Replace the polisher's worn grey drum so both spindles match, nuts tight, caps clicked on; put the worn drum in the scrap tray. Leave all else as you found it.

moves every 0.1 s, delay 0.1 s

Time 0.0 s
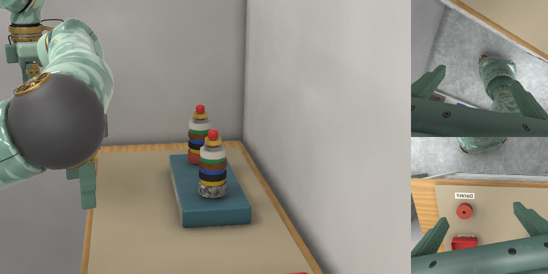C518 R453589453500600500460500592110e465538382 L408578545500600501541501409110e336518558

hold
R499497500 L499497499e499494496
R499491499e497491499 L499491499e497484492
R498482499e495483498 L498482499e497477491
R498476499e493478498 L498475499500500499500e497474492
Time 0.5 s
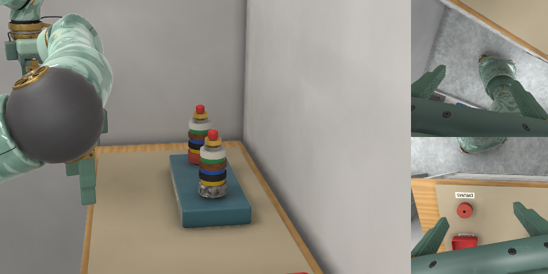C518 R453586453500600500460500592110e465536382 L408575545500600501540501409110e336515556

R498472500500500499500e492475499 L498472499e498482502
R499475500e493476499 L499475500e499480500
R500477500e493477499 L500478501e500477497
R501478499e494477499 L500478500e501477497
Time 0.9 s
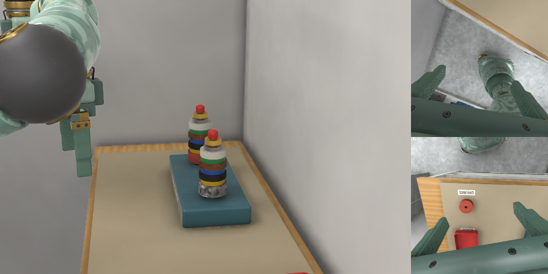C518 R452574453501600500460500592110e461524381 L408563545501600500541500409110e334503554

R500478499e494477499 L500477500e500476497
R500478500e494477499 L500478500e501474495
R500479501e494477499 L500479500e501474494
R500482500500500501500e495479500 L500481500e501474493
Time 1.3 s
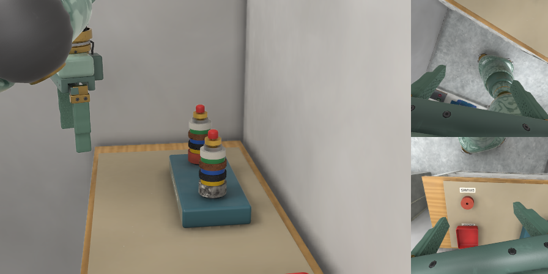C518 R452565453501600500460500592110e459516381 L408555545500600501540500409110e335495553

R500487500e497483500 L501486500e502476495
R501494500 L501494500500500501500
hold
hold
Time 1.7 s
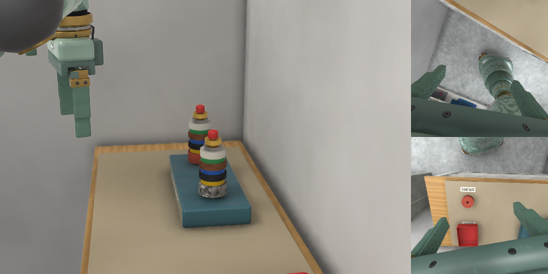C518 R453562453500600500460500592110e458510381 L408551545499600501540501408110e336486551

hold
hold
hold
R498499501
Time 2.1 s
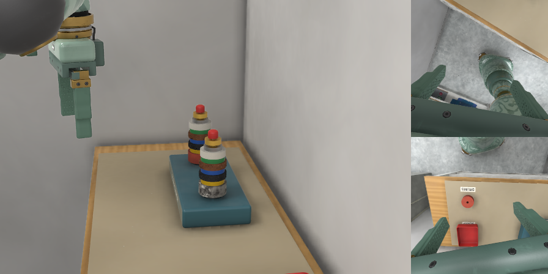C518 R453561453500600500460499592110e458510381 L408550545500600501540501408110e336486551

R496501503502499502500
R492503506505498505500e502505498
R488504509507497508500e503507497
R483504513510496510500e504510496
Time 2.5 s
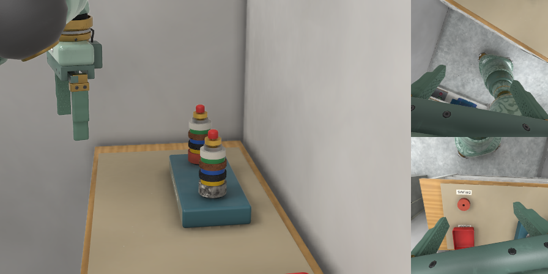C518 R450563455493600506458492590110e459512380 L408550545500600501540501408110e336486551

R478503517513495513500e505513495
R474502520515496516500e506517494
R471498523518497518500e507522493
R468492525521499521500e507525491
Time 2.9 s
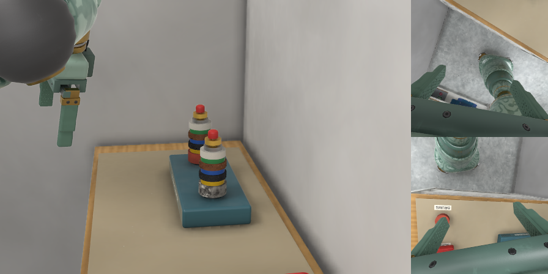C518 R439563464471592526458464583110e461518378 L408550545500600501540501408110e336486551

R467484527523501524500e506526489
R470476527524504527500e504526488
R475468527525507529500e504528487
R484460526526512530500e502528485
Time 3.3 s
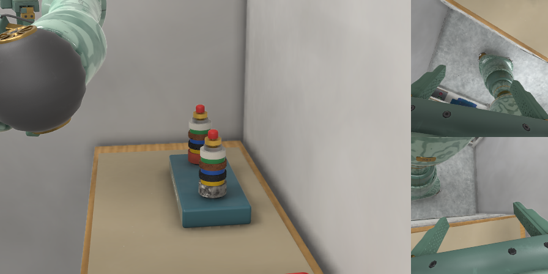C518 R428556474447568551478431569110e463526375 L408550545500600500540501408110e336486551

R495455523525516532500e501532484
R509452519524519534500e499532483
R524455515521523535500e497531482
R539460510518526536500e495531482
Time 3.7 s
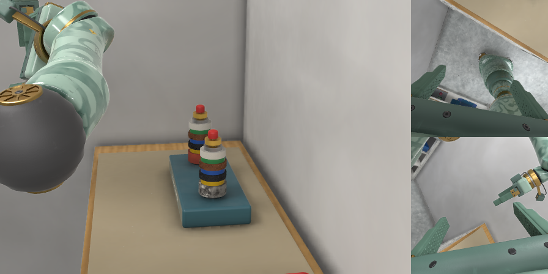C518 R428538483443518580529413540110e463538369 L408550545500600501540501408110e336486551

R551469504514528536500e494531482
R561482498510530535500e493529481
R567497492506531534500
R569512485502531533500
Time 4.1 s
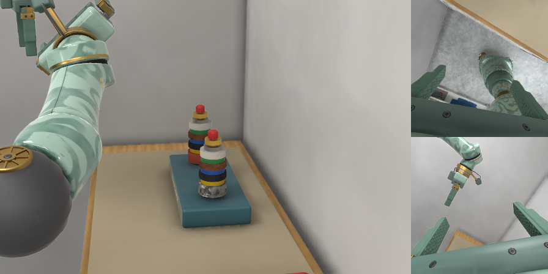C518 R451528484481482597577437503110e461550361 L408550545500600500540501408110e336486551

R566525479499531532500e488523482
R559536475495529530500e487523483
R551546471491527528500e487519483
R542551468489525525500e488514484
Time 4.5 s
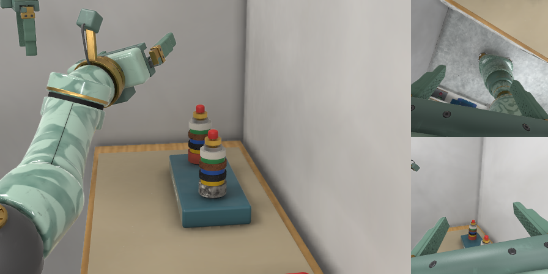C518 R479542473535493593591478464110e455560352 L408550545500600501540501408110e336486551

R532553467488522523500e489511486
R523551467488519521500e490509487
R516547468488516518500e490509489
R509543471488513515500e492506491
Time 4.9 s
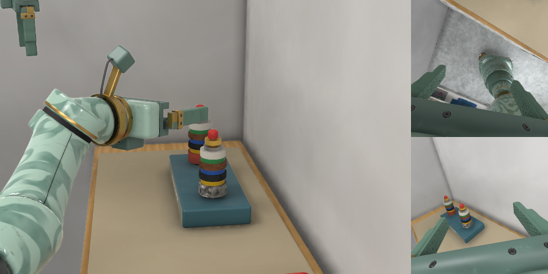C518 R489561461556518581583496444110e451564347 L408550545500600501540501408110e336486551

R505536474489511513500e493504491
R502529478491508510500e494503493
R500521483493506507500e496502496
R499514489495504505500e498501498
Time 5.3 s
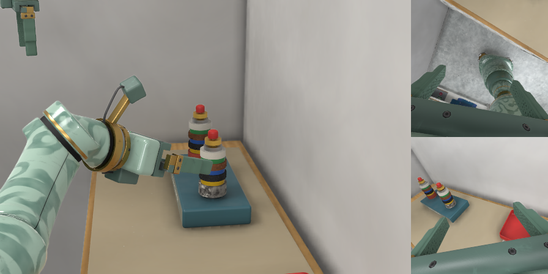C518 R491576451562539568574500433110e448566343 L408550545500600501540501408110e336486551

R499507494497502503500e499500499
hold
hold
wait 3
B502503497
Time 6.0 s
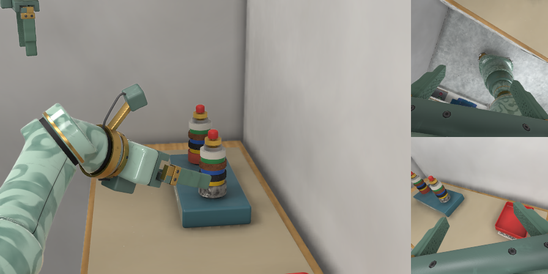C518 R491578449562544565572500431110e447566342 L408550545500600501540501408110e336486551

B507509490
B513517482
B518525475
B523531469
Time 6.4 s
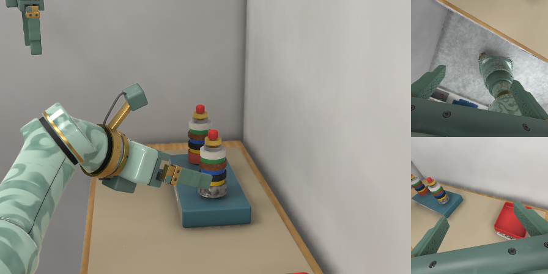C518 R492578449564543564571500429110e446566344 L412550547500600501538501407110e340486556

B526535464
B528537461
B529537460
B528536462
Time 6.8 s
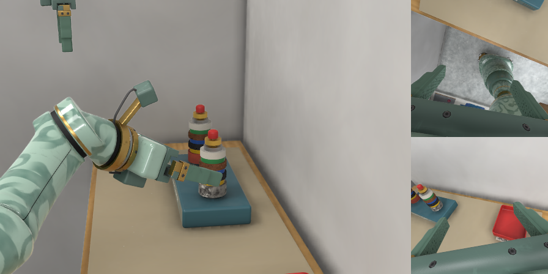C518 R497578452570544557563500422110e440566352 L427550558500600501528501404110e356486573

L500500500 B525533465
B522529469
B517523476
B512516484
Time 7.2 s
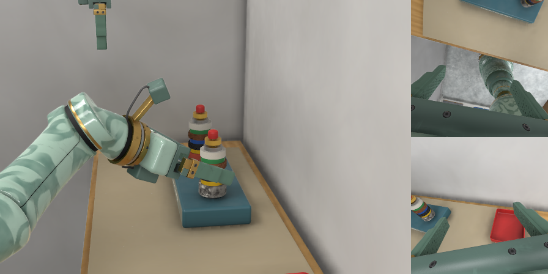C518 R503578454576544548554500416110e435566362 L446550568500600501517501401110e378486592

B506508492
hold
hold
hold
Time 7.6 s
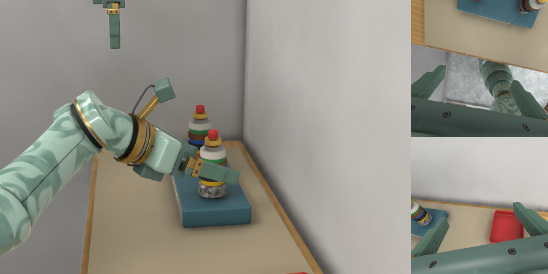C518 R504578455577544547552500415110e434566363 L450550569500600501515501401110e381486594

hold
hold
hold
hold
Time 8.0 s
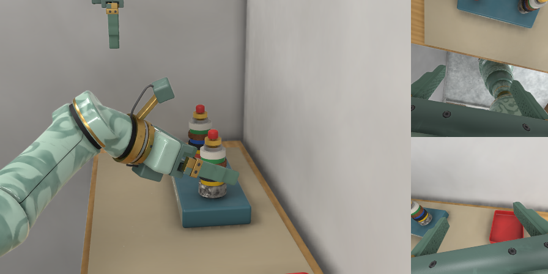C518 R504578454577544547552500415110e434566363 L449550569500600501515501401110e381486594

Le501503503
Le504514513
Le507523521
Le509527523
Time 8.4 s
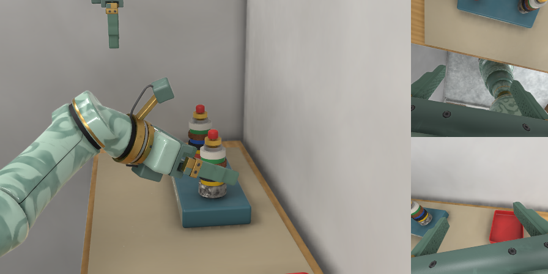C518 R504578454577544547552500415110e434566363 L449550569500600501515501401110e382491598

Le510527520
L500500500e511527517
Le511526515
L500500501e511525513
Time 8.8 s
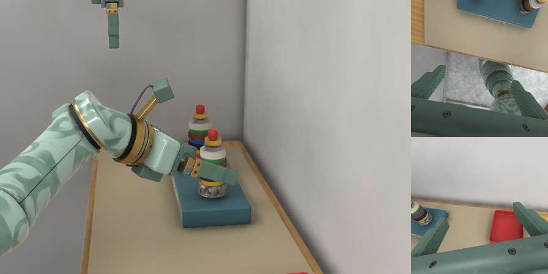C518 R504578454577544547552500415110e434566363 L449550569500600500515500401110e386502606

L499500501501500500500e511524511
R499500500500500500492 Le511522508
R498503503499500501500 L501493499500501500500
R496509507498500503483 L503483498500502499492e494477489
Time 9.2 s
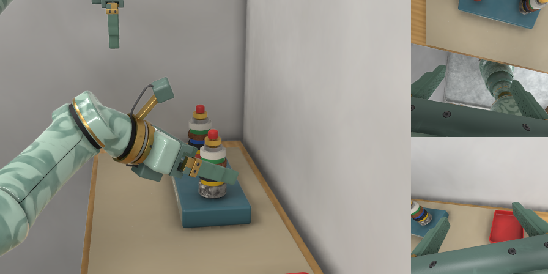C518 R504578454577544547552500415102e434566363 L449550569500600501515501401110e390510609

R493517514496500506500 L503482499e487466485
R490525520495500509500 L500490500500500499500e490479490
R491522518495500508500
R496511510
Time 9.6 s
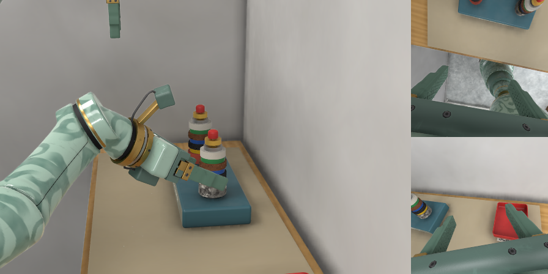C518 R501587461572554544552500415085e440570370 L450545569501600501514501401102e387501605

hold
hold
hold
L500500500
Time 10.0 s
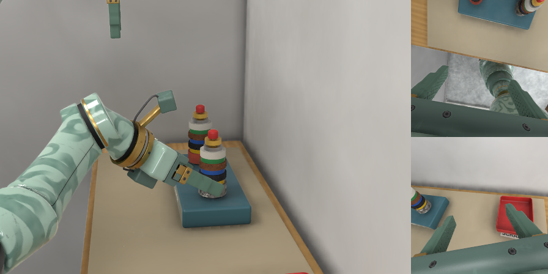C518 R500588462571556543552500415085e441571371 L450545569501600501514501401102e387501605

hold
R499500500 L499499500
L498498502501501499500
L497497505501502499500
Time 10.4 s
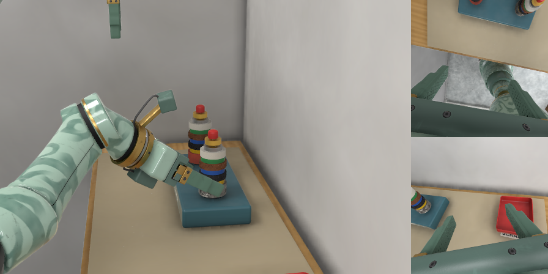C518 R500588462571556543552500415085e441571371 L450545569501600501514501401102e387501605

L495496508501503499500e492499502
L494496510502504499500e489497501
L492495512503505498500e487498502
L491493514503506498500e485500503
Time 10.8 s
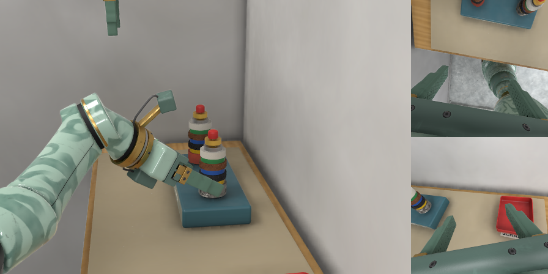C518 R500588462571556543552500415085e440571371 L449544572503600503510503401102e384501606

L490492516503507498500e483500503
L488493517504508498500e481501503
L486493518504510498500e479503504
L485493519504511498500e478504504
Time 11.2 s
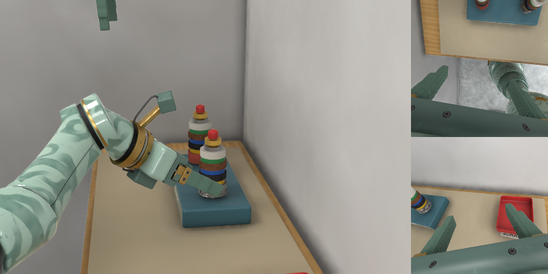C518 R500588462571556543552500415085e440571371 L444541579506600507500507400102e377501607

L484493520504511498500e476505504
L483494520505512498500e476507504
L482496520505514498500e476510505
L482497519505516498500e476512505
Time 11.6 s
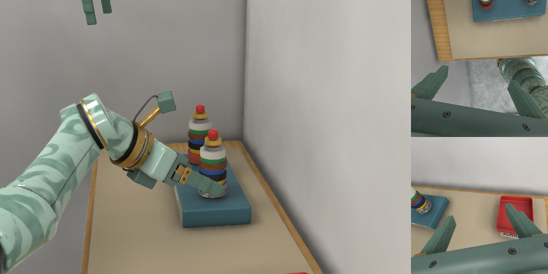C518 R500588462571556543552500415085e441571371 L438538587511599511484513402102e367504609

L482498518505517499500e477514505
L482500516505518499500e479516505
L483502514505520499500e480519505
L485503512506521499500e483520505
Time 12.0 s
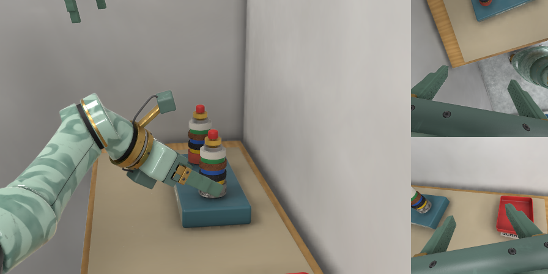C518 R500588462571556543552500415085e440571371 L430537595517597515461520410102e357510611

L487504510506523499500e486521505
L490505508507525499500e489523506
L492505506508526499500e493524506
L495505503509527499500e498525506
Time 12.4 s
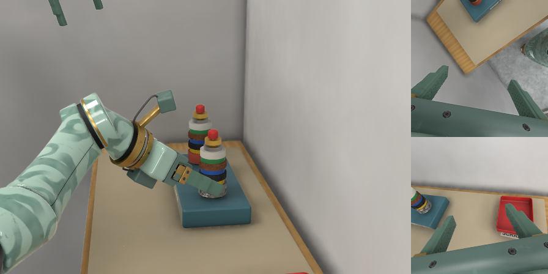C518 R500588462571556543552500415085e440571371 L424539600524596516434528430102e351520614

L498505500510528499500e501522505
L501503498512530499500e505521505
L504501497513531499500
L506500495515531499500e512517505
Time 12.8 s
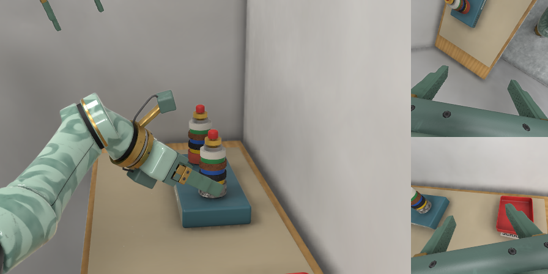C518 R500588462571556543552500415085e441571371 L423541600534592518411538474102e352532617

L508497493517531499500e516514505
L509494491519531499500e518510505
L509492490520531500500e519507505
L510489489522531499500
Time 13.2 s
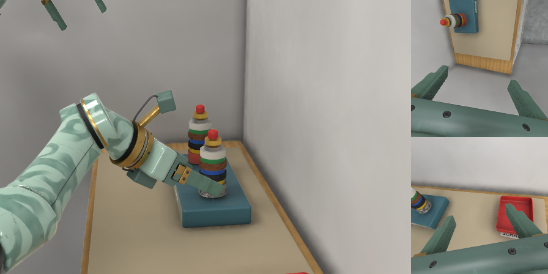C518 R500588462571556543552500415085e441571371 L426540598542588521410539519102e357537618

L516481486526531497500e525500501
Re500498500 L523471481529531494500e534492501
L532476474515519495500e542487499
L541496468490499499500
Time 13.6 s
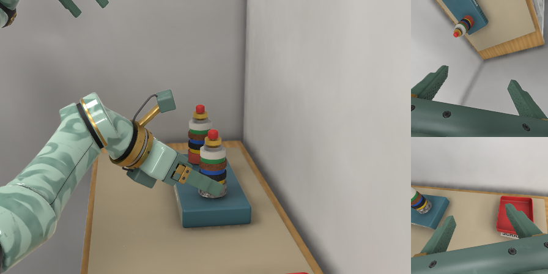C518 R500588462571556543552500415085e440570371 L433533592557577529431525568102e368536619

L547514465472483505500
L545524463467475508500
L540527461470473510500e550496485
L535528460474472511500e551501481
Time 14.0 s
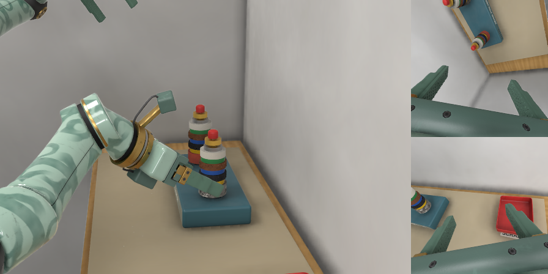C518 R500588462571556543552500415085e441570371 L452536578550585515421538548102e389531616

L531530461479471512500e546504480
L527531462482471512500e541503479
L523530463486472512500e537504478
L519529465489473512500e534504477
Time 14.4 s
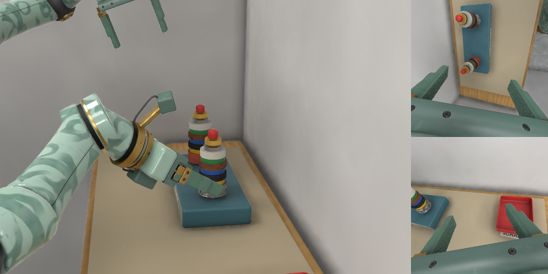C518 R500588462571556543552500415085e441570371 L466549562530595503405530501102e409531608

L516528467491474511500e530504477
L513527470493475509500e526505478
L510525473495477508500e523508480
L508523476497480508500
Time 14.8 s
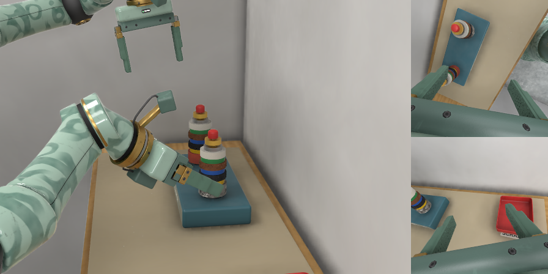C518 R500588462571556543552500415085e440570371 L473561548514599500408513463102e422532598

L507520478498483507500
L505515481499485505500
L502513485500487504500e510504488
L501511488500490503500e509506489
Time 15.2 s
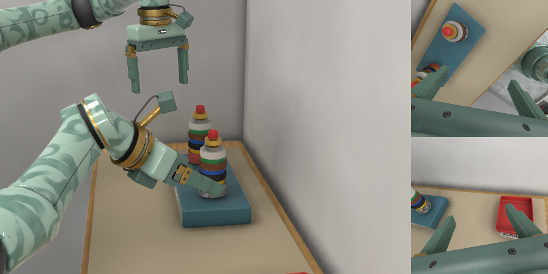C518 R500588462571556543552500415085e441571371 L477569538504600500420503440102e430533591

L501508491500493502500
L501505495500496501500
hold
hold
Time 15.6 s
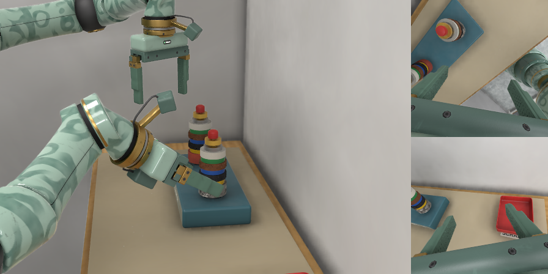C518 R500588462571556543552500415085e440570371 L478573535500600500428500431102e432535587

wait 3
L499499500
hold
hold
R499500500500500501494 L501500500500500500490
R498504504499500502500 L509502501
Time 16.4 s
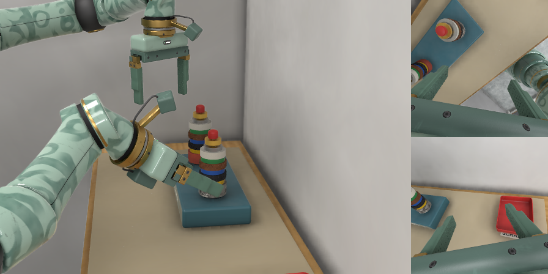C518 R500588462571556543552500415083e440570371 L477573535500600500428500431101e432535587

R496509508498500504487 L521505502500500500478
R494516513497500506500 L535509504
R493519516496500507494 L543510505499500499490
R493517515496500506500 L539509505
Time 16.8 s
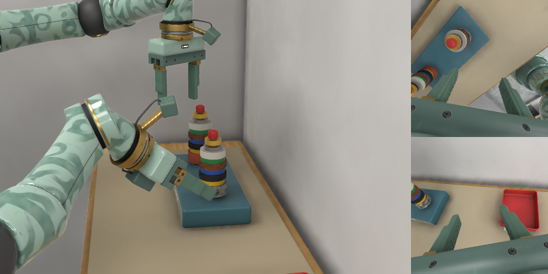C518 R498593466567562541552500415060e443572374 L488576536499600500428500431060e435537583

R494512511497500505500 L528507504
R496506506 L514503502
L505500500
hold
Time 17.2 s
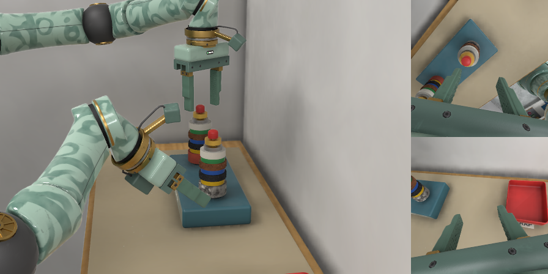C518 R497598470563567539552500415060e446574380 L498579538500600499428499431060e440540576

hold
R498502509500500500495 L504508504500504500493
R496505519500500500484 L508518508500508500484e502519497
R494508532 L512528511500511500500
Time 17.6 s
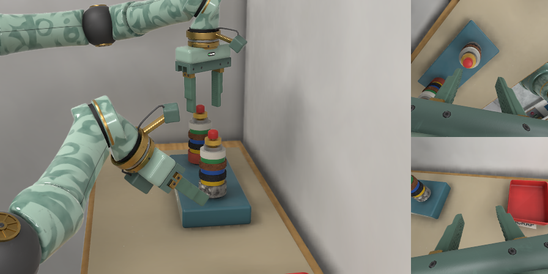C518 R496598472563567539552500415044e447574381 L500581539500600500425500434045e440541575

R493509542500500500488 L512532511500512500500
R492510546 L508529507500508500500
R491511547500500500488 L503523503
R490511547e506516548 L500512500
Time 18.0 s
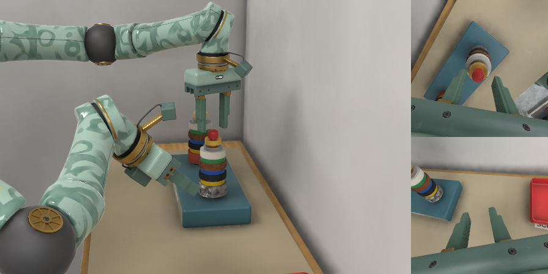C518 R494603490563567539552500415021e452580396 L503594543499600499417499444044e441551573

R490511548500500500490 L499504499500500499463
R492511547
R495512546500500499497
R503516542
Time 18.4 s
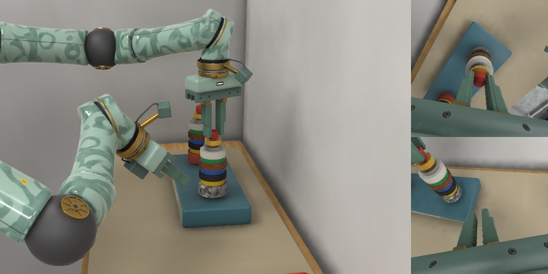C518 R490608510563568538552500414004e454585416 L504596543500600500417500444020e440553574

R512520536
R516518524
R514514513
R508507505
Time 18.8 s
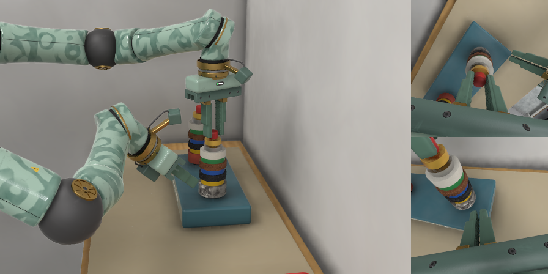C518 R495616524564567538551500414004e453586431 L504596543500600500417500444020e440553574

hold
R500499499
hold
R499501499
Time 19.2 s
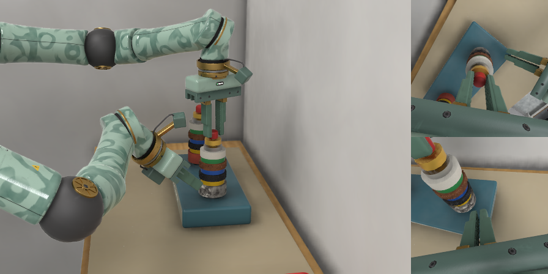C518 R497617524564567538552500414004e453585432 L504596543500600500417500444020e440553574

R500506501
R501513503
R501519504
R501520504
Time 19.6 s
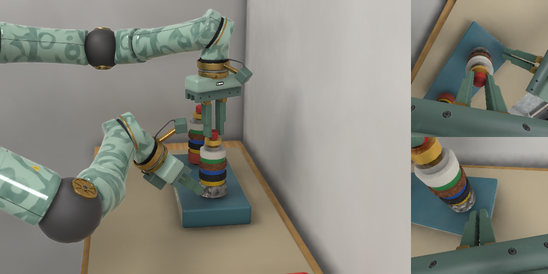C518 R497621525564567538552500414004e453586433 L504596543500600500417500444020e440553574

R501516502
R500511501
R499508500
R498507500 L498498499
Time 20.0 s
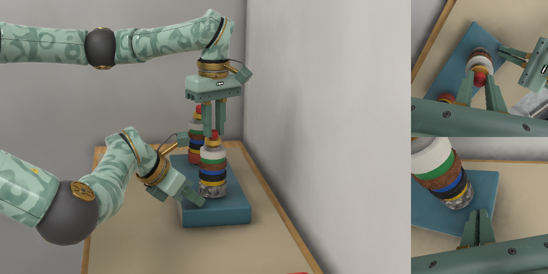C518 R498628526564567538552500414004e451588434 L504596543500600500417500444020e440553574

R499507499 L498495499
R498507499500500501500 L498490499
L498486499
R498507498 L497481499
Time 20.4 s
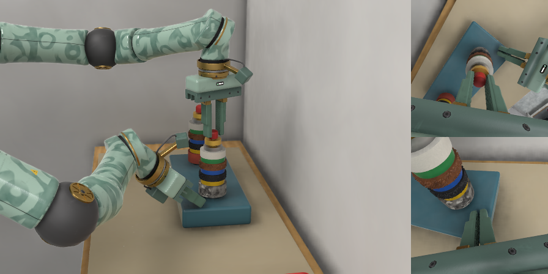C518 R498628527564566539552500415004e451588434 L504596543500600500417500444020e440553574

L497479500
L500489501
L502495501500500501500
hold
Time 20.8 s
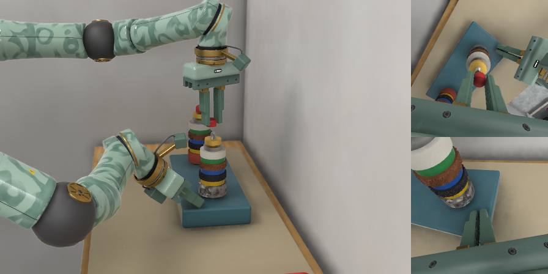C518 R498628526564566539552500415004e451588434 L503589543500600500417500444020e440549574

hold
hold
hold
L501501500
L502501500
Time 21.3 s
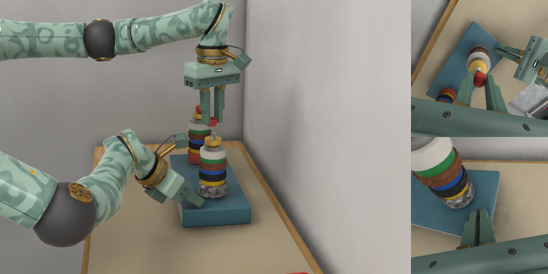C518 R498628526564566539552500415004e451588434 L503589542500600500417500444020e441549574

hold
hold
hold
R500502499 L493495505500504500500
R500497499 L485492510500508500500
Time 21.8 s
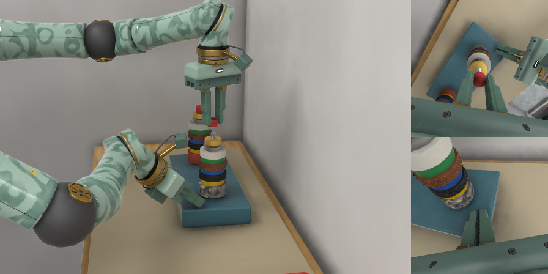C518 R498628526564566539552500415004e451588434 L504589542500600500417500444020e441549573

R500491500 L474496518500513500500
R498486499500500501514 L465502523500517501500
R490484493 L460506526500519501500
R483483487500500500531 L459507526500520501500
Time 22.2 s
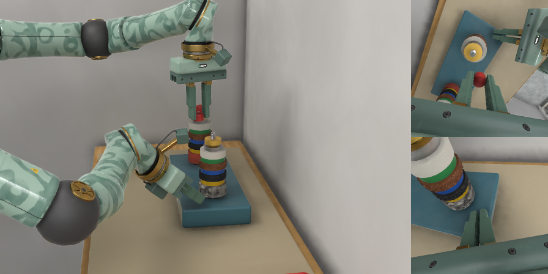C518 R498625526563567539552501415007e452587433 L494588549501600500409501459020e434550585

R477481481 L459508525500520501500
R472479479500500500518 L461508524501519501500e468513529
R471478479 L464511523500519501500
R473480480499501500508 L467516521500520501500
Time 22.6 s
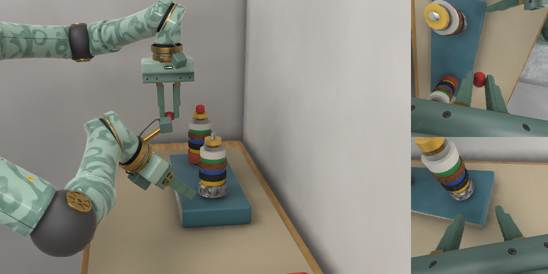C518 R489617519563567539552501415056e451589426 L477591559501600500401501487020e421555599

R479485484 L472522518500520501500
R486489489 L478527514500520501500
R493494494500500500500 L484533510500519500500
R497498497 L488538507500519500500
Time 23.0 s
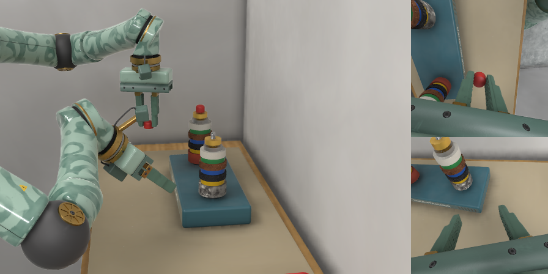C518 R480610512564567538552500414064e450590422 L465599567500600499401500516020e409563606

L493544504501519500500
L498549501500519500500
L500551499500519499500e488538487
L500550499500519499500e488537485
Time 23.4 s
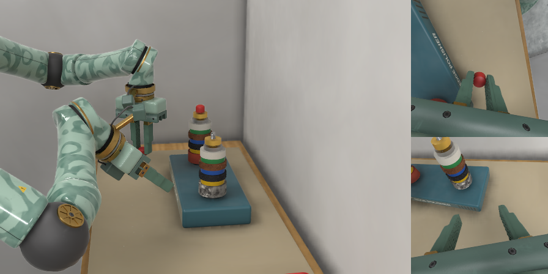C518 R479610512563567539552500414064e450590421 L462618569499600500410500543020e402575605

L500545499500517499500
L501537499500514499500
L501525499
L500515499500503500500
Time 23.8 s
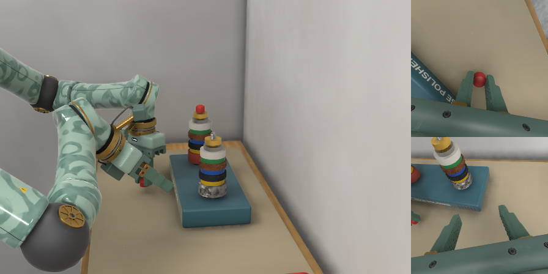C518 R479610512563567539552500414064e450591421 L462637569500600499423500564020e397588599

L500507500
L500502500500500500500
hold
hold
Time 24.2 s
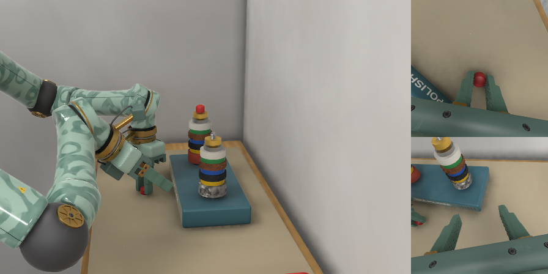C518 R479610512563567539552500414064e450591421 L462640569500600500425500566020e397590598

L500500500
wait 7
L500500500500500500516
hold
hold
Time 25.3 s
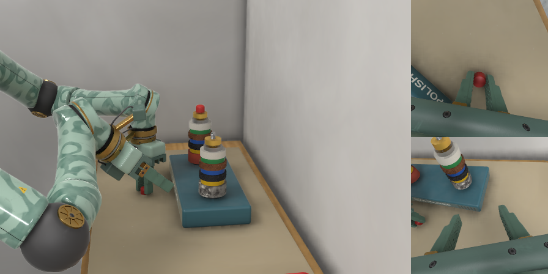C518 R479610512563567539552500414064e450591421 L462640569500600500425500566030e397590598

hold
hold
L499494500
L499486500
L499472500501508500500
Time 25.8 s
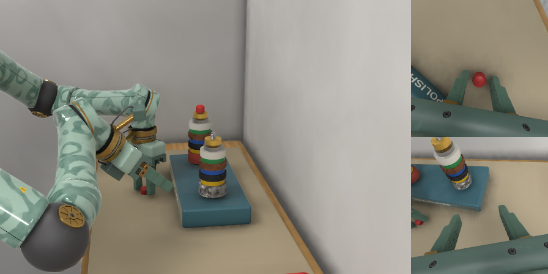C518 R479610512563567539552500414064e450591421 L462640569500600499425500566036e397589599

L499457500501520500500
L499448500500529500500
L499445501500532500500
L502445499501534500500
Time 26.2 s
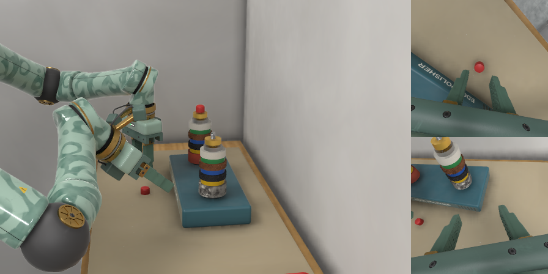C518 R479610512563567539552500414064e450591421 L462624569500600500443500582036e400581603

L508446495501535500503
L517450489500537500500
L526457483500537500503e535467489
L534468477501535500500e539468482
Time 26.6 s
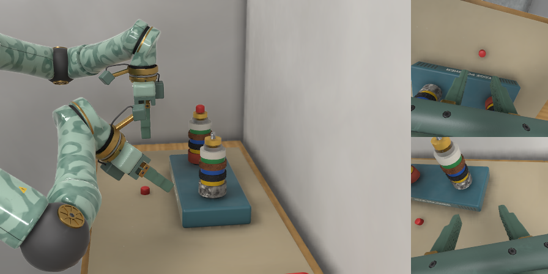C518 R479610512563567538552500414064e450591421 L465601567500600500490500600039e409569604

L541478473501532500504e541473474
L544486470500530500500e540484466
L546489470500528500503e538490460
L546491470500527499500e535492456
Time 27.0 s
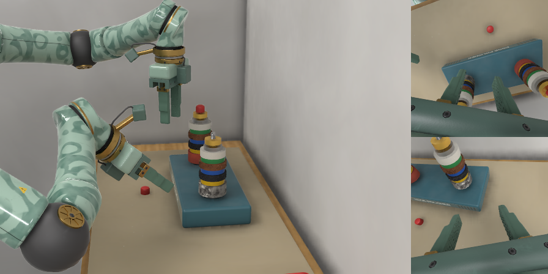C518 R479610512563567538552500414064e450591421 L482591556499600500538500592046e426557594

L546491470500527499500e533495450
L537497475500527499500
L524508483500527499500
L512511492500520499500
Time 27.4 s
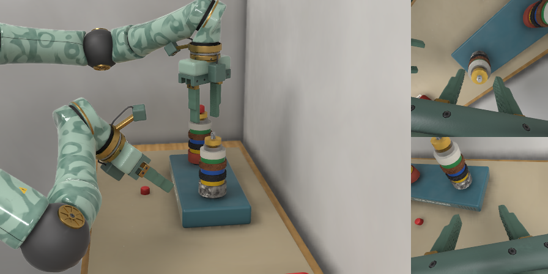C518 R479610512563567538552500414064e450591421 L501588545499600500572501570049e440555574

L504507497500509499500
hold
hold
hold
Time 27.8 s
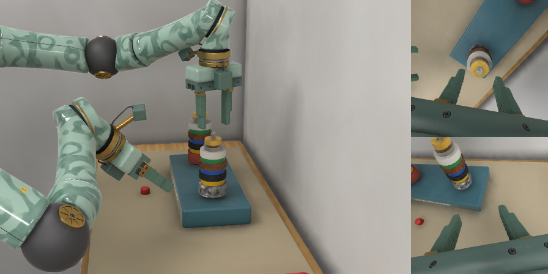C518 R479610512563567539552500414064e450591421 L504591543499600500583501556049e442558569

hold
L499500500
L498499500
hold
hold
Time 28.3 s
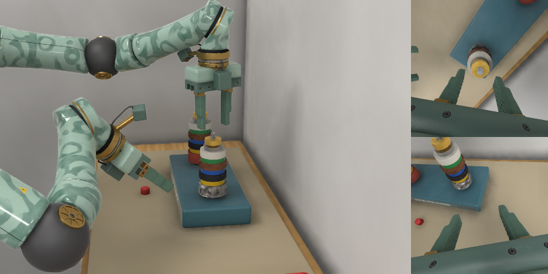C518 R479610512563567539552500414064e450591421 L504591542500600500583500556049e441558569

L500501500500501500500
L500505500500505500500
L499510500500508500500
L499513500500511500500
L500515500500513500500
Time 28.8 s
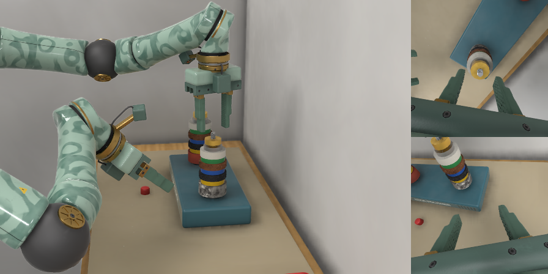C518 R479610512563567539552500414064e450591421 L503593543500600500586500551049e441560569

L500514500501512499500
L500512500501510499500
L500507500500506500500
hold
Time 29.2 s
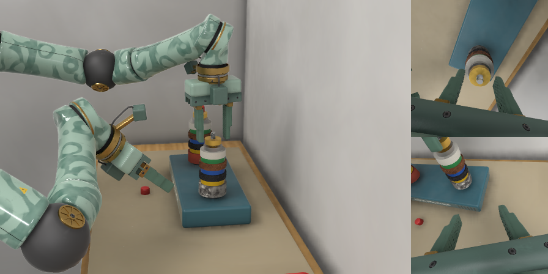C518 R479610512563567539552500414064e450591421 L504599543500600500594500535049e440565568

hold
hold
L499499500500500500474
hold
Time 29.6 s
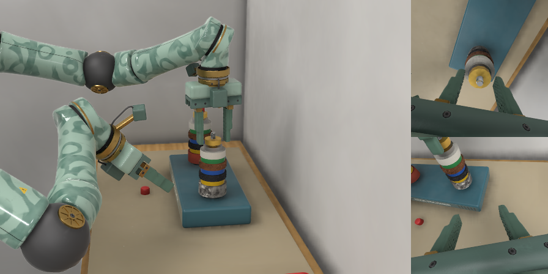C518 R479610512563567539552500414064e450591421 L504600543500600500594500533046e440566567

hold
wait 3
L499499500500478500500
L499499500500457500500
L499499500499447500500
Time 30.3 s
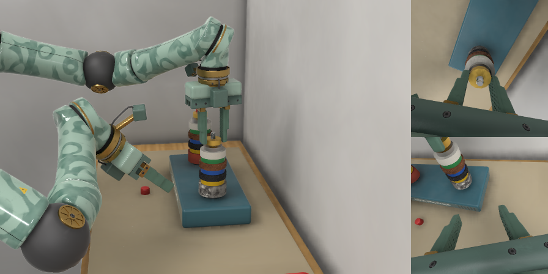C518 R479610512563567539552500414064e450591421 L504600543500600500590500544035e440565568

L498500499499446500500
L498500499499445499500
L498500499499445500500
L497500498499446500500
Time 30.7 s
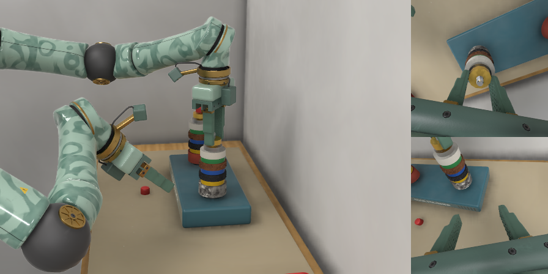C518 R479610512563567539552500414064e450591421 L504600543500600500534500594035e440561571

L497500498499446500500e499495504
L497500497499446500500
L497500497499446499500
L497500497498446499500
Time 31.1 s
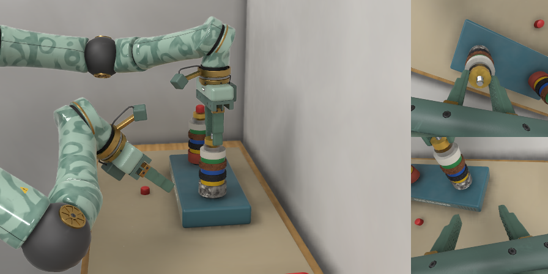C518 R479610512563567538552500414064e450591421 L504600543500600501457499590035e440557572

L497500496498446499500
L497500496498446499500
L497500496498446499500
L498501495498445498500
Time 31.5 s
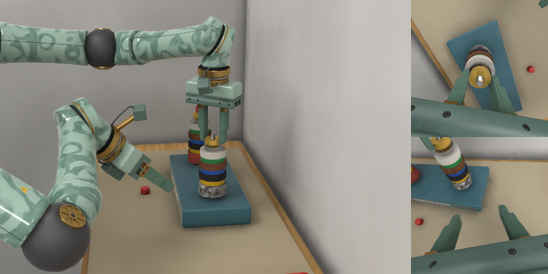C518 R479610512563567538552500414064e450591421 L504599544499600502406499534035e440553574

L498501495498445498500
L499501495498446498500
L499501495498446497500
L499501496499446497500
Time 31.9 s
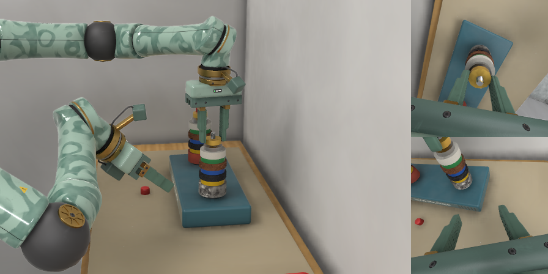C518 R479610512563567538552500414064e450591421 L503599544498600501410498457035e440549574

L500501496500446497500
L500501496500446498500
L500501497501446498500
L500501497501446498500
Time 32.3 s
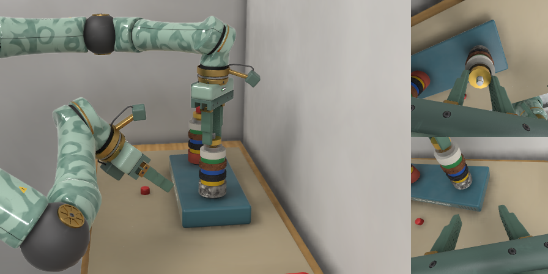C518 R479610512563567538552500414064e450591421 L503599543498600499467499406035e440545575

L501501498501445498500
L500501498501446498500
L500501499502446499500
L500501499501446500500
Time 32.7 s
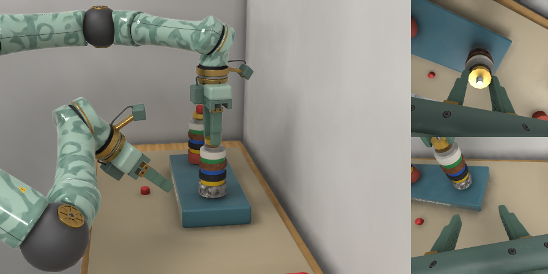C518 R479610512563567538552500414064e450591421 L503599543500600499552499414035e440540576

L500501500501446500500
L500501500501446500500
L499502501501449500500
L499502501501468500500
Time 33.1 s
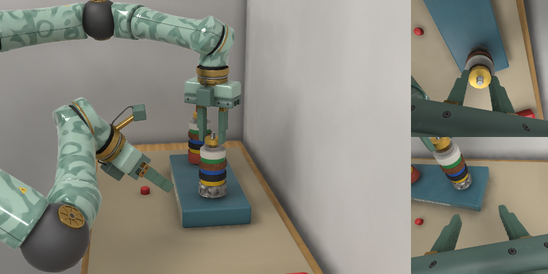C518 R479610512563567538552500414064e450591421 L504599542500600499594499467035e440536575

L498502501501488500500
hold
hold
L499499500500500500500
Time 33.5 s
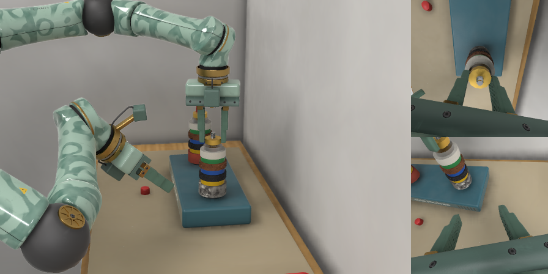C518 R479610512563567539552500414064e450591421 L504599542500600499600500496035e440534575

hold
hold
hold
L499499500500500500500
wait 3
L499499500500505500510
L499500501501524500500
L499501501501543501500
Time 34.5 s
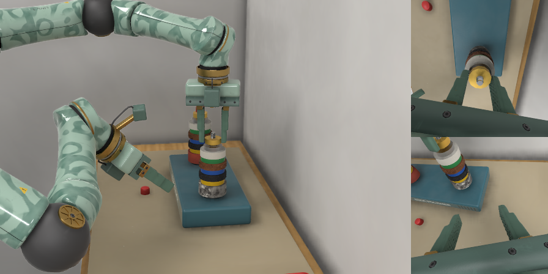C518 R479610512563567539552500414064e450591421 L504599542500600499600500494045e440535575

L499502501500553501500
L499501500500555500500
L499500500500555500500
L500499500500555500500
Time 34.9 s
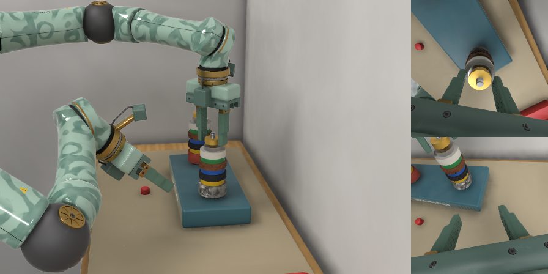C518 R479610512563567539552500414064e450591421 L504600543500600500572500431045e440539576

L500499500501555500500
L499500500501554500500
L499499500501554500500
L500499499500555501500
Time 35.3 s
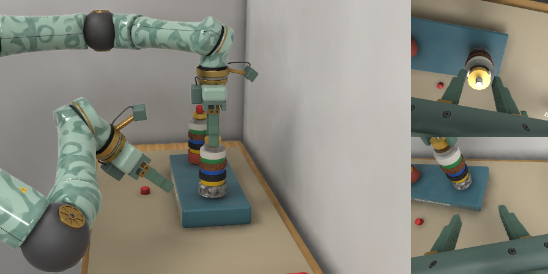C518 R479610512563567539552500414064e450591421 L503600543500600500491500400045e440545576

L500500499500555501500
L500500499501555500500
L499500500501555500500
L499499500500554500500
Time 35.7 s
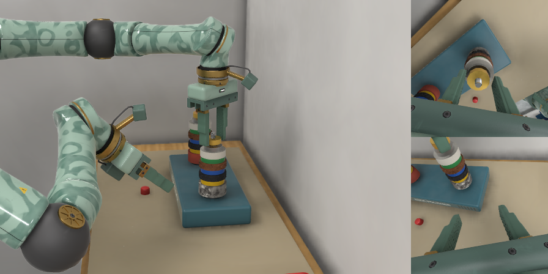C518 R479610512563567539552500414064e450591421 L504599543500600500422500438045e440550575

L500499500500554500500
L500499500501555500500
L500499500501555500500
L499500499500555500500
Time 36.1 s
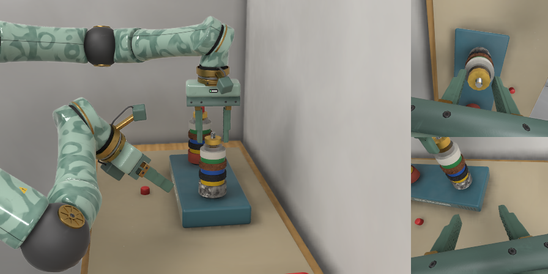C518 R479610512563567539552500414064e450591421 L504599543500600500401500513045e440554574

L499500500500555500500
L500500500501554500500
L500499500501554500500
L500499499501555500500
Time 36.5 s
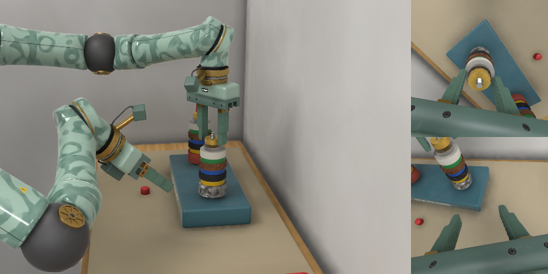C518 R479610512563567538552500414064e450591421 L503600543500600500440500580045e440558573

L500499500500555500500
L499500500500555500500
L499499500501555500500
L500499499501554500500
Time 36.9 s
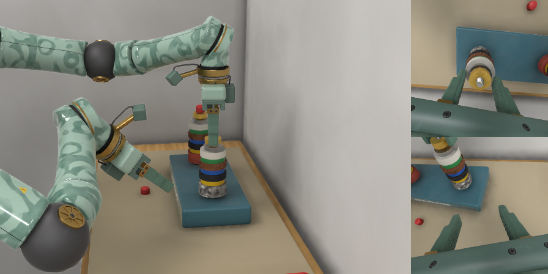C518 R479610512563567539552500414064e450591421 L503600543500600500506500600045e440561571

L500499499501554500500
L500500500500547500478
L499500500500510500500
L499499499499469500500
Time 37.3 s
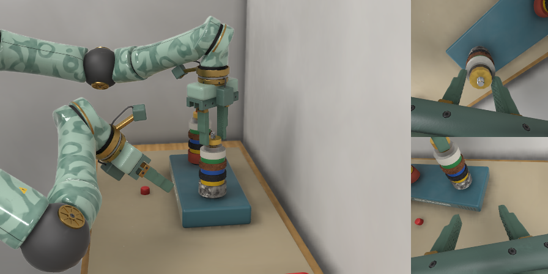C518 R479610512563567539552500414064e450591421 L503600543500600500575500566035e440564569

L499499499499447500500
L499499499499442500500
L498499499499442500500
L498499499499442499500
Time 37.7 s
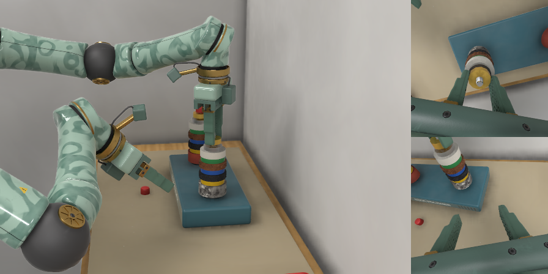C518 R479610512563567539552500414064e450591421 L504599543500600501522500598035e440561571

L498500498499442499500
R499499500 L498500498499442499500
L498500498498443499500
L498500498498443499500
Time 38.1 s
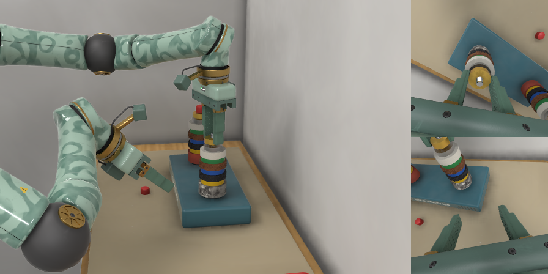C518 R479610512563567538552500414064e450591421 L504599543500600501434499575035e440555573

L498500498498442499500
L498500498498442499500
L499500497498443498500
L499500497498443498500
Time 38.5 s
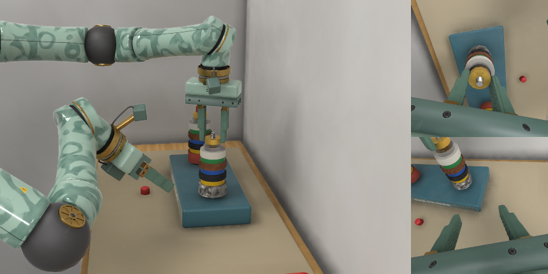C518 R479610512563567538552500414064e450591421 L504599543499600501401499511035e440551574

L499500497499442497500
L499500498499442497500
L499500498500443497500
L499500498500443497500
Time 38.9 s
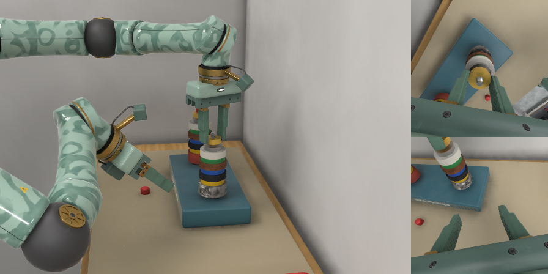C518 R479610512563567538552500414064e450591421 L504599543498600500425499434035e440547575

L499500498501443498500
L499500498501442498500
L499500499501442499500
L499500499501443499500
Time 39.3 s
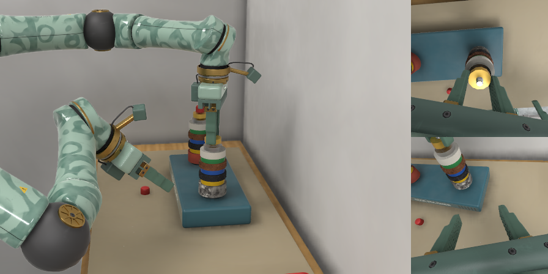C518 R479610512563567538552500414064e450591421 L504599543499600499498499400035e440543576

L499500499501443499500
L499500499501443500500
L499500499501442500500
L499500500501442500500
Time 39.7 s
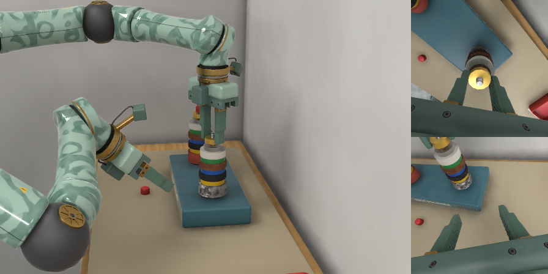C518 R479610512563567538552500414064e450591421 L504599543500600499572499431035e440538576

L499500500501443500500
L499500500501447500500
L498500500500466500500
L498501500500487500500
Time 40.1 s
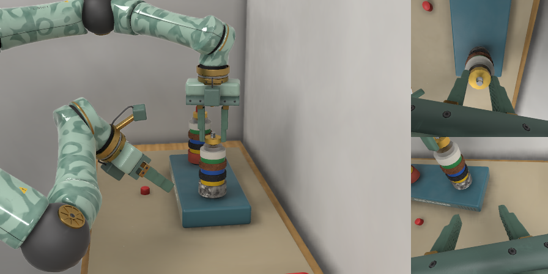C518 R479610512563567538552500414064e450591421 L504599543500600500600500506035e440533575

hold
hold
L499499500500500500500
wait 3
L499499500500500500500
hold
hold
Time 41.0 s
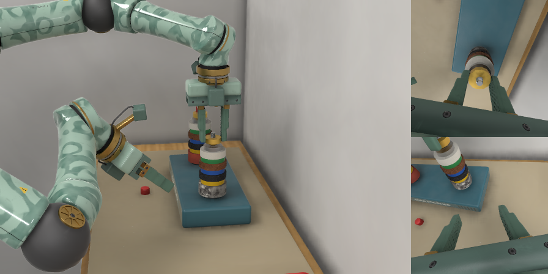C518 R479610512563567539552500414064e450591421 L504599543500600500598500518035e440532574

hold
L499499500500504500510
L499500500500524501500
L499500500501545501500
L499501500501555500500
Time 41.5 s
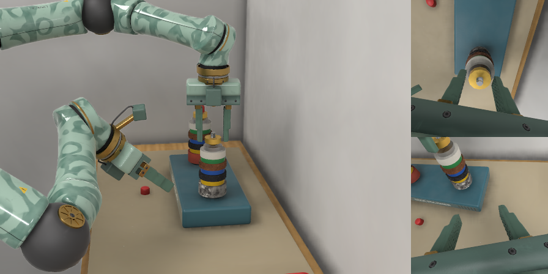C518 R479610512563567539552500414064e450591421 L504599543500600500600500495045e440533574

L500500499500557500500
L499500499500557500500
L499499500500557500500
L500499500500556500500
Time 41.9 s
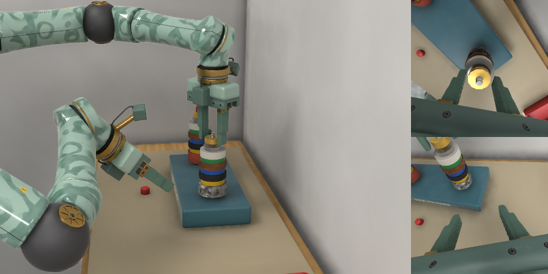C518 R479610512563567539552500414064e450591421 L504599542500600500564500423045e440539576

L500500500501556501500
L500500499501557501500
L500499500500557500500
L499500500500557500500
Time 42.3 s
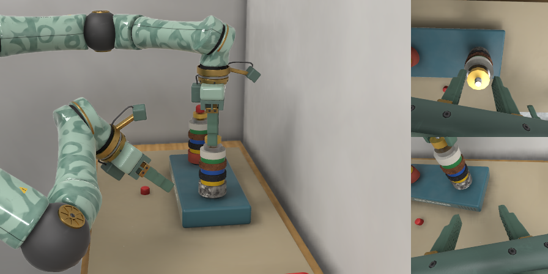C518 R479610512563567539552500414064e450591421 L504599543500600500476500403045e440545576

L499500500501557500500
L500499500501556500500
L499499499500556500500
L499500499500557500500
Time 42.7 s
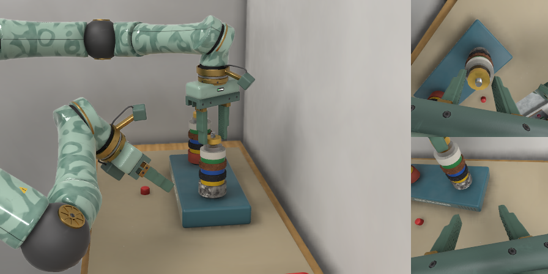C518 R479610512563567539552500414064e450591421 L504599543500600500418500443045e440548575

L499500500501557500500
L500500500501557500500
L500499499501557500500
L500500499501556500500
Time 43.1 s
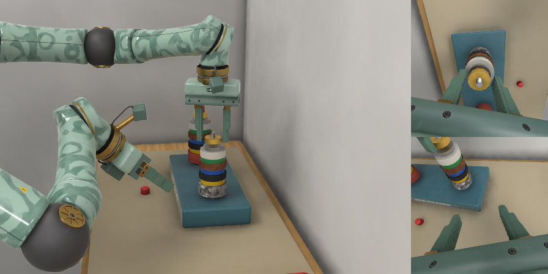C518 R479610512563567539552500414064e450591421 L504599543500600500403500523045e440553574

L500499500501556500500
L499500501501557500500
L499499500500557500500
L499500499500557500500
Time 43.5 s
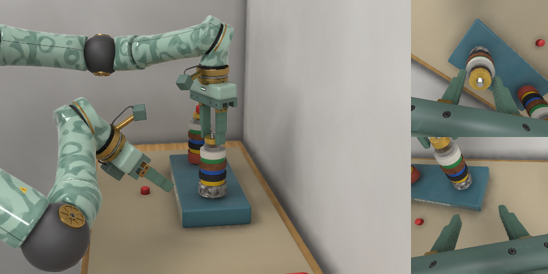C518 R479610512563567539552500414064e450591421 L503599543500600500451500587045e440557573

L500499500501556500500
L500500500501556500500
L500499500501557500500
L499500500501557500500
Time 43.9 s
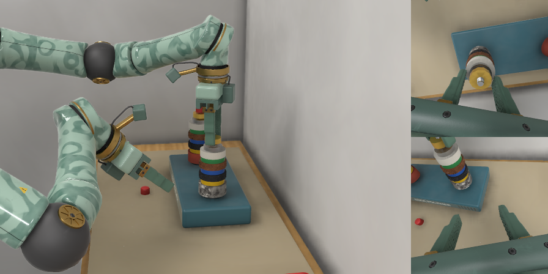C518 R479610512563567539552500414064e450591421 L503599543500600500531500595045e440561571

L500499500501549500478
L500499499500510500500
L499499498499469500500
L499499498499447500500
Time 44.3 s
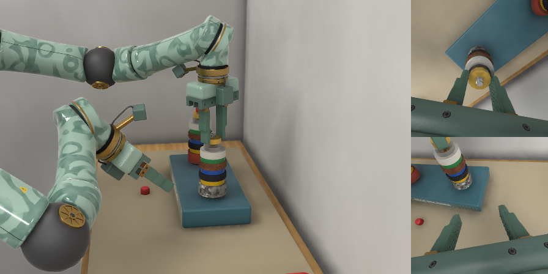C518 R479610512563567539552500414064e450591421 L503599543500600501557500582035e440563570

L499498498499443500500
L499498498499442499500
L499498498498442499500
L499498498498442499500
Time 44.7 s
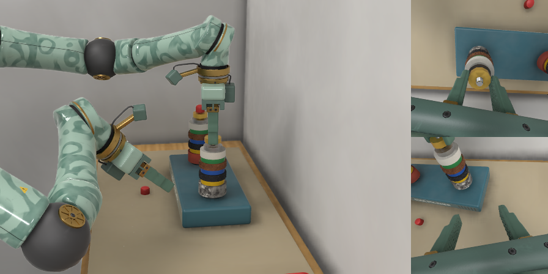C518 R479610512563567538552500414064e450591421 L504599543500600501488499599035e440559572

L499498498498442499500
L499498498498442499500
L499497498498443498500
L499497498499443498500
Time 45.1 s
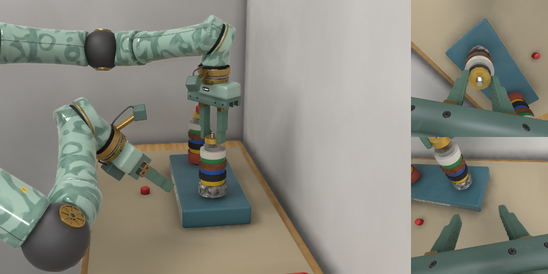C518 R479610512563567538552500414064e450591421 L504599543499600501418498558035e440554573

L499497497499442498500
L499497498499442498500
L499497498499443497500
L499497498500443497500
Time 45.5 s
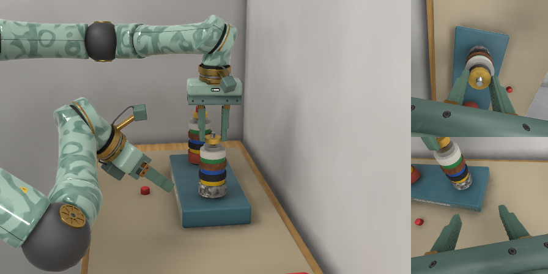C518 R479610512563567538552500414064e450591421 L504599543498600500405498469035e440548575

L499496498500442497500
L499496498501442497500
L500496498501443497500
L500496498501443498500
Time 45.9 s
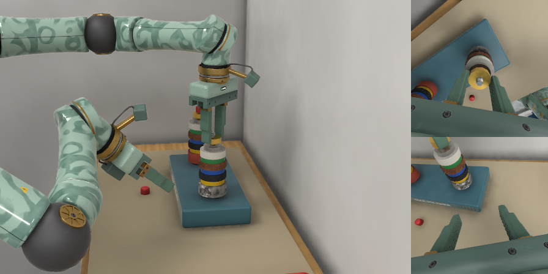C518 R479610512563567538552500414064e450591421 L504599543498600499459498409035e440544575

L499496498502442498500
L499496499502442498500
L499495499502443499500
L499495499502442500500
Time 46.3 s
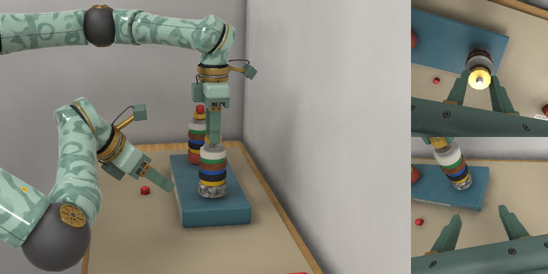C518 R479610512563567538552500414064e450591421 L504598543500600498531498405035e440541576

L499495499502442500500
L499495499502443500500
L499495499501443500500
L499495499501443501500
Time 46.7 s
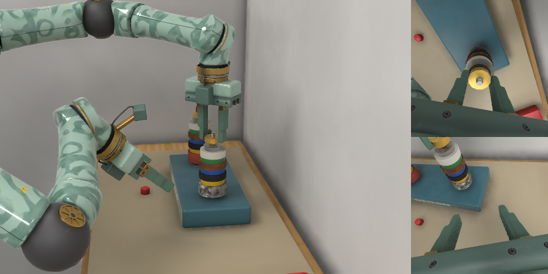C518 R479610512563567538552500414064e450591421 L504598543501600499591499459035e440536576

L499494499501447501500
L499494500501466501500
hold
hold
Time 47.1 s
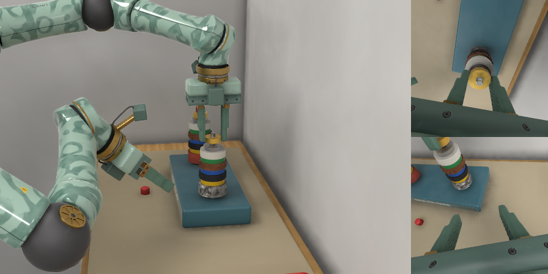C518 R479610512563567538552500414064e450591421 L504598543501600500598499519035e440531574

hold
L499499499500500500500
hold
hold
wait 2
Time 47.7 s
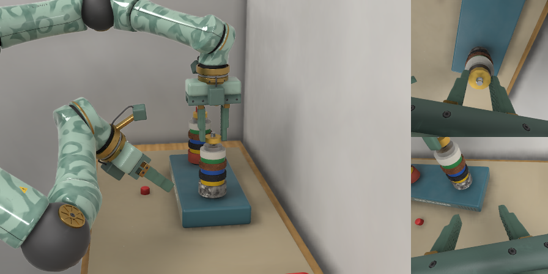C518 R479610512563567538552500414064e450591421 L504598543501600500598499519035e440531574

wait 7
L499497499500523501510
L499495499501546501500
L499496499501557501500
L499499499500557501500
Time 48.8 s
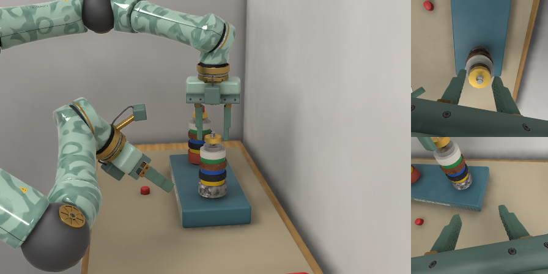C518 R479610512563567538552500414064e450591421 L504597542500600500599500487045e440533574

L500501500500557501500
L500501500500557500500
L499500500500557500500
L499499500500557500500
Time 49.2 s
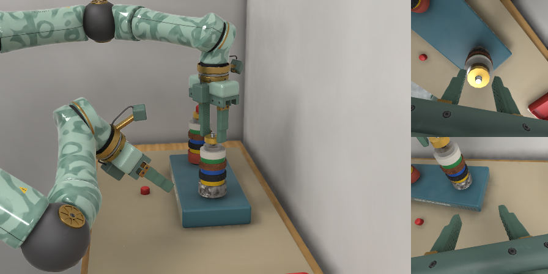C518 R479610512563567538552500414064e450591421 L504598542500600500557500418045e440539575

L500500500501557500500
L500501500501556500500
L500500499501556500500
L499500499500557500500
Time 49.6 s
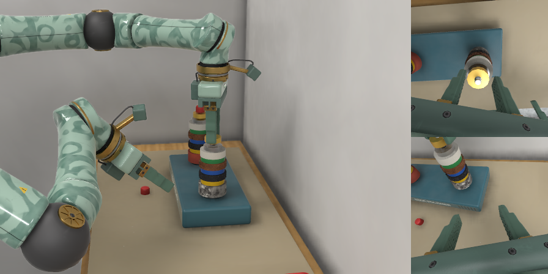C518 R479610512563567539552500414064e450591421 L504598542500600500478500402045e440544576

L499500499500557501500
L500500500501557500500
L500500500501557500500
L499500500501557500500e500507499
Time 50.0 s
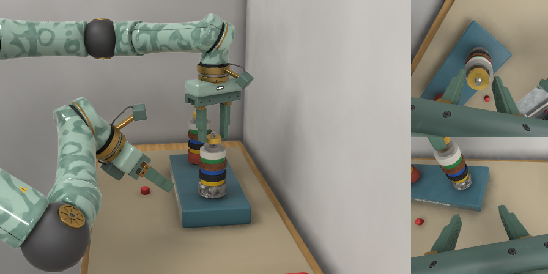C518 R479610512563567539552500414064e450591421 L504598542500600500408500460045e440550575

L499500499500557500500
L499500499500557500500
L500500499501557500500
L500500500501557500500
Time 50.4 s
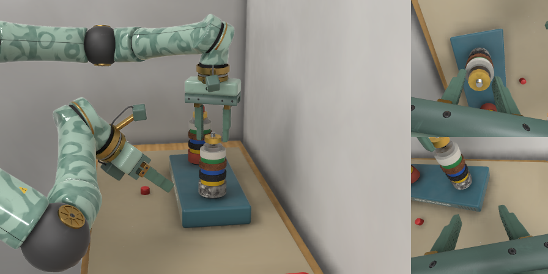C518 R479610512563567539552500414064e450591421 L504598542500600499405500531045e440552574

L500500500501556500500
L500500500501556500500
L500500500501557500500
L499501500500557500500
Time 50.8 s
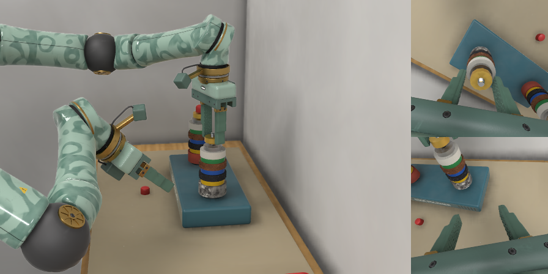C518 R479610512563567539552500414064e450591421 L504598542500600500459500591045e440557572

L499500500500557500500
L499500500501557500500
L500500500501557500500
L500500499501549500478
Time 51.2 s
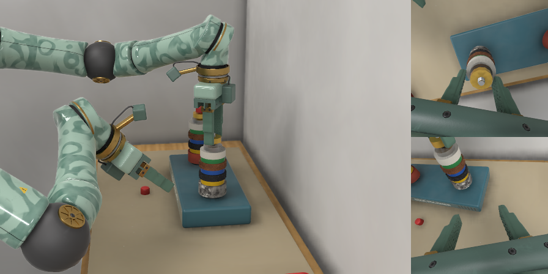C518 R479610512563567539552500414064e450591421 L503599542500600500549500587045e440562570

L500500500500510500500
L499499498499469500500
L499499498499447500500
L498499498498442500500
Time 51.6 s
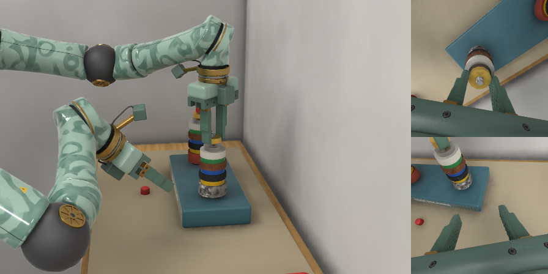C518 R479610512563567539552500414064e450591421 L504599543500600501557499582035e440562570

L498499498498442499500
L498499497498442499500
L498498497498442499500
L498498496498442499500
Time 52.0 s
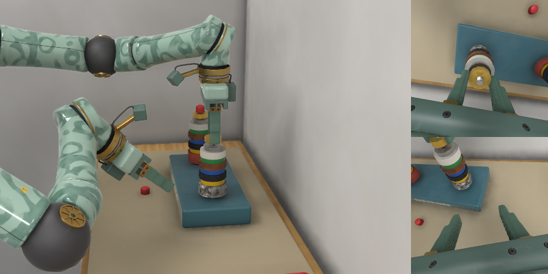C518 R479610512563567538552500414064e450591421 L504599543500600501477499597035e440557572

L498498496498442499500
L498498496498442498500
L498498496498442498500
L499498495498442498500
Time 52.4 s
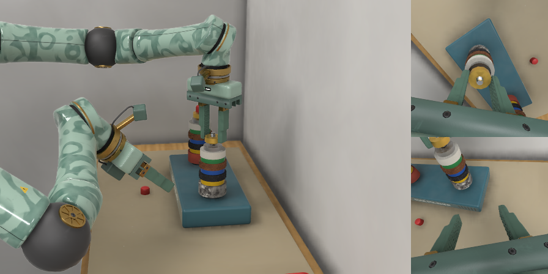C518 R479610512563567538552500414064e450591421 L504599544499600502413498548035e441552574

L499498495498442497500
L499497495499442497500
L500497495499442497500
L500497495500443497500
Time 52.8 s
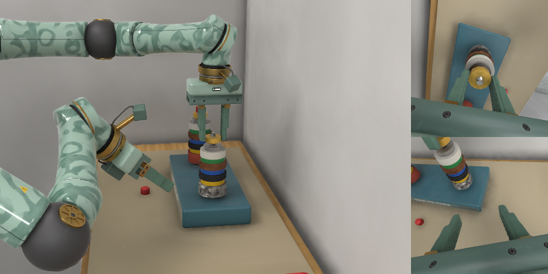C518 R479610512563567538552500414064e450591421 L503599543498600500405498468035e440548574

L500497496500442497500
L501497496501442497500
L501496496501442497500
L501496497502442498500
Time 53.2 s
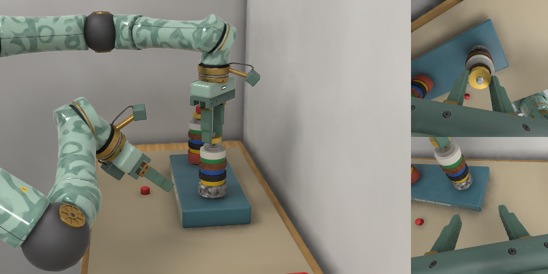C518 R479610512563567538552500414064e450591421 L503598543498600499460498408035e440543575

L501496497502442498500
L501496498502442499500
L501496498502442499500
L501496499502442500500
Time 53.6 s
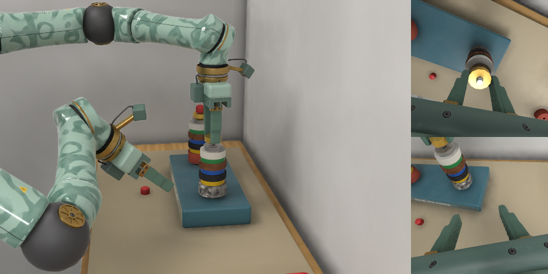C518 R479610512563567538552500414064e450591421 L503598543500600498541499409035e440539576

L501495499502442500500
L501495499501442500500
L500495500501442500500
L500495500501446500500
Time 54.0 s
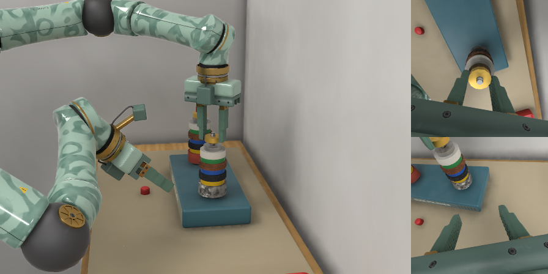C518 R479610512563567538552500414064e450591421 L504598542500600499595499469035e440534575

L500495500501465500500
hold
hold
hold
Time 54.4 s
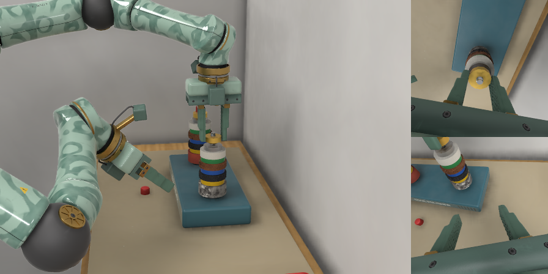C518 R479610512563567538552500414064e450591421 L504598542500600499598500520035e440531574

L499499500500500500500
hold
hold
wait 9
L499497500501523501510
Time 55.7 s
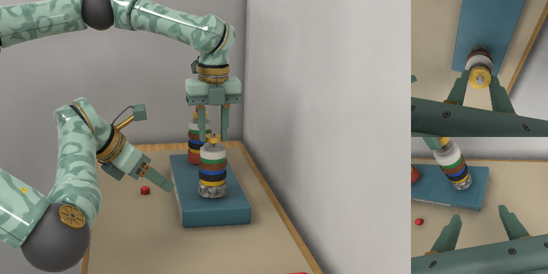C518 R479610512563567539552500414064e450591421 L504598542501600499598500520035e440531574

L499496500501546501500
L499496500500556501500
L499499500500557501500
L499500500500557500500
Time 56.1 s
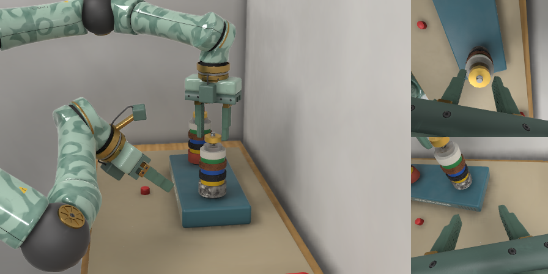C518 R479610512563567539552500414064e450591421 L504597542500600500591500458045e440534574

L499500499500557500500
L500500499501557500500
L500500500501557500500
L500500500500557501500
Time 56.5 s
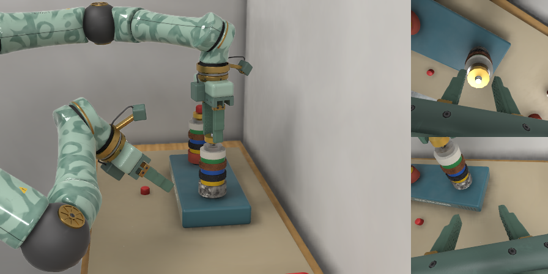C518 R479610512563567539552500414064e450591421 L504597542500600500530500405045e440539575

L499500500500556501500
L499500499501556500500
L499500499501557500500e499508500
L500500500500557500500
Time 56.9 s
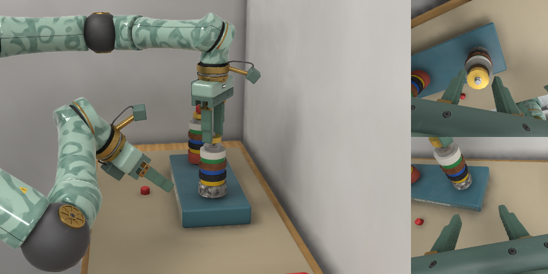C518 R479610512563567539552500414064e450591421 L504598542500600500450500413045e440544575

L500500500500557500500
L500500500501557500500
L499500499501557500500
L499500499501557500500
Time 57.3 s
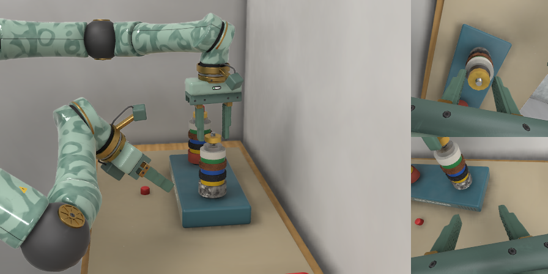C518 R479610512563567538552500414064e450591421 L504598542500600500402500479045e440549575

L500500499500557500500
L500500500500557500500
L500500500501556500500
L499500500501557500500
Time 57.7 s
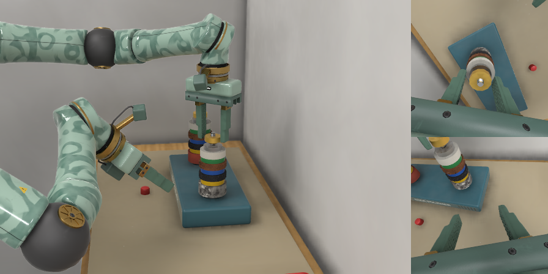C518 R479610512563567538552500414064e450591421 L504598542500600500419500558045e440553574

L499500500501557500500
L500500500501557500500
L500500500501557500500
L500500500501556500500
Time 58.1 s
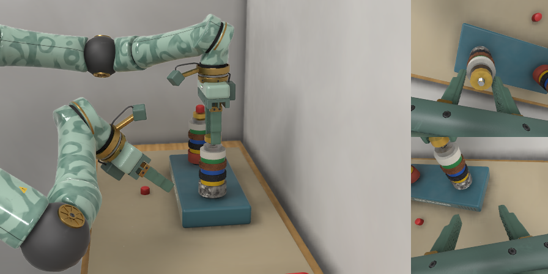C518 R479610512563567538552500414064e450591421 L504598542500600500488500599045e440558572

L499500500500556500500
L499500499500557500500
L499500499501550500478
L500500500501511500500
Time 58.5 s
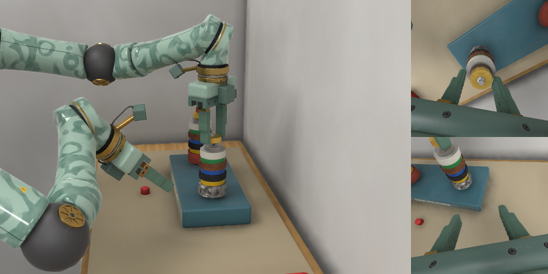C518 R479610512563567538552500414064e450591421 L503599542500600499565500576044e440562570

L499499498499469500500
L499499498499446500500
L499499498499442500500
L499499498498442500500
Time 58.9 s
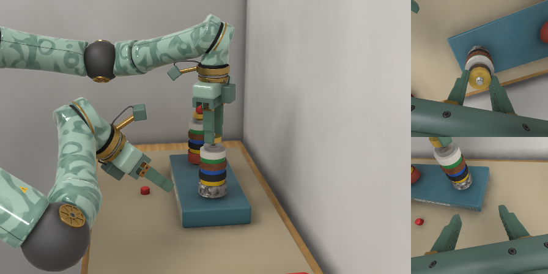C518 R479610512563567539552500414064e450591421 L504599543500600501528499596034e440560571

L499499497498442499500
L499498497498442499500
L499498497498442499500
L499498497498442499500
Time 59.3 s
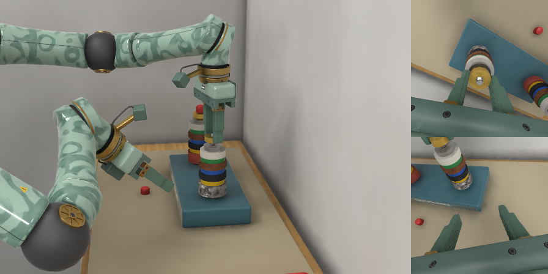C518 R479610512563567538552500414064e450591421 L504598543499600501448498585034e440555573

L499498496498442498500
L499498496498442498500
L499498496498442497500
L499497496499441497500
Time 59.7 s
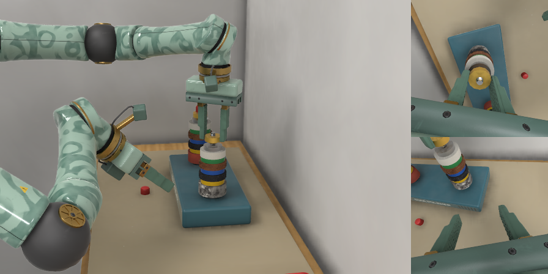C518 R479610512563567538552500414064e450591421 L504598543498600501402498519034e441551574

L499497496499442497500
L500497496500442497500
L500497496500442497500
L500497497499442498500
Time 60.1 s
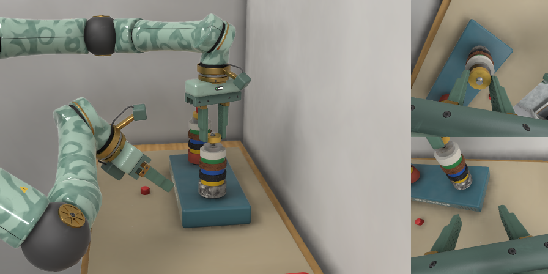C518 R479610512563567538552500414064e450591421 L504598543500600501420500440034e440546575

L500498497498442499500
L500498497499442500500
L500497498499442500500
L500497498499442499500
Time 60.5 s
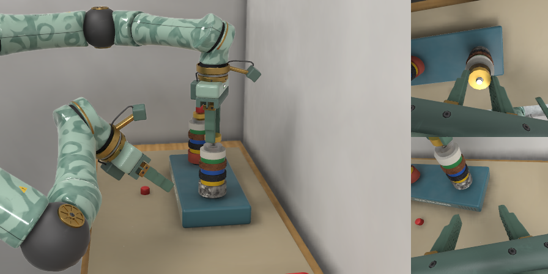C518 R479610512563567538552500414064e450591421 L504598543499600501491501400034e440542575

L500498498499442499500
L500498499499442499500
L500498499500442499500
L500497499500442499500
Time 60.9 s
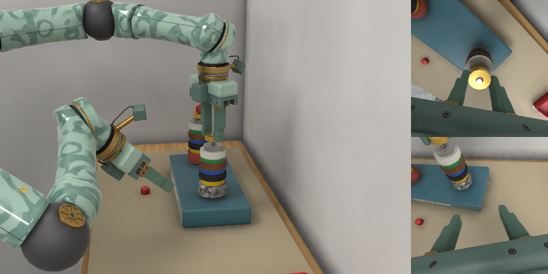C518 R479610512563567538552500414064e450591421 L504597543500600500568500427034e440537575

L500497499500443499500
L499498500499443499500
L499499500499447500500
L499499500500466500500
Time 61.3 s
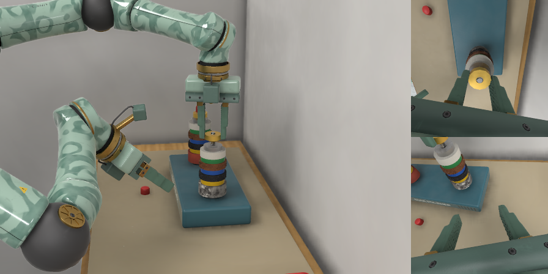C518 R479610512563567538552500414064e450591421 L504597542500600500600500501034e440532574

hold
L500498500500498500500
hold
L499499500
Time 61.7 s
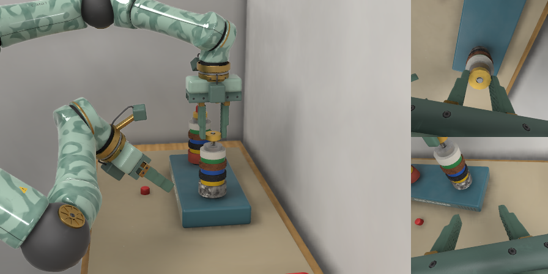C518 R479610512563567538552500414064e450591421 L504597542500600500598500521034e440530573

hold
L499498500
L499494500
L499489500
L499487500
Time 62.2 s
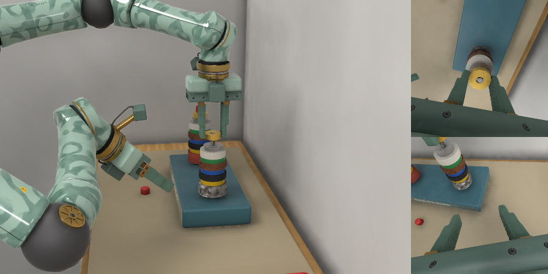C518 R479610512563567539552500414064e450591421 L504596542500600500598500521034e440529573

L499485501
L495481506
L490479514
L482486528
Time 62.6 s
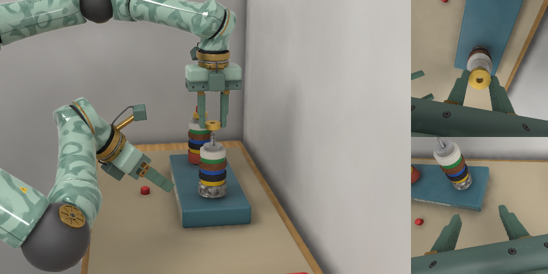C518 R479610512563567539552500414064e450591421 L503590543500600500598500521034e439526574

R500499501 L476495540
R503495507 L472500546
R507490513 L471501547
R510485518 L471501547
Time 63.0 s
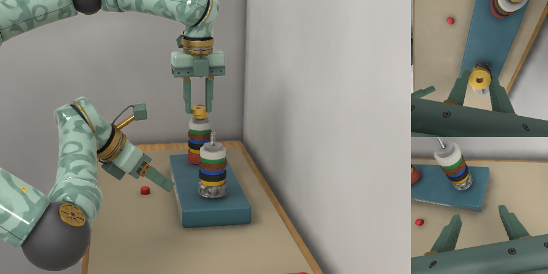C518 R480609514563567539552500414064e451589424 L493586560500600499598500521034e426524593

R511483520 L472500546
R512482521 L472500546
R513482521 L473501544
R513482521 L477500536
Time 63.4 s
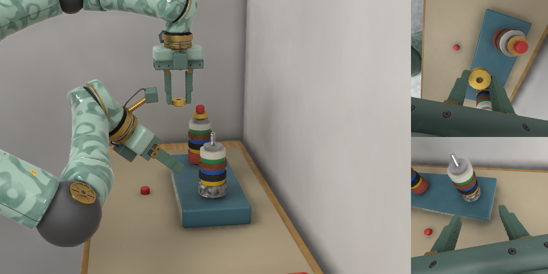C518 R484603521563567538552500414064e453585431 L482587577500600499598500521034e415525603

R513484521 L484500525
R515488519 L492500513
R518491518 L497499504
R520494516
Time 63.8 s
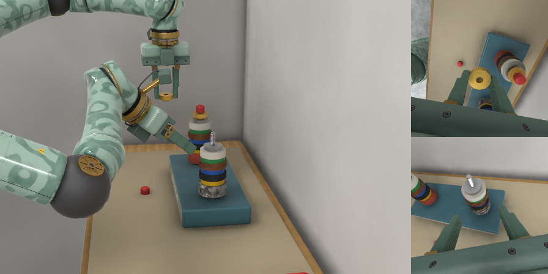C518 R490596530563567538552500414064e455579440 L475587589500600500598500521034e406527609

R520497514
R518499512
R515500510
R509500505
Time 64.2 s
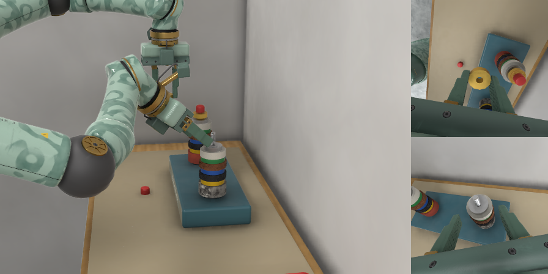C518 R499595537563567538552500414064e456574446 L475587589500600500598500521034e406527609

R503500501
hold
hold
hold
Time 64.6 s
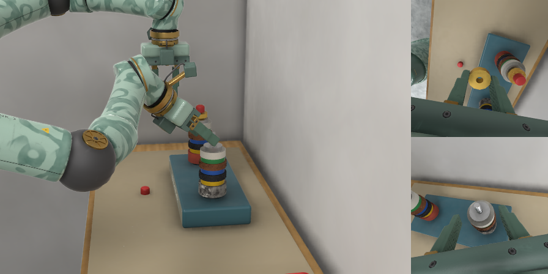C518 R501595538563567538552500414064e456573447 L475587589500600500598500521034e406527609

hold
R504504502
R508507505
R510509507
R510508507
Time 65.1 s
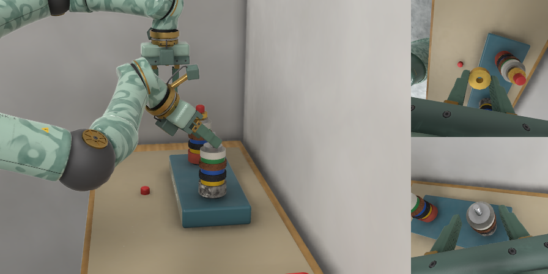C518 R504598540563567538552500414064e455573449 L475587589500600500598500521034e406527609

R506505504
hold
hold
R499499499500500500465
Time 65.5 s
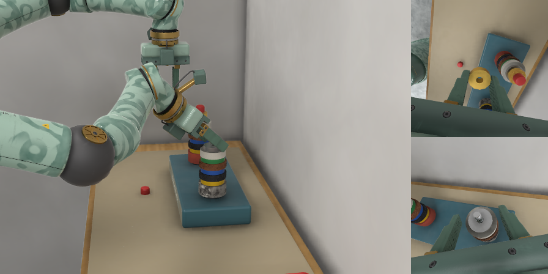C518 R506600541563567538552500414064e455572450 L475587589500600500598500521034e406527609

hold
R500499500
hold
R500498500
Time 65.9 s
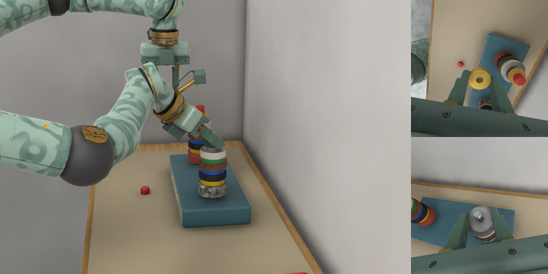C518 R506600541563567538552500414036e455572450 L475587589500600500598500521034e406527609

R500491500
R500482499500500499490
R500473499
R497470500
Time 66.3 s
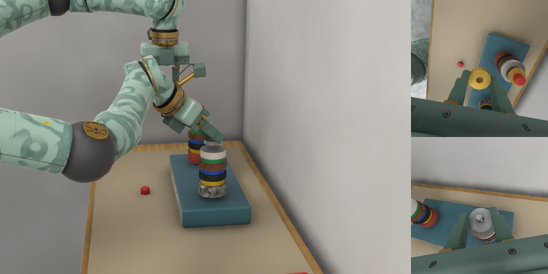C518 R506595541564567538552500414036e455571451 L475587589500600500598500521034e406527609

R487475502500500500500
R474486505
R462501507
R455515508
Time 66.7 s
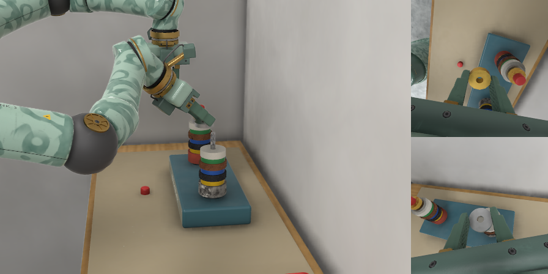C518 R499586542564567539552500414036e456568452 L475587589500600500598500521034e406527609

R453524509
R455530509
R462536507
R471543505
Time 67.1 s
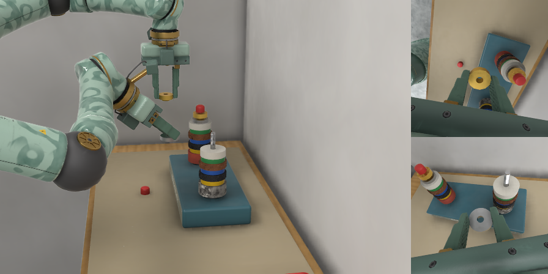C518 R478600546564567538552500414036e449579455 L475587589500600500598500521034e406527609

R481548503
R489551502
R495552501
R498551500
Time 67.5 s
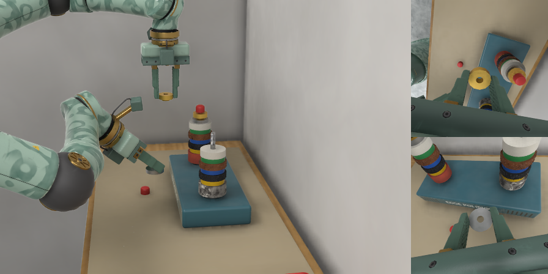C518 R473618547564567538552500414036e446585455 L475587589500600500598500521034e406527609

R500543499
R500533499
R499522500
R499513500500500500520
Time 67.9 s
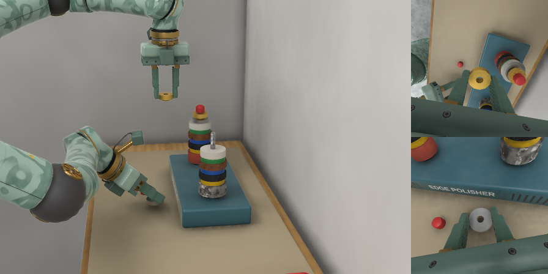C518 R473636547564567538552500414036e442590455 L475587589500600500598500521034e406527609

R500506500
R500501499
hold
hold
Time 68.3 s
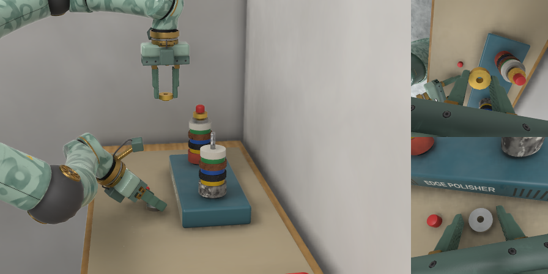C518 R473638547564567538552500414056e441590455 L475587589500600500598500521034e406527609

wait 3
R499490500
R499478500
R499464500
R500454499
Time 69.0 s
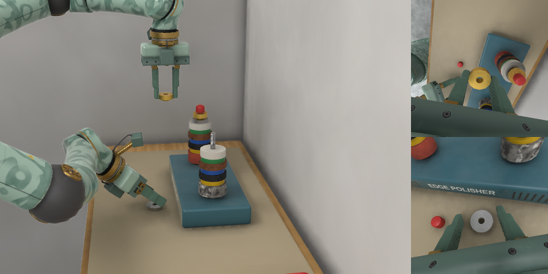C518 R473632547564567538552500414056e443589454 L475587589500600500598500521034e406527609

R500448499
R503448498500500500504
R510452492
R520458485500500500506
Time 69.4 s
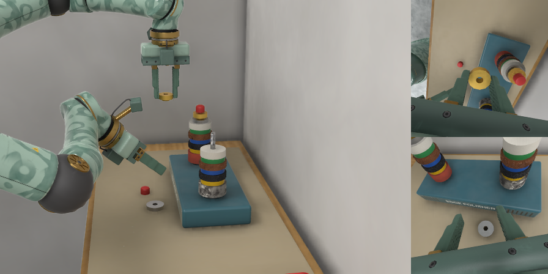C518 R473613547563567539552500415060e446585455 L475587589500600500598500521034e406527609

R531469478
R538480476500500500504
R542489481
R543494490
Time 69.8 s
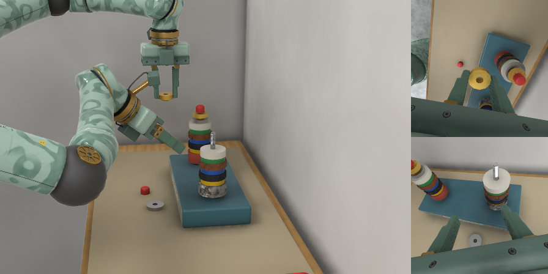C518 R485600539563567539552500415070e453579448 L475587589500600500598500521034e406527609

R535498500
R526500505
R513500505
hold
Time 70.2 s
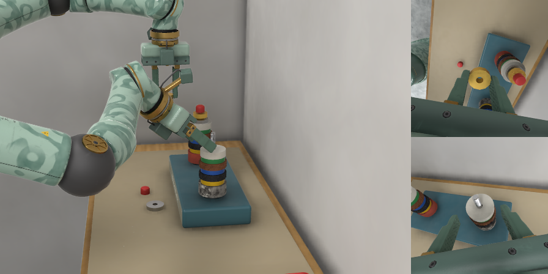C518 R501598538563567538552500415070e456573447 L475587589500600500598500521034e406527609

hold
R499500500
R500501501
R504504503
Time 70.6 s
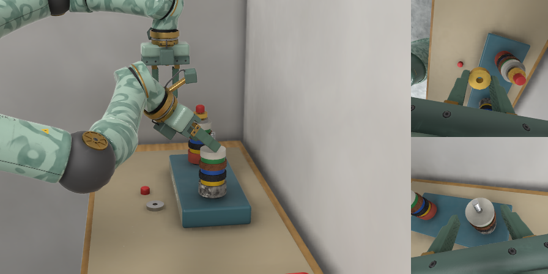C518 R502598538563567539552500415070e456573447 L475587589500600500598500521034e406527609

R508508505
R510510506
R510509505
R506505503
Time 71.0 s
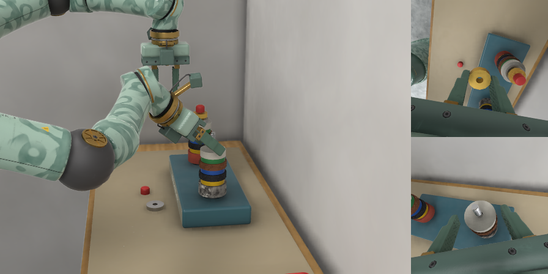C518 R505602540563567539552500415070e455573449 L475587589500600500598500521034e406527609

hold
hold
R499499499500500499473
hold
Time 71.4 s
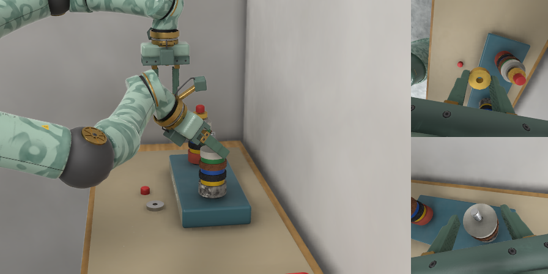C518 R506603541563567539552500415070e455573450 L475587589500600500598500521034e406527609

R500500500
hold
R500499499
R500494499
R500487500500500500490
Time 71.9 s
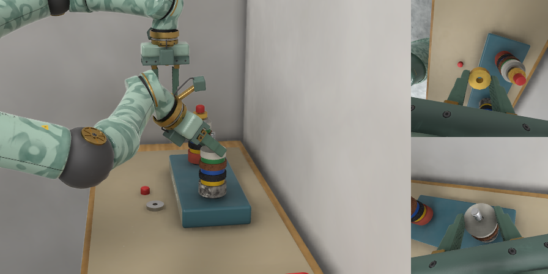C518 R506603541564567539552500415050e455573450 L475587589500600500598500521034e406527609

R500478500
R500473499
R500471499
R498472499
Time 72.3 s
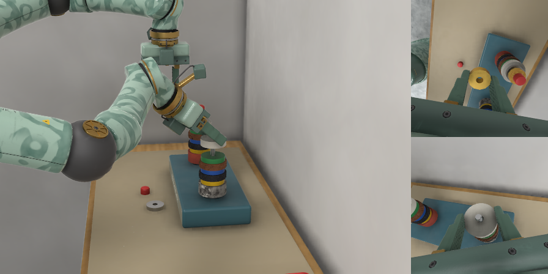C518 R506595541563567539552500415050e456570450 L475587589500600500598500521034e406527609

R488478494
R476487489
R465503484
R459516481
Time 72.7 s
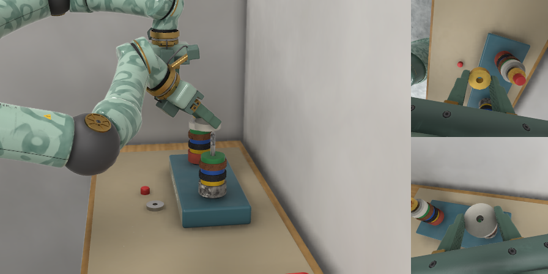C518 R502586539564567539552500415050e457568448 L475587589500600500598500521034e406527609

R457526480
R459531481
R465538484
R473544488
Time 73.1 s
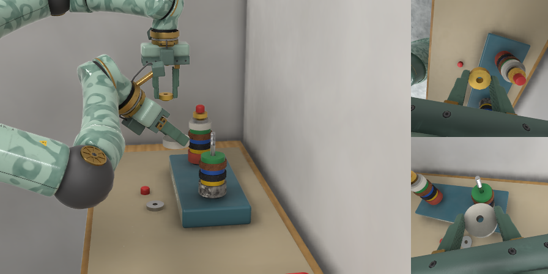C518 R483597530564566539552500415050e454581439 L475587589500600500598500521034e406527609

R482550493
R490553496500500501500
R496553498
R498551499
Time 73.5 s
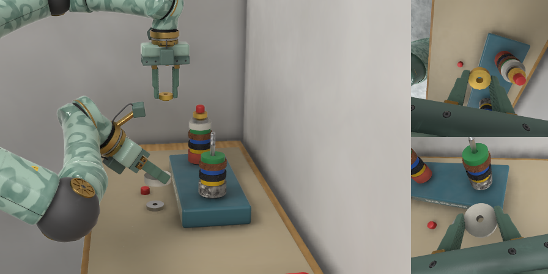C518 R477618527564567539552500415050e450590435 L475587589500600500598500521034e406527609

R499543500
R499534500
R499522500
R499513499500500500521
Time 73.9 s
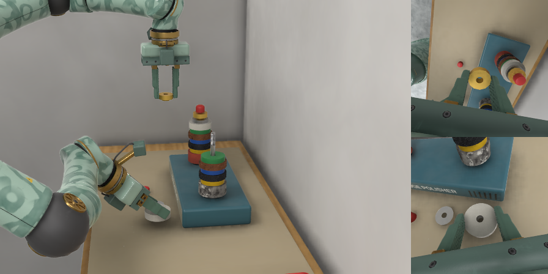C518 R477634527564567539552500415050e447593434 L475587589500600500598500521034e406527609

R500506499
hold
hold
hold
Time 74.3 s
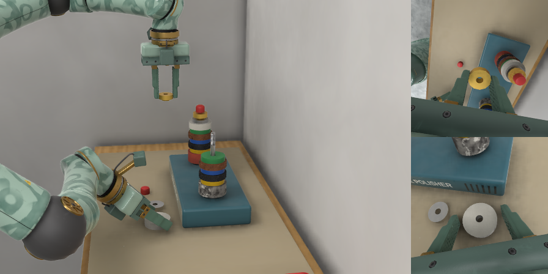C518 R476638527564567539552500415071e446594434 L475587589500600500598500521034e406527609

hold
hold
R499499500
hold
R499499500
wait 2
R500487499
R500474499
R499460499
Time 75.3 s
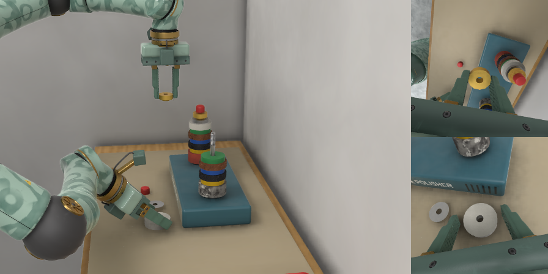C518 R476636527564567539552500415071e447594434 L475587589500600500598500521034e406527609

R499450500
R502445501
R507446503500500500497
R520454507500500500497
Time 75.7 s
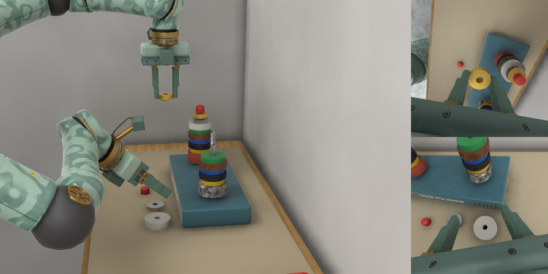C518 R477614527563567539552500415071e451587436 L475587589500600500598500521034e406527609

R534465512
R543479517
R544489519
R537496518
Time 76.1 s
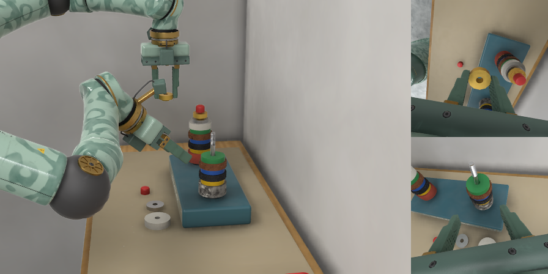C518 R489602532563567539552500415068e455579440 L475587589500600500598500521034e406527609

R527499514
R515500508
hold
hold
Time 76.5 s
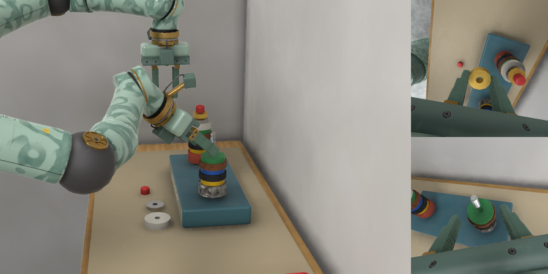C518 R501601538563567539552500415068e456573446 L475587589500600500598500521034e406527609

hold
hold
hold
R499501500
hold
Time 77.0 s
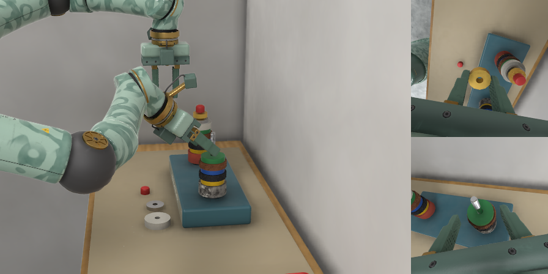C518 R502601538563567539552500415068e456573446 L475587589500600500598500521034e406527609

hold
hold
R504504502
R509508505
R511510506
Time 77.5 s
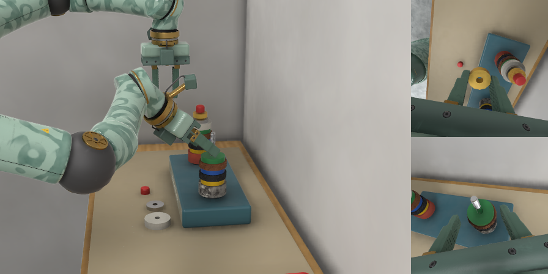C518 R502602539563567539552500415068e456574447 L475587589500600500598500521034e406527609

R510509506
R506505503
R502501501
hold
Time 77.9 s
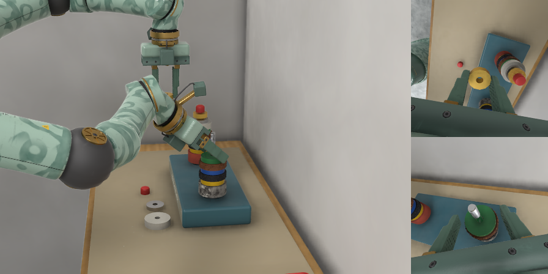C518 R506606541563567539552500415068e455573450 L475587589500600500598500521034e406527609

hold
R499499500500500500472
hold
hold
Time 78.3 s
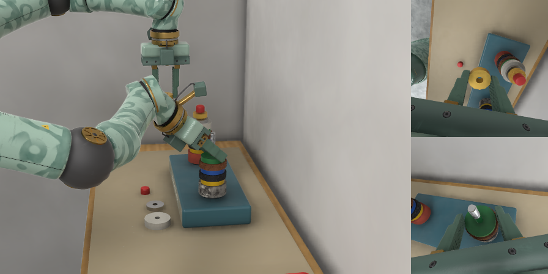C518 R506606541563567539552500415047e455573450 L475587589500600500598500521034e406527609

hold
R500498499
R499492499
R499484499500500499490
R500475500
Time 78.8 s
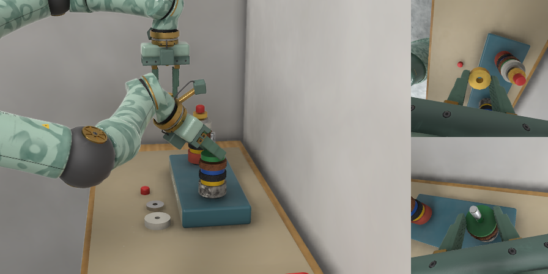C518 R506604541563567539552500415047e455573450 L475587589500600500598500521034e406527609

R499470500500500500500
R499466500
R498468498
R492474489
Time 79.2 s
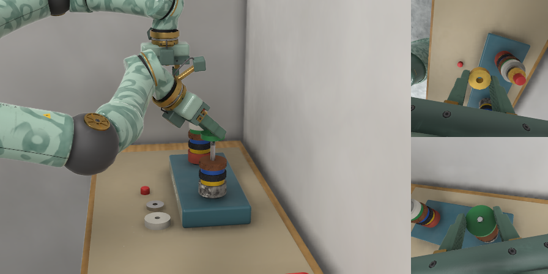C518 R506591541564567539552500415047e457568450 L475587589500600500598500521034e406527609

R484484478
R477498468
R472511462
R470518459
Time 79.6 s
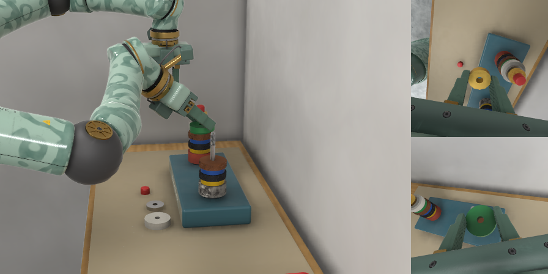C518 R499587531564566539552500415047e459568442 L475587589500600500598500521034e406527609

R470519459
R471523460
R472528463
R476536469
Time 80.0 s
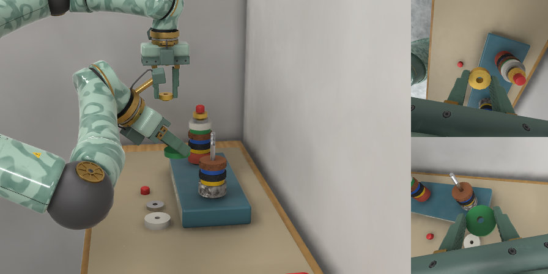C518 R487595514564566539552500415047e458577426 L475587589500600500598500521034e406527609

R482543475
R488549484
R493551491
R497552497
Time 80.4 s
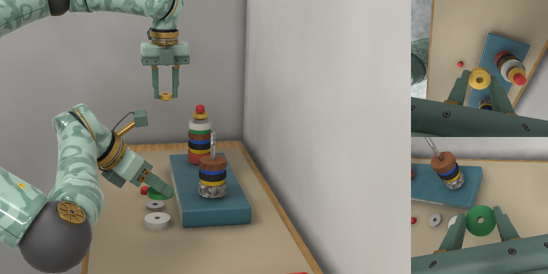C518 R480613505564567539552500415047e453587414 L475587589500600500598500521034e406527609

R499551499
R499543500
R499533499
R499521500
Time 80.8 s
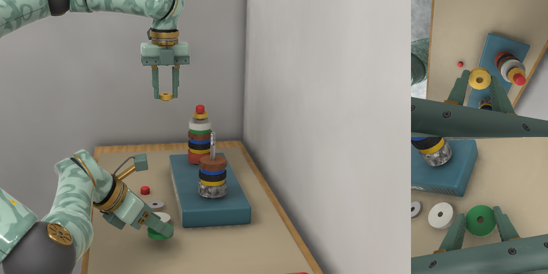C518 R480633505564567539552500415047e448593412 L475587589500600500598500521034e406527609

R499513500500500500521
R499506500
hold
hold
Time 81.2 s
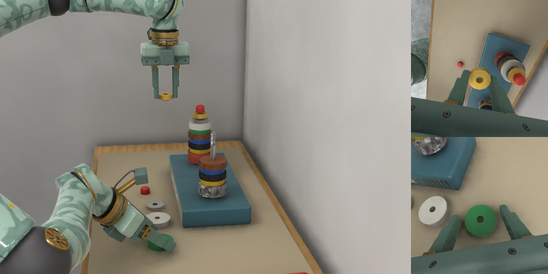C518 R480638505564567539552500415068e446595412 L475587589500600500598500521034e406527609

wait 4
R500499499
hold
R500499500
hold
hold
R500489500
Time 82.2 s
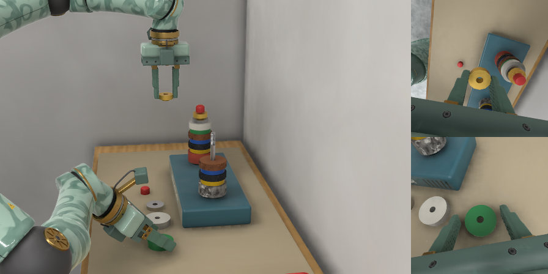C518 R480638505564567539552500415068e446595412 L475587589500600500598500521034e406527609

R499476499
R499462499
R500453501
R503449506
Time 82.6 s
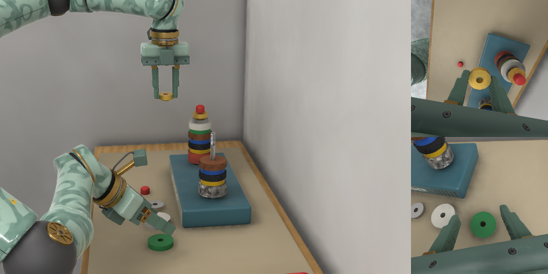C518 R480627505564567539552500415068e448592411 L475587589500600500598500521034e406527609

R506451513500500500503
R512461526
R517473538500500500506
R521483544
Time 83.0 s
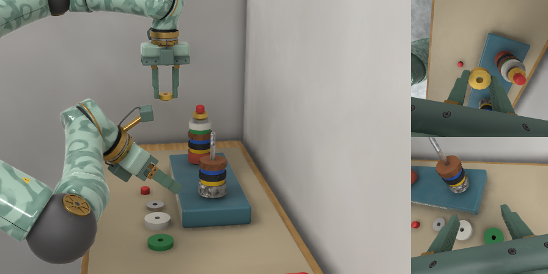C518 R484608513564567539552500415074e453586419 L475587589500600500598500521034e406527609

R523489546
R526493543
R528496538
R527499527
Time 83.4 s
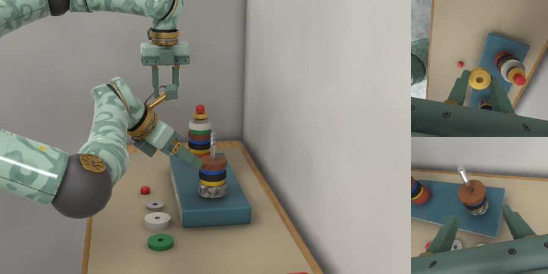C518 R495604533563567538552500415074e456577441 L475587589500600500598500521034e406527609

R522501518
R513501508
hold
hold
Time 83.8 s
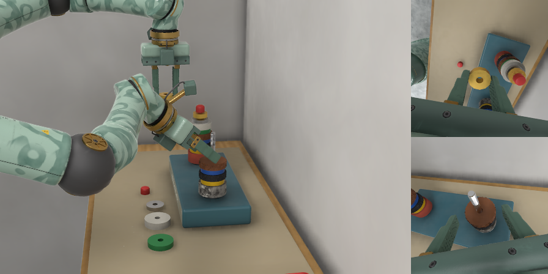C518 R502605538563567539552500415074e456574446 L475587589500600500598500521034e406527609

hold
hold
R500500500
R502502501
R506506504
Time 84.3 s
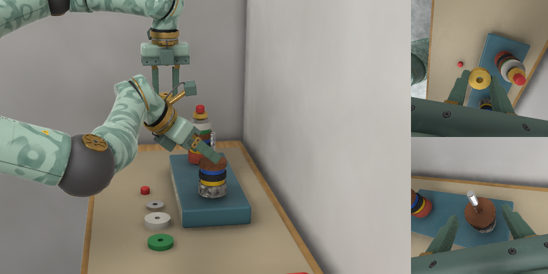C518 R502605538563567539552500415074e456574446 L475587589500600500598500521034e406527609

R509509506
R511510506
R508508505
hold
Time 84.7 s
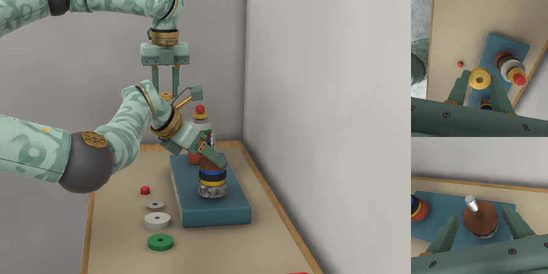C518 R505608540563567539552500415074e455574449 L475587589500600500598500521034e406527609

R500500500
hold
R500499499500500500473
R499499500
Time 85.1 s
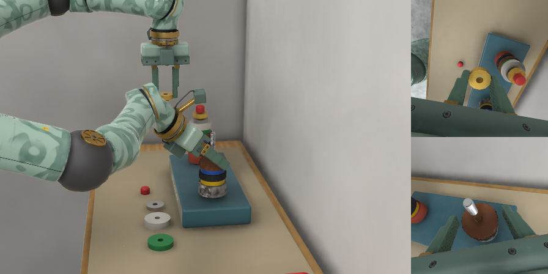C518 R506609541564567539552500415074e455574449 L475587589500600500598500521034e406527609

hold
hold
R500498499
R500489499
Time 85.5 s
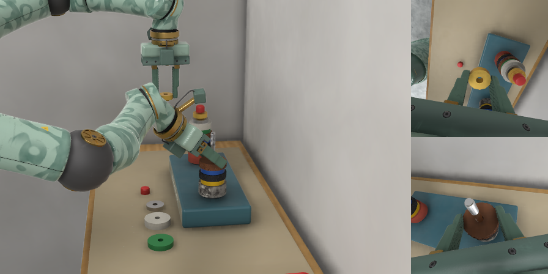C518 R506609541563567539552500415054e454574450 L475587589500600500598500521034e406527609

R500479499500501500490
R500469499
R500463499
R500460499
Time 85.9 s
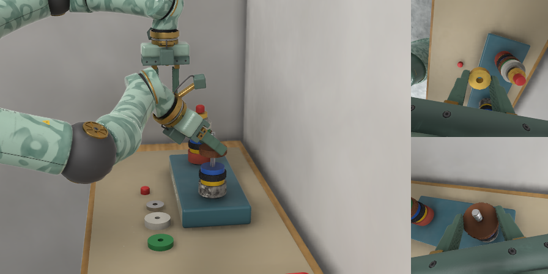C518 R506600541564567538552500414054e456571450 L475587589500600500598500521034e406527609

R499462497
R494470487
R490481473
R484495460
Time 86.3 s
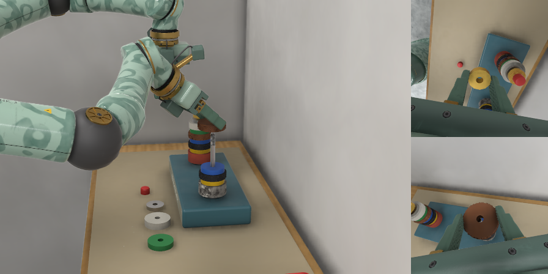C518 R505586538564567538552500414054e458565448 L475587589500600500598500521034e406527609

R481507452
R479513449
R479514449
R479515449e494519450
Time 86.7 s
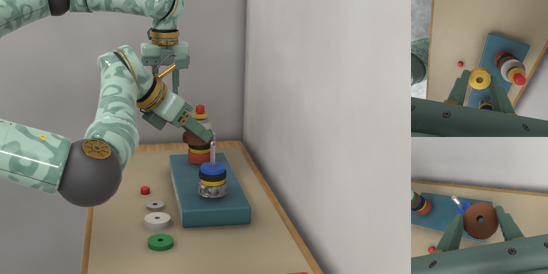C518 R497588518564566539552500414054e461571430 L475587589500600500598500521034e406527609

R479515449
R479517449
R480520451
R482529456
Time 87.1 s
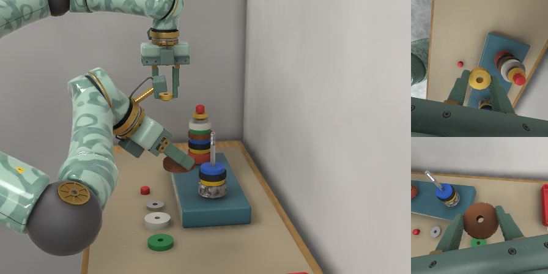C518 R488595494564567539552500414054e456579404 L475587589500600500598500521034e406527609

R485538463
R489547475
R493553486
R497555494
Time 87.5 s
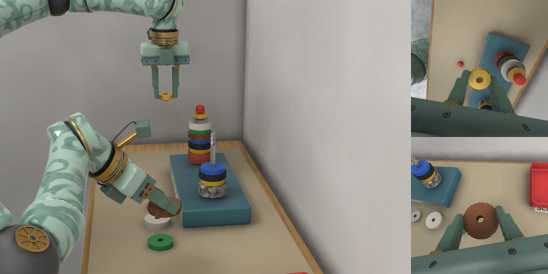C518 R484611483564567538552500414054e448584392 L475587589500600500598500521034e406527609

R498554498
R499547500
R499537500
R499524500
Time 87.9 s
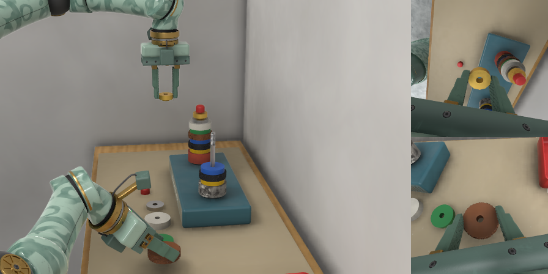C518 R483633482564567538552500414054e441591390 L475587589500600500598500521034e406527609

R499514500500500500521
R499506500
hold
hold
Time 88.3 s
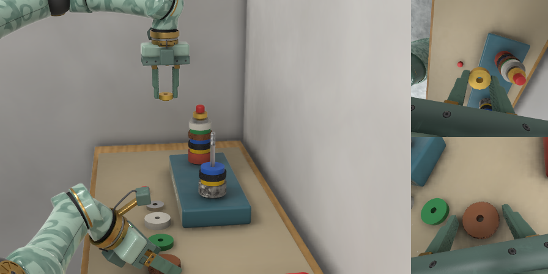C518 R483638482564567538552500414075e439593390 L475587589500600500598500521034e406527609

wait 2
R500490500
R500479500
R499465500
R499456501
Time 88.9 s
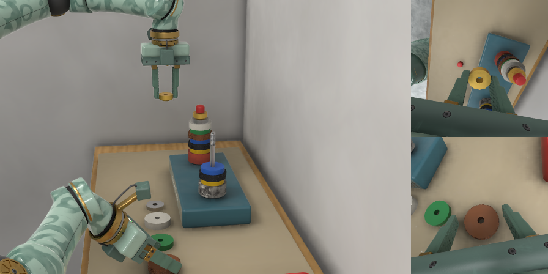C518 R483634482564567538552500414075e440592390 L475587589500600500598500521034e406527609

R501453507
R503456516500500500497
R505466530500500500497
R508478540
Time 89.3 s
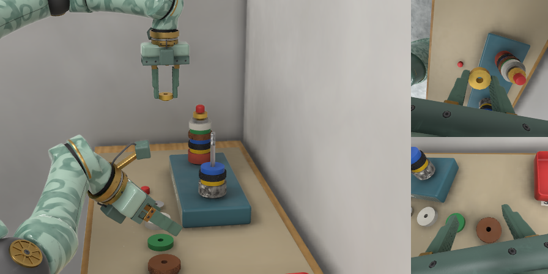C518 R484616485564567538552500414072e446587393 L475587589500600500598500521034e406527609

R509487547
R509492549
R509494549
R509494549501499500496
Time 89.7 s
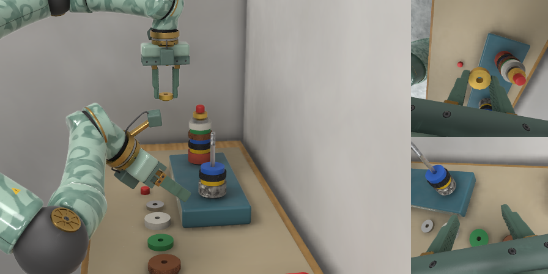C518 R488609507564567538551500414072e454586418 L475587589500600500598500521034e406527609

R509494549
R511496548
R516497543500500499500
R521499538
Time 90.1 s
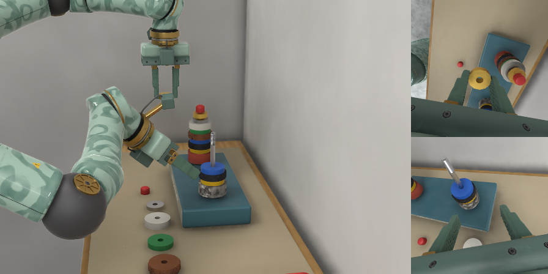C518 R493607527563567539552500415068e455581437 L475587589500600500598500521034e406527609

R522501527
R519501517
R511501507
R504500502
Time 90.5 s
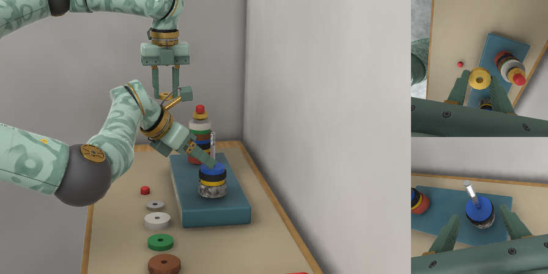C518 R500607537564567538552500414068e455577445 L475587589500600500598500521034e406527609

hold
hold
R504504502
R509509505
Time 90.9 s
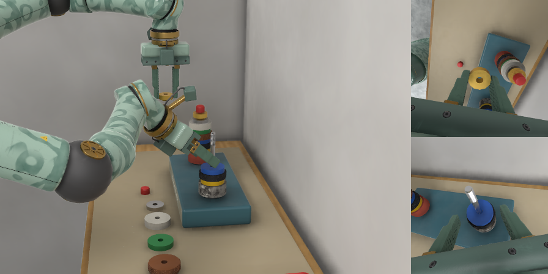C518 R502607538564567539552500415068e455577446 L475587589500600500598500521034e406527609

R511510507
R510509506
R506505503
hold
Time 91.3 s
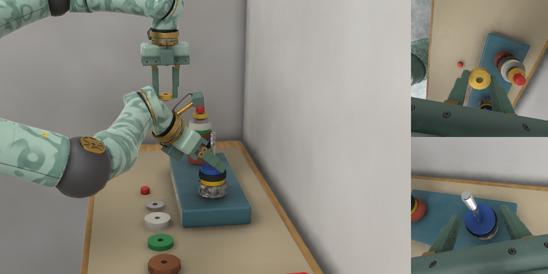C518 R506612541564567538552500414068e454576449 L475587589500600500598500521034e406527609

hold
R499500500500500500472
hold
hold
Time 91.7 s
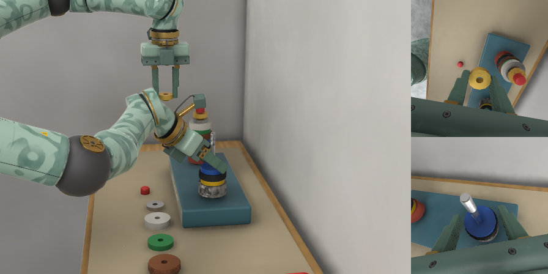C518 R506612541564567539552500415047e453576450 L475587589500600500598500521034e406527609

hold
R500498499
R500492499
R500484499500500500490
R500476499
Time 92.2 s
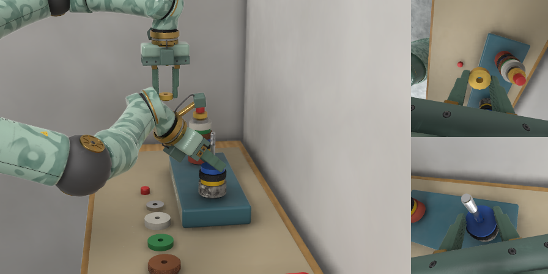C518 R506611541564567539552500415047e454576450 L475587589500600500598500521034e406527609

R500470499
R500467499
R500466499
R499467499
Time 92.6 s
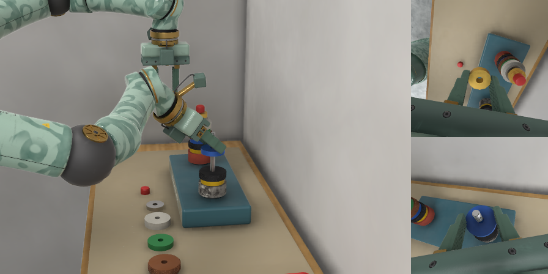C518 R506599541563567539552500415047e456571450 L475587589500600500598500521034e406527609

R497468499
R486475497
R472484495
R458498492
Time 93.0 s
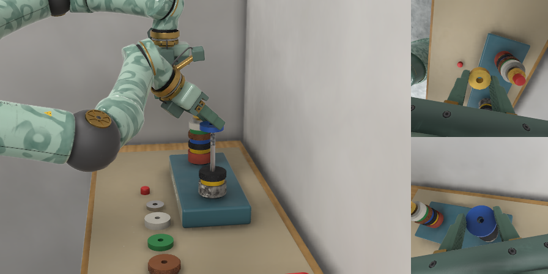C518 R504587541563567539552500415047e457566450 L475587589500600500598500521034e406527609

R450510491e493524494
R447516491
R446518491
R446520491
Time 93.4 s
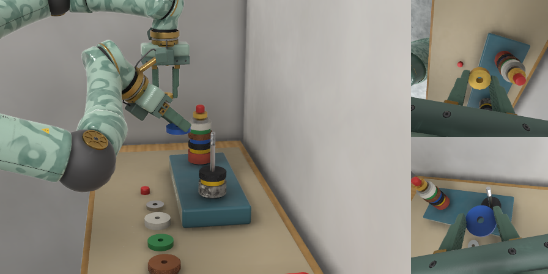C518 R485589537564566539552500415047e455575447 L475587589500600500598500521034e406527609

R448523491
R454531492
R462539494
R473548496
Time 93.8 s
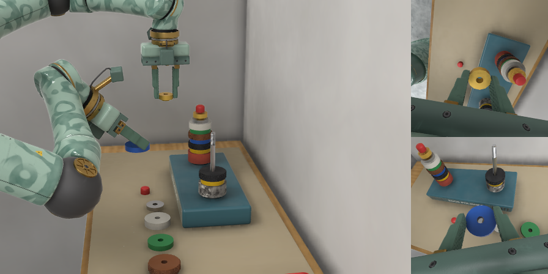C518 R464599533564566539552500415047e449585447 L475587589500600500598500521034e406527609

R484553497
R492555499
R497554500
R499547500
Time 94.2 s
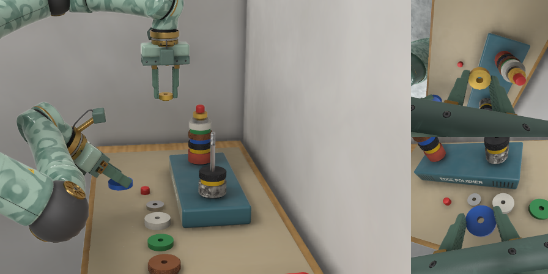C518 R456623532564567538552500414047e444594443 L475587589500600500598500521034e406527609

R499537499
R499524499
R500514500500500500521
R500506500
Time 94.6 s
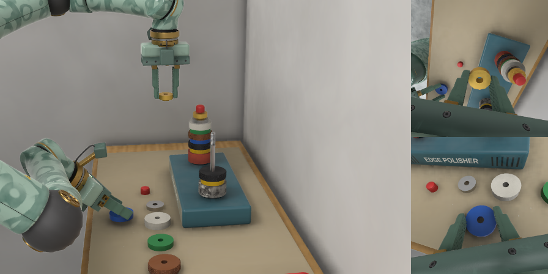C518 R456637532564567539552500415047e443596442 L475587589500600500598500521034e406527609

R499502500
hold
hold
hold
R500489500
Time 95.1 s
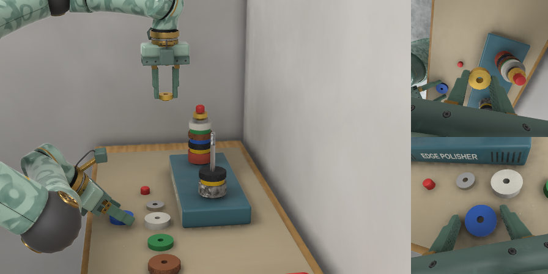C518 R456638532564567538552500415068e443596442 L475587589500600500598500521034e406527609

R500477500
R501463499
R504454499
R517455500
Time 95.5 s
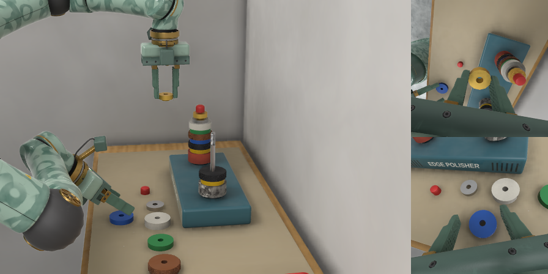C518 R456630532564567539552500415068e444595442 L475587589500600500598500521034e406527609

R530462501500500500504
R542474501
R549485500
R552491500
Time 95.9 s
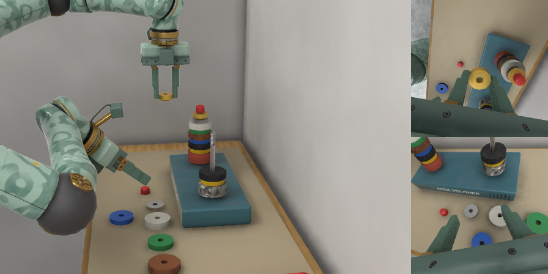C518 R468614533563567538552500415072e450587442 L475587589500600500598500521034e406527609

R551492502501500500503
R549495506
R546497510
R536499512
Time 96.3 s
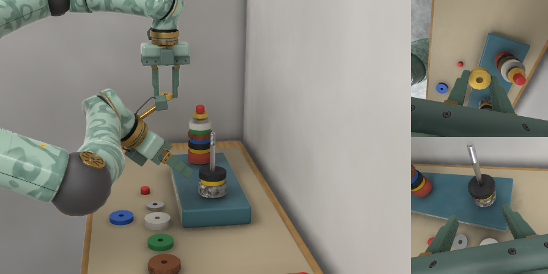C518 R490611534563567539552500414075e455578441 L475587589500600500598500521034e406527609

R525501511
R513501506500500499500
R504500502
hold
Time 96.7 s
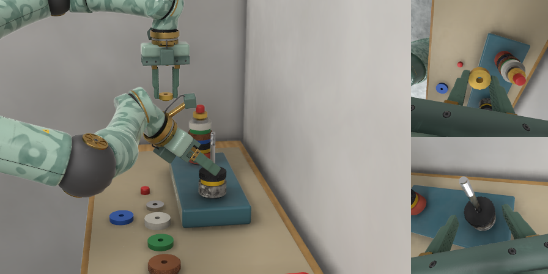C518 R502611538564567538552500414075e456574445 L475587589500600500598500521034e406527609

hold
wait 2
R499501500
hold
hold
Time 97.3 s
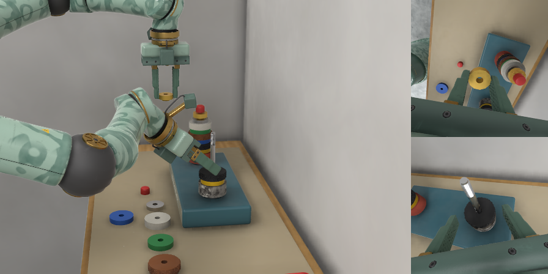C518 R502611538564567538552500414075e456574446 L475587589500600500598500521034e406527609

hold
R504503502
R508508505
R510510506
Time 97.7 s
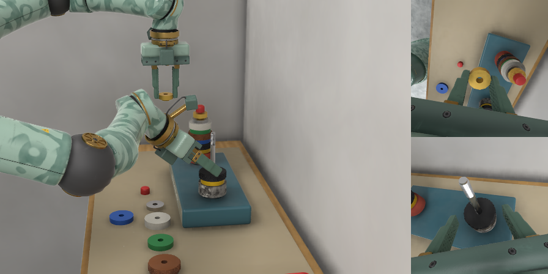C518 R503613539564567538552500414075e455574447 L475587589500600500598500521034e406527609

R509509506
R506505503
hold
hold
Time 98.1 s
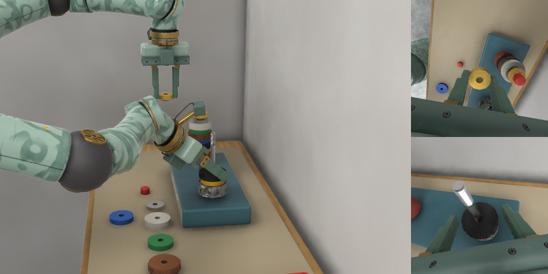C518 R506616541564567538552500414075e454574450 L475587589500600500598500521034e406527609

R499499500500500500472
hold
hold
R500499499
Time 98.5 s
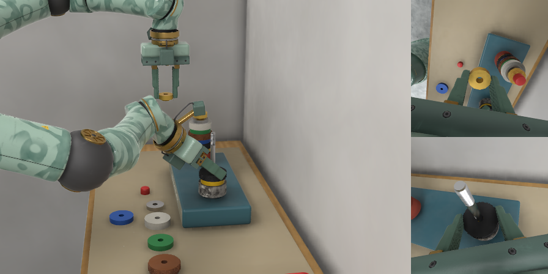C518 R506616541564567538552500414054e454574450 L475587589500600500598500521034e406527609

hold
Re498504500
R500499500500500500490e495510501
R500498499e493513501
R500491499e496506500
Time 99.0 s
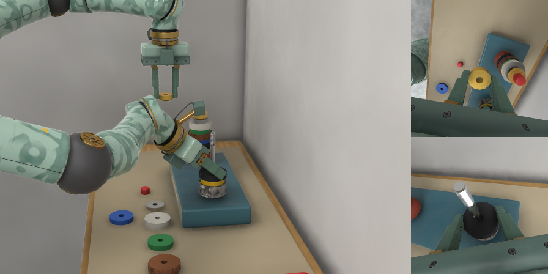C518 R506616541564567538552500414054e453576450 L475587589500600500598500521034e406527609

R500482499
R500473499
R500466499
R500463500
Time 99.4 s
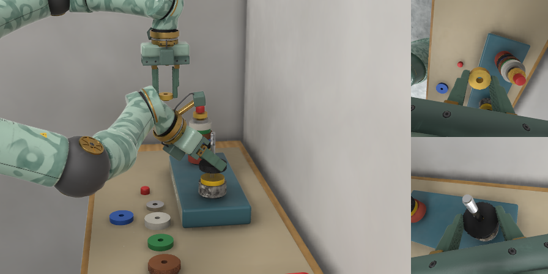C518 R506609541564567539552500415054e453576450 L475587589500600500598500521034e406527609

R500462500
R500462500
R499464499
R490471493
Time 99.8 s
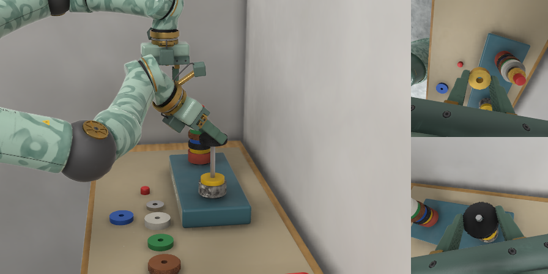C518 R506594541563567539552500415054e456570451 L475587589500600500598500521034e406527609

R479480486
R468494478
R461507474
R457514472
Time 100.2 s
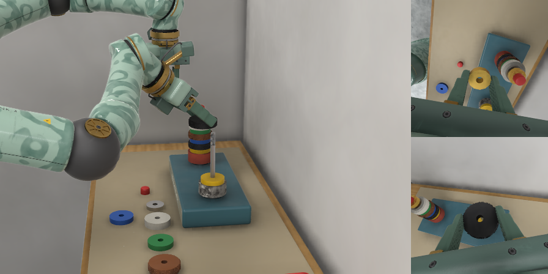C518 R499585536564567539552500414054e458570446 L475587589500600500598500521034e406527609

R456515471
R456515471
R457516471
R458519472e487527483
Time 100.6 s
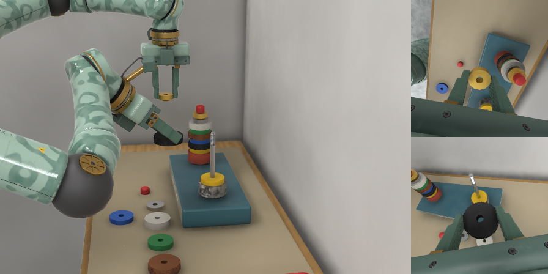C518 R481591524564566539552500415054e456580436 L475587589500600500598500521034e406527609

R460524474
R465533478
R472541482
R481548488
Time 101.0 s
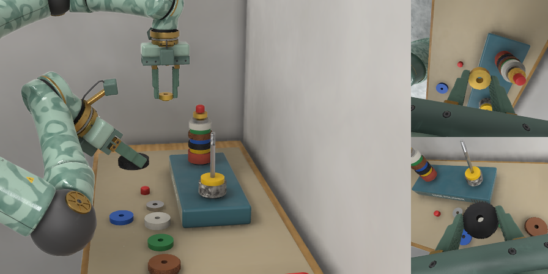C518 R465600513564566539552500415054e450590428 L475587589500600500598500521034e406527609

R489551494
R495553498
R498551499
R499543499
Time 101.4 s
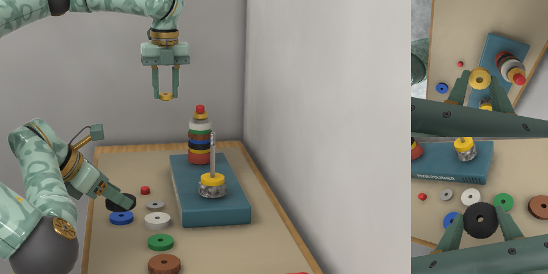C518 R460624510564567538552500414054e445597420 L475587589500600500598500521034e406527609

R499533499
R499522500
R499514500500500500521
R499507500
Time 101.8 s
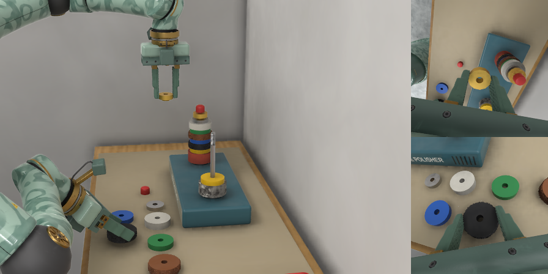C518 R460636509564567539552500415054e444598419 L475587589500600500598500521034e406527609

hold
hold
R500499500
hold
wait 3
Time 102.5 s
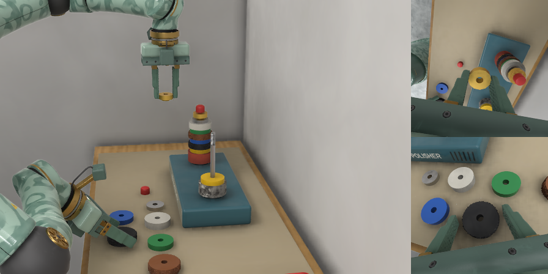C518 R460638510564567538552500415075e444598419 L475587589500600500598500521034e406527609

hold
R500499500
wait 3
R500489499
R500476499
R503462502
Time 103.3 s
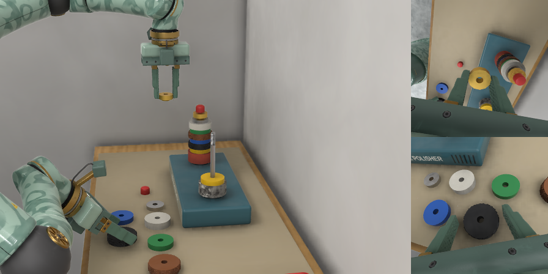C518 R460635509564567538552500414075e444598419 L475587589500600500598500521034e406527609

R508455506500500500497
R519459514
R531470522
R540481528
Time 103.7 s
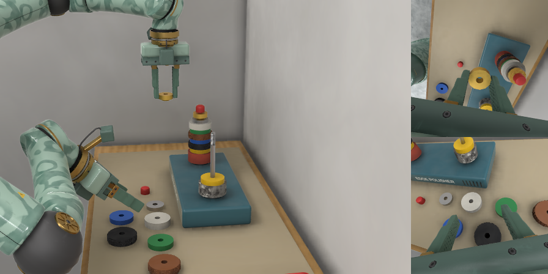C518 R466619514564567538552500415072e447594422 L475587589500600500598500521034e406527609

R542488530500500500497
R543492530
R543493530
R543495529
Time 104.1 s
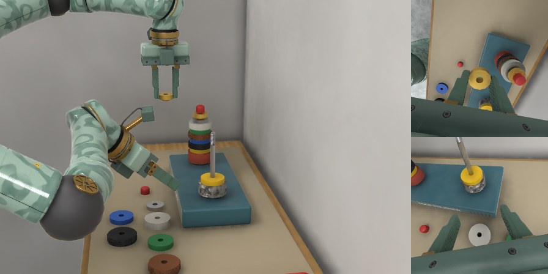C518 R484614526564567538551499414069e453585433 L475587589500600500598500521034e406527609

R540498527
R533500521
R525501515
R514500508
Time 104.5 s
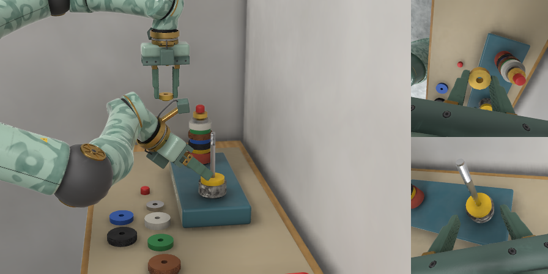C518 R500614537563568538551500414069e455577445 L475587589500600500598500521034e406527609

hold
hold
hold
hold
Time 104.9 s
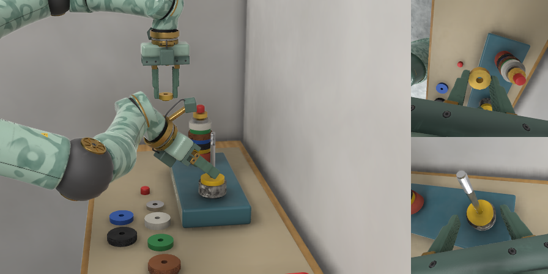C518 R501613538564567538552500414069e455576446 L475587589500600500598500521034e406527609

hold
R504505502
R509509505
R511511507
R510509507
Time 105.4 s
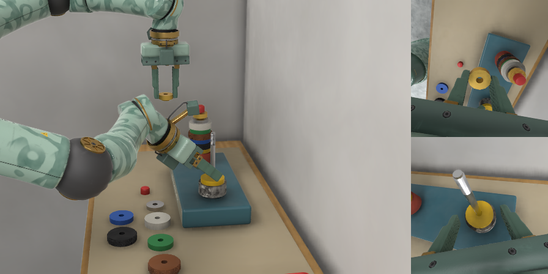C518 R503616539564567538552500414069e454576447 L475587589500600500598500521034e406527609

R506506503
hold
hold
R499499500500500500471
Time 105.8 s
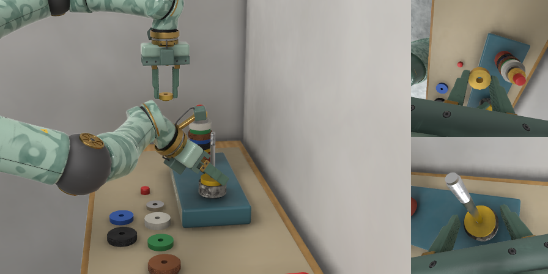C518 R506619541564567538552500414069e453576450 L475587589500600500598500521034e406527609

hold
hold
hold
R500498499
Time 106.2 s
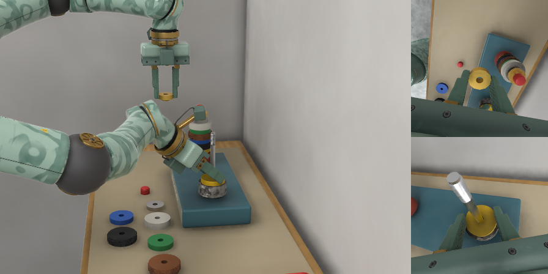C518 R506618541564567538552500414047e453576450 L475587589500600500598500521034e406527609

R500489499
R500478499500500500490
R500469499
R500463499
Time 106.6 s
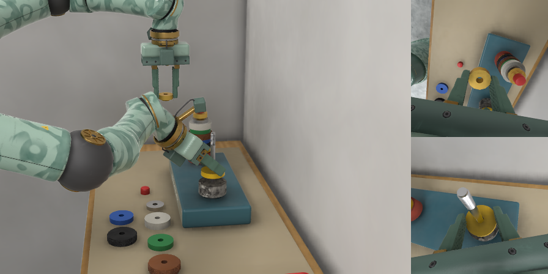C518 R506613541563567538552500414047e454574450 L475587589500600500598500521034e406527609

R500460499
R500459499
R500459500
R498461498
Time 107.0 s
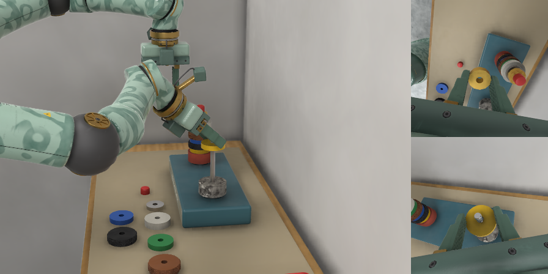C518 R506596541563567538552500414047e457568450 L475587589500600500598500521034e406527609

R491469489
R483480478
R475494469
R470506462500500500500
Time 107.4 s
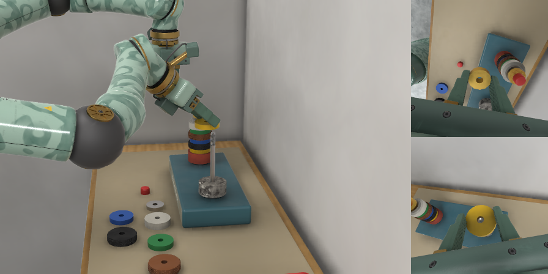C518 R502585535564567538552500414047e460563446 L475587589500600500598500521034e406527609

R467512459
R466513459
R466513459
R467513459
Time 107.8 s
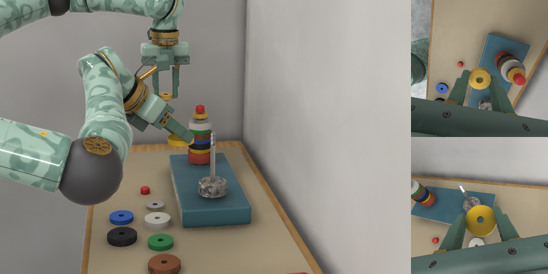C518 R486589516564566539552500415047e461572426 L475587589500600500598500521034e406527609

R467513459
R466514459
R467517460
R469522462
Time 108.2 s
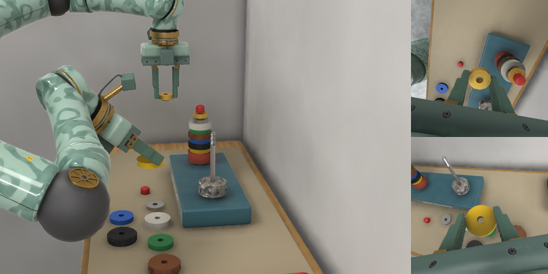C518 R475594501564566539552500415047e459576415 L475587589500600500598500521034e406527609

R473532467
R478540474
R485547483
R492551491
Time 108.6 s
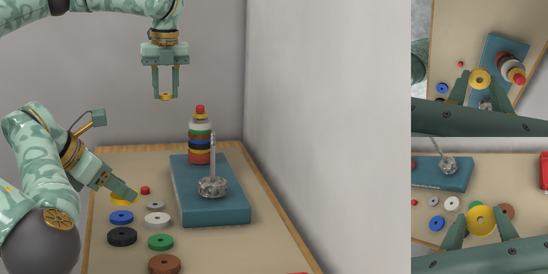C518 R465608488564567538552500414047e452583401 L475587589500600500598500521034e406527609

R497553497
R498551500
R499543500
R499533499
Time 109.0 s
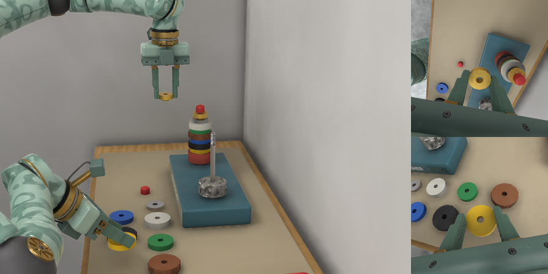C518 R463630487564567538552499414047e446590396 L475587589500600500598500521034e406527609

R499522499
R499513500500500500521
R499506500
hold
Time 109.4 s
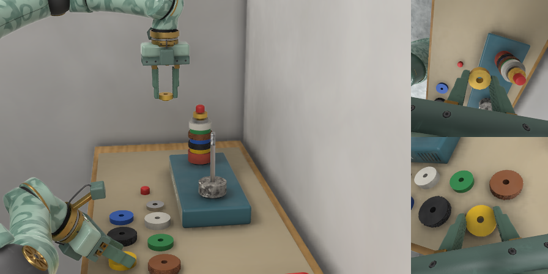C518 R463638487564567538552499415068e443593396 L475587589500600500598500521034e406527609

hold
hold
hold
R500489500e505494500
R501477501
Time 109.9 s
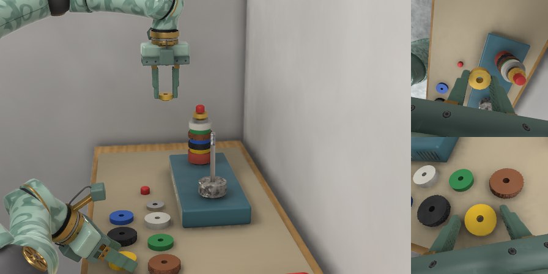C518 R463638487564567538552499415068e443593396 L475587589500600500598500521034e406527609

R504465507
R509459514500500500503
R517467527
R525480537
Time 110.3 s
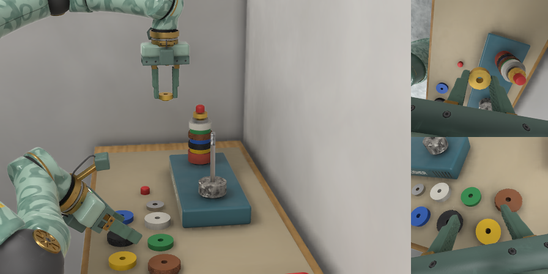C518 R466623491564567538552500415071e447589399 L475587589500600500598500521034e406527609

R529490543
R529495545501500500503
R529497545
R529497544
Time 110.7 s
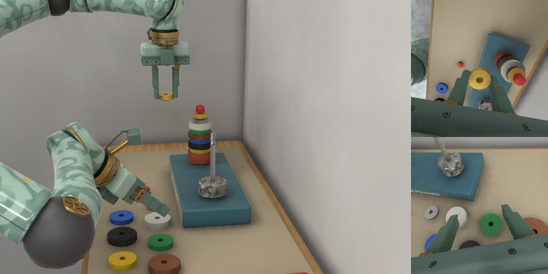C518 R478620510564567538552500414074e454586415 L475587589500600500598500521034e406527609

R529496544
R530497544500500500503
R531499541
R532500535
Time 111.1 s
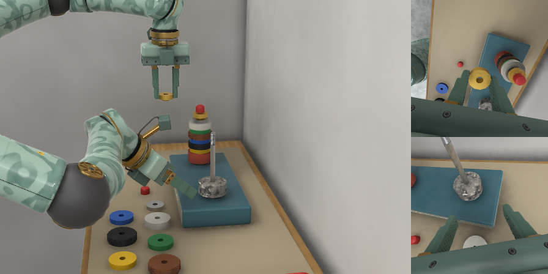C518 R491619528563567538551500414077e456581433 L475587589500600500598500521034e406527609

R529501526
R523502517501499499500
R513501508
hold
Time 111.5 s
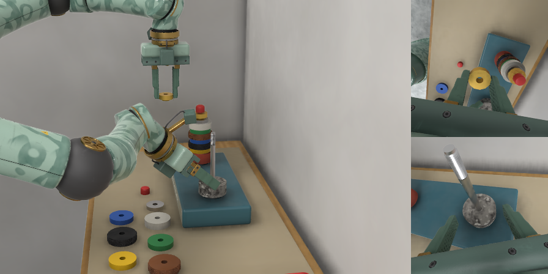C518 R502620539563567539552500414077e455576446 L475587589500600500598500521034e406527609

hold
R500500499
R501501500
R504504502
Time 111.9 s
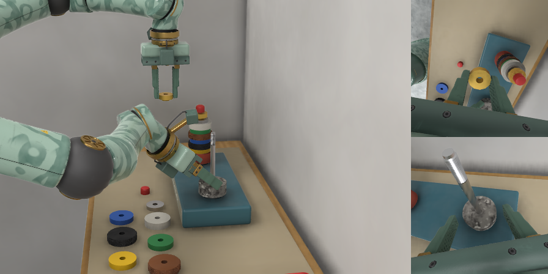C518 R502620539564567539552500415077e455576447 L475587589500600500598500521034e406527609

R508508505
R510510506
R510509506
R506505504
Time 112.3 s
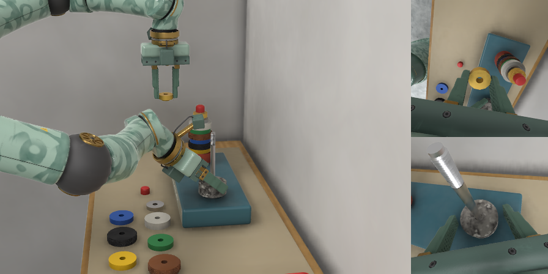C518 R506623541563567539552500415077e454576450 L475587589500600500598500521034e406527609

hold
hold
R499500499500500500472
hold
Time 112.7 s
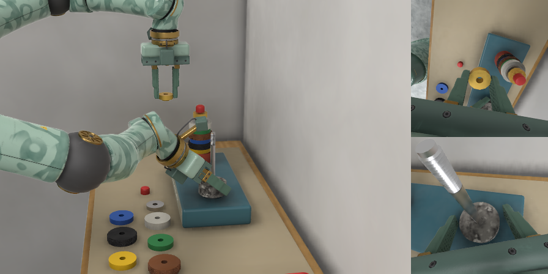C518 R507624541564567539552500415071e453575451 L475587589500600500598500521034e406527609

hold
hold
R500498499
R500490499
R500479499500500500490
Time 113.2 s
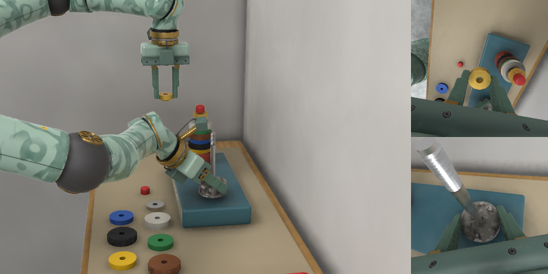C518 R507624542563567539552500415057e453575452 L475587589500600500598500521034e406527609

R500470499
R500464499
R500461499
R500461499
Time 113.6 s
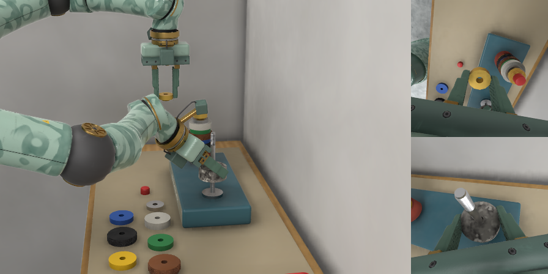C518 R507613542563567539552500415057e456571450 L475587589500600500598500521034e406527609

R500461499
R500462500
R500461500
R500463497
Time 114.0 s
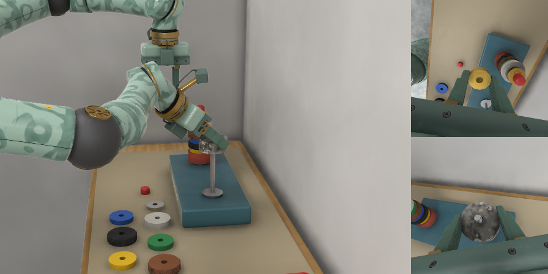C518 R507597542563567539552501415056e458564450 L475587589500600500598500521034e406527609

R503471486500502499500
R508482471499504499500
R511497458500506500500
R514508450500507500500
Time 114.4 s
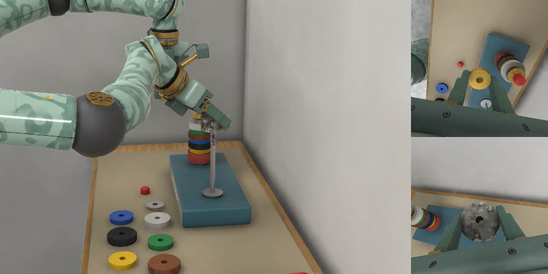C518 R509585536565567537550500413056e461559445 L475587589500600500598500521034e406527609

R515515447500507500500
R515516447500507501500
R514516446500508501500
R514515446500508500500
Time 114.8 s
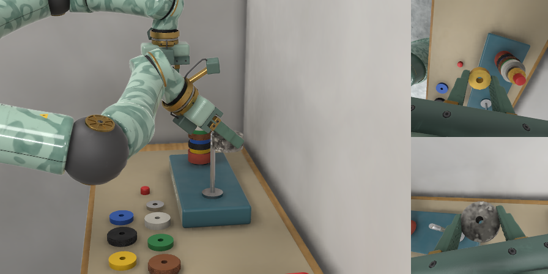C518 R515590514568567531541500409056e463563428 L475587589500600500598500521034e406527609

R514515447500508500500
R514515447499507500500
R514514447499507500500
R514515447500507500500
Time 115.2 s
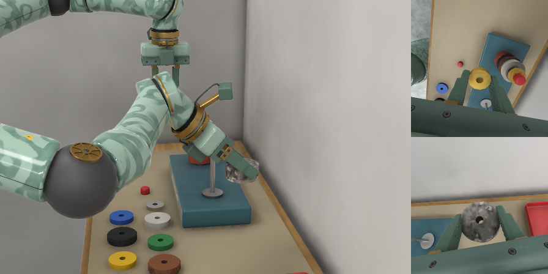C518 R521596492571567523530500405056e462567411 L475587589500600500598500521034e406527609

R514515447500508500500
R514515447500508500500
R514516447500508500500
R514518449500507500500
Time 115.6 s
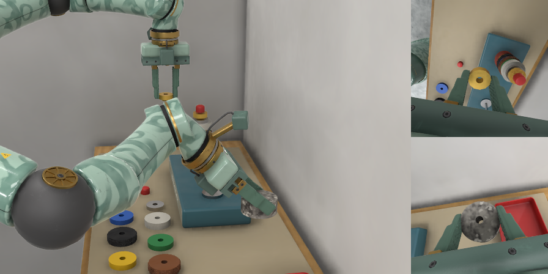C518 R528604467573567514518500402056e456569393 L475587589500600500598500521034e406527609

R512528456500506500500
R509536466500505500500
R504536480
R501528492
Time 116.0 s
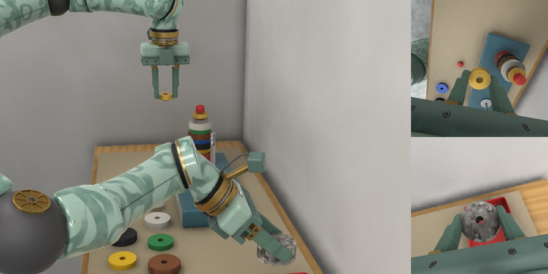C518 R533615451574567508511500401056e452572387 L475587589500600500598500521034e406527609

R500515498
R499505499
R499500500
hold
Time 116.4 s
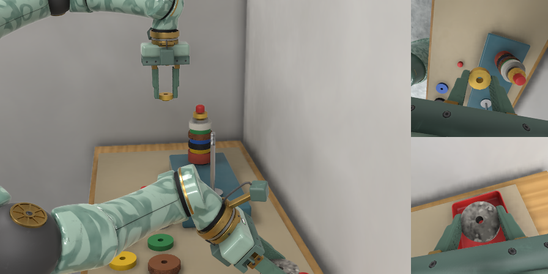C518 R533623448574567508510500401056e450575387 L475587589500600500598500521034e406527609

R499500501
R497509500
R495520500
R495527500
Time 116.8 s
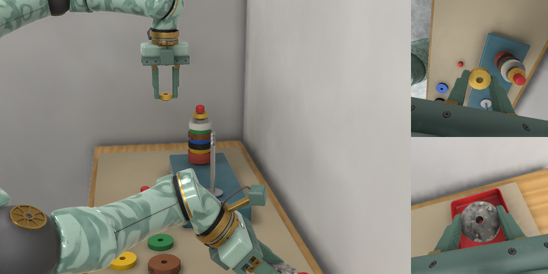C518 R532625448574567508510500401056e450575387 L475587589500600500598500521034e406527609

R497527500
R499521499e500506505
R499514499500501500511
hold
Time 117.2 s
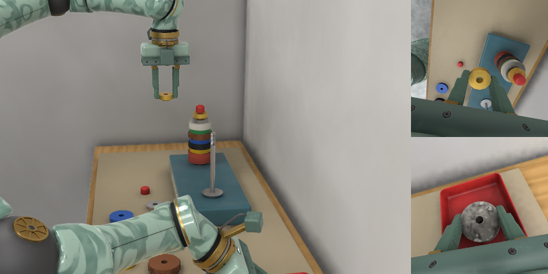C518 R532636448574567508510500401056e449580389 L475587589500600500598500521034e406527609

hold
R500499500
hold
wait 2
R499494500
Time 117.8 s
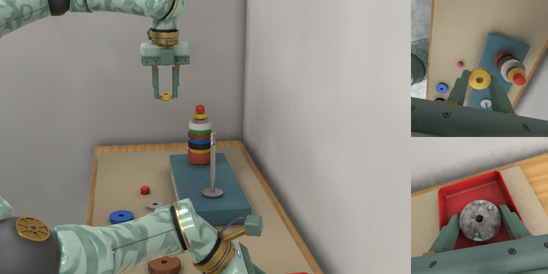C518 R532637448574567507510500400067e449580389 L475587589500600500598500521034e406527609

R499487500
R500479500
R499471499
R497461499
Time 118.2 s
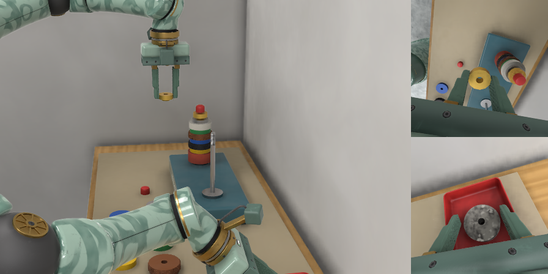C518 R532630449574567507510500400067e449578388 L475587589500600500598500521034e406527609

R492456499500501500503
R476467498500504500500
R459484496500507500500
R450496494500509500500
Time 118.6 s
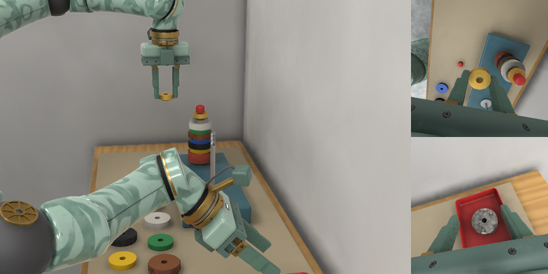C518 R522615447574567503504500400070e448573382 L475587589500600500598500521034e406527609

R448500494500510500503
R448502495500510500500
R448503495500510500500
R447503494500510501500
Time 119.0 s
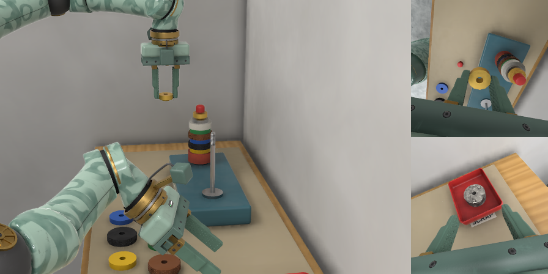C518 R500615445574566494491501400073e443578379 L475587589500600500598500521034e406527609

R448504494499510501503
R453512495499509500500
R460520496500508500500e486524506
R474525498500506500500e489517504
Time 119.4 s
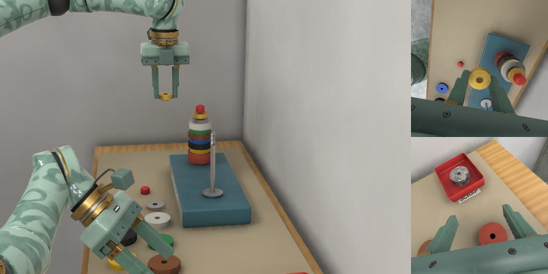C518 R481620443573566484479500402076e437587380 L475587589500600500598500521034e406527609

R487523499
R496515500
hold
R499501500
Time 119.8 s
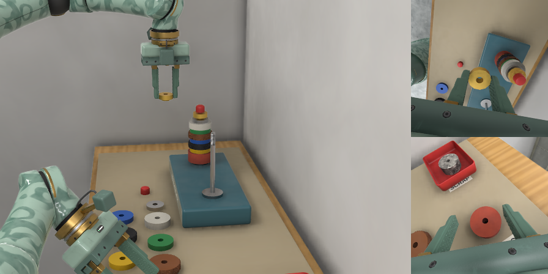C518 R478626443573566482476500403076e436590381 L475587589500600500598500521034e406527609

hold
hold
hold
R501505499
R502511498
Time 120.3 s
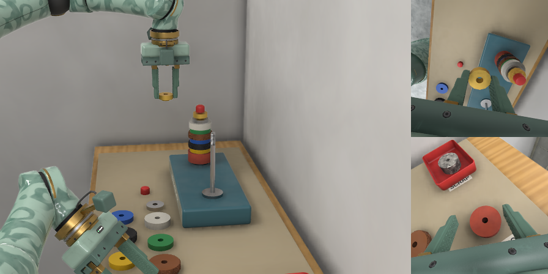C518 R478627443573566482476500403076e436590381 L475587589500600500598500521034e406527609

R504516496
R504519496501500501500
R503517497
R502514497
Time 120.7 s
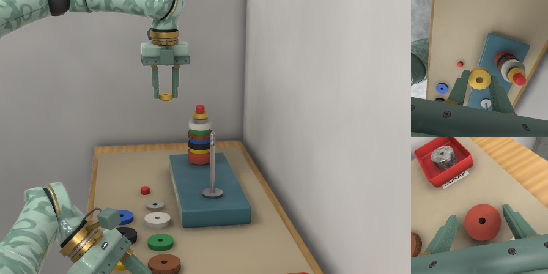C518 R479634442572567483476500403076e435589380 L475587589500600500598500521034e406527609

R501508498
hold
hold
R500499500500500500472
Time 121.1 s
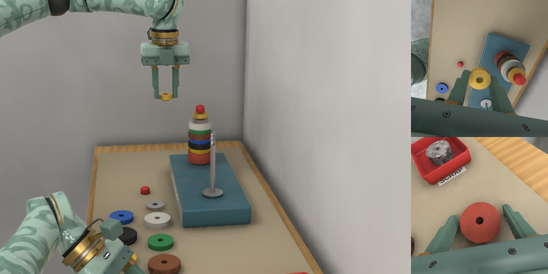C518 R480637441572567483476500403076e435589379 L475587589500600500598500521034e406527609

hold
hold
hold
R499498500
R499489500
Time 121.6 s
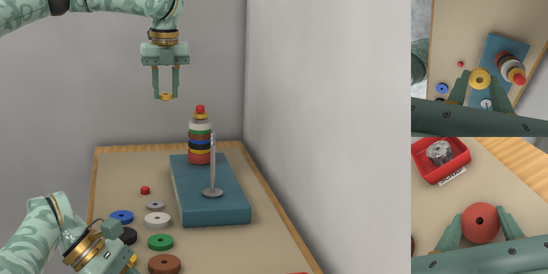C518 R480637441572567483476500403056e435589379 L475587589500600500598500521034e406527609

R500477502
R503463509500498500500
R505455518500495500500e515494511
R508456528499492500500
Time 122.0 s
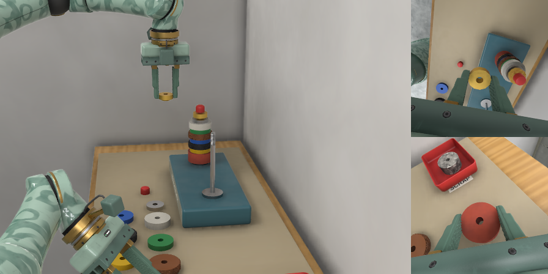C518 R481625444572567484478501402056e436588380 L475587589500600500598500521034e406527609

R511460537500491499500
R512462541500490499500
R511463542500489500500
R511465543500489500500
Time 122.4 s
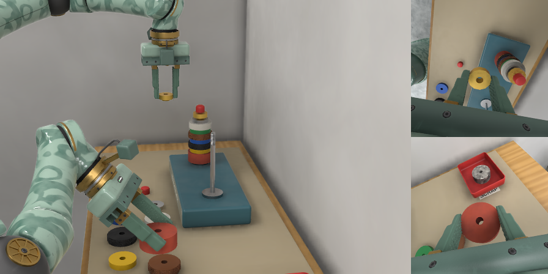C518 R485609459574567494492500400056e445587390 L475587589500600500598500521034e406527609

R512467544500489499500
R513471547501489499500
R512475549501488500500
R513479551500488500500
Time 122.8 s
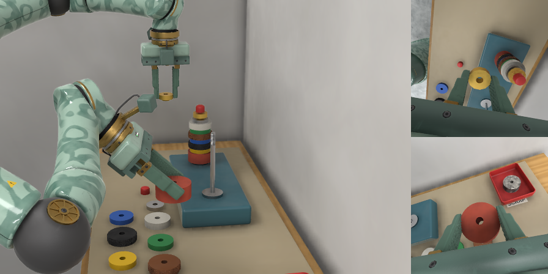C518 R491595481573567507510500400056e456580409 L475587589500600500598500521034e406527609

R514483552500488499500
R514486554501488499500
R514489554501488499500
R513490554501488500500
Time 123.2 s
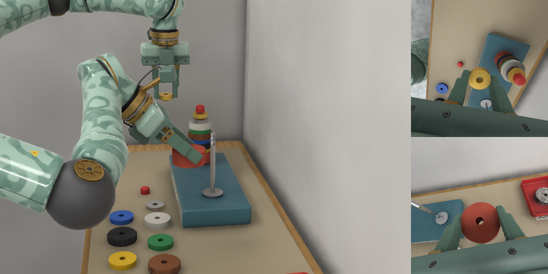C518 R498589504571567519526499404056e460573425 L475587589500600500598500521034e406527609

R513490554501488500500
R514490554501488499500
R514491553501489499500
R514492552501489499500
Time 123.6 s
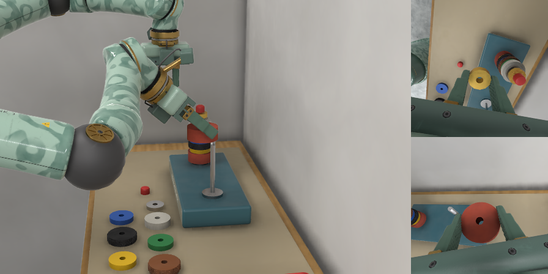C518 R503585524567568529540500408056e461568436 L475587589500600500598500521034e406527609

R513495548501489499500
R508506533501492499500
R504515516
R502513504
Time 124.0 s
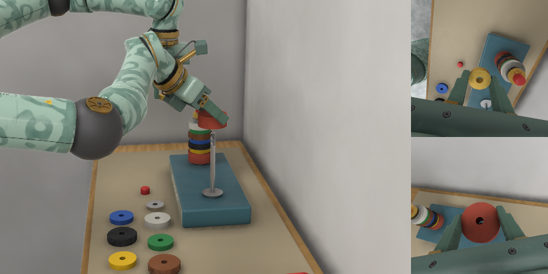C518 R507586541563567538551500414056e459562450 L475587589500600500598500521034e406527609

hold
hold
R499500499
hold
R499502500
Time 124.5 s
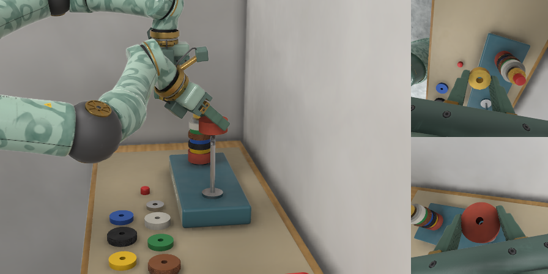C518 R507588542564567538552500414056e458563451 L475587589500600500598500521034e406527609

R499503500
R499504500
R499505500
R499505499
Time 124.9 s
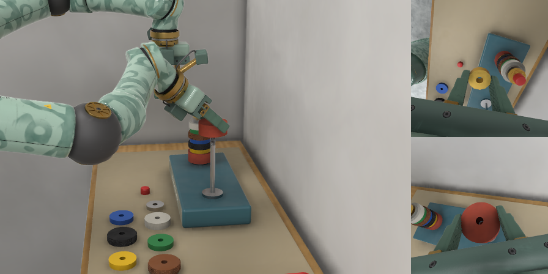C518 R507590542564567538551500414056e458564451 L475587589500600500598500521034e406527609

R499505499
R500505500
R500505500
R499505500
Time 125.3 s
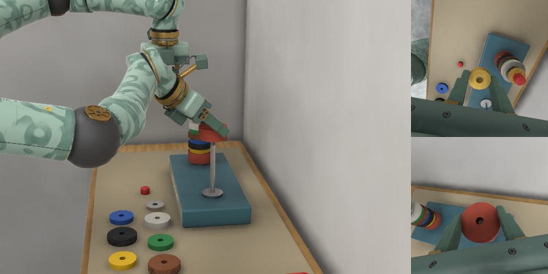C518 R507592542564567538551500414056e457565451 L475587589500600500598500521034e406527609

R499505499
R499505499
R500505499
R500504500
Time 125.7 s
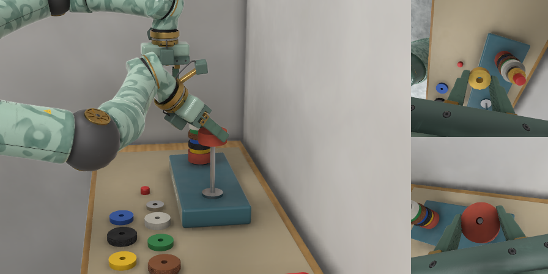C518 R507595542564567538551500414056e457566451 L475587589500600500598500521034e406527609

R500504500
R499505500
R499505499
hold
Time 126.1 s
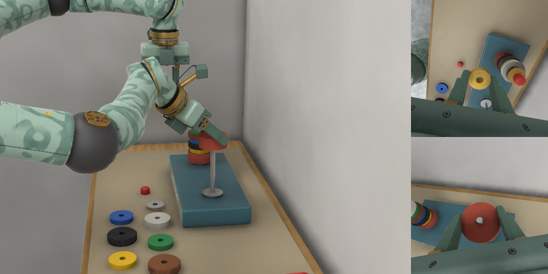C518 R507597542564567538551500414056e457568451 L475587589500600500598500521034e406527609

hold
hold
R499508500
R499518500
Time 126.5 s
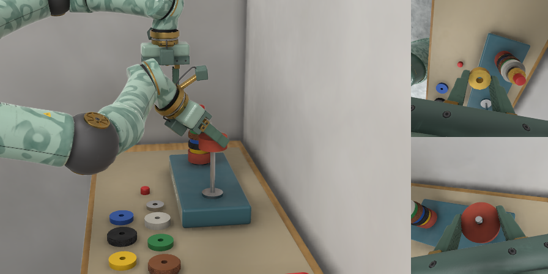C518 R507598542564567538551500414056e457568451 L475587589500600500598500521034e406527609

R499526500
R500529500
R500531499
R499531499
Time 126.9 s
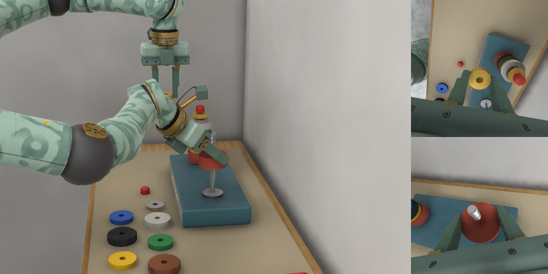C518 R507609542564567538551500414056e455572451 L475587589500600500598500521034e406527609

R499530500
R499527500
R499520500
R499513499500499500520
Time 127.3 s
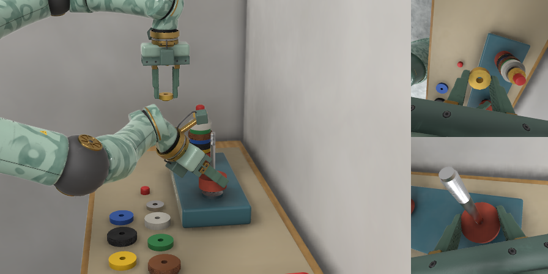C518 R507623542564567538551500414056e452578452 L475587589500600500598500521034e406527609

hold
R500501499
hold
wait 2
R491494495
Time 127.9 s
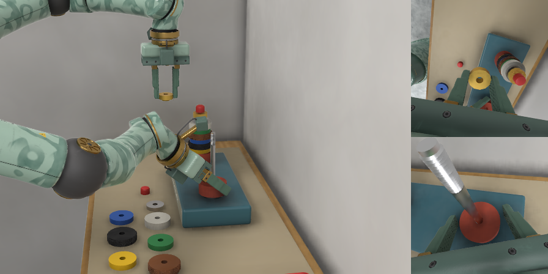C518 R507624542563567539552500415076e451578452 L475587589500600500598500521034e406527609

R481489488
R470485479
R464484471
R462489463
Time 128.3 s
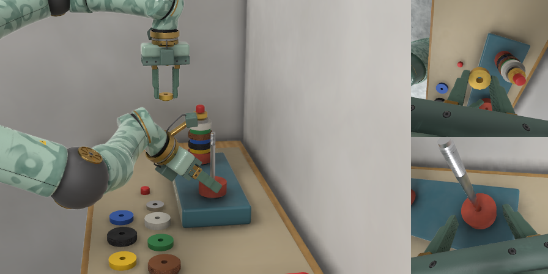C518 R500621537563567539552500415076e453581445 L475587589500600500598500521034e406527609

R464496458500501500497
R467501455
R468503454
R468504454
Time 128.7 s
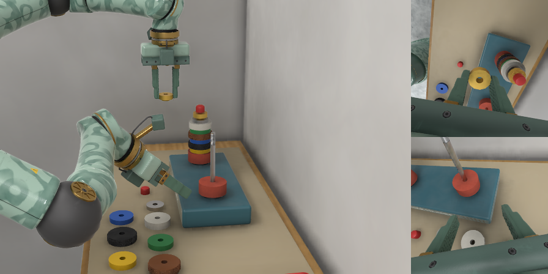C518 R485618520564566539552500415073e453587427 L475587589500600500598500521034e406527609

R468504454500500501496
R468504453
R468506454
R470513457
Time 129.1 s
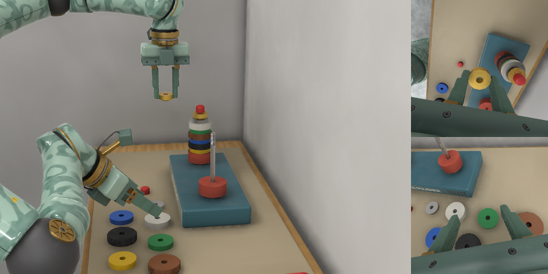C518 R470619499563567539552501415069e446593405 L475587589500600500598500521034e406527609

R474520463
R483525476
R492525488
R497517496
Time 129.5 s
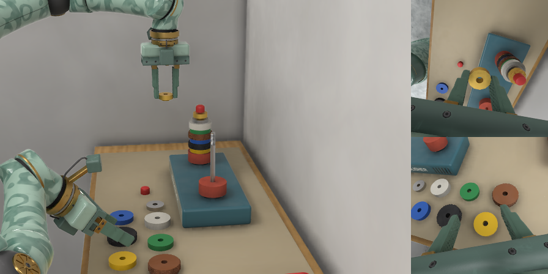C518 R462626486563567539552501415069e441594394 L475587589500600500598500521034e406527609

hold
hold
hold
R503506501
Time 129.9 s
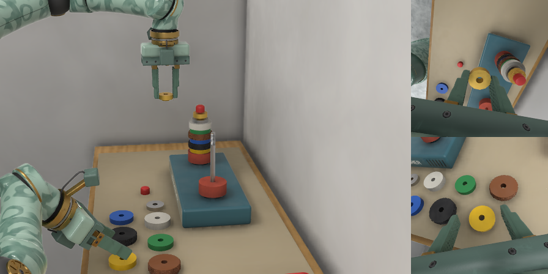C518 R461631485563567539552501415069e439595393 L475587589500600500598500521034e406527609

R505513503
R506516504
R505515503
R503509502
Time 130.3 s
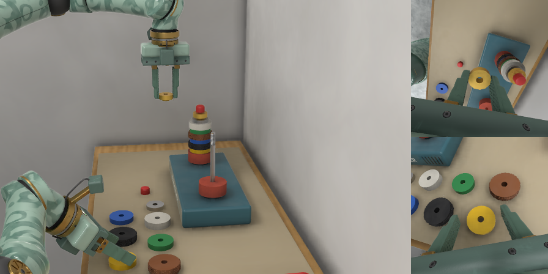C518 R463636487563567539552500415069e439596394 L475587589500600500598500521034e406527609

R500503500
hold
R499499500500500500471
R500499500
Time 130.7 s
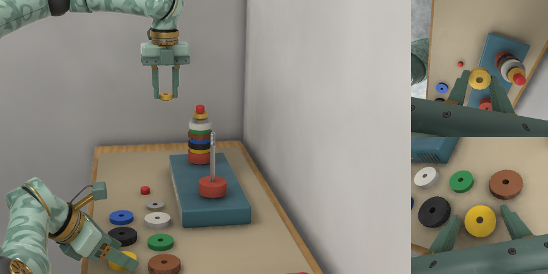C518 R463638487563567539552500415069e439596394 L475587589500600500598500521034e406527609

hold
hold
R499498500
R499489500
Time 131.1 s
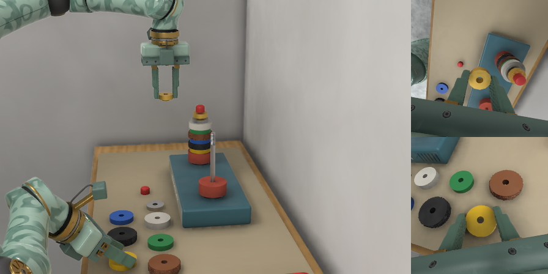C518 R464637487563567539552500415047e439596394 L475587589500600500598500521034e406527609

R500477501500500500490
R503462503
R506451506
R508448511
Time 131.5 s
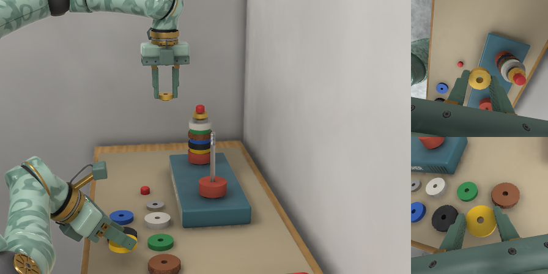C518 R464626488563567539552501415047e441594395 L475587589500600500598500521034e406527609

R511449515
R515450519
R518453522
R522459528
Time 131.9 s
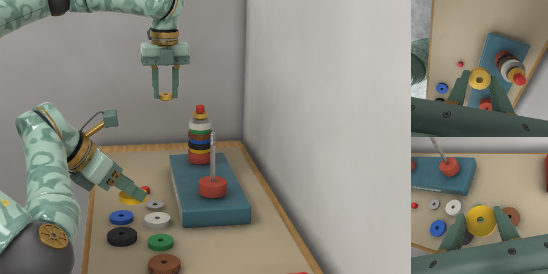C518 R470604495563567539552500415047e449589404 L475587589500600500598500521034e406527609

R525466533500500499500
R528474537
R531481540
R533486541
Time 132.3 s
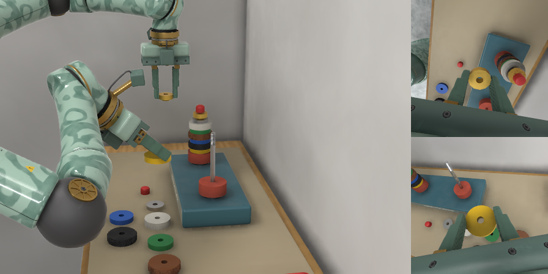C518 R483591511563567538552500414047e458579424 L475587589500600500598500521034e406527609

R533488542
R533489542
R533489542
R533491542
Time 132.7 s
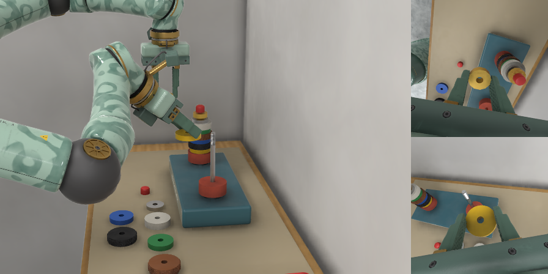C518 R495587527563568538552500414047e459573436 L475587589500600500598500521034e406527609

R531494538
R521505526
R510514512
R503513503
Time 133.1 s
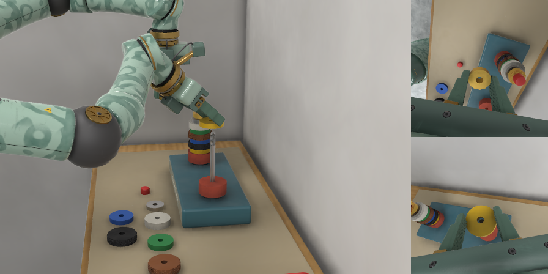C518 R506587541563567538552500414047e458565450 L475587589500600500598500521034e406527609

hold
hold
R500500499
hold
hold
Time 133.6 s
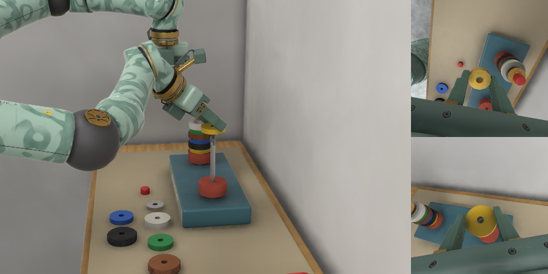C518 R506589541564567539552500415047e457566451 L475587589500600500598500521034e406527609

R500501500
R499502500
R499503500
R499504500
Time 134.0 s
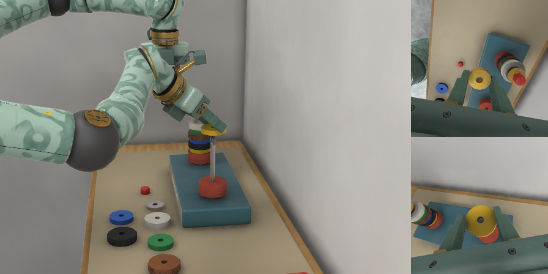C518 R506590541564567539552500415047e457566451 L475587589500600500598500521034e406527609

R499505500
R499505500
R499505499
R500505499
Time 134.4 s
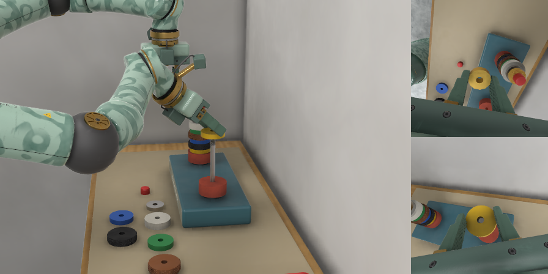C518 R506592542564567539552500415047e457567451 L475587589500600500598500521034e406527609

R500505500
R499505500
R499505500
R499505499
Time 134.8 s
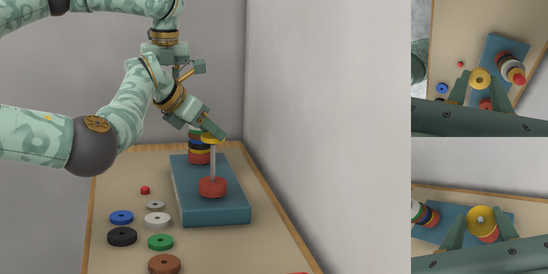C518 R506595542564567539552500415047e456569451 L475587589500600500598500521034e406527609

R500505499
R500505500
R500505500
R499505500
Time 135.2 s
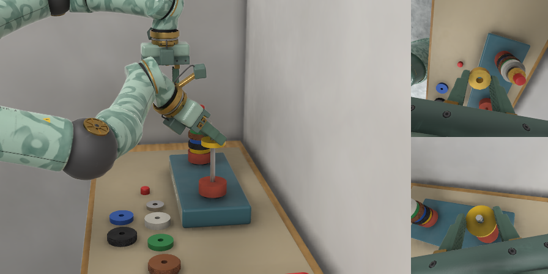C518 R506597542564567539552500414047e456570450 L475587589500600500598500521034e406527609

R499505499
L500500500
R500503500
hold
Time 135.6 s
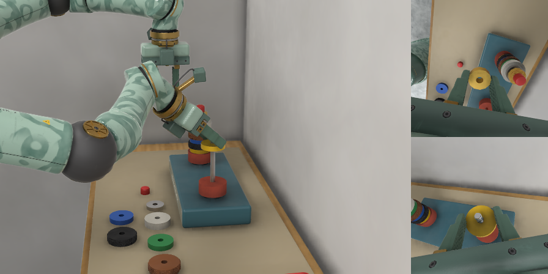C518 R506599541564567539552500414047e456571450 L475587589500600500598500521034e406527609

hold
hold
R499509500
R499518499
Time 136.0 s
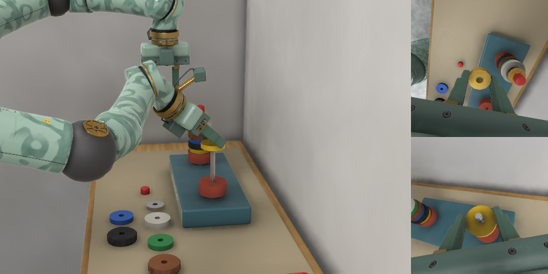C518 R506599542564567539552500415047e456570450 L475587589500600500598500521034e406527609

R500526499
R500530499
R499531499
R499528499
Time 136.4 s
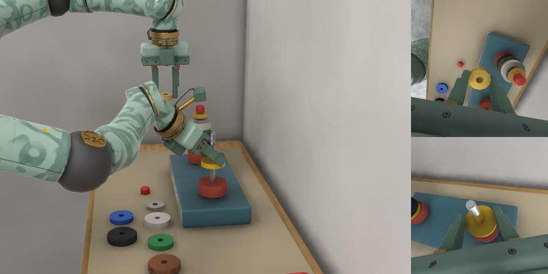C518 R506610541564567539552500415047e454575450 L475587589500600500598500521034e406527609

R499521500
R500514500500500500521
hold
R499501499
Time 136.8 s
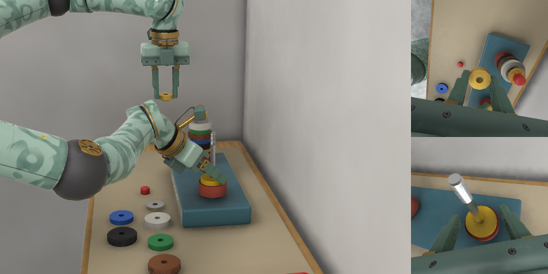C518 R506619541564567539552500415068e452578451 L475587589500600500598500521034e406527609

hold
hold
hold
R492495494
R482489488
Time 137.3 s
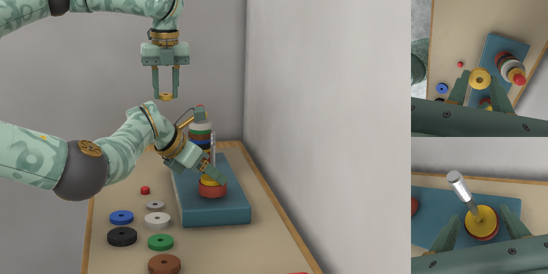C518 R506619541564567539552500415068e452578450 L475587589500600500598500521034e406527609

R470486482
R461486476500500500503
R457492472
R456499470
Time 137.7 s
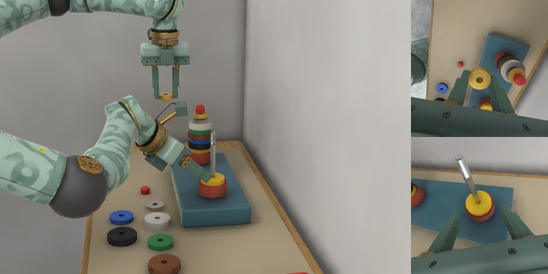C518 R495614534564567539552500415071e453583441 L475587589500600500598500521034e406527609

R455506469
R455509469
R456511469
R459510471499501501503e480524479
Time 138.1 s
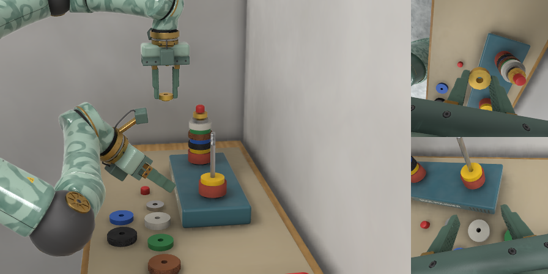C518 R476615521564566539552500415071e449592429 L475587589500600500598500521034e406527609

R473506481e477525488
R489502493500500500500e476524497
Re475523503
R500501499e474521504
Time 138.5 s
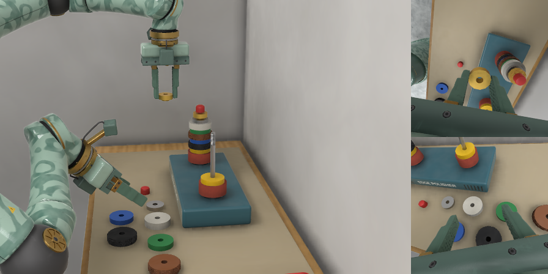C518 R465618513563567539552500415074e438604424 L475587589500600500598500521034e406527609

R489510492e476518495
R477521483e475517483
R478527484e479513480
R488526491
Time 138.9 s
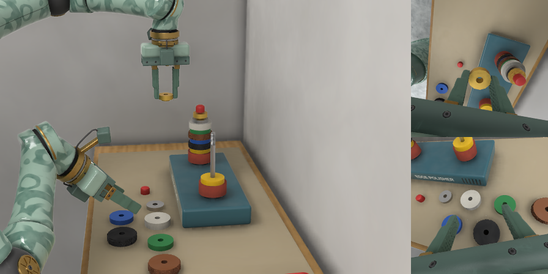C518 R461622510563567539552500415074e430610421 L475587589500600500598500521034e406527609

R496518497
hold
hold
hold
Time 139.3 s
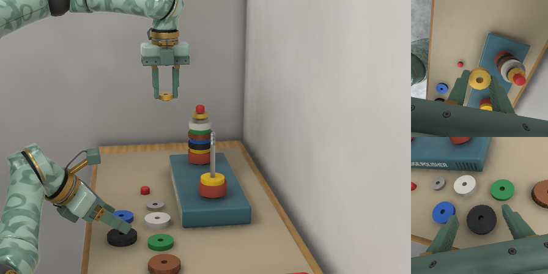C518 R457630508564567539552500415074e427611417 L475587589500600500598500521034e406527609

R502507502
R504515503
R505519504
R505518503
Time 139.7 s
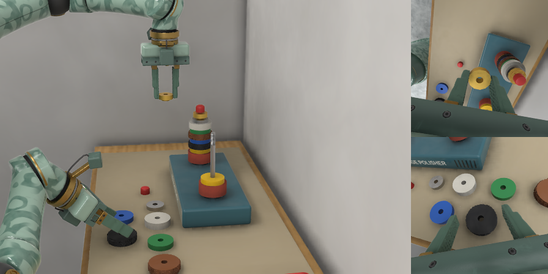C518 R458633508564567539552500415074e428611417 L475587589500600500598500521034e406527609

R502511502
R501503500
hold
R500499500500500500473
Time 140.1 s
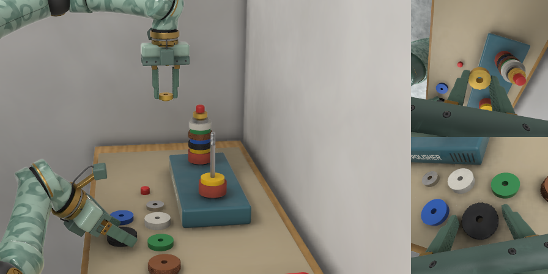C518 R460638509564567539552500415074e428610417 L475587589500600500598500521034e406527609

hold
hold
hold
R499498499
R500490500500500500490
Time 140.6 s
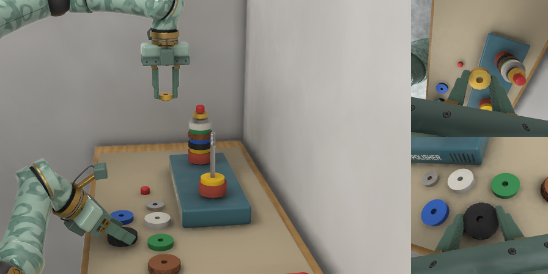C518 R460638509564567539552500415054e428610417 L475587589500600500598500521034e406527609

R501479501
R503465502
R503455502
R504450503
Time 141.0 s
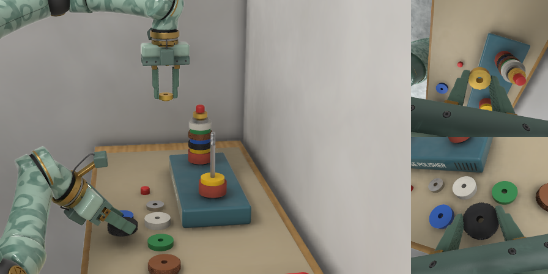C518 R461630510563567539552500415054e429610419 L475587589500600500598500521034e406527609

R505449503
R508450505
R513452509
R520456514
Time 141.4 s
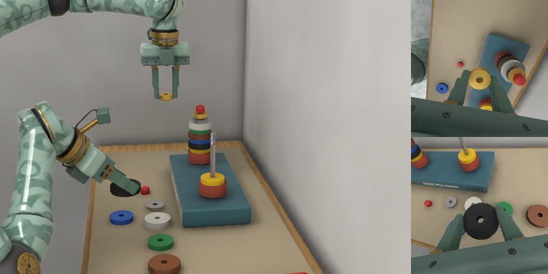C518 R463609511563567539552500415054e430609428 L475587589500600500598500521034e406527609

R527462518
R533470522
R537478525
R539484527
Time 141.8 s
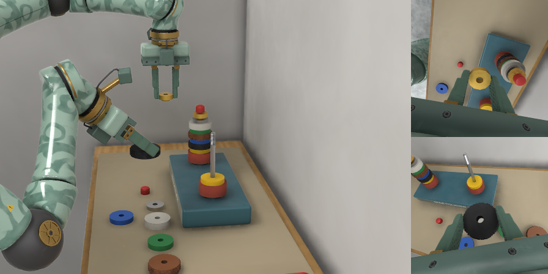C518 R474593519563567538552500415054e437601442 L475587589500600500598500521034e406527609

R540487528
R541488528
R541489528
R540491527
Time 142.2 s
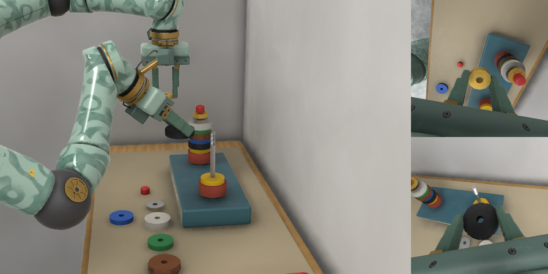C518 R491587531563568538552500414054e446588450 L475587589500600500598500521034e406527609

R537496524
R525505515
R511513507
R504512501
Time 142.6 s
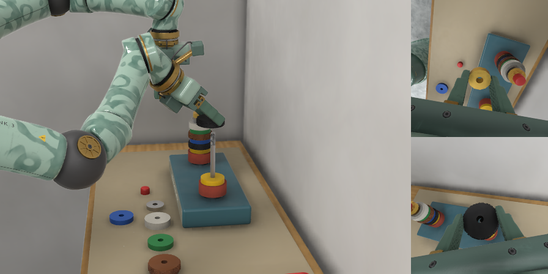C518 R505586541563568538552500414054e451576456 L475587589500600500598500521034e406527609

hold
hold
hold
hold
R499501500
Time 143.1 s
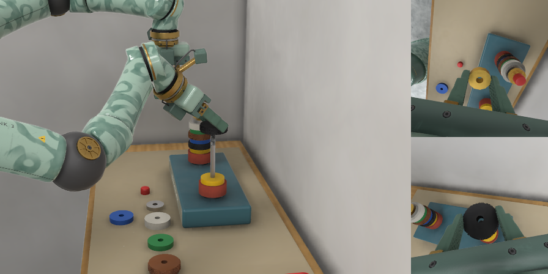C518 R506589541563567539552500415054e450577456 L475587589500600500598500521034e406527609

R499503500
R499504500
R499504499
R499505499
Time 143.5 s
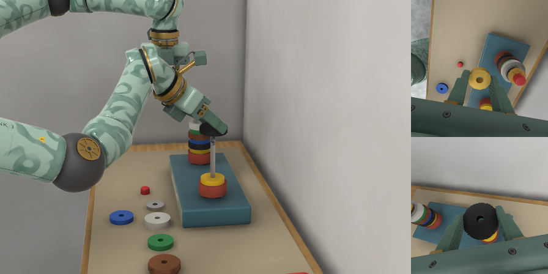C518 R506590541564567539552500414054e450577456 L475587589500600500598500521034e406527609

R500505500
R500505500
R499505500
R499505499
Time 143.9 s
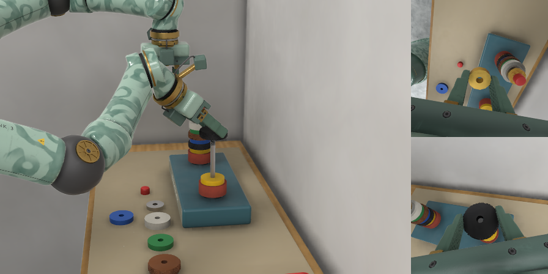C518 R506593541563567539552500415054e450578455 L475587589500600500598500521034e406527609

R500505500
R500505500
R500505500
R499505499
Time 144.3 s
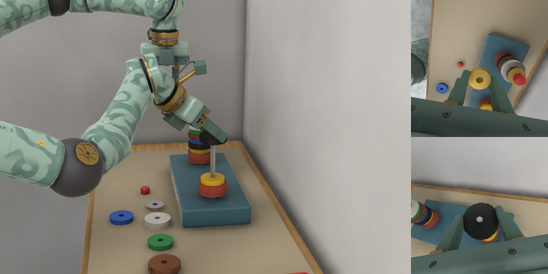C518 R506595541564567538552500414054e450579455 L475587589500600500598500521034e406527609

R499504499
R500504500
R500504500
R500504500
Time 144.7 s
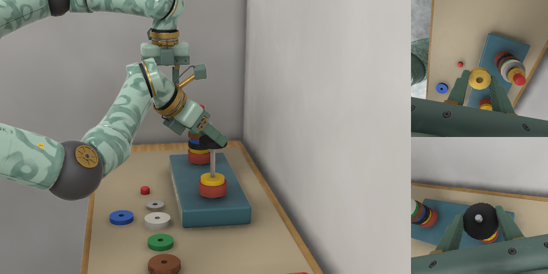C518 R506597541564567539552500415054e449580454 L475587589500600500598500521034e406527609

hold
hold
R499503500
R499500500
hold
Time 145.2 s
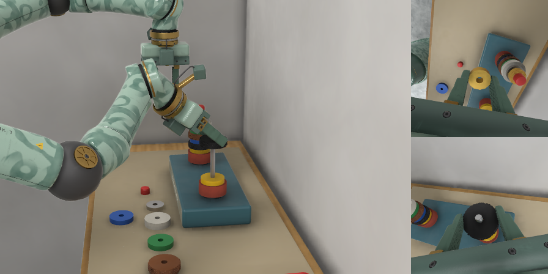C518 R506597541564566539552500414054e449580454 L475587589500600500598500521034e406527609

hold
R499500500
R499502500
hold
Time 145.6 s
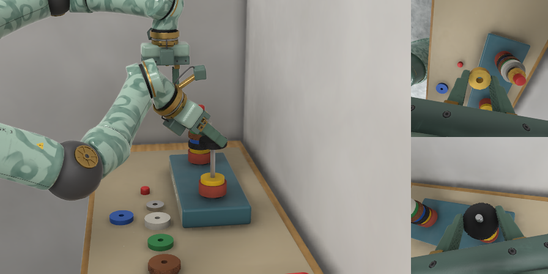C518 R506598542563567538552500414054e449580454 L475587589500600500598500521034e406527609

hold
hold
R500507500
R500516499
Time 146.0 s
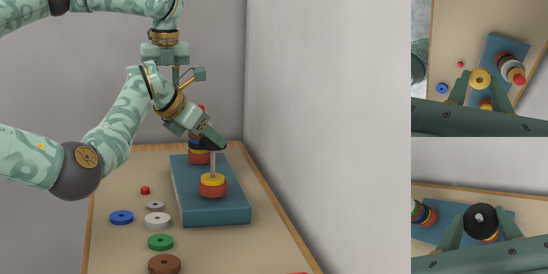C518 R506599542563567538552500415054e449580454 L475587589500600500598500521034e406527609

R500524499
R500527499
R500527499
R500525499
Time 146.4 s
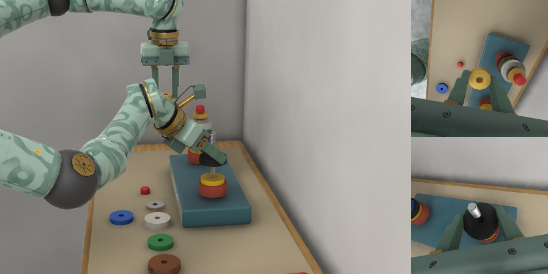C518 R506609541564567538552500414054e448583453 L475587589500600500598500521034e406527609

R499518499
R500511499500500500521
R500505500
hold
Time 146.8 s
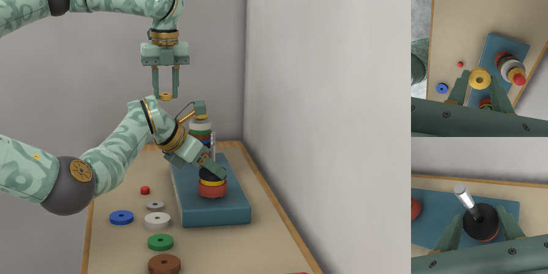C518 R506616541564567538552500414075e446586453 L475587589500600500598500521034e406527609

hold
R499499500
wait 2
R492495495
R482490490
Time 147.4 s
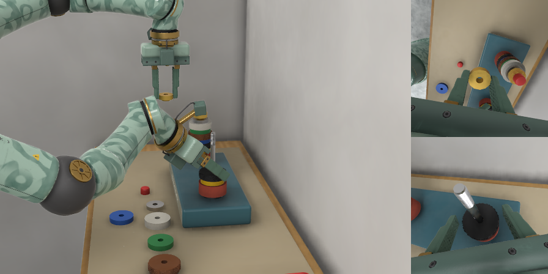C518 R506616541563567538552500414075e446586453 L475587589500600500598500521034e406527609

R471487484e492519485
R462487481500500500497
R455493484
R451503488
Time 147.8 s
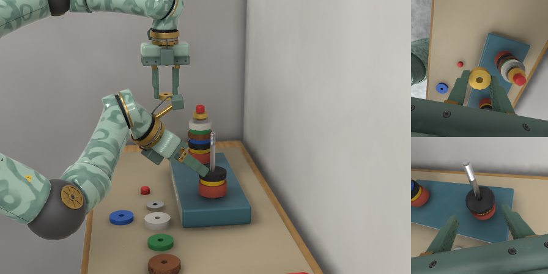C518 R490611534563567539552500415072e442595445 L475587589500600500598500521034e406527609

R450510492
R450514495499501500497
R450516496
R451517497
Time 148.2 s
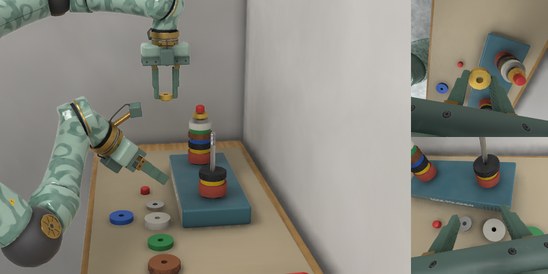C518 R472615532564567538552500414069e434603443 L475587589500600500598500521034e406527609

R457523497
R465530497
R478530498
R490525499
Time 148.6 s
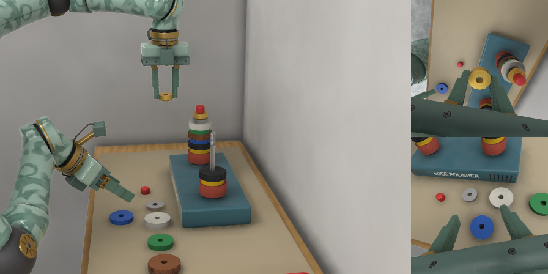C518 R455626530564567538552499414069e425610441 L475587589500600500598500521034e406527609

R497514500
R499504500
hold
hold
R502507501
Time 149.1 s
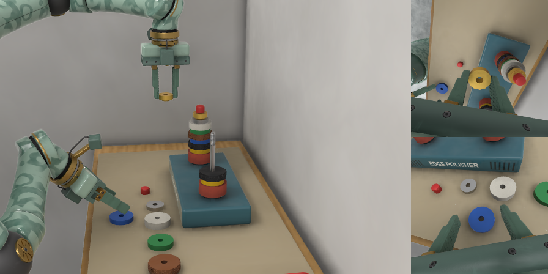C518 R454631530564567538552499414069e423611440 L475587589500600500598500521034e406527609

R504514503501500501500
R505517503
R504515503
R502509502500499500500
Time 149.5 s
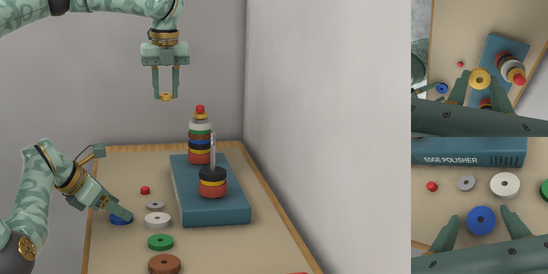C518 R456636532563567538552500414069e424611439 L475587589500600500598500521034e406527609

hold
hold
hold
R500500500500500500471
hold
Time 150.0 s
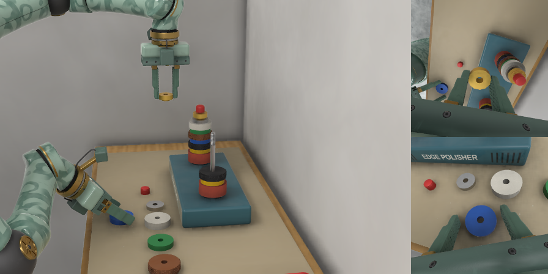C518 R456638532563567539552500415069e425610439 L475587589500600500598500521034e406527609

hold
hold
R500493499
R500482499
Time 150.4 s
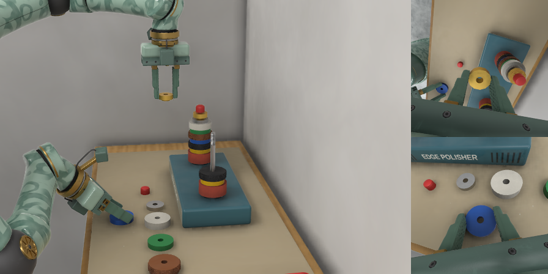C518 R456638532563567539552500415047e425610439 L475587589500600500598500521034e406527609

R500468500500500500490
R500455500
R501447500
R502444499
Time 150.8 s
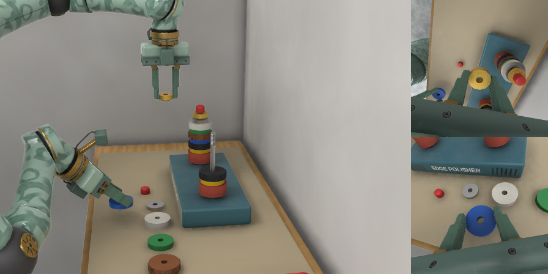C518 R456626532563567539553501415047e425610442 L475587589500600500598500521034e406527609

R507445500
R515448502e507486525
R525453504e520478521
R535461506e527474516
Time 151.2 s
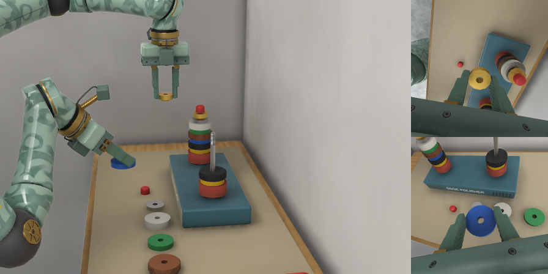C518 R461601533563567539552501415047e428603453 L475587589500600500598500521034e406527609

R544470508e529472510
R549479510
R552484510
R553487509
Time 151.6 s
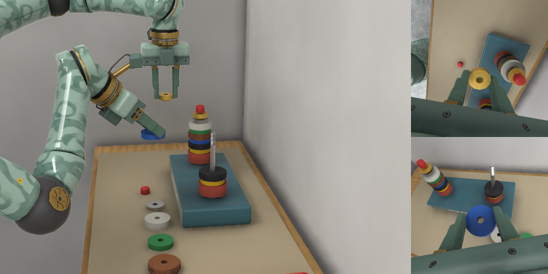C518 R477590536563568538552500415047e437594456 L475587589500600500598500521034e406527609

R553489509
R552491509
R542498507
R525510504
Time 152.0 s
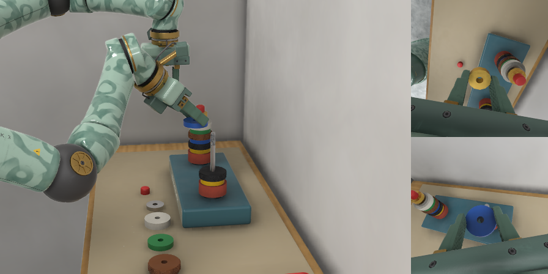C518 R499585540562568538552501415047e447580457 L475587589500600500598500521034e406527609

R511515501
R504510499
hold
hold
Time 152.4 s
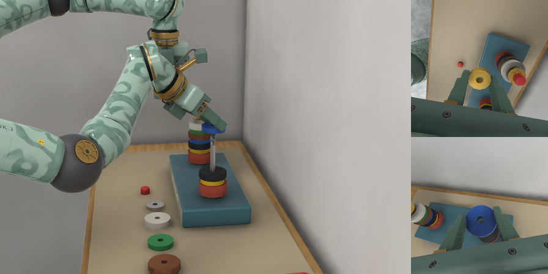C518 R507589541563567539552501415047e449578457 L475587589500600500598500521034e406527609

hold
R498500499500500499500
R498501499
R498502500
R499503500
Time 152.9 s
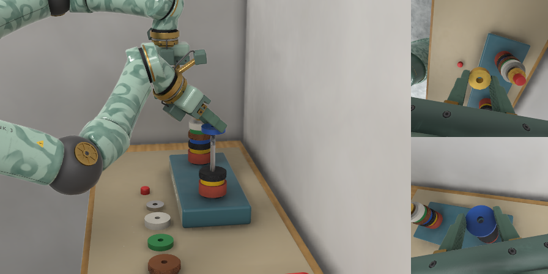C518 R506590541563567539552500415047e449579456 L475587589500600500598500521034e406527609

R499505500
R499505499
R499505499
R500505500
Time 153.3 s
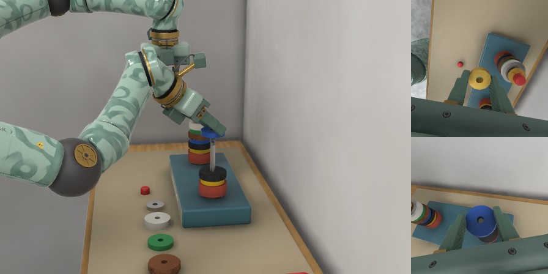C518 R506592541563567539552500415047e448580456 L475587589500600500598500521034e406527609

R500505500
R499505500
R499505499
R500505499
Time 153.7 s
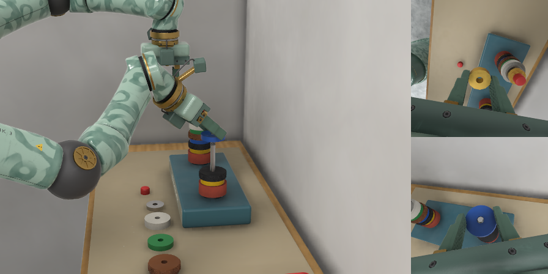C518 R506594542563567539552500415047e448580456 L475587589500600500598500521034e406527609

R500505499
R500505500
R499505500
R499505500
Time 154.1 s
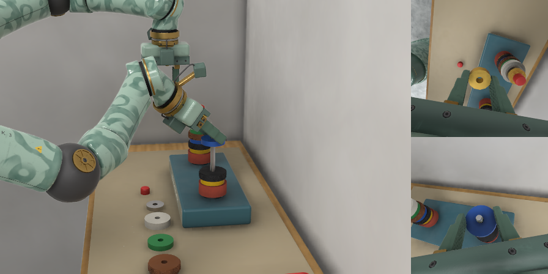C518 R506597541563567539552500415047e448581455 L475587589500600500598500521034e406527609

R499503499
hold
R499500500
hold
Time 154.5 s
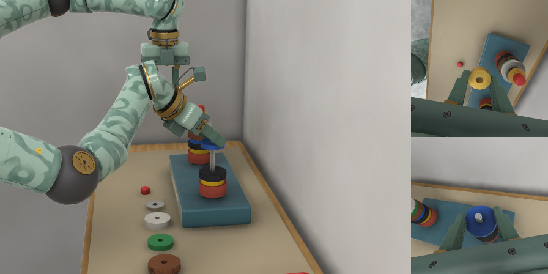C518 R506598541563567539552500415047e448582455 L475587589500600500598500521034e406527609

hold
hold
R500509499
R500519499
R500526499
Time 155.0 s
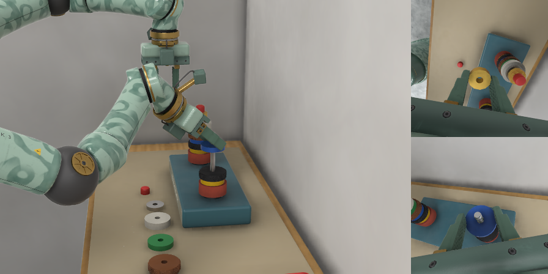C518 R506601541563567539552500415047e447582455 L475587589500600500598500521034e406527609

R500527499
R499522499
R499514499500500499521
R500507500
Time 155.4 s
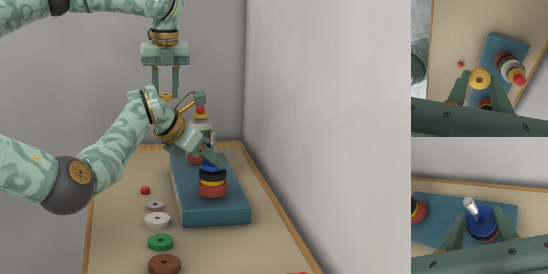C518 R506612541564567539552500415059e446586453 L475587589500600500598500521034e406527609

R500502500
hold
hold
hold
R491494494
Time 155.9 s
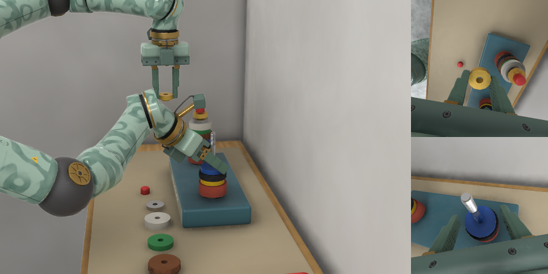C518 R506612541564566539552500415068e446586453 L475587589500600500598500521034e406527609

R482489488
R473487478
R468487470e489525477
R471494460
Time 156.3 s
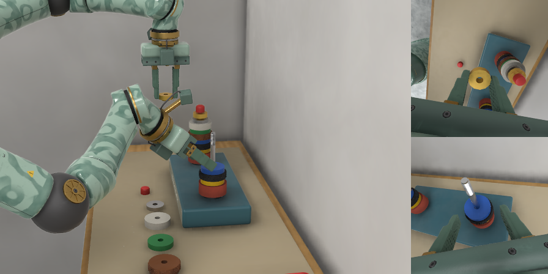C518 R498608535564566539552500415068e445591448 L475587589500600500598500521034e406527609

R478503453499500501503
R484511449
R487514449500501500500
R488515449
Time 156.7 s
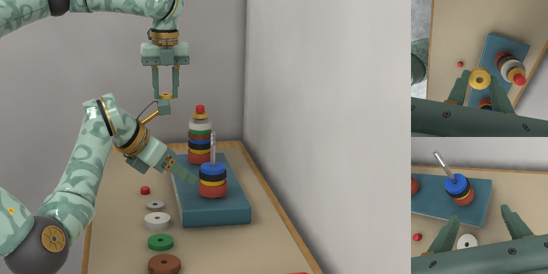C518 R489610515564567539552500415071e440601432 L475587589500600500598500521034e406527609

R488515449500500500503
R488515449e482508448
R488516449
R489522454
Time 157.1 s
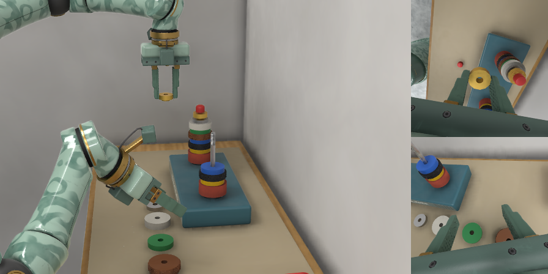C518 R484616494564566539552500415074e434606411 L475587589500600500598500521034e406527609

R491529462
R494530476
R497525489
R499515497
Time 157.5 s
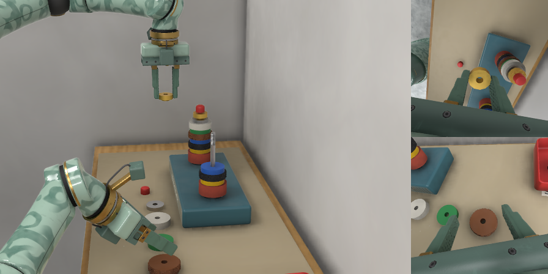C518 R481627481564566539552500415074e426605392 L475587589500600500598500521034e406527609

hold
hold
hold
R502508502
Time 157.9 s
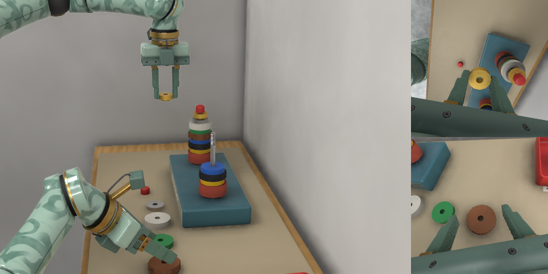C518 R481630480564567539552500415074e425606391 L475587589500600500598500521034e406527609

R504516503
R505519504500501500500
R505517503
R503511502
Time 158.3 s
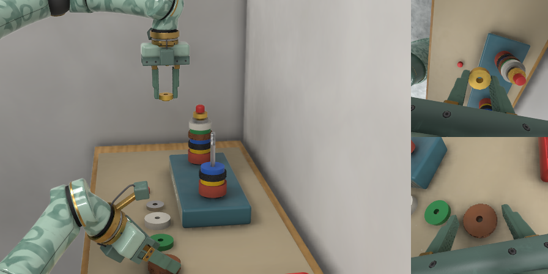C518 R483636482564567538552500414074e424606392 L475587589500600500598500521034e406527609

hold
hold
R499499500500500500473
hold
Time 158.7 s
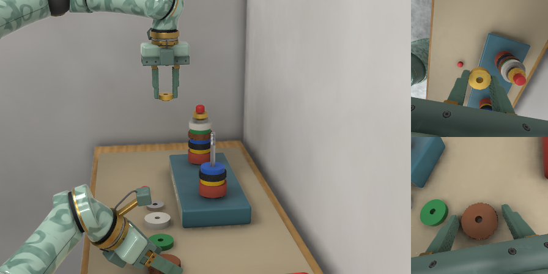C518 R484638482564567538552500414061e424607393 L475587589500600500598500521034e406527609

hold
hold
R500498500
R501489501
R502478504500500500490
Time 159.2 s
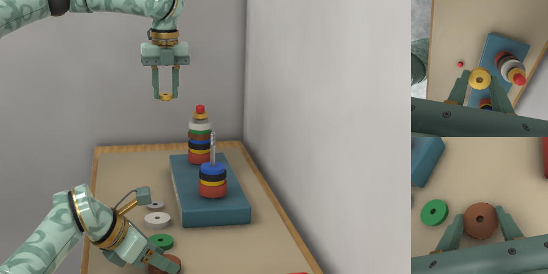C518 R483638482564567538552500414054e424607393 L475587589500600500598500521034e406527609

R502464507
R503454509e515497516
R503448510e517496520
R504448511e520494524
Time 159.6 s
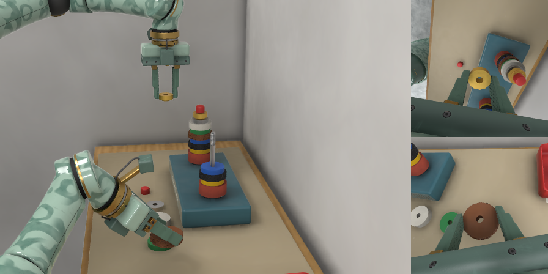C518 R485622485564567538551500414054e429606397 L475587589500600500598500521034e406527609

R506449515e523492530
R507452520
R510458528
R513463535
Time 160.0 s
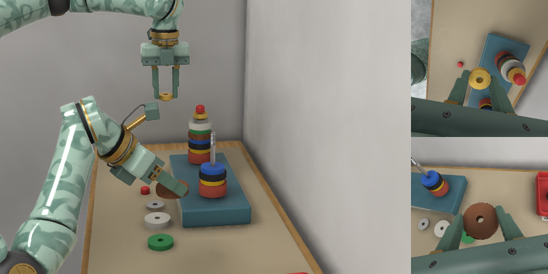C518 R488601492564567538551500414054e438602409 L475587589500600500598500521034e406527609

R515471540
R517479544
R518485547
R518487548e510478542
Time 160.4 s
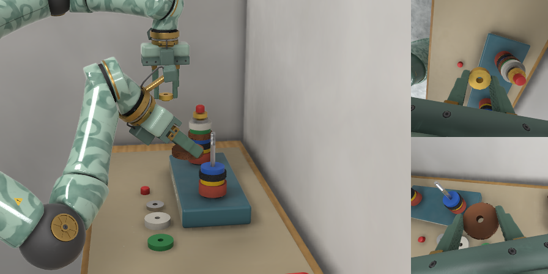C518 R496589513564567538551500414054e448592433 L475587589500600500598500521034e406527609

R518488548
R517490548
R517492547
R516495543
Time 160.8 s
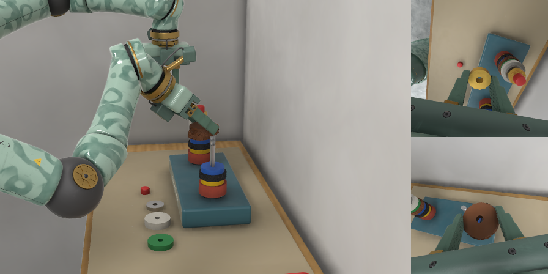C518 R502586531564567538551500414054e451584446 L475587589500600500598500521034e406527609

R511505528
R506514513
R502513503
R500506500500499500500
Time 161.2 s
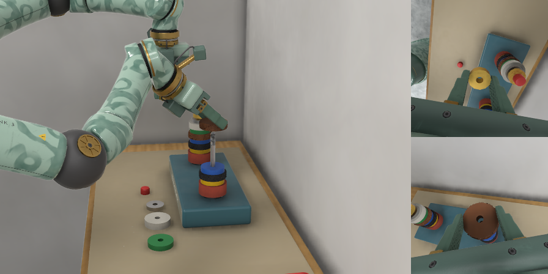C518 R506589541564567538551500414054e450576456 L475587589500600500598500521034e406527609

hold
R500499499
hold
hold
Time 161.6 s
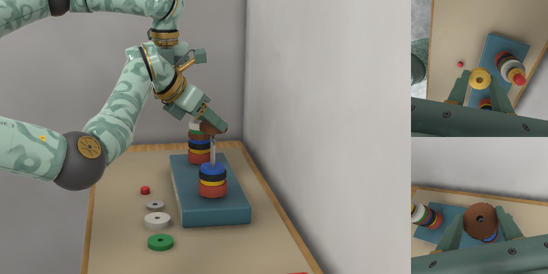C518 R506589541564567538552500415054e451576456 L475587589500600500598500521034e406527609

R500500500
R499502500
R498503500
R499504500
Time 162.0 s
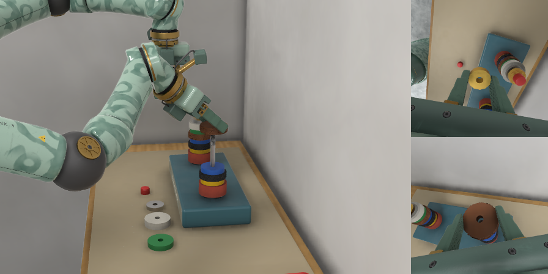C518 R506590541564567538552500414054e450577456 L475587589500600500598500521034e406527609

R500505500
R499505500
R500506500
R499505500
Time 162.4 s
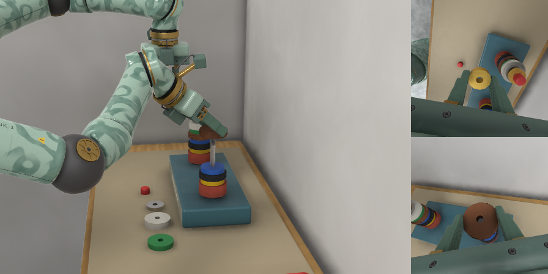C518 R506592542564567538552500414054e450578455 L475587589500600500598500521034e406527609

R500505499
R500505499
R499505500
R499505500
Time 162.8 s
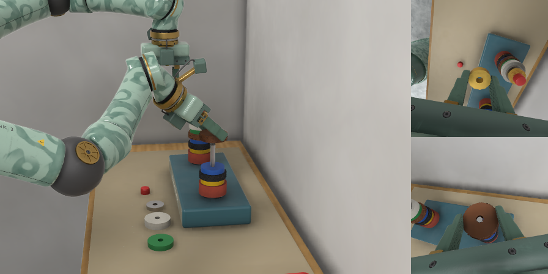C518 R506594541564567538552500415054e450578455 L475587589500600500598500521034e406527609

R499505500
R500504499
R500504499
R499505500
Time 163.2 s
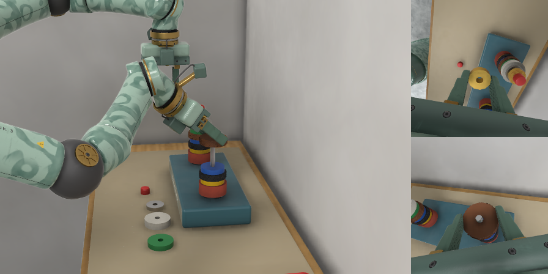C518 R506597541564567538552500415054e450579454 L475587589500600500598500521034e406527609

R500504500
hold
hold
hold
R499501500
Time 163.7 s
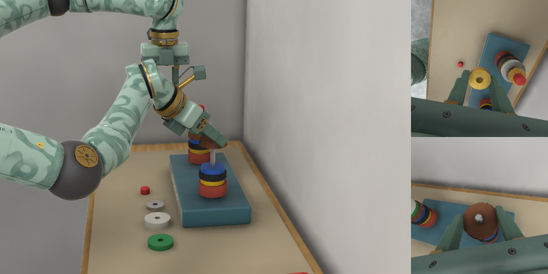C518 R506597541564567539552500415054e449580454 L475587589500600500598500521034e406527609

R499499500
hold
R499500500
R499501500
R499502500
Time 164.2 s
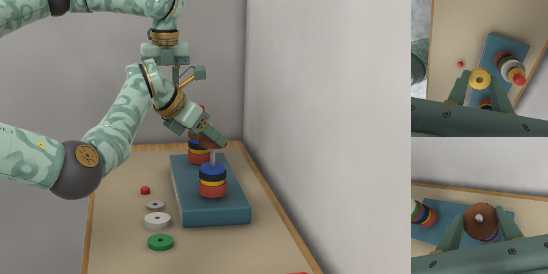C518 R506598542564567538552500414054e449580454 L475587589500600500598500521034e406527609

hold
hold
hold
R500507500
R500515499
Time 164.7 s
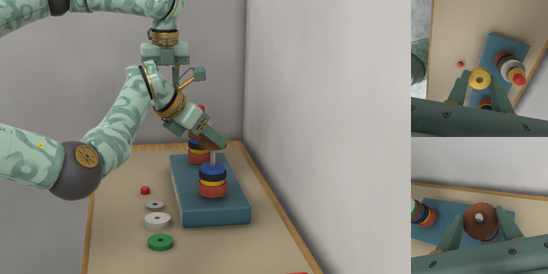C518 R506598542564567538552500414054e449580454 L475587589500600500598500521034e406527609

R500522499
R500523499
R500518499
R500511499500500500521
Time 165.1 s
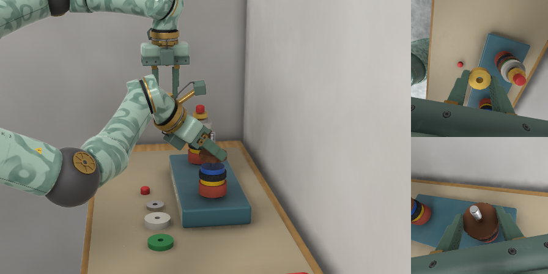C518 R506606541564567538552500414054e448583453 L475587589500600500598500521034e406527609

R500505500
R499501500
hold
hold
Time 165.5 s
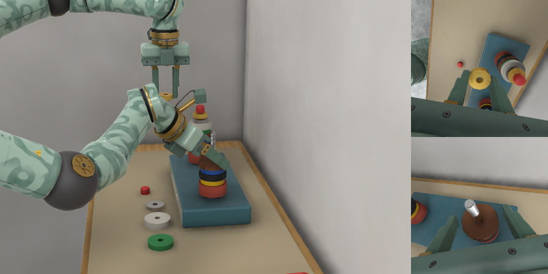C518 R506610541564567538552499414075e448584453 L475587589500600500598500521034e406527609

hold
R493495495
R484491490
R474488482
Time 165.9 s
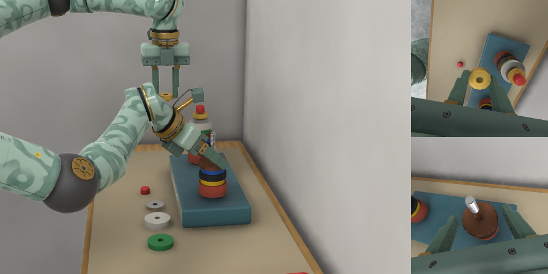C518 R504608540564567538552500414075e448584452 L475587589500600500598500521034e406527609

R467488475500500500497
R467497468e488527474
R471508463
R475518460
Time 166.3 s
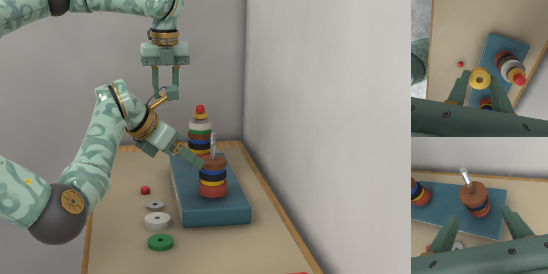C518 R492606529564567539552500415072e445593443 L475587589500600500598500521034e406527609

R478523460500501501497
R479525460
R480526462
R483531468
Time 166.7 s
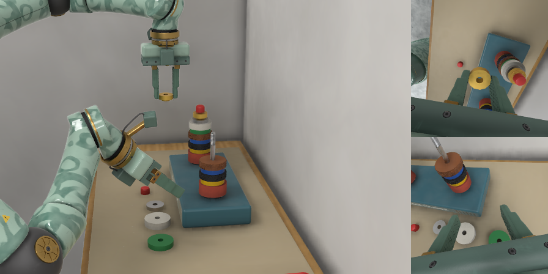C518 R482615512564567539552500414069e439603427 L475587589500600500598500521034e406527609

R487536475
R492532485
R496525493
R498514498
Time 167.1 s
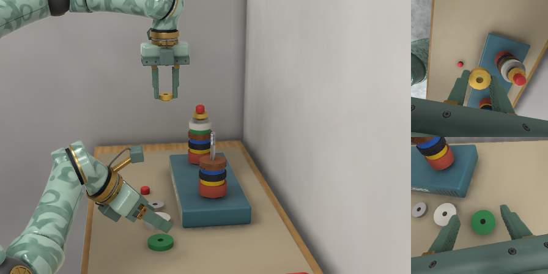C518 R478628503564567538552500414069e433607413 L475587589500600500598500521034e406527609

hold
hold
hold
R502506501
R504514503
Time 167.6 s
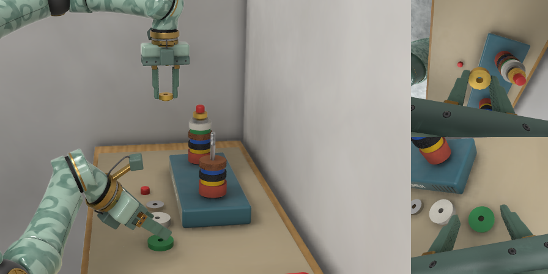C518 R478631503563567538552500414069e432607412 L475587589500600500598500521034e406527609

R505517504
R505515503
R503509501
hold
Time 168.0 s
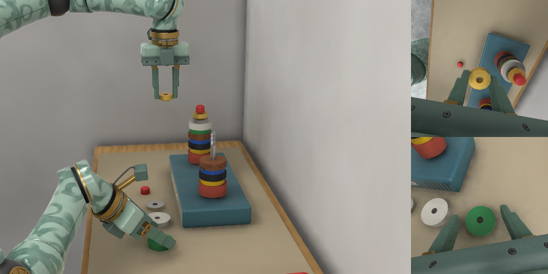C518 R480637505563567538551500414069e432607413 L475587589500600500598500521034e406527609

R499500500
R499500500500500500471
hold
hold
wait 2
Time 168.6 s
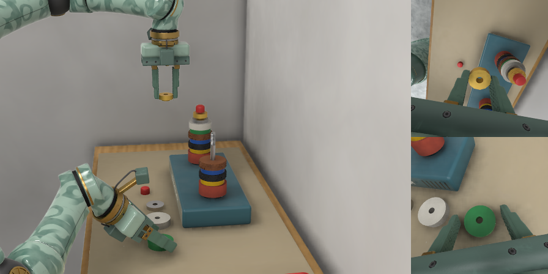C518 R480638505563567538551500414069e432607413 L475587589500600500598500521034e406527609

hold
hold
hold
R500497500
R499489500500500499490
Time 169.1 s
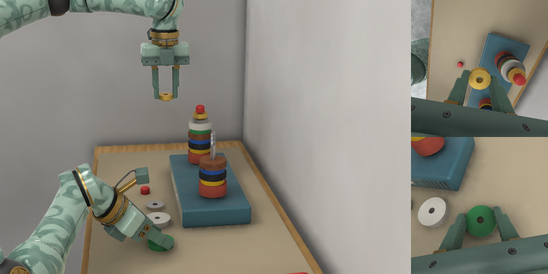C518 R480638505563567538551500414047e432607413 L475587589500600500598500521034e406527609

R499477500
R500464500500500500500
R500453500
R500448500
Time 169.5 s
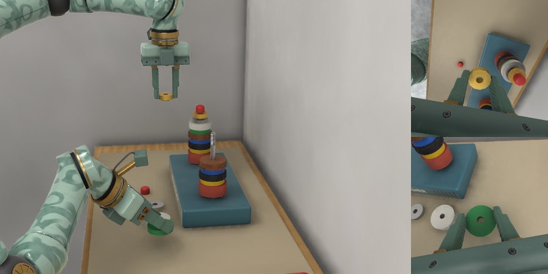C518 R480624505564567538552500414047e435606415 L475587589500600500598500521034e406527609

R500447501e509495518
R503447505e510493525
R508449511e514488532
R515455520e517482536
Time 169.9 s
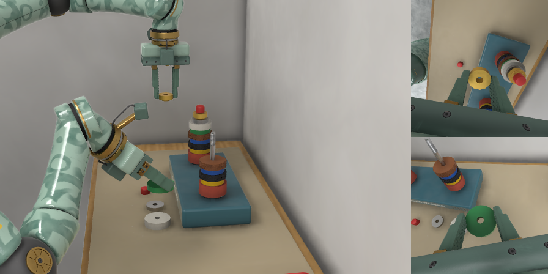C518 R481605506563567538552500414047e438604421 L475587589500600500598500521034e406527609

R520462528e518478538
R524471535e518474537
R527479539e516472534
R529484540
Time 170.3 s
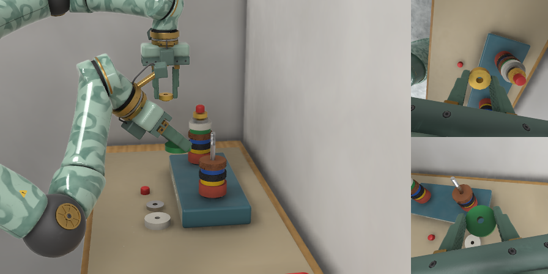C518 R490590519563568538551500414047e445595437 L475587589500600500598500521034e406527609

R529486541
R529489541
R527493537
R518504525
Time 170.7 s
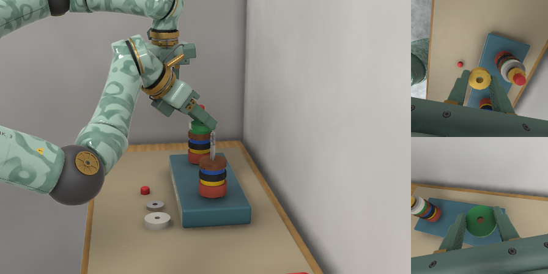C518 R502585536563568538551500414047e450581451 L475587589500600500598500521034e406527609

R509513512
R503512503
hold
R500501499
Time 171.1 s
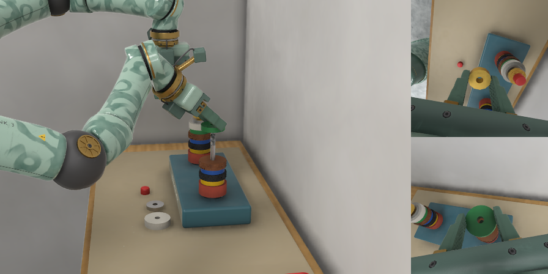C518 R506589541564567538551500414047e450576456 L475587589500600500598500521034e406527609

hold
hold
R499501499500499500500
R499503500
R499504500
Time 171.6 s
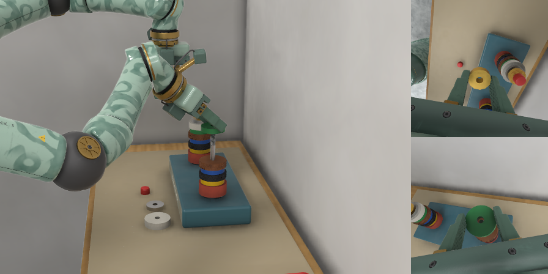C518 R506590541563567539552500415047e451576455 L475587589500600500598500521034e406527609

R499505500
R499505500
R500505500
R500505500
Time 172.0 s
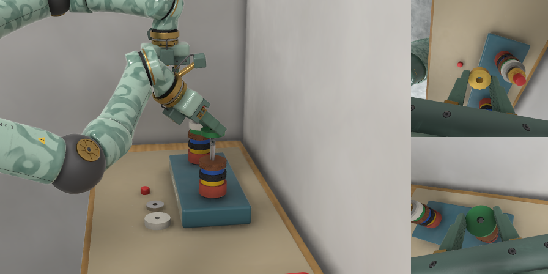C518 R506592542563567539552500415047e450577455 L475587589500600500598500521034e406527609

R499505499
R499505499
R499505500
R500505500
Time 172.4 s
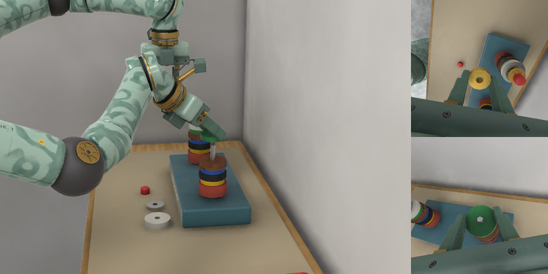C518 R506594541563567539552500415047e450578455 L475587589500600500598500521034e406527609

R500505500
R499505499
R499505499
R499504500
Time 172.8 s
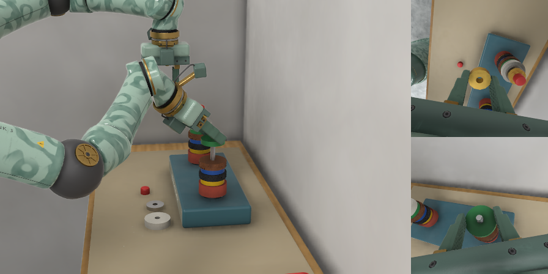C518 R506597541563567539552500415047e450579454 L475587589500600500598500521034e406527609

R500504500
hold
R499501499
hold
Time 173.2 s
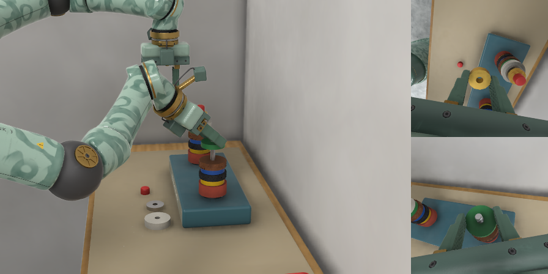C518 R506598542563567539552500415047e449580454 L475587589500600500598500521034e406527609

hold
R500509499
R500518499
R500518499
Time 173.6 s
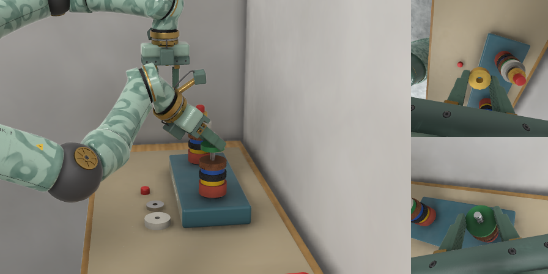C518 R506602541563567539552500415047e449581453 L475587589500600500598500521034e406527609

R499513500500500500521
R499507500
hold
hold
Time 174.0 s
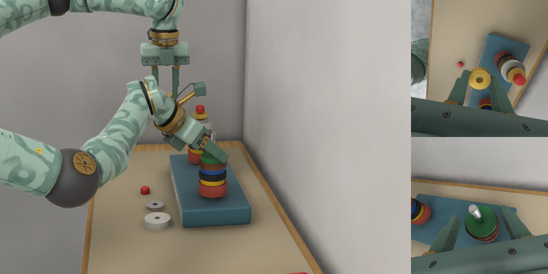C518 R506606541563567539552500415068e448583453 L475587589500600500598500521034e406527609

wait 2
R492495495
R483490489
R472489483
R464491479
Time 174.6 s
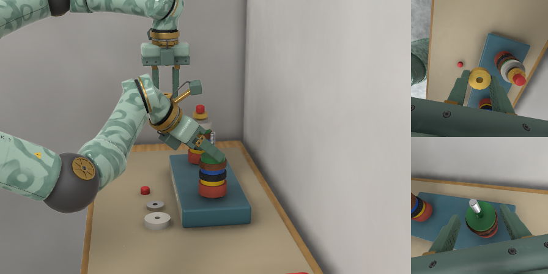C518 R501603538563567539552500415068e447586449 L475587589500600500598500521034e406527609

R460505479
R461520481499500500503e481530483
R464531483
R467536486500501500500
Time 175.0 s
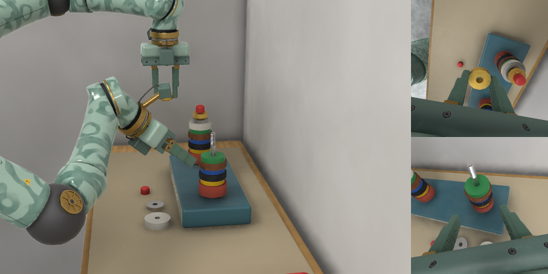C518 R487606531563567539552500415071e443595443 L475587589500600500598500521034e406527609

R473540488
R480542491
R488536495
R494527498
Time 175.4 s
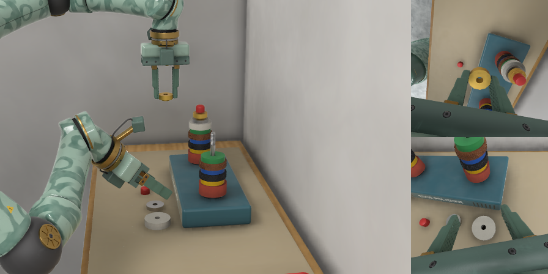C518 R475624526564567538552500414071e435605434 L475587589500600500598500521034e406527609

R498514499
hold
hold
R502508501
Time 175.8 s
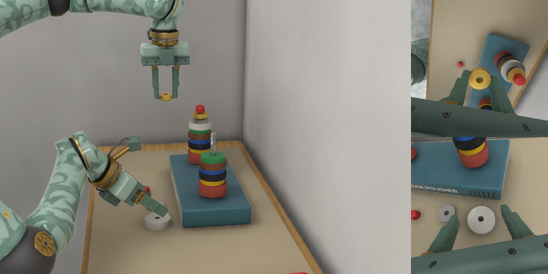C518 R474630525564567538552500414071e434606434 L475587589500600500598500521034e406527609

R504516503
R505519503
R504517503
R502511502
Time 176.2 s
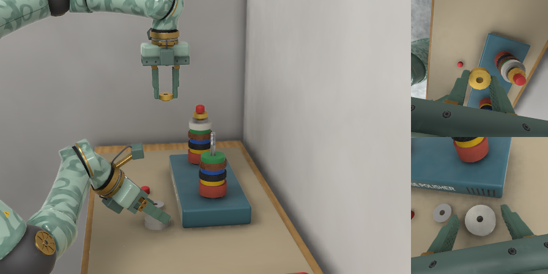C518 R476635526564567538552500414071e434605434 L475587589500600500598500521034e406527609

hold
hold
R500499499500500500472
hold
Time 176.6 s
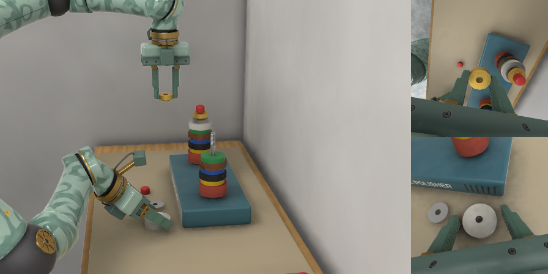C518 R476638527564567538552500414071e434605434 L475587589500600500598500521034e406527609

hold
hold
R499497500
R499489500500500500490
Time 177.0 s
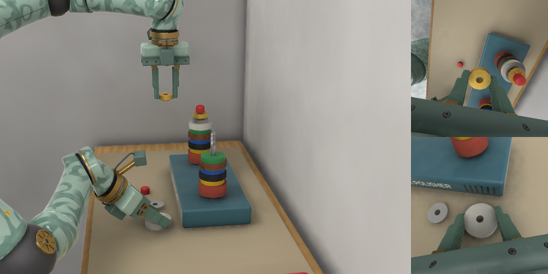C518 R477638527564567538552500414050e435605434 L475587589500600500598500521034e406527609

R499478500
R500463500
R500452500
R500447500
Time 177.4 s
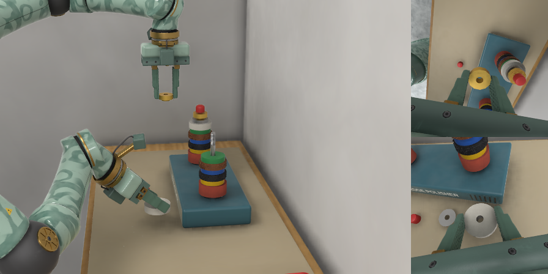C518 R476626527564567539552500415050e435604435 L475587589500600500598500521034e406527609

R501447500
R505447502
R510449505
R519454510
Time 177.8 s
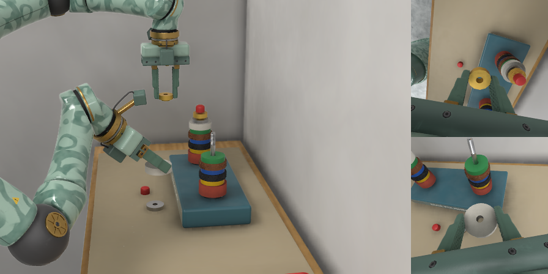C518 R478604528563567538552500415050e438601441 L475587589500600500598500521034e406527609

R529460514
R537469517
R542476519
R544482520
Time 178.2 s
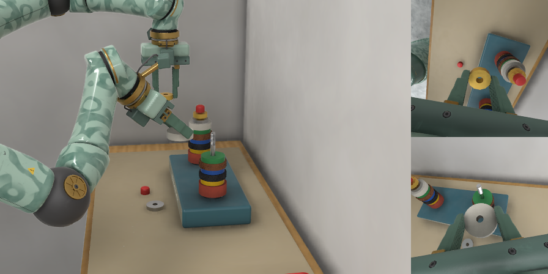C518 R493588535563568538551500414050e447586452 L475587589500600500598500521034e406527609

R541488520
R529501513
R515512506
R505512501
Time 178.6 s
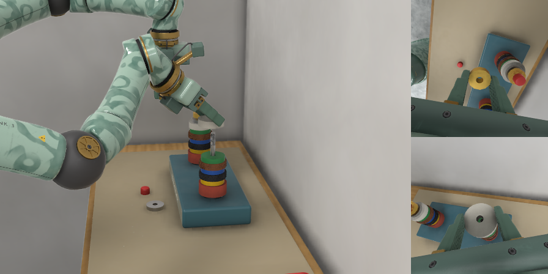C518 R506587541563567538552500414050e450576456 L475587589500600500598500521034e406527609

hold
hold
hold
hold
R499502500500499500500
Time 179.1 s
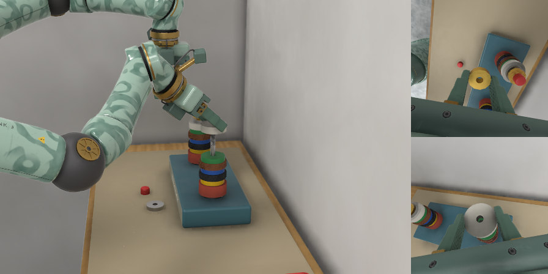C518 R506589541564567538552500414050e450577456 L475587589500600500598500521034e406527609

R499504500
R499505500
R499505500
R499505500
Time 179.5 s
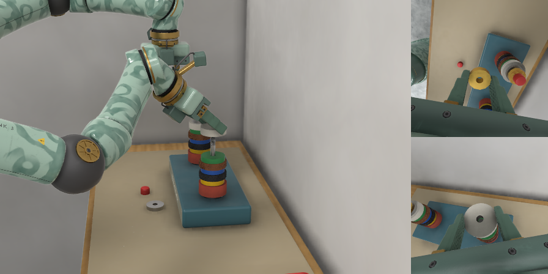C518 R506591541563567539552500415050e450578455 L475587589500600500598500521034e406527609

R500505499
R500505499
R499505500
R499505500
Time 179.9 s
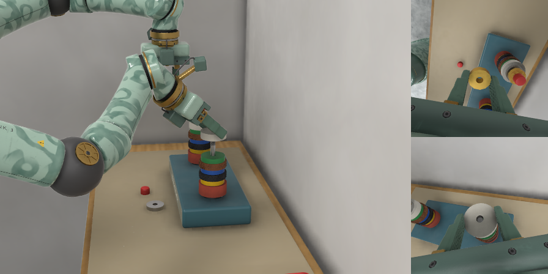C518 R506593541563567539552500415050e450579455 L475587589500600500598500521034e406527609

R499505500
R500505500
R500505500
R499505499
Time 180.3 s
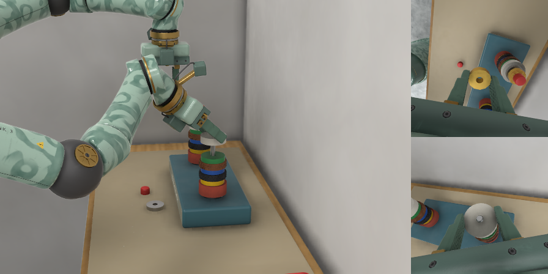C518 R506596542563567539552500415050e449580455 L475587589500600500598500521034e406527609

R499505499
R499504500
R500503500
hold
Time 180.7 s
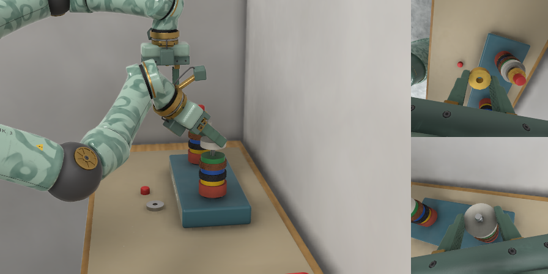C518 R506598541563567539552500415050e449580454 L475587589500600500598500521034e406527609

hold
hold
R499506499
R499511499
R499512499
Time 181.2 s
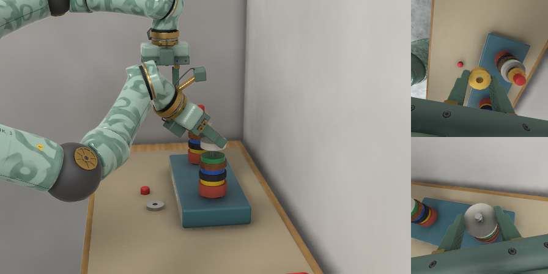C518 R506599541563567539552500415050e449581454 L475587589500600500598500521034e406527609

R500509500500500500521
R500505499
hold
hold
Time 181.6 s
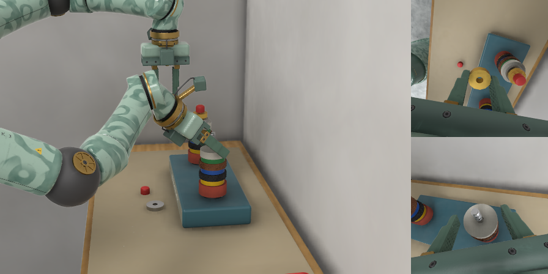C518 R506603541563567539552500415071e448582454 L475587589500600500598500521034e406527609

hold
hold
R491494495e496508497
R480490489e494514493
R467490486
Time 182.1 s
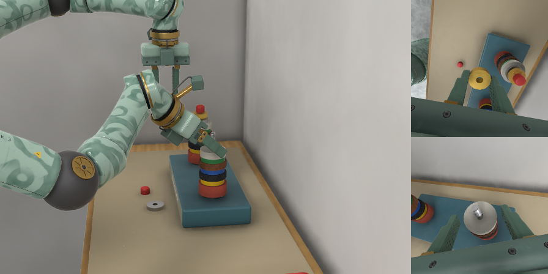C518 R504602540563567539552500415071e448584453 L475587589500600500598500521034e406527609

R457495488500501500493
R456511498
R459527510500500500496
R462536517
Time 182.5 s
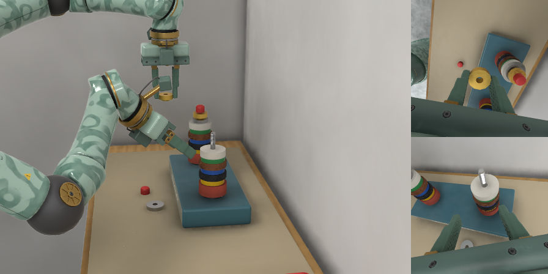C518 R485606538564567539552500415060e440594450 L475587589500600500598500521034e406527609

R465539518500500500496
R470542515
R476543512
R486538507
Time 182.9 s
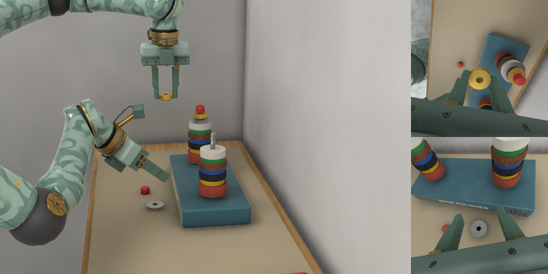C518 R472623545564567538552500415056e433600453 L475587589500600500598500521034e406527609

R493529503
R498516500
R499505500
hold
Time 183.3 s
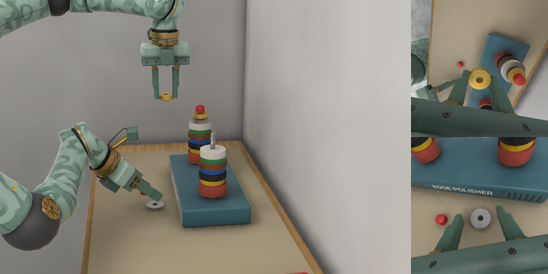C518 R471631545564567539552500415056e431601453 L475587589500600500598500521034e406527609

hold
R502506501
R504512503
R505515504
R504514503
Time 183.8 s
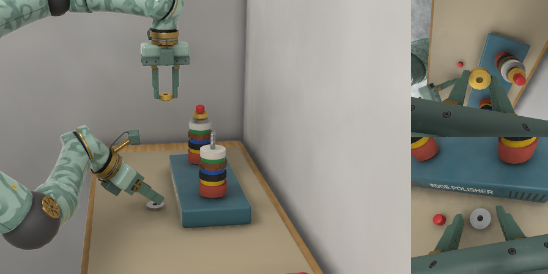C518 R472634546564567539552500415056e432601453 L475587589500600500598500521034e406527609

R503508501
R501502500
hold
R499500500500500501474
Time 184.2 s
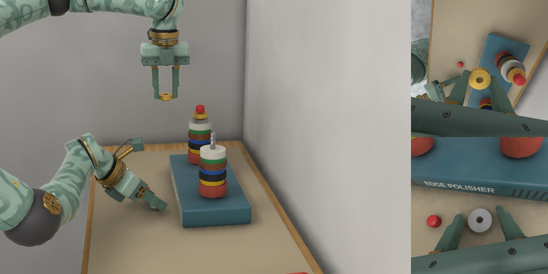C518 R473638547564567539552500415056e432600454 L475587589500600500598500521034e406527609

hold
hold
hold
R500498499
R500489499
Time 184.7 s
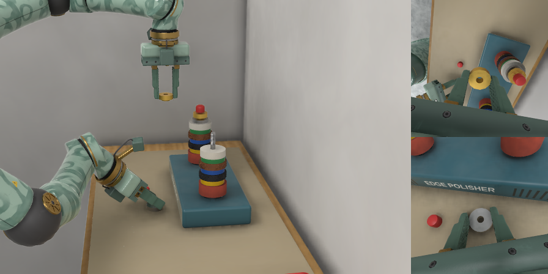C518 R473638547563567539552500415037e432600454 L475587589500600500598500521034e406527609

R500477500500500500490
R500463500
R499452500
R499446499
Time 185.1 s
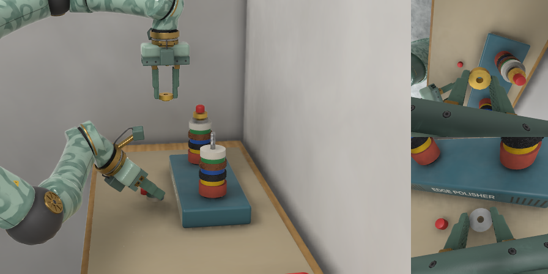C518 R473627547563568539552500415036e433598455 L475587589500600500598500521034e406527609

R501445499
R506446499
R512448498e512481511
R522453496500500499500e521475505
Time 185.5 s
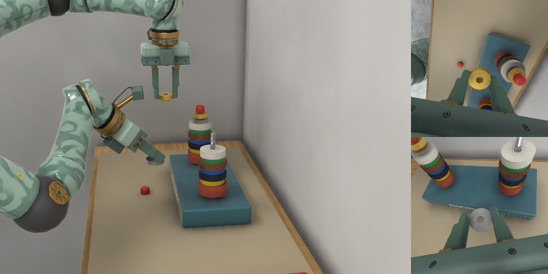C518 R475604547563568539552500415036e436593459 L475587589500600500598500521034e406527609

R532461494e529469498
R541470492e531467491
R546477490
R548482490
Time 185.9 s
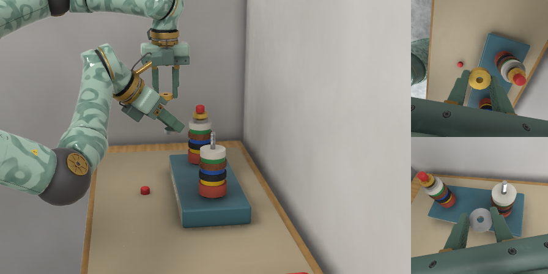C518 R490589544563567538552500415036e448580457 L475587589500600500598500521034e406527609

R545487491
R531501493
R515513496
R504512498
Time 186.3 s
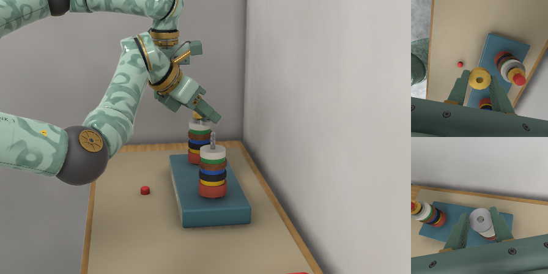C518 R505586541563568539552500415036e452574455 L475587589500600500598500521034e406527609

hold
hold
hold
R499500500
R499501500
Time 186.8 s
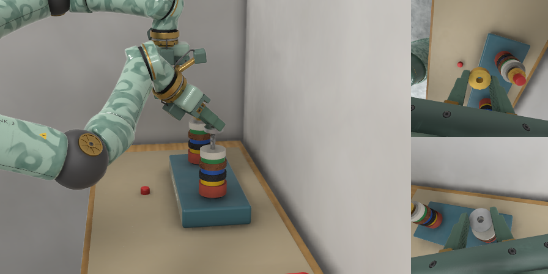C518 R506589541563567539552500415036e452575454 L475587589500600500598500521034e406527609

R499503500
R499504500
R499504500
R499504500
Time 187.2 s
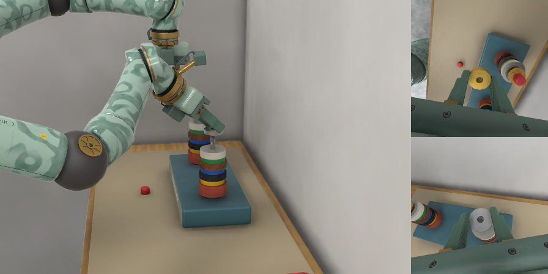C518 R506590541563567539552500415036e451576454 L475587589500600500598500521034e406527609

R499505499
R499505499
R499504500
R500504500
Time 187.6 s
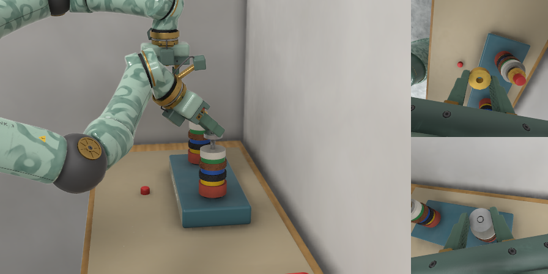C518 R506593541563567539552500415036e451577454 L475587589500600500598500521034e406527609

R500504500
R499504499
R499504499
R500504499
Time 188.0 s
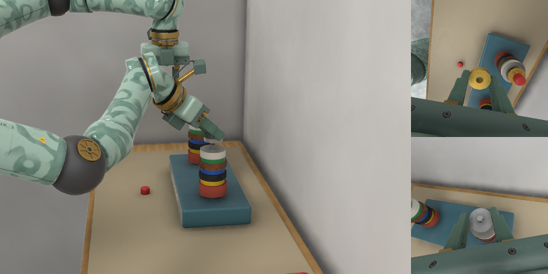C518 R506595541563567539552500415036e451578454 L475587589500600500598500521034e406527609

R500504500
R499504500
R499505500
R499505499
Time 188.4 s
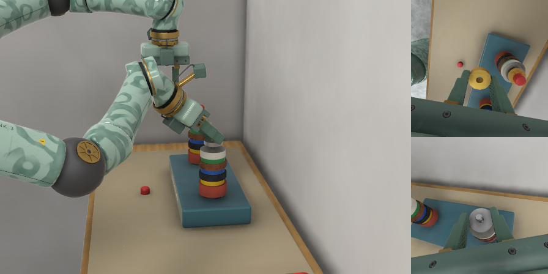C518 R506597541563567538552500415036e450578454 L475587589500600500598500521034e406527609

R499506499
R499508499
R499510499
R500500500499500501500
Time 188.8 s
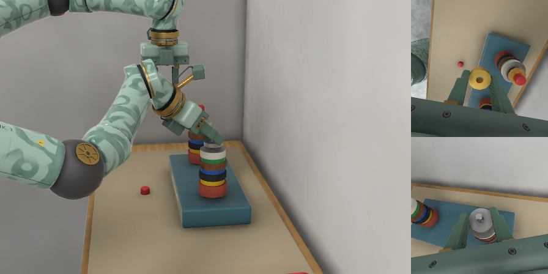C518 R506597541564566539552500415036e450579453 L475587589500600500598500521034e406527609

hold
hold
hold
hold
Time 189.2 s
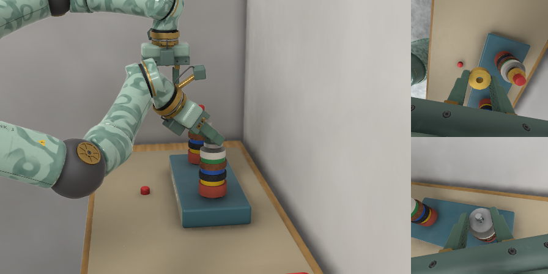C518 R506597541564567539552500415036e450579453 L475587589500600500598500521034e406527609

hold
R499499499
R499498499
hold
R499499499
R499501500
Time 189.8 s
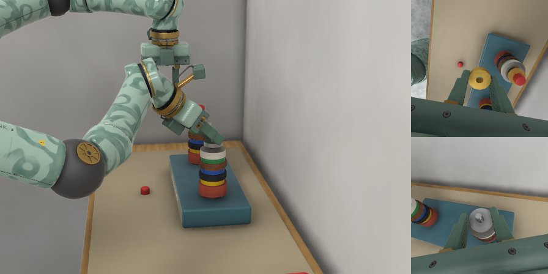C518 R506597541564567539552500415036e450579453 L475587589500600500598500521034e406527609

R499502500
R499503500
R499503499
R500503499
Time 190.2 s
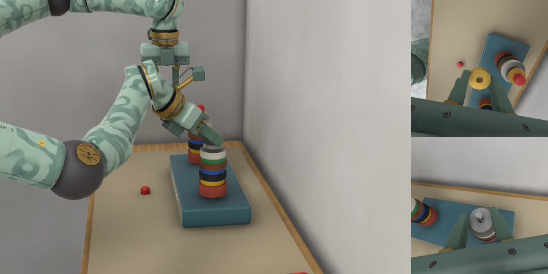C518 R506598541564567539552500415036e450579453 L475587589500600500598500521034e406527609

R500503499
R499502500
hold
hold
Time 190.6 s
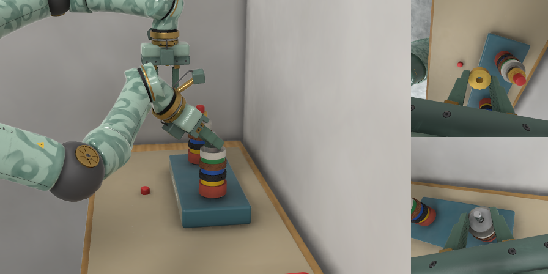C518 R506599541564567539552500415036e450580453 L475587589500600500598500521034e406527609

R500501500500500501500
hold
hold
R500499500500500500500
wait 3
R499499499500500500520
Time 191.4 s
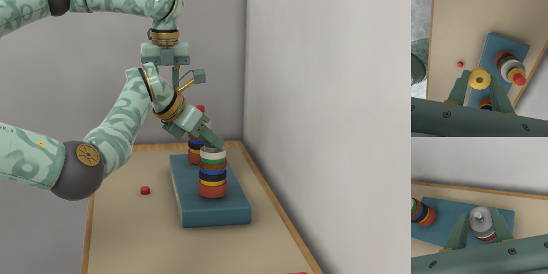C518 R506599541563567538552500415036e450579453 L475587589500600500598500521034e406527609

hold
hold
R500500500
hold
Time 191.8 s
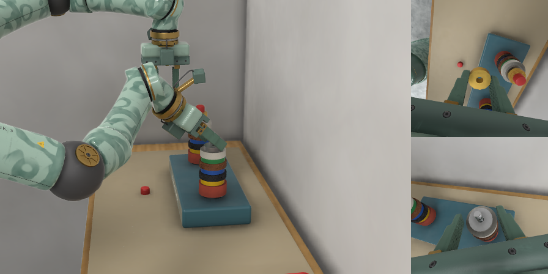C518 R506599541563567539552500415056e450579453 L475587589500600500598500521034e406527609

hold
R498498499
R491495495
R483491489
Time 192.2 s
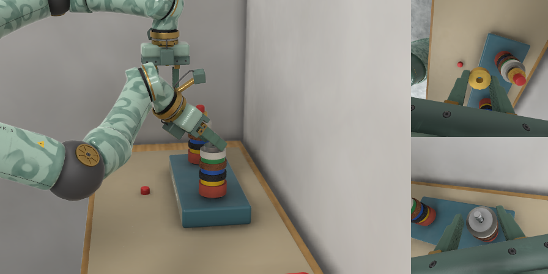C518 R506599541563567539552500415056e450579453 L475587589500600500598500521034e406527609

R473487480
R467485472 L500499498
R467487464 L505499490
R470491459 L512499479
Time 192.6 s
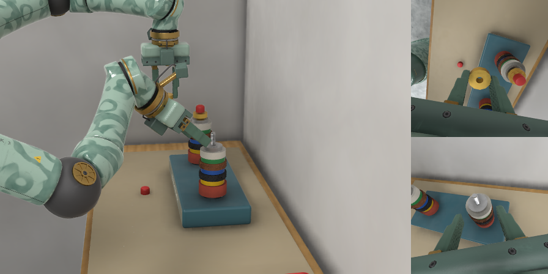C518 R495594534563567539552500415056e449585447 L475587589500600500598500521034e406527609

R474496454 L520499466
R476499452 L525499457
R477500452e486522469 L528499453
R477501455e484520471 L528499452
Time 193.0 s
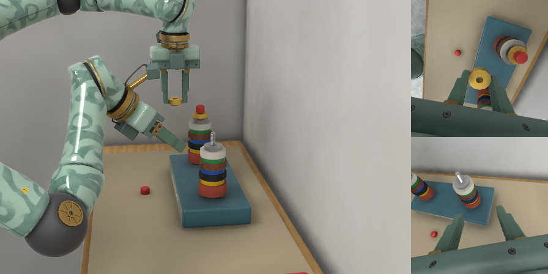C518 R483592513563567539553500415056e444597430 L484587574499600500598501521034e420525598

R481501463e487515476 L528499452
R487500473 L528499452
R494500485 L528499453
L527501456500500499500
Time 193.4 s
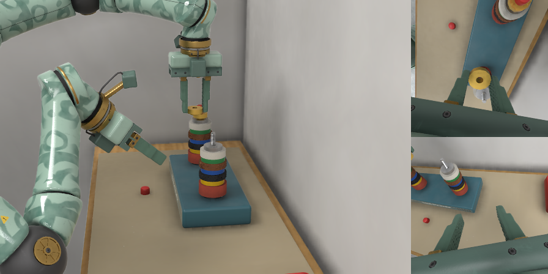C518 R476592500563567539552500415056e441601423 L495587556499600500598501521034e431524586

L519508469
R499500500 L510514484
L503510495
L500504500
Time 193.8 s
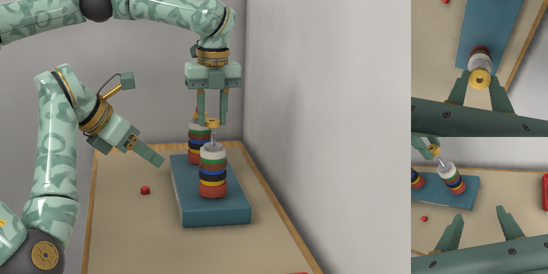C518 R476592498563567539552500415056e441601422 L504591542500600500598500521034e439528573

hold
hold
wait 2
L499501500
L499503500
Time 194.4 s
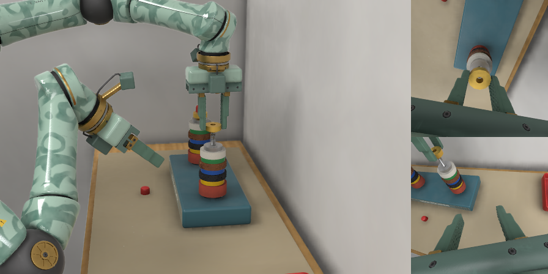C518 R476592499563567539552500415056e441601422 L504592543500600500598500521034e439528573

L500504500
L500504500
L499505500
L499505500
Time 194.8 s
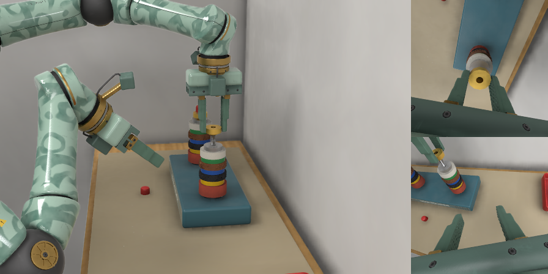C518 R476592498563567539552500415056e441601422 L504593543500600500598500521034e440529573

L499505500
L500505500
L500504500
L499504500
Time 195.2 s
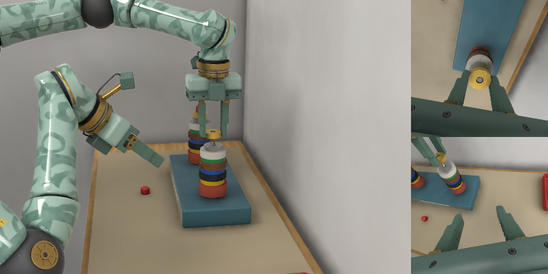C518 R476592498563567539552500415056e441601422 L504596543500600500598500521034e440530573

L499504500
L499505500
L500505500
hold
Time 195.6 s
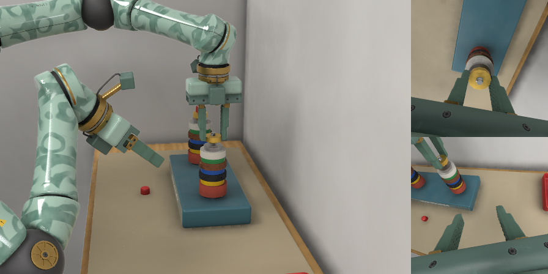C518 R476592498563567539552500415056e441601422 L504598542500600500598500521034e440531573

L499499500
hold
hold
hold
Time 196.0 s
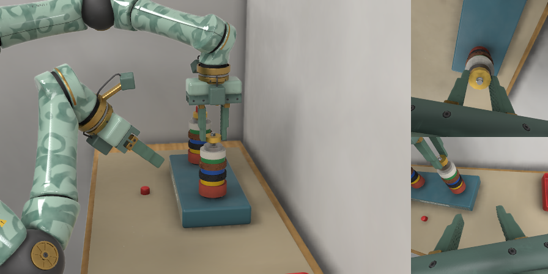C518 R476592499563567539552500415056e441601422 L504598542500600500598500521034e440531574

hold
hold
L500499500500523500500
L500500499500546500500
L500500499500556500500
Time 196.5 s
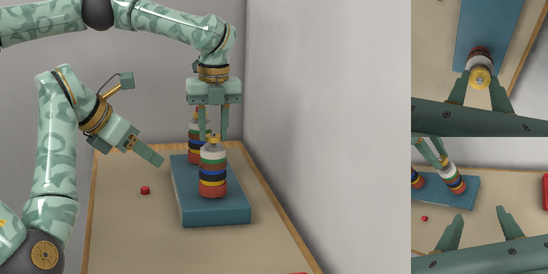C518 R476592498563567539552500415056e441601422 L504598542500600500600500509034e440532574

L500500499500557501500
L500500499500557500500
L500500499501557500500
L500500499501557501500
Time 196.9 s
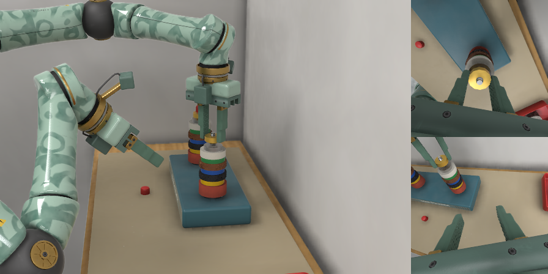C518 R476592499563567539552500415056e441601422 L504598543500600499574499433034e440537575

L500500498501557501500
L501499498501557501500
L501499498501557501500
L501499498501557500500
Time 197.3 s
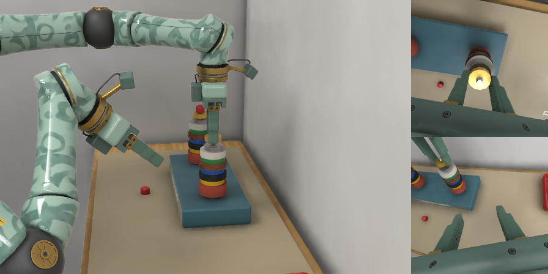C518 R476592499563567539552500415056e441601422 L504598543500600499490499400034e440544576

L501499497501557500500e501507497
L501499497501558500500
L501499497501558499500
L501499496501557499500
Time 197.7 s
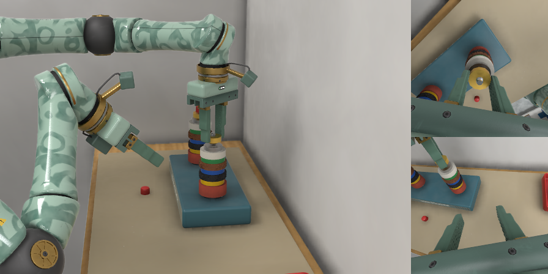C518 R476592499563567539552500415056e441601422 L504598543499600499426499433034e440547575

L500499496501557499500
L500499496501557499500
L500499496501557499500
L500498496500557499500
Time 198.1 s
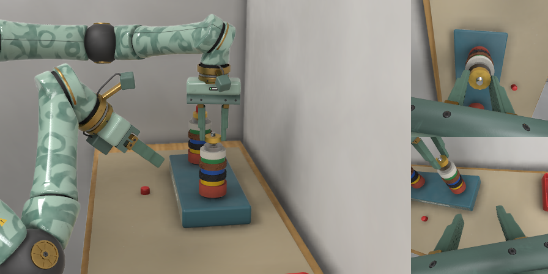C518 R476592499563567538552500415056e441601422 L504598543499600500400499509034e440551574

L500498496500557499500
L500498496500558499500
L500498496500558499500
L499498496500557499500
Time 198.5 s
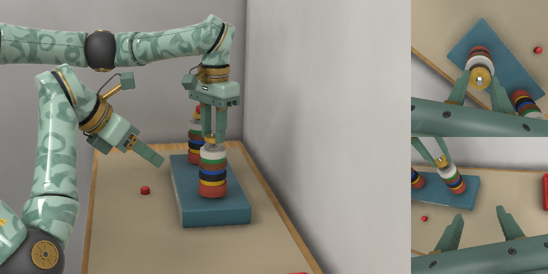C518 R476592499563567538552500415056e441601422 L504599543499600500449499586034e440556573

L499498496500557500500
L499498496500557500500
L499498497500557500500
L499498497500558500500
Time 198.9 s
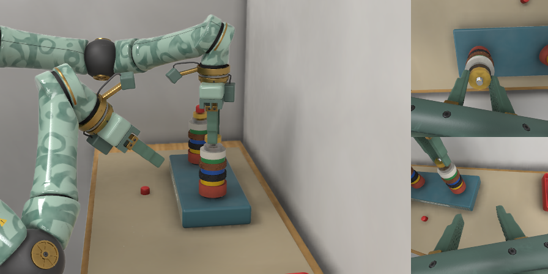C518 R476592499563567538552500415056e441601422 L504599543500600500529500596034e440561571

L500497497501554500500
L500497497501534500500
hold
L500497498500502499500
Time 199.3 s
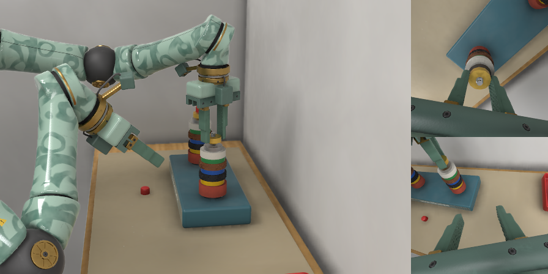C518 R476592499563567538552500415056e441601422 L504599543499600500578501563034e440563569

hold
hold
L499499499500500500500
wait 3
L500498498500478499511
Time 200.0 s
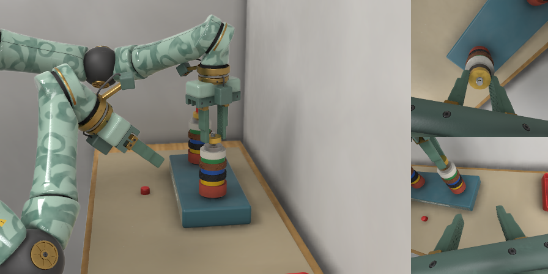C518 R476592499563567539552500415056e441601422 L503599543499600500579501561034e440563569

L500498497500455499500
L500498498500445500500
L500499500500445500500
L499499500499446500500
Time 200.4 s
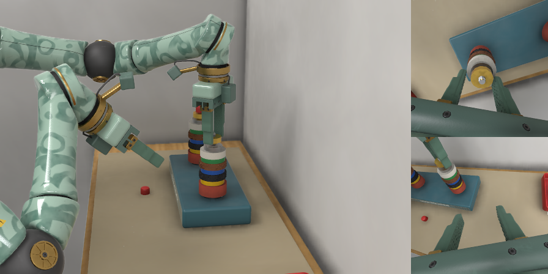C518 R476592498563567539552500415056e441601422 L504598542500600500529500596045e440560570

L499499500499446500500
L499500500500445500500
L500499500500445500500
L500499499499446499500
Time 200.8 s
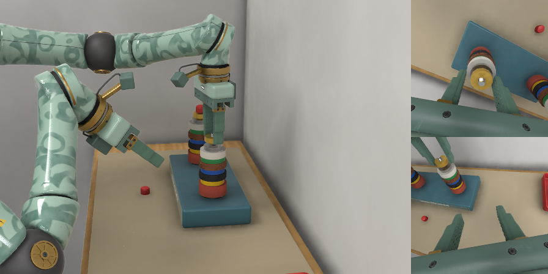C518 R476592498563567539552500415056e441601422 L504598542500600500452500588045e440556572

L499499500499446499500
L499500500499446500500
L499500500500445500500
L500500500500445500500
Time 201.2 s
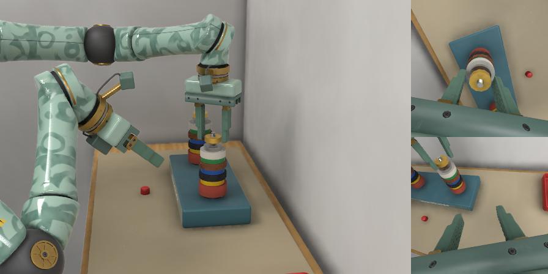C518 R476592499563567539552500415056e441601422 L504598542500600500404500527045e440552574

L499499500499446500500
L499499500499446500500
L499499500500445500500
L500499499500445500500
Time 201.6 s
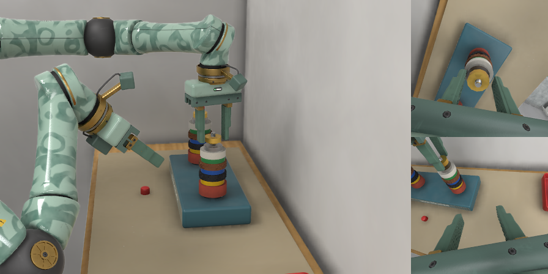C518 R476592499563567539552500415056e441601422 L504598542500600500413500450045e440547575

L500500499499446500500
L499500500499446500500
L499500501500445500500
L499499500500446500500
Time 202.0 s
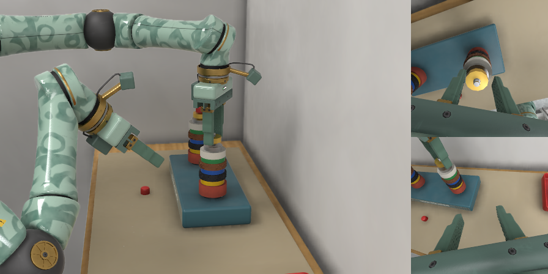C518 R476592499563567539552500415056e441601422 L504598542500600500475500403045e440543575

L499499499500446500500
L499499500500445499500
L500499500500445499500
L500500500500446500500
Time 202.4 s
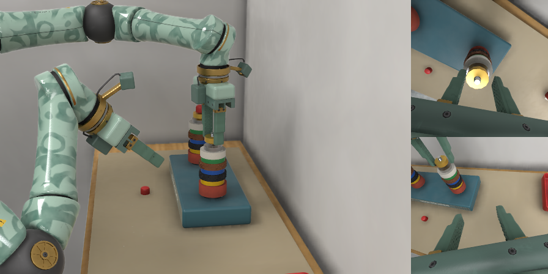C518 R476592498563567539552500415056e441601422 L504598542500600500552500415045e440538575

L500499500499446500500
L499499500500445499500
L499499500500453499478
L499500500500491500500
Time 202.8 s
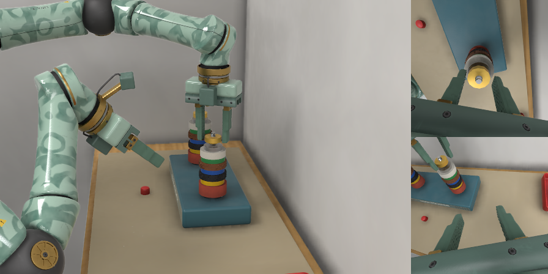C518 R476592499563567539552500415056e441601422 L504598542500600500597500477045e440534574

L500500500500532500500
L500500500500553500500
L501500500500558501500
L502500499500558501500
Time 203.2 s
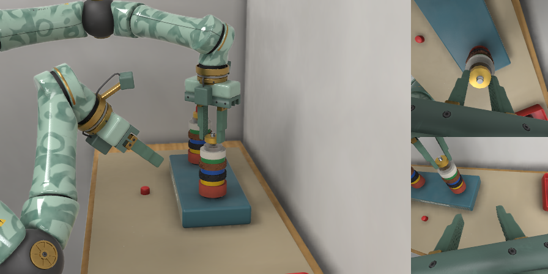C518 R476592499563567539552500415056e441601422 L503598542500600500579500439033e440536575

L502499499500558501500
L502499498500558501500
L503499498500559501500
L503499497501559500500
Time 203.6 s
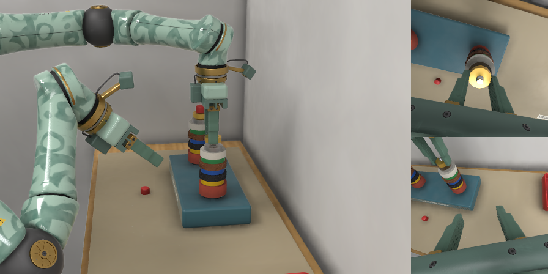C518 R476592499563567539552500415056e441601422 L503598543500600500508500400033e440541576

L503499496501558500500
L503499496501558500500
L503499495501559500500
L503499494500559500500
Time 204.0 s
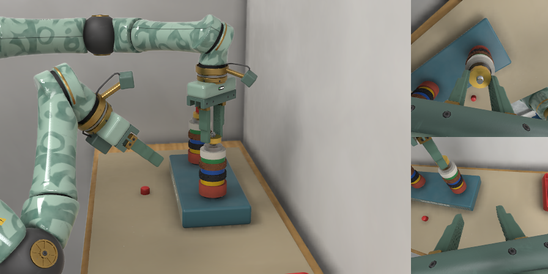C518 R476592499563567538552500415056e441601422 L503599544500600500432500427033e440546576

L502499494500559500500
L502499493500558500500
L501499493500558500500
L501499493500559500500
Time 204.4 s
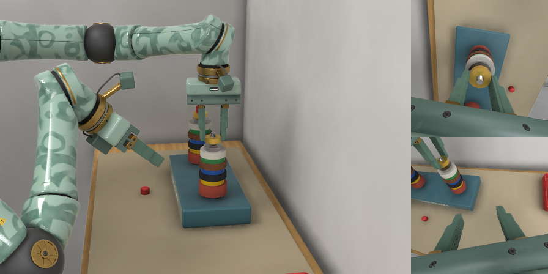C518 R476592499563567538552500415056e441601422 L504599544500600500400500501033e440551575

L500498493500559500500
L499498493500559500500
L499498493501559500500
L498498494501558500500
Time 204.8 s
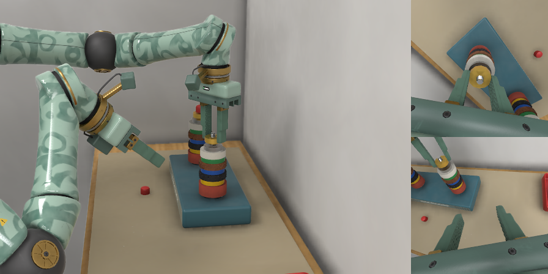C518 R476592499563567538552500415056e441601422 L504599544500600500434500575033e440555573

L498498494501558500500
L498498495501559500500
L497498495501559500500
L497498496501558500500
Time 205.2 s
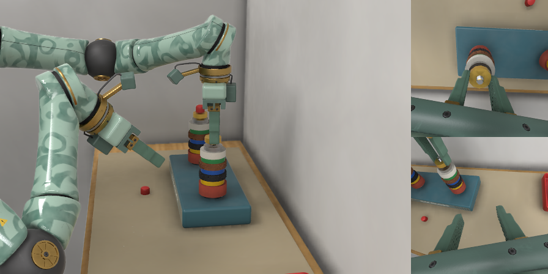C518 R476592499563567538552500415056e441601422 L504599543500600499511501599033e440559571

L498498497501558499500
L498498498501558499500
L498498498502555499500
L499498499501536499500
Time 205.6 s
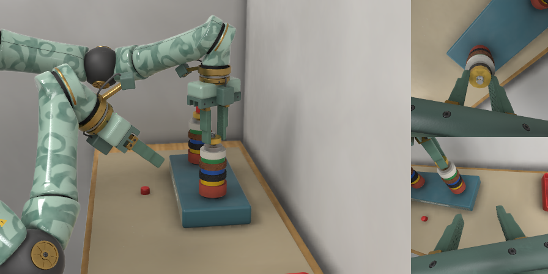C518 R476592498563567539552500415056e441601422 L504599542499600499581502559033e440563569

hold
hold
hold
L499497500501478499512
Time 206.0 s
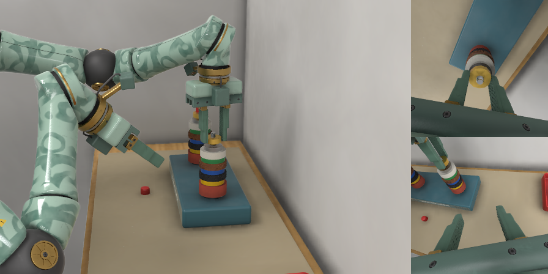C518 R476592499563567539552500415056e441601422 L504599542499600499591502541033e440564567

L499497500501454499500
L498497500501443499500
L499499501500443499500
L500499501500443499500
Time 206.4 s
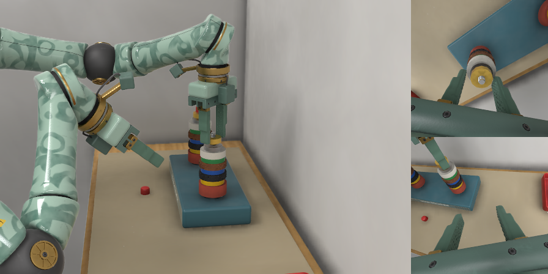C518 R476592498563567539552500415056e441601422 L503598542500600500550500587045e440561570

L499499501499443500500
L499499500499443500500
L499500500499443500500
L500500500500443500500
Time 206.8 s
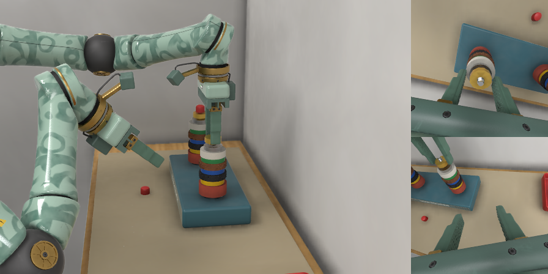C518 R476592498563567539552500415056e441601422 L504598542500600500469500595045e440557573

L500500500500443500500
L499499500500443500500
L499499500499444500500
L499499500499444500500
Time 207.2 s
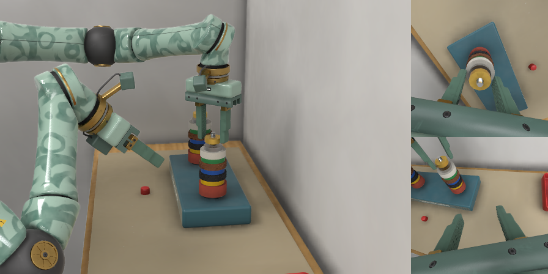C518 R476592498563567539552500415056e441601422 L504598542500600500409500541045e440552574

L500499500500443500500
L499500500500443500500
L499499500500443499500
L499499500500443499500
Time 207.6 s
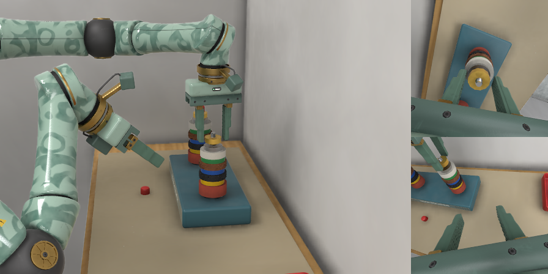C518 R476592498563567539552500415056e441601422 L504598542500600500413500451045e440547575

L500499500499443500500
L500500500499444500500
L499500500500444500500
L499499500500443500500
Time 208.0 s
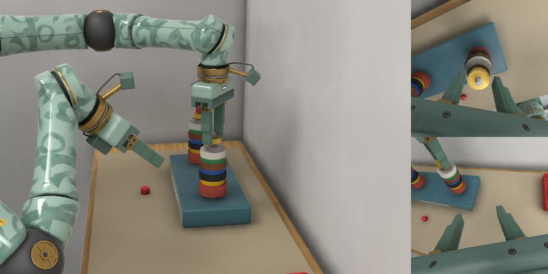C518 R476592498563567539552500415056e441601422 L504598542500600500467500406045e440543575

L499499500499443500500
L500499500500443499500
L500500500500443499500
L499500499500443500500
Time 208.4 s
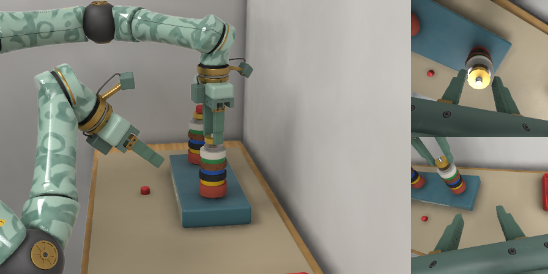C518 R476592499563567539552500415056e441601422 L504598542500600500548500412045e440539575

L499499500499443500500
L499499500500444499500
L499499500500451499478
L499500500500489500500
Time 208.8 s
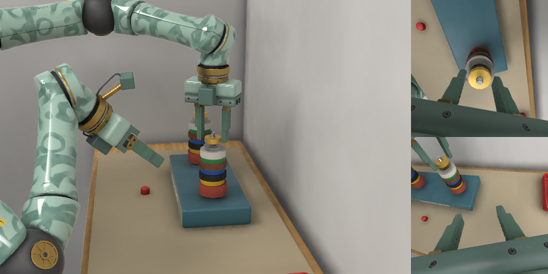C518 R476592499563567539552500415056e441601422 L504598542500600500597500475039e440534574

L499499500500531500500
L499499500500553500500
L500499500500558501500
L500499499500558501500
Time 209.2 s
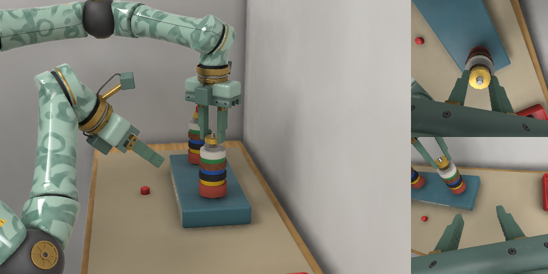C518 R476592499563567539552500415056e441601422 L504598543500600500571500429033e440537575

L500499499500557501500
L500499499500557501500
L500499499501557501500
L500499499501557501500
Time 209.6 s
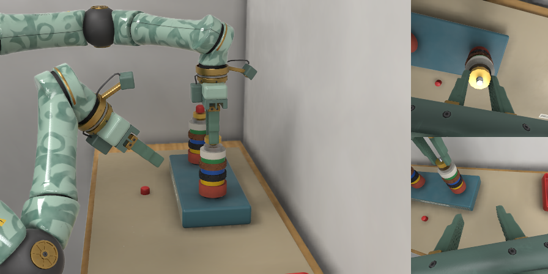C518 R476592499563567539552500415056e441601422 L503599543500600499506499400033e440541576

L500499498501557501500
L501499498501557500500
L500499498501557500500
L500499497502557500500
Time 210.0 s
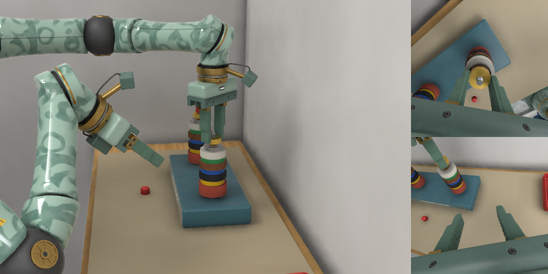C518 R476592499563567539552500415056e441601422 L503599543500600499430499428033e440546576

L500498497502557500500
L500498497501557499500
L500498497501557499500
L500498497501557499500
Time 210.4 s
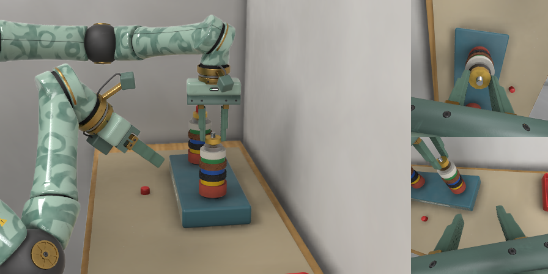C518 R476592499563567538552500415056e441601422 L504599543499600499400499503033e440551575

L500498496501558499500
L499498496501558499500
L499498497501557499500
L499498497500557499500
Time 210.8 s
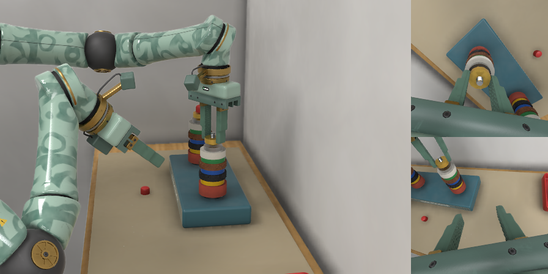C518 R476592499563567538552500415056e441601422 L504599543499600500444500583033e440556573

L499498497500557499500
L499498497500557499500
L499497497500557499500
L499497498500557499500
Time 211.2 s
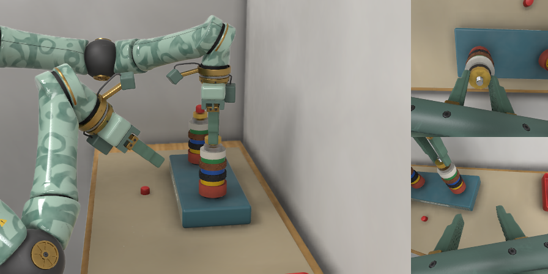C518 R476592499563567539552500415056e441601422 L504599543499600500513500599033e440559571

L499497498500557499500
L499497498500558499500
L499497499501554499500
L499497499500534499500
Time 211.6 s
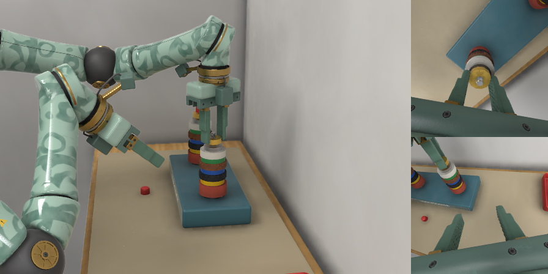C518 R476592499563567539552500415056e441601422 L504599543499600500582501557033e440563569

L499497499500513499500
hold
hold
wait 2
L499497499500477499512
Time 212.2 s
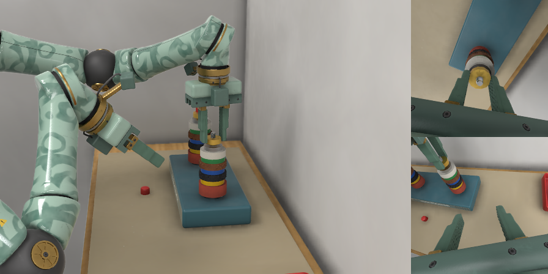C518 R476592499563567539552500415056e441601422 L503599543499600500592501539033e440565568

L499497499500454499500
L499498499500443499500
L500500500500443500500
L500500501499443500500
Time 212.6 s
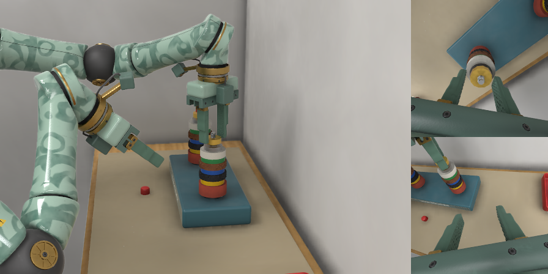C518 R476592498563567539552500415056e441601422 L503598542500600500560500580045e440561570

L499500500499443499500
L499500500500443499500
L499500500500443500500
L500499500499443500500
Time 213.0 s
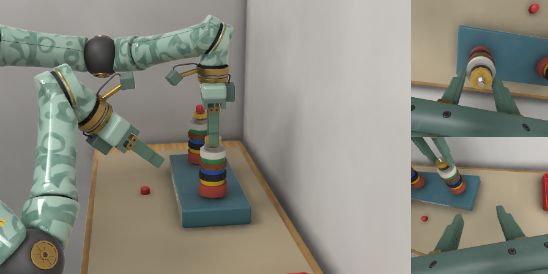C518 R476592499563567539552500415056e441601422 L503599542500600500481500598045e440557573

L500499500499443500500
L499499500499443500500
L499500500499443500500
L499499500500443500500
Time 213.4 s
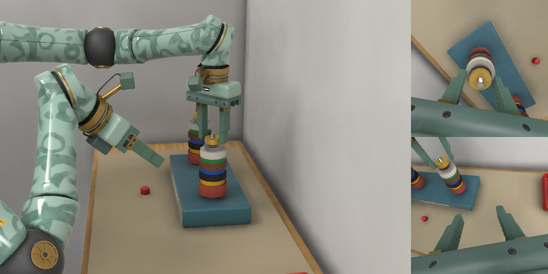C518 R476592499563567539552500415056e441601422 L504599542500600500414500552045e440553574

L500499500500443500500
L500499499500443500500
L499500500499444500500
L499500500499444500500
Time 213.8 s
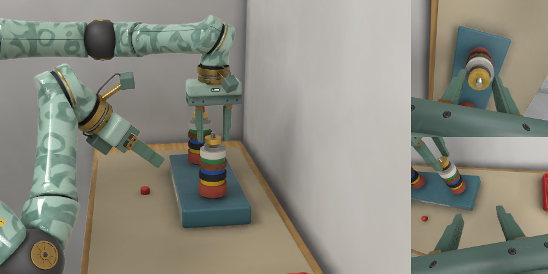C518 R476592498563567539552500415056e441601422 L504599542500600500404500471045e440548575

L499499500500443500500
L499499500500443500500
L499499499500443499500
L500499500500443499500
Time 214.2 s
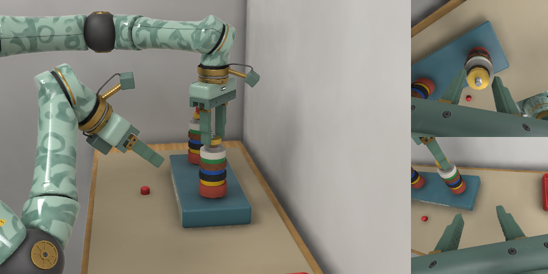C518 R476592498563567539552500415056e441601422 L504599542500600500457500410045e440544575

L500500501500443500500
L499500500499443500500
L499500500499443500500
L499499500500443499500
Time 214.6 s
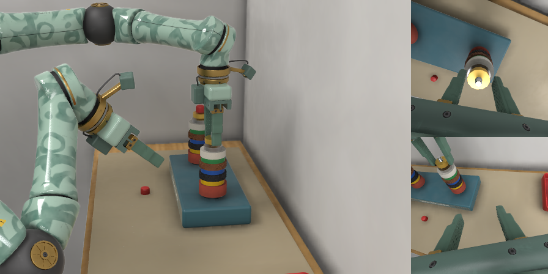C518 R476592498563567539552500415056e441601422 L504599542500600500538500407045e440539575

L500499500500443499500
L499499499500444500500
L500499500500447500500
L500500500500466500500
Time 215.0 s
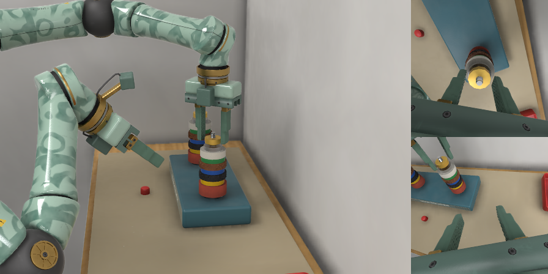C518 R476592499563567539552500415056e441601422 L504599542500600500597500475045e440533574

hold
L499499500
hold
hold
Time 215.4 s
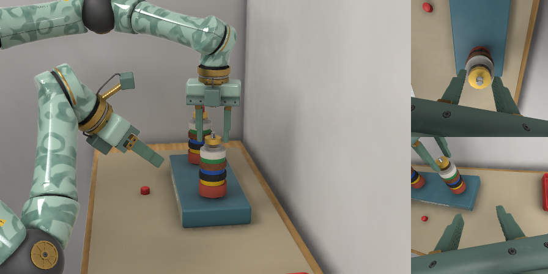C518 R476592499563567539552500415056e441601422 L504599542500600500600500495045e440533574

hold
L499500500500523500478
L499500500500546500500
L499501500500556500500
L500501500500557500500
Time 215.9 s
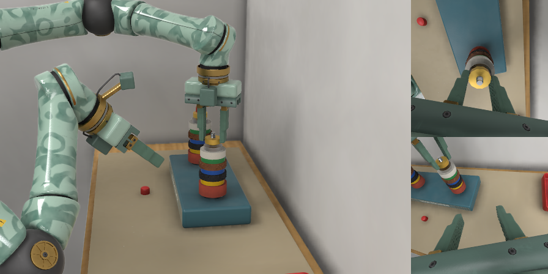C518 R476592498563567539552500415056e441601422 L504599542500600500593500464035e440535575

L500501500500557500500
L500501500500557501500
L501501499500557501500
L501501499500557501500
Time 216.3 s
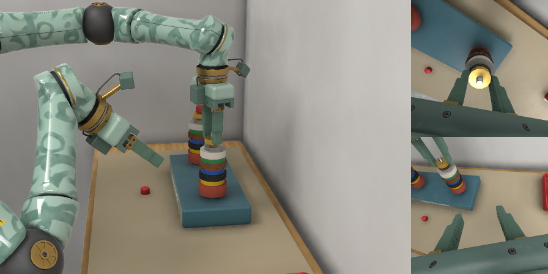C518 R476592499563567539552500415056e441601422 L503599543500600500536500407034e440540576

L501501499501557500500
L501501498501557500500
L501501498501557500500
L501501498501557500500
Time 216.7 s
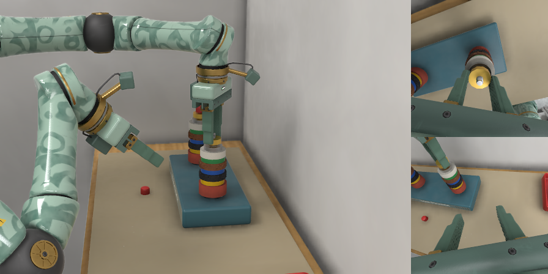C518 R476592499563567539552500415056e441601422 L503599543500600499455499411034e440545576

L501501497501557500500
L500500497501557500500
L500500497501557499500
L500500496501558499500
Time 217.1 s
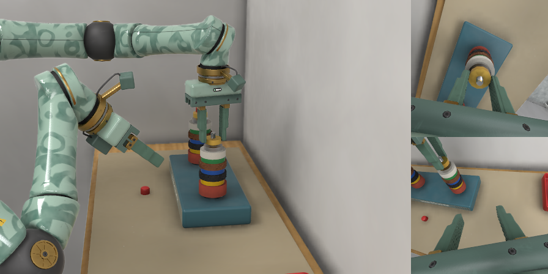C518 R476592499563567538552500415056e441601422 L504599543499600499404499473034e440550575

L500500496501558499500
L499500496500557499500
L499500496500557500500
L499500497500557500500
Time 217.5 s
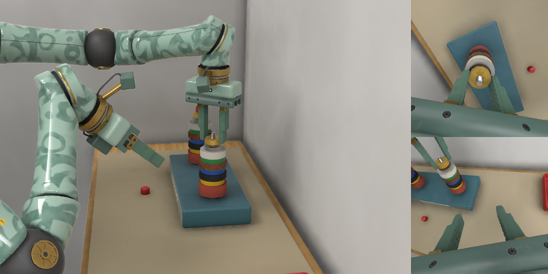C518 R476592499563567538552500415056e441601422 L504599543500600500415499553034e440554574

L499500497500557500500
L498500497500557500500
L498500497500558500500
L498500498501558500500
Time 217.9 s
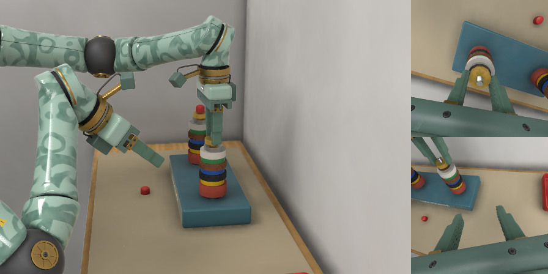C518 R476592499563567539552500415056e441601422 L504599543500600500482500598034e440558572

L498499498501557500500
L498499498501557500500
L498499499501557500500
L499499499502553499500
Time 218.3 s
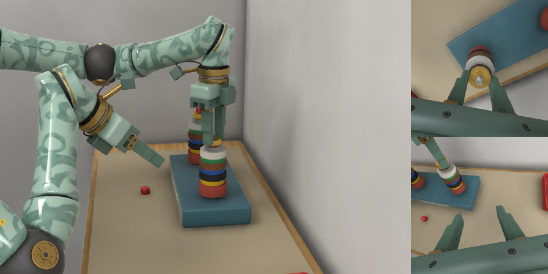C518 R476592499563567539552500415056e441601422 L504599543500600499561501579034e440562570

L499499499502534499500
L499499500501513499500
hold
hold
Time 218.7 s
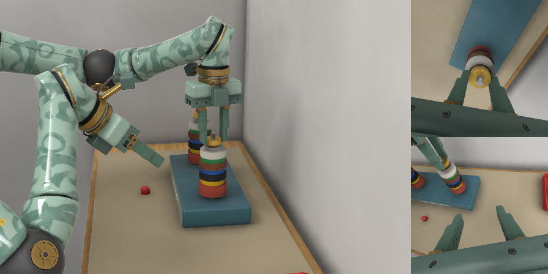C518 R476592499563567539552500415056e441601422 L503600543499600499592501539034e440565568

L499499500501478499510
L499499500501457499500
L499499499501447499500
L500499499500446500500
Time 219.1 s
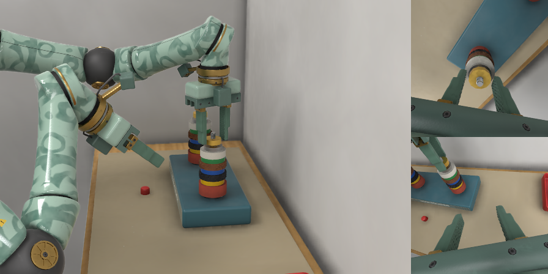C518 R476592499563567539552500415056e441601422 L503599543500600500570500571044e440562570

L500500500499447500500
L500500500499447500500
L499500500500447500500
L499499500500446500500
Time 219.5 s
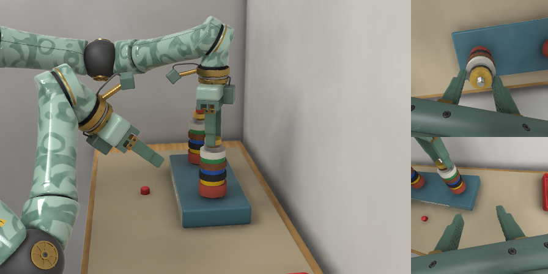C518 R476592499563567539552500415056e441601422 L504600543500600500509500600044e440559572

L499499500500447499500
L500499500499447499500
L500500500499447500500
L500499500499447500500
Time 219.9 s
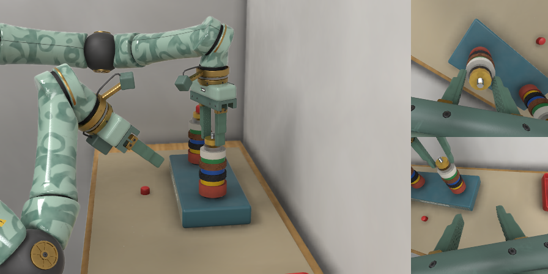C518 R476592498563567539552500415056e441601422 L504599543500600500437500577044e440555574

L499499500500447500500
L499499500500446500500
L499500499499446500500
L500500500499447500500
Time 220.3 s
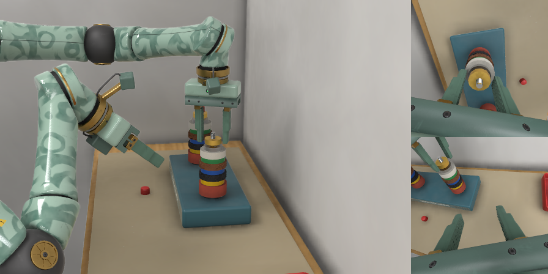C518 R476592499563567539552500415056e441601422 L504599543500600500401500510044e440551575

L499500500500447500500
L499499500500447500500
L499499500500447500500
L499499500499447500500
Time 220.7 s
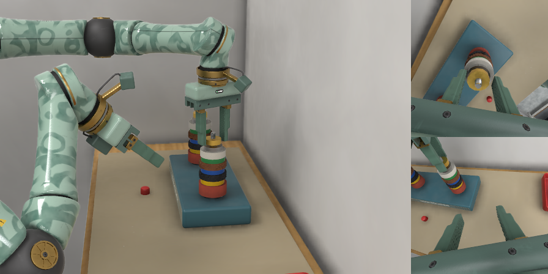C518 R476592499563567539552500415056e441601422 L504599542500600500422500437044e440547575

L500500500499447499500
L500500500500447500500
L499499500500447500500
L499499500500447500500
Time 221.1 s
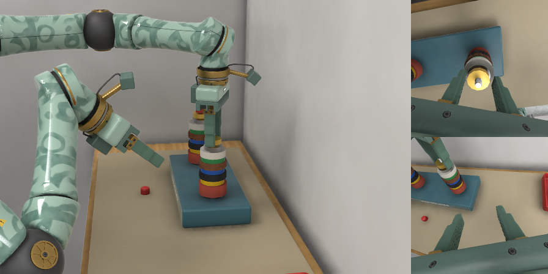C518 R476592499563567539552500415056e441601422 L504600542500600500489500401044e440543575

L499499500499447499500
L500500500500446499500
L499500500500447500500
L499499500500447500500
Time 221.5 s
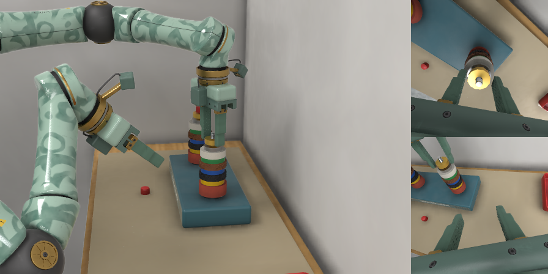C518 R476592499563567539552500415056e441601422 L504599542500600500562500421044e440538575

L500499500499447500500
L500499500499450499500
L499500500500468500500
hold
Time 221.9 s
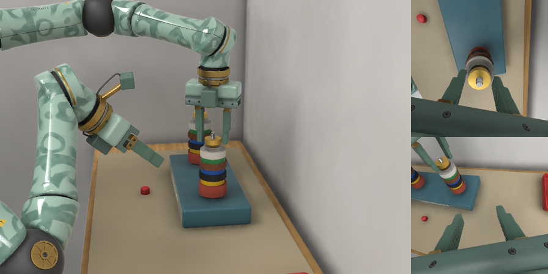C518 R476592499563567539552500415056e441601422 L504599542500600500599500486044e440534574

hold
hold
L500499499500523500478
L500499499500546500500
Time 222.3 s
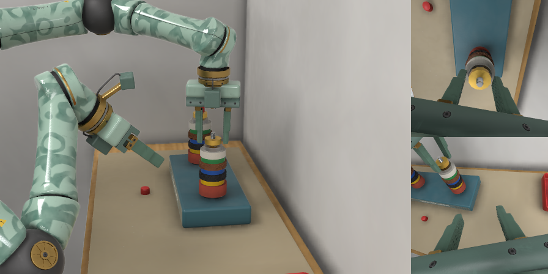C518 R476592498563567539552500415056e441601422 L504599542500600500600500496044e440534574

L500500500500557500500
L500500500500558500500
L500499500500557500500
L501499499500557500500
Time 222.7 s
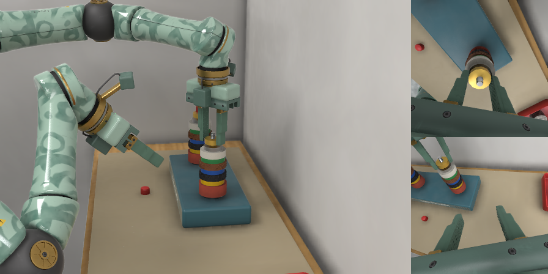C518 R476592499563567539552500415056e441601422 L504599542500600500571500430035e440538575

L501499499500557500500
L501499499500557500500
L501499498501557500500
L501499498501557500500
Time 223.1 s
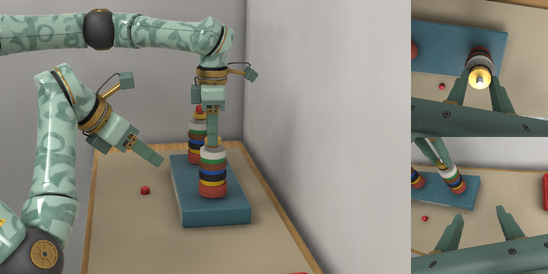C518 R476592499563567539552500415056e441601422 L503600543500600500496500400035e440543576

L501499498501558500500
L501499497501558500500
L501499497501557500500
L501499496501557500500
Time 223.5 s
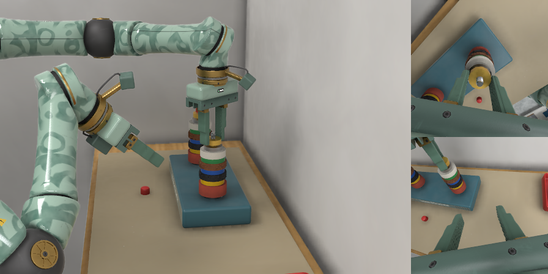C518 R476592499563567539552500415056e441601422 L503600543500600499423499436035e440548576

L501499496501557500500
L500498496501558499500e501506497
L500498496501558499500
L499498496501558499500
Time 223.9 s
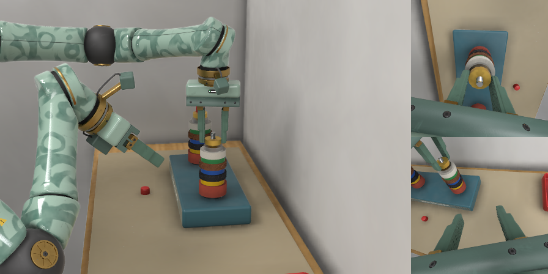C518 R476592499563567539552500415056e441601422 L504600544500600500401500513035e440552575

L499498496500558500500
L499498496500557500500
L499498496500557500500
L498498496501558500500
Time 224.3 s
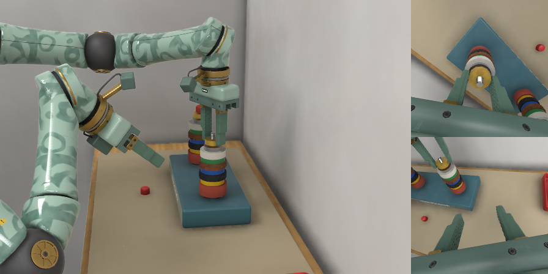C518 R476592499563567538552500415056e440601422 L504600543500600500452500587035e440557573

L498498497501558500500
L498498497501556500500
L498498498501543500500
L498498498501529500500
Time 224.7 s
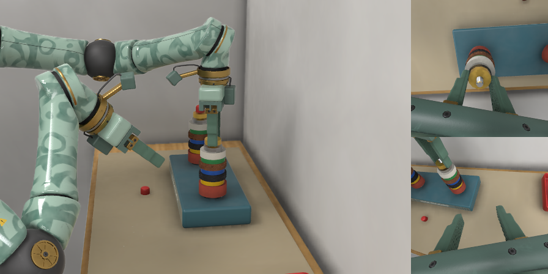C518 R476592499563567538552500415056e440601422 L504600543500600499521501598035e440560572

L498498499501522500500
L498498499501521500500
L499499500500498500500
hold
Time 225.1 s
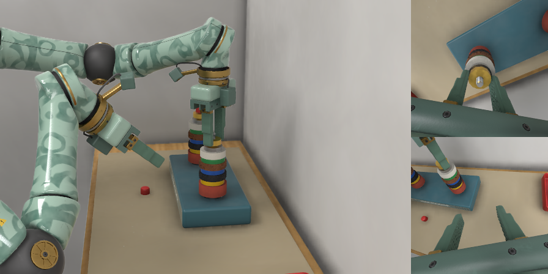C518 R476592498563567539552500415056e440601422 L504600543500600499552501585035e440562571

hold
hold
hold
L499499499500498500511
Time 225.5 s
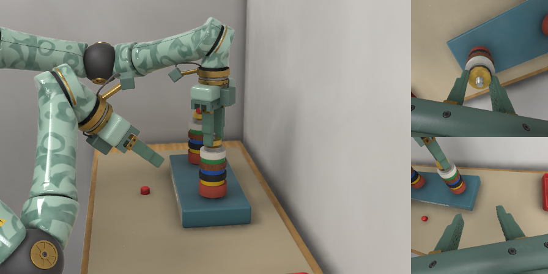C518 R476592498563567539552500415056e440601422 L504600543500600499547501588035e440561571

hold
hold
L500495500
L499490501
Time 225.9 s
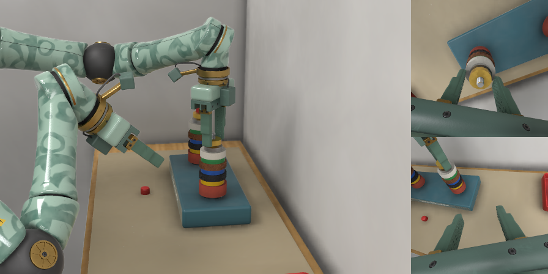C518 R476592499563567539552500415056e440601422 L504600543500600499545501589046e440561571

L499484501
L498481501
L491478505500497500500
L481479511500493500500
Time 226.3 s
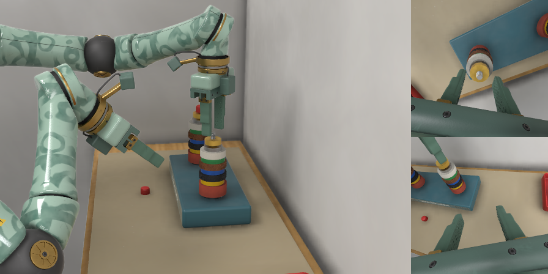C518 R476592498563567539552500415056e440601422 L502592544500600499544501590046e440556573

L470487519500488500500
L460499525500484500500
L455505527500482501500
L454507527499481501500
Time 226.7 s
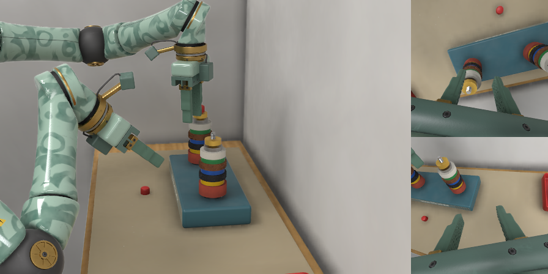C518 R476592499563567539552500415056e440601422 L490589551501600500527500596046e433554586

L456508526499481501500
L459510525500481501500
L464513522500482501500
L470517518500482501500
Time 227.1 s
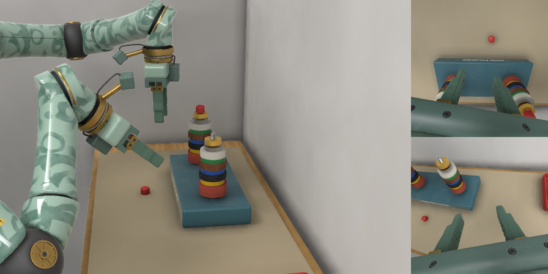C518 R476592499563567539552500415056e440601422 L471593563501600500497500600046e414554605

L476523514500481501500
L481527511499481501500
L487530507499482501500
L491533505500482501497
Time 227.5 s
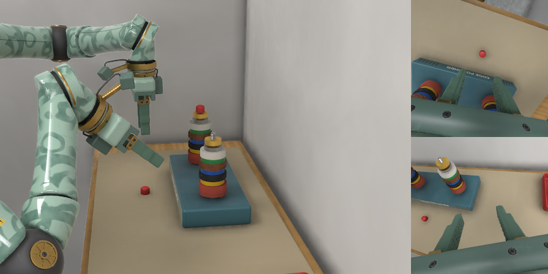C518 R476592498563567539552500415056e440601422 L463602567501600499473501596046e407557609

L495537502500482500500
L498539500500482500500
L500540499499482500500
L500540499499482500500
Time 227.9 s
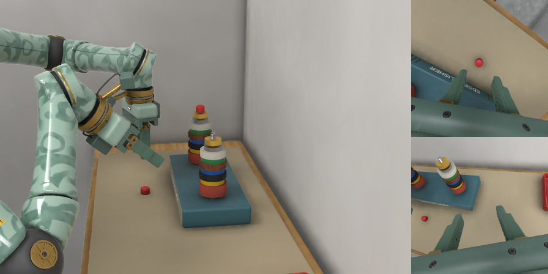C518 R476592499563567539552500415056e440601422 L461621568500600500446500584043e403565609

L500534500500485500500e496519495
L500526500500488500500
L500515499500493499500
hold
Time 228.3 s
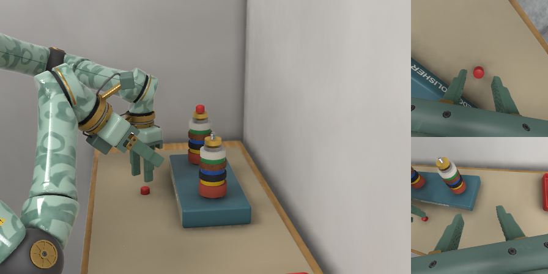C518 R476592499563567539552500415056e440601422 L461632568500600499432500574043e402570607

hold
hold
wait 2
L501507501
L503514502
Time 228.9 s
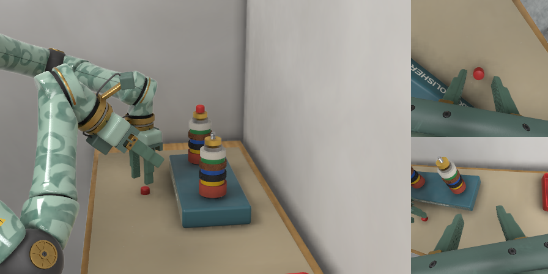C518 R476592499563567539552500415056e440601422 L461633568501600500432501573043e401571607

L504518503
L504516503
L501510501
hold
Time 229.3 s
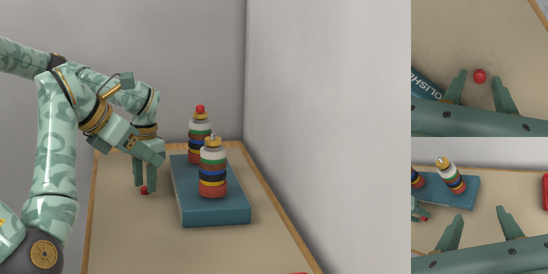C518 R476592499563567539552500415056e440601422 L462639569500600500432500573043e402574606

hold
L500499500500500500466
hold
hold
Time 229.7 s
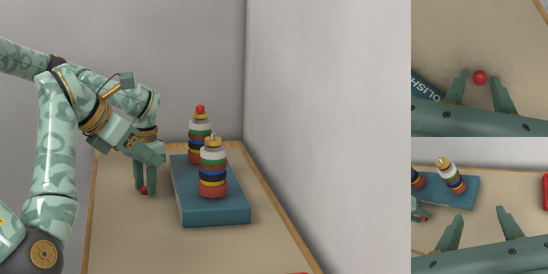C518 R476592499563567539552500415056e440601422 L462640569500600500432500573024e402575606

hold
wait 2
L499488500
L499475500
L499460500
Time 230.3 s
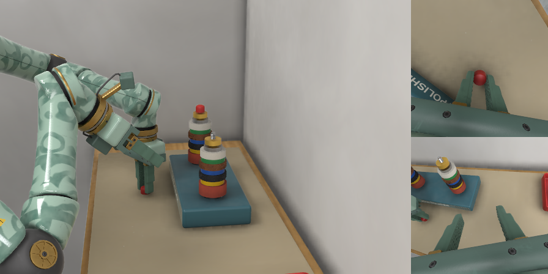C518 R476592499563567539552500415056e440601422 L463637569501600500432501573020e402572607

L499451500
L499445501
L500444500501500501500
L504444497
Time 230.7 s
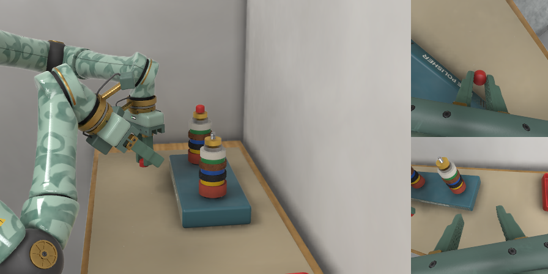C518 R476592499563567539552500415056e440601422 L463619569501600499432501573020e402565609

L510446493
L521453486
L530462480500500500500
L538474474
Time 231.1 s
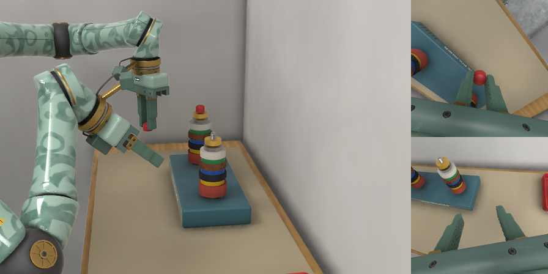C518 R476592499563567538552500415056e440601422 L467597566500600500432500573020e410554607

L543483470
L546490469
L546493469
L545495469
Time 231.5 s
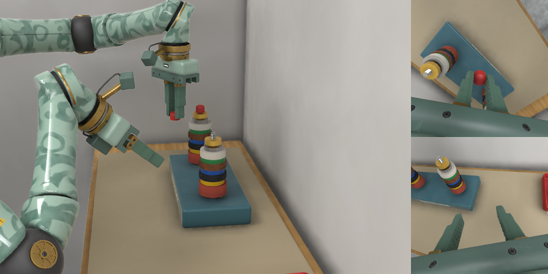C518 R476592499563567538552500415056e440601422 L485589555499600499432500573020e427549594

L543497471
L531506479
L516514488
L505513497
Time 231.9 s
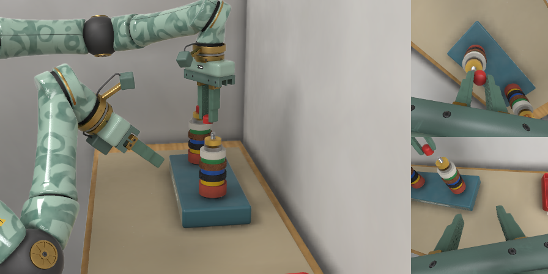C518 R476592498563567538552500415056e440601422 L502589544499600499432500573020e440547575

L501505500500500499500
hold
hold
hold
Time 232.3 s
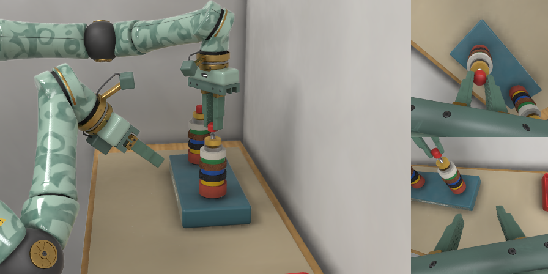C518 R476592499563567539552500415056e440601422 L504592543500600500432500573020e440549574

L499501500
L500502500
L500504499
L500504499
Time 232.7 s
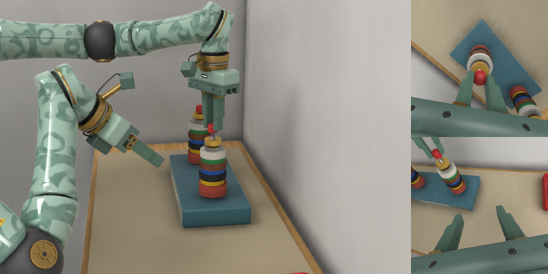C518 R476592499563567539552500415056e440601422 L504592543500600500432500573020e440550574

L499505500
L499506500
L499509500
L500500500
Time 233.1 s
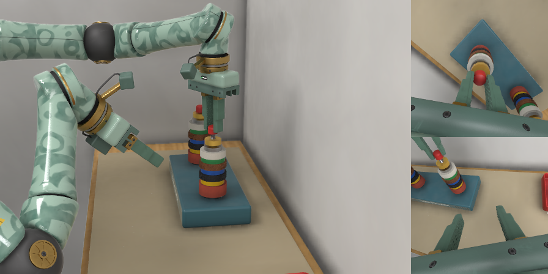C518 R476592498563567539552500415056e440601422 L504593543501600500432501573020e440550574

hold
hold
hold
hold
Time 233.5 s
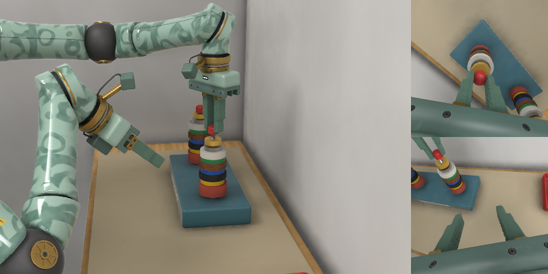C518 R476592498563567539552500415056e440601422 L504593543500600500432500573020e441550574

hold
L499500500
L499499501
L499500501
L499502501
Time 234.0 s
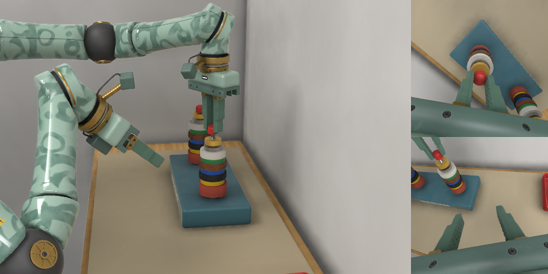C518 R476592498563567539552500415056e440601422 L504593543500600500432500573020e440550574

L499504500
L499505500
L499507499
L500505499
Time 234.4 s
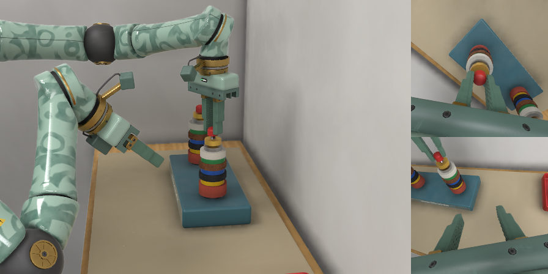C518 R476592499563567539552500415056e440601422 L504595543500600500432500573020e440551574

L499504499
L499504499
L499505499
hold
hold
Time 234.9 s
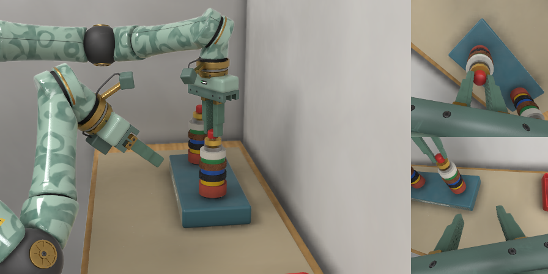C518 R476592499563567539552500415056e440601422 L504595543501600500432500573020e440552574

L499508499
L499510499
L499511499
hold
hold
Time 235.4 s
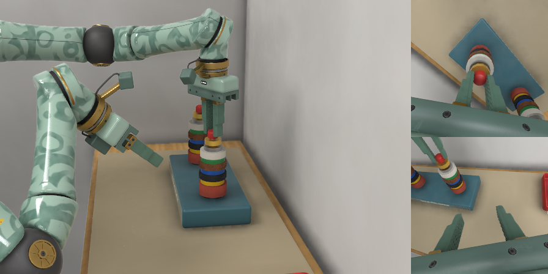C518 R476592498563567539552500415056e440601422 L504596543501600500432501573020e440552574

L499507499
L499503499
L499500499
L499497499
hold
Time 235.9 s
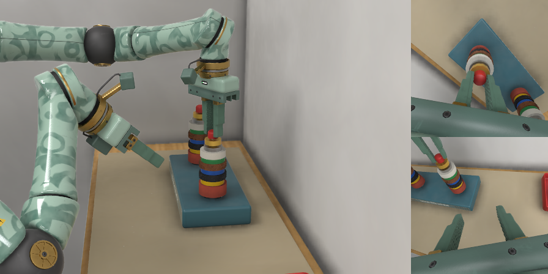C518 R476592499563567538552500415056e440601422 L504596543500600500432500573020e440552574

hold
L499499499
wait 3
L499499500500500500500
hold
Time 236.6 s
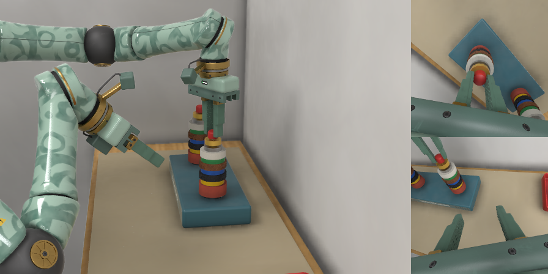C518 R476592499563567539552500415056e440601422 L504596543500600499432501573020e440552574

hold
hold
L499499499500500500530
hold
hold
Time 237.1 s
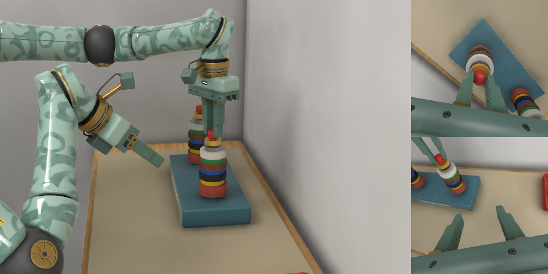C518 R476592499563567539552500415056e440601422 L504596543500600499432501573029e440552574

hold
hold
L500496500
L499491500501500500500
L499486500
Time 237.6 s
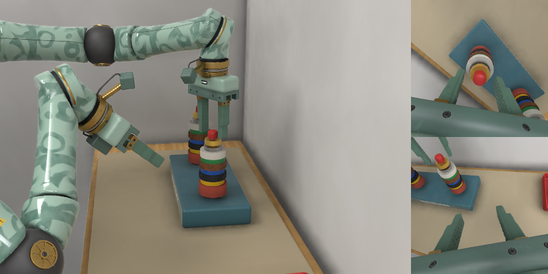C518 R476592499563567539552500415056e440601422 L504595543500600499432501573050e440552574

L499482499500500500503
L496475501500500500500
L491466503500500500512
L480464507
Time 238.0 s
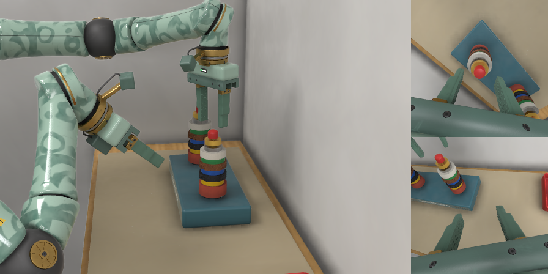C518 R476592498563567539552500415056e440601422 L503586543500600500432501573064e440544576

L467470511500500500505
L463479512
L470485510
L482492506
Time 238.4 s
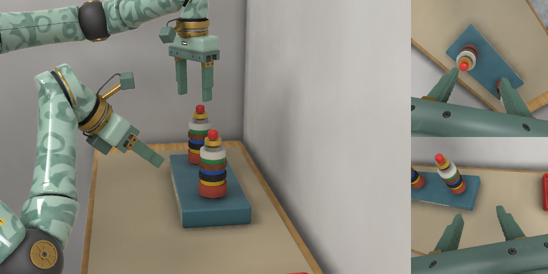C518 R476592499563567539552500415056e440601422 L492575547502600500432501573070e434539585

L492497502
hold
hold
hold
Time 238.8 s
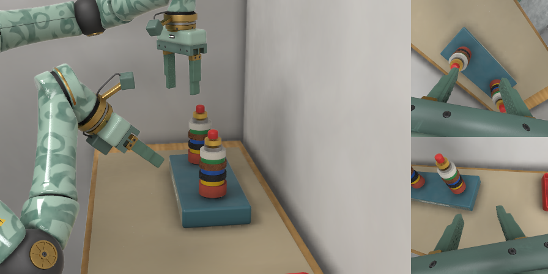C518 R476592498563567539552500415056e440601422 L487572548501600499432501573070e432537589

hold
hold
hold
hold
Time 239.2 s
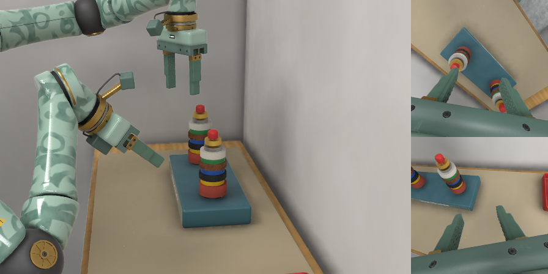C518 R476592498563567539552500415056e440601422 L487572548501600499432501573070e432537589

hold
hold
hold
hold
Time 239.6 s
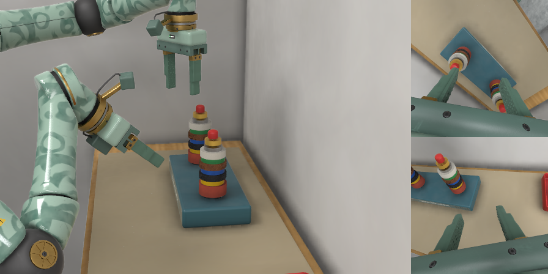C518 R476592499563567539552500415056e440601422 L487572548501600499432501573070e432537589

done
